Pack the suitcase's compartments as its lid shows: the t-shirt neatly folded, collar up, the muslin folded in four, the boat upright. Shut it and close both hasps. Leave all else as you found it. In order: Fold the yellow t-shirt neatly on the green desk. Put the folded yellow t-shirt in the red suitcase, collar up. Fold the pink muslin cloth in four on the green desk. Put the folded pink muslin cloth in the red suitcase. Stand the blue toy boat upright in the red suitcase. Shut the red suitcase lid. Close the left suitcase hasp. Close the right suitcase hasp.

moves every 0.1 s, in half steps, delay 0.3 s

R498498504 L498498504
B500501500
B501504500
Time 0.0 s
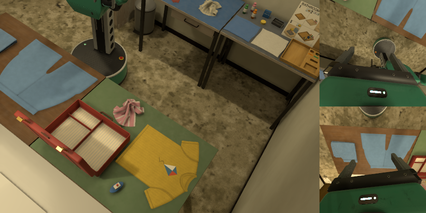C555 R324777639500600500592500462110e295764718 L446773612500600500407500537110e494760680

B502508499
B503512498
R504500500 L504500500 B504517498
B506521498
B507525497
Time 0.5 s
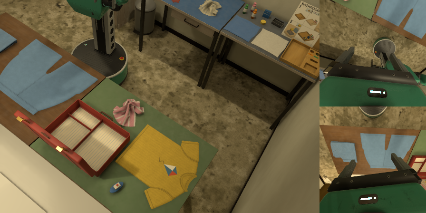C555 R325777638500600500592500462110e296764717 L448772611500600500407500537110e495760679

B507528496
B508532496
B510536496
B511540495
B511543495
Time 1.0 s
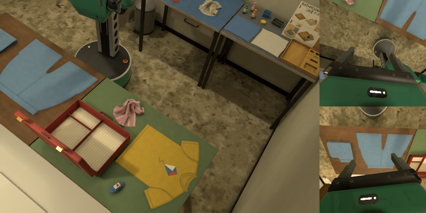C555 R334777631500600500592500461110e306764711 L457773602500600500408500538110e504760671

B512547494
B513550494
B514553494
B514555494
B515558493
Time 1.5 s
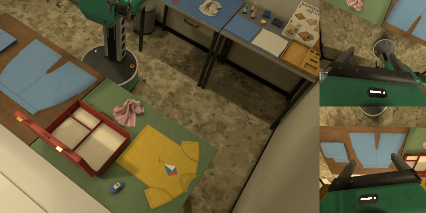C555 R353777617500600500591500459110e327764696 L475773585500600500409500540110e525760651

B516561492
B517563492
B517565492
B517567492
B518569492
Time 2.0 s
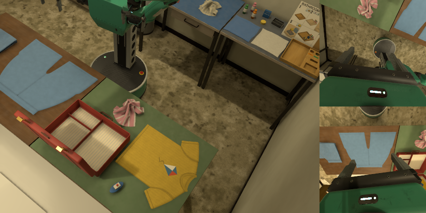C555 R373777600500600500590500456110e347764682 L494773566500600500410500543110e543760634

B519570492
B519572491
B519573491
B519573491
B520573491
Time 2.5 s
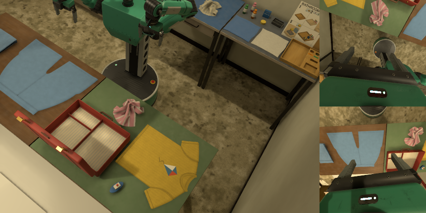C555 R401777576500600500589500453110e380764657 L521773537500600500411500546110e575760601

B520574491
B520575491
B519574491
B519574491
B519573491
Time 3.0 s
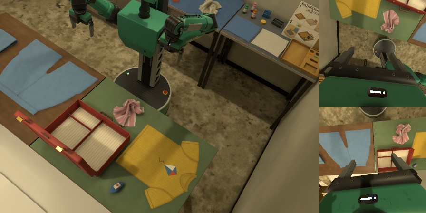C555 R427777551500600500587500450110e409764633 L546773508500600500413500549110e602760570

B519572491
B519571492
B519570492
B518569492
B517567492
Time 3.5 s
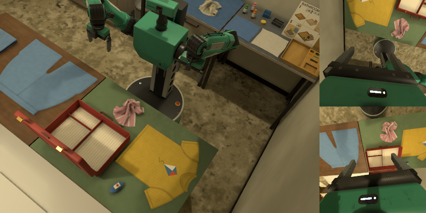C555 R450777528500600500585501448110e432764613 L568773482500600500414500551110e623760545

B517565492
B517562492
B516560492
B515557493
B514555494
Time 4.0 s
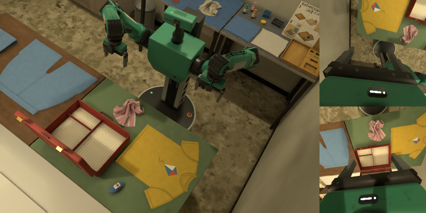C555 R473777504499600500584501445110e458764589 L589773455500600500416500554110e646760515

B514552494
B513549494
B512546494
B511542495
B510539495
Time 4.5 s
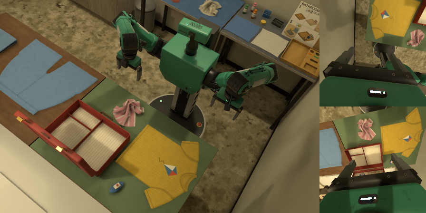C555 R493777482499600500582501443110e482764565 L607773429500600500417500556110e668760486

B509535496
B508531496
B507527497
B506524497
B505520498
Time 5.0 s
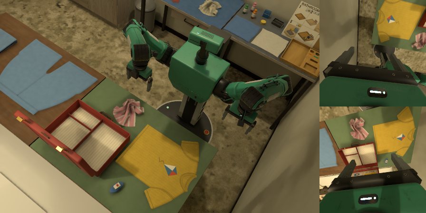C555 R504777469500600500581501442110e493764554 L618773414500600501418500557110e678760471

B504516498
B503511499
B502507499
hold
hold
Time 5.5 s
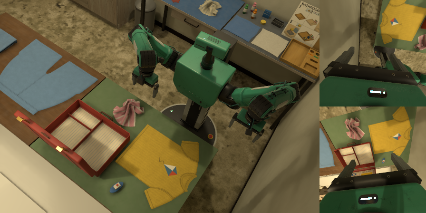C555 R510777461499600500581501441110e501764545 L624773406500600501419500558110e685760461

hold
hold
hold
hold
hold
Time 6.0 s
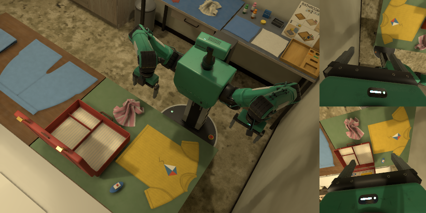C555 R511777461500600500581500441110e502764544 L624773405500600500419500558110e686760460

hold
B498497500
B493487502
B486473504
B479462506
B476457506
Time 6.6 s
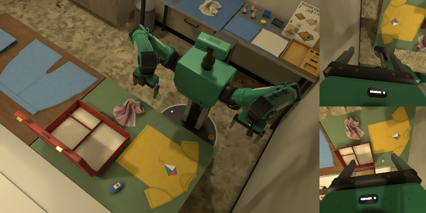C555 R511777460500600500581501441110e502764544 L624773405500600501419500558110e686760460

B478459506
B483469505
B490483503
hold
hold
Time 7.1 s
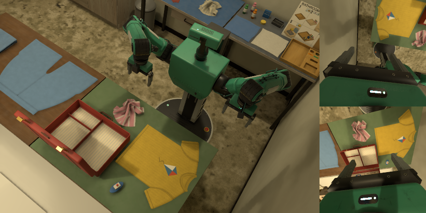C555 R502776480500600500582500442110e492764562 L617772427500600500418500557110e679759481

hold
hold
hold
hold
hold
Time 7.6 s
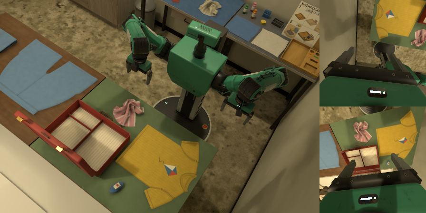C555 R502777481499600501582501443110e491764565 L616773428500600501417500556110e677760485

hold
hold
hold
L502498504
L512502502
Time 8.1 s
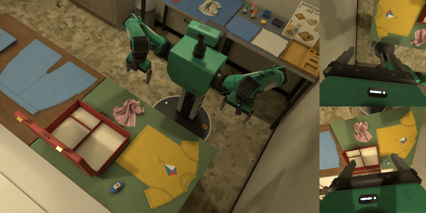C555 R502777482500600500582501443110e491764565 L616773429500600501417500556110e677760485

L530506497498498500500
L552512493498496500500e532510507
L572520492500496498500e546516511
L590530490500496498500e560524511
L602544490e572534512
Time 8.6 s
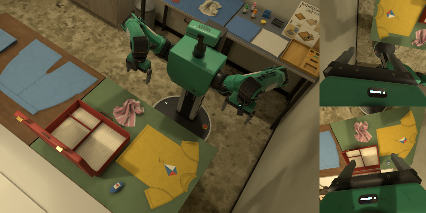C555 R501777482500600500582500443110e491764565 L619774429500600500417500556110e680761486

L610558490e580546514
L614572494502500498500e584556512
L612588496506504498500e586566510
L602604500508508498500e584578506
L586620504508512500500e580590502
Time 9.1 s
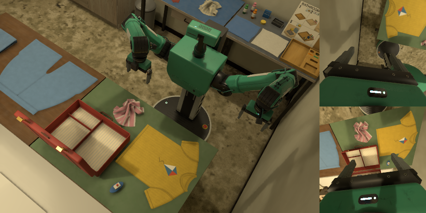C555 R502777482500600500582500443110e491764565 L646786425501600500416501554110e703772491

L566630507508518500500e572600496
L544636511508526500500e560606487
L518640512508532502500e548610481
L492636516506536502500e535612473
L468628519504540502500e521610464
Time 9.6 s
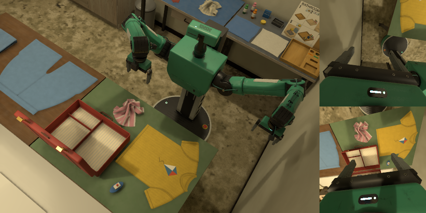C555 R502777482500600500582501443110e491764565 L668814425501600506421497561110e721792492

L448616523502542504500e505604456
L431602525500546504500e495600452
L423588528498546504500e483592448
L419572530496546504500e477580448
L419558530494544504500
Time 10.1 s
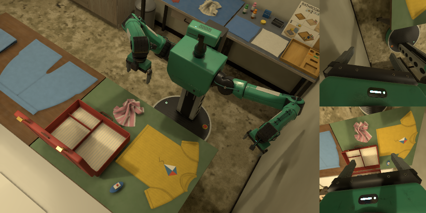C555 R502777482500600500582501443110e491764565 L664850429501599511447491584110e729821484

L423544530492542504500
L431534531492536504500e467548455
L441522529494530502500e469534461
L454514523494524502500e471522469
L466510517494518502500e482516480
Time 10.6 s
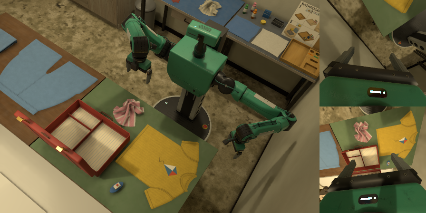C555 R502777482500600500582501443110e491764565 L643869436501600505487495599110e723842471

L480506512496512502500
hold
hold
hold
hold
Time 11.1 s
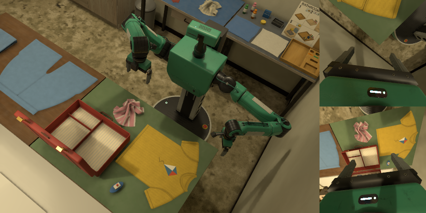C555 R502777482500600500582501443110e491764565 L632874441500600500508500600110e717847465

hold
L498496506
hold
L500496504
hold
hold
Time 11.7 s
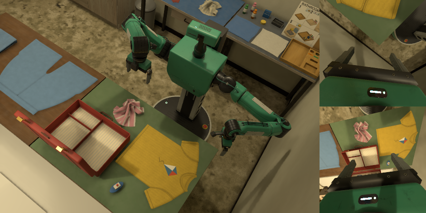C555 R502777482500600500582501443110e491764565 L631874442500600500508500600110e717847465

R500504504500502500500 L498498502
R502512502500504500497 L496500500500502500497
R502522502500510500507 L492502498500504500500
R504532500500514500496 L488502496500504500497
R504546500500518500500 L482504494500506500500
R506558498500524500496 L480506492500508500495
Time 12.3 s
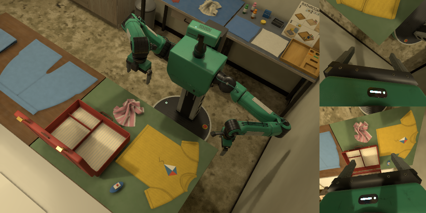C555 R502778482499600500581501442107e490764565 L631874441500600500509500600107e717848464

R506566498500528498500e482506510 L478508490500508500500
R508570498500528498496e484506510 L476508487500510500496
R510570498498530500500e486508506 L474508485500510500500
R510572496498530500496e488510500 L474510487500510500496e474510479
R508572496500530500500e488510498 L474510487498510500500e476502481
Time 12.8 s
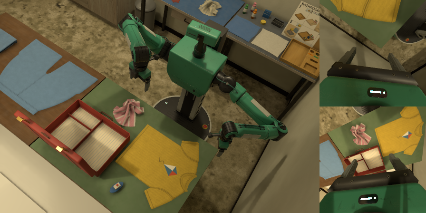C555 R503792480500600501569501427099e486766568 L627876439500600500515500599099e712851460

R508572498500530500495e490510496 L474508487498510500495e476502481
R508572498500530500500e492510494 L474508487500510500500e474506481
R510572496500530498496e492510492 L476508485500510500496e476504483
R510572496500530498500e494510488 L476508487500510500500e476504483
R508572496500530500496e496510486 L474508487498510500496e476502483
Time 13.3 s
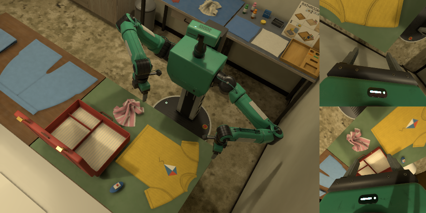C555 R506812479499600500546501411086e483768569 L620879434500600500524500597086e705854455

R508572496498528500500e498510484 L474508487498510500500
R510572496498528500495e498510484 L474508487500510500495
R510572496500530500500e500510480 L474508487500510500500e476502485
R510572496500530500496e503510476 L474508487500510500496e480492486
R508572496500530500500e503512476 L476508485500508502500
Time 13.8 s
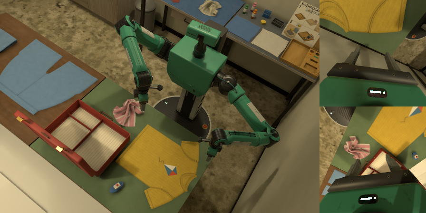C555 R509832477500600500520500402078e481770567 L613881430500600500533500594078e699855451

R508572496498530500496e505512474 L474508487500510502496
R508572496498530500500e499518472 L474508487498510500500
R508572496500530500495e487532468 L474508487498510500495
R508572496500530498500e489534466 L474510487500510500500
R508572496500528500496e497528466 L476508487500510500496
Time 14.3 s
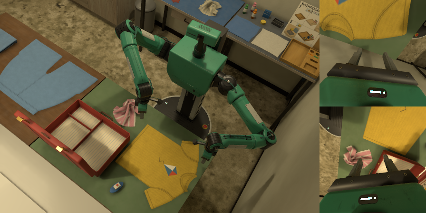C555 R511852475500600500492500400065e482772561 L606884426500600501542499591065e694855447

R510572496500528500500e491536466 L476508487500510500500
R510572496500530500496e487540466 L476508487498510500496
R506568496498528500500e489540468 L474508487498508500500
R506560498498524500500e487542472 L478506490500508500500
R506548500500520500500e491538476 L482504492500506500500
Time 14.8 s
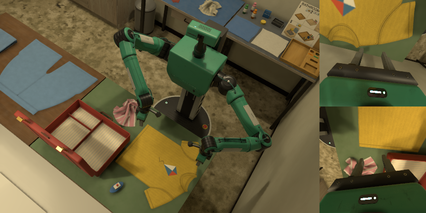C555 R514874473500600500462501407052e480782551 L599888421500600501551499586052e685858443

R506538498500516500500 L486502494500504500500
R504524500498512500500 L492500498498504500500e492496496
R502514502498508500503 L496500500498502502503e498490498
L496498502e498492498
R500500502500500500495 L498498502500500500494
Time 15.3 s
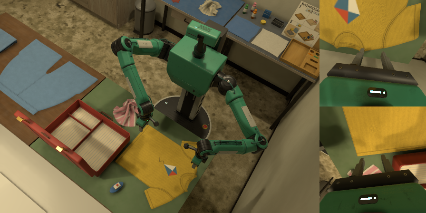C555 R516888472500600500446500416052e478789546 L594889418501600501556499583052e681859442

hold
hold
hold
hold
hold
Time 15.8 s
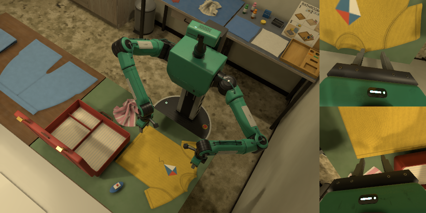C555 R516890472500600500443500418050e479789545 L594890418500600500556500583049e681857441

hold
R498498506
hold
hold
R500498502
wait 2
R500504504 L500502504
R500510504 L500510504
R500520502 L502520504
R498528502e488530486 L502528502
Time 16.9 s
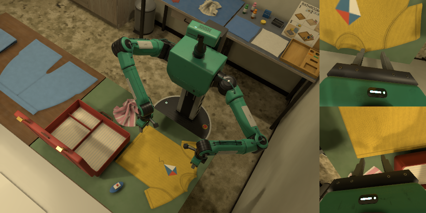C555 R516890472500600500443500418050e478789546 L594890418500600500556500583049e681857441

R498534502e478542488 L504534504
R498536504e482542486 L504536504500502500500
R500536504500500500500e494528486 L502536504
R500532504 L502532504
R500524502 L502522504
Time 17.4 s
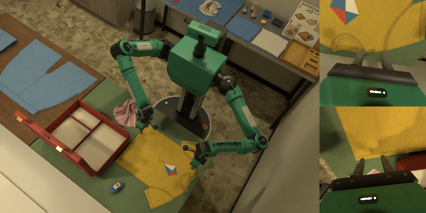C555 R516897472500600500443500418050e475796543 L594897418500600500557500582049e683860443

R498514502 L502512504
hold
L500500502
L500498502
hold
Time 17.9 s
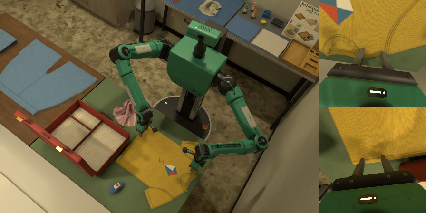C555 R516904472500600500443500418050e475799541 L595904419500600500557500582049e684862444

hold
R500502502 L498500502
R500506502 L500504502
R500508502 L500506502
R500506504 L500506502
R500506504 L500506504
R500506504 L500506504
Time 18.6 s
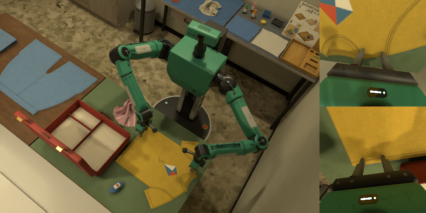C555 R515905472500600500443500418050e475799541 L595905419500600500557500582049e684862444

R500508502 L500506504
R500508502
hold
R500508502500500500494 L500508502502500500495
hold
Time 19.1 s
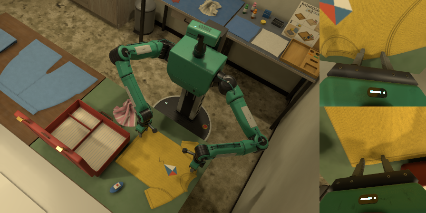C555 R516906472500600500443500418050e475800540 L595906419500600500557501582049e685862444

L500506502
R500506504 L500506504500500498500
R500506504502500498494 L500506504500500498494
hold
R500506504500500500495 L500506502500500500495
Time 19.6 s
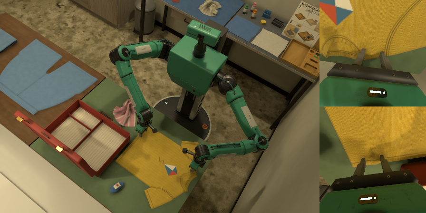C555 R516906472500600499443499418045e475800540 L595906419499600500557500582045e685862444

hold
R500506504500500500494 L502506502502500498494
hold
R500508504502500500495 L500506502500500498495
hold
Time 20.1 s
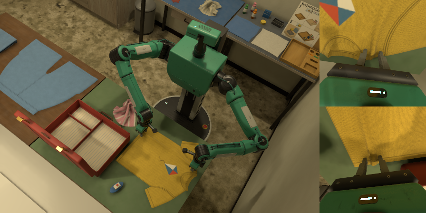C555 R516906472500600499443499418029e475800540 L595906419499600500557501582029e685862444

R500506504500500500494 L500506504500500500495
hold
R500506504500500498495 L502506504502500498494
hold
R498508502502500500494 L500506502500500500495
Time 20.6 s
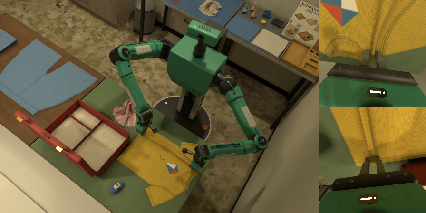C555 R516906472499600499443499418020e475800540 L595906419499600500557501582020e684862444

hold
R500506504500500500497 L502506504500500498497
hold
hold
hold
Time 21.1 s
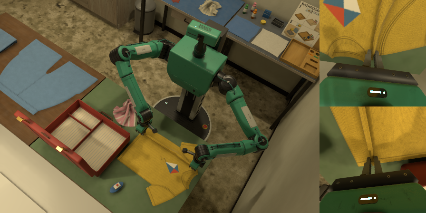C555 R516906472500600500443500418007e475800540 L595906419499600500557501582006e685862444

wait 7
R500508504
hold
hold
L500508502
R500506504
L502506504
hold
R500508502
hold
R500506504
hold
hold
L500508502
hold
L500506504
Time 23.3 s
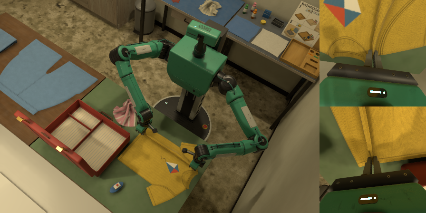C555 R516906472500600499443499418006e475800540 L595906419500600500557500582006e684862444

R498508502
hold
hold
L500506502502500500500
R500506504
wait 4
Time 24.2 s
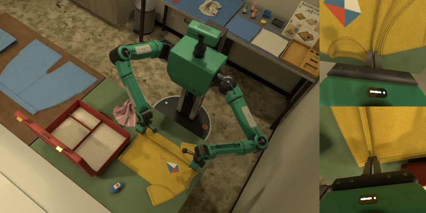C555 R516906472500600500443500418006e475800540 L595906419500600500557500582006e684863444

R500508502
hold
hold
hold
R498506504
hold
hold
R500508502
hold
hold
R500506504
hold
hold
hold
hold
R498508502
hold
hold
R500506504
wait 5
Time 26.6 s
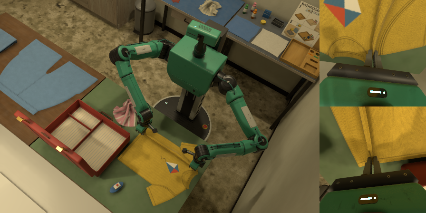C555 R516906472500600500443499418006e475800540 L595906419500600500557500582006e684863444

R498504502 L500504502
R500500502 L500500502
R500494504 L500494502
R500486504 L500486502
R500480504 L500480502
R500474502500500500495 L500474502498498500495
R500470502 L500470502
R500468502 L502466502
R500466504 L502466502
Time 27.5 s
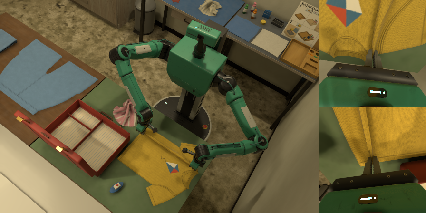C555 R516903473500600500443500418005e475798542 L595903419500600501557500582005e684861443

R500466504 L500466502
R502464504 L500464502
R502462502 L500462502500500498500
R502460502502500500500e504486506 L502460502
R502458504502502498500e506482508 L502456502500502500500
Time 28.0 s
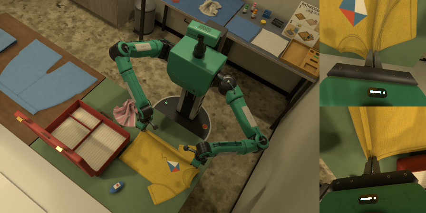C555 R516895473500600500443500418004e475795544 L595896418500600500557500582004e684859443

R504456506 L504454502e496470494
R508452510500502500500 L506450502500504500500e504460496
R512448512500504500500 L508446504e502456496
R514446512 L508446506500504500500e504460498
R516446512500502500500 L510444506e502456498
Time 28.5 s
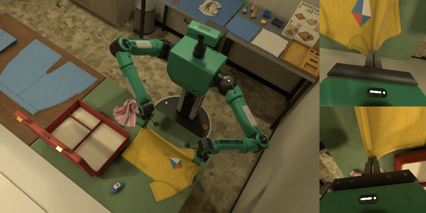C555 R517885473501600501442501418004e476790548 L596885418500600500557500582004e683855441

R518442514500504500500 L510442504500502500500e502456498
R518442516e504492510 L512442506500502500500e504460500
R520440516500502500500e510474514 L512440508500504500500e504458502
R520444518500504500500 L512442508500504500500e506458504
R522446518 L514444508500504500500e504462504
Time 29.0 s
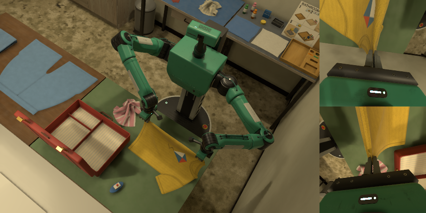C555 R521870475501600501440501420004e478783553 L598871419500600500560500580004e684843441

R522448518500502500500 L514446506e506460506
R522448520500504500500 L514446506500504500500e504462506
R524450523500506500500 L516446510500506500500e506462508
R527448525502506500500 L518448512500506500500e508462510
R529448525502504500500 L520448514500504500500e510462512
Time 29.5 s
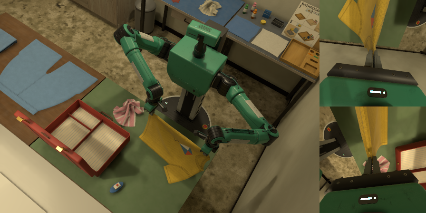C555 R526855479500600500438501422004e481776558 L602856420500600500562500578004e687832443

R531448527500504500500 L520448514500506500500e510466512
R533448531500506500500 L522446516e510466512
R535450533500506500500 L522448516500506498500e512466514
R537452531500506500500 L524450517500506498500e510468514
R537454531500506500500 L524454519500506500500e514472516
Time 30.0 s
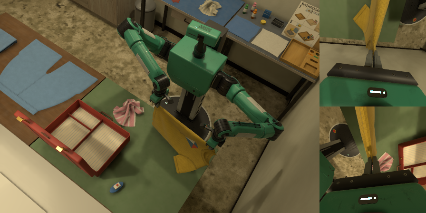C555 R534842485500600501434501425004e485769563 L607842422500600500566500575004e690822446

R537456531500506500500 L524456519500506500500e516472518
R535462531500504500500 L524460519498506500500e516474518
R533466531500504500500 L524464519e514480516
R531470531500506500500 L522468518500504500500e516482516
R533472529 L522472518502504500500e516480518
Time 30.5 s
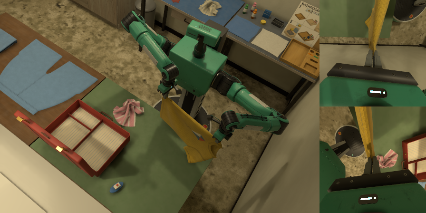C555 R544829493500600500430500428004e491762569 L613830426500600500570499572004e694813451

R531476529502504500500 L522474518500504500500e516478520
R531478529502504500500 L522474518500504500500e516478520
R531478529500504500500 L522476518500504500500e518478522
R531478527 L522478518500504500500e518480522
R531480527500504500500 L522480520500504500500e518484522
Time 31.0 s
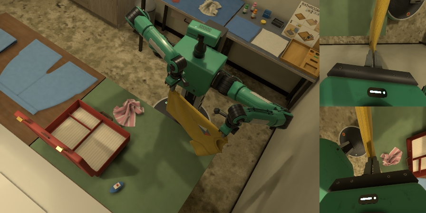C555 R554821501500600501427501431004e497757574 L620821431500600500572500569004e700807457

R529482527 L522480520498504498500e518484522
R527486527500504500500e502500498 L522484520500504498500e518486522
R525488525e490508488 L520488518500504500500e516490520
R520492518500502498500e494506490 L516492514e514494516
R516494516e502498498 L512492512500502500500e510496512
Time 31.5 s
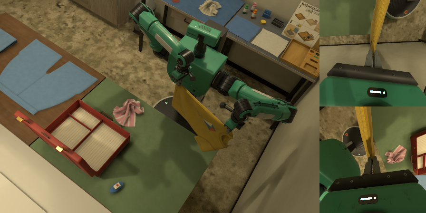C555 R562816506500600501426500433004e501754577 L625816435500600500574500567004e704803463

R512496512500502500500e506496500 L508494510e506498506
R506496510 L504496508e504498504
R502498506
hold
hold
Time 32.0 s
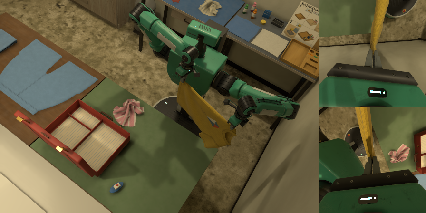C555 R567814511500600501424501435004e500754576 L630815438500600500576500565004e708801467

hold
hold
hold
hold
hold
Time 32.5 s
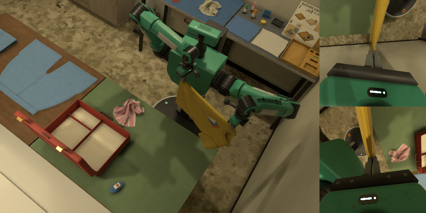C555 R567814511500600501424501435004e501754576 L630815438500600500576500565004e708801467

hold
hold
hold
hold
hold
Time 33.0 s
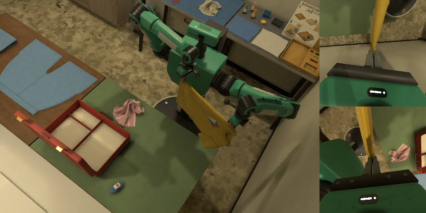C555 R567814511500600501424501435004e501754576 L630815438500600500576500565004e708801467

hold
hold
hold
hold
hold
hold
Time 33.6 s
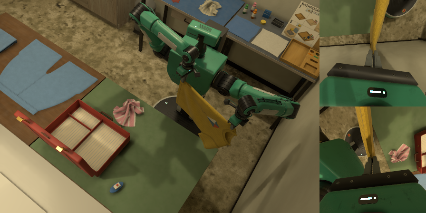C555 R567814511500600501424501435004e501754576 L630815438500600500576500565004e708801467

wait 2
R502500506 L502498504
R504502508 L506500506
R508506510 L510504510
R510510512 L510510512
R512514514 L512514512
R510518514 L512516512500502500500e514514506
R508522512 L510518510e512516504
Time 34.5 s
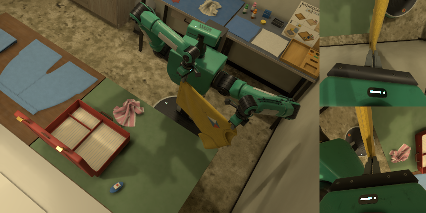C555 R569815512500600501424501435004e501754576 L631816439500600500576500565004e709802467

R504524510498502500500 L506520508e508520498
R498524504 L500522502e504522492
R492524498 L492522496e498516490
R486524492 L484524490
R480524488 L480524488498500500500
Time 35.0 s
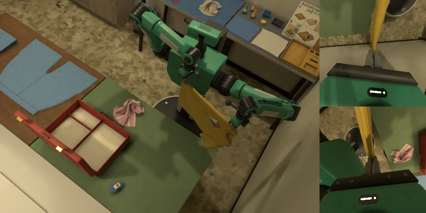C555 R571821514500600500424500435004e501754576 L634821441500600500576500565004e712807468

R476526483 L478524486
R476528483 L476528483
R472530481 L472530479
R470532477 L470530477
R468532477e488512482 L468530477
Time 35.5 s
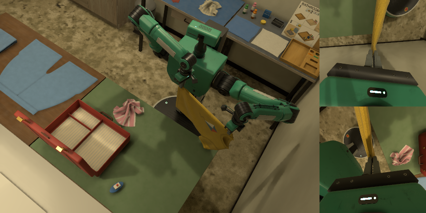C555 R566829510500600500423500436004e499756574 L629828437500600500576500565004e711809465

R468532477e490512484 L467532475
R468534477 L468534477
R468534477 L468534477e478490488
R468534477 L468534477e476488487
R468536477 L470534477e474492483
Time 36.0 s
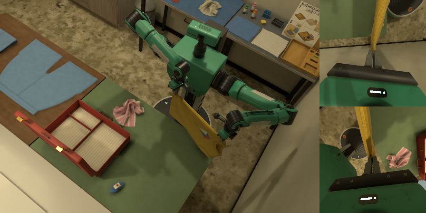C555 R558839503500600500424500436004e494760568 L620839430500600500576500564004e705807461

R468536477 L470534477e474496481
R468536477 L468536477e470494481
R470536477 L468538477
R468538477 L468536477
R468538477 L469536475
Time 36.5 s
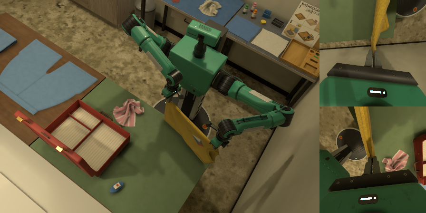C555 R550848497500600500424500435004e491764564 L613848423500600500576500564004e699805458

R469538475 L469538475e469516473
R469538475 L468538477e469520473
R468540477 L470540477e466512477
R468540477 L471538475e466504481
R468540477 L468538477
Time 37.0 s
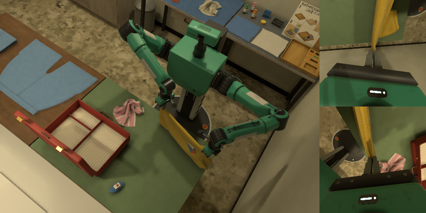C555 R542859489500600500424500436004e487770559 L604859416500600500577500564004e691806452

R468540477 L468538477
R468540477 L469540475
R469538475e492524478 L469538475
R469538475e494524478 L468538477
R469538475 L468536477
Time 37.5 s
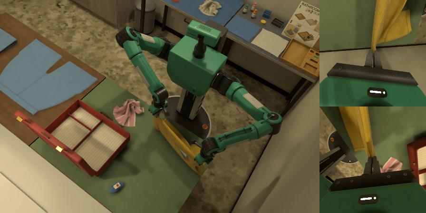C555 R533870482500600500424500435004e484777553 L596870409500600500577500564004e683808447

R468538477 L470538477
R470536477 L468536477e456506485
R470536477 L469536475
R468536477 L469534475
R469538475 L469536475
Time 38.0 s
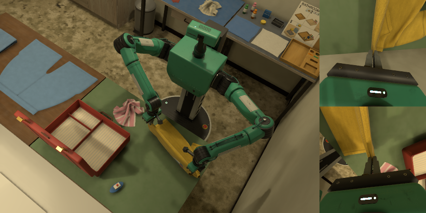C555 R525881475500600500424500435004e481784548 L588881402500600500577500564004e673811442

R467538473 L469536475
R467538473 L467538475
R467536475 L467536475
R468534477 L470534477
R474528481 L474526481e456518491
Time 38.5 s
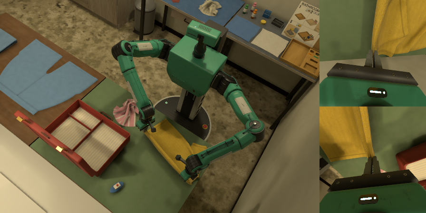C555 R516892468500600501424500435004e479792543 L579892395500600500577500564004e661815438

R478522486 L478520484e460510495
R482518488498500500500e486536492 L482516488e466514495
R484516492e482540494 L486516492
R486512494 L488512494
R492506494 L490508496
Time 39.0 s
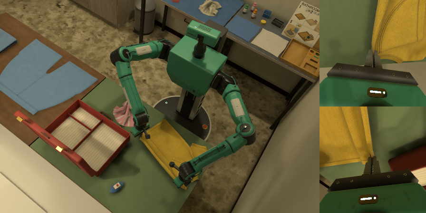C555 R509900462500600500424500435004e477800539 L572900389500600500577500564004e650819436

R496504498 L494502496
R496502500
L498498502
R498500500
L500498502
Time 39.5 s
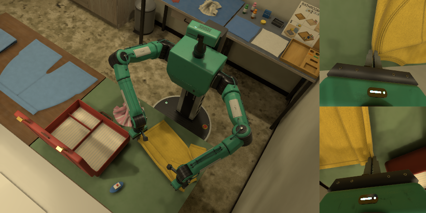C555 R507903460500600500424500435004e474805538 L569903387500600500577500564004e646822435

R500498502
hold
hold
R500498504500500500514 L500498502500498500514
R500498502500500500510 L500498502500498500509
R500498502
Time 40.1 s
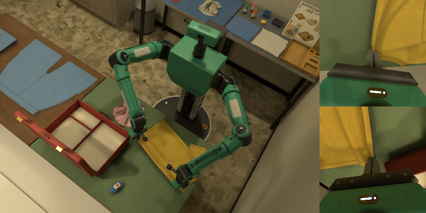C555 R506903460500600500424500435004e474806538 L569903386500600500577500564004e646822435

hold
R500498504500500500513 L500496502500500500514
hold
hold
L500498504
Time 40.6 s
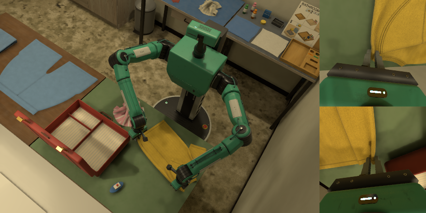C555 R507903460500600500424500435014e475806538 L569903386500600500576500565013e646822435

R500498502500500500507 L500498504500500500506
R496496500 L498494500
R494492496 L494492496
R488488492 L486488494
R484486490 L482484492
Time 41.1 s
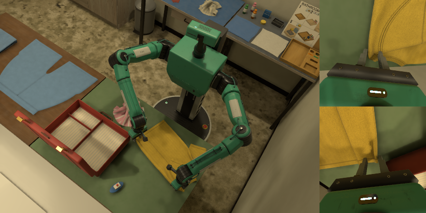C555 R506903460500600500424500435034e475806538 L569903386500600500576500565033e646822435

R482478488 L482476488
R482472490 L484472490
R490476494 L490476494
R498484500 L496484500
R500484502 L500482502
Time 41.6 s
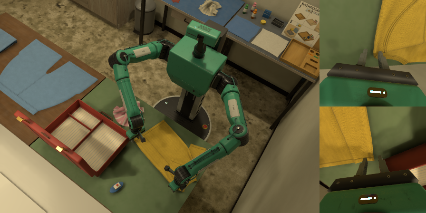C555 R503899457500600500424500435034e474806538 L565899383500600500576500565033e642822435

R500478502498500500504 L502476502498500500505e492488502
R500470504 L502468504
R500462506500500500500 L500460506
R500460504 L500460504
R502462502 L500462502
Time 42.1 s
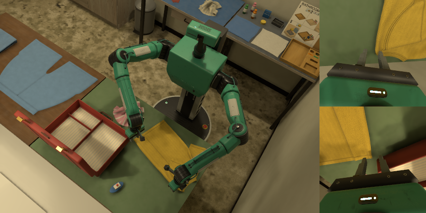C555 R502894456500600500424500435038e474804539 L565894382500600500576500565038e640820435

R502470504 L502468504
R502478504500500500503 L502476506
R504484506 L506484508500500500503
R506488508500500500496 L508488512
R512492512 L512490518e508490502
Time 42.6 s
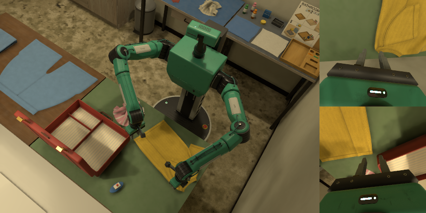C555 R502885456500600500424500435041e475799541 L565884383500600499576500565038e642816436

R516492516e506490502 L515490524500500500496
R520492518 L519490528
R524490521 L523492535
R527492525 L527494541
R529494529500500500504 L531492545
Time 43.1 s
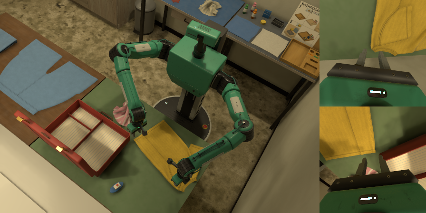C555 R505883459500600500424500435037e475797542 L568882387500600499576501565037e646813437

R533494531 L535490551e544486509
R537494533500500500497 L539492557
R541494537 L541494561
R545494539 L545496563502500500505
R547494541 L547494569e556496515
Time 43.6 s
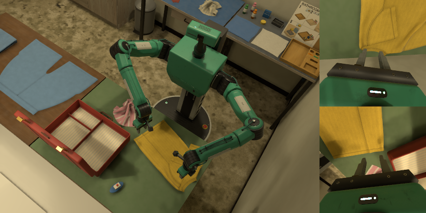C555 R513881465500600500424500435041e476793545 L576881398500600499576501565037e658811439

R549496543 L548494573500500498496e558494519
R553496547 L552494579e562502521
R557496549500500498504e518478502 L556496581e568510523
R559496551 L560498585502500500500e570528521
R559498551502500500500 L562498587e572538524
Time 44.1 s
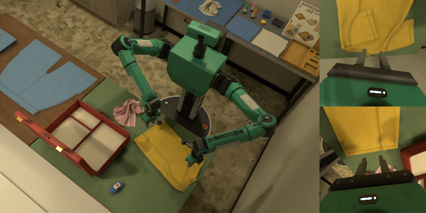C555 R526880475500600500424499435038e478788547 L589880416500600499576501565038e675809443

R557498551 L560498585
R555498547 L554496581502500498504
R545498541 L545496569
R535500533 L537498555500500500497
R524498523500500500503 L525498539
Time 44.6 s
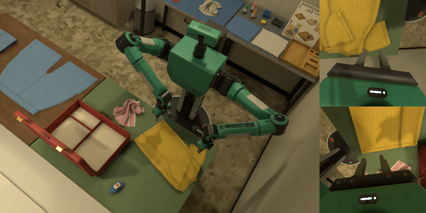C555 R543880489500600500424500435042e485780548 L606880440500600500576501565042e698818452

R516498514 L515498524
R506498508500500500496 L506498512502500498500
hold
hold
hold
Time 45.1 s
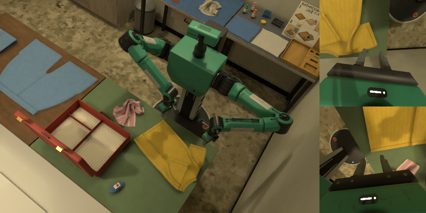C555 R550880494500600500424500435043e488778547 L612880449499600499576501565039e705822456

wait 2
R500504502 L500504502
R500512502500500498503 L500512502500500500503
R498526502 L500524500
R496536502498500500494 L500534498498500500495e496504496
R496546500 L498544498e494504494
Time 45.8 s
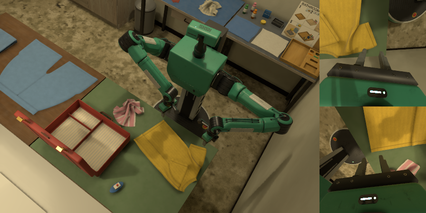C555 R550880494500600500424500435039e488778547 L612881449500600500576500565039e705822456

R496550500500500500492 L498550500500498500495e494510492
R496554500 L500554500e496520492
R494554500 L500552498e496526492
R496548500498498500500 L500548498
R496540502e506516480 L498540498
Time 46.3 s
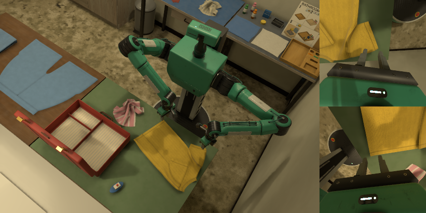C555 R549892494500600500424500435034e488782542 L612892448500600500575500566034e704824455

R498528502 L498526500498500500503
R498516502500500500503 L500516502
R498506502 L500506502500500500495
R498500502500500500496 L500500502
R500498502
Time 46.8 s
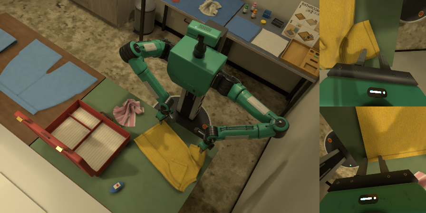C555 R548903494500600500425500434034e490787537 L612903447500600500575500566037e703828453

hold
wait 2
R500500502
R500504502 L500502502
R500506504 L500504502
R498506504 L500506502
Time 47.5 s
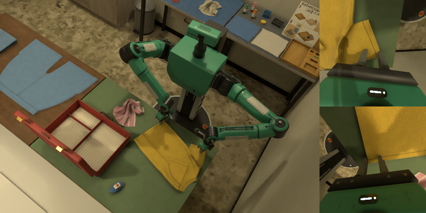C555 R548904494500600500425500434032e490788536 L612904447500600500575500566032e703828453

R498504502 L500506504
R500506502 L500504504
R500506502498500500495 L500504502498500500495
R500506502 L500506502
R500506502 L500504502500500500500
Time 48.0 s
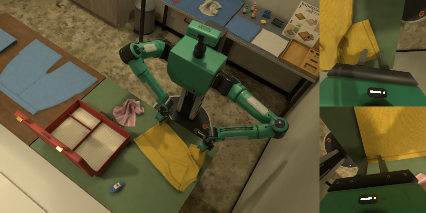C555 R548905494500600500425500434032e490789535 L612905447500600500575500566032e702829453

hold
R502506502502500498495 L500504502500500500495
hold
R502506504
hold
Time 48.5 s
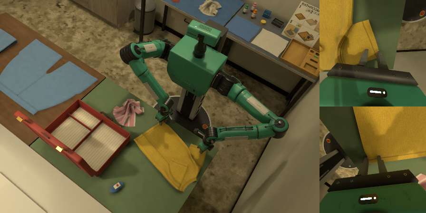C555 R547906493500600499425499434023e490789535 L612906447500600500575500566023e702829452

R502506504500500500495 L500504502500500500495
hold
R502504504
hold
R502506504502500498495 L500504502500500500494
hold
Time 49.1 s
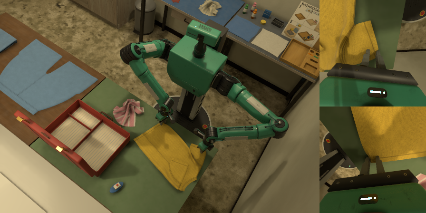C555 R548906493499600499424499435019e491789535 L612906447500600500575500566019e702829452

hold
R502506504500500498500
R502506504500500498495 L500502502500500500496
L500504502
hold
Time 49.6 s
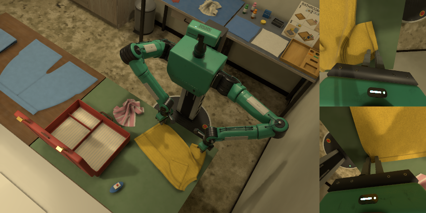C555 R548906493500600500424499435014e490789535 L612906447500600500575500566013e702829453

R500504504
R500506504500500498497 L500504502500500500497
hold
hold
hold
hold
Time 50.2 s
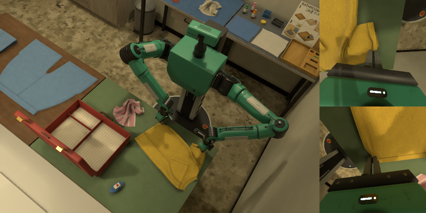C555 R548906493500600499424500435005e490789535 L612906447500600500575500566005e702829453

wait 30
L500506500
hold
L500504502
R502506504502500500500
hold
hold
hold
hold
hold
hold
hold
hold
hold
hold
hold
hold
hold
hold
hold
hold
hold
hold
hold
hold
hold
R500504504502498498500 L500498500
R500502504 L500490500500500498500
R500498504502500496500 L498482500500500498495
R500496504504500496500 L496474502502500498500
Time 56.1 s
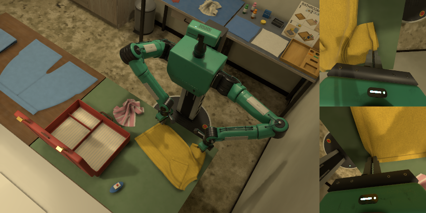C555 R548906493500600499424500435005e490789535 L612906447500600500575500566004e702829453

R498492502 L496470500
R498490500502500498500 L494470498502500498500
R498488500502500496500 L492470496502500496500
R496488500502500496500 L488466494502500496500
R494486498502500496500 L484464490504500496500
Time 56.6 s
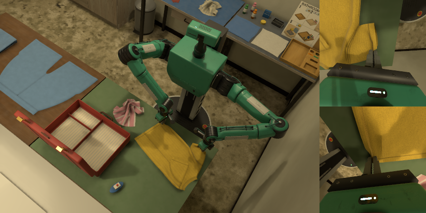C555 R547905494502600502425503434005e488791535 L611901447501600501575498566002e702828452

R494486498502500496500 L484466488504500496500
R494486496504500496500 L480466486502500496500e470474487
R492486496504500496500 L476464483502500496500
R490486494504500496500 L472464481504500496500
R490488494502500496500 L470468477504500496500
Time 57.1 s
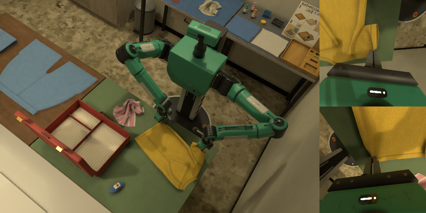C555 R546902493505600504425507434005e484792538 L608893444505600504575494566002e698824450

R490488494502500496500 L469470473502500496500
R488488492504500496500 L465472473502500496500
R486490490504500494500 L461476471504500496500
R486492490504500494500 L459480469504500494500e442480481
R484492490504500496500 L459484467504500494500e440480483
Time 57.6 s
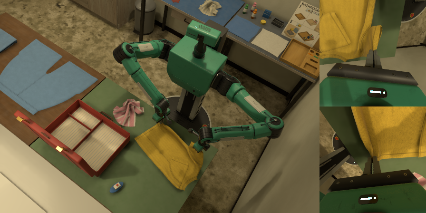C555 R544899490509599508425512434005e480794540 L601884438508599507575489565002e688818446

R486492492504500496500 L459488465502500496500e440484485
R486494490502500496500 L459494465502500496500
R486496490502500494500 L457496467502500496500
R484498490504500494500 L457502467504500496500
R484500490504500496500 L459506467504500496500
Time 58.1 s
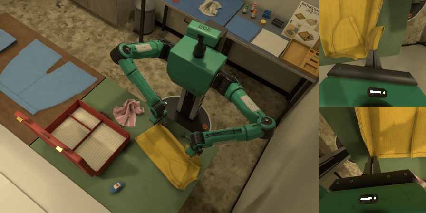C555 R540897487513598512426518435005e477797541 L590879428513599511574483565002e674813442

R486502490504500496500 L463510469502500496500
R488502492504500496500 L465514471502500496500e440502491
R490504494502500496500 L467520475502502496500
R490506494502500496500 L468520477502500496500
R490506494502500496500 L472524477502500496500
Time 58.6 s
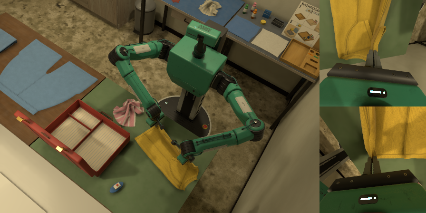C555 R536897484517597515427523436005e474801541 L579881419517597515573478564002e659813438

R492506494504500496500 L476526479502500496500
R494508496504500496500 L480528486502500496500
R494508498502500496500 L482528488502500496500
R494506498502500496500 L484528490502500496500
R496508498 L488526492502500498500
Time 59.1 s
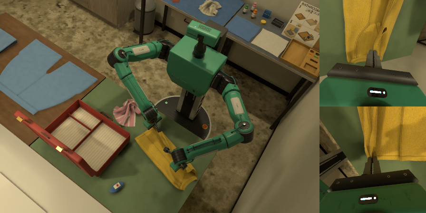C555 R534898481521596519428528437005e472806540 L571887412521596518573473563002e645817436

R498508500502500498500 L490526496502500498500
R498508500502500498500 L494524496502500498500e472512499
R498506500502500496500 L496524498502500498500e474512499
R498506502e502508494 L496520500502500498500
R500506502502500498500 L498520502
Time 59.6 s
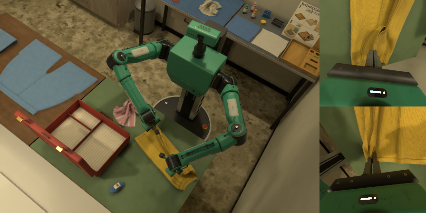C555 R532901480524595521429532438005e471810539 L567896408524595521572469562002e637822435

R500504502 L500514502500500498500
L502508502500500498500
L500502502
hold
hold
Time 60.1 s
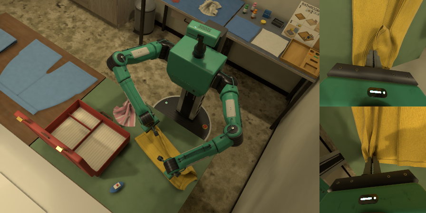C555 R532903480526594523429534438005e471811538 L566901408525594522571466562002e634825435

hold
R500496502500500498508 L500494502500500500514
R500494502500500498519 L500492502500500500522
R500494502500500500500 L498492502
R498492500 L498492500
R494492496 L492492496
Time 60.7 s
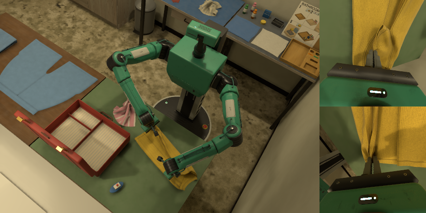C555 R532903480527594523430535438022e471811539 L566901408525594522571466562018e634825435

R488494492 L486494490
R482498488 L480496486
R480498486500500500506 L478496484500500500505
R480494486 L476494483
R480490486 L478492482500500500497
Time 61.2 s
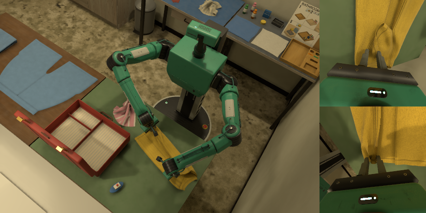C555 R531902479526594523429535438024e471811539 L565900406526594522571466562024e632825435

R482484486500500500497 L478484484
R484480488 L480478486
R490480494 L488480492
R494484498 L496486498
R498482498 L498482498
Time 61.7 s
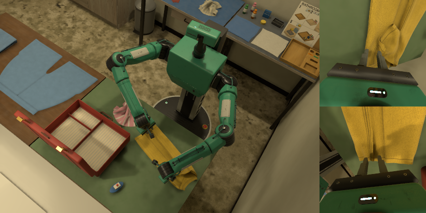C555 R525900474526594523429535438027e471812539 L558898401526594523571466561026e623827436

R496476498 L496474498e482492506
R496466500498500500504 L494466498498500500505e480488506
R496460500 L494460498e484486508
R496458498498502502500 L496456500498502502497e488488504
R498460498498506504500 L498456502498506504500e496484504
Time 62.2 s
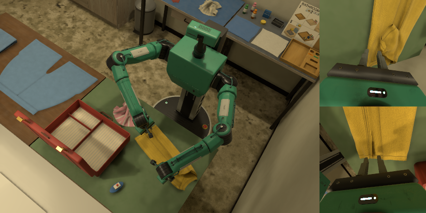C555 R523894472526594523429535438027e471809540 L556893399526594522571466562027e620824437

R500462500496512508500 L500460504496512508500e510478502
R502464502494518514500 L500460506494518512500
R504466502494520516500 L504460510492520514500
R508466502494520514500 L506462516492520514503
R510468504492520514500e522456510 L508464518494520514500
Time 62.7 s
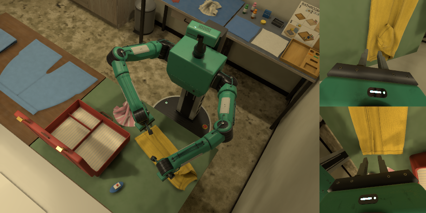C555 R523885472524595520426531441031e471804542 L555883398524595519575470559028e621820438

R510470504492520514504 L508464522494520514500
R514472506492520514500 L511468526492520514500
R516474508494520514500 L513468530492520516500
R518476508494520514500 L515472532494518514500e550484503
R518480508494518514500 L517476530496516512504e542486503
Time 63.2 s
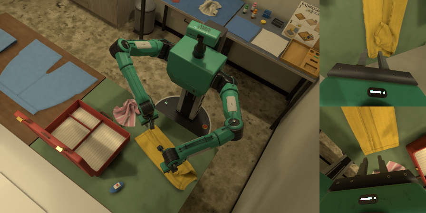C555 R525875472513599508411515456035e477789547 L557873403513599508589485543031e636812438

R514486510494514510500 L513480528496514510500
R512490508496510508503 L511486524496512508500
R508494506498508506500 L508490518498508504500
R506496504498504502495 L504492510498504502500
R502496504498502500500 L502496506
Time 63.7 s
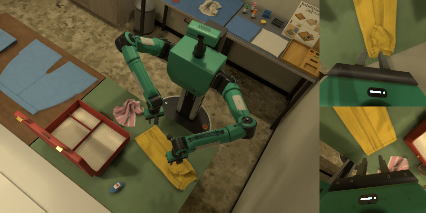C555 R529871473503600501405503470035e483781548 L560867409503600502595497531035e648809439

hold
L500498504500500500503
hold
L500498502500500500496
hold
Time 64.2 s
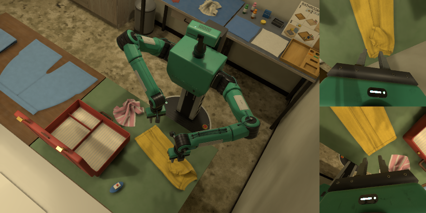C555 R530870474501600500404501474033e486778549 L561866412501600500596500527035e651808439

hold
L504504502
L512512502500500500493
L522524500
L532534501500500500491
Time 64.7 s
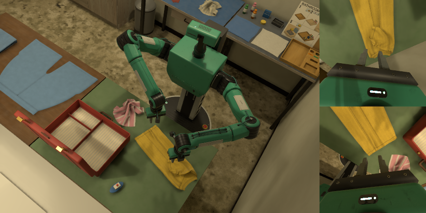C555 R530870474501600500404501474033e486778549 L562866412500600500596500527032e651808439

L542548499e536518499
L548558497500498502491
L546564497
L538564497
L522560496
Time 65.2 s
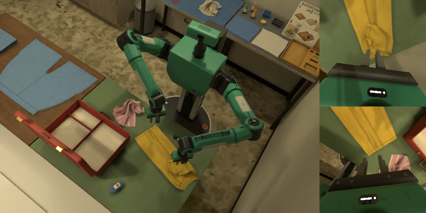C555 R530870474501600500404501474033e485778549 L568874411500600500596500527016e658812438

L512556498e498522494
L506550498e492520494
L504546500e492520494
L504540500e496516496
L504534500
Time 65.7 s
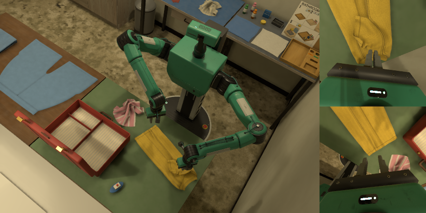C555 R530870474501600500404501474033e485778549 L577893409500600500596500527005e665820437

L502524500
L500516502
L500510504500500500497
L500504502500500500512
L500500502
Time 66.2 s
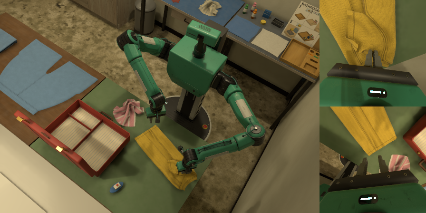C555 R530870474501600500404501474033e485778549 L578902409500600500596500527005e665823437

hold
hold
hold
hold
hold
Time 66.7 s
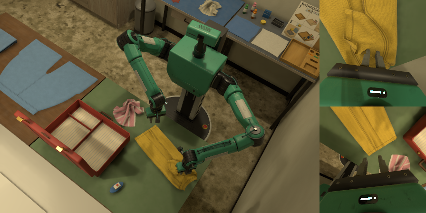C555 R530870474501600500404501474033e485778549 L578904409499600500596500527017e665824436

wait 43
L500498502500500500513
hold
hold
hold
L500498502500500500513
hold
L498498502500500500514
hold
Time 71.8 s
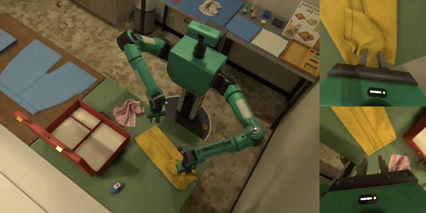C555 R530870474501600500404501474033e485778549 L578904409499600501596500527030e665824436

L500496504498500500513
hold
L500498502500500500513
hold
L500498502500500500514
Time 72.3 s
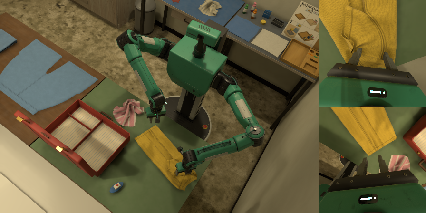C555 R530870474501600500404501474033e485778549 L578904409499600500596500527070e664824436

hold
L500496502500500500513
hold
hold
hold
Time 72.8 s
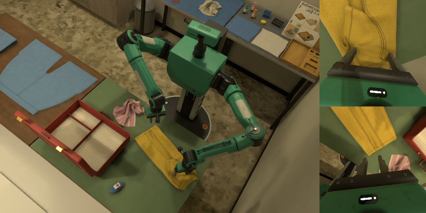C555 R530870474501600500404501474033e485778549 L578904409499600500596501527097e665824436

hold
L500492504
L498484504
L498468504
L496454504
L496444506e494476504
L496438506
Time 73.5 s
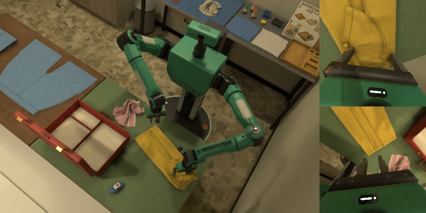C555 R530870474501600500404501474033e485778549 L578902409499600501596500527110e665824437

L494434506
L496434506
L496440506
L496448506e492478504
L496464504
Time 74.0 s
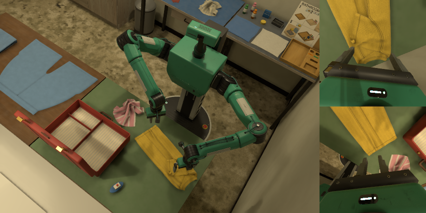C555 R530870474501600500404501474033e485779549 L577888410499600500596501527110e665818438

L498476504
hold
hold
hold
L502504498500498500500
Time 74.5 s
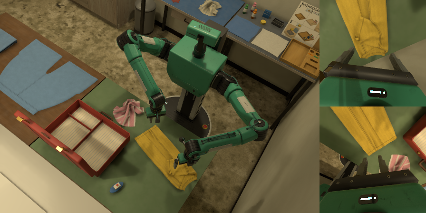C555 R530870474501600500404501474033e485778549 L576877410499600501596500528110e665814439

L506512490500494500493
L510526478498488498500
L517538470498482498492
L521548466500476500500
L521554464500472500491e498522494
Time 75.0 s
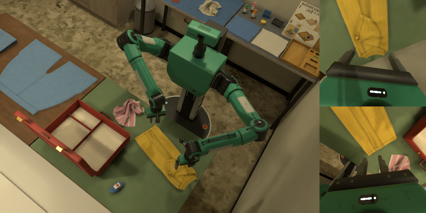C555 R530870474501600500404501474033e485778549 L577878408499600501595500531103e665814439

L519554468498470500500e494518494
L515548474498472500497
L510542486498476500500
L506536494500484500500
L502526500500492500500
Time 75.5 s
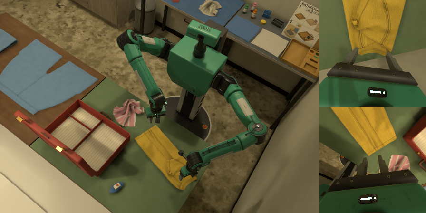C555 R530870474501600500404501474033e485778549 L582894399500600500584500554083e666821437

L500518500
L500510502
L502506504500500500505
L504506504
L504508504498500500507
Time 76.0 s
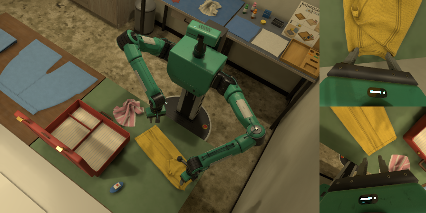C555 R530870474501600500404501474033e485778549 L583901397500600500579500561083e665824437

L504508504
L504506506500500500507
L506504508
L506504508500500500505
L506504508
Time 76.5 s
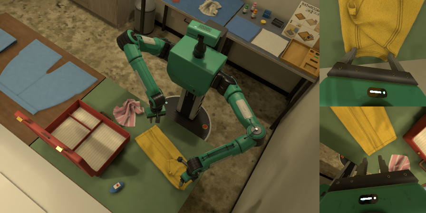C555 R530870474501600500404501474033e485778549 L584903398500600500579500561102e666825437

L504502506500500500503
L504502506
L504500506e496496500
hold
hold
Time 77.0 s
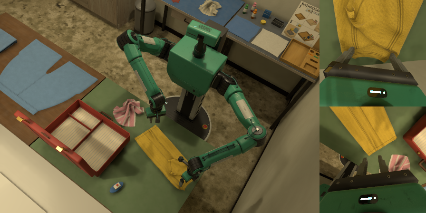C555 R530870474501600500404501474033e485778549 L585905399500600500579500561110e668826437

hold
hold
L500494502
L500490504
L500480504
L500470506
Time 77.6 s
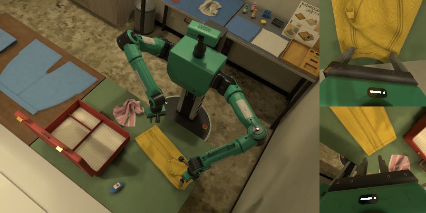C555 R530870474501600500404501474033e485778549 L586905399500600500579500561110e668825437

L498460506
L494450506500502500496
L490440508500508500500
L486436512500516498494e486474502
L476432515500524498500e478470502
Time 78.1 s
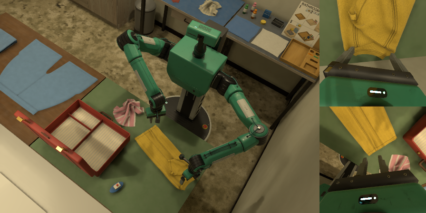C555 R530870474501600500404501474033e485778549 L585898400500600500579500561110e669823438

L466430519500528500493e470474499
L456428521500530500500e464474499
R500498502 L450430523500528500497e458474499
L452438523500524500500e458474501
L462450521500518500500
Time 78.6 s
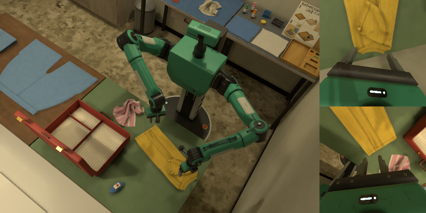C555 R530870474501600500404501474033e485778549 L579881403500600500590500544092e666816439

L472464513500512500500
L482478510500508500500
L492490506
L498494504498500500503
hold
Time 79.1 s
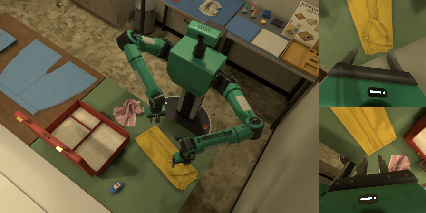C555 R530870474501600500404501474033e486779549 L569868407501600500596499528089e657810439

L500498502500500500495
hold
hold
hold
L500498504
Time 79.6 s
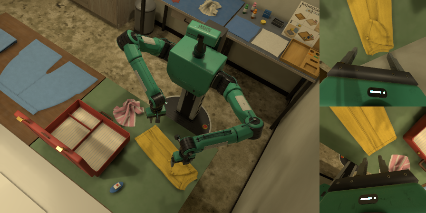C555 R530870474501600500404501474033e486779549 L568867408501600500596499527087e656810439

R498498506 L498498506 B500501500
R498498508 L496498508 B501502500
R496498510 L496498510 B502503500
R494500512 L496498512 B503504501
R494500516 L494498514 B504506501
R494498518 L492496516 B504507500
R492498518 L492498518 B504508500
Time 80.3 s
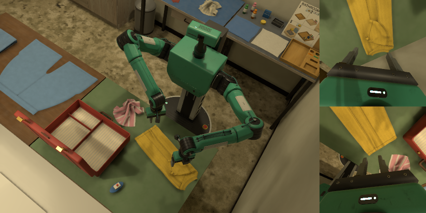C555 R530870474501600500404501474033e485778549 L568867408501600500596499527087e656810438

R490498522 L490498522 B505508501
R489498524 L487498524 B506509501
R487498524 L487498526500502500500e488490502 B506510501
R487500526 L487498526e490492502 B506511501
R489498530 L487496528 B507512501
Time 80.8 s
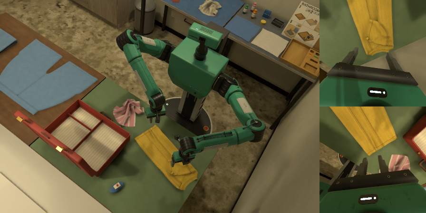C555 R530870474501600500404501473033e485778548 L568867408501600500596500527087e658809434

R487498532500502500500 L485498530 B508513501
R485498530 L483498530 B508513501
R485498530 L483498530 B508513501
R485498534e492494522 L483496534 B508514501
R485498534 L485496534 B508514501
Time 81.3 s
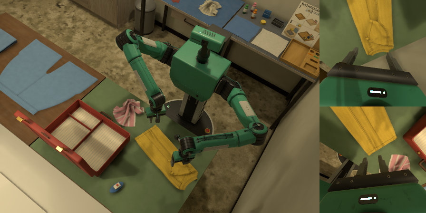C555 R530870474501600500403501474033e484776547 L568867408501600500596500527087e659808427

R485500534 L485498534 B509514502
R483498534 L483500534 B509515502
R483498534 L481500534500502500500e480492502 B509515501
R485500536 L483498534e480490504 B509515501
R485498536500502502500 L483496534 B509514501
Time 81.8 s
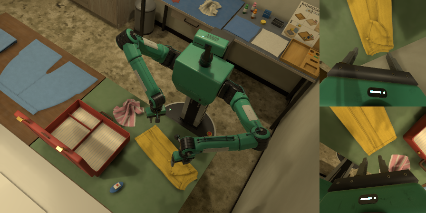C555 R530870474501600500404501473033e484775547 L568867408501600500596500527087e660807421

R485498534 L483498532 B508514501
R485498532 L483498532 B508514501
R485500534 L485498532 B508514501
R485498532 L485498530 B508514502
R487498530 L485498530500502500500 B508513502
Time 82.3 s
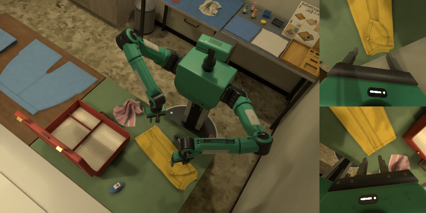C555 R530870474500600499403500474033e485775546 L568867408501600500596500527087e661805413

R489498528 L485498530 B508512501
R487500526e492500522 L487498528e482492504 B507511501
R487500526 L487498524 B506511501
R491498524 L489498524 B506510501
R494498522 L492498522 B506509500
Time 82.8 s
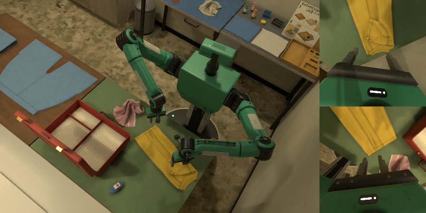C555 R530870474500600500404500473033e485775546 L568867408501600499596500526087e661804406

R492498518 L492498518 B505508500
R492498518 L492500516 B504507501
R496498516500502500500 L494498516 B503506501
R496498514 L496498514 B503506500
R496500510 L498498510 B503505500
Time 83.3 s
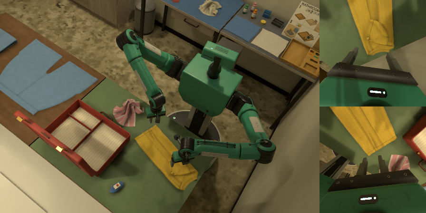C555 R530870474500600500404500473033e485776547 L568867407501600500596500527087e660802402

R498500506 L498498506
R500500504 L498498504 B501501501
R500498506
hold
hold
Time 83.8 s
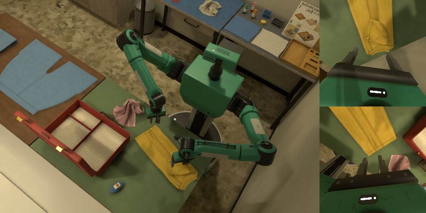C555 R530870474500600500403500474033e485777547 L568867407501600500596500527087e660802399

hold
R502500502500502500500e494508496 L498498504500502500500
R504500504498504502500e490512498 L492498506500504500497
R506500506498508502500e490512500 L482498510502508500507
R508500508496512502500e490512500 L472498515504512498496
R512504510496518502500e488514500 L464500521504518498500
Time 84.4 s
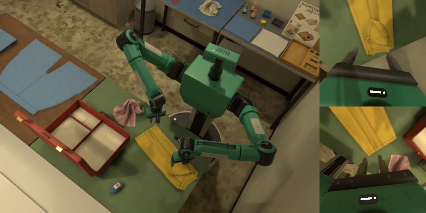C555 R530870474500600500403500474033e485777547 L568867408501600500596499526087e660802399

R514506512494522504504e488516498 L455500525504522498495
R514506512494524504500e494508498 L451500527504524498500
R514508514492526504500e498502498 L447500531506526498495
R514508514492526506500e504496496 L447502533506528498500
R512508514494526506500e508492494 L451504533506528496495
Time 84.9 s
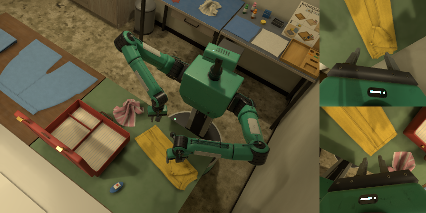C555 R533871476497600496401497490037e482781548 L558867412503600503599497511075e647803400

R512508512494526504500e502500492 L453502533506526498500
R510510508492526504500e494510488 L453502535506526498495
R508512508492528504503e498504486 L455504535504528498500
R506510506492528504500e510494484 L455504533504528498495
R506510506494526506497 L457504533506526498500
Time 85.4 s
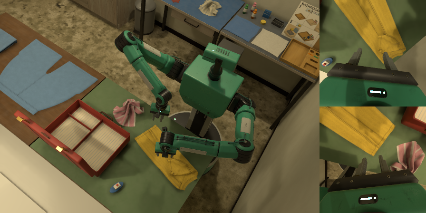C555 R535873479492599491401493512037e483779547 L545868420507600507599494488065e634806403

R504510504494526506500 L459506533506526498497
R502512502494524502500 L461506533506524500500
R502512500494520500500 L461508535504520500497e453514525
R502514500494518500500e490516486 L465514537504518500500e455514525
R502514500494518500500e480528486 L467516539504518502497e458516523
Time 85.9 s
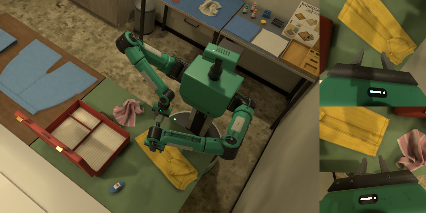C555 R536877481485598487408491537036e485777543 L532870429512599510593493463052e619810408

R500514500494518500500e484524486 L469520539504518502500
R500514500496518500500 L471524541502518502497
R502516502496518500500 L475528545504518502500
R502518502494518500500 L479530548504518502497
R500518500494518500500 L479532548504518502500
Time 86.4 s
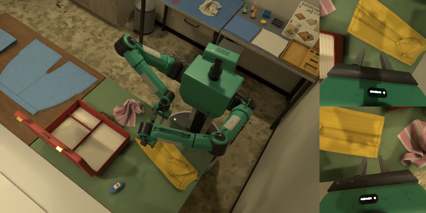C555 R536881480483597484416494554036e483781540 L522874439513598512584495447046e607814415

R500518500494518500500e488520484 L481532548504518502500
R500516502496516498500 L485532548504518500500
R500516502496516498500 L487530544502516500496e471520523
R500514502496514500500e490518488 L489524536502512502500e478514520
R502510500496510502500e486524488 L493520528502510502500
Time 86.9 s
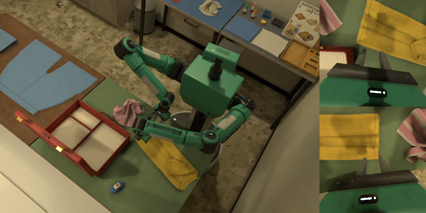C555 R536886480481597483426497567036e483783536 L516882451514598513574498433040e598821420

R502506500498506500500e484526494 L498514518
R500502500e486522500 L500506510502504500500
R502500500500502500500e490516500 L502502506
hold
hold
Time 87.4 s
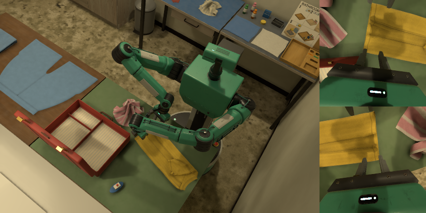C555 R535890481480596482434500575036e480788533 L512889460516598513566500425036e593825425

R502498502
hold
hold
R504498500 L504498498
R506498498 L506498498
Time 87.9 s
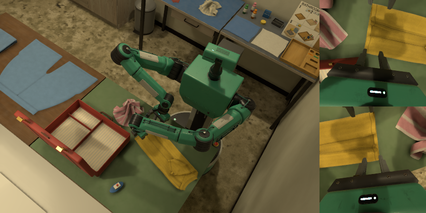C555 R535890481480596482435500576036e479790534 L512890460516598514566500425036e592825425

hold
hold
hold
R502506500 L502504502
R502514496500500500504 L504514502498500500504
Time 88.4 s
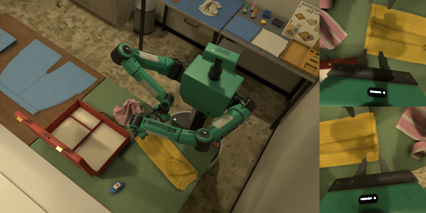C555 R535890480479596482435500576036e479790533 L513890460516598514566500425036e593825424

R500526492 L504526502
R500534490 L502536504500500502500
R500538490 L502540506
R500538488e489538472 L504540506e496520502
R500528492e486542482 L504530506
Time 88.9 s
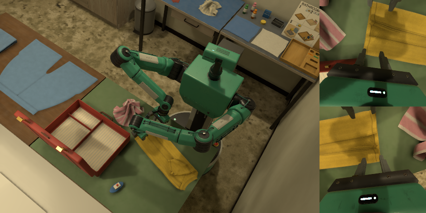C555 R535895479480596482435500576040e478793529 L513895461516598513566500425040e592828424

R500518496e486536492 L504518504500500500503
R502508498498500502503e490522496 L502508502
L502500502500500500495
R504498500500500500494
hold
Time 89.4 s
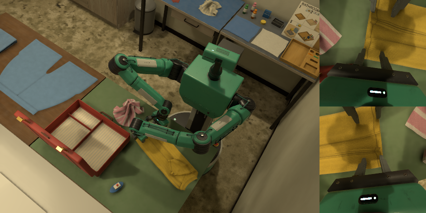C555 R534902477480596482435500576040e476801525 L513902462516598514566500425043e592831424

hold
hold
R502498500
hold
hold
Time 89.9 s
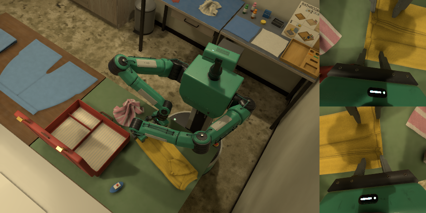C555 R535903477479596482435500576043e476802524 L513902462516598514566500425038e592832425

hold
R502500500 L504500500
R502502500 L504504500
R502504500 L504506500
R500506500 L504506502
R500506498 L504508502
R500506498 L504508502
R502506498500498500495 L504506502500500502494
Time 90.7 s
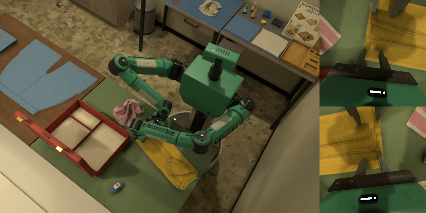C555 R534903477479596482435500576037e475803524 L513903462516598514566500425038e592832424

R502506500 L504506502
R500506500 L504506500
L504506500
R500504500500502500494 L504506500500500498494
R500506500
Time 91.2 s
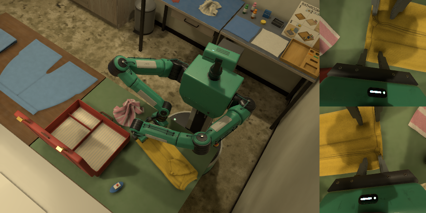C555 R534905476479596482434500575033e475804523 L513905462515598514566501425033e592833424

hold
hold
R502506500500500500494 L504508502500500500494
L504506502
L504506500
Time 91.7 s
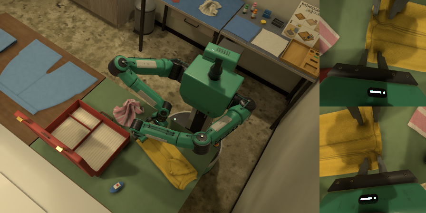C555 R534905476479596482435500576028e475804523 L513905462515598514566500425028e592833424

R502504500
R502504500500500500493 L504506500500500498493
hold
R502506500
hold
R500506500500500500494 L502506500500500500494
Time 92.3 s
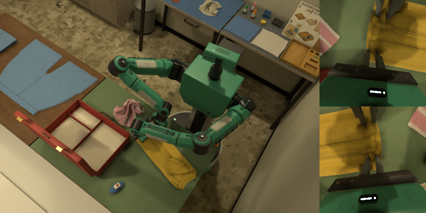C555 R534905476479596482435500576017e475804523 L513905462515598514566500425017e592833424

hold
R502504500
hold
R500506500500500500496 L504506500500500500495
hold
hold
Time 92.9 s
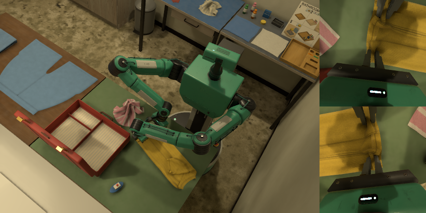C555 R534905476479596482434500576012e475804523 L513905462515598514566500425012e592834424

L502504500
hold
L504506500
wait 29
R500508500
R500506500
R500506500500500500500 L502508502
hold
L504506500
hold
hold
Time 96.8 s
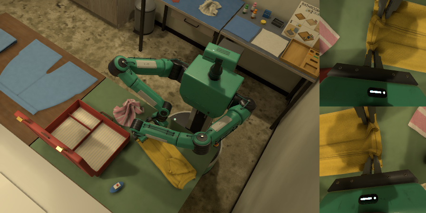C555 R534905476479596482434500575007e475804523 L513905462515598514566500425008e592834424

hold
hold
hold
hold
R502504500
R500506500
R500506500
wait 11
R500498500 L504498500
R502492500 L504490500
R502484500 L504482500
R504476500500500502495 L504476500
R506472498502500502500 L506472498502500502500
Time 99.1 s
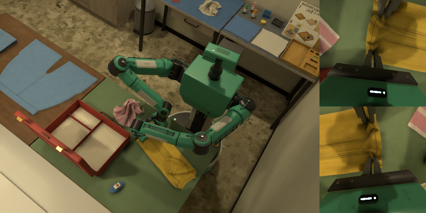C555 R534904476479596482434500576006e475804524 L514904462515598514566500425007e592833424

R506472496 L506470496
R508470494502500502500 L506468494502500502500
R508468494e512476500 L508468494e508482494
R510466490502500502500e514474498 L510466492502500502500
R512466488e514478498 L512464490
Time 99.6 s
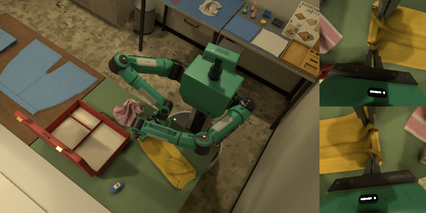C555 R535898475478596483434499575004e476800525 L514898461514598515566502425007e594831422

R514466486502500502500 L514462486502500502500
R516464484502500502500 L516462484
R518462482502500502500 L520462480502500502500
R520462480502500502500 L522462478
R523464476502500502500 L525462477502500502500e524480483
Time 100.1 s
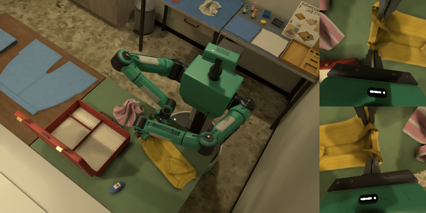C555 R538888472477596485434496575004e481792524 L517888458513598516566504425007e598825419

R527466473502500502500 L525464475504502502500
R529466471502500502500 L527464469
R531466469502500502500 L531464469502500502500
R531468467502500502500 L535466465502500502500
R533470463502500502500e537482465 L535470463504500502500e541488475
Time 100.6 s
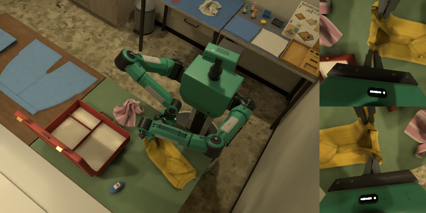C555 R543880466475596486434494575004e485788521 L522879452511598518565506424007e605821414

R537474461502500502500 L537472461
R539476459502500502500 L539474459502500502500
R539480457502500502500 L539478459502500502500
R539482455502500502500 L541482455502500502500
R539486457502500504500 L541486455502500502500e548500477
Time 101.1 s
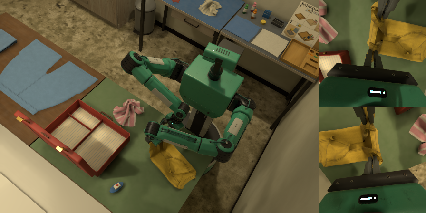C555 R552871455473596489435491575004e496782510 L532871441509597520565510425007e618817407

R541488455 L541488455502500502500e546500479
R543492455502500502500 L543492455502500502500e544500481
R541498455502500502500 L543498455502500502500
R539502455502498502500 L541502455502500502500
R539504457502500502500 L539504455504500500500
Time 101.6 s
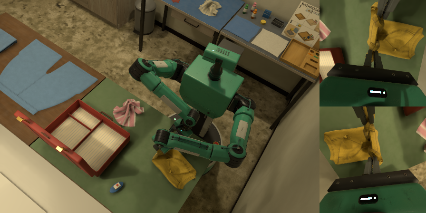C555 R562868444471595490435488575004e506782500 L542868429507597522565512425007e628817401

R537508459502500502500 L539508457502500500500
R537512459 L537512459502500502500e540512487
R535516461502500502500 L535516463502500502500e538510489
R533518465 L533518463502500502500
R531522467500500502500 L533522465502500502500
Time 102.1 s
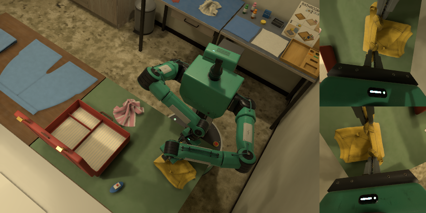C555 R572870431470595493435485574004e518785489 L552869417506597524565515425007e641820396

R529524469500500502500 L529524469502500502500
R527526471502500502500 L527526473
R523528474502500502500 L525528475502500502500
R520528478 L521528476
R518530480502500502500 L518528478e518514496
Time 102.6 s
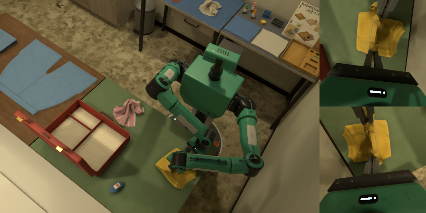C555 R582877421468594495436482574004e531792477 L562876406504596527564518426007e653825393

R514530482 L516530482502500502500e516514496
R514530484 L514530484
R512530486500500502500 L512532486
R510530490 L510530490500500502500
R508528494502500502500 L508530492502500502500
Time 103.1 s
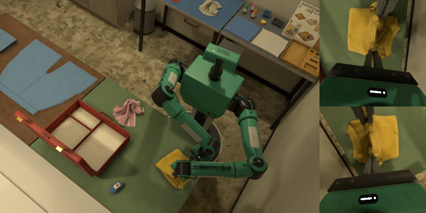C555 R586884415466594497436479574004e537797472 L566884400502596529564521426007e658829392

R506526494 L508528494
R506526496 L506528496
R504526498500498500500 L504524498500500502500
R502522498 L502522500502500502500e504508500
R500520500502500502500e502528490 L502522500e498508500
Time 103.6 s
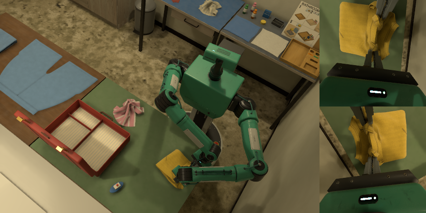C555 R589893412465594498436477574004e542803468 L569892397501595530564522426007e661834391

R500518502e498532488 L500518500
R500516502e494530490 L500516502
R500510502e496520494
Re498512496 L500502502
L500498502500500502500
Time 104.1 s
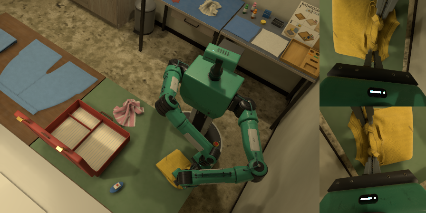C555 R590899412464593499436476573004e542810466 L570899397500595531564524427007e662837391

hold
hold
hold
hold
R498498504 L498496504
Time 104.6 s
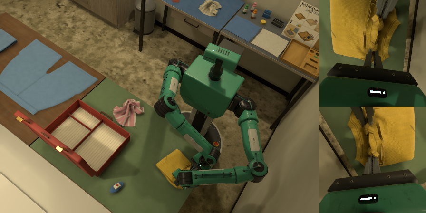C555 R590900412464593499436476573004e542811465 L570899397499595531563525427007e662837391

L496496504
R498498504
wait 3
R496498506 L496498508
R492498512 L492498512
R488498514 L490498514
R490498512500500500514 L490498512500500498506
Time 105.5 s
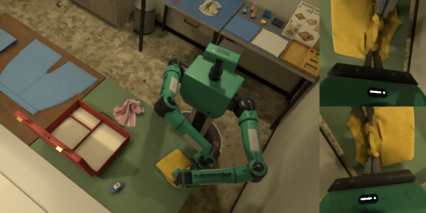C555 R589900412464593499436476573004e541811465 L569899397499595531563524427007e662837391

R494496510498500498510 L494498510498500498500
R498496506496500496513 L498496506496500496515
R500494502494500494500 L500494502492500494500
R502494500492500492508 L502494498490500492500
R508496494488500490500 L508498492490500490500
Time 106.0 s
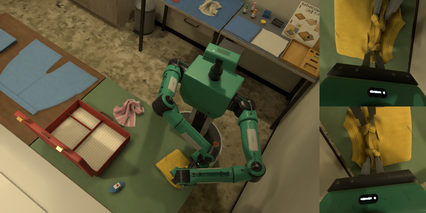C555 R587899414465594498436477573014e538810467 L567899399501595530564523426022e659837391

R514500486488500490500 L514500486488500490500
R518502480488502490500 L518502482488500490500
R520504478488502490500 L520502478488500490505
R520504478488500490500 L520504478488500490500
R520504478490500492500 L520502478488500490500
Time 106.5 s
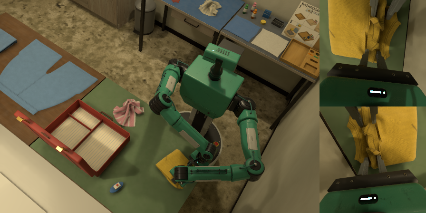C555 R589899412472595491435488575027e535809468 L569899397508597523565512425024e657835392

R518500478492500494500 L518500480e500492500
R518494480 L518496480e508492500
R516484484 L516484484
R512478488 L514476488
R506476494 L506476494500500500503
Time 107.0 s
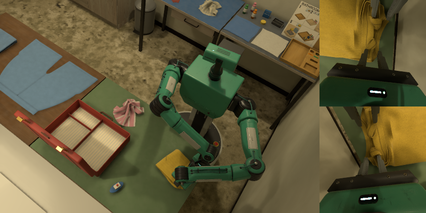C555 R595900405479596482435500576027e537812466 L575900390516598514566500424029e659832392

R502482500500500500505 L502482500
R500480502 L500478502500500500497
R500470500 L500470502
R500460500 L500460502500500500503
R500456502 L500456502500500500506
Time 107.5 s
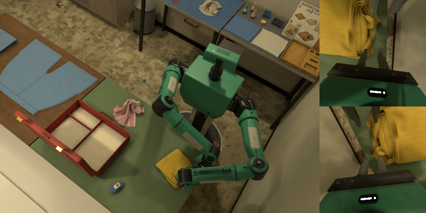C555 R597895403479596482435500576032e539810466 L577895388516598514566500425032e661830392

R500464504 L500464502
R498476504500500500505 L498476504
R494486510 L492486510e486490502
R486492520 L486492518498500498505
R477494532500500500503 L475496527
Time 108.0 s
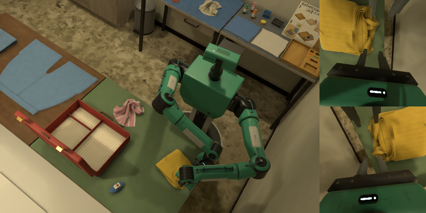C555 R597887402479596482435500576032e538807468 L577887388515598514566500425034e661827392

R469494541500500500506 L467498535500500500503
R463496549 L459496543
R457496559 L453496549500500500503e452496507
R451496567 L445496557e440492511
R444496575500500500505e441474541 L439496563
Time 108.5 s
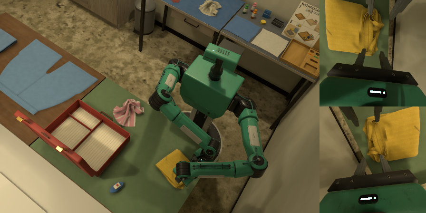C555 R593885408479596482434500576043e532803471 L572885393516598514566500425042e657825393

R442498577 L437498565
R446498575 L439498563500500500504
R453498565 L447500555
R461498551 L457498545
R475498535 L471498531e470500511
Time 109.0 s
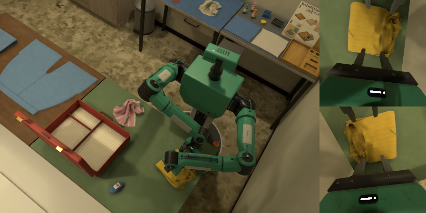C555 R579884426480596481434501575048e517796481 L557884407516598514566500425045e642824396

R485500524500500502504 L484498520e482498508
L494498510e492500504
R500498504502500500497 Le496500502
hold
hold
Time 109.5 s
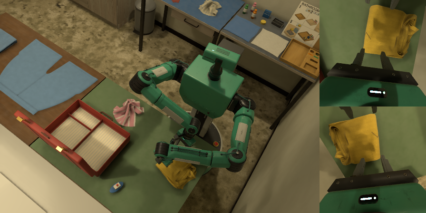C555 R570884438479596481434500575052e507793489 L547885418516598514566499425049e631824399

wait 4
L502498502
R502500500
L502498500
hold
hold
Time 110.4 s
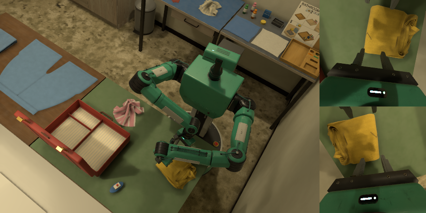C555 R570884438479596482434500575049e507794489 L547885418516598514566500425049e631824399

R504498496498500500503 L506500498500500500503
R510500488498500500490 L514502490500500500490
R521502472 L526504479
R529506459500500500486 L539506469500500502486
R537512449 L547510461
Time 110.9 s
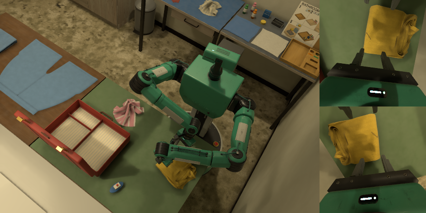C555 R571885436479596482434500575040e508794488 L548885417516598514566500425040e632824398

R541516443500500500486 L553516455500500500486e550508485
R539520447 L549520457e546510487
R531522455498500500495 L543524463500500500495e540514489
R523526468 L531528475e526514493
R514530480 L518530484
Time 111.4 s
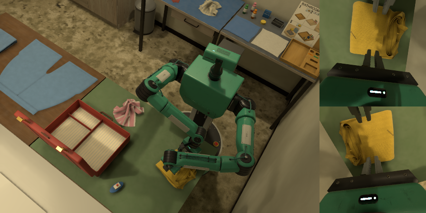C555 R579888424479596483434500575012e516798480 L559888407516598514566500425012e642826395

R508532490 L508532492
R504536494 L506536496
R504534498 L504534498
R502528500 L502528500
R500518502 L500518502
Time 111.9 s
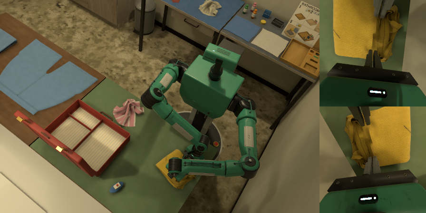C555 R584896417479596482434500575004e523805474 L565897401515598514565501424004e649829393

R500510502500500500513 L500510502498500500512
R500504502
L500500502500500500500
hold
R500498502498500500513 L498498502500500500514
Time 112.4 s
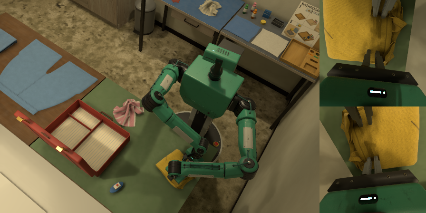C555 R585902416479596482434500575017e525809471 L566903401516598513566500424016e649833393

hold
R498498504500500500514 L500498504500500500513
R500500502
R500500502500500500513 L502498500500500500514
R502498502
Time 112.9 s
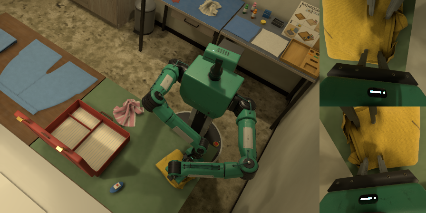C555 R585902416479596481434500575043e525809471 L566903401515598514566500424043e649833393

R500498500500500500514 L502498500500500500513
R502498500
R502498500500500500513 L502500500500500500514
R504498498 L504500498
R504500496500500500514 L504498496498500500513
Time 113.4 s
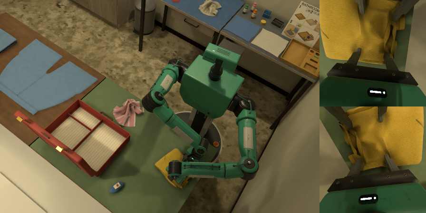C555 R585902416479596482434500575070e525809471 L566903400515598514566501424070e650833393

R504500496 L504498496
R504498496500500500513 L504498496500500500513
R506498496 L506498496
R506498496 L506498496
R504498496 L504498496
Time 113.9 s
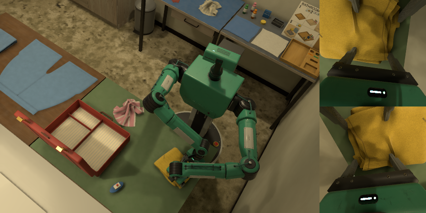C555 R586902415479596482434500575107e526810471 L567903399515598514566500424107e651833392

R504498498 L504498498
R502494500 L502494500
R500488502498500500497 L500488502498500500497
R498478502e500486506 L500478502e496486500
R498468504500500500496 L500468504500500500496e496482502
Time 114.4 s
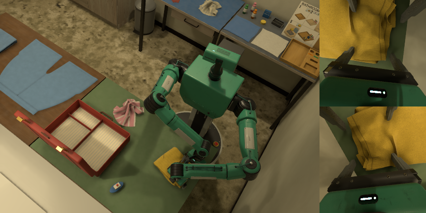C555 R588902413479596482434500575110e528810470 L568903398515598514566501424110e652834392

R500460504 L498458504e498482502
R498456504500500500494 L498456504500500500494e498484502
R496462506 L498464506e494482504
R496472508500500500493 L496472508500500500493e490486504
R492482512 L490480512e488496502
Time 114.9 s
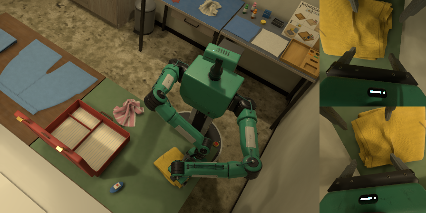C555 R587895414479596482434500575097e528806471 L568895398515598514566501424097e653830392

R488488516500500500494 L486486514500500500494
R483492524 L482492520
R479494530498502500493 L477494526500500500493
R475492535 L471494531
R471494541500500500493 L467494537500500500493
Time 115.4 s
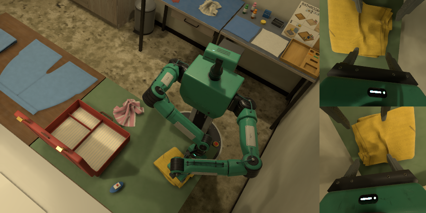C555 R585890416479596482434500575084e525802474 L566890400515598514566501425084e651827393

R467496545 L463494541e454494511
R463496549502500500495 L459496545500500500495
R463496551 L457496545
R465496549500500500497 L459496543500500500497
R471498543 L465496537
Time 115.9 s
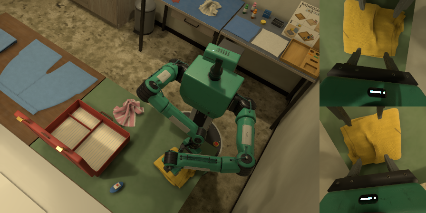C555 R578888426479596481435500576065e517798480 L557889408515598514566500425065e643826395

R475500535 L471498531
R483500526 L482498522
R490498516 L490498514
L496498506
R500498504500500500503 L498498504500500500503
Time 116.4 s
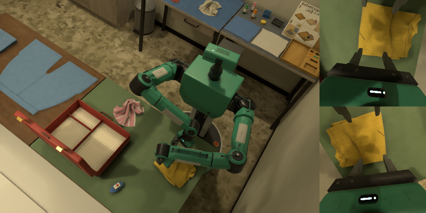C555 R569888437479596481435501576062e507796488 L547888419516598514565500424062e631826398

L500498502
R502498502500500500495
L502498502500500500496
hold
hold
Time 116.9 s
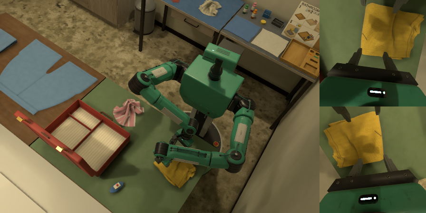C555 R569888438479596482435500576060e506796489 L547888419516598514566500425065e631827399

R496502504 L498502506e492496504
R492506508500500500493 L494506510498500500493
R486510514 L488510518
R480516516500500500493 L485516524500500500492
R480522516e486508506 L487522524
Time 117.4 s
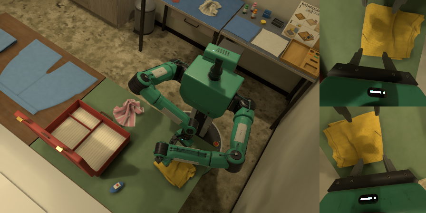C555 R568889438479596482435500576053e506796489 L546889420516598514566500425054e630826399

R486526512 L490526520
R492528506 L496528512498500500500
R496530504 L502530506
R500528500 L504528504
R500524500 L502524502
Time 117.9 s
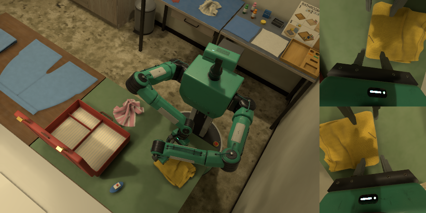C555 R564894441479596482435500576046e502797490 L543894425516598514566500424046e626828400

R500518500 L502516502
R500510500 L502510502
R500504500
hold
hold
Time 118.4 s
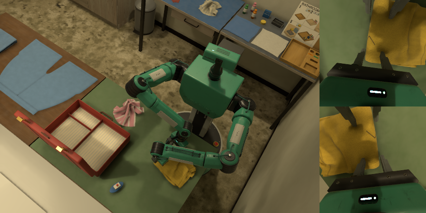C555 R563901441479596482435500576046e502802488 L543901425516598513566499424046e625833400

hold
L500500502
R500502502 L502504502
R500504500 L502506502
R500506500 L502506502
R500504500 L502504502
R500504500 L502504502
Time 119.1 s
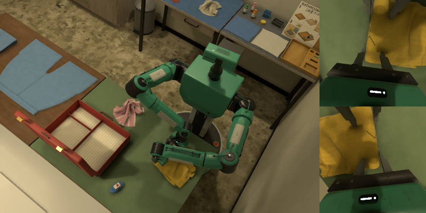C555 R563902441479596482435500576046e502803488 L544902425516598513566500424046e625833400

R500504500500500500493 L502504502500500500494
R500502502
hold
R500500502 L502502502500500500497
R500504502
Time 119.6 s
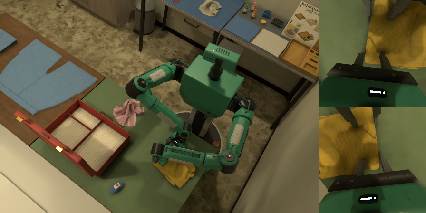C555 R563903441479596482434500576039e502803487 L544904425516598513566499424040e625834400

R498506500 L502504502
R498506500500500500493 L502504504500500502495
hold
hold
R498504502 L500504502
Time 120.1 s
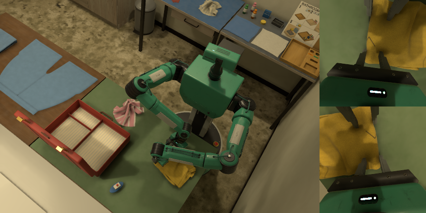C555 R563904441479596482434500576039e502804487 L544904425516598513566499424037e625834400

hold
L502506504
R498506502
hold
R498504502502500502492 L500504504502500500492
hold
L502506502
R498506502 L502506502
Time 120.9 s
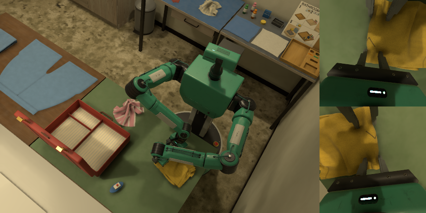C555 R563904440480596481434501576033e502804487 L544904425515598512566499424033e626834400

hold
hold
R498504504502500500493 L500504504500500500493
hold
R498506504 L502506502
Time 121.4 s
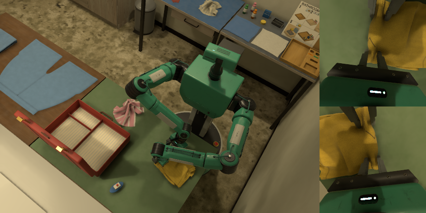C555 R563904440480596481434501575026e502804487 L544904425515598513565500424026e626834400

L502506502
hold
L500504504
R498506502500500502491 L500504504502500500492
L500506504
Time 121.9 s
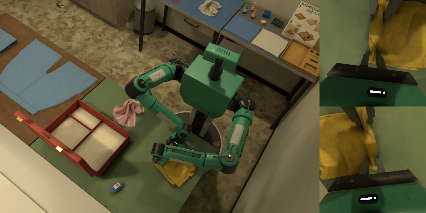C555 R562904440480596482434501575021e502804487 L544904425515598512566499424020e626834400

hold
R498506504502500500500
R498506504502500500493 L500506504500500500494
hold
hold
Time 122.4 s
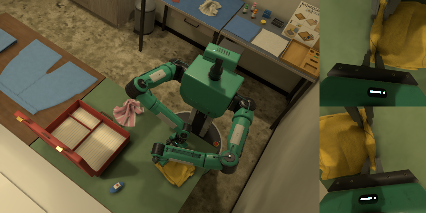C555 R562904440479596481434501575015e502804487 L544904425515598513566500424014e626835400

L502504502
R500506504502500500495
hold
L502506502
hold
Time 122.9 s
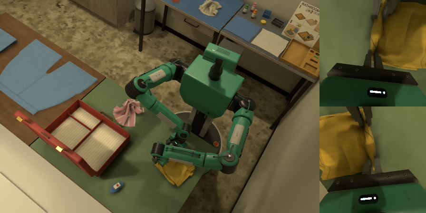C555 R562904440480596481434501575009e502804487 L544904425515598513566499424008e626834400

hold
hold
hold
hold
hold
hold
hold
hold
hold
hold
hold
hold
hold
hold
hold
hold
hold
hold
hold
hold
R500508502
R500506502
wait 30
L502502502
R500502502 L502500502
R502498502 L502496502
R502492502 L502490500
R504484500 L504484498
R504478498 L506476498
R506474496 L506472498
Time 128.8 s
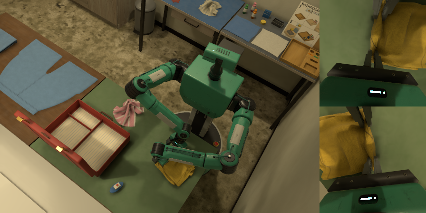C555 R562904440480596482434500575008e502804487 L544904425515598513566500424008e626834400

R508470496 L506468496
R508468494 L506468494
R508466492 L508468492
R508466492 L508466492
R510466492 L510464492e506478500
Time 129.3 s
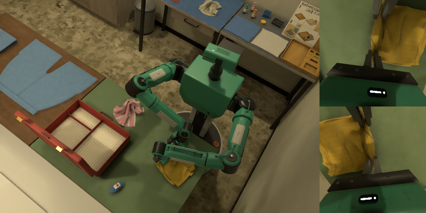C555 R564897439480596482434500575008e502800489 L545897424515598513566500424008e628831399

R512464490 L512462490
R512462490 L512460488
R514460486 L514460486
R516458482 L516460482
R518456480e520480498 L518458480
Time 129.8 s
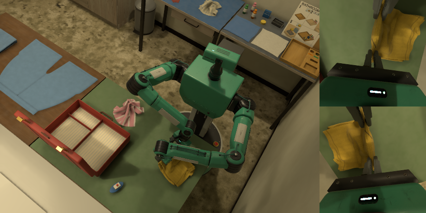C555 R566888436480596482434500575008e504797490 L548888421515598513566500425008e632826398

R518456480e520480498 L518456482
R520456482e518488494 L520454482
R520454482 L518454480
R518454482 L516454480
R516454482 L516454482e512476502
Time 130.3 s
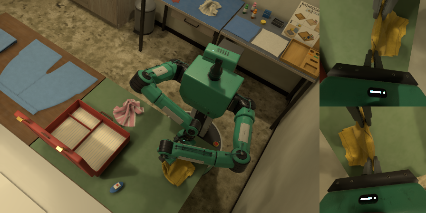C555 R570878432480596482434500576008e508792489 L552878417515598513566500425008e636822398

R514454486498498500500 L516452486500498500500
R512452490498494500500 L514450488500496500500
R510448492500492500500 L514446488500492500500
R508444492500490500500 L514444486500490500500
R508442494500490500500 L514444486500490500500e510478504
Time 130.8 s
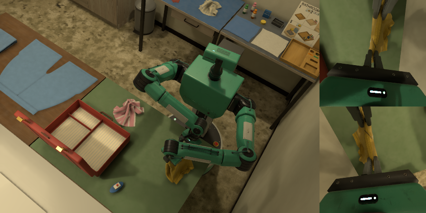C555 R575866427480596482434500575008e512788489 L556866411515598513566500425008e641816398

R506446496498490500500 L512446490500490500500e506476506
R504454498498490500500 L510452492500490498500e504480506
R500462500500488500500 L506460492500488498500e502482506
R496470502500482500500 L506470492500484500500
R492478504500476500500 L506478492500476500500
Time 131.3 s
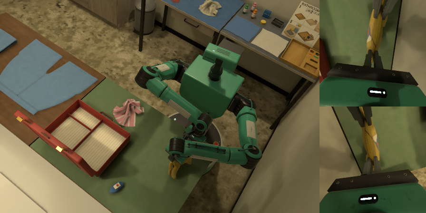C555 R577852424481596480428500569008e514784491 L560851407514598515572500431008e645810398

R490480508500472500500 L506480494500472500500
R488482508500472500500 L506482494500472500500
R486482508500472500500 L506482494500472500500
R486482508500470500500 L506484494500470498500
R486484506500470500500 L506484496498470498500e510488504
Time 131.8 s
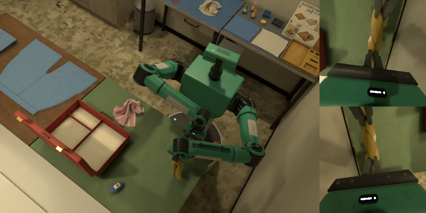C555 R576844424485596477416500555008e510784494 L561844405511598517584500445008e647806399

R484484506500470500500 L506484498498472500500e512486504
R484484508500470500500 L506482498500472500500e512490502
R484484508500472500500 L506484498500470500500e510494500
R482486506500472500500 L504484500500470500500e510494502
R480486506500470500500 L504486500500472500500e508494502
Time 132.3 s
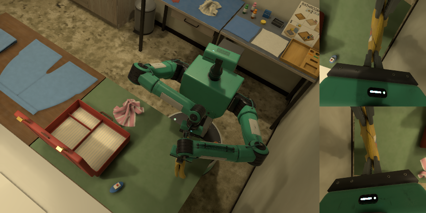C555 R572840425492596474405500530008e503787498 L563840403507598519595499469007e651803400

R480486506500470500500 L504486502500472500500e508492502
R480486504500470500500 L504486504500472500500
R480488504500470500500 L504488504500470500500
R478490506500472500500e476516513 L502488506500470500500
R476488505500472500500e476516515 L498488506500472500500
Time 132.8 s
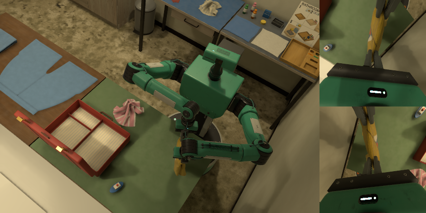C555 R566836426499596473400500504008e496791502 L564836402501598520600499496007e655801400

R476488505500470500500e478518514 L498488508500472498500
R474490503500470500500 L498490510500470498500
R474490503500470500500 L498490512500470500500
R474490503500472500500 L498492512500472500500
R474492505500472500500 L496492512500472500500e502486506
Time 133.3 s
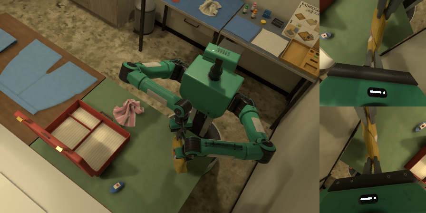C555 R560834427506596474403500476008e490795505 L564834403496598520597499523007e658798401

R472494505500470500500 L492492514500472500500
R470492505500470498500 L492492516500470500500
R470492505500472500500 L490494518500470500500
R468494505500472500500 L488494518500472500500
R470494505500470500500 L488494522500472500500
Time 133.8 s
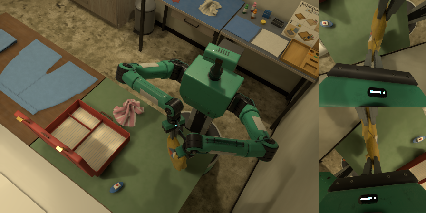C555 R552832427514596477414500449008e484801508 L563832406491598518586499551007e660794403

R468496505500470500500 L486494522500472500500e492484510
R468496505500472500500 L486496522500472500500e490482512
R470496507500476500500 L486496520500476500500
R476498505500480500500 L488498518500480500500
R482498506500484500500 L490498514500484500500
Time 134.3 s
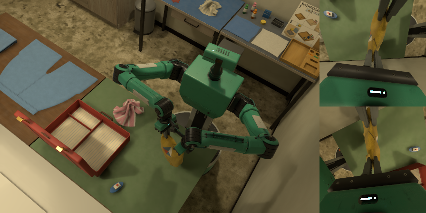C555 R543831428520596482431500428008e480806511 L559831411487598515569499572007e659790405

R488498504500490500500 L494498510500490500500
R494498502500494500500 L496498508500494500500
hold
R502498502
hold
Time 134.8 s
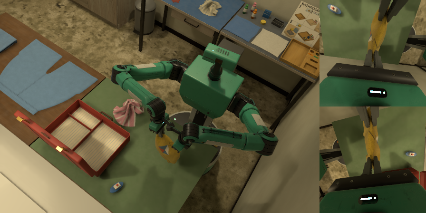C555 R537831429522596485442501419008e479809512 L556831414485598513558499581007e657789406

hold
hold
R502498502498498500500
hold
hold
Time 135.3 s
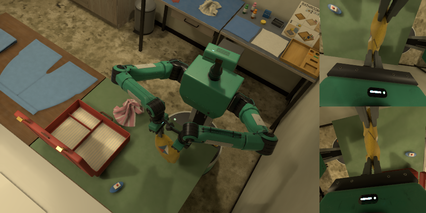C555 R537831429522596485443501418008e479809512 L556831414485598513557499582007e657789407

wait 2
R500492504 L500492504
R496486506 L498486506
R494476508 L496476508
R492470508 L492470508
R492466510 L492468510e484484512
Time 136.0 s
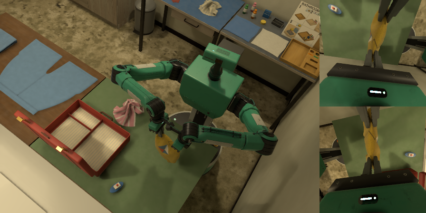C555 R537830429523596485443500418008e479809512 L555830415484598513557498582007e657788407

R492468508 L492468510
R494476508 L494474508
R498484506 L496482504
hold
L502496502
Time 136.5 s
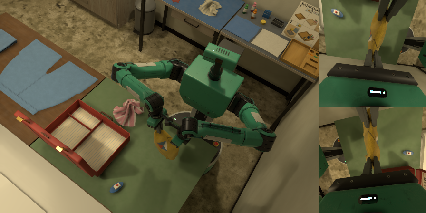C555 R534822431523596485443500418008e479805514 L553822417485598512557499582007e654785410

R502498502
L502498502
hold
hold
hold
hold
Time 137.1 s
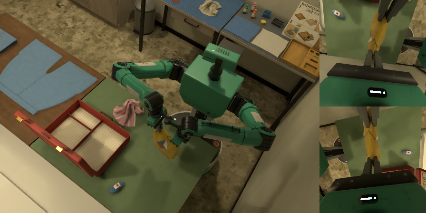C555 R534821431523596485443500418008e479805514 L553821417485598513557499582007e653784410

B501495500
B502484499
R496498504500500500500 B503470499
B504457498
R492498508 B505447497
B506441497
B506440497
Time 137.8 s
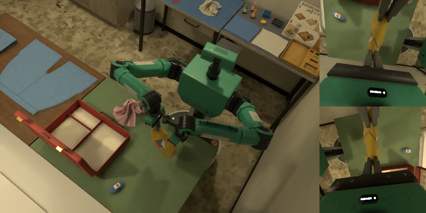C555 R529821434522596485443500418008e473805517 L548821419484598513557499582007e647784413

B505442497
B505447498
B505456498
B503468498
B501482499
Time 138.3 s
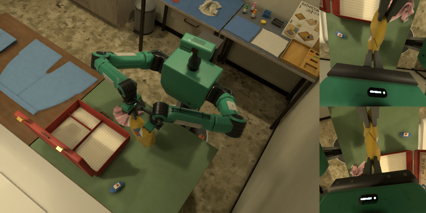C555 R497821451522596485442500418008e441805535 L515821436485598513558498581007e614784429

hold
hold
B500499500
B501497500
B501496500
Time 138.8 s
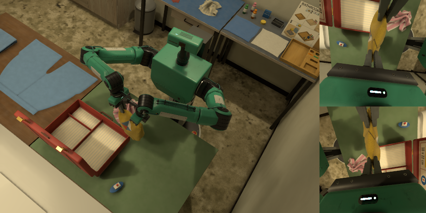C555 R486821457522596484442500419008e433805540 L504821442485598513559499581007e606784433

B501496499
B500495500
B500494500
B501493500
B501492499
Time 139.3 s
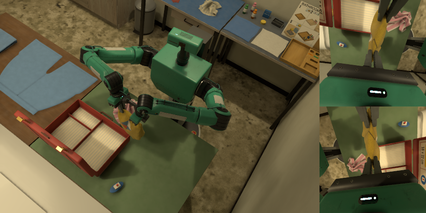C555 R485821458522596485442500419008e432805541 L503821443485598513559498581007e604784434

B501492499
B501491500
B501491500
B501490500
B501490499
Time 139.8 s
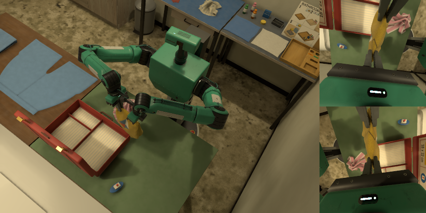C555 R481821460522596485442500419008e427805543 L499821445485598513559499581007e599784436

B501489499
B501489499
B501489500
B501489500
B501489500
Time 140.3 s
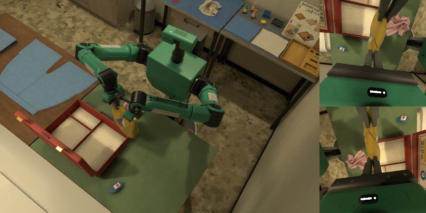C555 R477821462522596485442500419008e424805546 L495821447485598513559499581007e595784438

B501490499
B501490499
B501490499
B501490500
B501490500
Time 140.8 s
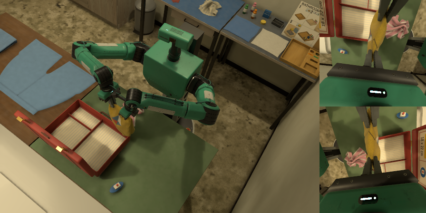C555 R471821465522596484441500419008e418805549 L489821450485598513559499581007e590784441

B501491500
B501492499
B501493499
B501493500
B500494500
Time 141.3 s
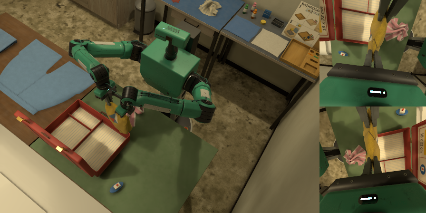C555 R466821468522596484441500419008e414805551 L485821453485598513559499581007e585784443

B500495500
B500495500
B501496500
B501497500
hold
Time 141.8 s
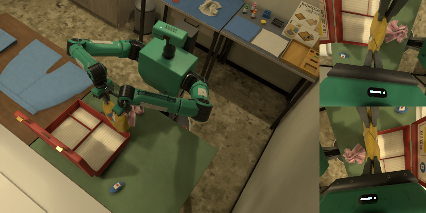C555 R463821470522596484441500419008e410805554 L481821455485598513559499581007e582784445

B500505500
B499511500
B499510501
hold
hold
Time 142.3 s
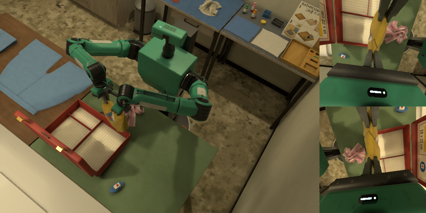C555 R463821470522596484441500419008e411805553 L481821455485598513559499581007e583784444

hold
hold
hold
hold
hold
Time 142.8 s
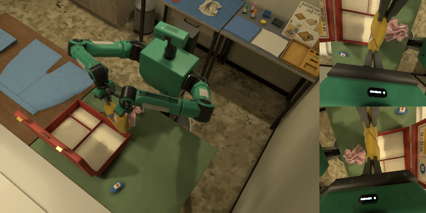C555 R465821468522596484441500419008e412805552 L483821453485598513559499581007e584784444

hold
hold
hold
hold
hold
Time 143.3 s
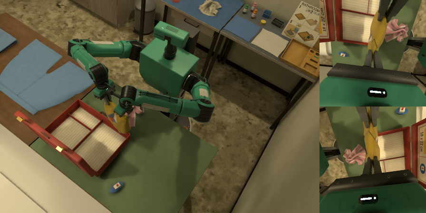C555 R465821468522596484441500419008e412805552 L483821453485598513559499581007e584784444

hold
hold
hold
B500502500
B500504500
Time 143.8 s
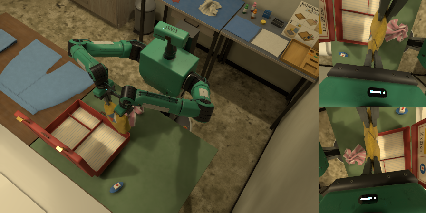C555 R465821468522596484441500419008e412805552 L484821453485598513559499581007e584784444

B499506500
B499505501
B500498500
hold
hold
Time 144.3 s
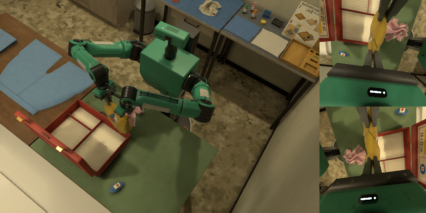C555 R466821468522596484441500419008e414805551 L485821453485598513559498581007e585784443

hold
hold
hold
hold
hold
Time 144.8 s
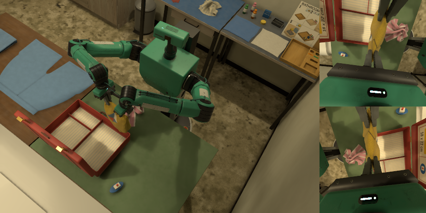C555 R466821468522596484441500419008e413805552 L484821453485598513559498581007e585784444

hold
hold
hold
hold
hold
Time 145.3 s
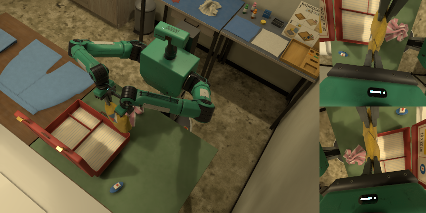C555 R466821468522596484441500419008e413805552 L484821453485598513559499581007e585784444

hold
hold
hold
hold
hold
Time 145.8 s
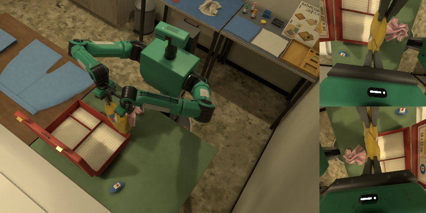C555 R466821468522596484441500419008e413805552 L484821453485598513559499581007e585784444

hold
hold
hold
hold
hold
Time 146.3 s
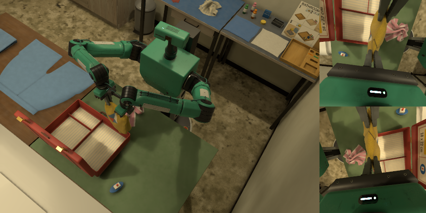C555 R466821468522596484441500419008e413805552 L484821453485598513559499581007e585784444

hold
hold
R500498500 L500498500
R496498498 L496498498
R490498492498500502500 L490498494498500502500
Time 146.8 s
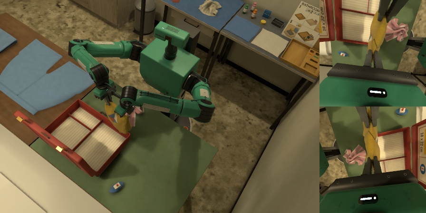C555 R466821468522596484441500419008e413805552 L484821453485598513559499581007e585784444

R484500488498498502500 L484500488
R478500484498498502500 L478500484498498502500
R472500477496498502500 L474500479496498502500
R471500473496498502500 L471500475496498502500
R469500471496498504500 L469500473496498504500e468504505
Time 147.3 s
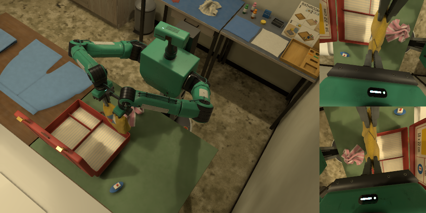C555 R463821466521596484442499419008e413805551 L482821451484598512559500581007e583785444

R467500471494498504500 L469502471496498504500e470504507
R469502471494498504500 L471500471494498504500
R469502471496498504500 L471502473494498504500
R469502469496498504500 L471504471496498504500
R471504467496498504500 L471506469496498504500
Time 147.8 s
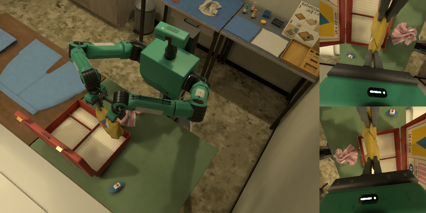C555 R454822458519596480443495418008e414806549 L473822443482598508557504582007e576786445

R471504467494498504500 L471504469496498504500
R473502469 L473504471496498504500e466508507
R473502469494498504500 L475504469494498504500
R473506467494498504500 L473506467494498504500
R471510463494500504500 L473510465494498504500
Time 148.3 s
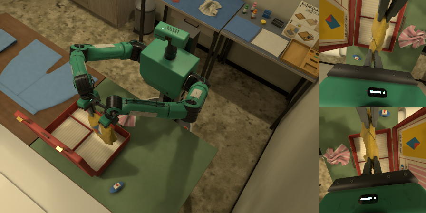C555 R446824449517596477445490417008e416808545 L464823435478598505556509582007e568789446

R471514461494500504500 L471514461494500504500
R471516461494500504500 L469516459494500504500
R469518461494500506500 L469520461494500504500e460522509
R471520461494500506500 L471522463494500506500
R473522463492500504500 L473522465494498506500
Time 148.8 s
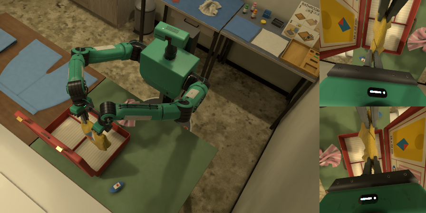C555 R437827438514595473446484417008e419810539 L455827424475597499555515582007e558793447

R475524465492500504500 L477524465494498504500
R479526470494500504500 L479524472492500504500
R485524476494500504500 L484524478492500504500
R488524484494500504500 L490524484494500504500
R492524490496500504500 L494526490496500504500
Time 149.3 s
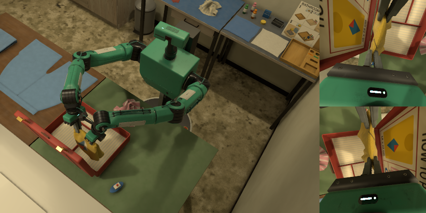C555 R429833429511594468447478418008e421812535 L448833415472596495554520582007e551798448

R496526494 L496526492
R498526494498500502500 L498526494e492514500
R498528496 L498528496
R498528498498500502500 L498528498498500502500
R498526498 L500530498
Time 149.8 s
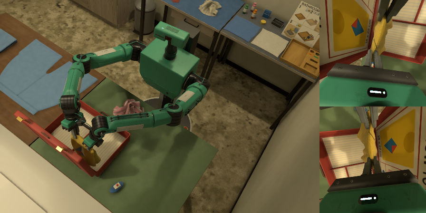C555 R427841425509593465447475419008e421816534 L445840411470595491554525581007e550802447

R502526498498500500500 L502526498
R504526502 L504524502
R504524506 L506524506
R506520510 L508522510
R510520514 L510520512
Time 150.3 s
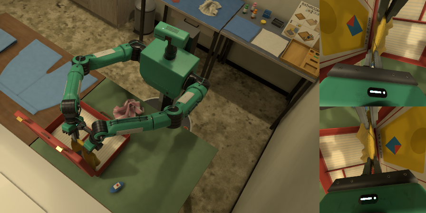C555 R426850424508593464447473419008e419821535 L445849410469595490554526580007e551805445

R512520516e492504508 L512520514
R514522516e492504508 L514520516
R514520518e490512510 L516520518e512500492
R516522520 L516520520
R516520522500500500500 L516520522
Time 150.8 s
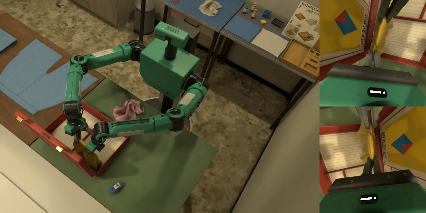C555 R427855426508593464447473419008e416823537 L446855412469595490554526580007e554807443

R517520524502500500500 L517522524
R519522526 L519522524502500498500
R519522526502500498500 L519522526
R519524526 L519522526
R519524526502500498500 L519524526502500500500e512500494
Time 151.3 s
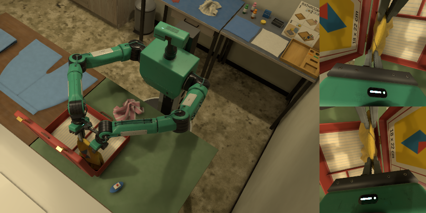C555 R431861432508593464447473419008e412826542 L450861418469595490554526580007e559806440

R519524526504500498500 L519526526504500498500
R519524526504498498500 L519526526504500496500
R519528526504498498500 L521528526504500496500
R519530526504500496500 L521528528504500498500
R521530528504500496500 L519530528504500498500
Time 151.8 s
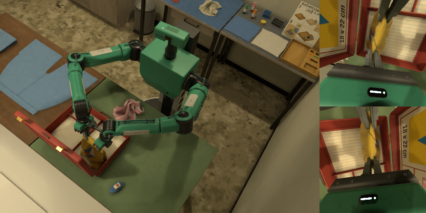C555 R436868439509594466447476419008e409829547 L455868425471595493554523581007e564805438

R519528528504500498500 L519530526504500496500
R519530528504500498500 L519530526504500496500
R519530528504500496500 L521528528504500498500e504510494
R519530526504500496500 L521528528504500498500e504506496
R519528526504500498500 L519528526504500496500e502508496
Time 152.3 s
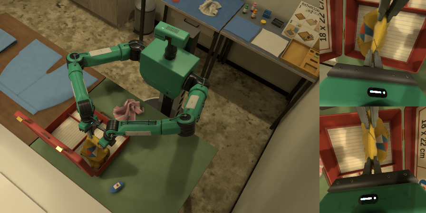C555 R441878446512595470446481418008e406833552 L460877432474596496554518582007e567808436

R519528526504500498500 L519528526506500496500e500514494
R519526526506498496500 L519528524e502514494
R519526524506498496500 L519528524506500498500e500512496
R519526524506500496500 L517526524506500496500e498516496
R517526524506500496500 L517526526506500494500e498520494
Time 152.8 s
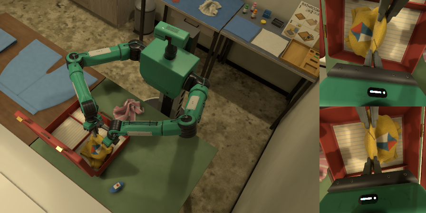C555 R446885453514595473446485417008e404836554 L465885439476597500555513583007e569809435

R517526526506500496500 L517526526506500496500e498518494
R517524524506500496500 L518524522506500496500e498514496
R516522522506500496500 L518522520506500496500
R514520518506500496500 L514520518506500496500
R512516516506500496500 L512518516506500496500
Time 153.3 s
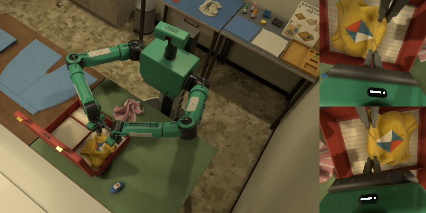C555 R450893459518596479445492417008e403840557 L469892445479598505555507583007e570812434

R510514514506500496500 L510514514504500496500
R510512512 L510512512504500498500
R508510510502500498500 L508510510
R506508508502500498500 L508508508502500498500
R506506506 L506506506
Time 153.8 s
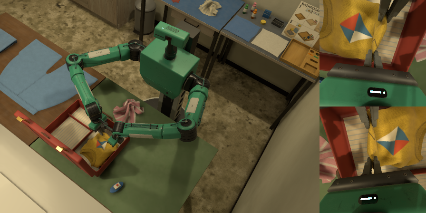C555 R453898463521596484445498417008e403843558 L472898449483598510555501583007e570815433

R504504504502500498500 L504504504502500498500
L502502502
hold
hold
hold
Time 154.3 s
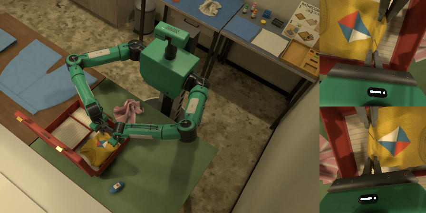C555 R454900465523596485445500417008e403844558 L473900451484598512555499583007e570816432

R504500502
L504500502
R504498504502498500500 L506500504
R506498506 L506498506
R508498508 L508498508
R508500510 L510498510500498500500
R508498510500498500500 L510498510
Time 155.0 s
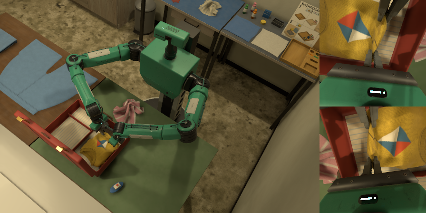C555 R454900465523596486445501416008e403844558 L473900451484598512555499583007e570816432

R510498510 L508498510e500494502
R510498510500498500500 L508500510
R508500510 L510500512500498500500
R508500510500498500500 L510498510
R510498510 L508498508
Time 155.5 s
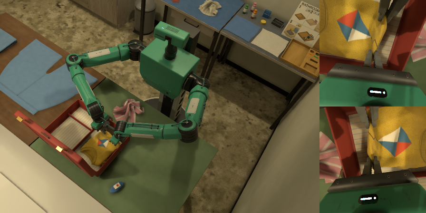C555 R456900467523596486446500416008e402844559 L475900453484598512555499584007e571815432

R508498508 L508498510
R506498506 L508500508500498500500
R506500506
L504498504
hold
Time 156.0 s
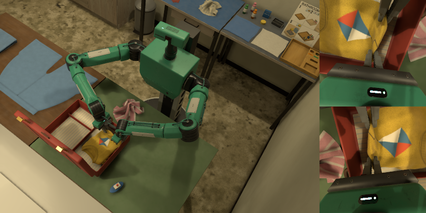C555 R458900469523596486447500415008e402844560 L477900456484598512554499584007e573814432

R502498502 L502498502
hold
hold
R502498502500498500506 L502498502500500500506
hold
hold
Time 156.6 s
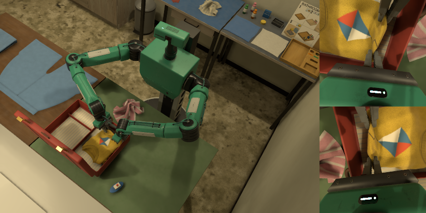C555 R458900470523596486447500415008e402844560 L477900456484598511553499585007e573814432

R502498500500500500497
hold
hold
R502498502500500500513 L502500500500500500511
hold
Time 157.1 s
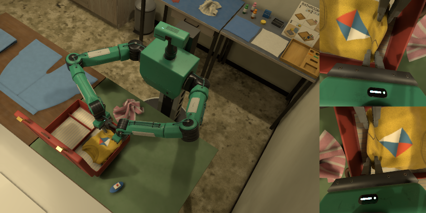C555 R458900470523596486448500415012e402844560 L477900456484598512553499585013e573814432

hold
hold
hold
hold
hold
hold
hold
L502498502
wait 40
R502496500500500500505 L502494500500500500505
R502490500 L502490500
R500480500 L502480500500500500497
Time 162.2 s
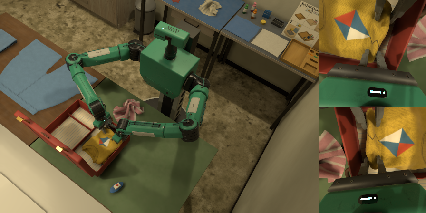C555 R458900470523596486448500415025e402844560 L478900456484598512553499585024e573814432

R500470500 L500470500
R500464498500500500497e500480494 L498464498500500500494
R498464494 L496464496500500500496
R494472492 L496472492
R492486492500502502500 L496486492500502500500
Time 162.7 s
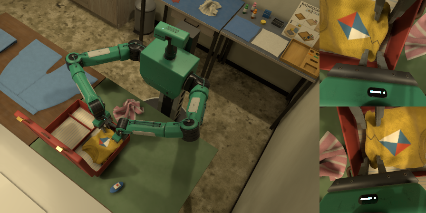C555 R458896470523596486448500415028e402841560 L477895456484598512553498585021e574812433

R490496490500502502491 L492496488500502500490
R484500484500504500500 L486502482498504502500e488508502
R480502480500504500494 L484504478498506502490e484506504
R482504482500506502500 L486506480498506500500e484512502
R488510488 L490512486498504500500
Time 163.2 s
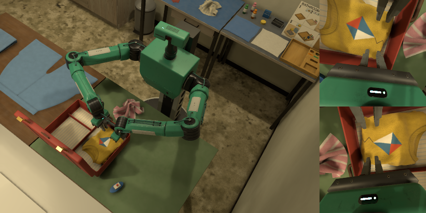C555 R456891467523596486447500415013e402839559 L476891454485598512554498584017e573811433

R494520494 L496520492
R498528496 L500528498
R500534498 L500534500
R502530500 L502532500
R502522502 L502524502
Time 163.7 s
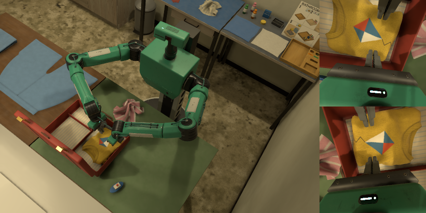C555 R452895463522597485444500417003e403842557 L472895449485598511557500582003e570815433

R502512502500500500514 L502510502500500500513
L502502502
hold
hold
hold
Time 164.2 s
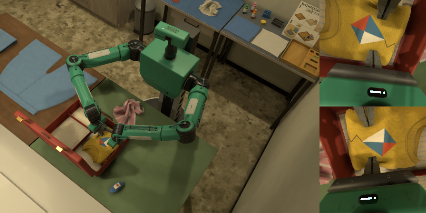C555 R452901463522597485444500417011e403844557 L472901449485598511557500582009e569818432

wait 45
R502498500500500500513 L502498500500500500514
hold
hold
hold
hold
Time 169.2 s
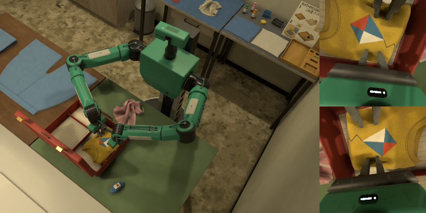C555 R452901463522597486444500417028e403844557 L472901449485598511557499582030e569818432

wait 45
R502498502500500500514 L502500502500500500513
hold
hold
L500498500
hold
hold
hold
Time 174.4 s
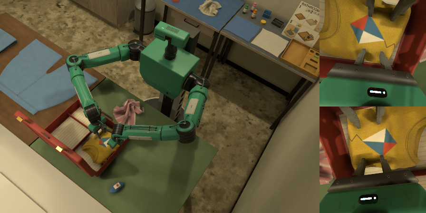C555 R452901463522597486444500417044e403844557 L472902449485598511557499582043e569818432

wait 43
R502500500500500500513 L502500500500500502514
hold
hold
L502498502
hold
hold
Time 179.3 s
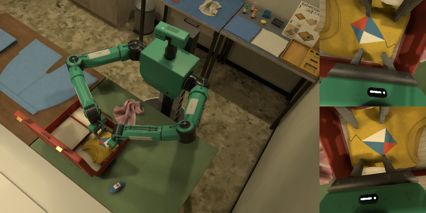C555 R452901463522597486444500417057e403845557 L472902449484598511557500582057e569818432

hold
hold
hold
hold
R502498502
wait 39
R502498500500500500513 L502500502500500500513
hold
hold
hold
R502498502500500502514 L502498500498500500514
hold
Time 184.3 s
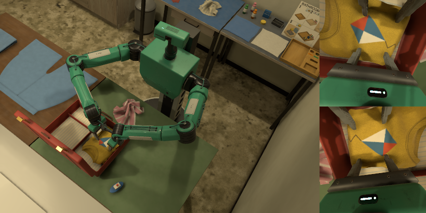C555 R452901463522596486444501417069e403845557 L472902449484598511557500582070e569818432

L502498502500500500500
Le494498502
R500500500500500500514 L502500500500500500513
hold
R502498502
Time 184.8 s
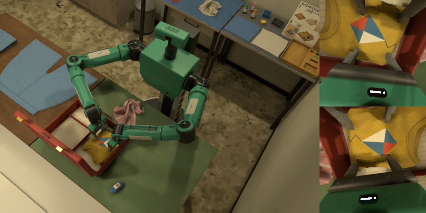C555 R452901463521597486444500417083e403844557 L472901449484598511557500582083e569818432

hold
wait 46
R502500500500500500513 L500498502500500500514
hold
hold
R502498502
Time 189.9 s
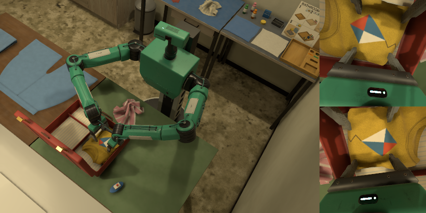C555 R452901463521597486444500417097e403844557 L472902449484598511557500582096e569817432

L502498500
hold
R500496500 L502496500
R500492500 L502492500
R502482502500500500497 L502482502500500500497
R502472502 L502472502
R502462500500500500497 L500462502
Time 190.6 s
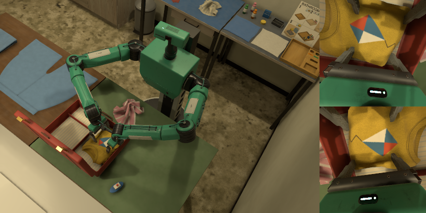C555 R452901463521597486444500417110e403844557 L472901449485598511557500582110e569817432

R502456500 L500456500
R500454498500500500484 L500454496500500500481e502480506
R496458494 L498456494
R492462488500500500476e506480486 L492462488500500500475
R486464478 L484466478
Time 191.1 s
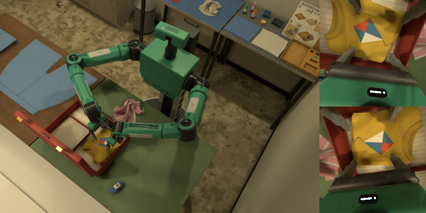C555 R452894463522597486444500417104e403841557 L472894449485598511557500582107e570814433

R481468468500500500474 L481468470500500500473
R475472461 L475474463
R475478461498500500484 L475480461500500500484
R477486465 L477486465
R481490474500500502495 L483490474500500500496
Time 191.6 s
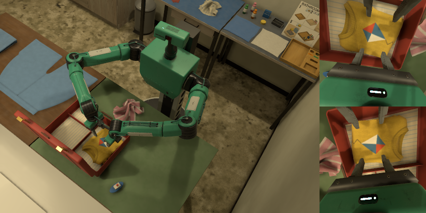C555 R448884458522597486444501417043e405836554 L469884444485598511557500582042e569811434

R488492482 L488494484e480504508
R494496490 L494496492
L500496498
hold
L502498500
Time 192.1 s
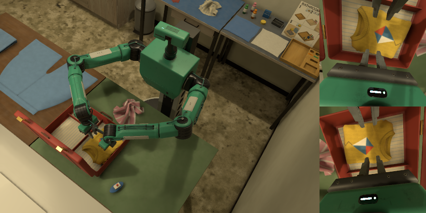C555 R442880449522597486444500417022e408835547 L463881435485598511557499582022e563812436

hold
R502502502500500500503 L502502502500500502503
R502508502 L502508502
R500518502500500500488 L502518500500500500487
R498532504 L504532500
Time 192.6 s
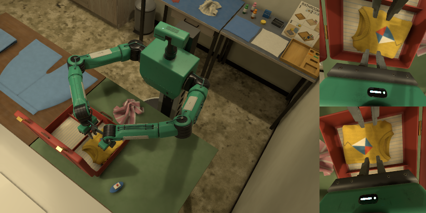C555 R442880449521597486444500417022e408835547 L462881435485598511557499582023e563812436

R498542504498502500493 L504542500498500500483
R498546502 L502548500
R500546502 L502548500e490524498
R500544502 L502544500
R502540502 L502538502
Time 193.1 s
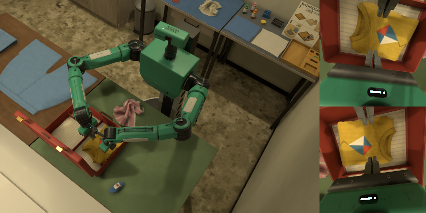C555 R441889449521597485443500418003e407838548 L463889434485598511557500582004e563816435

R502534502 L502534502
R502524500e504508492 L502524500500500502500
R502514500 L502514500
R502506502500500500514 L502506500500500500512
hold
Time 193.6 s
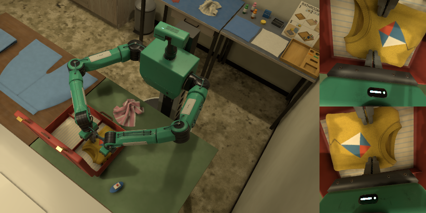C555 R441900449521597485443500418003e407844549 L463901434484598511557500582004e562822434

hold
hold
R502498500500500500513 L502498502500500500514
hold
hold
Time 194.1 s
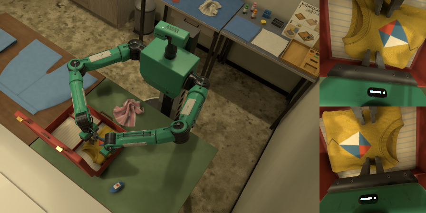C555 R441901450522596485443500418017e407844549 L463902434484598511557500582016e562822434

hold
R502498500500500500514 L502498500500500502514
hold
hold
hold
R500498502500500500514 L500500502500500500513
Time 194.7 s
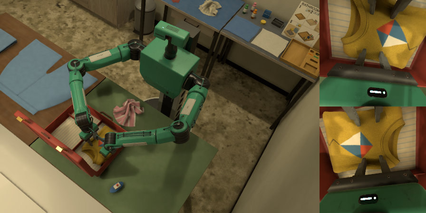C555 R441901449522596485443500418043e407844549 L463901434484598511557500582043e562822433

hold
hold
hold
hold
hold
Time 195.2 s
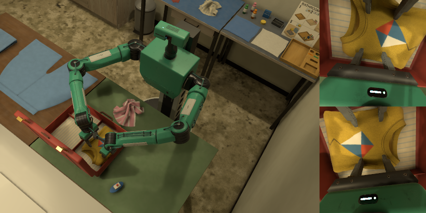C555 R441901450522596485443500418057e407844549 L463901434484598511557500582056e562822433

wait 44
R502500500500500500513 L502500500500500500514
hold
hold
hold
R502498502500500502514 L502498502500500500514
hold
hold
hold
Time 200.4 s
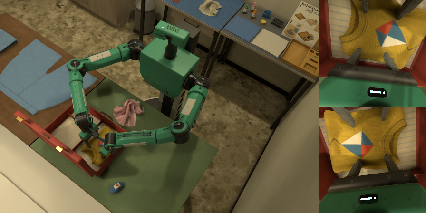C555 R441901449522596485443500418070e407845549 L463901434484598511557500582070e562822433

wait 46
R502498500500500500513 L502498500500500500513
hold
hold
hold
R502498502500500500513 L502500502500500500514
hold
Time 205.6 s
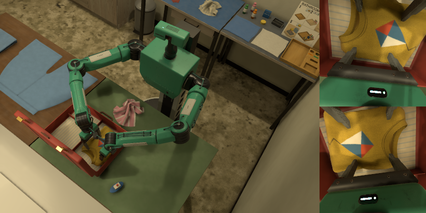C555 R441901449521597485443500418097e407844548 L463901434484598511557500582096e562822433

hold
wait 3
R502496500 L502496500
R502492500 L502492500
R502484502 L502486502
R502476502 L502478502
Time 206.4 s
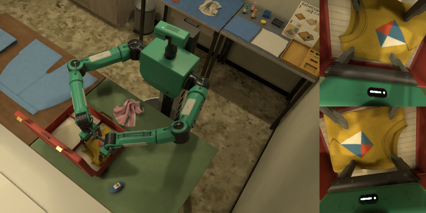C555 R441901450521597485443500418110e407844549 L463901434484598511557500582110e562822433

R502468502 L502466502
R502460502 L502458502
R502454502 L502452502e500478508
R502450504 L504450502
R504452504e502476498 L504452502
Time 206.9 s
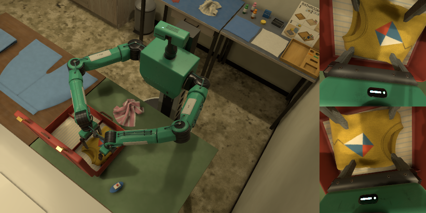C555 R441896449521597485443500418110e407842549 L463896434484598511557500582110e563821434

R504456504 L504456502
R504462504500500502495 L506462504498500500494
R504466508502500504500 L508466506498500498500
R504466514502500504495 L510466508498500498496
R506468518502500504500 L514466510
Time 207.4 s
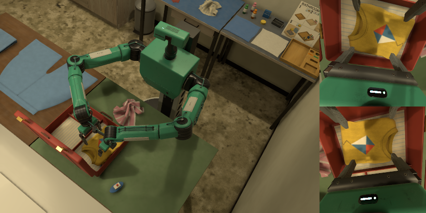C555 R442884450521597485443500418108e407836549 L463884435484598511557500582109e564814435

R507466524504500504496 L520468512498500498496
R511468528504500504500 L524468513498500496500e508476506
R511470532502500504495 L526468517498500496495
R511470538504500504500 L528470519
R513472542504500504496 L532472521500500498496
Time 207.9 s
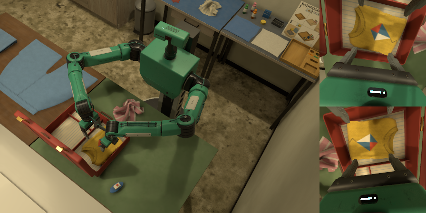C555 R443875455517598488443500418096e407831551 L467875437486599509557501582096e568807436

R515474544504500504500 L536472521500500498500
R517476548504500504495 L539474525498500498495
R517476552 L543476527498500498500e530476503
R519478556502500504496 L543476527498500496496
R519480560504500504500 L545478529
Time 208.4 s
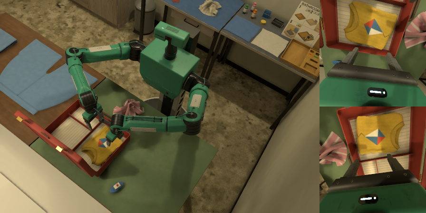C555 R446868465514599490443500418082e405827556 L474868442488599508557500582082e573803436

R521482562504500504495e491484534 L549482531498500498495
R523484564504500504500 L553484531498500498500
R523486566504500504496 L551488533500500496496
R523490564 L549490531e532488503
R519494556502500502500 L543494527500500498500
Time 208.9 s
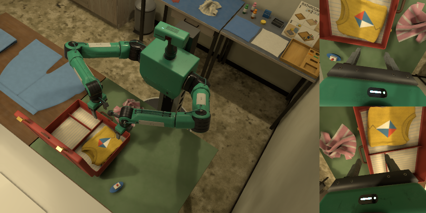C555 R450863480510599492442499418073e402824565 L486863449490599505557501582073e583797437

R515496546504500502500 L538494523
R511496534504500502497 L528496517498500498497
R510498522502500502507 L518498510
R506500514 L510498508
R502498506
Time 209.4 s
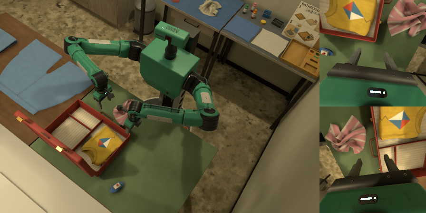C555 R455861495508600494442500418066e400822574 L498861457492600505557501582066e593793437

hold
hold
hold
hold
hold
B498503500
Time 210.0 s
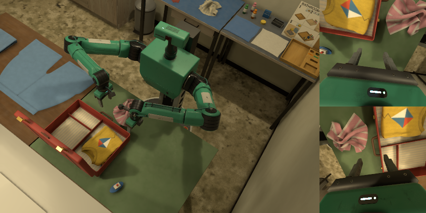C555 R456861497507600495442500418066e400822576 L499861458492600505557501582066e595793437

B490510499
B479520498
B469530498
L512494502 B462537498
B459540498
B459539498
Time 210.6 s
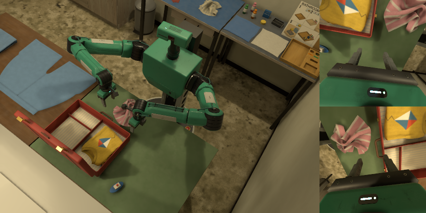C555 R466861500507600495442500419066e411822579 L509861460493600504557500582066e605792439

B463535498
B470529498
B480520498
B491509499
hold
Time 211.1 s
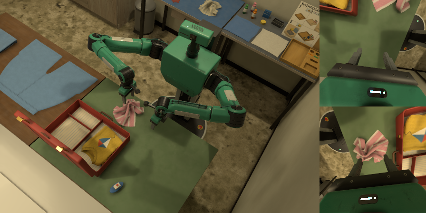C555 R492861506507600495442500419066e434822584 L535861466492600505558501582066e627793444

hold
hold
hold
hold
hold
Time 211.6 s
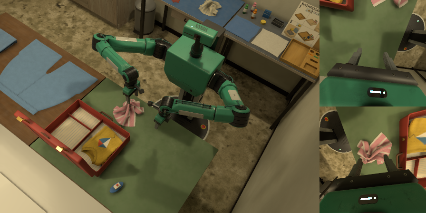C555 R495862507507600495441500419066e441822586 L538861466493600505558500582066e634793445

hold
hold
hold
R504500502500498500500 L500500504500498500500
R506502504500496502497 L496502504500496500497
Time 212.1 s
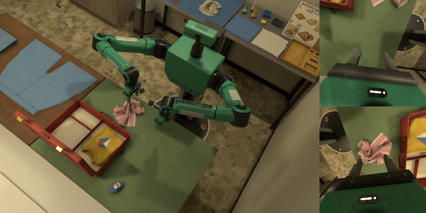C555 R496861507507600495441500419066e441822586 L539861467493600505558501582066e634793445

R508506506500494502507 L488508506500494498507
R510510508500492504506 L482512510500492498506
R514516510502488504500 L476516515498488498500
R518520512502484504490 L472518517498484496496
R520524514502480506500 L466522519498480496500
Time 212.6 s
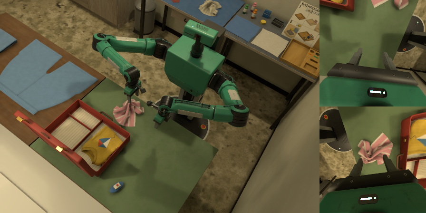C555 R497863508506600495445499417063e441822586 L536863468494600504554500584060e630793445

R520524514502478506500 L462524519500480496496e444498513
R522524514502478506500 L462524521500480496500e442498517
R522524514502480508493 L462524521498478496496
R524526515502480508500 L462526521498478496500
R522524514502478506496 L462524521498480496496
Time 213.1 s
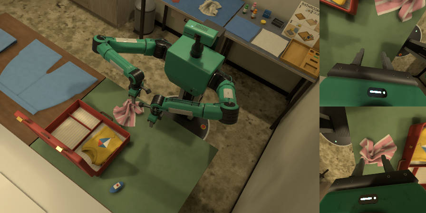C555 R502869511501600498461498408053e441824583 L527869473497600503539499592052e617792449

R522524514502478506500 L462524519498480496500
R522524516502480506496 L462526519498480498496e446508519
R522526514502480508500 L464526521500480498500e446508521
R522526514502480508495 L464524521500478496496
R522524514502478506500 L462524521498478496500
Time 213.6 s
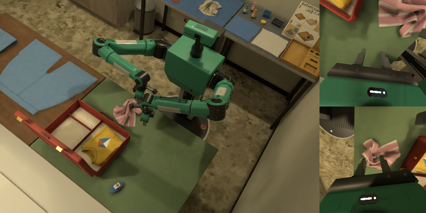C555 R507876515495600499480498402038e442826579 L516876478501600501520499598040e602793453

R522524514502478506497 L462524519498480496497
R522522512502482506500 L466522519500482496500
R520520510502482506500 L470520517500482498500
R518516508502486504500e504500484 L476518513498484498500e464512521
R514512510502488504497 L480514512498488498497e470510519
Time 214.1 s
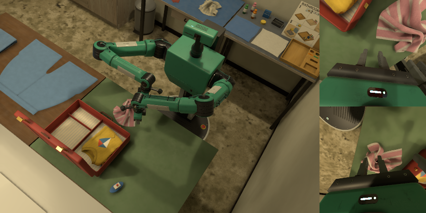C555 R512883518490599499497499400030e443828574 L506883483505600501502499600033e590796458

R510508506 L488506510e480510512
R508504502500496502500 L494504504500496500500e488510504
Le492506502
hold
hold
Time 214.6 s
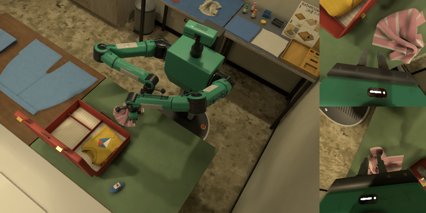C555 R515887520486599499508500400027e444828570 L500887486507600500492500600030e582799463

hold
hold
hold
L504496500
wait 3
R502504500 L504504502
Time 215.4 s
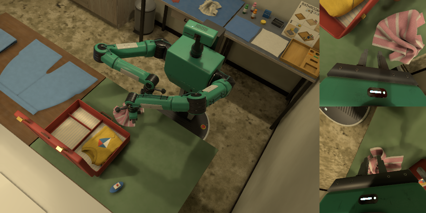C555 R515887520486599499509500400027e444828570 L500887486507600501491500600030e581799463

R502512502500500498500 L504510504500502500500
R500522504 L502520508500504500500
R498530504500500498500 L502530512500506502500
R498538502500498496500 L502538516500508502500
R498542502500498494500 L502540516500510502500
R498538500500500494500 L502536514500510502500e486520502
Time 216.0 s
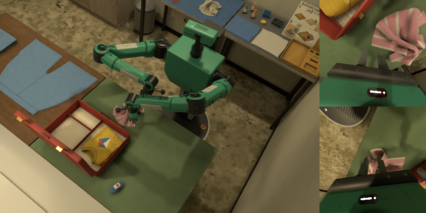C555 R515891521487599499509500400027e444830570 L500890487507600500493500600030e581800463

R500532500 L502532512500508502500e488516502
R502524496 L502528508e490516502
R500520494 L502524504500502500500e492516500
R498514492 L502518502
R498510492 L502510502
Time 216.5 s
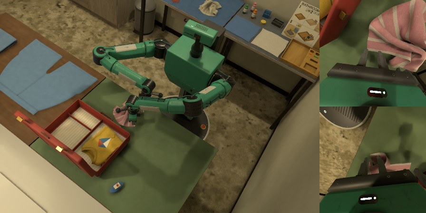C555 R514901521491600499509500400027e442838573 L500901490505600500501500600030e577805463

L504506502
R502500496
L502500500
hold
hold
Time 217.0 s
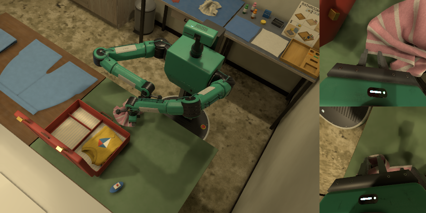C555 R513904519491600499509500400027e443840572 L500904491506600500501500600030e576807463

hold
R502500500 L502500502500500502503
R502502500 L502502502
R502504500 L504504500500500500495
R502504502 L504504500
R502504502 L502504500
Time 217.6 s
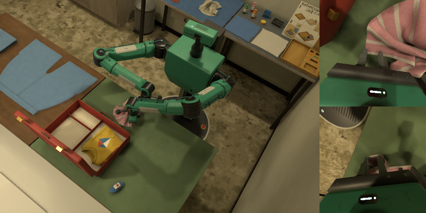C555 R513904519491600499509500400027e443840572 L500905491505600500501500600033e576807463

R502504500 L502506500
R502504500500500498496 L504506500500500500495
R502504500 L504506500
R502506500500500500500
hold
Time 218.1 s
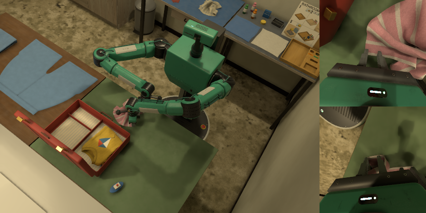C555 R513906519491600499509500400027e443841572 L500906491505600500501500600023e576808463

R502506500500500500495 L504506500500500500495
hold
hold
R502504502
R502504502502500502495 L504506500502500498494
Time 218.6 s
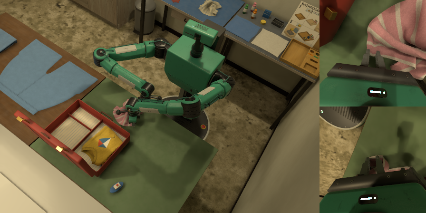C555 R513906519492600498509499400019e442841573 L500906491504600499501501600019e576808463

hold
hold
L504506502
R500504502500500500495 L504504502500500500497
L504504502500500500505
L504506502
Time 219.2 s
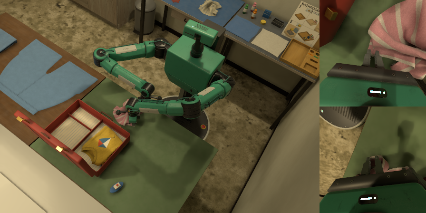C555 R513906519491600499509500400014e443841572 L500906491505600500501500600013e576809463

L504506502500500498514
R502504502502500500497 L504506502500500498497
L504506502502500500493
R502506502502500502504 L504504500
L504506500500500498503
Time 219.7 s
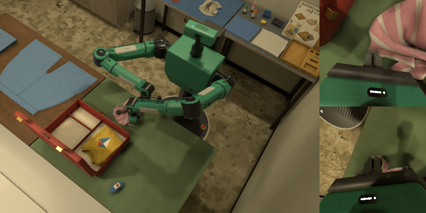C555 R513906519492600498509499400010e442841573 L500906491505600500501500600014e576808463

R502504502500500500495 L504506500500500498495
hold
hold
hold
hold
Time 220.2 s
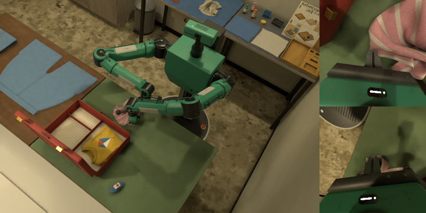C555 R513906519492600498509499400000e442841573 L500906491505600500501500600001e576809463

R502506500
hold
hold
R502504500
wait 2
R502496500
R502494500500500502514
R502490500500500502511
R502488500500500500521
R500490500500500496500
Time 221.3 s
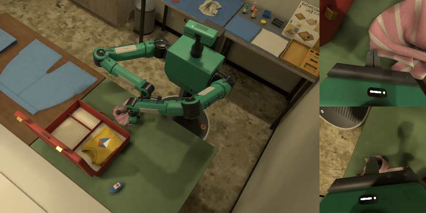C555 R513906519492600499509500400000e442841573 L500906491505600500501500600001e576809463

R498494498500500494506
R496496498502500488500
R496498498502500484500
R498502498
R500506500
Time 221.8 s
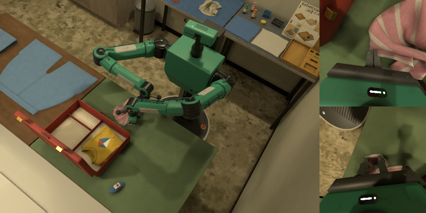C555 R513904519495600499510500400030e442840574 L500906491505600500501500600001e576809463

R502508498
R502506500
hold
R502500500
hold
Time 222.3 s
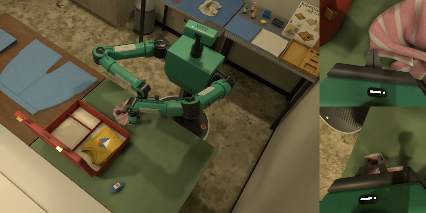C555 R512905518501600500509500400030e441842578 L500906491505600500501500600001e576809463

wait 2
R502502500
R502506500
R502506500
R502506500
R502508500500500500497
R502508500502500498504
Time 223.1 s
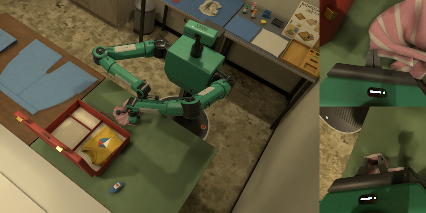C555 R512906518501600500509500400030e441843578 L500906491505600500501500600001e576809463

R502506500
R502506500500500500506
hold
R502506502500500500504
hold
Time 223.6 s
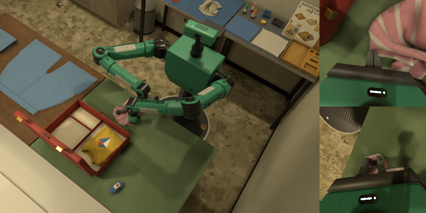C555 R512906518501600500509500400025e441843578 L500906491505600500501500600001e576809463

R502506500500500500506
hold
R502506500500500500505
hold
R502506500502500500504
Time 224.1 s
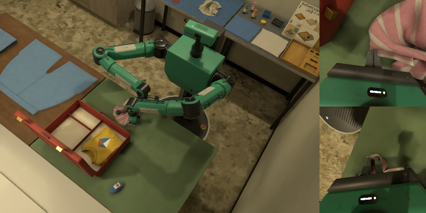C555 R512906518501600500509500400013e441843578 L500906491505600500501500600001e576809463

hold
R502506502500500500490
hold
hold
hold
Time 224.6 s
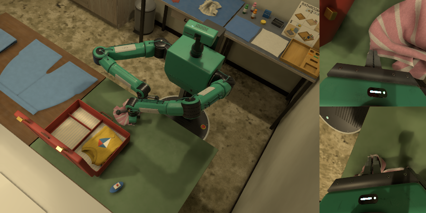C555 R512906518501600501510500400005e441843578 L500906491505600500501500600001e576809463

hold
hold
R502508502
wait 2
R502506502 L504504500
R504504504 L504502498
R506502506 L506500496500498500500
R508498510 L508496494
R510492512 L510490492500498502500
R510486512 L510484490500496502500
R512480512 L510480488500494502500
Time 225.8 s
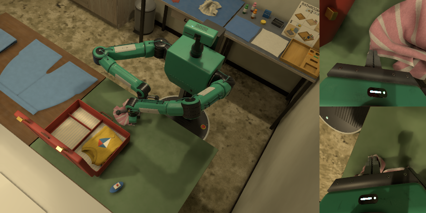C555 R512906518501600500509500400002e441843578 L500906490505600500501500600001e576809462

R512478512500502502500 L512478488500494502500
R512478512 L516476488500496502500
R512476510 L516476488500496502500
R510474508502500500500 L516476488500494504500
R508474506 L518474486e522480492
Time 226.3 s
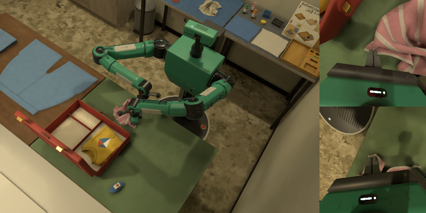C555 R514903522501600500509500400002e441841578 L502902488503600500497500600001e580806460

R506474504 L520472486500496502500
R506472504500498502500 L520472486500494502500
R506470502500494502500 L522470486500492502500
R504468498500492500500 L524466487500490500500
R504466496500492500500 L526464487500490500500
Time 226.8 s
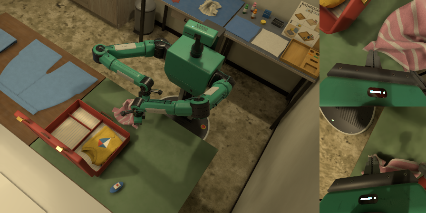C555 R516896523500600501509501400002e441838578 L506896484501600500493500600001e587800458

R504462496500490500500 L528462487500490500500
R508460494500490500500 L532460487500490500500e532474497
R508460494500490500500 L532458485500490500500e534472499
R508458492500490500500 L534458487500490500500
R508456492500490500500e506470492 L534456485500490500500
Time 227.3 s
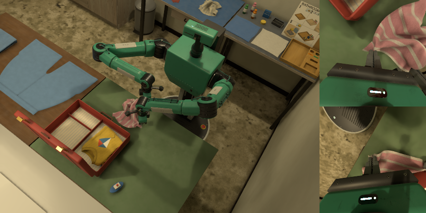C555 R517886523500600501517500401002e442832576 L513886480500600500483500599001e597793456

R508456492500490500500e508472490 L536456485500490498500
R508456492500490502500 L536456487500490498500
R508458490500490500500 L536456487500490500500
R508458490500490500500 L536458487500492500500
R508460490500490500500 L538460485500492500500
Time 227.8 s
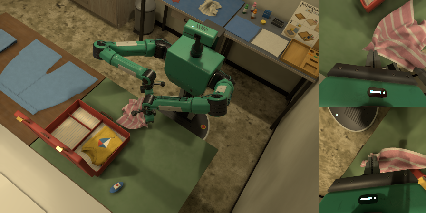C555 R519875520500600500526500403002e443825574 L522875476501600500474500597001e608786455

R508462490500490500500 L538460487500490500500e542480503
R510462488500488500500 L538460487500486500500
R510462486500484502500 L538462489500484500500
R510462482500482502500 L540464489500484500500
R510464478500484500500 L542462489500482500500
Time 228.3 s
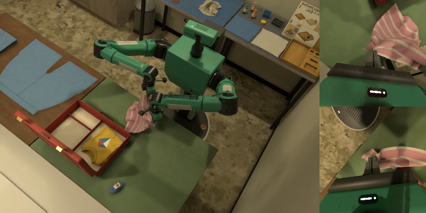C555 R520865518500600501534500406002e445821571 L530865472500600500467500594001e618782455

R511464476500484500500e512482480 L544462489500482498500e544482507
R511462474500482500500 L544462491500484498500e544482509
R511462472500482500500 L544462493500484500500e546486507
R513464472500484500500 L546464493500484500500e548490507
R513466470500484500500e518472480 L546466491500482500500e546490507
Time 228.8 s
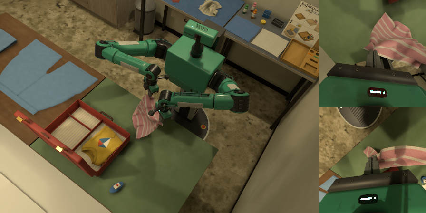C555 R522855512500600501547501412002e448816566 L541855469500600500452500588001e631777456

R513468470498482500500e520462486 L544466491500482500500
R515468470498482500500e520470482 L544468491500484500500
R515470470500484500500e521482474 L542470491500484498500
R515472470500484500500e521488472 L540472489500482498500
R517476472498484500500e522476480 L538474489500484500500e540512497
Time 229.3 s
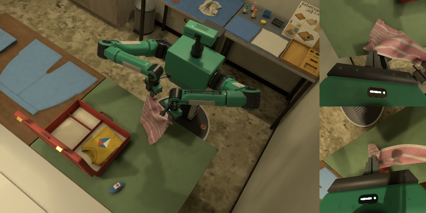C555 R525846504500600501561501421002e453809560 L553846466500600500439500579001e645773459

R517476474498486500500e524466489 L538476487500486500500e538526485
R519476476500490500500e524472485 L538478487500490500500e536520489
R519480476500492500500e523486476 L536480487500492500500e532510499
R519482476500492500500e523492474 L534480487500492498500
R519482476498492500500 L532480487500492498500
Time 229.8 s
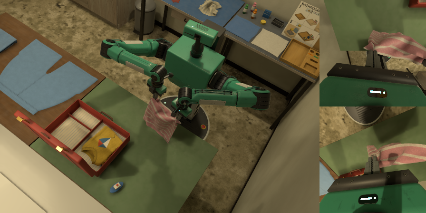C555 R529839496500600500572500430002e460802555 L563839463500600500428500570001e657775459

R521482476498492500500 L532482487498492500500
R523482474500492500500 L532482487498492500500e528520493
R525484475500492500500 L532484487500492500500e526528485
R523488476500492500500 L530488485500492500500e524524489
R520490480498492500500e524482485 L526490487500492500500
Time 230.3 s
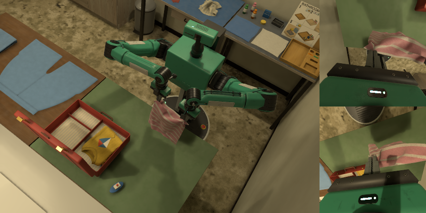C555 R534834489500600500577500436002e466799549 L573834458500600500423500564001e666777460

R516490486498494500500e522476494 L520490492
R514492490e520478496 L514490496500496500500
R508496494500498500500e512490494 L510494496
R504496496e506498494 L506496498500498498500
Re502502496
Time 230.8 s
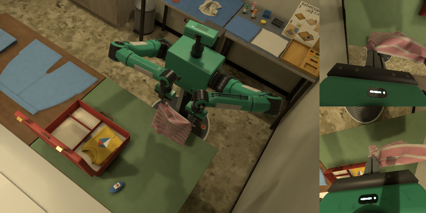C555 R541831482500600500581500442002e474794544 L581831454500600500419500559001e674783459

hold
hold
hold
hold
hold
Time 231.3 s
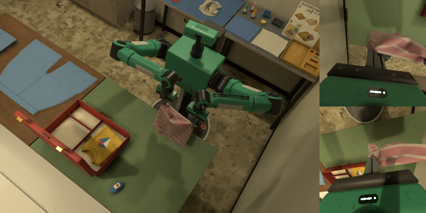C555 R542831481500600501582501442002e474793543 L582830453501600500418500558001e674783459

L498498504
R496500504 L496498506
hold
R498498504
hold
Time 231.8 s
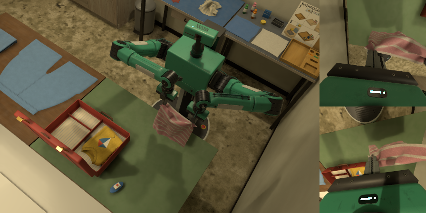C555 R542831481500600501582501442002e474793543 L582830453501600500418500558001e674783459

hold
hold
hold
hold
hold
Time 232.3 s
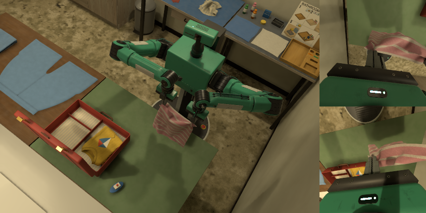C555 R541831481500600501582501442002e474793543 L581830454501600500418500558001e674783459

hold
hold
hold
hold
hold
hold
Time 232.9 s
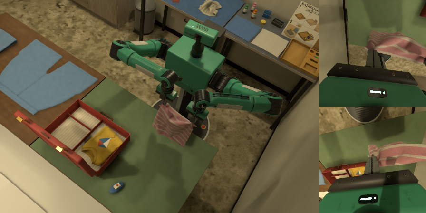C555 R541831481500600501582501442002e474793543 L581830454501600500418500558001e674783459

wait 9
R498498506 L500498502
R496498506 L502498500
R496496506500498500500 L504498500
R496496506 L504498500
R496498506 L504498500
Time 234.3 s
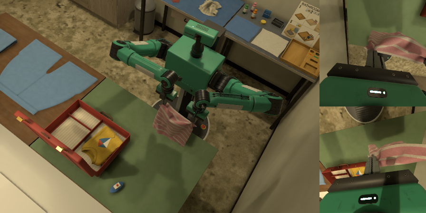C555 R541831481500600501582501442002e474793543 L581830454501600500418500558001e674783459

R496498506 L504498500
R496498506 L502498500498498502500
R496496506 L502498500
R498496506 L504498502
R498498506 L504498500
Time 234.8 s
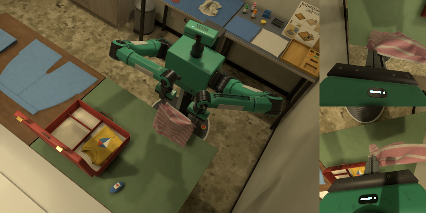C555 R540831482500600501582501443002e473793544 L583830453501600500418500558001e675784459

R496498506 L504498500
R496498506 L504496500
R496496506
R496496506 L502498500
R496498506 L504498500
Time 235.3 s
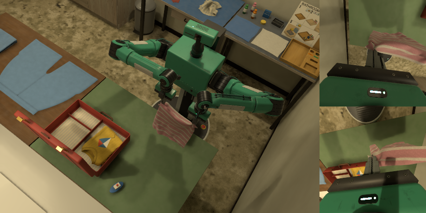C555 R539830483500600501582501443002e473793545 L584830452500600500418500557001e676784459

R498498506498498498500 L504498500
R498498506 L504498500
R496496506
hold
R500498504
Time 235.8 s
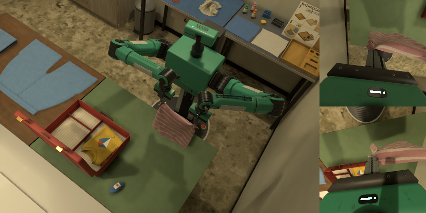C555 R539830483500600500582500443002e472794546 L585830451500600500418500557001e677785459

hold
hold
hold
hold
hold
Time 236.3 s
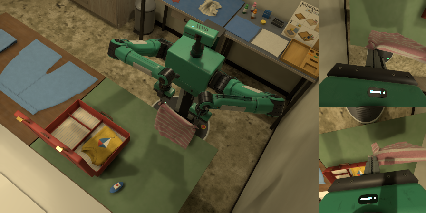C555 R538830484501600500583500444002e471794546 L585830451500600500418500557001e678785459

hold
hold
hold
hold
hold
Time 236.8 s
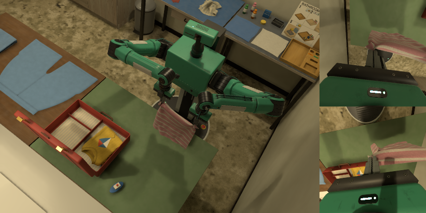C555 R538830484501600500583500444002e471794546 L585830451500600500418500557001e678785459

hold
hold
hold
hold
hold
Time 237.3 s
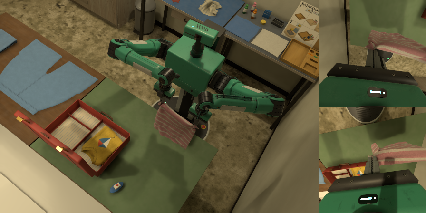C555 R538830484501600500583500444002e471794546 L585830451500600500418500557001e678785459

hold
hold
hold
hold
hold
hold
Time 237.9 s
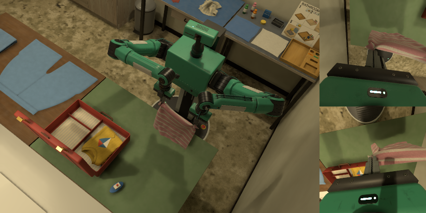C555 R538830484501600500583500444002e471794546 L585830451500600500418500557001e678785459

R500498508 L502498508
R500498514 L502498512
R502500522 L504498520
R503502530 L505500530
R507504538 L507504538
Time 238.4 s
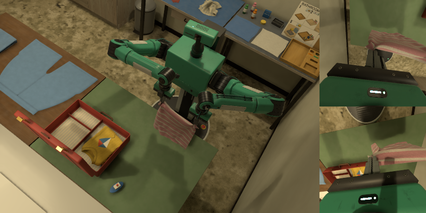C555 R538830484501600500583500444002e471794546 L585830452500600500418500557001e678785459

R507506542500500502500 L509504542
R507508544e490494518 L509506542e508494508
R507508542502502500500e490494518 L509508542e508494508
R507510536 L509510536e504498504
R505512528 L507510528e504502502
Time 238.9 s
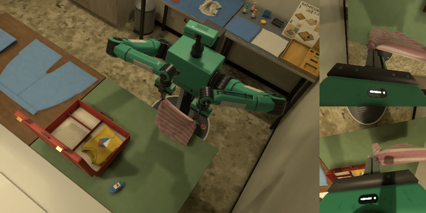C555 R540831493500600500582500443002e468793550 L587831460500600499418500557001e680785460

R504512518 L504512518
R502512512 L502512510
R500514504 L502514504
R500518498 L502516500
R502520496 L502518496
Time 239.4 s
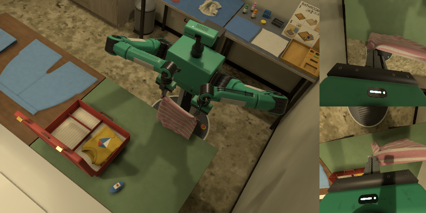C555 R541835500500600500582500443002e466793553 L589835467500600500418500557001e682785461

R504518494 L502520492
R504518490 L502518490
R502516488 L502516488
R500516482 L502516482
R499516476 L501516476
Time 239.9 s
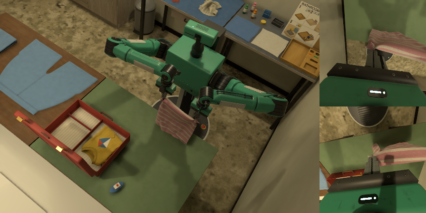C555 R542840498500600501582501443002e466795551 L589840465500600500418500557001e683787460

R497516470 L497514470e494506492
R495514466 L495514466e492504492
R493514466 L495516466e492508490
R493518470 L493518468500500500500e490510490
R493520470 L493518470
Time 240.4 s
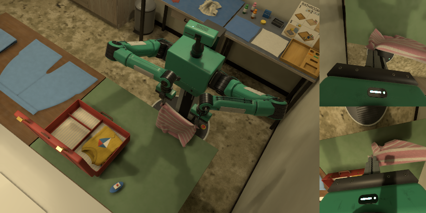C555 R542845491500600501582501443002e467798547 L589844458500600500418500557001e683790458

R491520470 L491520472
R491522470498500500500 L491522472
R491524470e504512486 L491522470
R491524470 L491524470
R489524470 L489526468
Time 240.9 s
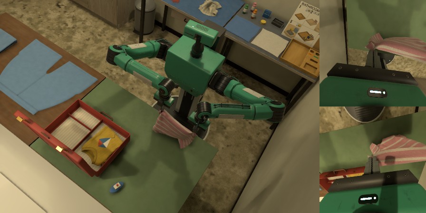C555 R540850482500600501582501443002e469802543 L587850449500600500418500557001e681792455

R487528470 L489528468e482520482
R487528468 L487526468e482530478
R487528468 L487528468e482528478
R487528468 L487528468
R485530468 L485530468
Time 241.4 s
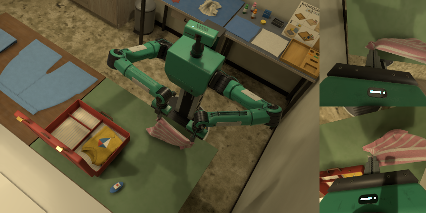C555 R536858472500600500582501443002e471807538 L584858439500600500418500557001e677798450

R483532468 L483532468
R483532470 L483532470
R485528472 L485528472
R488522478 L488522478
R490518484 L490516484
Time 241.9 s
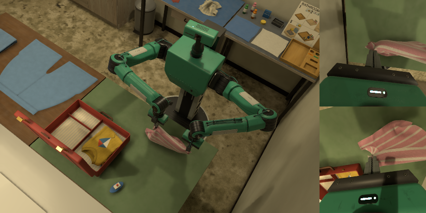C555 R533866464500600501582501443002e472812535 L581866431500600500418500557001e673801447

R492512490 L492510490
R494506494 L494506494
hold
hold
hold
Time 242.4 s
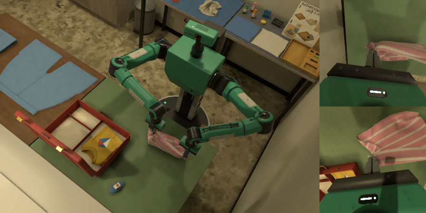C555 R530872458499600500582501443002e473816532 L578872425500600500418500557001e669803444

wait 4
R498498504 L498498506
R496498508 L498498508e492490502 B501502500
R496498512 L496498510e492490502 B502504500
R496498512 L496496512e492498498 B503505500
R494498514 L494498516e492500498 B504506500
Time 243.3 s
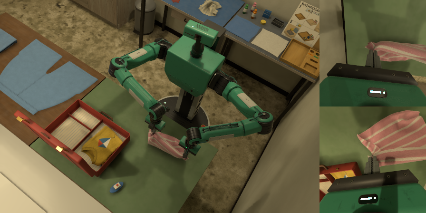C555 R530872458499600500582501443002e473816532 L578872425500600500418500557001e668804444

R492498520 L492498520 B505508500
R491500524 L490498522 B505509500
R491498524 L492496522 B506510500
R489498526 L489496526 B506511500
R487498528e484494520 L487498528 B507512500
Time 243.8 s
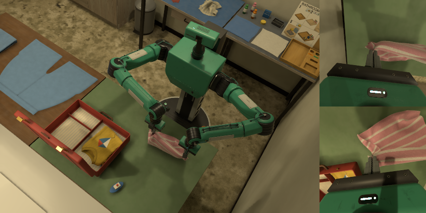C555 R530872458499600500582501443002e472816531 L577872425500600500418500557001e669802441

R487498530 L487498530 B508512500
R487498530 L487498532 B508513500
R485498530 L485498532 B508514501
R487498534 L485498532 B508514501
R487498534 L487498532 B509514500
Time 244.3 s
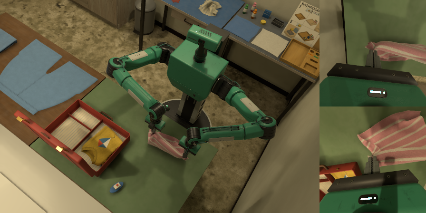C555 R530872458499600500582501443002e470815530 L577872425500600500418500557001e669800433

R485500534 L485498534 B509514500
R483498532 L485498532e478486502 B508514500
R485498532 L485498532 B508514500
R487498534500502500500 L487496532 B508514500
R489498532 L487498530 B508513500
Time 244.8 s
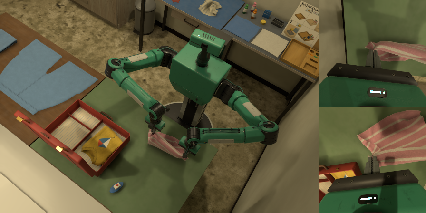C555 R530872458499600500582500443002e468815528 L577872425500600500418500557001e669799427

R487498528 L487500528 B508513500
R487498526 L489498528 B507512500
R489500526 L489498526 B506511500
R491498524 L491496524 B506509500
R492498522 L492498522 B505508500
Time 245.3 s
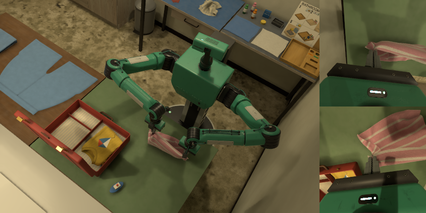C555 R529872458500600500582500442002e467815527 L577872425500600500418500557001e668796420

R494500518 L492498518 B504507500
R496498516 L494498516 B504507500
R496498512 L498498512 B503505500
R498498508 L498498508 B502503500
R498498506 B501502500
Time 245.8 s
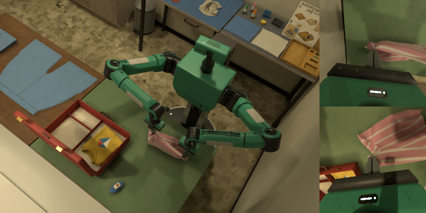C555 R530872458500600500582500442002e466816527 L577872425500600500418500557001e668795414

hold
hold
hold
hold
hold
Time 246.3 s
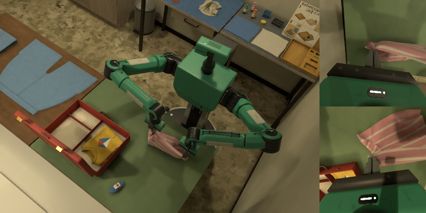C555 R530872458500600500582500442002e467816526 L577872425500600500418500557001e668795413

R500498500
R498500498502498500500 L500500502502498500500
R496502494502496498500 L500502502504496498500
R496504490504496496500 L500504500504496496500
R494504486506494496500 L500506498506494496500
R492506482506492496500 L500506498506492496500
R490508478508492494500 L498510494508492496500
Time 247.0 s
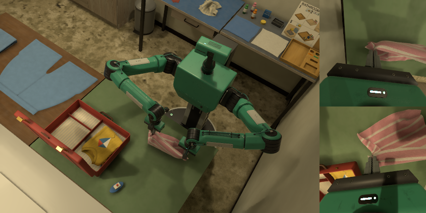C555 R529873457501600502583500444002e467816526 L577872425501600502417500556001e667795412

R489512476508490494500 L496512492510492494500
R487514476508490494500 L496514490510492494500
R487514476510490494500 L496514490508490494500
R489514474510490494500 L496514490508490494500
R489514474508490494500 L494514488510490494500
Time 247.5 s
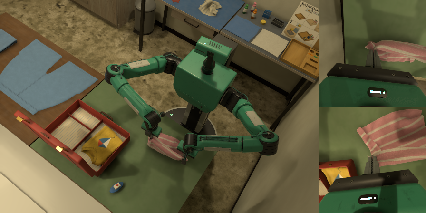C555 R526875451505599509587500450002e468820521 L577875423505599510413499550001e665797411

R487514474508492496500 L492516486510492494500
R485518472510494496500 L492516486510494494500
R485520472510496494500 L492520482510496496500
R485522470510498494500 L490522478510498496500
R485524470510498496500 L487526476512498494500e466522491
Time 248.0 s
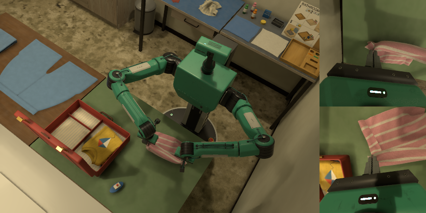C555 R523880443509598519591500458002e471825515 L575880419509598519410500543001e661801409

R485526468510498496500e529520461 L485526474512498494500
R483528468510498494500e531516461 L485528470510498496500
R483528468510498494500e533520461 L483528468510500496500
R485526468510498496500 L483528470510500494500
R485526470510498496500 L483526470510498494500
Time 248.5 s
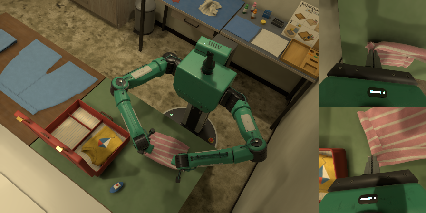C555 R518887434513594530591500459002e477830506 L572887412513594530409500540001e654807406

R485524472510498496500 L485522472510498496500
R485522472510500496500 L485520474512498496500
R485518474510500496500 L487518476510498496500
R485516476508498496500 L487516476506500496500
R486514478504498498500 L486514478504500498500
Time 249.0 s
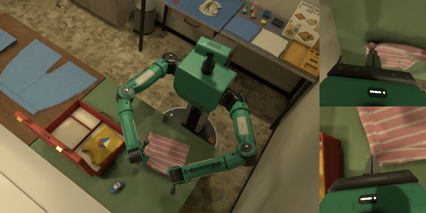C555 R514895425518590541592500460002e489837495 L567895402517589541408499539001e644817404

R488514480502500500500 L486512480504500498500
R486512480502500500500 L488512480
R488510480504500498500 L488510480502500498500e466514505
R490510482 L490508482504500498500
R492510488504500500500 L490506486
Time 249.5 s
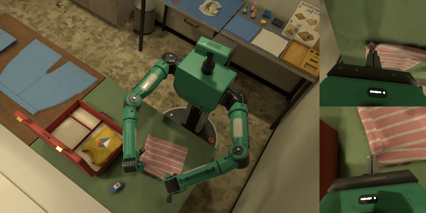C555 R510899418520587546592500461002e500841486 L563899396519587546408500539001e636824404

R494510498504500500500 L492506490502500500500
R498502500e571514471 L496502492
R502496502498498500500 L496500496500500498500
R506492504e526488491 Le484510504
R498500512500500500500e504500498 L498500502
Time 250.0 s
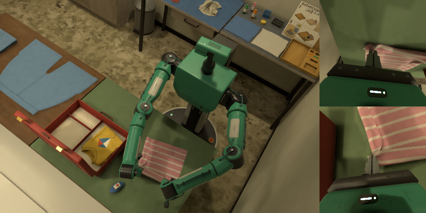C555 R508902414521585549592500460002e514845479 L561901391520585549408499539001e631826404

Re512498494
Re514494496
hold
hold
L500498502
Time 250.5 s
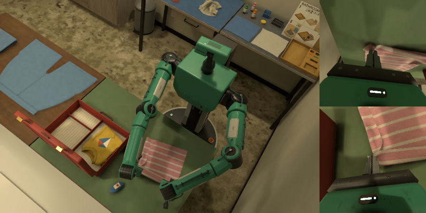C555 R508901413520585548592500461002e519843477 L560902391521585548408500539001e629827404

hold
R502498510
hold
hold
R502498508500502500514 L500498502500500500514
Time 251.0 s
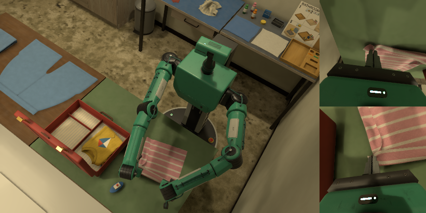C555 R507901413521585548592500461002e519843477 L560901391521585548408500539001e630827404

R502498508500502500511 L500498502500500500512
hold
hold
hold
hold
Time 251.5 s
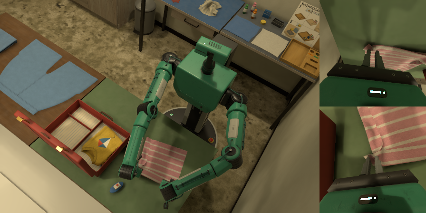C555 R507901413521585548592500460013e520843477 L560902391521585549408500539013e629827404

R502498510500500500516 L500498504500500500515
hold
hold
hold
hold
hold
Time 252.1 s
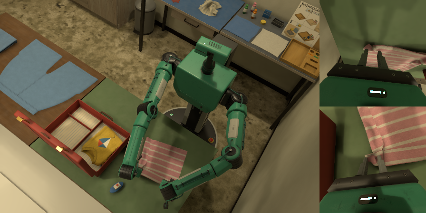C555 R507901413521585548592500460029e520843477 L560901391521585549408500539028e629827404

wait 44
R502496510500500500504 L500496502500500500505
R502492510 L500492502
R502488508 L500488502
R500488508 L500488502
R500490508 L502488504
R502484508 L502482504
R502476510e498488500 L500476504
R502468510e488472504 L500468504
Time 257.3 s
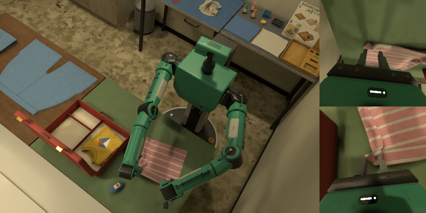C555 R507900413521585549592500460033e521844477 L560900391521585549408500539033e630827404

R502464512e482466506 L500464504
R504462512e482466510 L502464504
R504464512e484462512 L502464506498500500503
R504468512496500502500e474456513 L504468506496502502500
R506472512490500504503e460444523 L502472506492508506494
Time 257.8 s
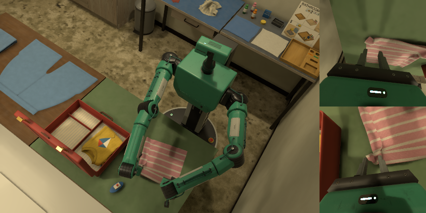C555 R507894413521585549592500460033e520839477 L561894391521585549408500539033e631823405

R506476514486502506500e449440533 L502476506488512510500
R506474514482504508493e447438539 L502474508484516512500
R508476518480504508500e445446543 L502478510482518512500
R510478520480502508495e449454545 L500478512484518514497
R512480522480502510500e451464545 L500478514484516514500
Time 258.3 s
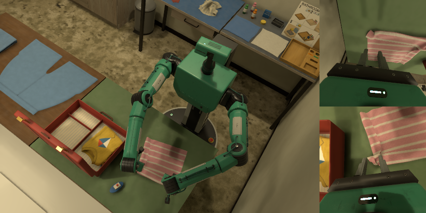C555 R508886415518588543592501460036e509822483 L561886392519588543410499544030e635817405

R515480524480504510500e453470545 L502482516482516514500
R515480528480504508500 L502482518482518512500
R515482532482502508497 L502482520484518512497
R517486534482502510500 L500486522484518514507
R519488536482504510500 L500488522484516514500e522482504
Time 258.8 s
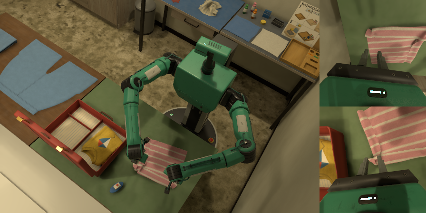C555 R511881419511596526591501458028e495808497 L561881394514596525419496558027e643810406

R521490536482504508500 L502490522484516512500e518480506
R519492534484502506500 L502492522486514510500
R513496528488502506500 L500494518488512510500
R512498522492502504503 L500496514490508508503
R508498516494500502500 L500498510494506504500
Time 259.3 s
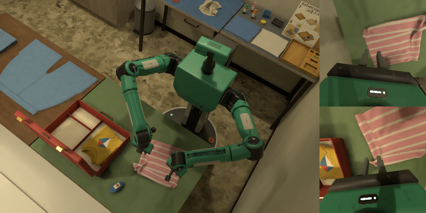C555 R516878428503600508589501455025e488796510 L562878399505600508430498571024e650804407

R504498512496500502494 L500498506498504502495
L500498504
hold
hold
hold
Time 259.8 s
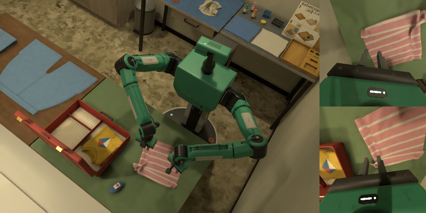C555 R518877433500600500589500454022e486792516 L561877402500600501435500576022e653802408

hold
R502498502
hold
R502498502 L502498502
R502498502
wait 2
R500498500500502500500 L500498500
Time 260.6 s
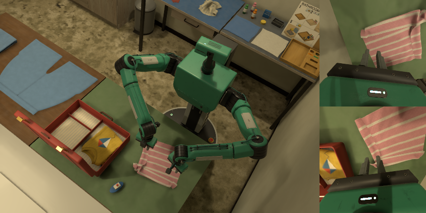C555 R519877433500600500589500454022e486791516 L562877402500600501435499576022e653802408

R502498498500506500503 L500498500498504500503
R502500496500510500500 L502498500498508500500
R502500492500516500496 L502498500500512500495
R504500488500522500500 L502500498500516500500
R504502486500528500500e516498482 L502502496500520500500
R504504486500532500500e518496482 L502504496500524500500
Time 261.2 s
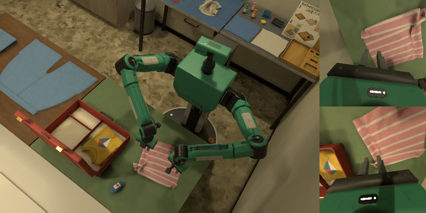C555 R519877431500600500585500448019e487792514 L562877402500600500440500580020e653803408

R504504484498534500497 L502506498500526500496
R504506484500536500507 L502508498500526500500
R504508486500536500500 L500508498500526500500
R506510486500536500500 L500508498498524500500
R504510488500536500497 L500510498498524500497e494508498
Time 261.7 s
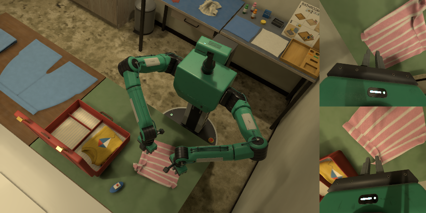C555 R520879427500600500569500427016e490790511 L562879401500600500456500590016e654805407

R504512488498536500507 L500512498500526500500e494508498
R504512488498534500500e500522484 L500512498500526500500
R504514490500534500500e498524484 L500514498500526500500
R502516490500536500497 L500514498500526500497
R504516490500536500506 L500514500498526500506
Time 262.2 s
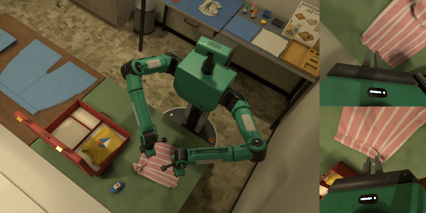C555 R521882423500600500541500409013e495791507 L562882399500600500479500598013e654807406

R506514492500536500508e504518484 L500516500498526500500
R504516494500536500500e500520486 L498518500500526500500
R502518494500536500500e498522486 L498518500500524500500
R504518496500534500500 L500518500500524500500
R504518496500534500500 L500518500500526500503
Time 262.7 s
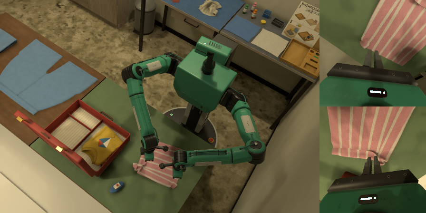C555 R523886420500600500508500400008e496795503 L562887398500600500503500600009e653810405

R504518496498536500500e502520486 L500516500500526500503
R504520498500534500503e494528490 L498518500498524500495
R504522500500524500503e494526490 L498520500498518500500
R504522500500512500503 L498522502
R504524500500504500496 L498524502500502502500
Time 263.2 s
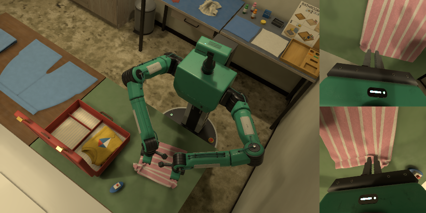C555 R524892418500600500475500403008e496798500 L562892398500600500527500596012e653814404

R504526500 L498528502
R502528500 L496528502500500500500
R502528502 L496526504
R502522504 L496522504e486508500
R502516504 L498518504
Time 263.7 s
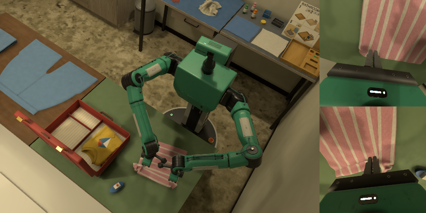C555 R525899418500600500467500406003e496803498 L561899398500600500533500595004e652818403

R500510502 L498510502
R500506502 L500506502
hold
hold
hold
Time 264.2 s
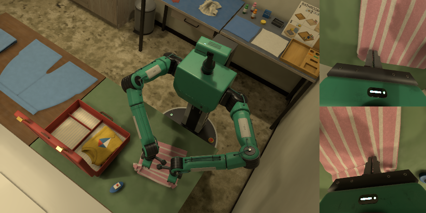C555 R525904418500600500467500406003e496806497 L561904398500600500533500595004e650820403

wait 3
R498498504
hold
hold
R500498502
hold
R500500502
L500500504
R500502502 L500502502
R500502502498500500512 L500502502500500500509
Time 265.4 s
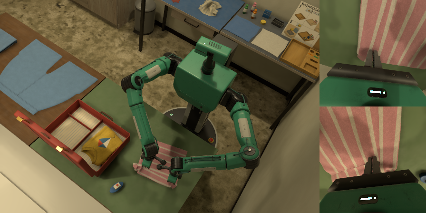C555 R525905418500600500467500406003e496807497 L561905398500600500533500595004e650820403

R498502498 L498502498
R496500492500500500518 L496502494500500500510
R496502490 L496500492
R496502490500500500512 L496500492500500500510
R496500490 L496502492
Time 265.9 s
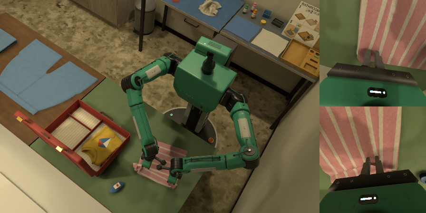C555 R525905417500600499467500406015e496807496 L560905397500600500533500595013e649821402

R494500488500500500512 L496502492498500500510
R494502488 L496502490
R494502488500500500512 L496502490500500500510
R494502490 L496500490
R494502490500500500512 L496502490500500500510
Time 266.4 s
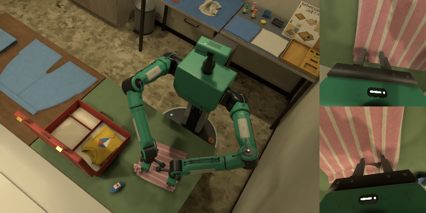C555 R524906414500600500467500406050e497810494 L559906395500600500533500595042e648822402

R496502490 L496502490
R496502488500500500512 L496500490500500500510
R496502488 L496500492
R496502488500500500513 L496502492500500500510
R494502490 L496500492
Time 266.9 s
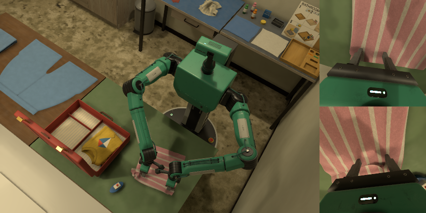C555 R522906411500600500467500406074e498812493 L558906392500600499533501595062e647823402

R494500490500500500512 L494500490500500500511
R494500490 L494500490
R496502490 L496500492
R498500494 L498502496
L500502500
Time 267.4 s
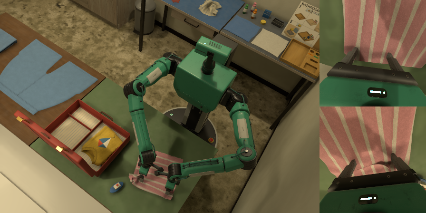C555 R521906407500600499467499406110e499814491 L557906389500600499533501595092e646823402

hold
hold
R500498502500500500497 L500498502
R500494502 L500496502502500498497
R500488504 L500488502
R500480504500500498497 L502480504
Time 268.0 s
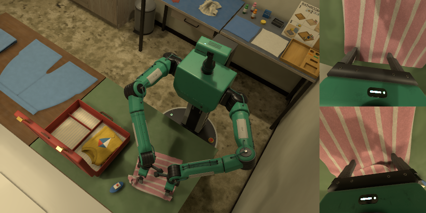C555 R520906405500600499467499406110e500815490 L557906387500600499533501595092e646824402

R500472504 L502472504
R500468502500500500497 L500470504
R500468502 L498466502
R500468502500498500493 L500466502498500500496
R500468504500492500500 L500468502e498482504
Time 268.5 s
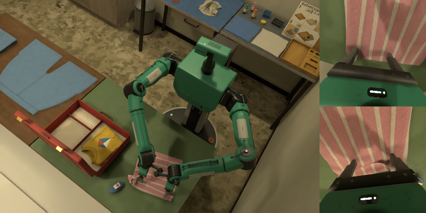C555 R520903405501600499467500406104e500814491 L557903387500600500533500595089e646823402

R500468504500486500487 L500470504500502500490
R498472506500476500500 L500470504
R498474506500468500487 L500472506500500500493
R498474506500464500500 L500474508
R498474510500464500488 L500474510500500500494
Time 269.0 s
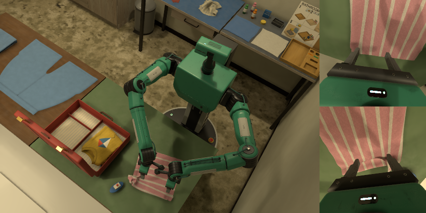C555 R521894405500600500472500404081e500810493 L557895387500600500533500594079e647818403

R498474512500462500500e494496506 L502474510
R496474512500462500487e496492508 L502474512500500500494
R496476514500464500500 L502476514
R496478516500464500487 L502478516502500500493
R494480518500464500500 L502480516
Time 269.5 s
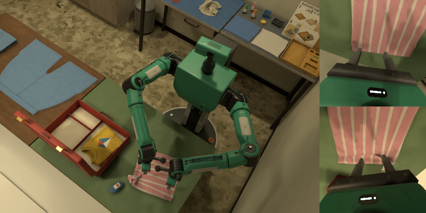C555 R520888407500600500504500400056e497808495 L557888389500600500533500594066e648815404

R494480518500464500490 L504480516500500500495
R494484518500466500500 L504482516
R496486516500468500494 L504486516500500498497
R496488514500474498500 L502490514
R496492512500480498500 L500490512e496494502
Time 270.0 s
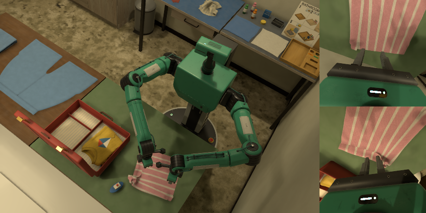C555 R518882410500600500538500407020e494805498 L558883392500600500533500594048e650813404

R498494510500488500500 L500492510e496494502
R500494508500492500500 Le496496502
R500496504 L502498504
R498498502500500500503 L500498504500502500503
hold
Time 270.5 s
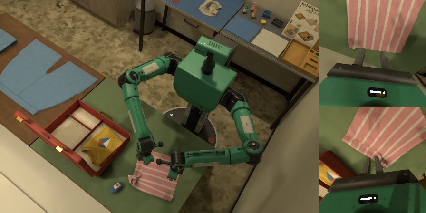C555 R517880413501600501557500418014e491805501 L558880395501600500533499594045e650811405

R500498504498500500494 L500500502500500500496
hold
R500498502500500500500
hold
hold
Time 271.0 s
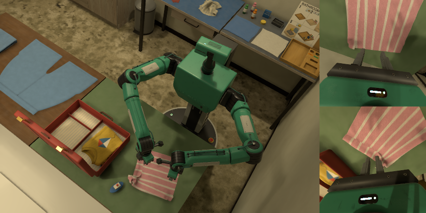C555 R517880413501600500558500419011e490805502 L558880395501600501534499594043e650811405

hold
R500500502500502500500
R500500502500506500505 L502498502
R500502500500510500500 L504500502
R500504496500516500500 L504502500
R502508494500522500500 L504504500500498500500
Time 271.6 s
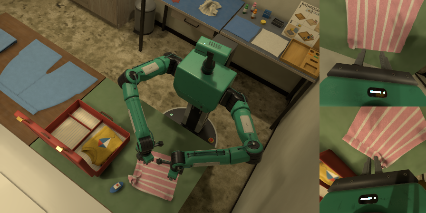C555 R517880413501600501558500418011e491805501 L558880395501600501534499594043e650811405

R502510494500528500503e512502488 L506506498500498500503
R502514494500532502500 L508510498498498500500
R500514492498534502503 L508512498498498502500
R500516494498534500500 L506514498500498502495
R498516494500534500504 L504514498500498500500
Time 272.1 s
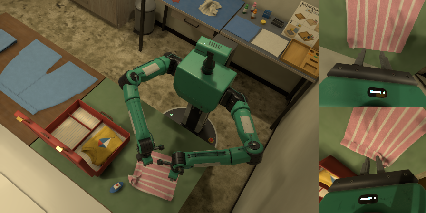C555 R517882412501600501543500410019e492805500 L559881395501600501533499594043e651811405

R498516494500534500500 L504516500
R500516496500536500503 L506518500500498500500
R500516498500536500500 L506518500500496500500
R500518498500534500503 L506518500
R498518498500534500500 L504520500498498500503
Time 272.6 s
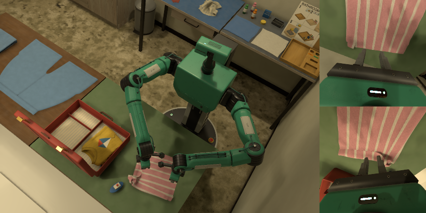C555 R517887409500600500513500401026e495807497 L561886394500600500531500595041e653813404

R498518500500534500500e512506488 L502522500
R500518502500526500500 L502522502500498500496
R500518502498518500500 L504524502
R498520502 L504526500e494510498
R498520502500502500504 L502528500
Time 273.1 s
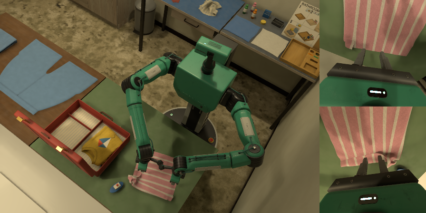C555 R517892408500600501480501402032e497808495 L562892393500600500529500596044e653816403

R498520502 L500526502
R498520504 L502526502
R498516504 L502524502
R498512504 L500518502
R498508504 L500510502
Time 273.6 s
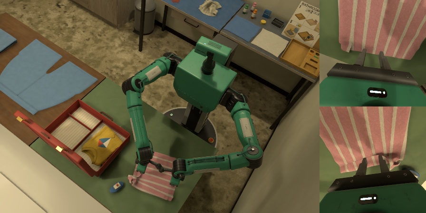C555 R517898408500600500472500404036e497810494 L563899393500600500528500596040e653819403

R498504504500500500503 L500506502
hold
R500498502498500500496
L500498504
hold
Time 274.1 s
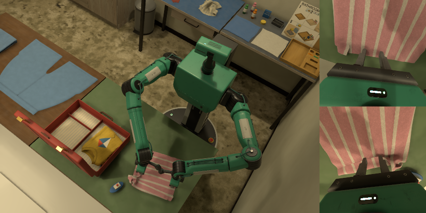C555 R516901408500600500472500404039e497812494 L563904393500600500528500596040e652822402

hold
hold
L500500502
L500504502
L500506502
L500506502
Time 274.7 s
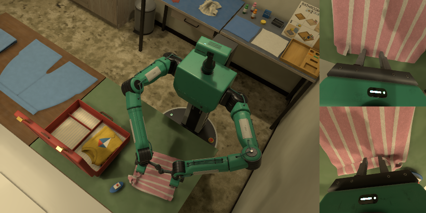C555 R517901408500600500472500404033e496812494 L563904393500600500528500596040e652822402

L500506502500500500494
L500506502
L500508504
hold
L500508504500500500493
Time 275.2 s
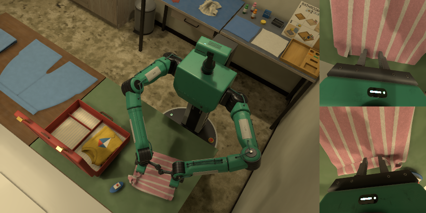C555 R517901408500600500472500404033e496812494 L563906393500600500528500596034e652823402

hold
L502506502
hold
L500506502500500500494
hold
hold
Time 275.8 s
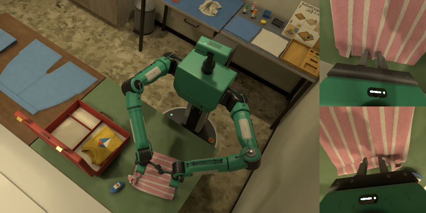C555 R517901408500600500472500404033e496812494 L563906393500600500528500596028e652823402

hold
L502506502500500500494
hold
hold
hold
L502506504500500500494
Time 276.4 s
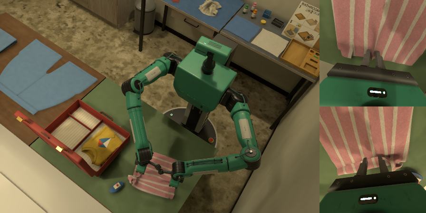C555 R517901408500600500472500404033e496812494 L563906393500600500529500596016e652823402

hold
hold
L500508502
L500506502500500500497
L502506502500500500504
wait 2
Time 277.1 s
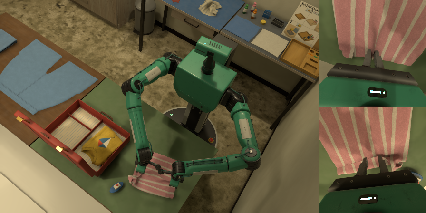C555 R517901408500600499472500404033e496812494 L563906393500600500529500596007e652823402

L502508502500500500490
hold
L500506502
hold
hold
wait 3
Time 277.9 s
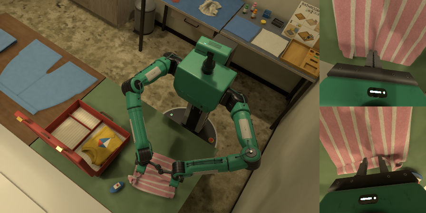C555 R517901408500600500472500404033e496812494 L563906393500600500529500596002e652823402

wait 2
R502500502
R504502502
R508506500
R510508498
R512510496
R512512496502502502500
R510510498
R506508500500500500500
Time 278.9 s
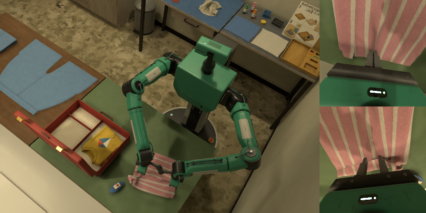C555 R518903408500600499472500404033e497813493 L563906393500600500529500596002e652823402

R500506502
R498504502
R496502504
R492500504
R488498506
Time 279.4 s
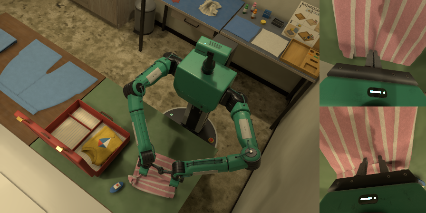C555 R520906407500600500472500404033e499815491 L563906393500600500529500596002e652823402

R488498506
R486498508
R482500508
R476500507
R474498509
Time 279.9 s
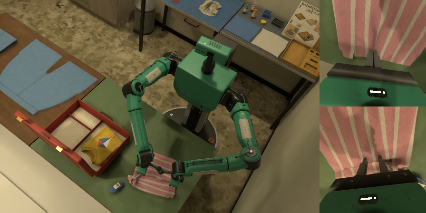C555 R517906408500600500472500404033e497815492 L563906393500600500529500596002e652823402

R470498511
R468498511
R466500513
R464498513e474520515
R460498513
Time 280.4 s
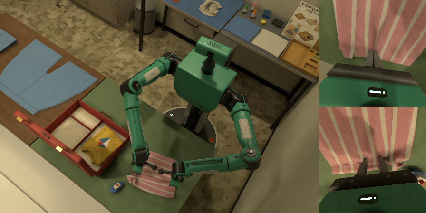C555 R511906410500600500472500404033e494815495 L563906393500600500529500596002e652823402

R456500515
R456498515
R460498513
R466498511
R472498509
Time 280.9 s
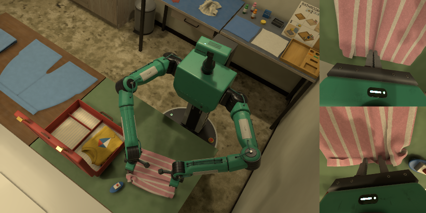C555 R499906413500600500472500404033e486817500 L563906393500600500529500596002e652823402

R480498508
R488500506
hold
hold
hold
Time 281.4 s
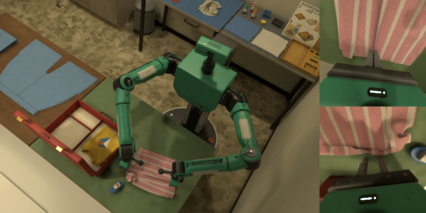C555 R493906415500600500472500404033e484818503 L563906393500600500529500596002e652823402

hold
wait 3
R500498502500500500505
R500494502
R500490502
R500484502
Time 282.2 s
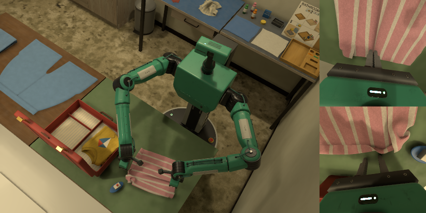C555 R492906415500600500472500404033e483818503 L563906393500600500529500596002e652823402

R502478502498500500510
R504472502
R506472504500500500510
R510476504
R516484506500500498508
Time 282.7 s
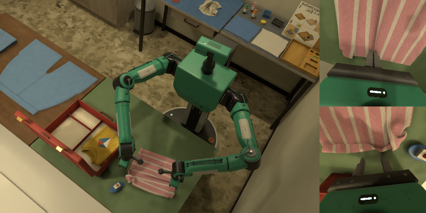C555 R492902415500600500472500404048e483816504 L563906393500600500529500596002e652823402

R528492513
R542498521500500500509
R555500529e506478502
R565500535500500500508e508472504
R569500537
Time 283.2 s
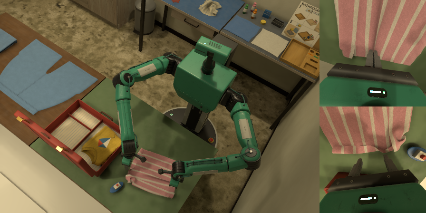C555 R497898417500600500472500404074e483813505 L563906393500600500529500596002e652823402

R567502535500500500509
R557502529
R546502523
R530506515
R516510508
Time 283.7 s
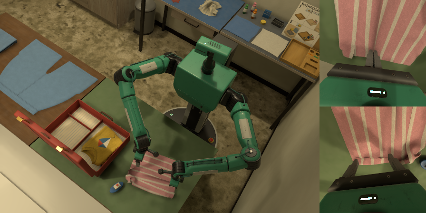C555 R515898426500600499472499404092e485806507 L563906393500600500529500596002e652823402

R508516504
R504520502500500500505
R502520502
R500516502
R500512502500500500497
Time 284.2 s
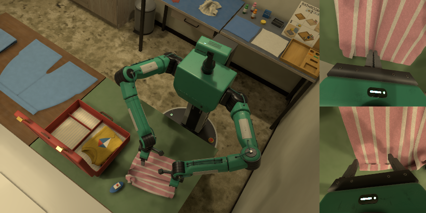C555 R521902428500600499472499404092e486806506 L563906393500600500529500596002e652823402

R500508502
hold
hold
R500502502
R500504502
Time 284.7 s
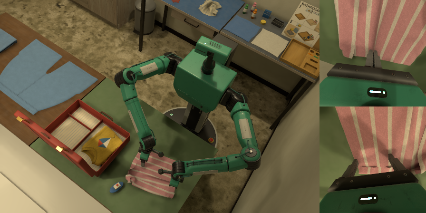C555 R521905428500600500472500404094e486807505 L563906393500600500529500596002e652823402

R498502502
R494500502
R490498504
R490498506
R488498506
R484500506
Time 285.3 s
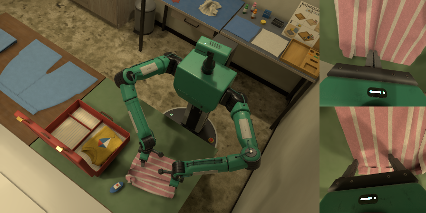C555 R520906429500600500472500404094e485808505 L563906393500600500529500596002e652823402

R482500508
R480500508
R478498508
R474498509e492502508
R472498509e490500512
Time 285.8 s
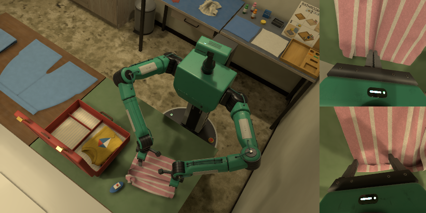C555 R516906430500600500472500404094e483808507 L563906393500600500529500596002e652823402

R472498509e488504512
R470500511e486506514
R472500511e488506512
R476498507
R480498508
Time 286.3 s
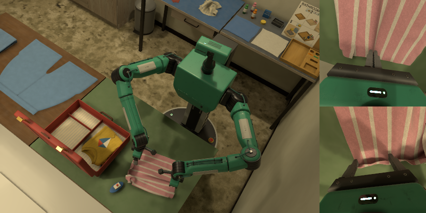C555 R509906432500600500472499404094e480808510 L563906393500600500529500596002e652823402

R486500506
R492500504
hold
hold
hold
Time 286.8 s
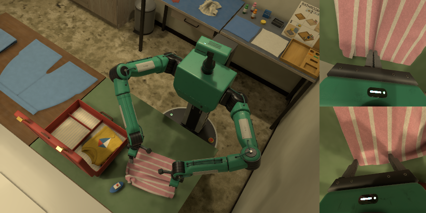C555 R503906434500600500472500404094e478808514 L563906393500600500529500596002e652823402

hold
hold
R500500500
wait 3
R500496502500500500497
R500492502500500500496
R500486500
R500480500500500498497
R500474500
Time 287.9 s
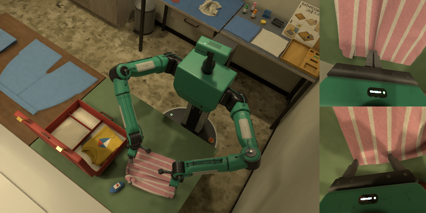C555 R503905434500600500472500404090e477808514 L563906393500600500529500596002e652823402

R500472500500500500494
R500478496
R500486492500500500491
R498494482
R495498470500500500491
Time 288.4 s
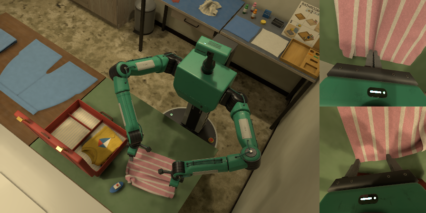C555 R503900433500600500472500404081e478806515 L563906393500600500529500596002e652823402

R493500456
R493500446500500500491
R491500444e529526455
R491500444498500500491e531524457
R493500454
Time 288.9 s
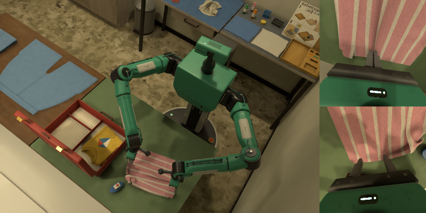C555 R501899423500600500472500404054e481810508 L563906393500600500529500596002e652823402

R493500464500500500497
R494504478
R498508492
R500512498
R500516500
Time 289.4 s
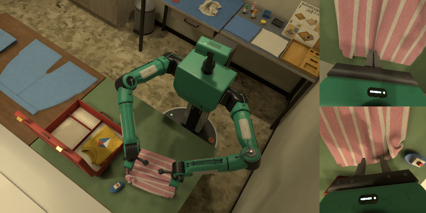C555 R500899412501600501472501404042e487814501 L563906393500600500529500596002e652823402

R500516500
R500512502498500500503
R500508502
R498504502500500500495
R500502500
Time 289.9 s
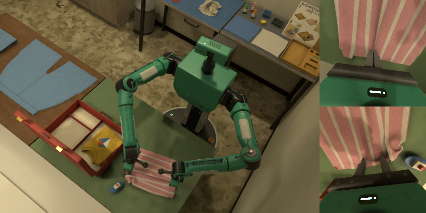C555 R500904411501600500472500404045e487817499 L563906393500600500529500596002e652823402

hold
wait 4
R500500502
R500504502
R500508502
R500508502
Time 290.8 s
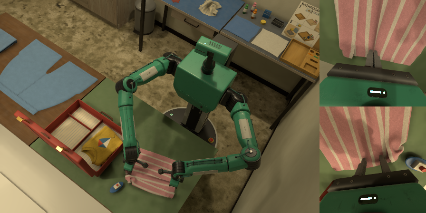C555 R500904411501600500472500404040e487818499 L563906393500600500529500596002e652823402

R500508502500500500494
R500508502
R500510502
hold
R500510504500500500494
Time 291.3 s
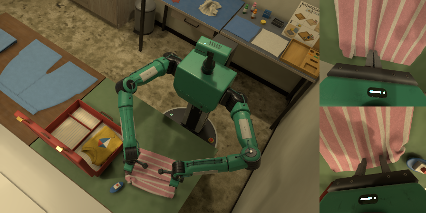C555 R500906411501600500472500404037e487819499 L563906393500600500529500596002e652823402

hold
R500508504
hold
R500508502500500500494
hold
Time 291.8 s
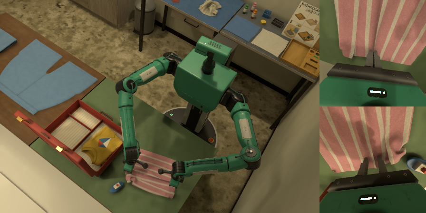C555 R499906411500600499472499404028e487819499 L563906393500600499529500596002e652823402

hold
hold
R500510504502500498493
R500508504
R500508504500500500500
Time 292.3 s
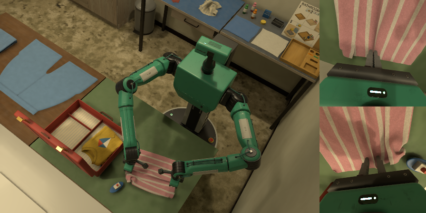C555 R499906411500600499472499404023e487819499 L563906393500600500529500596002e652823402

hold
R500508504500500500495
hold
hold
hold
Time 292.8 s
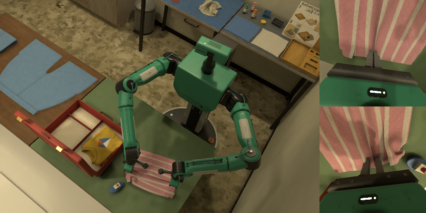C555 R499906411500600499472499404012e487819499 L563906393500600500529500596002e652823402

R500510502502500498496
hold
R500508504
hold
R500508504500500500500
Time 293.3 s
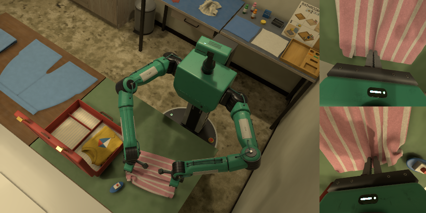C555 R499906411500600500472500404008e487819499 L563906393500600500529500596002e652823402

hold
hold
hold
hold
R500510504
hold
R500508504
hold
hold
hold
hold
hold
R500510504
hold
R500508504
hold
hold
hold
hold
R500510504
hold
R500508504
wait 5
R500510504
hold
R500508504
hold
hold
hold
hold
R500510504
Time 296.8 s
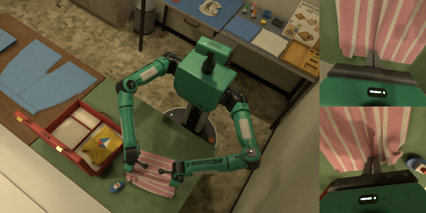C555 R499906411500600500472500404007e487819499 L563906393500600500529500596002e652823402

hold
R500508504
hold
hold
hold
hold
R500510504
hold
R500508504
hold
hold
hold
hold
R500510504
hold
R500508504
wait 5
R500506504 L502504502
R500502504 L502500502
R502496504 L502494502
R502488506500500500495 L502486504
R502480506 L502478504
R502472506 L502472506
R504470506 L502470506
R504468506 L502470506
R504468508 L504468508
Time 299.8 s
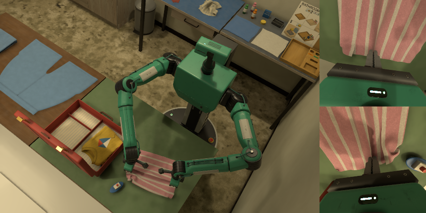C555 R500904412500600500472500404002e487817500 L563903393500600500529500596002e654822402

R504468510 L504466508
R504466510 L504466508e502482504
R504462512500502498500 L506462506500502500500
R508458516500504498500 L506458506500504500500
R510456518500504500500 L508456508500504500500
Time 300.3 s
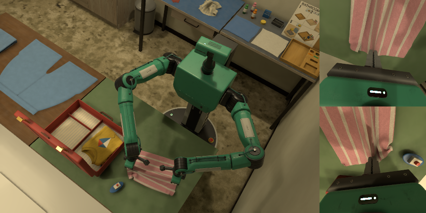C555 R501896413500600500472500404002e486813502 L564896394500600500528500596002e655819403

R510454518 L508454512500504500500
R512452520500504500500e504470512 L510452514
R512454522 L510454514500504500500
R513454524500504500500 L510454514500504500500e506480506
R513456524502504500500 L510456514500504500500e506480506
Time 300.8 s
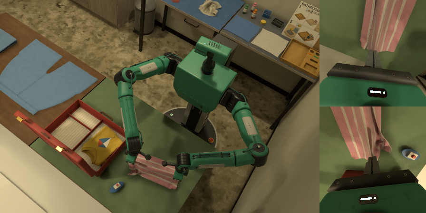C555 R502886416500600500469500405002e485806506 L566885396500600500531501595002e658814404

R513460526502504500500 L510460514500506498500e506482506
R515464528500506500500 L512464514500506498500
R517468532500510500500 L510466514500508500500
R519470536500512500500 L510468514500510500500
R519470538500512500500 L510470514500512500500
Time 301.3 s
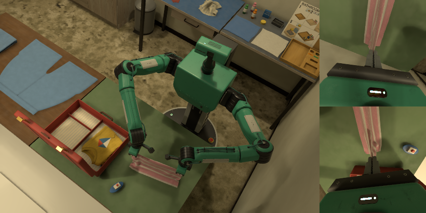C555 R506874422500600500466500406002e485797511 L568873399500600500535500594002e662809406

R521470540500510500500 L510470516500512500500
R523472542502510500500 L512472518500512500500
R523474544502512500500 L512474520500512500500
R525474547500512500500e501472528 L512474522500512500500
R525476547500512500500e501472530 L512476522500512500500
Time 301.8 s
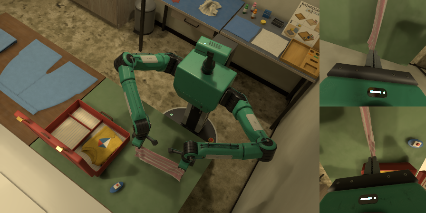C555 R511866431500600500457500410002e484790519 L571865402500600500543500590002e665806407

R523478544500512498500e501478528 L514478522500510500500
R523482540500510498500 L512482522500510500500e506488506
R519486534500508500500 L510486520500508500500e504492504
R515490528502506500500 L508488516500506500500e502496502
R510494520502504500500 L506494510
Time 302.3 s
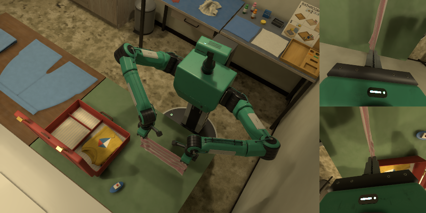C555 R518859443500600500446500416002e484781529 L575859408500600500553501585002e669803409

R506494512 L504496506500504500500
R502496508
L500498504
hold
hold
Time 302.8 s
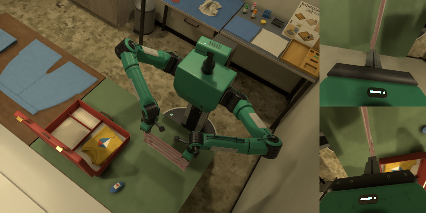C555 R521857448500600500443500418002e485779532 L576857411499600500557501582002e670803409

hold
hold
hold
hold
hold
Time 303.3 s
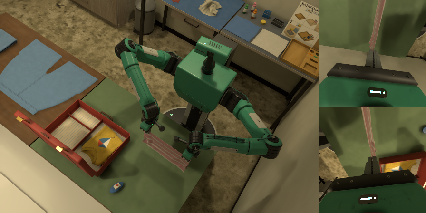C555 R521857449500600500443500418002e484779532 L576857411499600500558501582002e670803409

hold
hold
hold
L500498502
R496500498 L496500498
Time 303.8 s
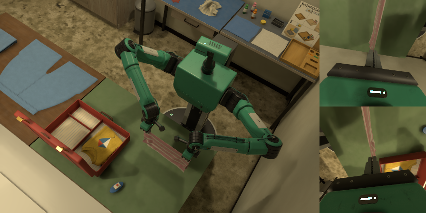C555 R521857449500600500443500418002e484779532 L576857411499600500558501582002e670803409

R490502492 L490502492
R480506484 L480504484
R473508475 L473508475
R463512467 L465512467
R457516461 L459516461
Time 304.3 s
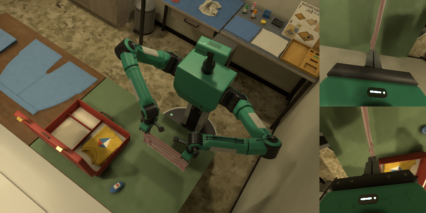C555 R520858447500600500443500418002e484779531 L574857409499600500558500582002e669803409

R455520459 L455518459e450508493
R457520461 L457520461e450506495
R463520469 L463522469
R470522477 L470522477
R480522488 L480522488
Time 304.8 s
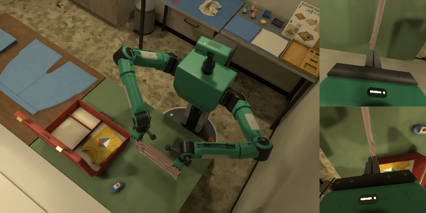C555 R509862437500600501443501418002e483785525 L564862399500600500558500582002e659805407

R488524498496502500500 L488522496
R494522504496502502500 L494524504496500502500
R498524508496500504500e498504500 L498524510
R500526510496500504500e500502500 L502524512496500504500
R502524512494500504500 L502526510496500504500
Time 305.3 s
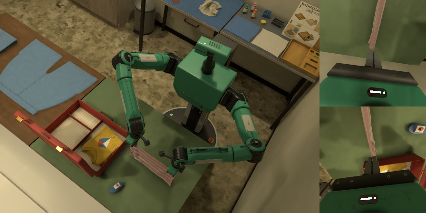C555 R502870433500600499442499418002e481791522 L557869395499600499558501582002e651809406

R504524512494500504500 L504526512494500504500
R506526514494500504500 L506526514494500504500e506504498
R510526516494500504500 L510526516494500504500
R512526520494500504500 L512526518494500504500
R514526522494500504500e488512508 L514526522494500506500
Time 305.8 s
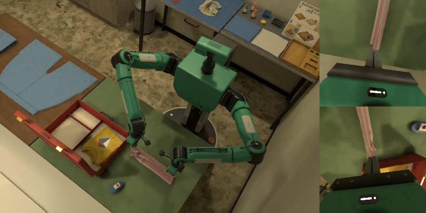C555 R503876435497600495443494418002e480791523 L558876397496600495557506582002e653811405

R513526524494500504500e480522510 L515526524492500506500
R515526526494500504500e484516508 L515526526492500504500
R517528528492502506500e494504506 L517526528494500504500
R519528530492502506500e498500506 L519526530494500504500
R519526530494500504500e490512506 L519526530494500504500
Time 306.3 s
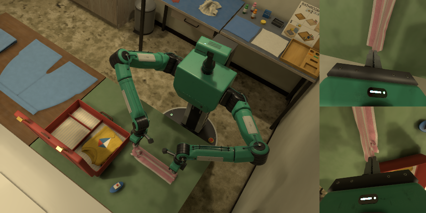C555 R506884440493599489443487419002e478792526 L561884402492599489557514581002e657812404

R517524530494500504500e482522506 L519524528494500504500
R517526528494500504500e486518504 L517524528494500506500
R517524528494500506500e496508500 L517524528492500506500
R519522526494500506500 L519524526492500504500
R517520524492500506500e492514500 L517520524494500504500
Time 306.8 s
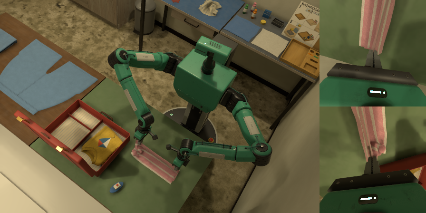C555 R511891447489598483444479420002e475794528 L566891410488598483556521580002e662814404

R515520524492500506500e484526502 L515520524494500504500
R515520524492500506500e488524498 L515520524492500506500
R515518524492500506500e496512496 L515518524492500506500
R516516522492500506500e500506494 L516516522492500506500
R514516522494500506500e502506490 L516516520492500506500
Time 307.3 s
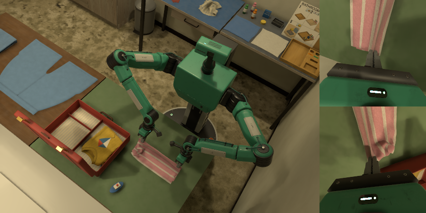C555 R516898454484596476445471421002e473797529 L570897416484596477555529579002e665816404

R512516520494500506500e502506490 L514516520492500504500
R512514518494500504500e502506490 L514514518492500504500
R510512516494500504500 L510510516494500504500
R508508514494500504500 L508506512496500504500
R506504510 L506504510496500502500
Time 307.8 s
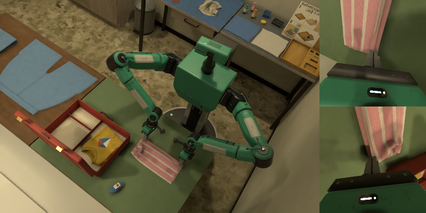C555 R519902459479593470447463424002e473799528 L574902422479593470553537576002e666818404

R504502506 L504502506
R502504504
R502502502500500500514 L502500502500500500514
R500500502500500500509 L502496502500500500509
R500494502500500500506 L500492502500500500520
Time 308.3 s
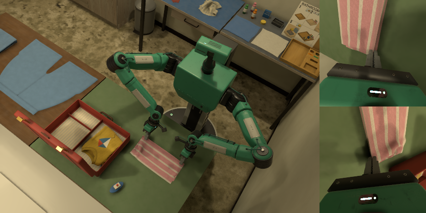C555 R521904461477591467448459425002e473800526 L576904424477591467553541575002e666820403

R502490504 L500490504
R504490506 L504490506500500500510
R508492512 L508492512
R512494518 L512492518
R515490524 L516490522
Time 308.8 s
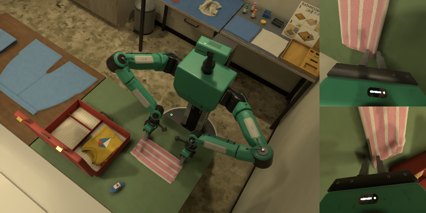C555 R521903462477591467448460425022e473799527 L576902424477591467553541575024e667819403

R517488526500500500505 L517488524e504488504
R512488518 L512488518
R506490508 L506488510
R504486506e506486504 L504486508
R506480508 L506480510500500500505
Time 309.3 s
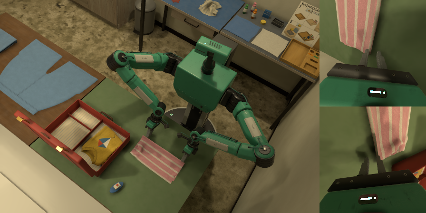C555 R525901467477591467448460425027e473798528 L580900429477591467552541575024e668818404

R508472512 L508472512
R508468514 L508468512
R506470512500502500500 L506468510500502498500
R504472506502504498505 L502472506500504498500
R504476504506510494500 L500476504504510494500
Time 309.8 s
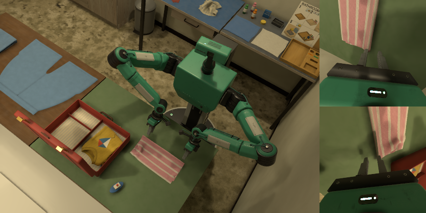C555 R526895469477591467448460425027e474793531 L581895432476591467552541575029e670814405

R504480504508518490497 L498480502508518490500
R504482502508522488500 L494482498510520488500
R504482500508522488500 L490482494510520488500
R504482498508520488500e502494500 L486482492508522488500
R506484496508520488500 L484484488508522488504
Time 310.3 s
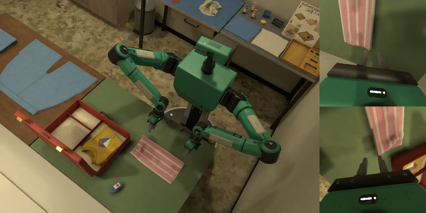C555 R527889470479594474437467430029e474791534 L581889432479594474563533570029e672811407

R508486494508520488500 L480484484508520488500
R508486492508520488500 L476486481508520488500
R506486490508520488505 L472488477508520488500
R504488488508522488503 L471488473508520490500e470498497
R504490484508522488500 L469490469510520488500e466498497
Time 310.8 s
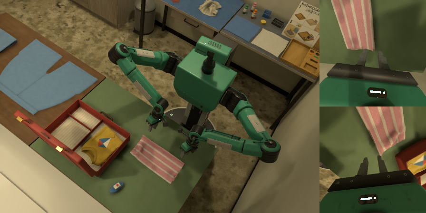C555 R528885468485598484423479440029e475790534 L577885428486598484577521560033e671809407

R504490482508520488500 L467490465510520488500e462504495
R504492480508518490500 L463494465508520490500e456506495
R504494480508518490500 L465494465506518490500
R502496482506514492500 L469496469504514492500
R500498486504512494500 L475496475504510494500
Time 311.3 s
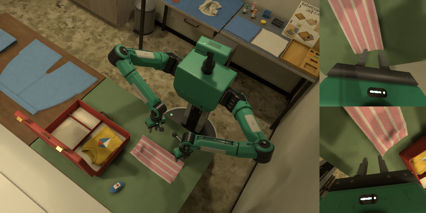C555 R530882463495600495410493457032e475792531 L567883419495600496590506543033e660809406

R502498492502508496500 L484498484502508496500
R502498496502504496500 L490498490
L496498496500502500500
hold
hold
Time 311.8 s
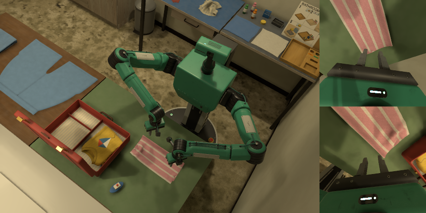C555 R530882460500600499406500465032e475794528 L561882413500600500594500535033e653811405

hold
R500500498500504500504 L500500504500502500504
R498500496500506500500 L500500506500506500500
R496502490500512500500 L498502508500512500500
R494502484500518502506 L496502510500518500506
R492506478500524502500 L496504512500524500500
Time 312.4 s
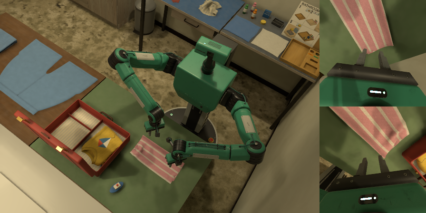C555 R530882459500600500405500467036e475794528 L561882412500600500594500533037e653811405

R493508476500528500507e510500482 L494508514500528500507e488504500
R491510474500534500500e512500480 L494512518498534500500e486504500
R491512472498538500507e512502478 L494512518498536502507e488510498
R491516474498538500500 L494514516500538502500e490514496
R493518476500538500508 L496518514500538500507
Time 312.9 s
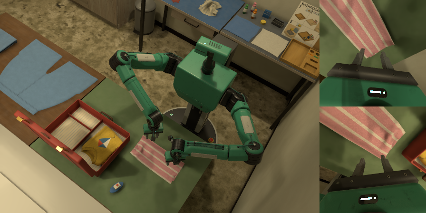C555 R528884453500600500401500487049e477794525 L559884415501600500599499513050e651812405

R494520480500538500500 L496520514500538500500
R496520484500538500506 L498520514500538500506
R496520486500536500500 L500522514500538500500
R496522488500538500508 L500522512500538500507e490514498
R498524492500538502500 L500524510500538500500e492512498
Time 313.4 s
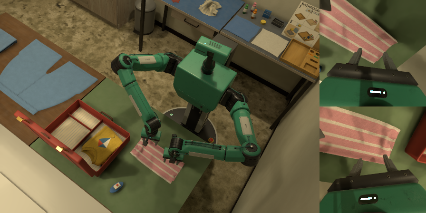C555 R526890446500600500404500527070e481795519 L558890419500600500597500474070e648816404

R498524496500536502500 L500524508500534500500
R498524500498526500500 L502524506500524500500
R500526502498514500500 L502526506500514502500
R502528504 L502528506
R504528504500502500504 L504528504500502500505
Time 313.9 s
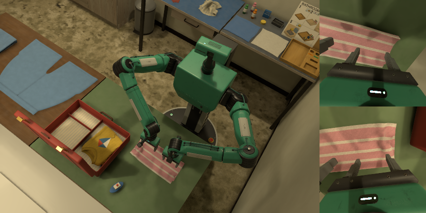C555 R525896444500600500416500554078e483796515 L558896421500600500585500447077e647819403

R502524504500500500500 L502524504
R502518504500500500497 L502518504498500500497
R502512504 L502512504
R502506504 L502506502
R502502506 L502502504
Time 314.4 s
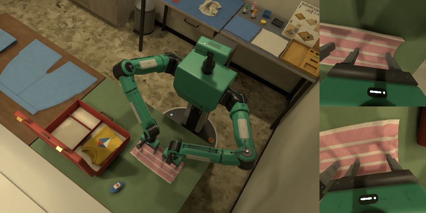C555 R525904444500600500418500558079e483799512 L558904422500600500582500443079e646824402

R504500508 L504500506
R506498510 L506498510
R508498514 L510498514
R512498518 L512498518e504496500
R516498522 L516498522e506494500
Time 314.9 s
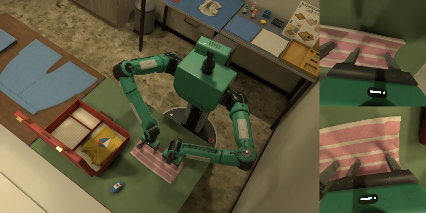C555 R526905446500600500418500558079e483800512 L559905423500600499582500443079e647824402

R517498524 L515498524e506496500
R517498526 L517498526e506498500
R517498526 L517498526
R517498526 L517498526
R517500524 L515498524
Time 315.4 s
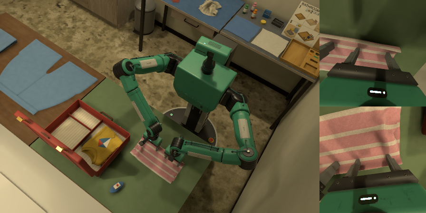C555 R530905450500600500418500558079e483798513 L562905428500600499582500443079e648823402

R515500524e508490498 L516498522
R514498520e506490498 L514498520
R512498516 L512498518
R508500512 L508500512
R504498508 L504498508
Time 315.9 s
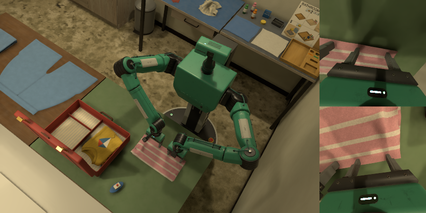C555 R534905457500600500418500558079e484795514 L567905434500600499582500443079e650823402

R502494506 L502494506
R502490504 L502488504500500500497
R502480504 L504480504
R504472504500500500503 L504472506
R504464506500500500503 L504464508500500500508
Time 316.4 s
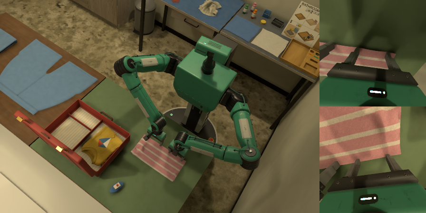C555 R535904459500600500418500558079e485794515 L568904436500600500582500443079e651822402

R504458508500500500496 L504460506500500500505
R504460506 L502460504
R502466504498500502493 L500464502502500498490e504480504
R500472502496500504500 L500472498504500498494
R500476502496500504494 L496474494504500498497
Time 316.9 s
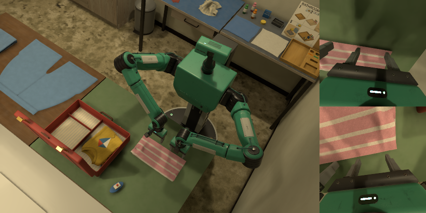C555 R536896460500600500418500558075e484790518 L569896437500600500582500443074e653819403

R500478500496500504500 L494478488504500496500
R500480500494500504494 L490480482504500496492
R498482500 L488482478
R498482500494500504493 L487482472502500498494
R500484502494500504500 L485484466504500498500
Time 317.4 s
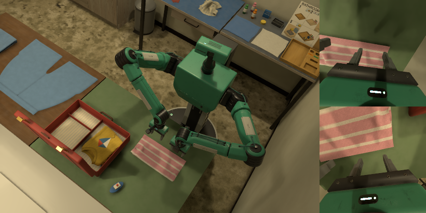C555 R536889460496600495418500558056e486784522 L568889434502600503582500443055e653815404

R502488502494500504495 L483486462504500496494
R500490500496500504500 L481490460504500498500e484498502
R498492500496500504497 L481492462502500498497e482498502
R500494500496500502500 L483494466502500498500
L487498474
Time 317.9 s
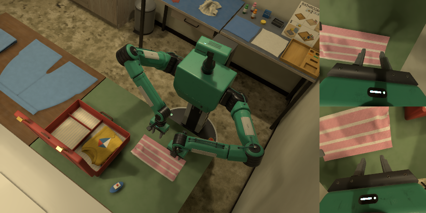C555 R536885459493599491419500558044e487782524 L564885425505600507582500443043e652816403

R500498502498500502500 L490498482
L494496488
L498498496500500500500
R500498502500500500503
L500498502
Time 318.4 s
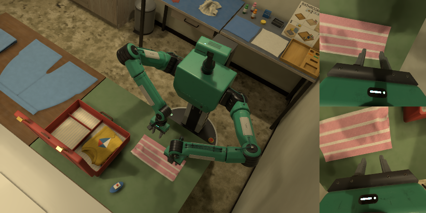C555 R536885459491599488418500558041e488780525 L560885417506599508582500443040e649817403

R500500502500500500495
hold
hold
hold
R504498500 L496498502
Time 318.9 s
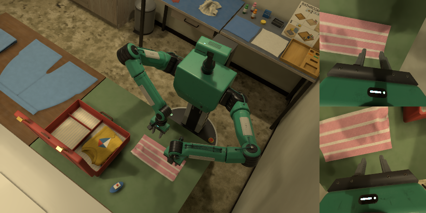C555 R535885459491599489418500558039e488780525 L560885417506599509582500443040e649817403

R506498496498500500500 L488498502
R510498492 L478500504502500498500
R514500486496498502500 L468500503
R520502480496498504500e527494475 L458500503502500498500
R525502477496500504500 L452502505502500498500
R527502475494500504500 L448506505504500498500e436504511
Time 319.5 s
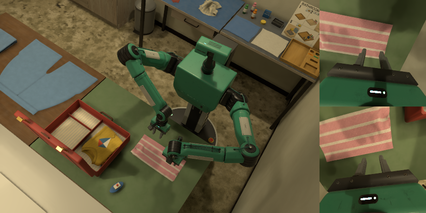C555 R537885458491599488418500558039e489780524 L557885417506599509582500443040e646817404

R527506475494500504504 L446508507504500496500
R523510474494500504500 L450508507504500496500
R521510476494500504500 L458510507504500498500
R516512480494500504497 L466512507504500498500
R514512482492500504500 L472514507504500498500
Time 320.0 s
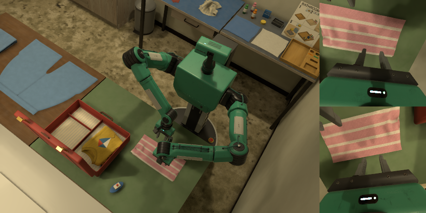C555 R543886451488598484418500557039e497779516 L544886418509599512582500443040e631818406

R510514486 L480516508
R506518488496500502500 L488518508502500498500
R504524490 L492524510
R502530490 L494532510e482514504
R500536492 L496536508
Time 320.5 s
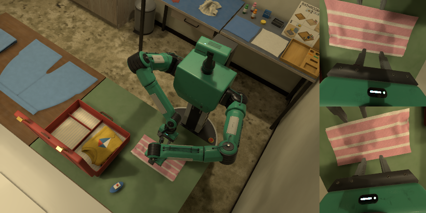C555 R547890445485596478418500557040e503779510 L535890419511598516582500443040e621823408

R500538494 L498536508
R500532496 L500532508
R498526498 L502526508
R500518500 L502516506
R500508502 L504510504
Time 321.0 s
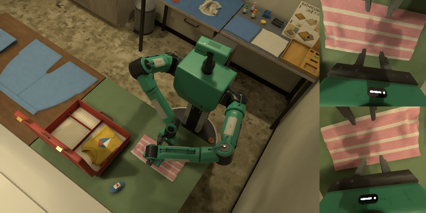C555 R548899442485596478418500557040e505785503 L533900421512598517582500443040e618828408

R500502502
hold
hold
hold
R500502502 L500502502
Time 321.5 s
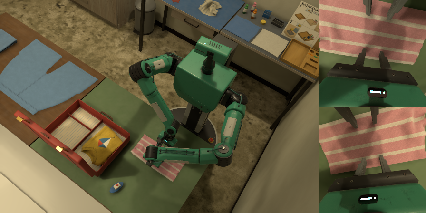C555 R547903442484596477418500557040e506787502 L534904422512598517582500443040e618829408

R500504500 L500506502
R500506500 L502508504
R500506500 L502508504
R498504500 L502508504
R498504500500500500494 L502506504500500500494
R498506500 L502508504
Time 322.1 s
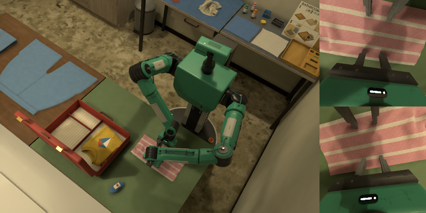C555 R547905442485596477418500557040e506788501 L534905422512598517582500443040e618830408

R500506500
R500506500
R498506500500500500494 L502508502500500500493
hold
R500506500500500500493 L502506502500500498493
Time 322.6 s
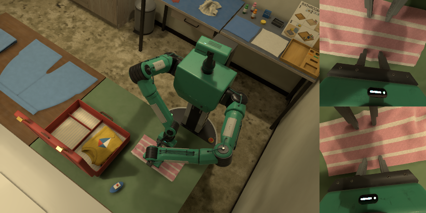C555 R547905442484596477418500557035e505788500 L534905423512598517582500443035e618831408

hold
R500506500500500500494 L502506502502500500494
L502508502
R500506502500500500493 L502506502500500500493
hold
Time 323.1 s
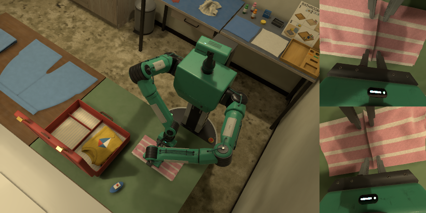C555 R547905441484596477418500557018e505789500 L534905423512598517582500443017e618831408

R500504502500500500496 L500506502500500498496
R500506502
R500506502500500500495 L502508502
hold
R500506500 L502506502
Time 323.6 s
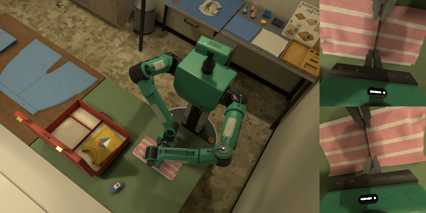C555 R547905441484596477418500557007e506788500 L534905423512598517582499443006e618831408

hold
hold
hold
L502508502
hold
hold
L500506502
hold
L502508502
L502508502500500500495
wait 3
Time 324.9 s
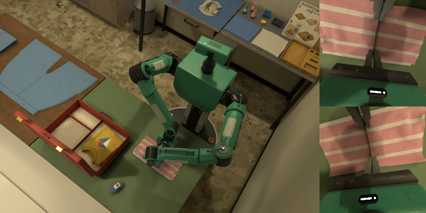C555 R547905441484596477418500557002e505789500 L534905423512598517582500443002e618831408

L502506500
hold
L502508502
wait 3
R500502502 L502506502
L502504502
R502500502 L504502502
R502498504 L504500504
R506496508 L506498508
R508496510 L508498512
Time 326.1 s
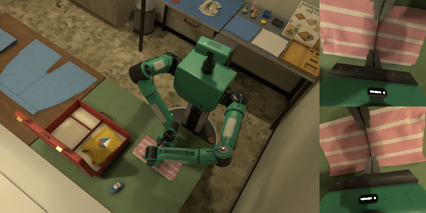C555 R547905441484596478418500557002e505788501 L534905423512598517582500443002e618831408

R508498512 L508498512
R506498510 L506498510
L504498506
L502498502500500500514
R500500502 L500496500
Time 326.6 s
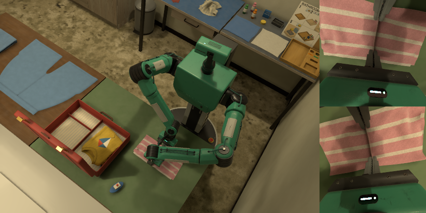C555 R548905443484596477418500557002e506787501 L535905425512598517582499443002e619830407

L500494502500500500529
L500492502
L500494500500500500506
L496496496
L494496492
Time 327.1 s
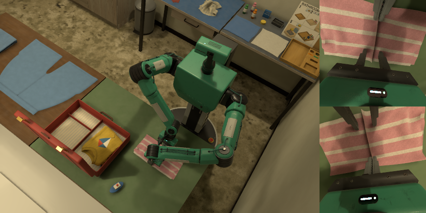C555 R548905443484596478418500557002e506787501 L535904425512598517582499443037e620830407

L490498486
L486502482
L488506484
L492508490500500502500
L496506496
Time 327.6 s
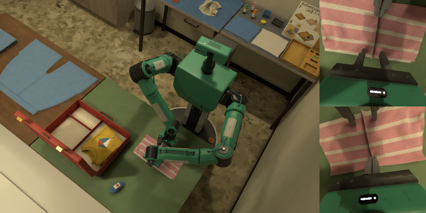C555 R548905443484596478418500557002e506787501 L533904421513598517582499443042e618831408

L500502500500500500500
hold
hold
hold
hold
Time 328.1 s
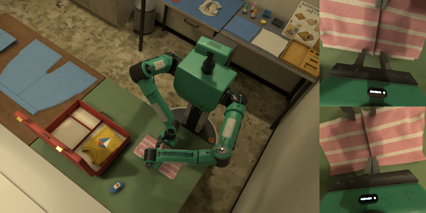C555 R548905444484596478418500557002e506787501 L532905420512598517582500443042e617832408

hold
L502500500
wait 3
L500498502
L502494502
L504494506e502496500
R502500502 L508498512e502494500
R502502502 L506502510
R500504502 L502506506
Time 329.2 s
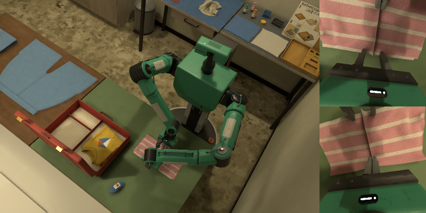C555 R548905443484596478418500557002e506787501 L532905420512598517582500443042e617832408

hold
hold
R502502504 L502504504
R504502508 L504504508
R506502510 L506504510
R506502510 L508504512
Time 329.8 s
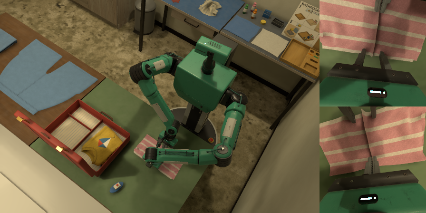C555 R549905443484596477418500557002e506788501 L533905421512598517582500443042e618831408

R506502510 L508504512
R506502510 L506504510
R506502510 L504504508
L504502506
L504498506
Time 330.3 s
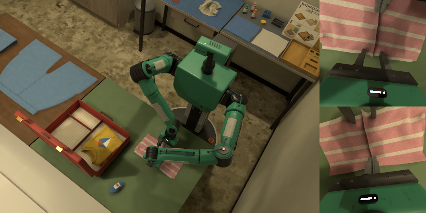C555 R549905445484596477418500557002e507787501 L534905423512598517582500443042e619831407

L502494504
L496494498
L492494492
L492496488
L492498490
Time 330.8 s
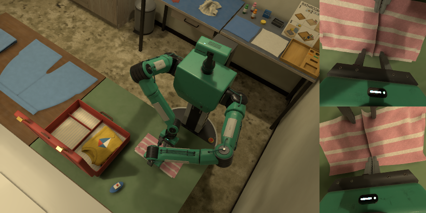C555 R550905446484596477418500557002e507787501 L535905423512598517582500443042e619831407

L494500494
L498502500
hold
hold
hold
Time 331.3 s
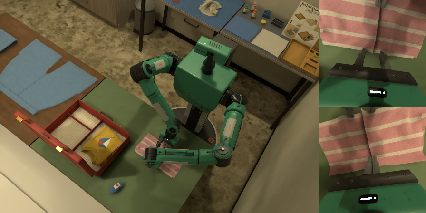C555 R550905446484596477418500557002e507787501 L533905421512598517582500443042e618832408

R502500504 L500496500500500500505
R502498504 L500494500500500500507
R500494502 L500492502
R500490502 L502490504500500500508
R500486502 L502488502
R500484500 L500486502500500500505e500492502
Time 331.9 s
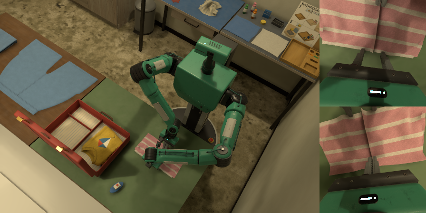C555 R550905446484596477418500557002e507787501 L533905421512598517582500443049e618832408

R500482500 L500488502e498494502
R500482500 L502492504500500500503e498494502
R500482500 L504496508e502500500
R498482500 L506496510498500500503e500500500
R498482500 L508496512
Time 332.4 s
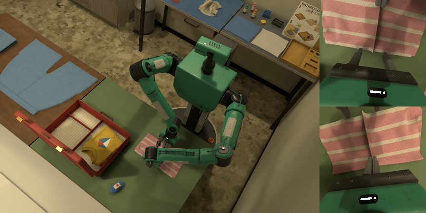C555 R550902446484596478418500557002e506785502 L533902421512598518582500443062e618830408

R500482502 L510498514
R502484502 L508498514
R500488500 L508498512
R500492500 L506498508
R500494502 L504498506500500502505
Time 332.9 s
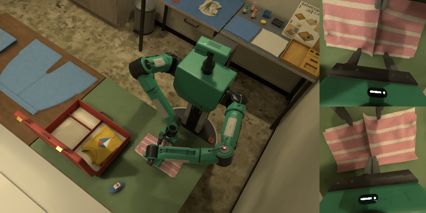C555 R550897445484596478418500557002e505783505 L534902423512598517582500443068e619829407

hold
hold
hold
L500498502500500500505
L500498502500500500505
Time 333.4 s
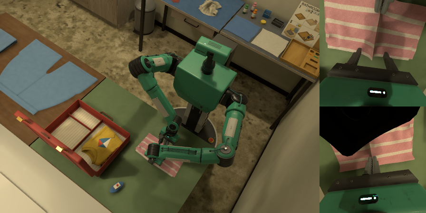C555 R550896445484596477418500557002e505782506 L536901425511598517582500443068e621829407

L500498502500500500497
hold
hold
L502500502500500500497
L500502502500500498490
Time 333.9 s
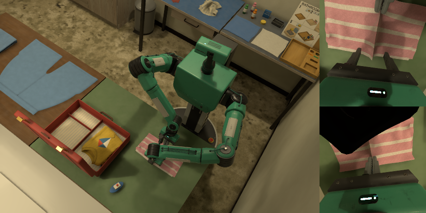C555 R550896445484596478418500557002e505782506 L535901425511598517582500443070e621829407

L498504502
L498506502500500500493
L498506502
L498506502500500500497
L498504502
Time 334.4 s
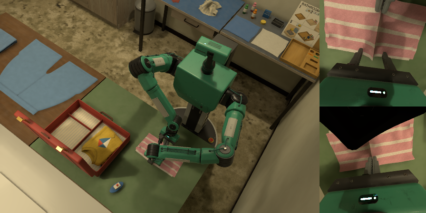C555 R550896445484596478418500557002e505782506 L535902425512598517582500443053e620830407

L500502502
hold
hold
hold
hold
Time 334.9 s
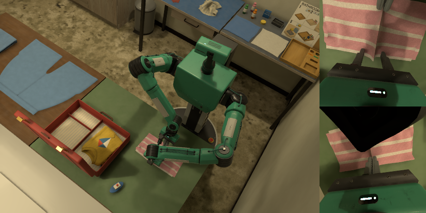C555 R550896445484596478418500557002e505782506 L535904425512598517582500443050e619830407

L500498502
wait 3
L500502502
L502504504
L502506504
L502506502500500500494
L502506502
L502506504
hold
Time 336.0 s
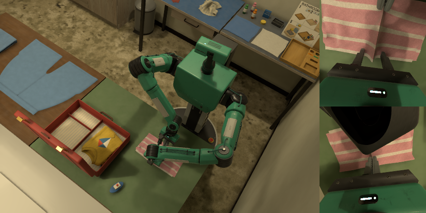C555 R550896445484596478418500557002e505782506 L535905425512598517582500443044e619831407

L502506502500500500493
hold
hold
L500504502
L500506502500498498493
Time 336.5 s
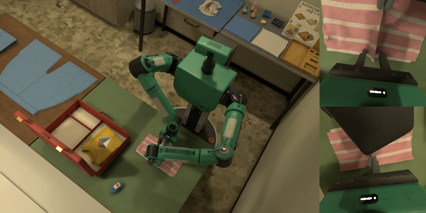C555 R550896445484596477418500557002e505782506 L535905425512598517582500443038e619831407

hold
L502504502500500500500
hold
L502506502500500500493
hold
hold
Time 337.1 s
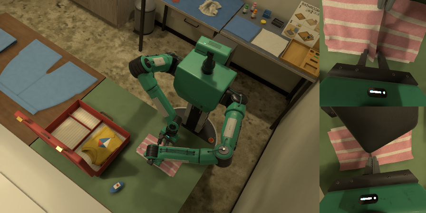C555 R550896445484596478418500557002e505783506 L535905425512598517582500443031e619831407

hold
L502506502500500500493
hold
L502504502
hold
L502506502500500500493
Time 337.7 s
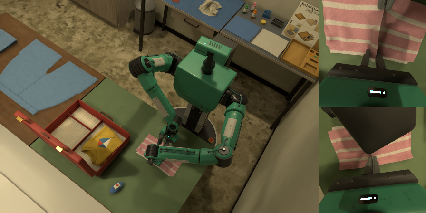C555 R550896445484596477418500557002e505782506 L535905425512598517582500443019e619831407

hold
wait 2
L502504502500500498495
hold
L502506502
hold
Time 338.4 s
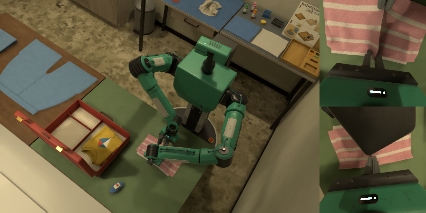C555 R550896445484596477418500557002e505782506 L535905425512598517582500443007e619832407

hold
hold
hold
hold
hold
hold
hold
hold
hold
hold
L504504500
hold
L502506502
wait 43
L504504500500500500503
L506504500500500500507
L506504498
L506504498500500500506
L508504498
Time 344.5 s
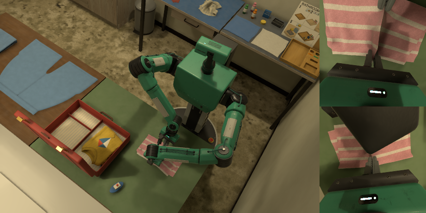C555 R550896445484596477418500557002e505782506 L535905425512598517582500443007e619832407

L508504498500500498505
L508504498
L506504498500500500505
L508504496
L508504496500500500505
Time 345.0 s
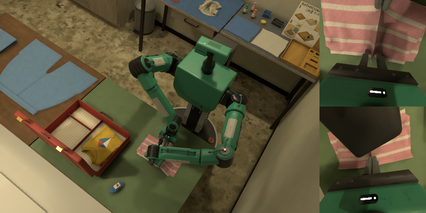C555 R550896445484596477418500557002e505782506 L536905425512598517582500443024e620832407

L508504498
L508504498500500498504
hold
L506504498
hold
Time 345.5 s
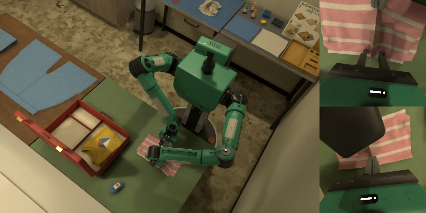C555 R550896445484596477418500557002e505782506 L537905424512598517582500443037e622832406

hold
hold
R500504502 L504500502
R500512502 L504494502500500500505
R502520502 L502482500
R502522502 L500470498500500500504
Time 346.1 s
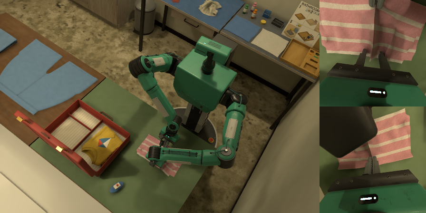C555 R550896445484596477418500557002e505782506 L538905423512598517582500443038e622832406

R502522504e508510484 L496460496e496480504
R502522504498500500520 L494456496e492474506
R502514504 L496456496e496482504
R502506502500500500521 L496458494e496486504
L498464494500500500505
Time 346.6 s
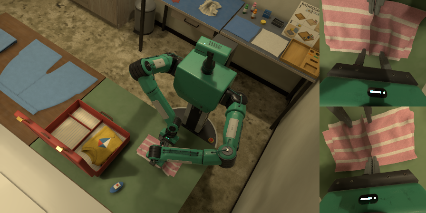C555 R550901445484596478418500557002e506785503 L538900422512598517582500443042e623829406

R500494502500500500503 L504470494
R502478506 L508478494
R506462508 L512484494498500500497
R508452512 L516488496
R506450514500498500503 L516490496
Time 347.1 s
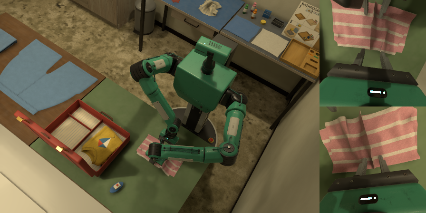C555 R550903446484596477418500557036e507785502 L537890420512598517582500443047e623824407

R504466510 L512494496500498500500
R496486508502496500503 L510496496500496500503
R490494510504492502500 L512498494498492500500
R484492514504486502505 L516498494498486498504
R478490518504482500500 L524496493496482498500
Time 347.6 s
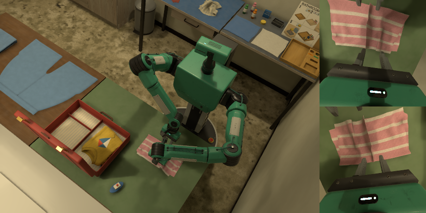C555 R551892448485596477418500557039e505780508 L540887419512598517582499443044e627823406

R474488521506478500506 L530494489494478498505e530488495
R469488523508476502500 L534496487494474498500e534486495
R468486521508474502505 L534496487494472498504
R468488521508472502500e467506529 L532498489494472498500
R472490519508472502506e471506527 L528498491494472498505
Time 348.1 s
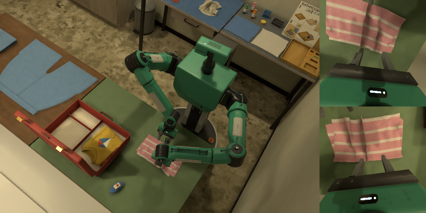C555 R546890451487597479411497545053e498780513 L546887416511598515589497455056e633821405

R476492515508472502500 L524498495494474500500
R478494512508472502504 L520498498494472500503
R482496508508470502500 L514498504494470498500
R486498506506470502504 L510498508494470498504e506488502
R486498504506468500500 L506498510496468500500e506488502
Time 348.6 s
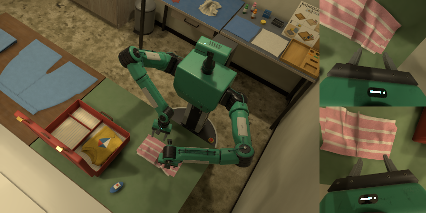C555 R538888456489598483402493520064e490781521 L554887413508599513598494480065e642819404

R486498502506466500503 L506498512496466500503
R488500500506466500500 L508500512496466500500
R488498500506466500503 L508502512494466500504
R488498498506466498500 L508502512494466500500
R486500498506466498504 L508500512496466500503e506490502
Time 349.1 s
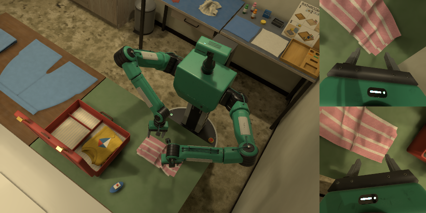C555 R533887457493599487401491490075e483786524 L556887414506599510599493510075e645816404

R484502496504466500500 L508502512496466502500e506490502
R486500494504466500503 L510502514496466502503e506492502
R486500492506466500500 L510504514496466500500
R486502492506466498503e492520494 L510504514494466500504
R486504490506466498500 L510504516494466500500
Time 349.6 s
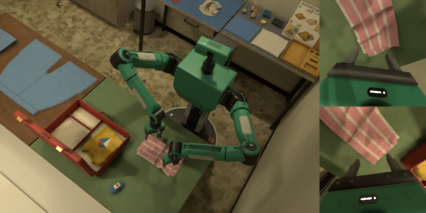C555 R529888456497600491410493456085e477792526 L558888417502600506590495544085e649813404

R486502490506466500503 L512504516496466500500
R488504490504468500500 L510504514496468500500
R490502490504472500500 L510504512496472500504
R492502492504478500500 L508502512496478500500e500492502
R494502494502482500500 L508502510498482500500e498494502
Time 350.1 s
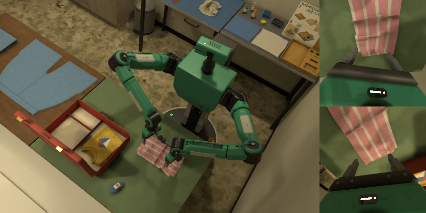C555 R526889453499600496427497432091e476796525 L561889421501600503573498568089e650811405

R496502496502488500500 L506502508498488500500e498496502
R496500496502492500506 L502500504498492500500e498498500
Le496500500
R502498502500500500497
R502500504 L502498504
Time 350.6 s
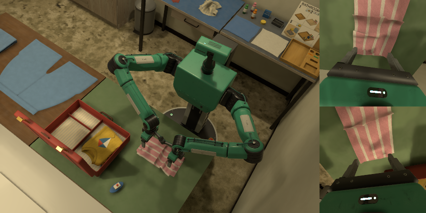C555 R523890451500600500441500419091e475800523 L563890423500600500558500581093e651809405

hold
hold
hold
R500504502 L500504500
R500510502 L502510500
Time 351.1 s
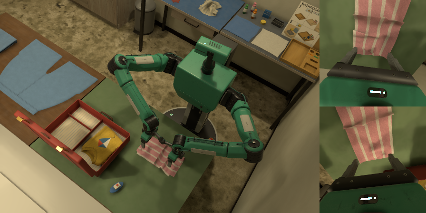C555 R523890450500600500443500418094e475800523 L563890423501600499557500582093e650809406

R500520500 L502520500
R500530500 L504530500502500502500
R498536502498500500500 L504536498
R498538502 L504538498
R498538502 L504536498e492514496
R500534502 L504532500
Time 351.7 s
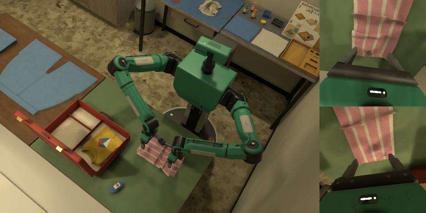C555 R523894450500600500443500418094e475803521 L563895423500600500557500582093e650812405

R500524502 L502522500
R500514502 L502514500
hold
R500500502 L502500502
hold
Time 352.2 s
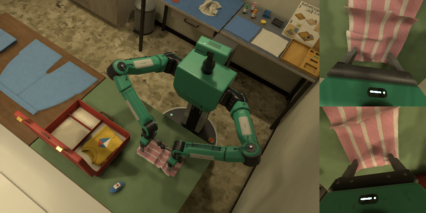C555 R523904450500600500443500418094e474807519 L564904422500600500557500582093e650816404

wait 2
R502500502 L500500502
R502502502 L500502502
R500504502 L500504502
R500504502 L500504502
R500504502 L500502502
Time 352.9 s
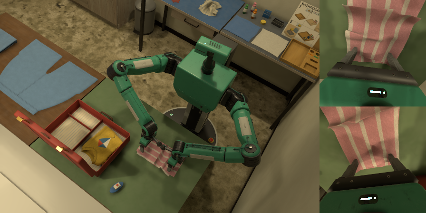C555 R523905450500600500443500418094e474808519 L564905422500600500557500582093e650816403

R500504502 L502504502
R498504502500502500500 L504504500500498500500
R496504504500504500500 L506502498500496500500
R494504506500504500500 L508502496500494498500
R494504508502504500497 L508502496500494498500
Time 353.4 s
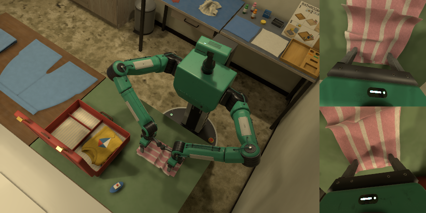C555 R523906450500600499443499418094e474809518 L564906422499600500557500582093e649817403

R494502508502506500490 L508504496
R494504508500506500505 L508504496500496500500
R494504508500506500509 L508502496502494500500
R494504506502506500500 L508502498502494500500
R494504506 L508504498500494498500
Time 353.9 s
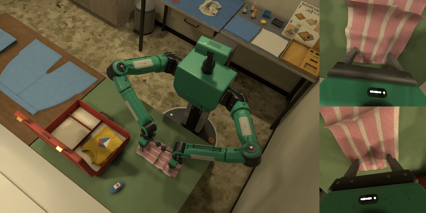C555 R521906451500600499439499421084e473809520 L565906421499600500554500584093e651817403

R492504508500504500500 L508504496
R492504508500506500500 L508502496500496498500
R492504506502506500500 L508502496500494500500
R494504506502506500500 L510504496500494500500
R492504508500506500500 L510504496500494498500
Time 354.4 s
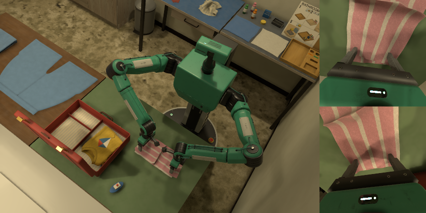C555 R520906452500600499436499423093e472808521 L567906420499600500550500587093e653817403

R492504508500506500500 L508502498500494498500
R492504508502506500500 L508502498
R492502508502506500500 L508504496500496500500
R492504508 L508504496500494500500
R496504506500504500500
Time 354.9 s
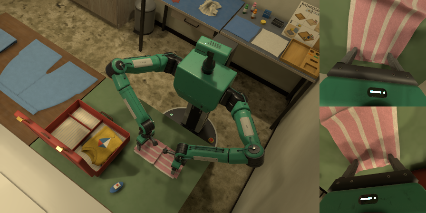C555 R518906453500600499433499426093e471808522 L568906419499600500546500589093e654817403

hold
hold
R500500502 L504500500
R500498502 L504498500
R500490502 L502492500
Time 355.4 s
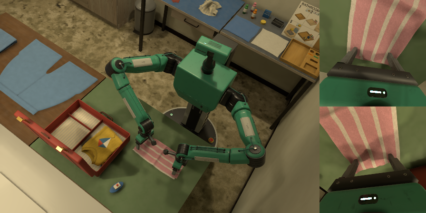C555 R517906454499600499430499428093e471808523 L569906419499600500543501590093e656817403

R500482502 L502482502
R500474502 L500474502
R500470502 L500470502
R500470502 L500470502
R502474502500502500496 L500470502502504500503
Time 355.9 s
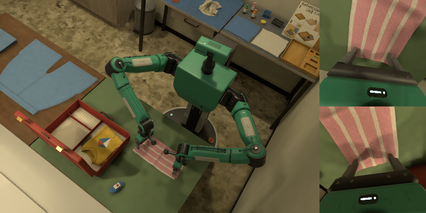C555 R517903454500600499430499429093e471807525 L570903418499600500543500590093e657816403

R502478502498514500500 L500474502502516500500
R504482500496526500495 L500476502504530500495e500494502
R506486500494532498500 L498478502504538500500
R508488500494532498496 L494478500504538500500
R508488500494532500500e508482500 L494478498504538500500
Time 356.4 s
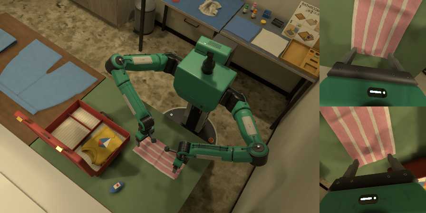C555 R517897454500600498425499434084e471804526 L569896418499600501550499587093e658814404

R512488500494532500495 L492478498504538502496
R516488500494532500500 L492478498504538502500
R516488500494532500496 L492480496504538500500
R518490500494532500500 L488480496504538500500
R520490500494532500495 L486482496504538502496e484502500
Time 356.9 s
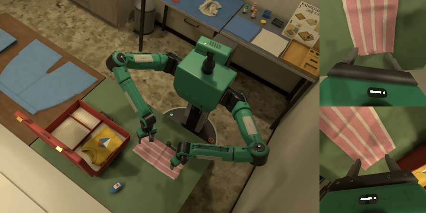C555 R520894453499600493409496459075e472799528 L568891418500600506577497563086e658814404

R522490500494532500500 L486482494504538502500e484502500
R524490503496532500495 L486482492504536500500e480504500
R528492501496532500500 L484484490504536500500e476504499
R528492501494532500496 L482484492504538502496
R530492501494532500500 L480486492504538502500
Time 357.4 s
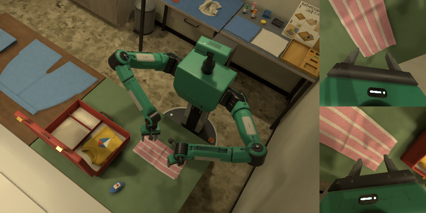C555 R525892453497599488401495488061e476795526 L564886416502600510595495532082e656815404

R532492501494532500495 L480486490504538500500
R534494501494532500500e530478479 L478488488504538500500
R534496501494532498496e535478477 L478490488504538502496
R536496501494532500500e535480477 L476490487504536502500
R538496503494532500496e537482475 L476492487504536502500
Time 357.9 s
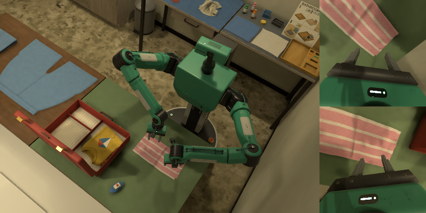C555 R533890453493598484402496519052e482789522 L559882412506599513600495497078e650816404

R538496503494530500500 L476494485504536500500
R534496501494528500500 L478494488504532500500
R528498501496522500500 L482496490502526502500
R524498503498518500497 L484498492502520502503e476502503
R516498502498512500500 L490498496500514500500
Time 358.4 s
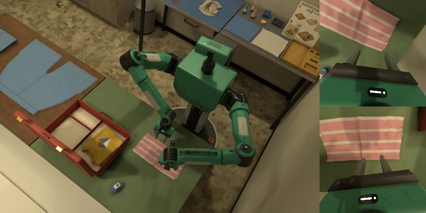C555 R543889453488598482411498546044e492783517 L553881408509598515593497463074e642818404

R510498502498506500500 L494498500500508500495
hold
hold
L500498502500500500505
R500498502
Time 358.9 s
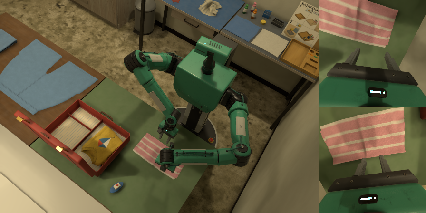C555 R547889453486597481418499557041e498780513 L549880406511598515587498450077e637819404

L500498502
hold
R500498502500502500500
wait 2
R504502500
R508508496498500500500
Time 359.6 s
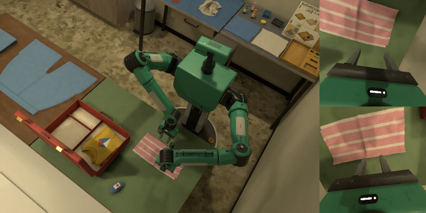C555 R547889452486597481418499557041e498780513 L549880406511598515587498450072e637819404

R516516490496500500500
R520524486496500502500
R520530488496500502500
R518532490496500502500
R510530492496500502500
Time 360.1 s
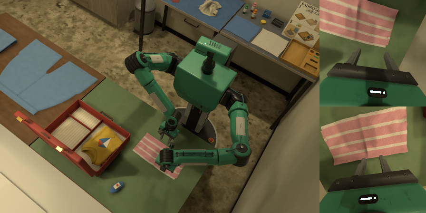C555 R550891451486597480418500558041e502782509 L549880406511598515587498450072e637819404

R504530494
R502526496
R500522498
R498514500
R498508502
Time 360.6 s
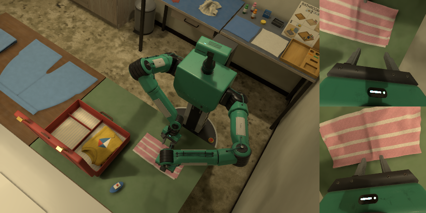C555 R553899448484596477418500558041e505785503 L549880406511598515587498450072e637819404

R500502502
hold
hold
R500500502
R500502500
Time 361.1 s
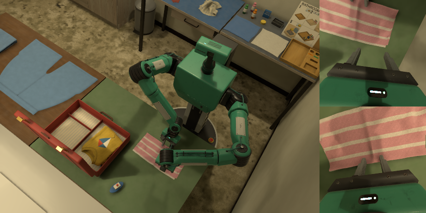C555 R553903447484596477418500558041e506787501 L549880406511598515587498450072e637819404

R498504500
R498504502
R500504502500500500493
R500504502
R500504500
R498504500
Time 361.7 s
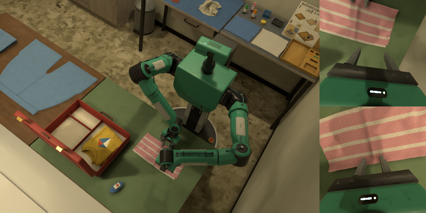C555 R553904447484596477418500557041e506788500 L549880406511598515587498450072e637819404

R498504500500500500494
hold
R500504502
hold
R500504502500500500494
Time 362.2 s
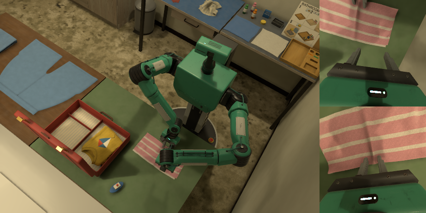C555 R552905447484596477418500557028e506789500 L549880406511598515587498450072e637819404

hold
hold
hold
R498504502500500500494
hold
hold
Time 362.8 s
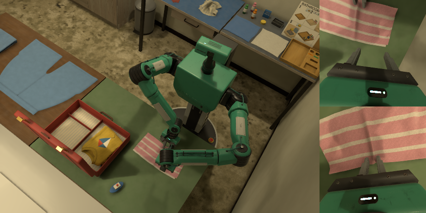C555 R552905447484596477418500557023e506789500 L549880406511598515587498450072e637819404

hold
R500504502500500500494
hold
hold
hold
R500506502500500500496
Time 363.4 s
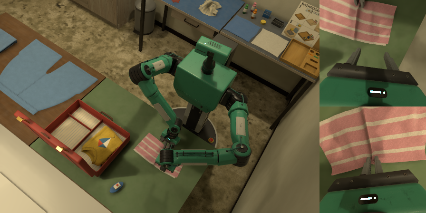C555 R552905447484596477418500557012e505789500 L549880406511598515587498450072e637819404

hold
R498504502
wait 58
R498502502 L496500504
R498496502 L494500508500502500500
R498492502 L490502512
R500486502500500500495 L488502516500502500500
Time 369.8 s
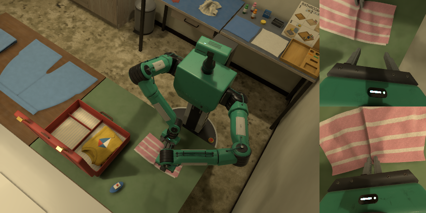C555 R552905447485596477418500557008e505789500 L549880406511598515587498450072e637819404

R500480502 L486504520500502500500
R500476500 L484504522500504500500
R500476502 L482504522
R500476502 L480504522502502500500
R500474502 L479504524502504500500
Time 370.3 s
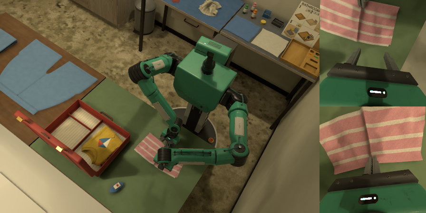C555 R552903446485596478418500557003e505788501 L547882409511598515586498449072e634820405

R500474500 L479506524e476500507
R498474500 L482506522500504500500
R498476500 L482504522
R500476502 L482504522502504502500
R500476502 L482504522
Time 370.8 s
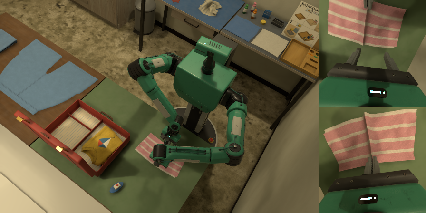C555 R552896446485596478418500557003e503784505 L541883415512598516584499446072e627820406

R500478502 L484504520500502500500
R500482500 L486504516500502500500
R500486500 L490502512
R500490500 L494500508
R500494502 L496498506500502500500
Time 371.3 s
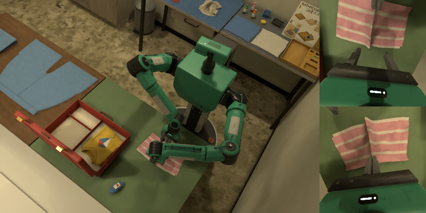C555 R552890446485596478418500557003e503782508 L536885420512598516583499444072e623821407

hold
L500500504500500500500
R502498502
L502498502
hold
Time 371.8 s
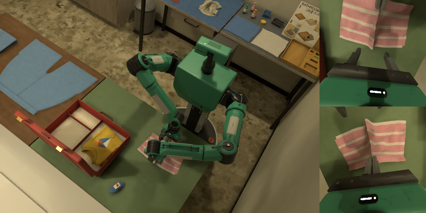C555 R551888446485596478418500557003e502782509 L534885421512598517582500442072e621822408

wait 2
L500500502502500500500
L502504502504500498500
L504508504506500494500
L504512506510500492500
L506518506514500490500
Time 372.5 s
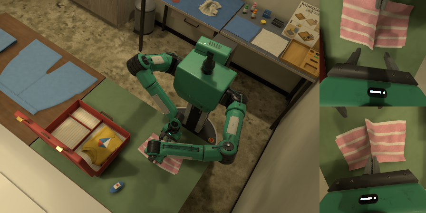C555 R552888446485596478418500557003e502782509 L534886421512598517582500443072e621822408

L508524506518500488500e480526504
L508526510520500486500
L508526512518500486500
L508528512510500492500
L508530512
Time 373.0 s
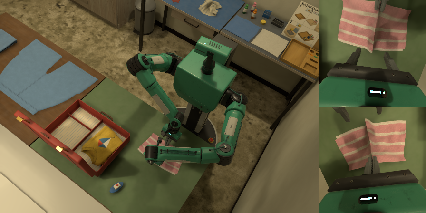C555 R552888446485596478418500557003e502782509 L536890422519594528582500443072e618827408

L510528512500500500500
L510528512
L508524512
L508518512e498504500
Re504498498 L506512508
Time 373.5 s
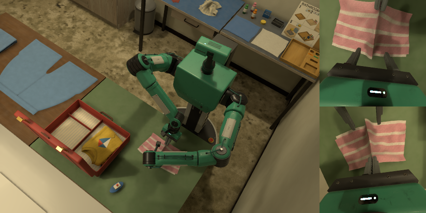C555 R552888446485596478418500557003e502782509 L538898425525590536582500443072e616834408

L504506506
hold
hold
L500498502500500500490
hold
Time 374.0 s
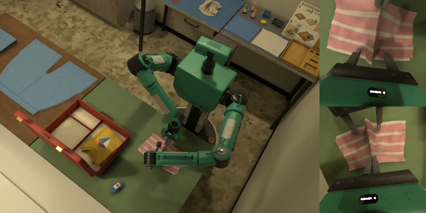C555 R552888446485596478418500557003e503781509 L539903427525590536582500443072e617835408

hold
hold
L500498502500500500488
hold
hold
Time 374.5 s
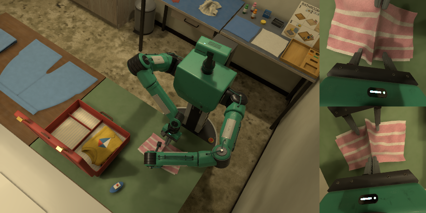C555 R552888446485596478418500557003e503781509 L539903427525590536582500443062e617835408

L502500502500500500487
hold
L502498502500500500488
hold
L500498502500500500490
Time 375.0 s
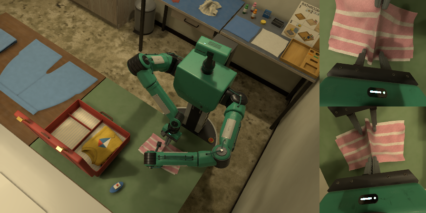C555 R552888446485596478418500557003e503781509 L539903427525590536582500443037e617835408

L500498500500500500490
L500498502500500500497
hold
hold
hold
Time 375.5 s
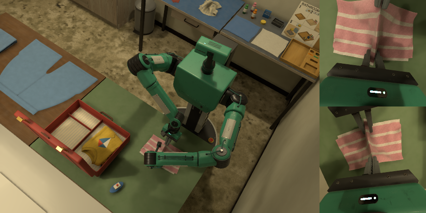C555 R552888446485596478418500557003e503781509 L539903427525590536582500443015e617835408

L502498502498500500494
L502498500498500500494
L500498500500500500500
L500500502
hold
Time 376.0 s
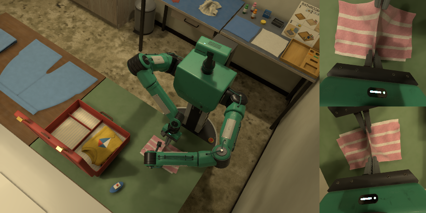C555 R552888446485596478418500557003e503781509 L539903427525590536582500443005e617835408

L502500502500500500490
L502498502
hold
hold
hold
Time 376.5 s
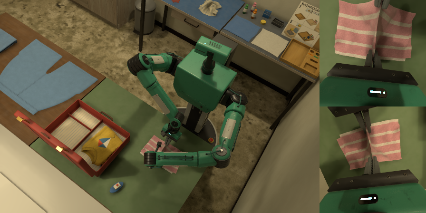C555 R552888446485596478418500557003e503781509 L539903427525590536582500443004e617835408

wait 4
L500496502
L500494502498500502500
R502496502 L500488502
R502494504 L500482500496500502500
R502492504 L498476500494500504500
R502488504 L498470500494500504500
R502484504 L498466500494500506500
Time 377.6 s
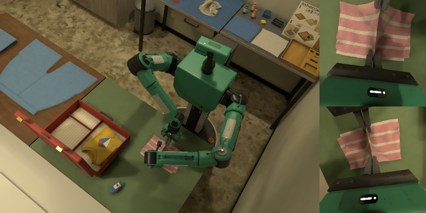C555 R552888446485596478418500557003e503781509 L539901427524590535582500443004e618834407

R502484504 L498464498494500506500
R502482504 L498462498492500506500
R502480504 L498460498492500504500e502470504
R502478502 L498460500492500504500
R502476502 L498460502494500506500
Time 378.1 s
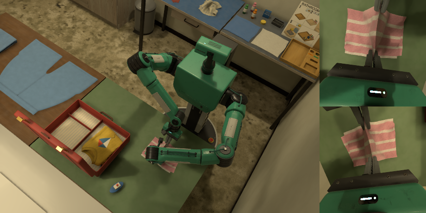C555 R552885446485596478418500557003e503779510 L538893426520593530582500443004e620830407

R502474502 L498462500494500506500
R500474502 L498462498492500506500
R500472502 L500460500492500504500
R500470504500498500500 L500458502494498504500
R502468504502496498500 L500460502496496504500e504476504
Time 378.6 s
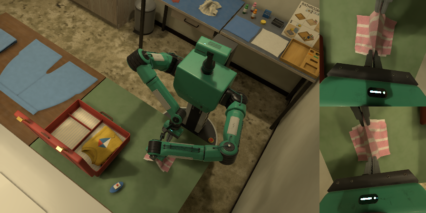C555 R552879447485596478418500557003e502777513 L538883426516596523582500443004e622823407

R500464504504494498500 L500458500498496502500e502474506
R498458506504494496500 L500456502498496502500
R496456506504494496500 L500458502498494502500
R494456506506496498500 L500458502498494500500
R496458506506494498500 L502460502498494500500
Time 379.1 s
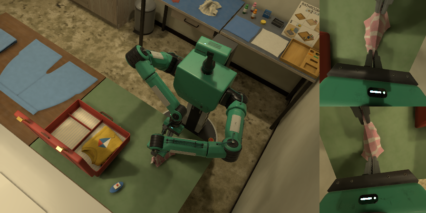C555 R552869447487597479416500554003e499775518 L537872425512597519584500445004e624815409

R492462508504486498500 L502462502498486502500
R488464508500476498500e475502523 L504464502500476502500e510480504
R484466510500472500500 L504464500500472500500
R480466512500470500500 L506464500500470500500
R478470512500468500500 L506470500500468500500
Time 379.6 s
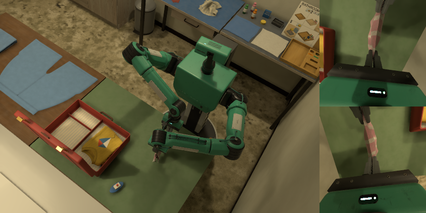C555 R550858448491598481410500545003e494775524 L538862425509598519590501456004e626810410

R476474511500466500500 L506472500500468500500
R474476511500466500500 L506474502500466500500e514484502
R474478511500466500500 L504478504500464500500e516484502
R474480509500466500500 L504480506500464500500e512484502
R472482507500464500500 L504482506502466500500e512486502
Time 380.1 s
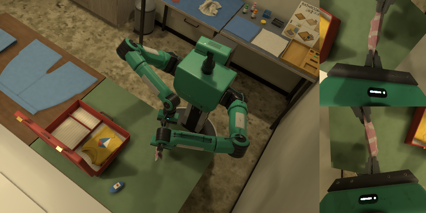C555 R543851451497598479401500516003e485778532 L539854425503598520599500484004e631805410

R472484505500464500500 L506484506502466500500
R474486503500464500500 L506486506500464500500
R474488501500466500500 L506486508500464500500
R474488499500466500500 L504488508500466500500
R474490497500464500500 L504490508500466500500e512484506
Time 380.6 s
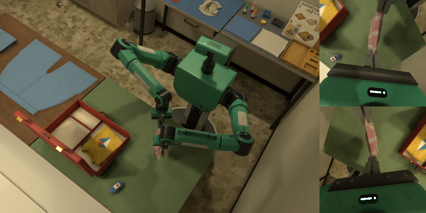C555 R536847452503598479401500486003e478783537 L540850426497598521599500514004e635801411

R474492497500464500500 L504490508500464500500
R476492495500464500500e486520502 L506490508500464500500
R478490492500464500500 L506490508500464500500
R480492490500464502500 L506494508500464500500
R480496488498466502500 L506496508502466500500
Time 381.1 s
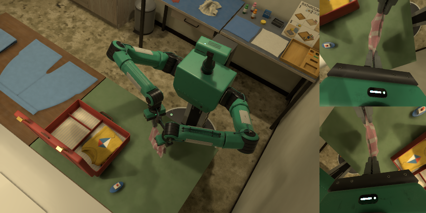C555 R529844451510598481411500455003e472791539 L541848428490598518589501545004e639797412

R482496488498470500500 L506496508502470500500e508486506
R484496490500474500500 L506496508500472500500
R488496492500476500500 L504496508500476500500
R492498494500478500500 L504496506500480500500
R494498494500484500500 L502496504500484500500
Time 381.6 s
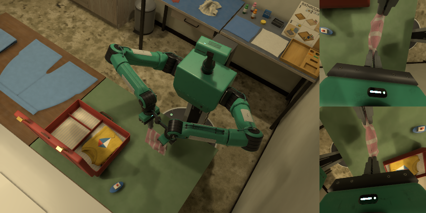C555 R523843448515598485429500430003e469796538 L542847430485598515571500570004e643793413

R496498496500488500500 L502498504500486500500
R498498498500490500500 L502498504500490500500
R500498500 L502498502500494500500
hold
hold
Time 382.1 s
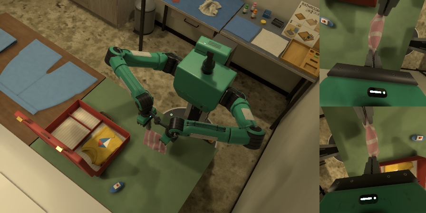C555 R521843446517598488442500419003e469799535 L542846431483598512558500581004e645790414

hold
hold
hold
R504498502
hold
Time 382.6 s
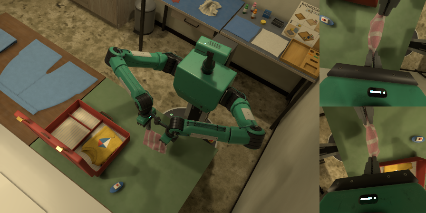C555 R521843446517598488442500418003e469799535 L542846431483598512557500582004e645790414

R502498502500498500500
hold
hold
B500498500
B500491500
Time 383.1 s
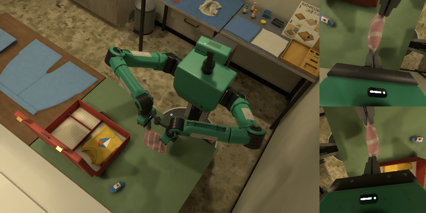C555 R521843446517598488443500418003e469799535 L542846431483598512557500582004e645790414

L500498504 B501482500
R496498506498500500500 B501472500
B502463499
B502455499
B502448500
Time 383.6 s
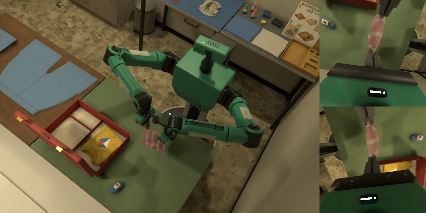C555 R517843448517598488443500418003e466799537 L538846433482598512557500582004e642790416

B502441500
B503436499
B503433499
B502431499
B502430499
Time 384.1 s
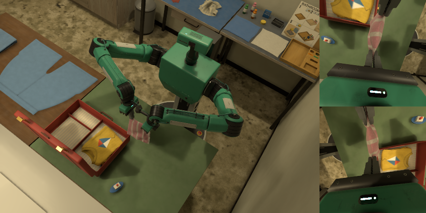C555 R494843463517598488443500418003e444799551 L515846448482598512557500582004e620790430

B503431499
B503433499
B502436499
B502441499
B502448499
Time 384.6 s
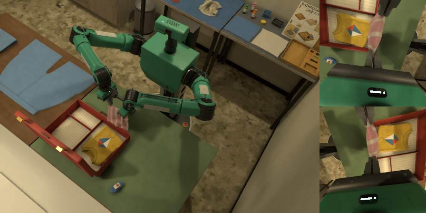C555 R462843484517598487442500418003e413799572 L483846469483598512558500582004e589790450

B502455500
B502462500
B501471500
B501481499
B500491500
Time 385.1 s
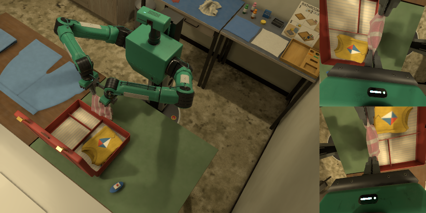C555 R437843500517598487442500418003e388799589 L459846485483598512558500582004e563790466

hold
B500503500
B500510500
B500511500
hold
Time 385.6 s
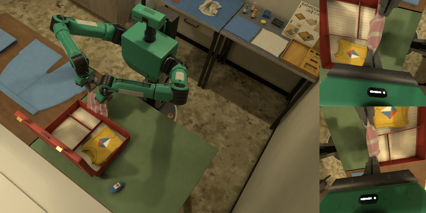C555 R432843503517598487442500418003e381799593 L453846488483598512558500582004e556790471

hold
hold
hold
hold
hold
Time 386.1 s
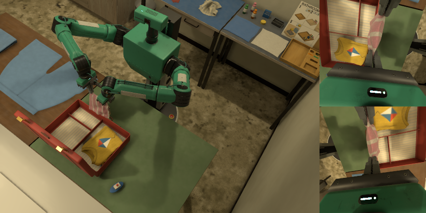C555 R434843502517598487442500418003e383799592 L456846487483598512558500582004e558790469

hold
hold
hold
hold
hold
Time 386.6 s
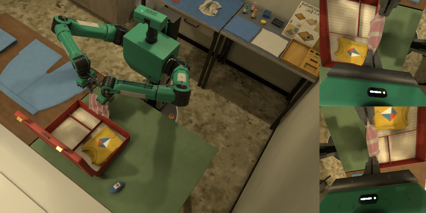C555 R435843502517598488442500418003e383799592 L456846486483598512558500582004e558790469

hold
hold
hold
hold
hold
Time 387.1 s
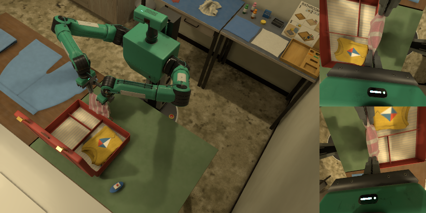C555 R435843502517598488442500418003e383799592 L456846486483598512558500582004e558790469

hold
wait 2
R498498500 L498498500
R494498500 L494496500
R488496498498500502500 L488496498498500502500
R482496494496500504500 L482496494496500504500
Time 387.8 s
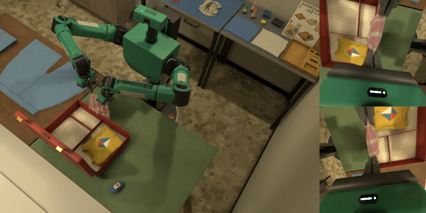C555 R435843502517598487442500418003e383799592 L456846486483598512558500582004e558790469

R472494489496500506500 L474494489494500504500
R466496487494500506500 L466494487494498506500
R460496483494500506500 L460496483494498506500
R456496479494500506500 L456494479494500506500e464502507
R456496477494500506500 L454494477494500506500e460500509
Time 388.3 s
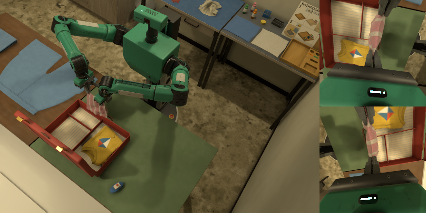C555 R430842500515598486442497419003e383799592 L451846485481598510558503581004e555790470

R457496475492500508500 L457496475492498508500
R457496473492500508500 L457498473492498508500
R457498471494500508500 L457498469492500508500
R455500467494500506500 L451498465492500506500e458512507
R449500461492500506500 L449500461492500508500e454512509
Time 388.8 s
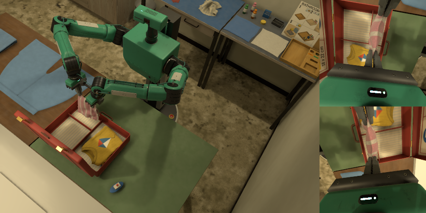C555 R418842494510597480443489419003e382801592 L439845479476597504557510581004e547791472

R447500459492500508500e506506480 L447502459492500508500e454518507
R447502455492500508500e509506476 L447502455492500508500e452522507
R449502455490500508500e509510474 L447502453492500508500e450522509
R451504457490500508500e507514474 L451506455492500508500e452524509
R457506461492500508500e507514476 L457506461492498508500
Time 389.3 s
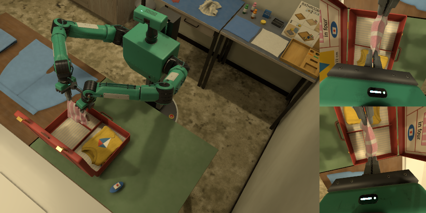C555 R403842483503596474444480420003e383803588 L424846467470595497557520580004e533795474

R465508465492500508500e507512474 L465506465492498508500
R473512469492500506500 L473510469492500508500
R479516476494502506500 L479518474494500506500
R482524478494502506500 L482526478494500506500
R484530480494500506500 L484530480494500506500
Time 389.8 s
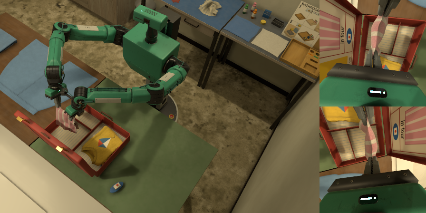C555 R392844473498594467445472421003e384805584 L413847457465593492555528579004e525799475

R486534482494500506500 L486532482494500506500
R488534484496500506500 L486532482494500506500
R488528484496500504500 L486530484496500506500
R488524484496500504500 L488526484496500504500
R488522484 L490520484
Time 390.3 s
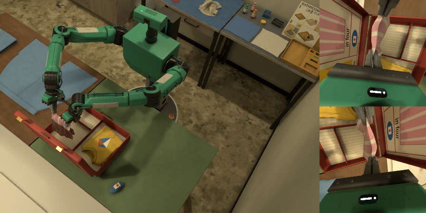C555 R386853466493592462446464424003e384810580 L407856450460591486554535577004e521805474

R490520484496502502500 L490520484498500502500e482520506
R490520484496500502500 L490520484496500504500
R490518486 L492516484
R492516486498500502500 L492516484498500502500
R492516486 L492516486498500502500
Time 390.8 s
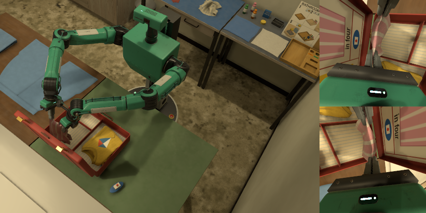C555 R383859462491591460447461425003e384813578 L403862446458589485553538576004e519810474

R492514486496500502500 L492514488496500502500
R494510488496500502500 L494510488
R496506492 L496508492498500502500
R496504494498500502500 L498506494
R498502496 L500502496
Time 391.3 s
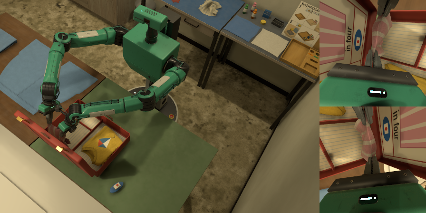C555 R380865457490590458448459425003e385817575 L400867441456588482552541575004e516814475

L500500500
hold
hold
hold
hold
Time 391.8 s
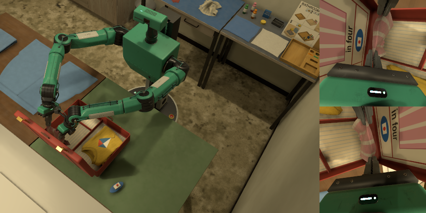C555 R378866456489589457448458426003e385818574 L399869440456588482552542574004e514816475

hold
L506496500
hold
hold
hold
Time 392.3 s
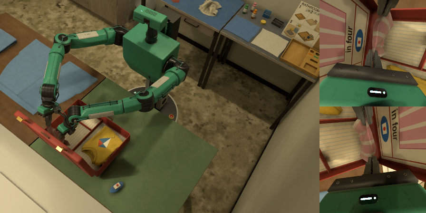C555 R378866456489589457448458426003e385818574 L399869440456588482552542574004e514816475

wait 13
R502498500 L502498500
R502500498 L502500500
R500500498 L500502498
R500500496 L498502496
R498500496 L498504496
R500502496 L500506496
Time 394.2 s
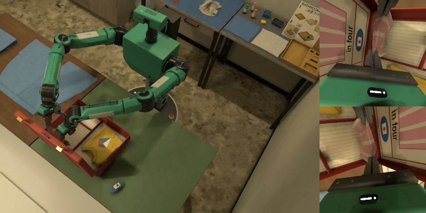C555 R378866455489589457448458426003e386818573 L399869439456588482552542574004e514816475

R500502498500502500500 L500506498498500502500
R502504498 L502506500
R504506502 L504508502
R506508506500500502500 L506510506
R508506512 L508510510
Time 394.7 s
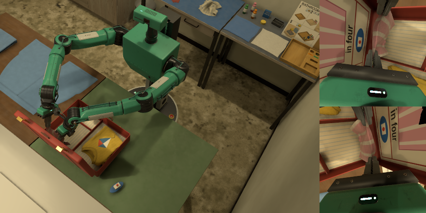C555 R378867454489589457448458426003e386819572 L398871438455587481552542574004e513818475

R510506514 L512508512
R514506516 L514504514e506496496
R516508520502500500500 L516504518e508496494
R516506522 L516504522502502502500e512496492
R517506524502502502500 L517506524
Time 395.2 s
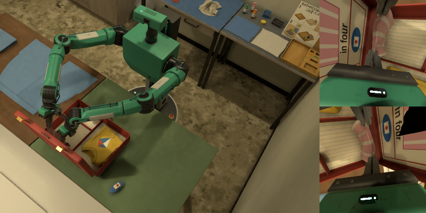C555 R379870456488589457448457426003e385819574 L400874440455587481552543574004e516817474

R519508524e496492512 L520506522
R521512526 L521508524502500502500
R521514528502500502500 L519512528
R521518530 L521516528
R521522530 L521518528
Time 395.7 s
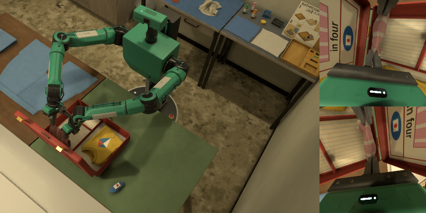C555 R383873462487590458448458426003e382817579 L404876446454587482552543574004e522814471

R521524530 L521518526500502502500e514494494
R521524528502502502500 L521520526502502502500
R521524526 L519520526
R521526526 L519524526
R519528526 L519524526500500502500
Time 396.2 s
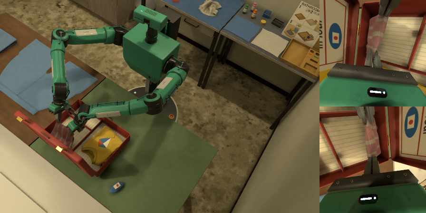C555 R388878469486590459448458426003e380817584 L408881452453587483552543574004e526812469

R517526526502500502500 L519524524
R519526524502502502500 L518524522
R520526522 L518524522
R518528522 L518526522
R516526522502500502500 L516524520e500506498
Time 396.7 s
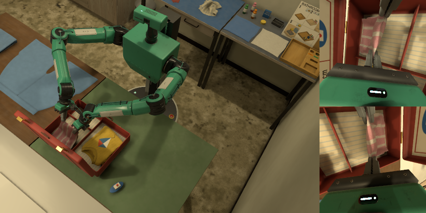C555 R393886476484590460448458426003e378819588 L413888459452586484552543574004e530812468

R514524520 L514522518e498504500
R514520518 L514518516e498504500
R514518516 L514518514e500506498
R512516514 L512514514e498502500
R512516514 L510512514
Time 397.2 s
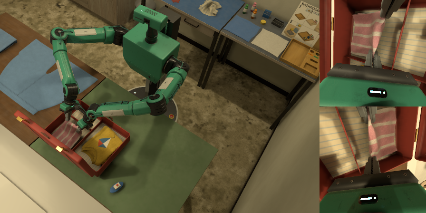C555 R397893481483590461448458426003e377820589 L417895464452586484552543574004e530812467

R510514514 L510512512
R508510510 L508510510
R506508508 L506506506
R504504506 L506502506
R504502504 L504500504
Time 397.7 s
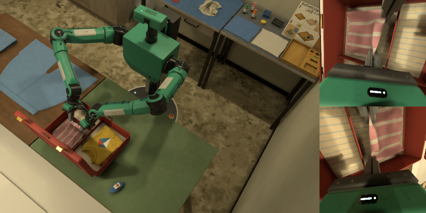C555 R400898485483590461448458426003e375822591 L419899468452586484552543574004e530811467

L504500502
hold
hold
hold
R502498502500500502514 L502496502500500500514
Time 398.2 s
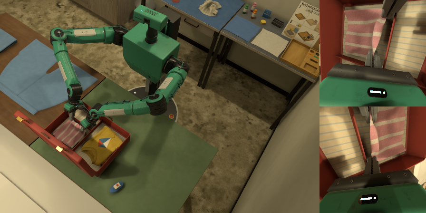C555 R401899486483591461448458426003e375823591 L420901469452586484552543574004e530812467

R502496502500500502509 L504496504500500500510
L506498506
L506498506
R502496500 L506496506500500502503
R502496500500500500503 L506496506500500502505
R502496500 L506498506
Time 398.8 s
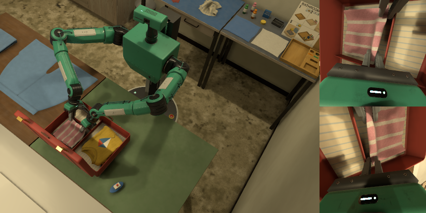C555 R401899486483590461448458426012e375823591 L421900469452586484552542574014e531811467

L504498506
hold
hold
hold
hold
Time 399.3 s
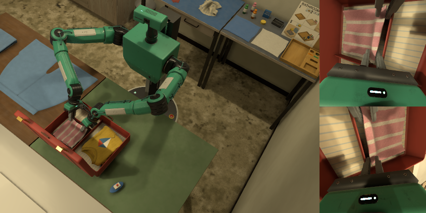C555 R401899486483590461448458426015e375822591 L421900471451586484552543574019e531811467

hold
hold
L500498500
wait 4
R502496502
L504498502
R504496504
R504494504500500500504 L504494504500500500505
R506490506 L506490504
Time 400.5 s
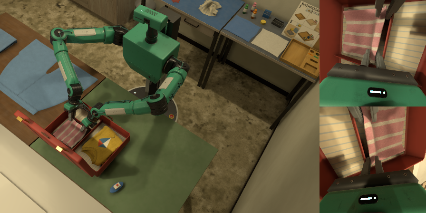C555 R401899486483590461448458426015e375822591 L421900471451586484552543574019e531811467

R508486508 L506486506
R508482510e502488502 L508482508
R508480510 L510480508
R508476510 L514474508e508484502
R508470510500502500503 L516466508e512480502
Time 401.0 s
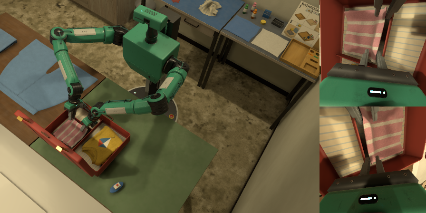C555 R401896487483590461448458426018e375821592 L422898471451586484552543574024e532809467

R508466508 L516460504500500498503e516482500
R506466504502500500495 L518460498e518484500
R502466498506500496500 L520456492500498496500
R502468496510500494500 L522456488500496494500
R500466490512500494500 L526452483500494492500
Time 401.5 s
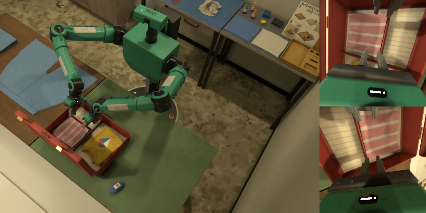C555 R403890489482590461447458426022e375817594 L425890473452586484552543574027e536805468

R496464486510502494500 L530450479500494492504
R494466482510502494500 L533450475500496492500e526482501
R494468480510500496500 L533454473500496494500e526484501
R494472480508500498500 L527460477500496494500e520488500
R496478484506502498500 L522468480500496496500e514494498
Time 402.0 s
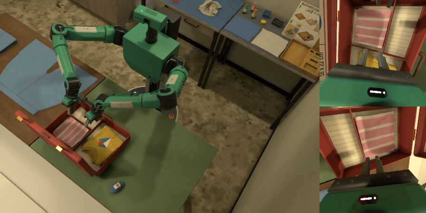C555 R402881487487594469445467423017e377814591 L432878468458589482551539576031e542799468

R498486490504502498500 L514476486500498498500e510498498
R500490494 L510486492500498498505e504500500
L506494496e498502500
L502496500500500500497
hold
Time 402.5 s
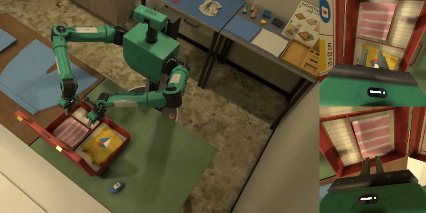C555 R401876482489596476443474422017e381812585 L438870462462591482551537578036e549795469

hold
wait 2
R498496502500498500500 L506498498502498500500
R496492504500496502503 L512494494502496500505
R494486506500494504500 L520490486504492500500
R490480508498490508504 L526486481508488500500
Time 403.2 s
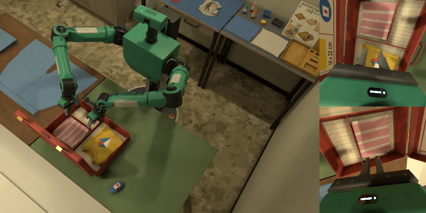C555 R400875482489596475444474422017e381812585 L438869462462591482551537578033e549794469

R484474508498486510500 L535484471510484500500
R480470510498482512504 L543482463512480500503e532504493
R476466509498480514500 L547482459514478498500e536504493
R474462511498478516504 L549482455516476500504e536508491
R476462509498478516500 L549486453516474500500e536512491
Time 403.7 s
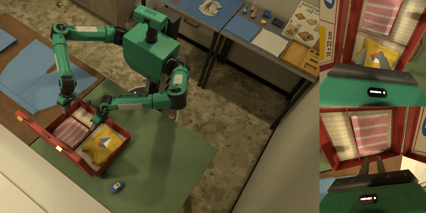C555 R397871483486595473453470417027e380810588 L444867456464592484542531585041e555795467

R476462509498478516504 L549488453516474500503e532512493
R476464509498478516500 L545490453516474498500
R476462507498476516505 L543490453516474498503
R478464506498476516500 L541492455516474500500
R478464506498478516504 L541494455516476500504e518512494
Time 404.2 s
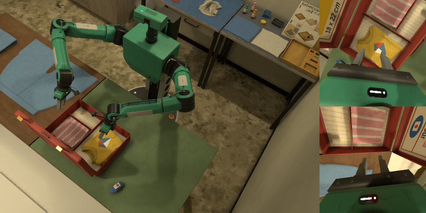C555 R389860486478592467478462410035e379806595 L458863442468594490518516597048e567797465

R480464506498478516500 L537496455516476500500
R480462504498478516504 L535496455514474498500
R480464504500480518500e504484510 L533500455508474500500
R480464504500480520505 L533502453504476500504
R482464502500480520500 L533506451500476500500
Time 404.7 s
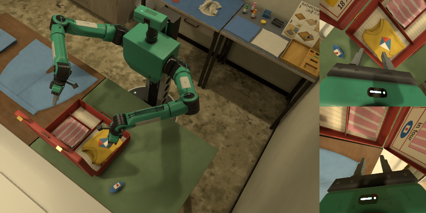C555 R384852487473588461501459409048e378804599 L467862431469595496497503600055e572800464

R482464502500482520504 L529510451498476502500e504506498
R482464500498482520500 L525512451498476502500e500506498
R482464500498480520505 L525514449500476502505e496508496
R480466500500480520500 L523518448500476500500e494520492
R480466500500482520504 L523522448498476500500e496534486
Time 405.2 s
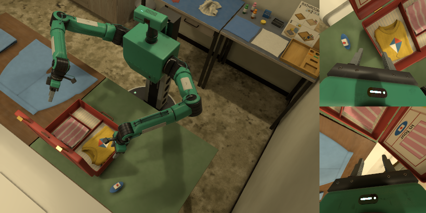C555 R378843487465582455525462411057e378801603 L475864417470595492474500597059e576802463

R482464498500482520500 L521526448498476500500
R484464498498480522505 L519530446498476502504
R484466498498480522500 L517532446498476502500
R484466498500482520503 L515532448498476502500
R486466496500482518500 L513532452500478500500
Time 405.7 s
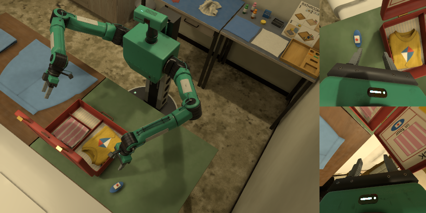C555 R372833485459574446550469419071e378799607 L482871401472595484451500587068e576808461

R488470496500484516500 L511532456500480500503
R490476496498486514500 L509526464498484502500
R494482498498490512503 L505520472498488502500
R498486500500494508500 L504512482498490500500
R500490500500496504500 L502506490
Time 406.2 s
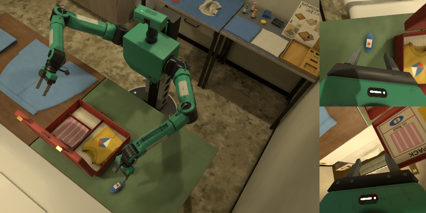C555 R369826484457567440565477428074e378798609 L485879389474594479436500577071e572813459

L502502498500498500500
hold
L502498502
hold
hold
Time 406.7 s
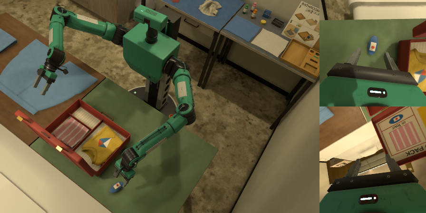C555 R368823483456565437569480431077e378798610 L485882385475594477432500573071e570816458

L500500502e488500500
R500498502 L500502502500500500497
L498506500500500500507
L496514500500502500497
L496522500
L494524498500502500496
L494526498500504500500
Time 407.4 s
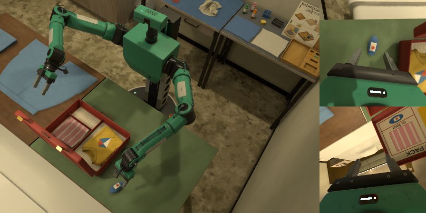C555 R368823483456565438569480431077e378798610 L485884385475594477432500573068e569815458

L494528498500504500497
L494528498
L494528498500502500497
L494526496498504500500e478518498
L494526498
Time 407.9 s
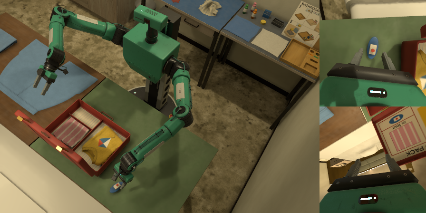C555 R368823483456565438569480431077e378798610 L483892384475594479434500575058e566821457

L496520500500502500500
L498516500500502500497
L498510500500502500507
L498506500
hold
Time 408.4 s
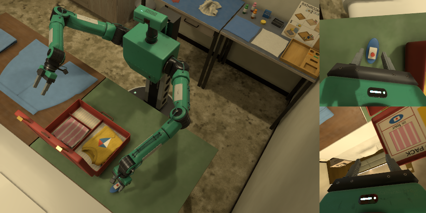C555 R368823483456565438569480431077e378798610 L481898383474594479436500577052e563824457

L502498502
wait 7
L500496504
hold
hold
L502498502
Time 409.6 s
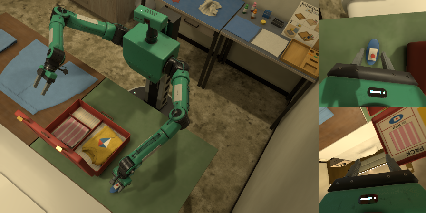C555 R368823483456565438569480431077e378798610 L481900383474594479437500577052e562826456

L502498502500500500503
L502500502500500500503
L500502502500500500494
L500502502
L502502502500500500494
L502502502500500498497
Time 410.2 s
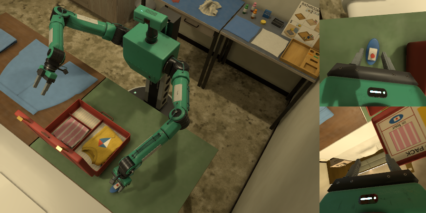C555 R368823483456565438569480431077e378798610 L481900383474594479437500577055e563826456

L502502502500500498494
hold
L502498502500500500494
L502498502
L502502502500500500494
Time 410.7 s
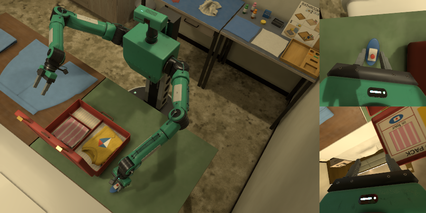C555 R368823483456565438569480431077e378798610 L481901383475595479437500577042e562826456

hold
L502502502500500500494
hold
L502502502500500500494
hold
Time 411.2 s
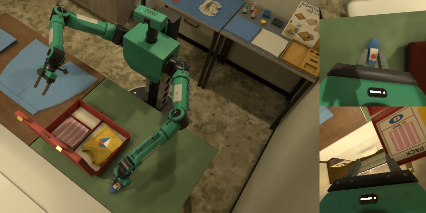C555 R368823483456565438569480431077e378798610 L481901383475595479437500577031e562826456

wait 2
L502498502500500500494
L502494502
L502486502
L500478502
L500470504500502500500
L502464504
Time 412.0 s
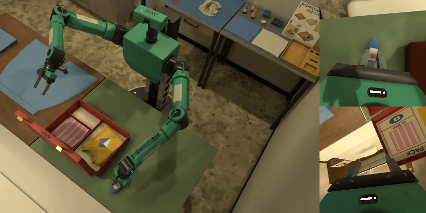C555 R368823483456565438569480431077e378798610 L481900383475595479437500578023e562826456

L502460504500502502500e496484502
L502458506500504502500
L502456506500504500500
L502460508
L500460508500502500500
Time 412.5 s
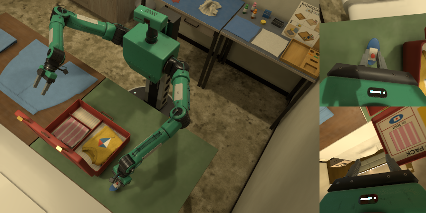C555 R368823483456565438569480431077e378798610 L481893383475595480438500578023e563823457

L500460510500506500500
L498460518500512500500
L493458528500518500500e502484504
L485456542500520500500e502478506
L477458554500520500500e502478506
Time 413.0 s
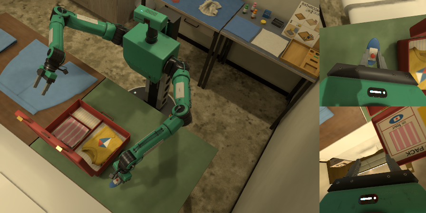C555 R368823483456565438569480431077e378798610 L481882385474595481441500581023e566817458

L473464561500522500500e504480506
L471468565500522500500e504484506
L469478569500522500500e500488504
L468484571500524500500e494492502
L466488575502526500500e494492504
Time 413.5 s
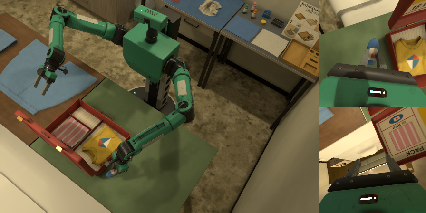C555 R368823483456565438569480431077e378798610 L476872397471595486458500591023e569811460

L464492579502526500500e490492504
L460492587500528500500
L458492593500528502500
L456492595500526502500
L454494595500526500500e470490505
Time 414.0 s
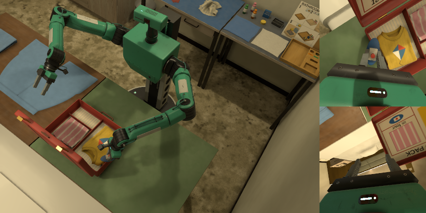C555 R368823483456565438569480431077e378798610 L467869415469595493477500597023e569808461

L452494599500528500500e462490505
L452494599500528500500e460492505
L452496597502526500500e456496505
L452496593502526500500e452498507
L454498589500528500500e450500507
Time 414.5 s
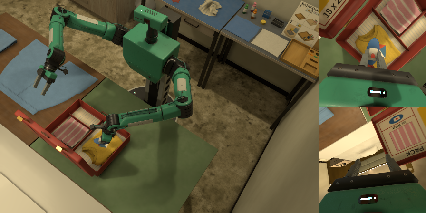C555 R368823483456565438569480431077e378798610 L455868440467595500503501600023e564805462

R502498502 L454500587500526500500e448504507
L450504587500524500500e442506509
L448512589500524502500e436506513
L446518589500524502500e434510515
L450524583500524500500e434516515
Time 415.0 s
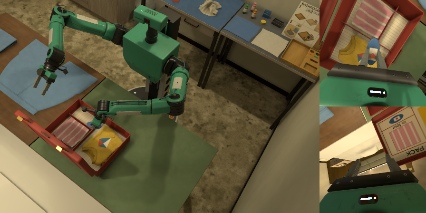C555 R368823483456565438569480431077e378798610 L442867465469595509527500596023e552803464

L459526569500524500500
L467526555500522502500
L479526536502516502500
L490528520500510500500
L494528512
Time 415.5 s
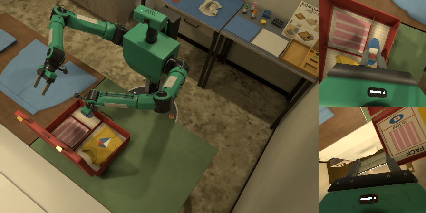C555 R368823484456565437569480431077e378798610 L428873487472595515548500588023e535806468

L496528510e484516502
L496530508500502502500e486514502
L498534508
L498534508
L498534506
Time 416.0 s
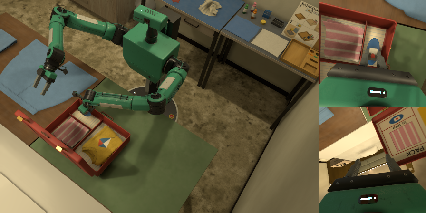C555 R368824484456565437569480431077e378798610 L423882493473595518555500583023e529811468

L500534504500502500500
L500532504
L502526502
L502520500e492514500
L504514500e496508500
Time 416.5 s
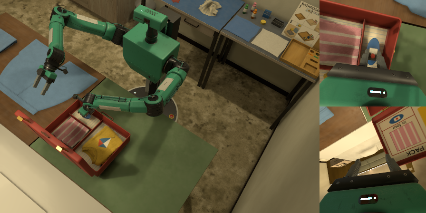C555 R368823484456565437569480431077e378798610 L422891494473595518557500582023e527816468

L502506502500502500500e494506502
L502502502
hold
hold
hold
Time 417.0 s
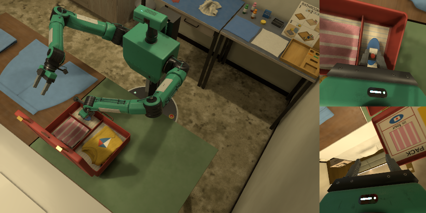C555 R368824484456565437569480431077e378798610 L422896495473595519557500582023e525818468

hold
hold
L504498498
hold
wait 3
L502502500
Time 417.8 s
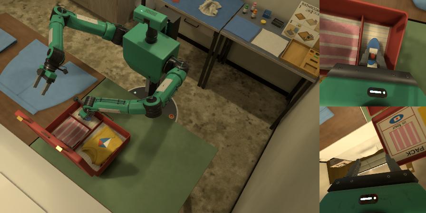C555 R368823484456565437569480431077e378798610 L422897494473595519558500582023e526818468

L502504500
L502504500
L502504500
L504504502
L504504502
L502504500
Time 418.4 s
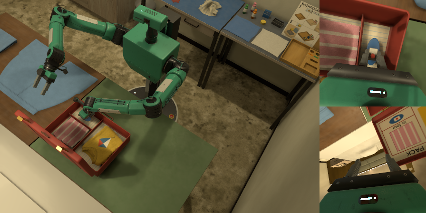C555 R368823484456565437569480431077e378798610 L422898494473595519558500582023e525819468

L502506500
L502506500
L504504500
L502498500
hold
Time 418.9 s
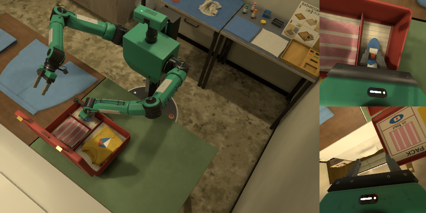C555 R368823484456565437569480431077e378798610 L422900494473595519558500582023e525820467

hold
L504498502
hold
hold
L502498500500500500523
hold
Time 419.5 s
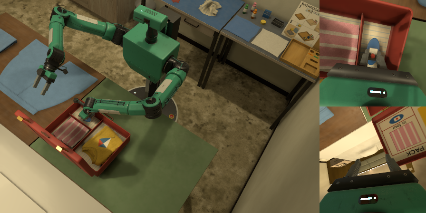C555 R368824484456565438569480431077e378798610 L422900494473595519558500582023e525820467

hold
hold
hold
hold
hold
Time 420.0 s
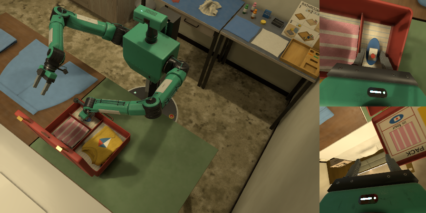C555 R368823484456565437569480431077e378798610 L422900494474595519558500582046e525820467

L504496500
L504492500
L504486500
L504480500
L504474500
L504468500
L506462498
L508460496
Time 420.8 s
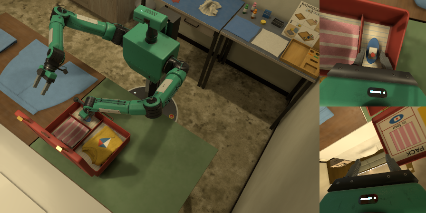C555 R368823484456565437569480431077e378798610 L422897494474595519558500582046e526819467

L510460494e510482500
L512460494e512480500
L514458494500498502500e514480500
L516456492498494502496
R506496496 L526452487496488504500
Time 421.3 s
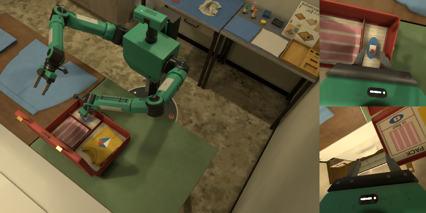C555 R368823484456565437569480431077e378798610 L424887493473595519558500582046e528815467

R510494492500500502500 L542448485496482506497
R514490484498498504500 L560446479494480506500
R521488476498498506500 L573444476494480506497e578452496
R525486467498498508500 L581448472494480506500e588456498
R531482459496498508504 L585456472494480506497e592466498
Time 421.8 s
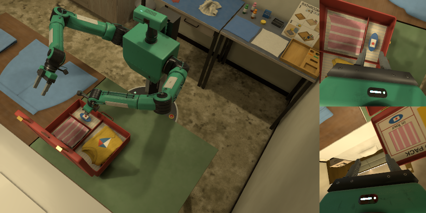C555 R369823482456564437570480431077e379798608 L433873489468594512547505588039e542804466

R535480453496498510500 L585468472494480506500e588476500
R537478449496496510500 L581478472494480504495e584482502
R539478449496496510500 L579490472496478502500e574490504
R537478449496496510500 L575498472498478498496e566492505
R537478449496496512500 L575500472498476496500
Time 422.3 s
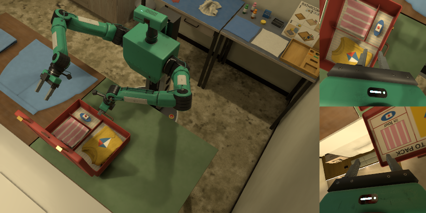C555 R376819472453559435573484433081e382795601 L452864482462592500531512594028e562795466

R537478449496496512500 L577500472496476496496
R539478449494496510500 L579500472496476498500
R539478449494496510500 L579502470496476498495e568506509
R537478449496498512500 L577502470498476496500e564506511
R537478449496498512500 L577502470498476496496e564510513
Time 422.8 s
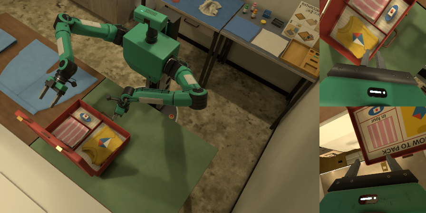C555 R386814457450552431576489436081e389792587 L473863474464593490510515598020e582793468

R537478449496496510500 L579506470496476498500e566516513
R535478451496496510500 L581508468496476498497e568532509
R537478451494496512500 L581508468498476496500e568542507
R537480451494496512504 L583512468498476496500e566558505
R533480453496496510500 L577512470496476496500e562554507
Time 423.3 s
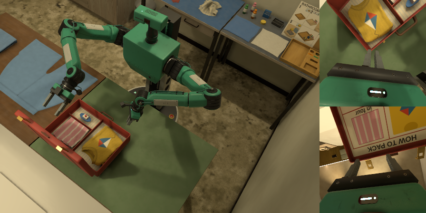C555 R397808441447544427579494439081e401790572 L496865464469593478486518597006e605798472

R529480459496496508500 L571512471496478498497e554544513
R525482467496498508500 L556510477498484498500
R519486476496498506500 L544508483498488498500
R512490484498498504500 L530506489498490498500
R506494492 L518502494
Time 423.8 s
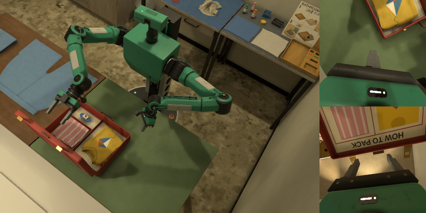C555 R405804429446537424581499442085e410790563 L514868456475593472469520593000e620809475

R504496498498500500503 L508500500
L502498502
R498498504500500500494
hold
hold
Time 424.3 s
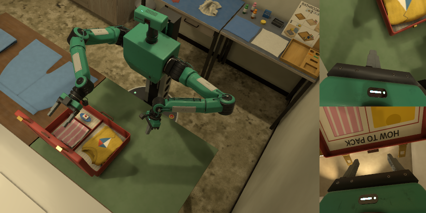C555 R408802425446534423582500442088e414791559 L521869454478593470464521591000e626814477

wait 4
R498498506 L498498504
L496498506
R498496506
hold
hold
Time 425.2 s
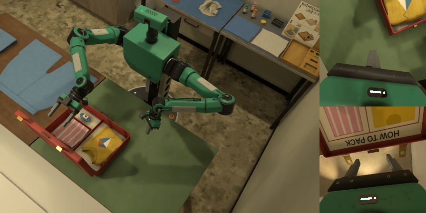C555 R407802426446535423582500442082e414791559 L520869454478593470464521591000e625814477

R498498500
R496500498500500500503
R492500492
R488500486500500500493
R484502480502500498500
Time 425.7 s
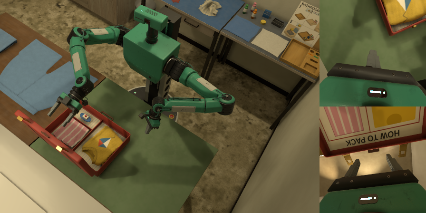C555 R407802426446534423582500442082e414791559 L520869454478593470464521591000e625814477

R481504476502500498496
R479504474
R481506474500500498500
R481504476
R484504478500500500496
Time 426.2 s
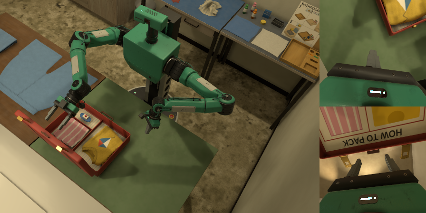C555 R403803419446536424582500442073e418795553 L520869454478593470464521591000e625814477

R484506480
R484506482
R486508486
R488506490500500500497
R492506494
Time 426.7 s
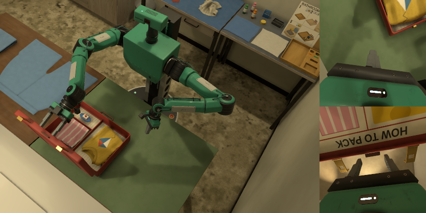C555 R398805412446537424582500442069e425801546 L520869454478593470464521591000e625814477

R494504496
R496500500
R498500502
hold
hold
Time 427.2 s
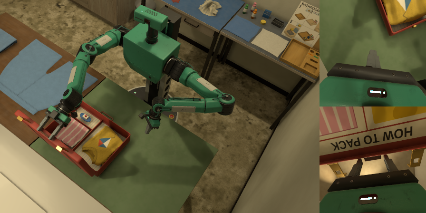C555 R396807409446537424582500442066e428805542 L520869454478593470464521591000e625814477

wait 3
R502498508
hold
R500498506
hold
hold
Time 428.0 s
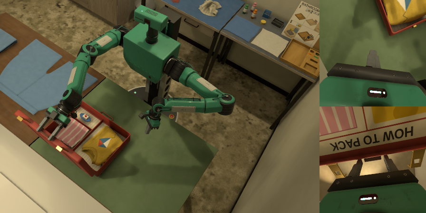C555 R396808409446537424582500442066e428805543 L520869454478593470464521591000e625814477

R500500506498500500497
R502500506498500500495
R500500506
R502500506
hold
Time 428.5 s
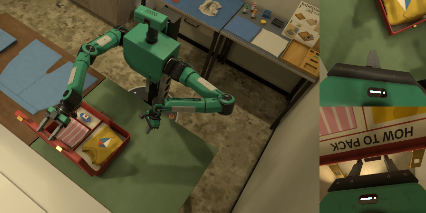C555 R396808409446537424582500442061e427805543 L520869454478593470464521591000e625814477

hold
R498498506
R498498506500500498491
hold
R502498506500500500491
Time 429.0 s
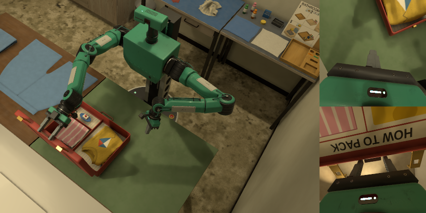C555 R396808409446537424582500442061e427805543 L520869454478593470464521591000e625814477

hold
hold
hold
R500500504500500500491
hold
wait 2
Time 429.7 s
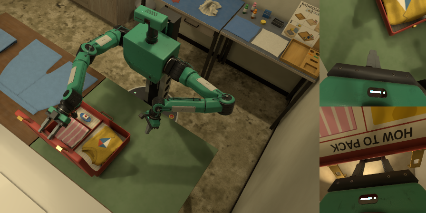C555 R396808409447537424582499442050e427805543 L520869454478593470464521591000e625814477

R502498508
R504498512502500500500
R508496518
R512494522
R515494528500502502500
R519494534
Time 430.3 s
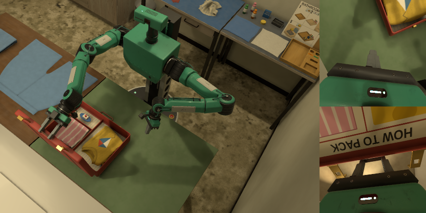C555 R396808409447537424582499443050e426804544 L520869454478593470464521591000e625814477

R523494540
R525494543
R525496543500502498500
R525498541
R525498541500500500500
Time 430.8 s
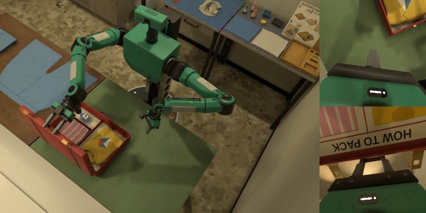C555 R401806416447536424582501443050e419798551 L520869454478593470464521591000e625814477

R523500540
R525500541
R523502540500502498500
R525504541
R525504541500502498500
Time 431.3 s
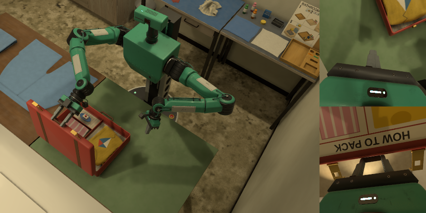C555 R408806426446535423582501443050e413791559 L520869454478593470464521591000e625814477

R525506541
R523508540500500498500
R523508540
R523510538500502500500
R523510538
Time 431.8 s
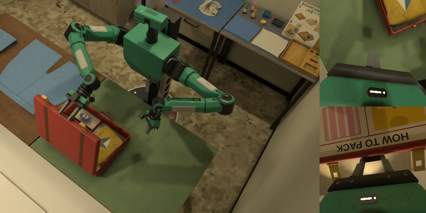C555 R415807436446534423582500443050e410787566 L520869454478593470464521591000e625814477

R523512538e498488514
R521512536500502500500e500488512
R517510532
R515510526
R512506522
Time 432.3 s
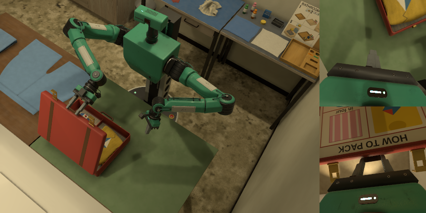C555 R422810446446533423582500443050e407784571 L520869454478593470464521591000e625814477

R508504516
R504502512
R502500508500500500500
hold
hold
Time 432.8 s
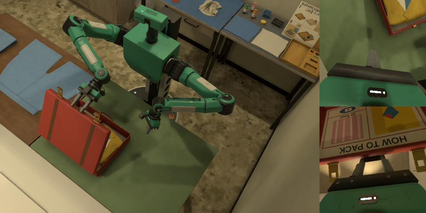C555 R426812451446532422582500443050e407782573 L520869454478593470464521591000e625814477

R500498504
R502500506
R506504512
R510506518
R513510524
R515514526500502500500
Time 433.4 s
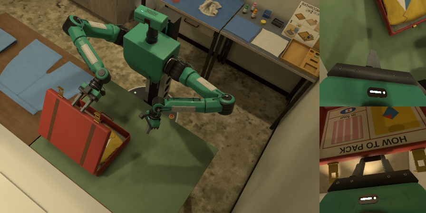C555 R426813452446532422582500443050e407782573 L520869454478593470464521591000e625814477

R519518530
R519520532
R519520532
R519522532500500500500
R519524532
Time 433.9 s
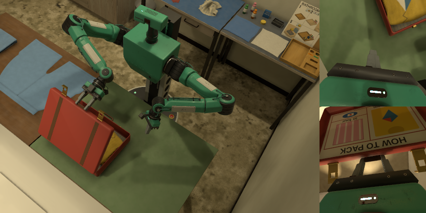C555 R430816457445530422582500443050e406782575 L520869454478593470464521591000e625814477

R519524532
R519524530500502500500
R517524530
R517526530500502500500
R517526528
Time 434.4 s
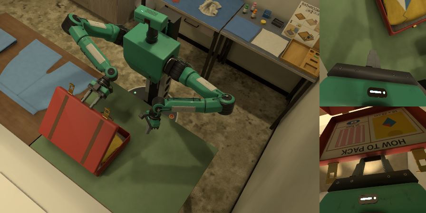C555 R436823466446530422582500443050e405782575 L520869454478593470464521591000e625814477

R517528528
R517528528500502500500
R515530526500500502500
R515528526
R515530526
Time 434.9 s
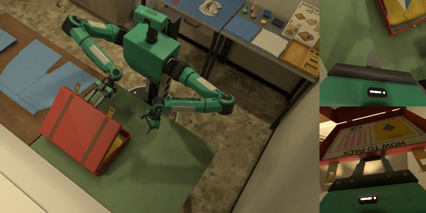C555 R441831473445529422582499442050e405783574 L520869454478593470464521591000e625814477

R515530524500502502500
R515532524
R513534524
R514532522
R514534522
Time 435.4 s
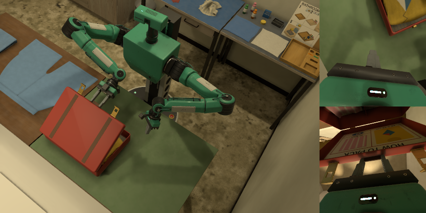C555 R445839478445527421582500443050e406785571 L520869454478593470464521591000e625814477

R512536522500502502500
R512536520
R512536520
R510536518502500502500
R510536518
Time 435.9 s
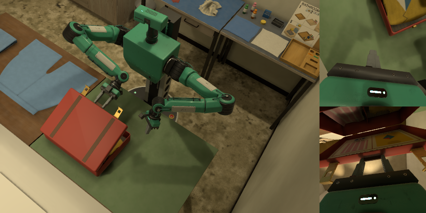C555 R449850483445526421582499443050e408789565 L520869454478593470464521591000e625814477

R510536516502502504500
R508536516
R508532514500502502500
R506526512
R504518510
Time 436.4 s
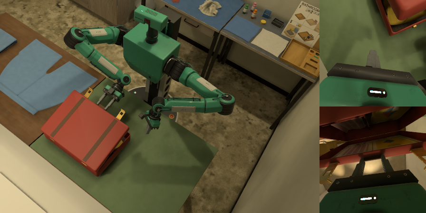C555 R451859487445525420582499443050e409794560 L520869454478593470464521591000e625814477

R504512508
R502508506
hold
hold
hold
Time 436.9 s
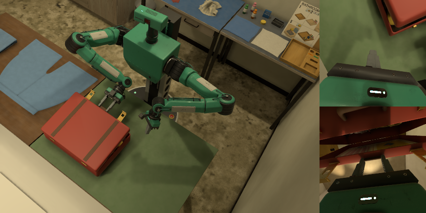C555 R452866488445524420582500443050e411798556 L520869454478593470464521591000e625814477

R502498506
R502504506500502502500
R502506508
R502508508
R502508508
R502508508
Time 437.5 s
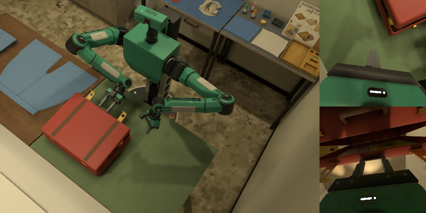C555 R453868489444524420582500443050e412798555 L520869454478593470464521591000e625814477

R502508508
R500498504500500500500
R500492504500502500500
hold
hold
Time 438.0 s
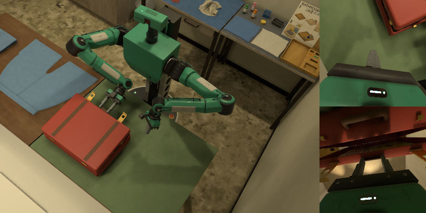C555 R453870489445524420582500443050e412800554 L520869454478593470464521591000e625814477

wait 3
R500498506500504502500
R502500506e518492492
R502504508e524486491
R502506508e526488489
R500508508e520494490
R502510508
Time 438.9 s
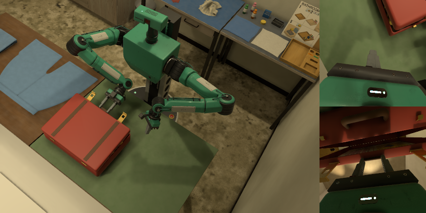C555 R453870489444524420582500443050e413799554 L520869454478593470464521591000e625814477

R502510508
R500508508
R500508508500504502500
R500508508
R500510506
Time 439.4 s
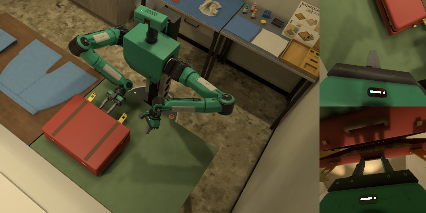C555 R453874490444523420582500443050e417798552 L520869454478593470464521591000e625814477

R500510506
R500510506
R500508506
R500508506
R500510506
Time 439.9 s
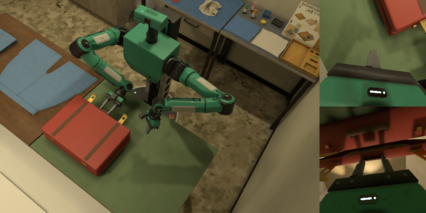C555 R454876490444523420582500442050e418800550 L520869454478593470464521591000e625814477

R500510506
R500508506
R500506506
R500506506
R500504506
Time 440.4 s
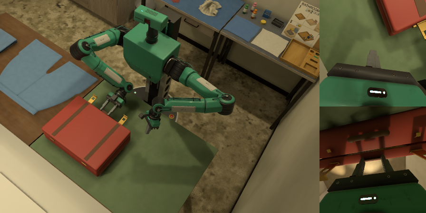C555 R454880490444522420582500442050e418803548 L520869454478593470464521591000e625814477

R500504506
R500506506
R500498502500500500500
R500498504500502500500
hold
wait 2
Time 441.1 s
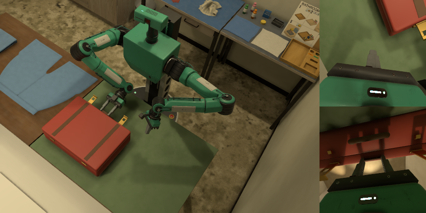C555 R454880490444522420582500442050e419803548 L520869454478593470464521591000e625814477

hold
R500498504502502500516
hold
R500498504
R498500504500502500500
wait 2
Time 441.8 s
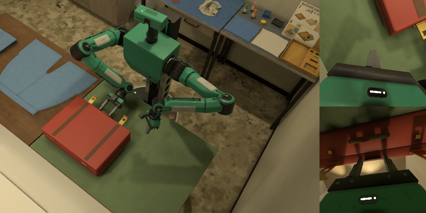C555 R454880491443522421582501442066e419803548 L520869454478593470464521591000e625814477

R500498502
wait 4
R500498502
R500498500
hold
hold
hold
R500496502498498500503
R502496504500498498503
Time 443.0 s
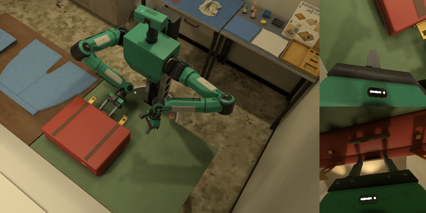C555 R454880491443522421581501442066e419804548 L520869454478593470464521591000e625814477

R504496508502500498495
R506494512504500498500 L496496506
R508492514504500496496 L494496512500498502500
R508488516506500494500 L488496520500494502500
R508486518506500496496 L483496526500492504500
R506486518506500496500 L477494534502488504500
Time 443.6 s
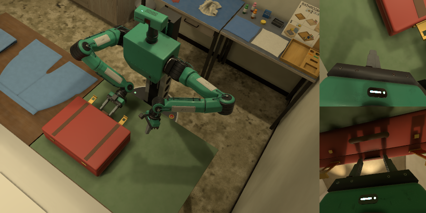C555 R455880491444524421582500442063e419803548 L520869454478593470464521591000e625814477

R508486518508500492496 L471492541502486506500
R504482520512500490500 L467492545502486508500
R499478524516500488496 L467494547502484508500e462472489
R497474530518500486500 L467494545502482508500e458466491
R493472532518500486496 L467494543502482508500e458468491
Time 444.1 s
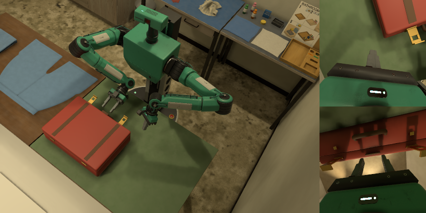C555 R457877495445532423582500442054e416800552 L515868461477592469455519587000e620810475

R489472534518500486500 L469494539502484508500e458474491
R485476534518500486496 L469496537502484508500e456474491
R483482532518500486500 L471496533502482508500
R481490532520500486496 L471498531502482508500
R475494533520500486500 L473498529502484508500
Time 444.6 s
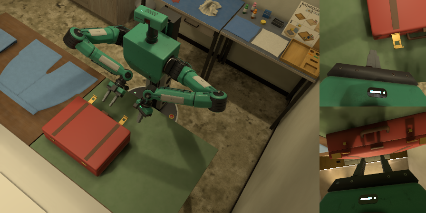C555 R456870503450551430582500442046e407793563 L506867472476591466440513579000e609802473

R467496537520500484496 L473498525502484508500
R463498541520500484500 L476498521502484508500
R463500543520500484496 L476498519502486506500
R467502539520500484500 L478502520502490506500
R471502533520500484496 L478506518500494504500
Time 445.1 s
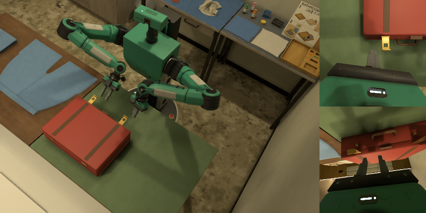C555 R448868512459570442582500442034e392792582 L498867480474589463426507567000e596795470

R475504523516500488500 L480510514500494504500
R480506516512500492496 L482512512502494504500e466492497
R484510508510500494500 L484514510502494504500e470494497
R486512504508500494496 L486514508
R488512502506500496500 L488512506500496502500
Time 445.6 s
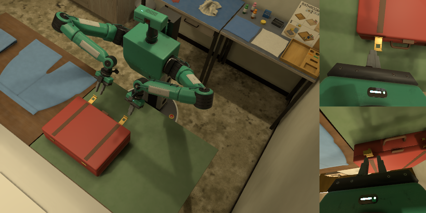C555 R440869520468583454582499442026e384795595 L492869484474589462421503562000e589794469

R492508500506500496496 L492508504500496502500
R498506500 L496504502
R500504500502500498496e502498498 L498502502
Re502496500
R500498500500500500497
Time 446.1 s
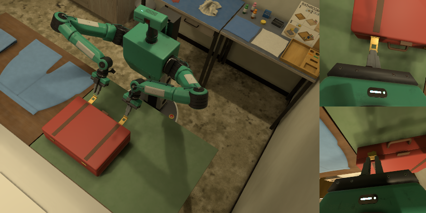C555 R436872521473588461582500442014e381799598 L488873485473588462418501558000e582793468

hold
R500498502500500502497 L500498500
hold
hold
hold
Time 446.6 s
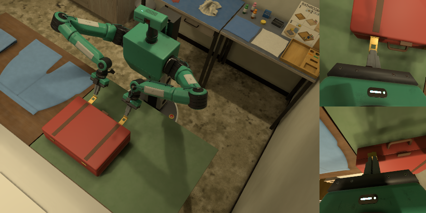C555 R436872520473588462582500442003e381798598 L488873486473588462419500558000e582793468

L502500502
L504500502
hold
hold
hold
R502500500498502498500 L498500500500498502500
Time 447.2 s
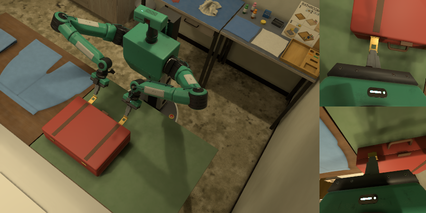C555 R436873520473588462582500442000e381798597 L488873485473588462419500558000e582793468

R502504500 L498502498
R500508500 L498506498
R498508498 L498508498
R498508496 L498510498
R498508498 L498508498
R498508500 L498506498
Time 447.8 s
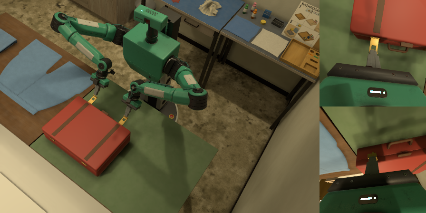C555 R436874520473588461581499442000e381799597 L488874485473588461418500557000e582794468

R500506502 L498506500
R502506502498500502500 L500508500498500502500
R502508502 L500510500496500502500
R502512504496500502500 L500512502496500504500
R502514504494500504500 L502514502496500504500
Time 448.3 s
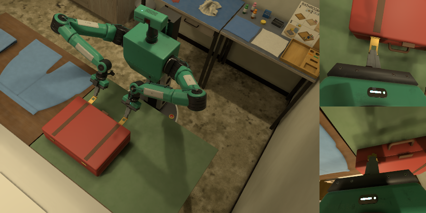C555 R436876520473588461581499442000e381800596 L488876485473588461418500557000e581795467

R502516502496500504500 L502516502496500504500
R502514502496500504500 L502514502494500502500
R500514502 L500514502494500502500
R500514502496500502500 L500514502496500504500
R500514500496500504500 L500514502496500504500
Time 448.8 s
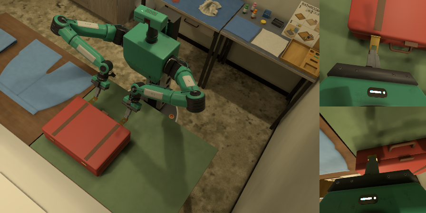C555 R436880520470585458581500442000e381802594 L488881485470586458418500557000e579797466

R500514500496500504500 L502514502496500504500e490504498
R500514500496500502500 L500514500496500502500e488504498
R500514500494500502500 L498514500496500502500
R498514498496500504500 L498514498496500502500
R498514498496500504500 L498514498496500504500
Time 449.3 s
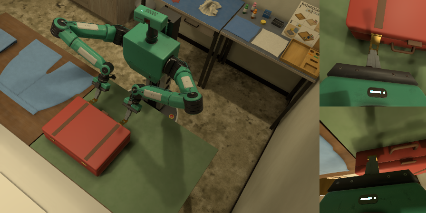C555 R436884520468583455581499442000e381805592 L488885485468583454418500557000e576799465

R498512496496500504500 L498512496496500504500
R498512496496500502500 L498512496496500504500
R496510496496500502500 L498512496496500502500
R494512496496500504500 L496512496494500502500
R494512496496500504500 L496510496494500504500
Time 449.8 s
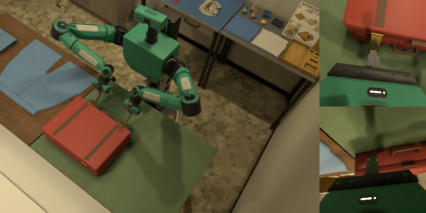C555 R436888519466580451582500442000e381807589 L487888484466581452418500557000e574802463

R496510494496500504500 L496510494496500504500
R496508494494500502500 L496510494496500502500
R496508494496500502500e500506494 L496510494496500502500
R494508494496500504500e500506492 L494508494496500504500
R496506494e502504492 L496506494
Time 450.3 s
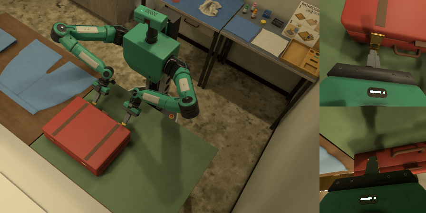C555 R434891517464578448582500442000e380810587 L486892482464577448418500557000e572805462

R498504496498500502500 L498504496498500502500
R498502498 L498502498
hold
hold
hold
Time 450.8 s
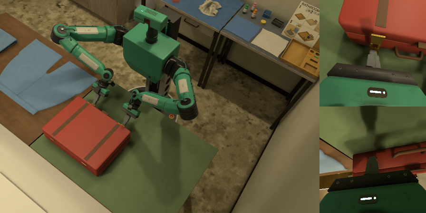C555 R433893515462575446582500442000e381811586 L484894480462575446418500557000e571808461

R500500502498500500500
hold
R498502500498500502500
R498504498
R498504498498500502500
R498502498
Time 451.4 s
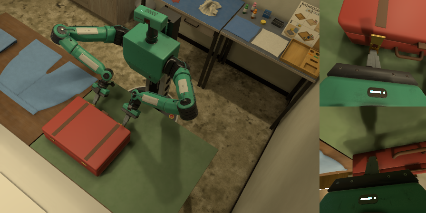C555 R433894515462575445582499442000e381812586 L484894480462575446418500557000e571808461

R498502498498500502500
R498502496
R498502496498500502500
R498502496
R498502498498500500500
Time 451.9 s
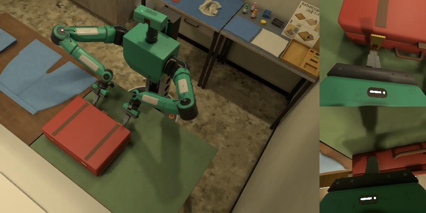C555 R432895514461573444582500442000e381813585 L484894480462575446418500557000e571808461

R496502498498500500500
R496500498498500502500
R498498498498500502500
R498500498
R498500498498500500500
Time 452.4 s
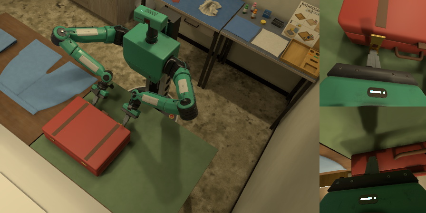C555 R431896513460572443582500442000e380814585 L484894480462575446418500557000e571808461

R498500498
hold
R498498498
R498498498
hold
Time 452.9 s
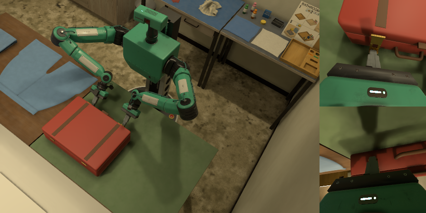C555 R430896512460571442582499442000e380814585 L484894480462575446418500557000e571808461

R498500498
hold
R498500496
R496500494
R500500500
hold
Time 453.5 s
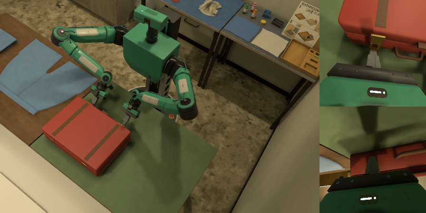C555 R430896511460571442582499442000e380814585 L484894480462575446418500557000e571808461

hold
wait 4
L500500500
L500502498498500500500
L498504498496500502500
L498504498
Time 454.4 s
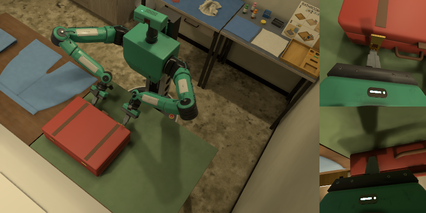C555 R430896511460571442582499442000e380814585 L484894480462575446418500557000e571808461

L498504498
L498502498498500502500
L498502498
L498502496
L496502496498500502500
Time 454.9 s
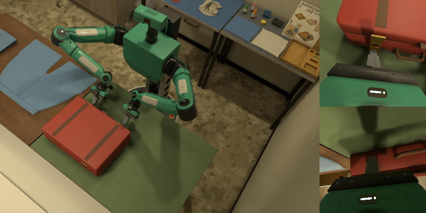C555 R430896511460571442582499442000e380814585 L484895479461573445418500557000e570809460

L496502498
L498502498498500500500
L498500498498500500500
L498500498498500502500
L498500498
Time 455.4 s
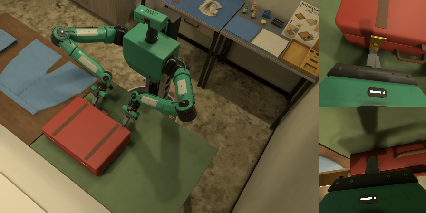C555 R430896511460571442582499442000e380814585 L483896478460572443418500557000e569811460

L498500496
L498500496498500500500
L496500496
L500500500500500500500
hold
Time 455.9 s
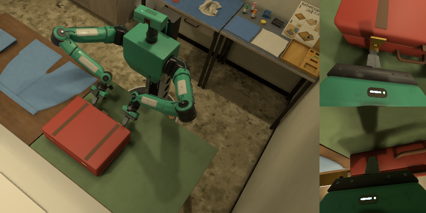C555 R430896511460571442582499442000e380814585 L482896477460572443418500557000e569811460

hold
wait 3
L500498500498500502500
R500498502
R502498502500500500514 L502498502500500500506
R504496504500500500506 L504496506
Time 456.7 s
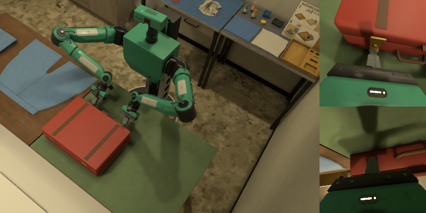C555 R430896511460571442582499442000e380814585 L482896477459571442418500558000e569811460

R506494508500500500507 L506494508500500500508
R508490512 L508490510
R508488512500500500504 L508488512498500500503
R508486512 L508486512
R508484512500500500507 L508484512500500500508
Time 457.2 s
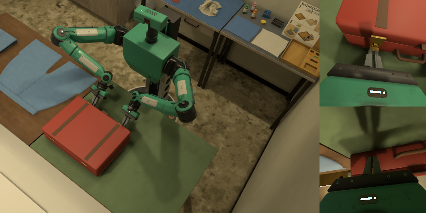C555 R431895512460571442582499442005e380814585 L483896478459571442418500558006e569811460

R508480510 L508480510502500500500
R506478508502500498512 L506478508504500498512
R502478508508500494500 L506476506506500494500
R500474510510500492513 L508474504510500492513e520472512
R498470512510500492500 L510472502512500492500e528470513
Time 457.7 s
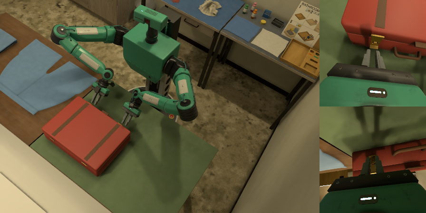C555 R433891515460571442582499442025e381812586 L485891481459571443418500558026e571809460

R496468512510500492513 L512468502510500494512e534474513
R494466514512500492500 L516464498510500492500e538478513
R492462516512500492512 L518462496512500492513e542476517
R490458516510500492500 L520458494510500492500e544476517
R488456518510500492513 L522456494510500492512
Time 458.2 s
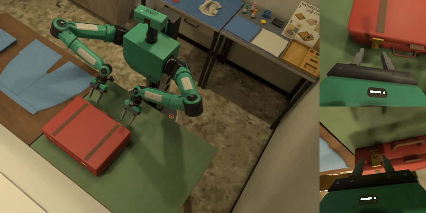C555 R432884517465579449582499442054e380806593 L487884481464578449418500558053e577802463

R486452520512500494500 L522452492510500492500
R484450520512500494512 L524450493512500492513
R482448522512500492500e497482550 L526446491512500492500
R480444522510500492511e499484548 L526444489510500492510
R480444522510500492500e497488544 L526446489508500492500
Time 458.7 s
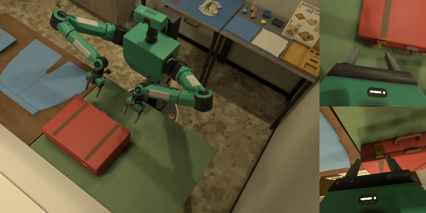C555 R428872522471586458582500442089e378800604 L493873479470586458418500558088e590797468

R480450520510500494506e497492536 L524448489508500494507
R484458516508500496500e497496528 L520456490508500494500
R488464514506500496500e500498522 L518464492506500494500
R492474510e500498514 L512476496504500496500
R494484506502500498500e500498506 L508484498
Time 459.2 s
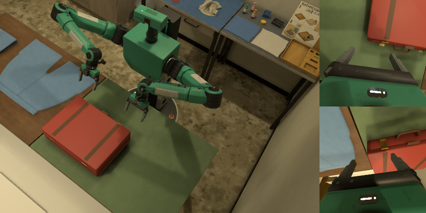C555 R422858527477591467582500442108e378797617 L499859476475591466418500558108e602795473

R498492504
hold
hold
hold
hold
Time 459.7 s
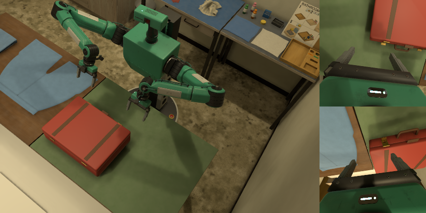C555 R421854528479593469582500442108e378796621 L502854474478592469418500558108e605795474

hold
hold
R502500502
hold
hold
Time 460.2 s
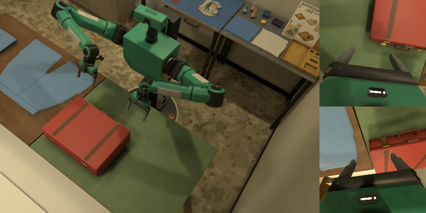C555 R421854529479593469582500442108e378796621 L502854474478592468418500558108e605795474

hold
hold
hold
hold
hold
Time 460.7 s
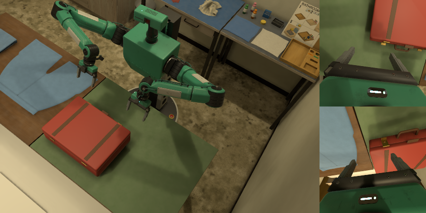C555 R421854529479593469582500442108e378796621 L502854474478592468418500558108e605795474

done
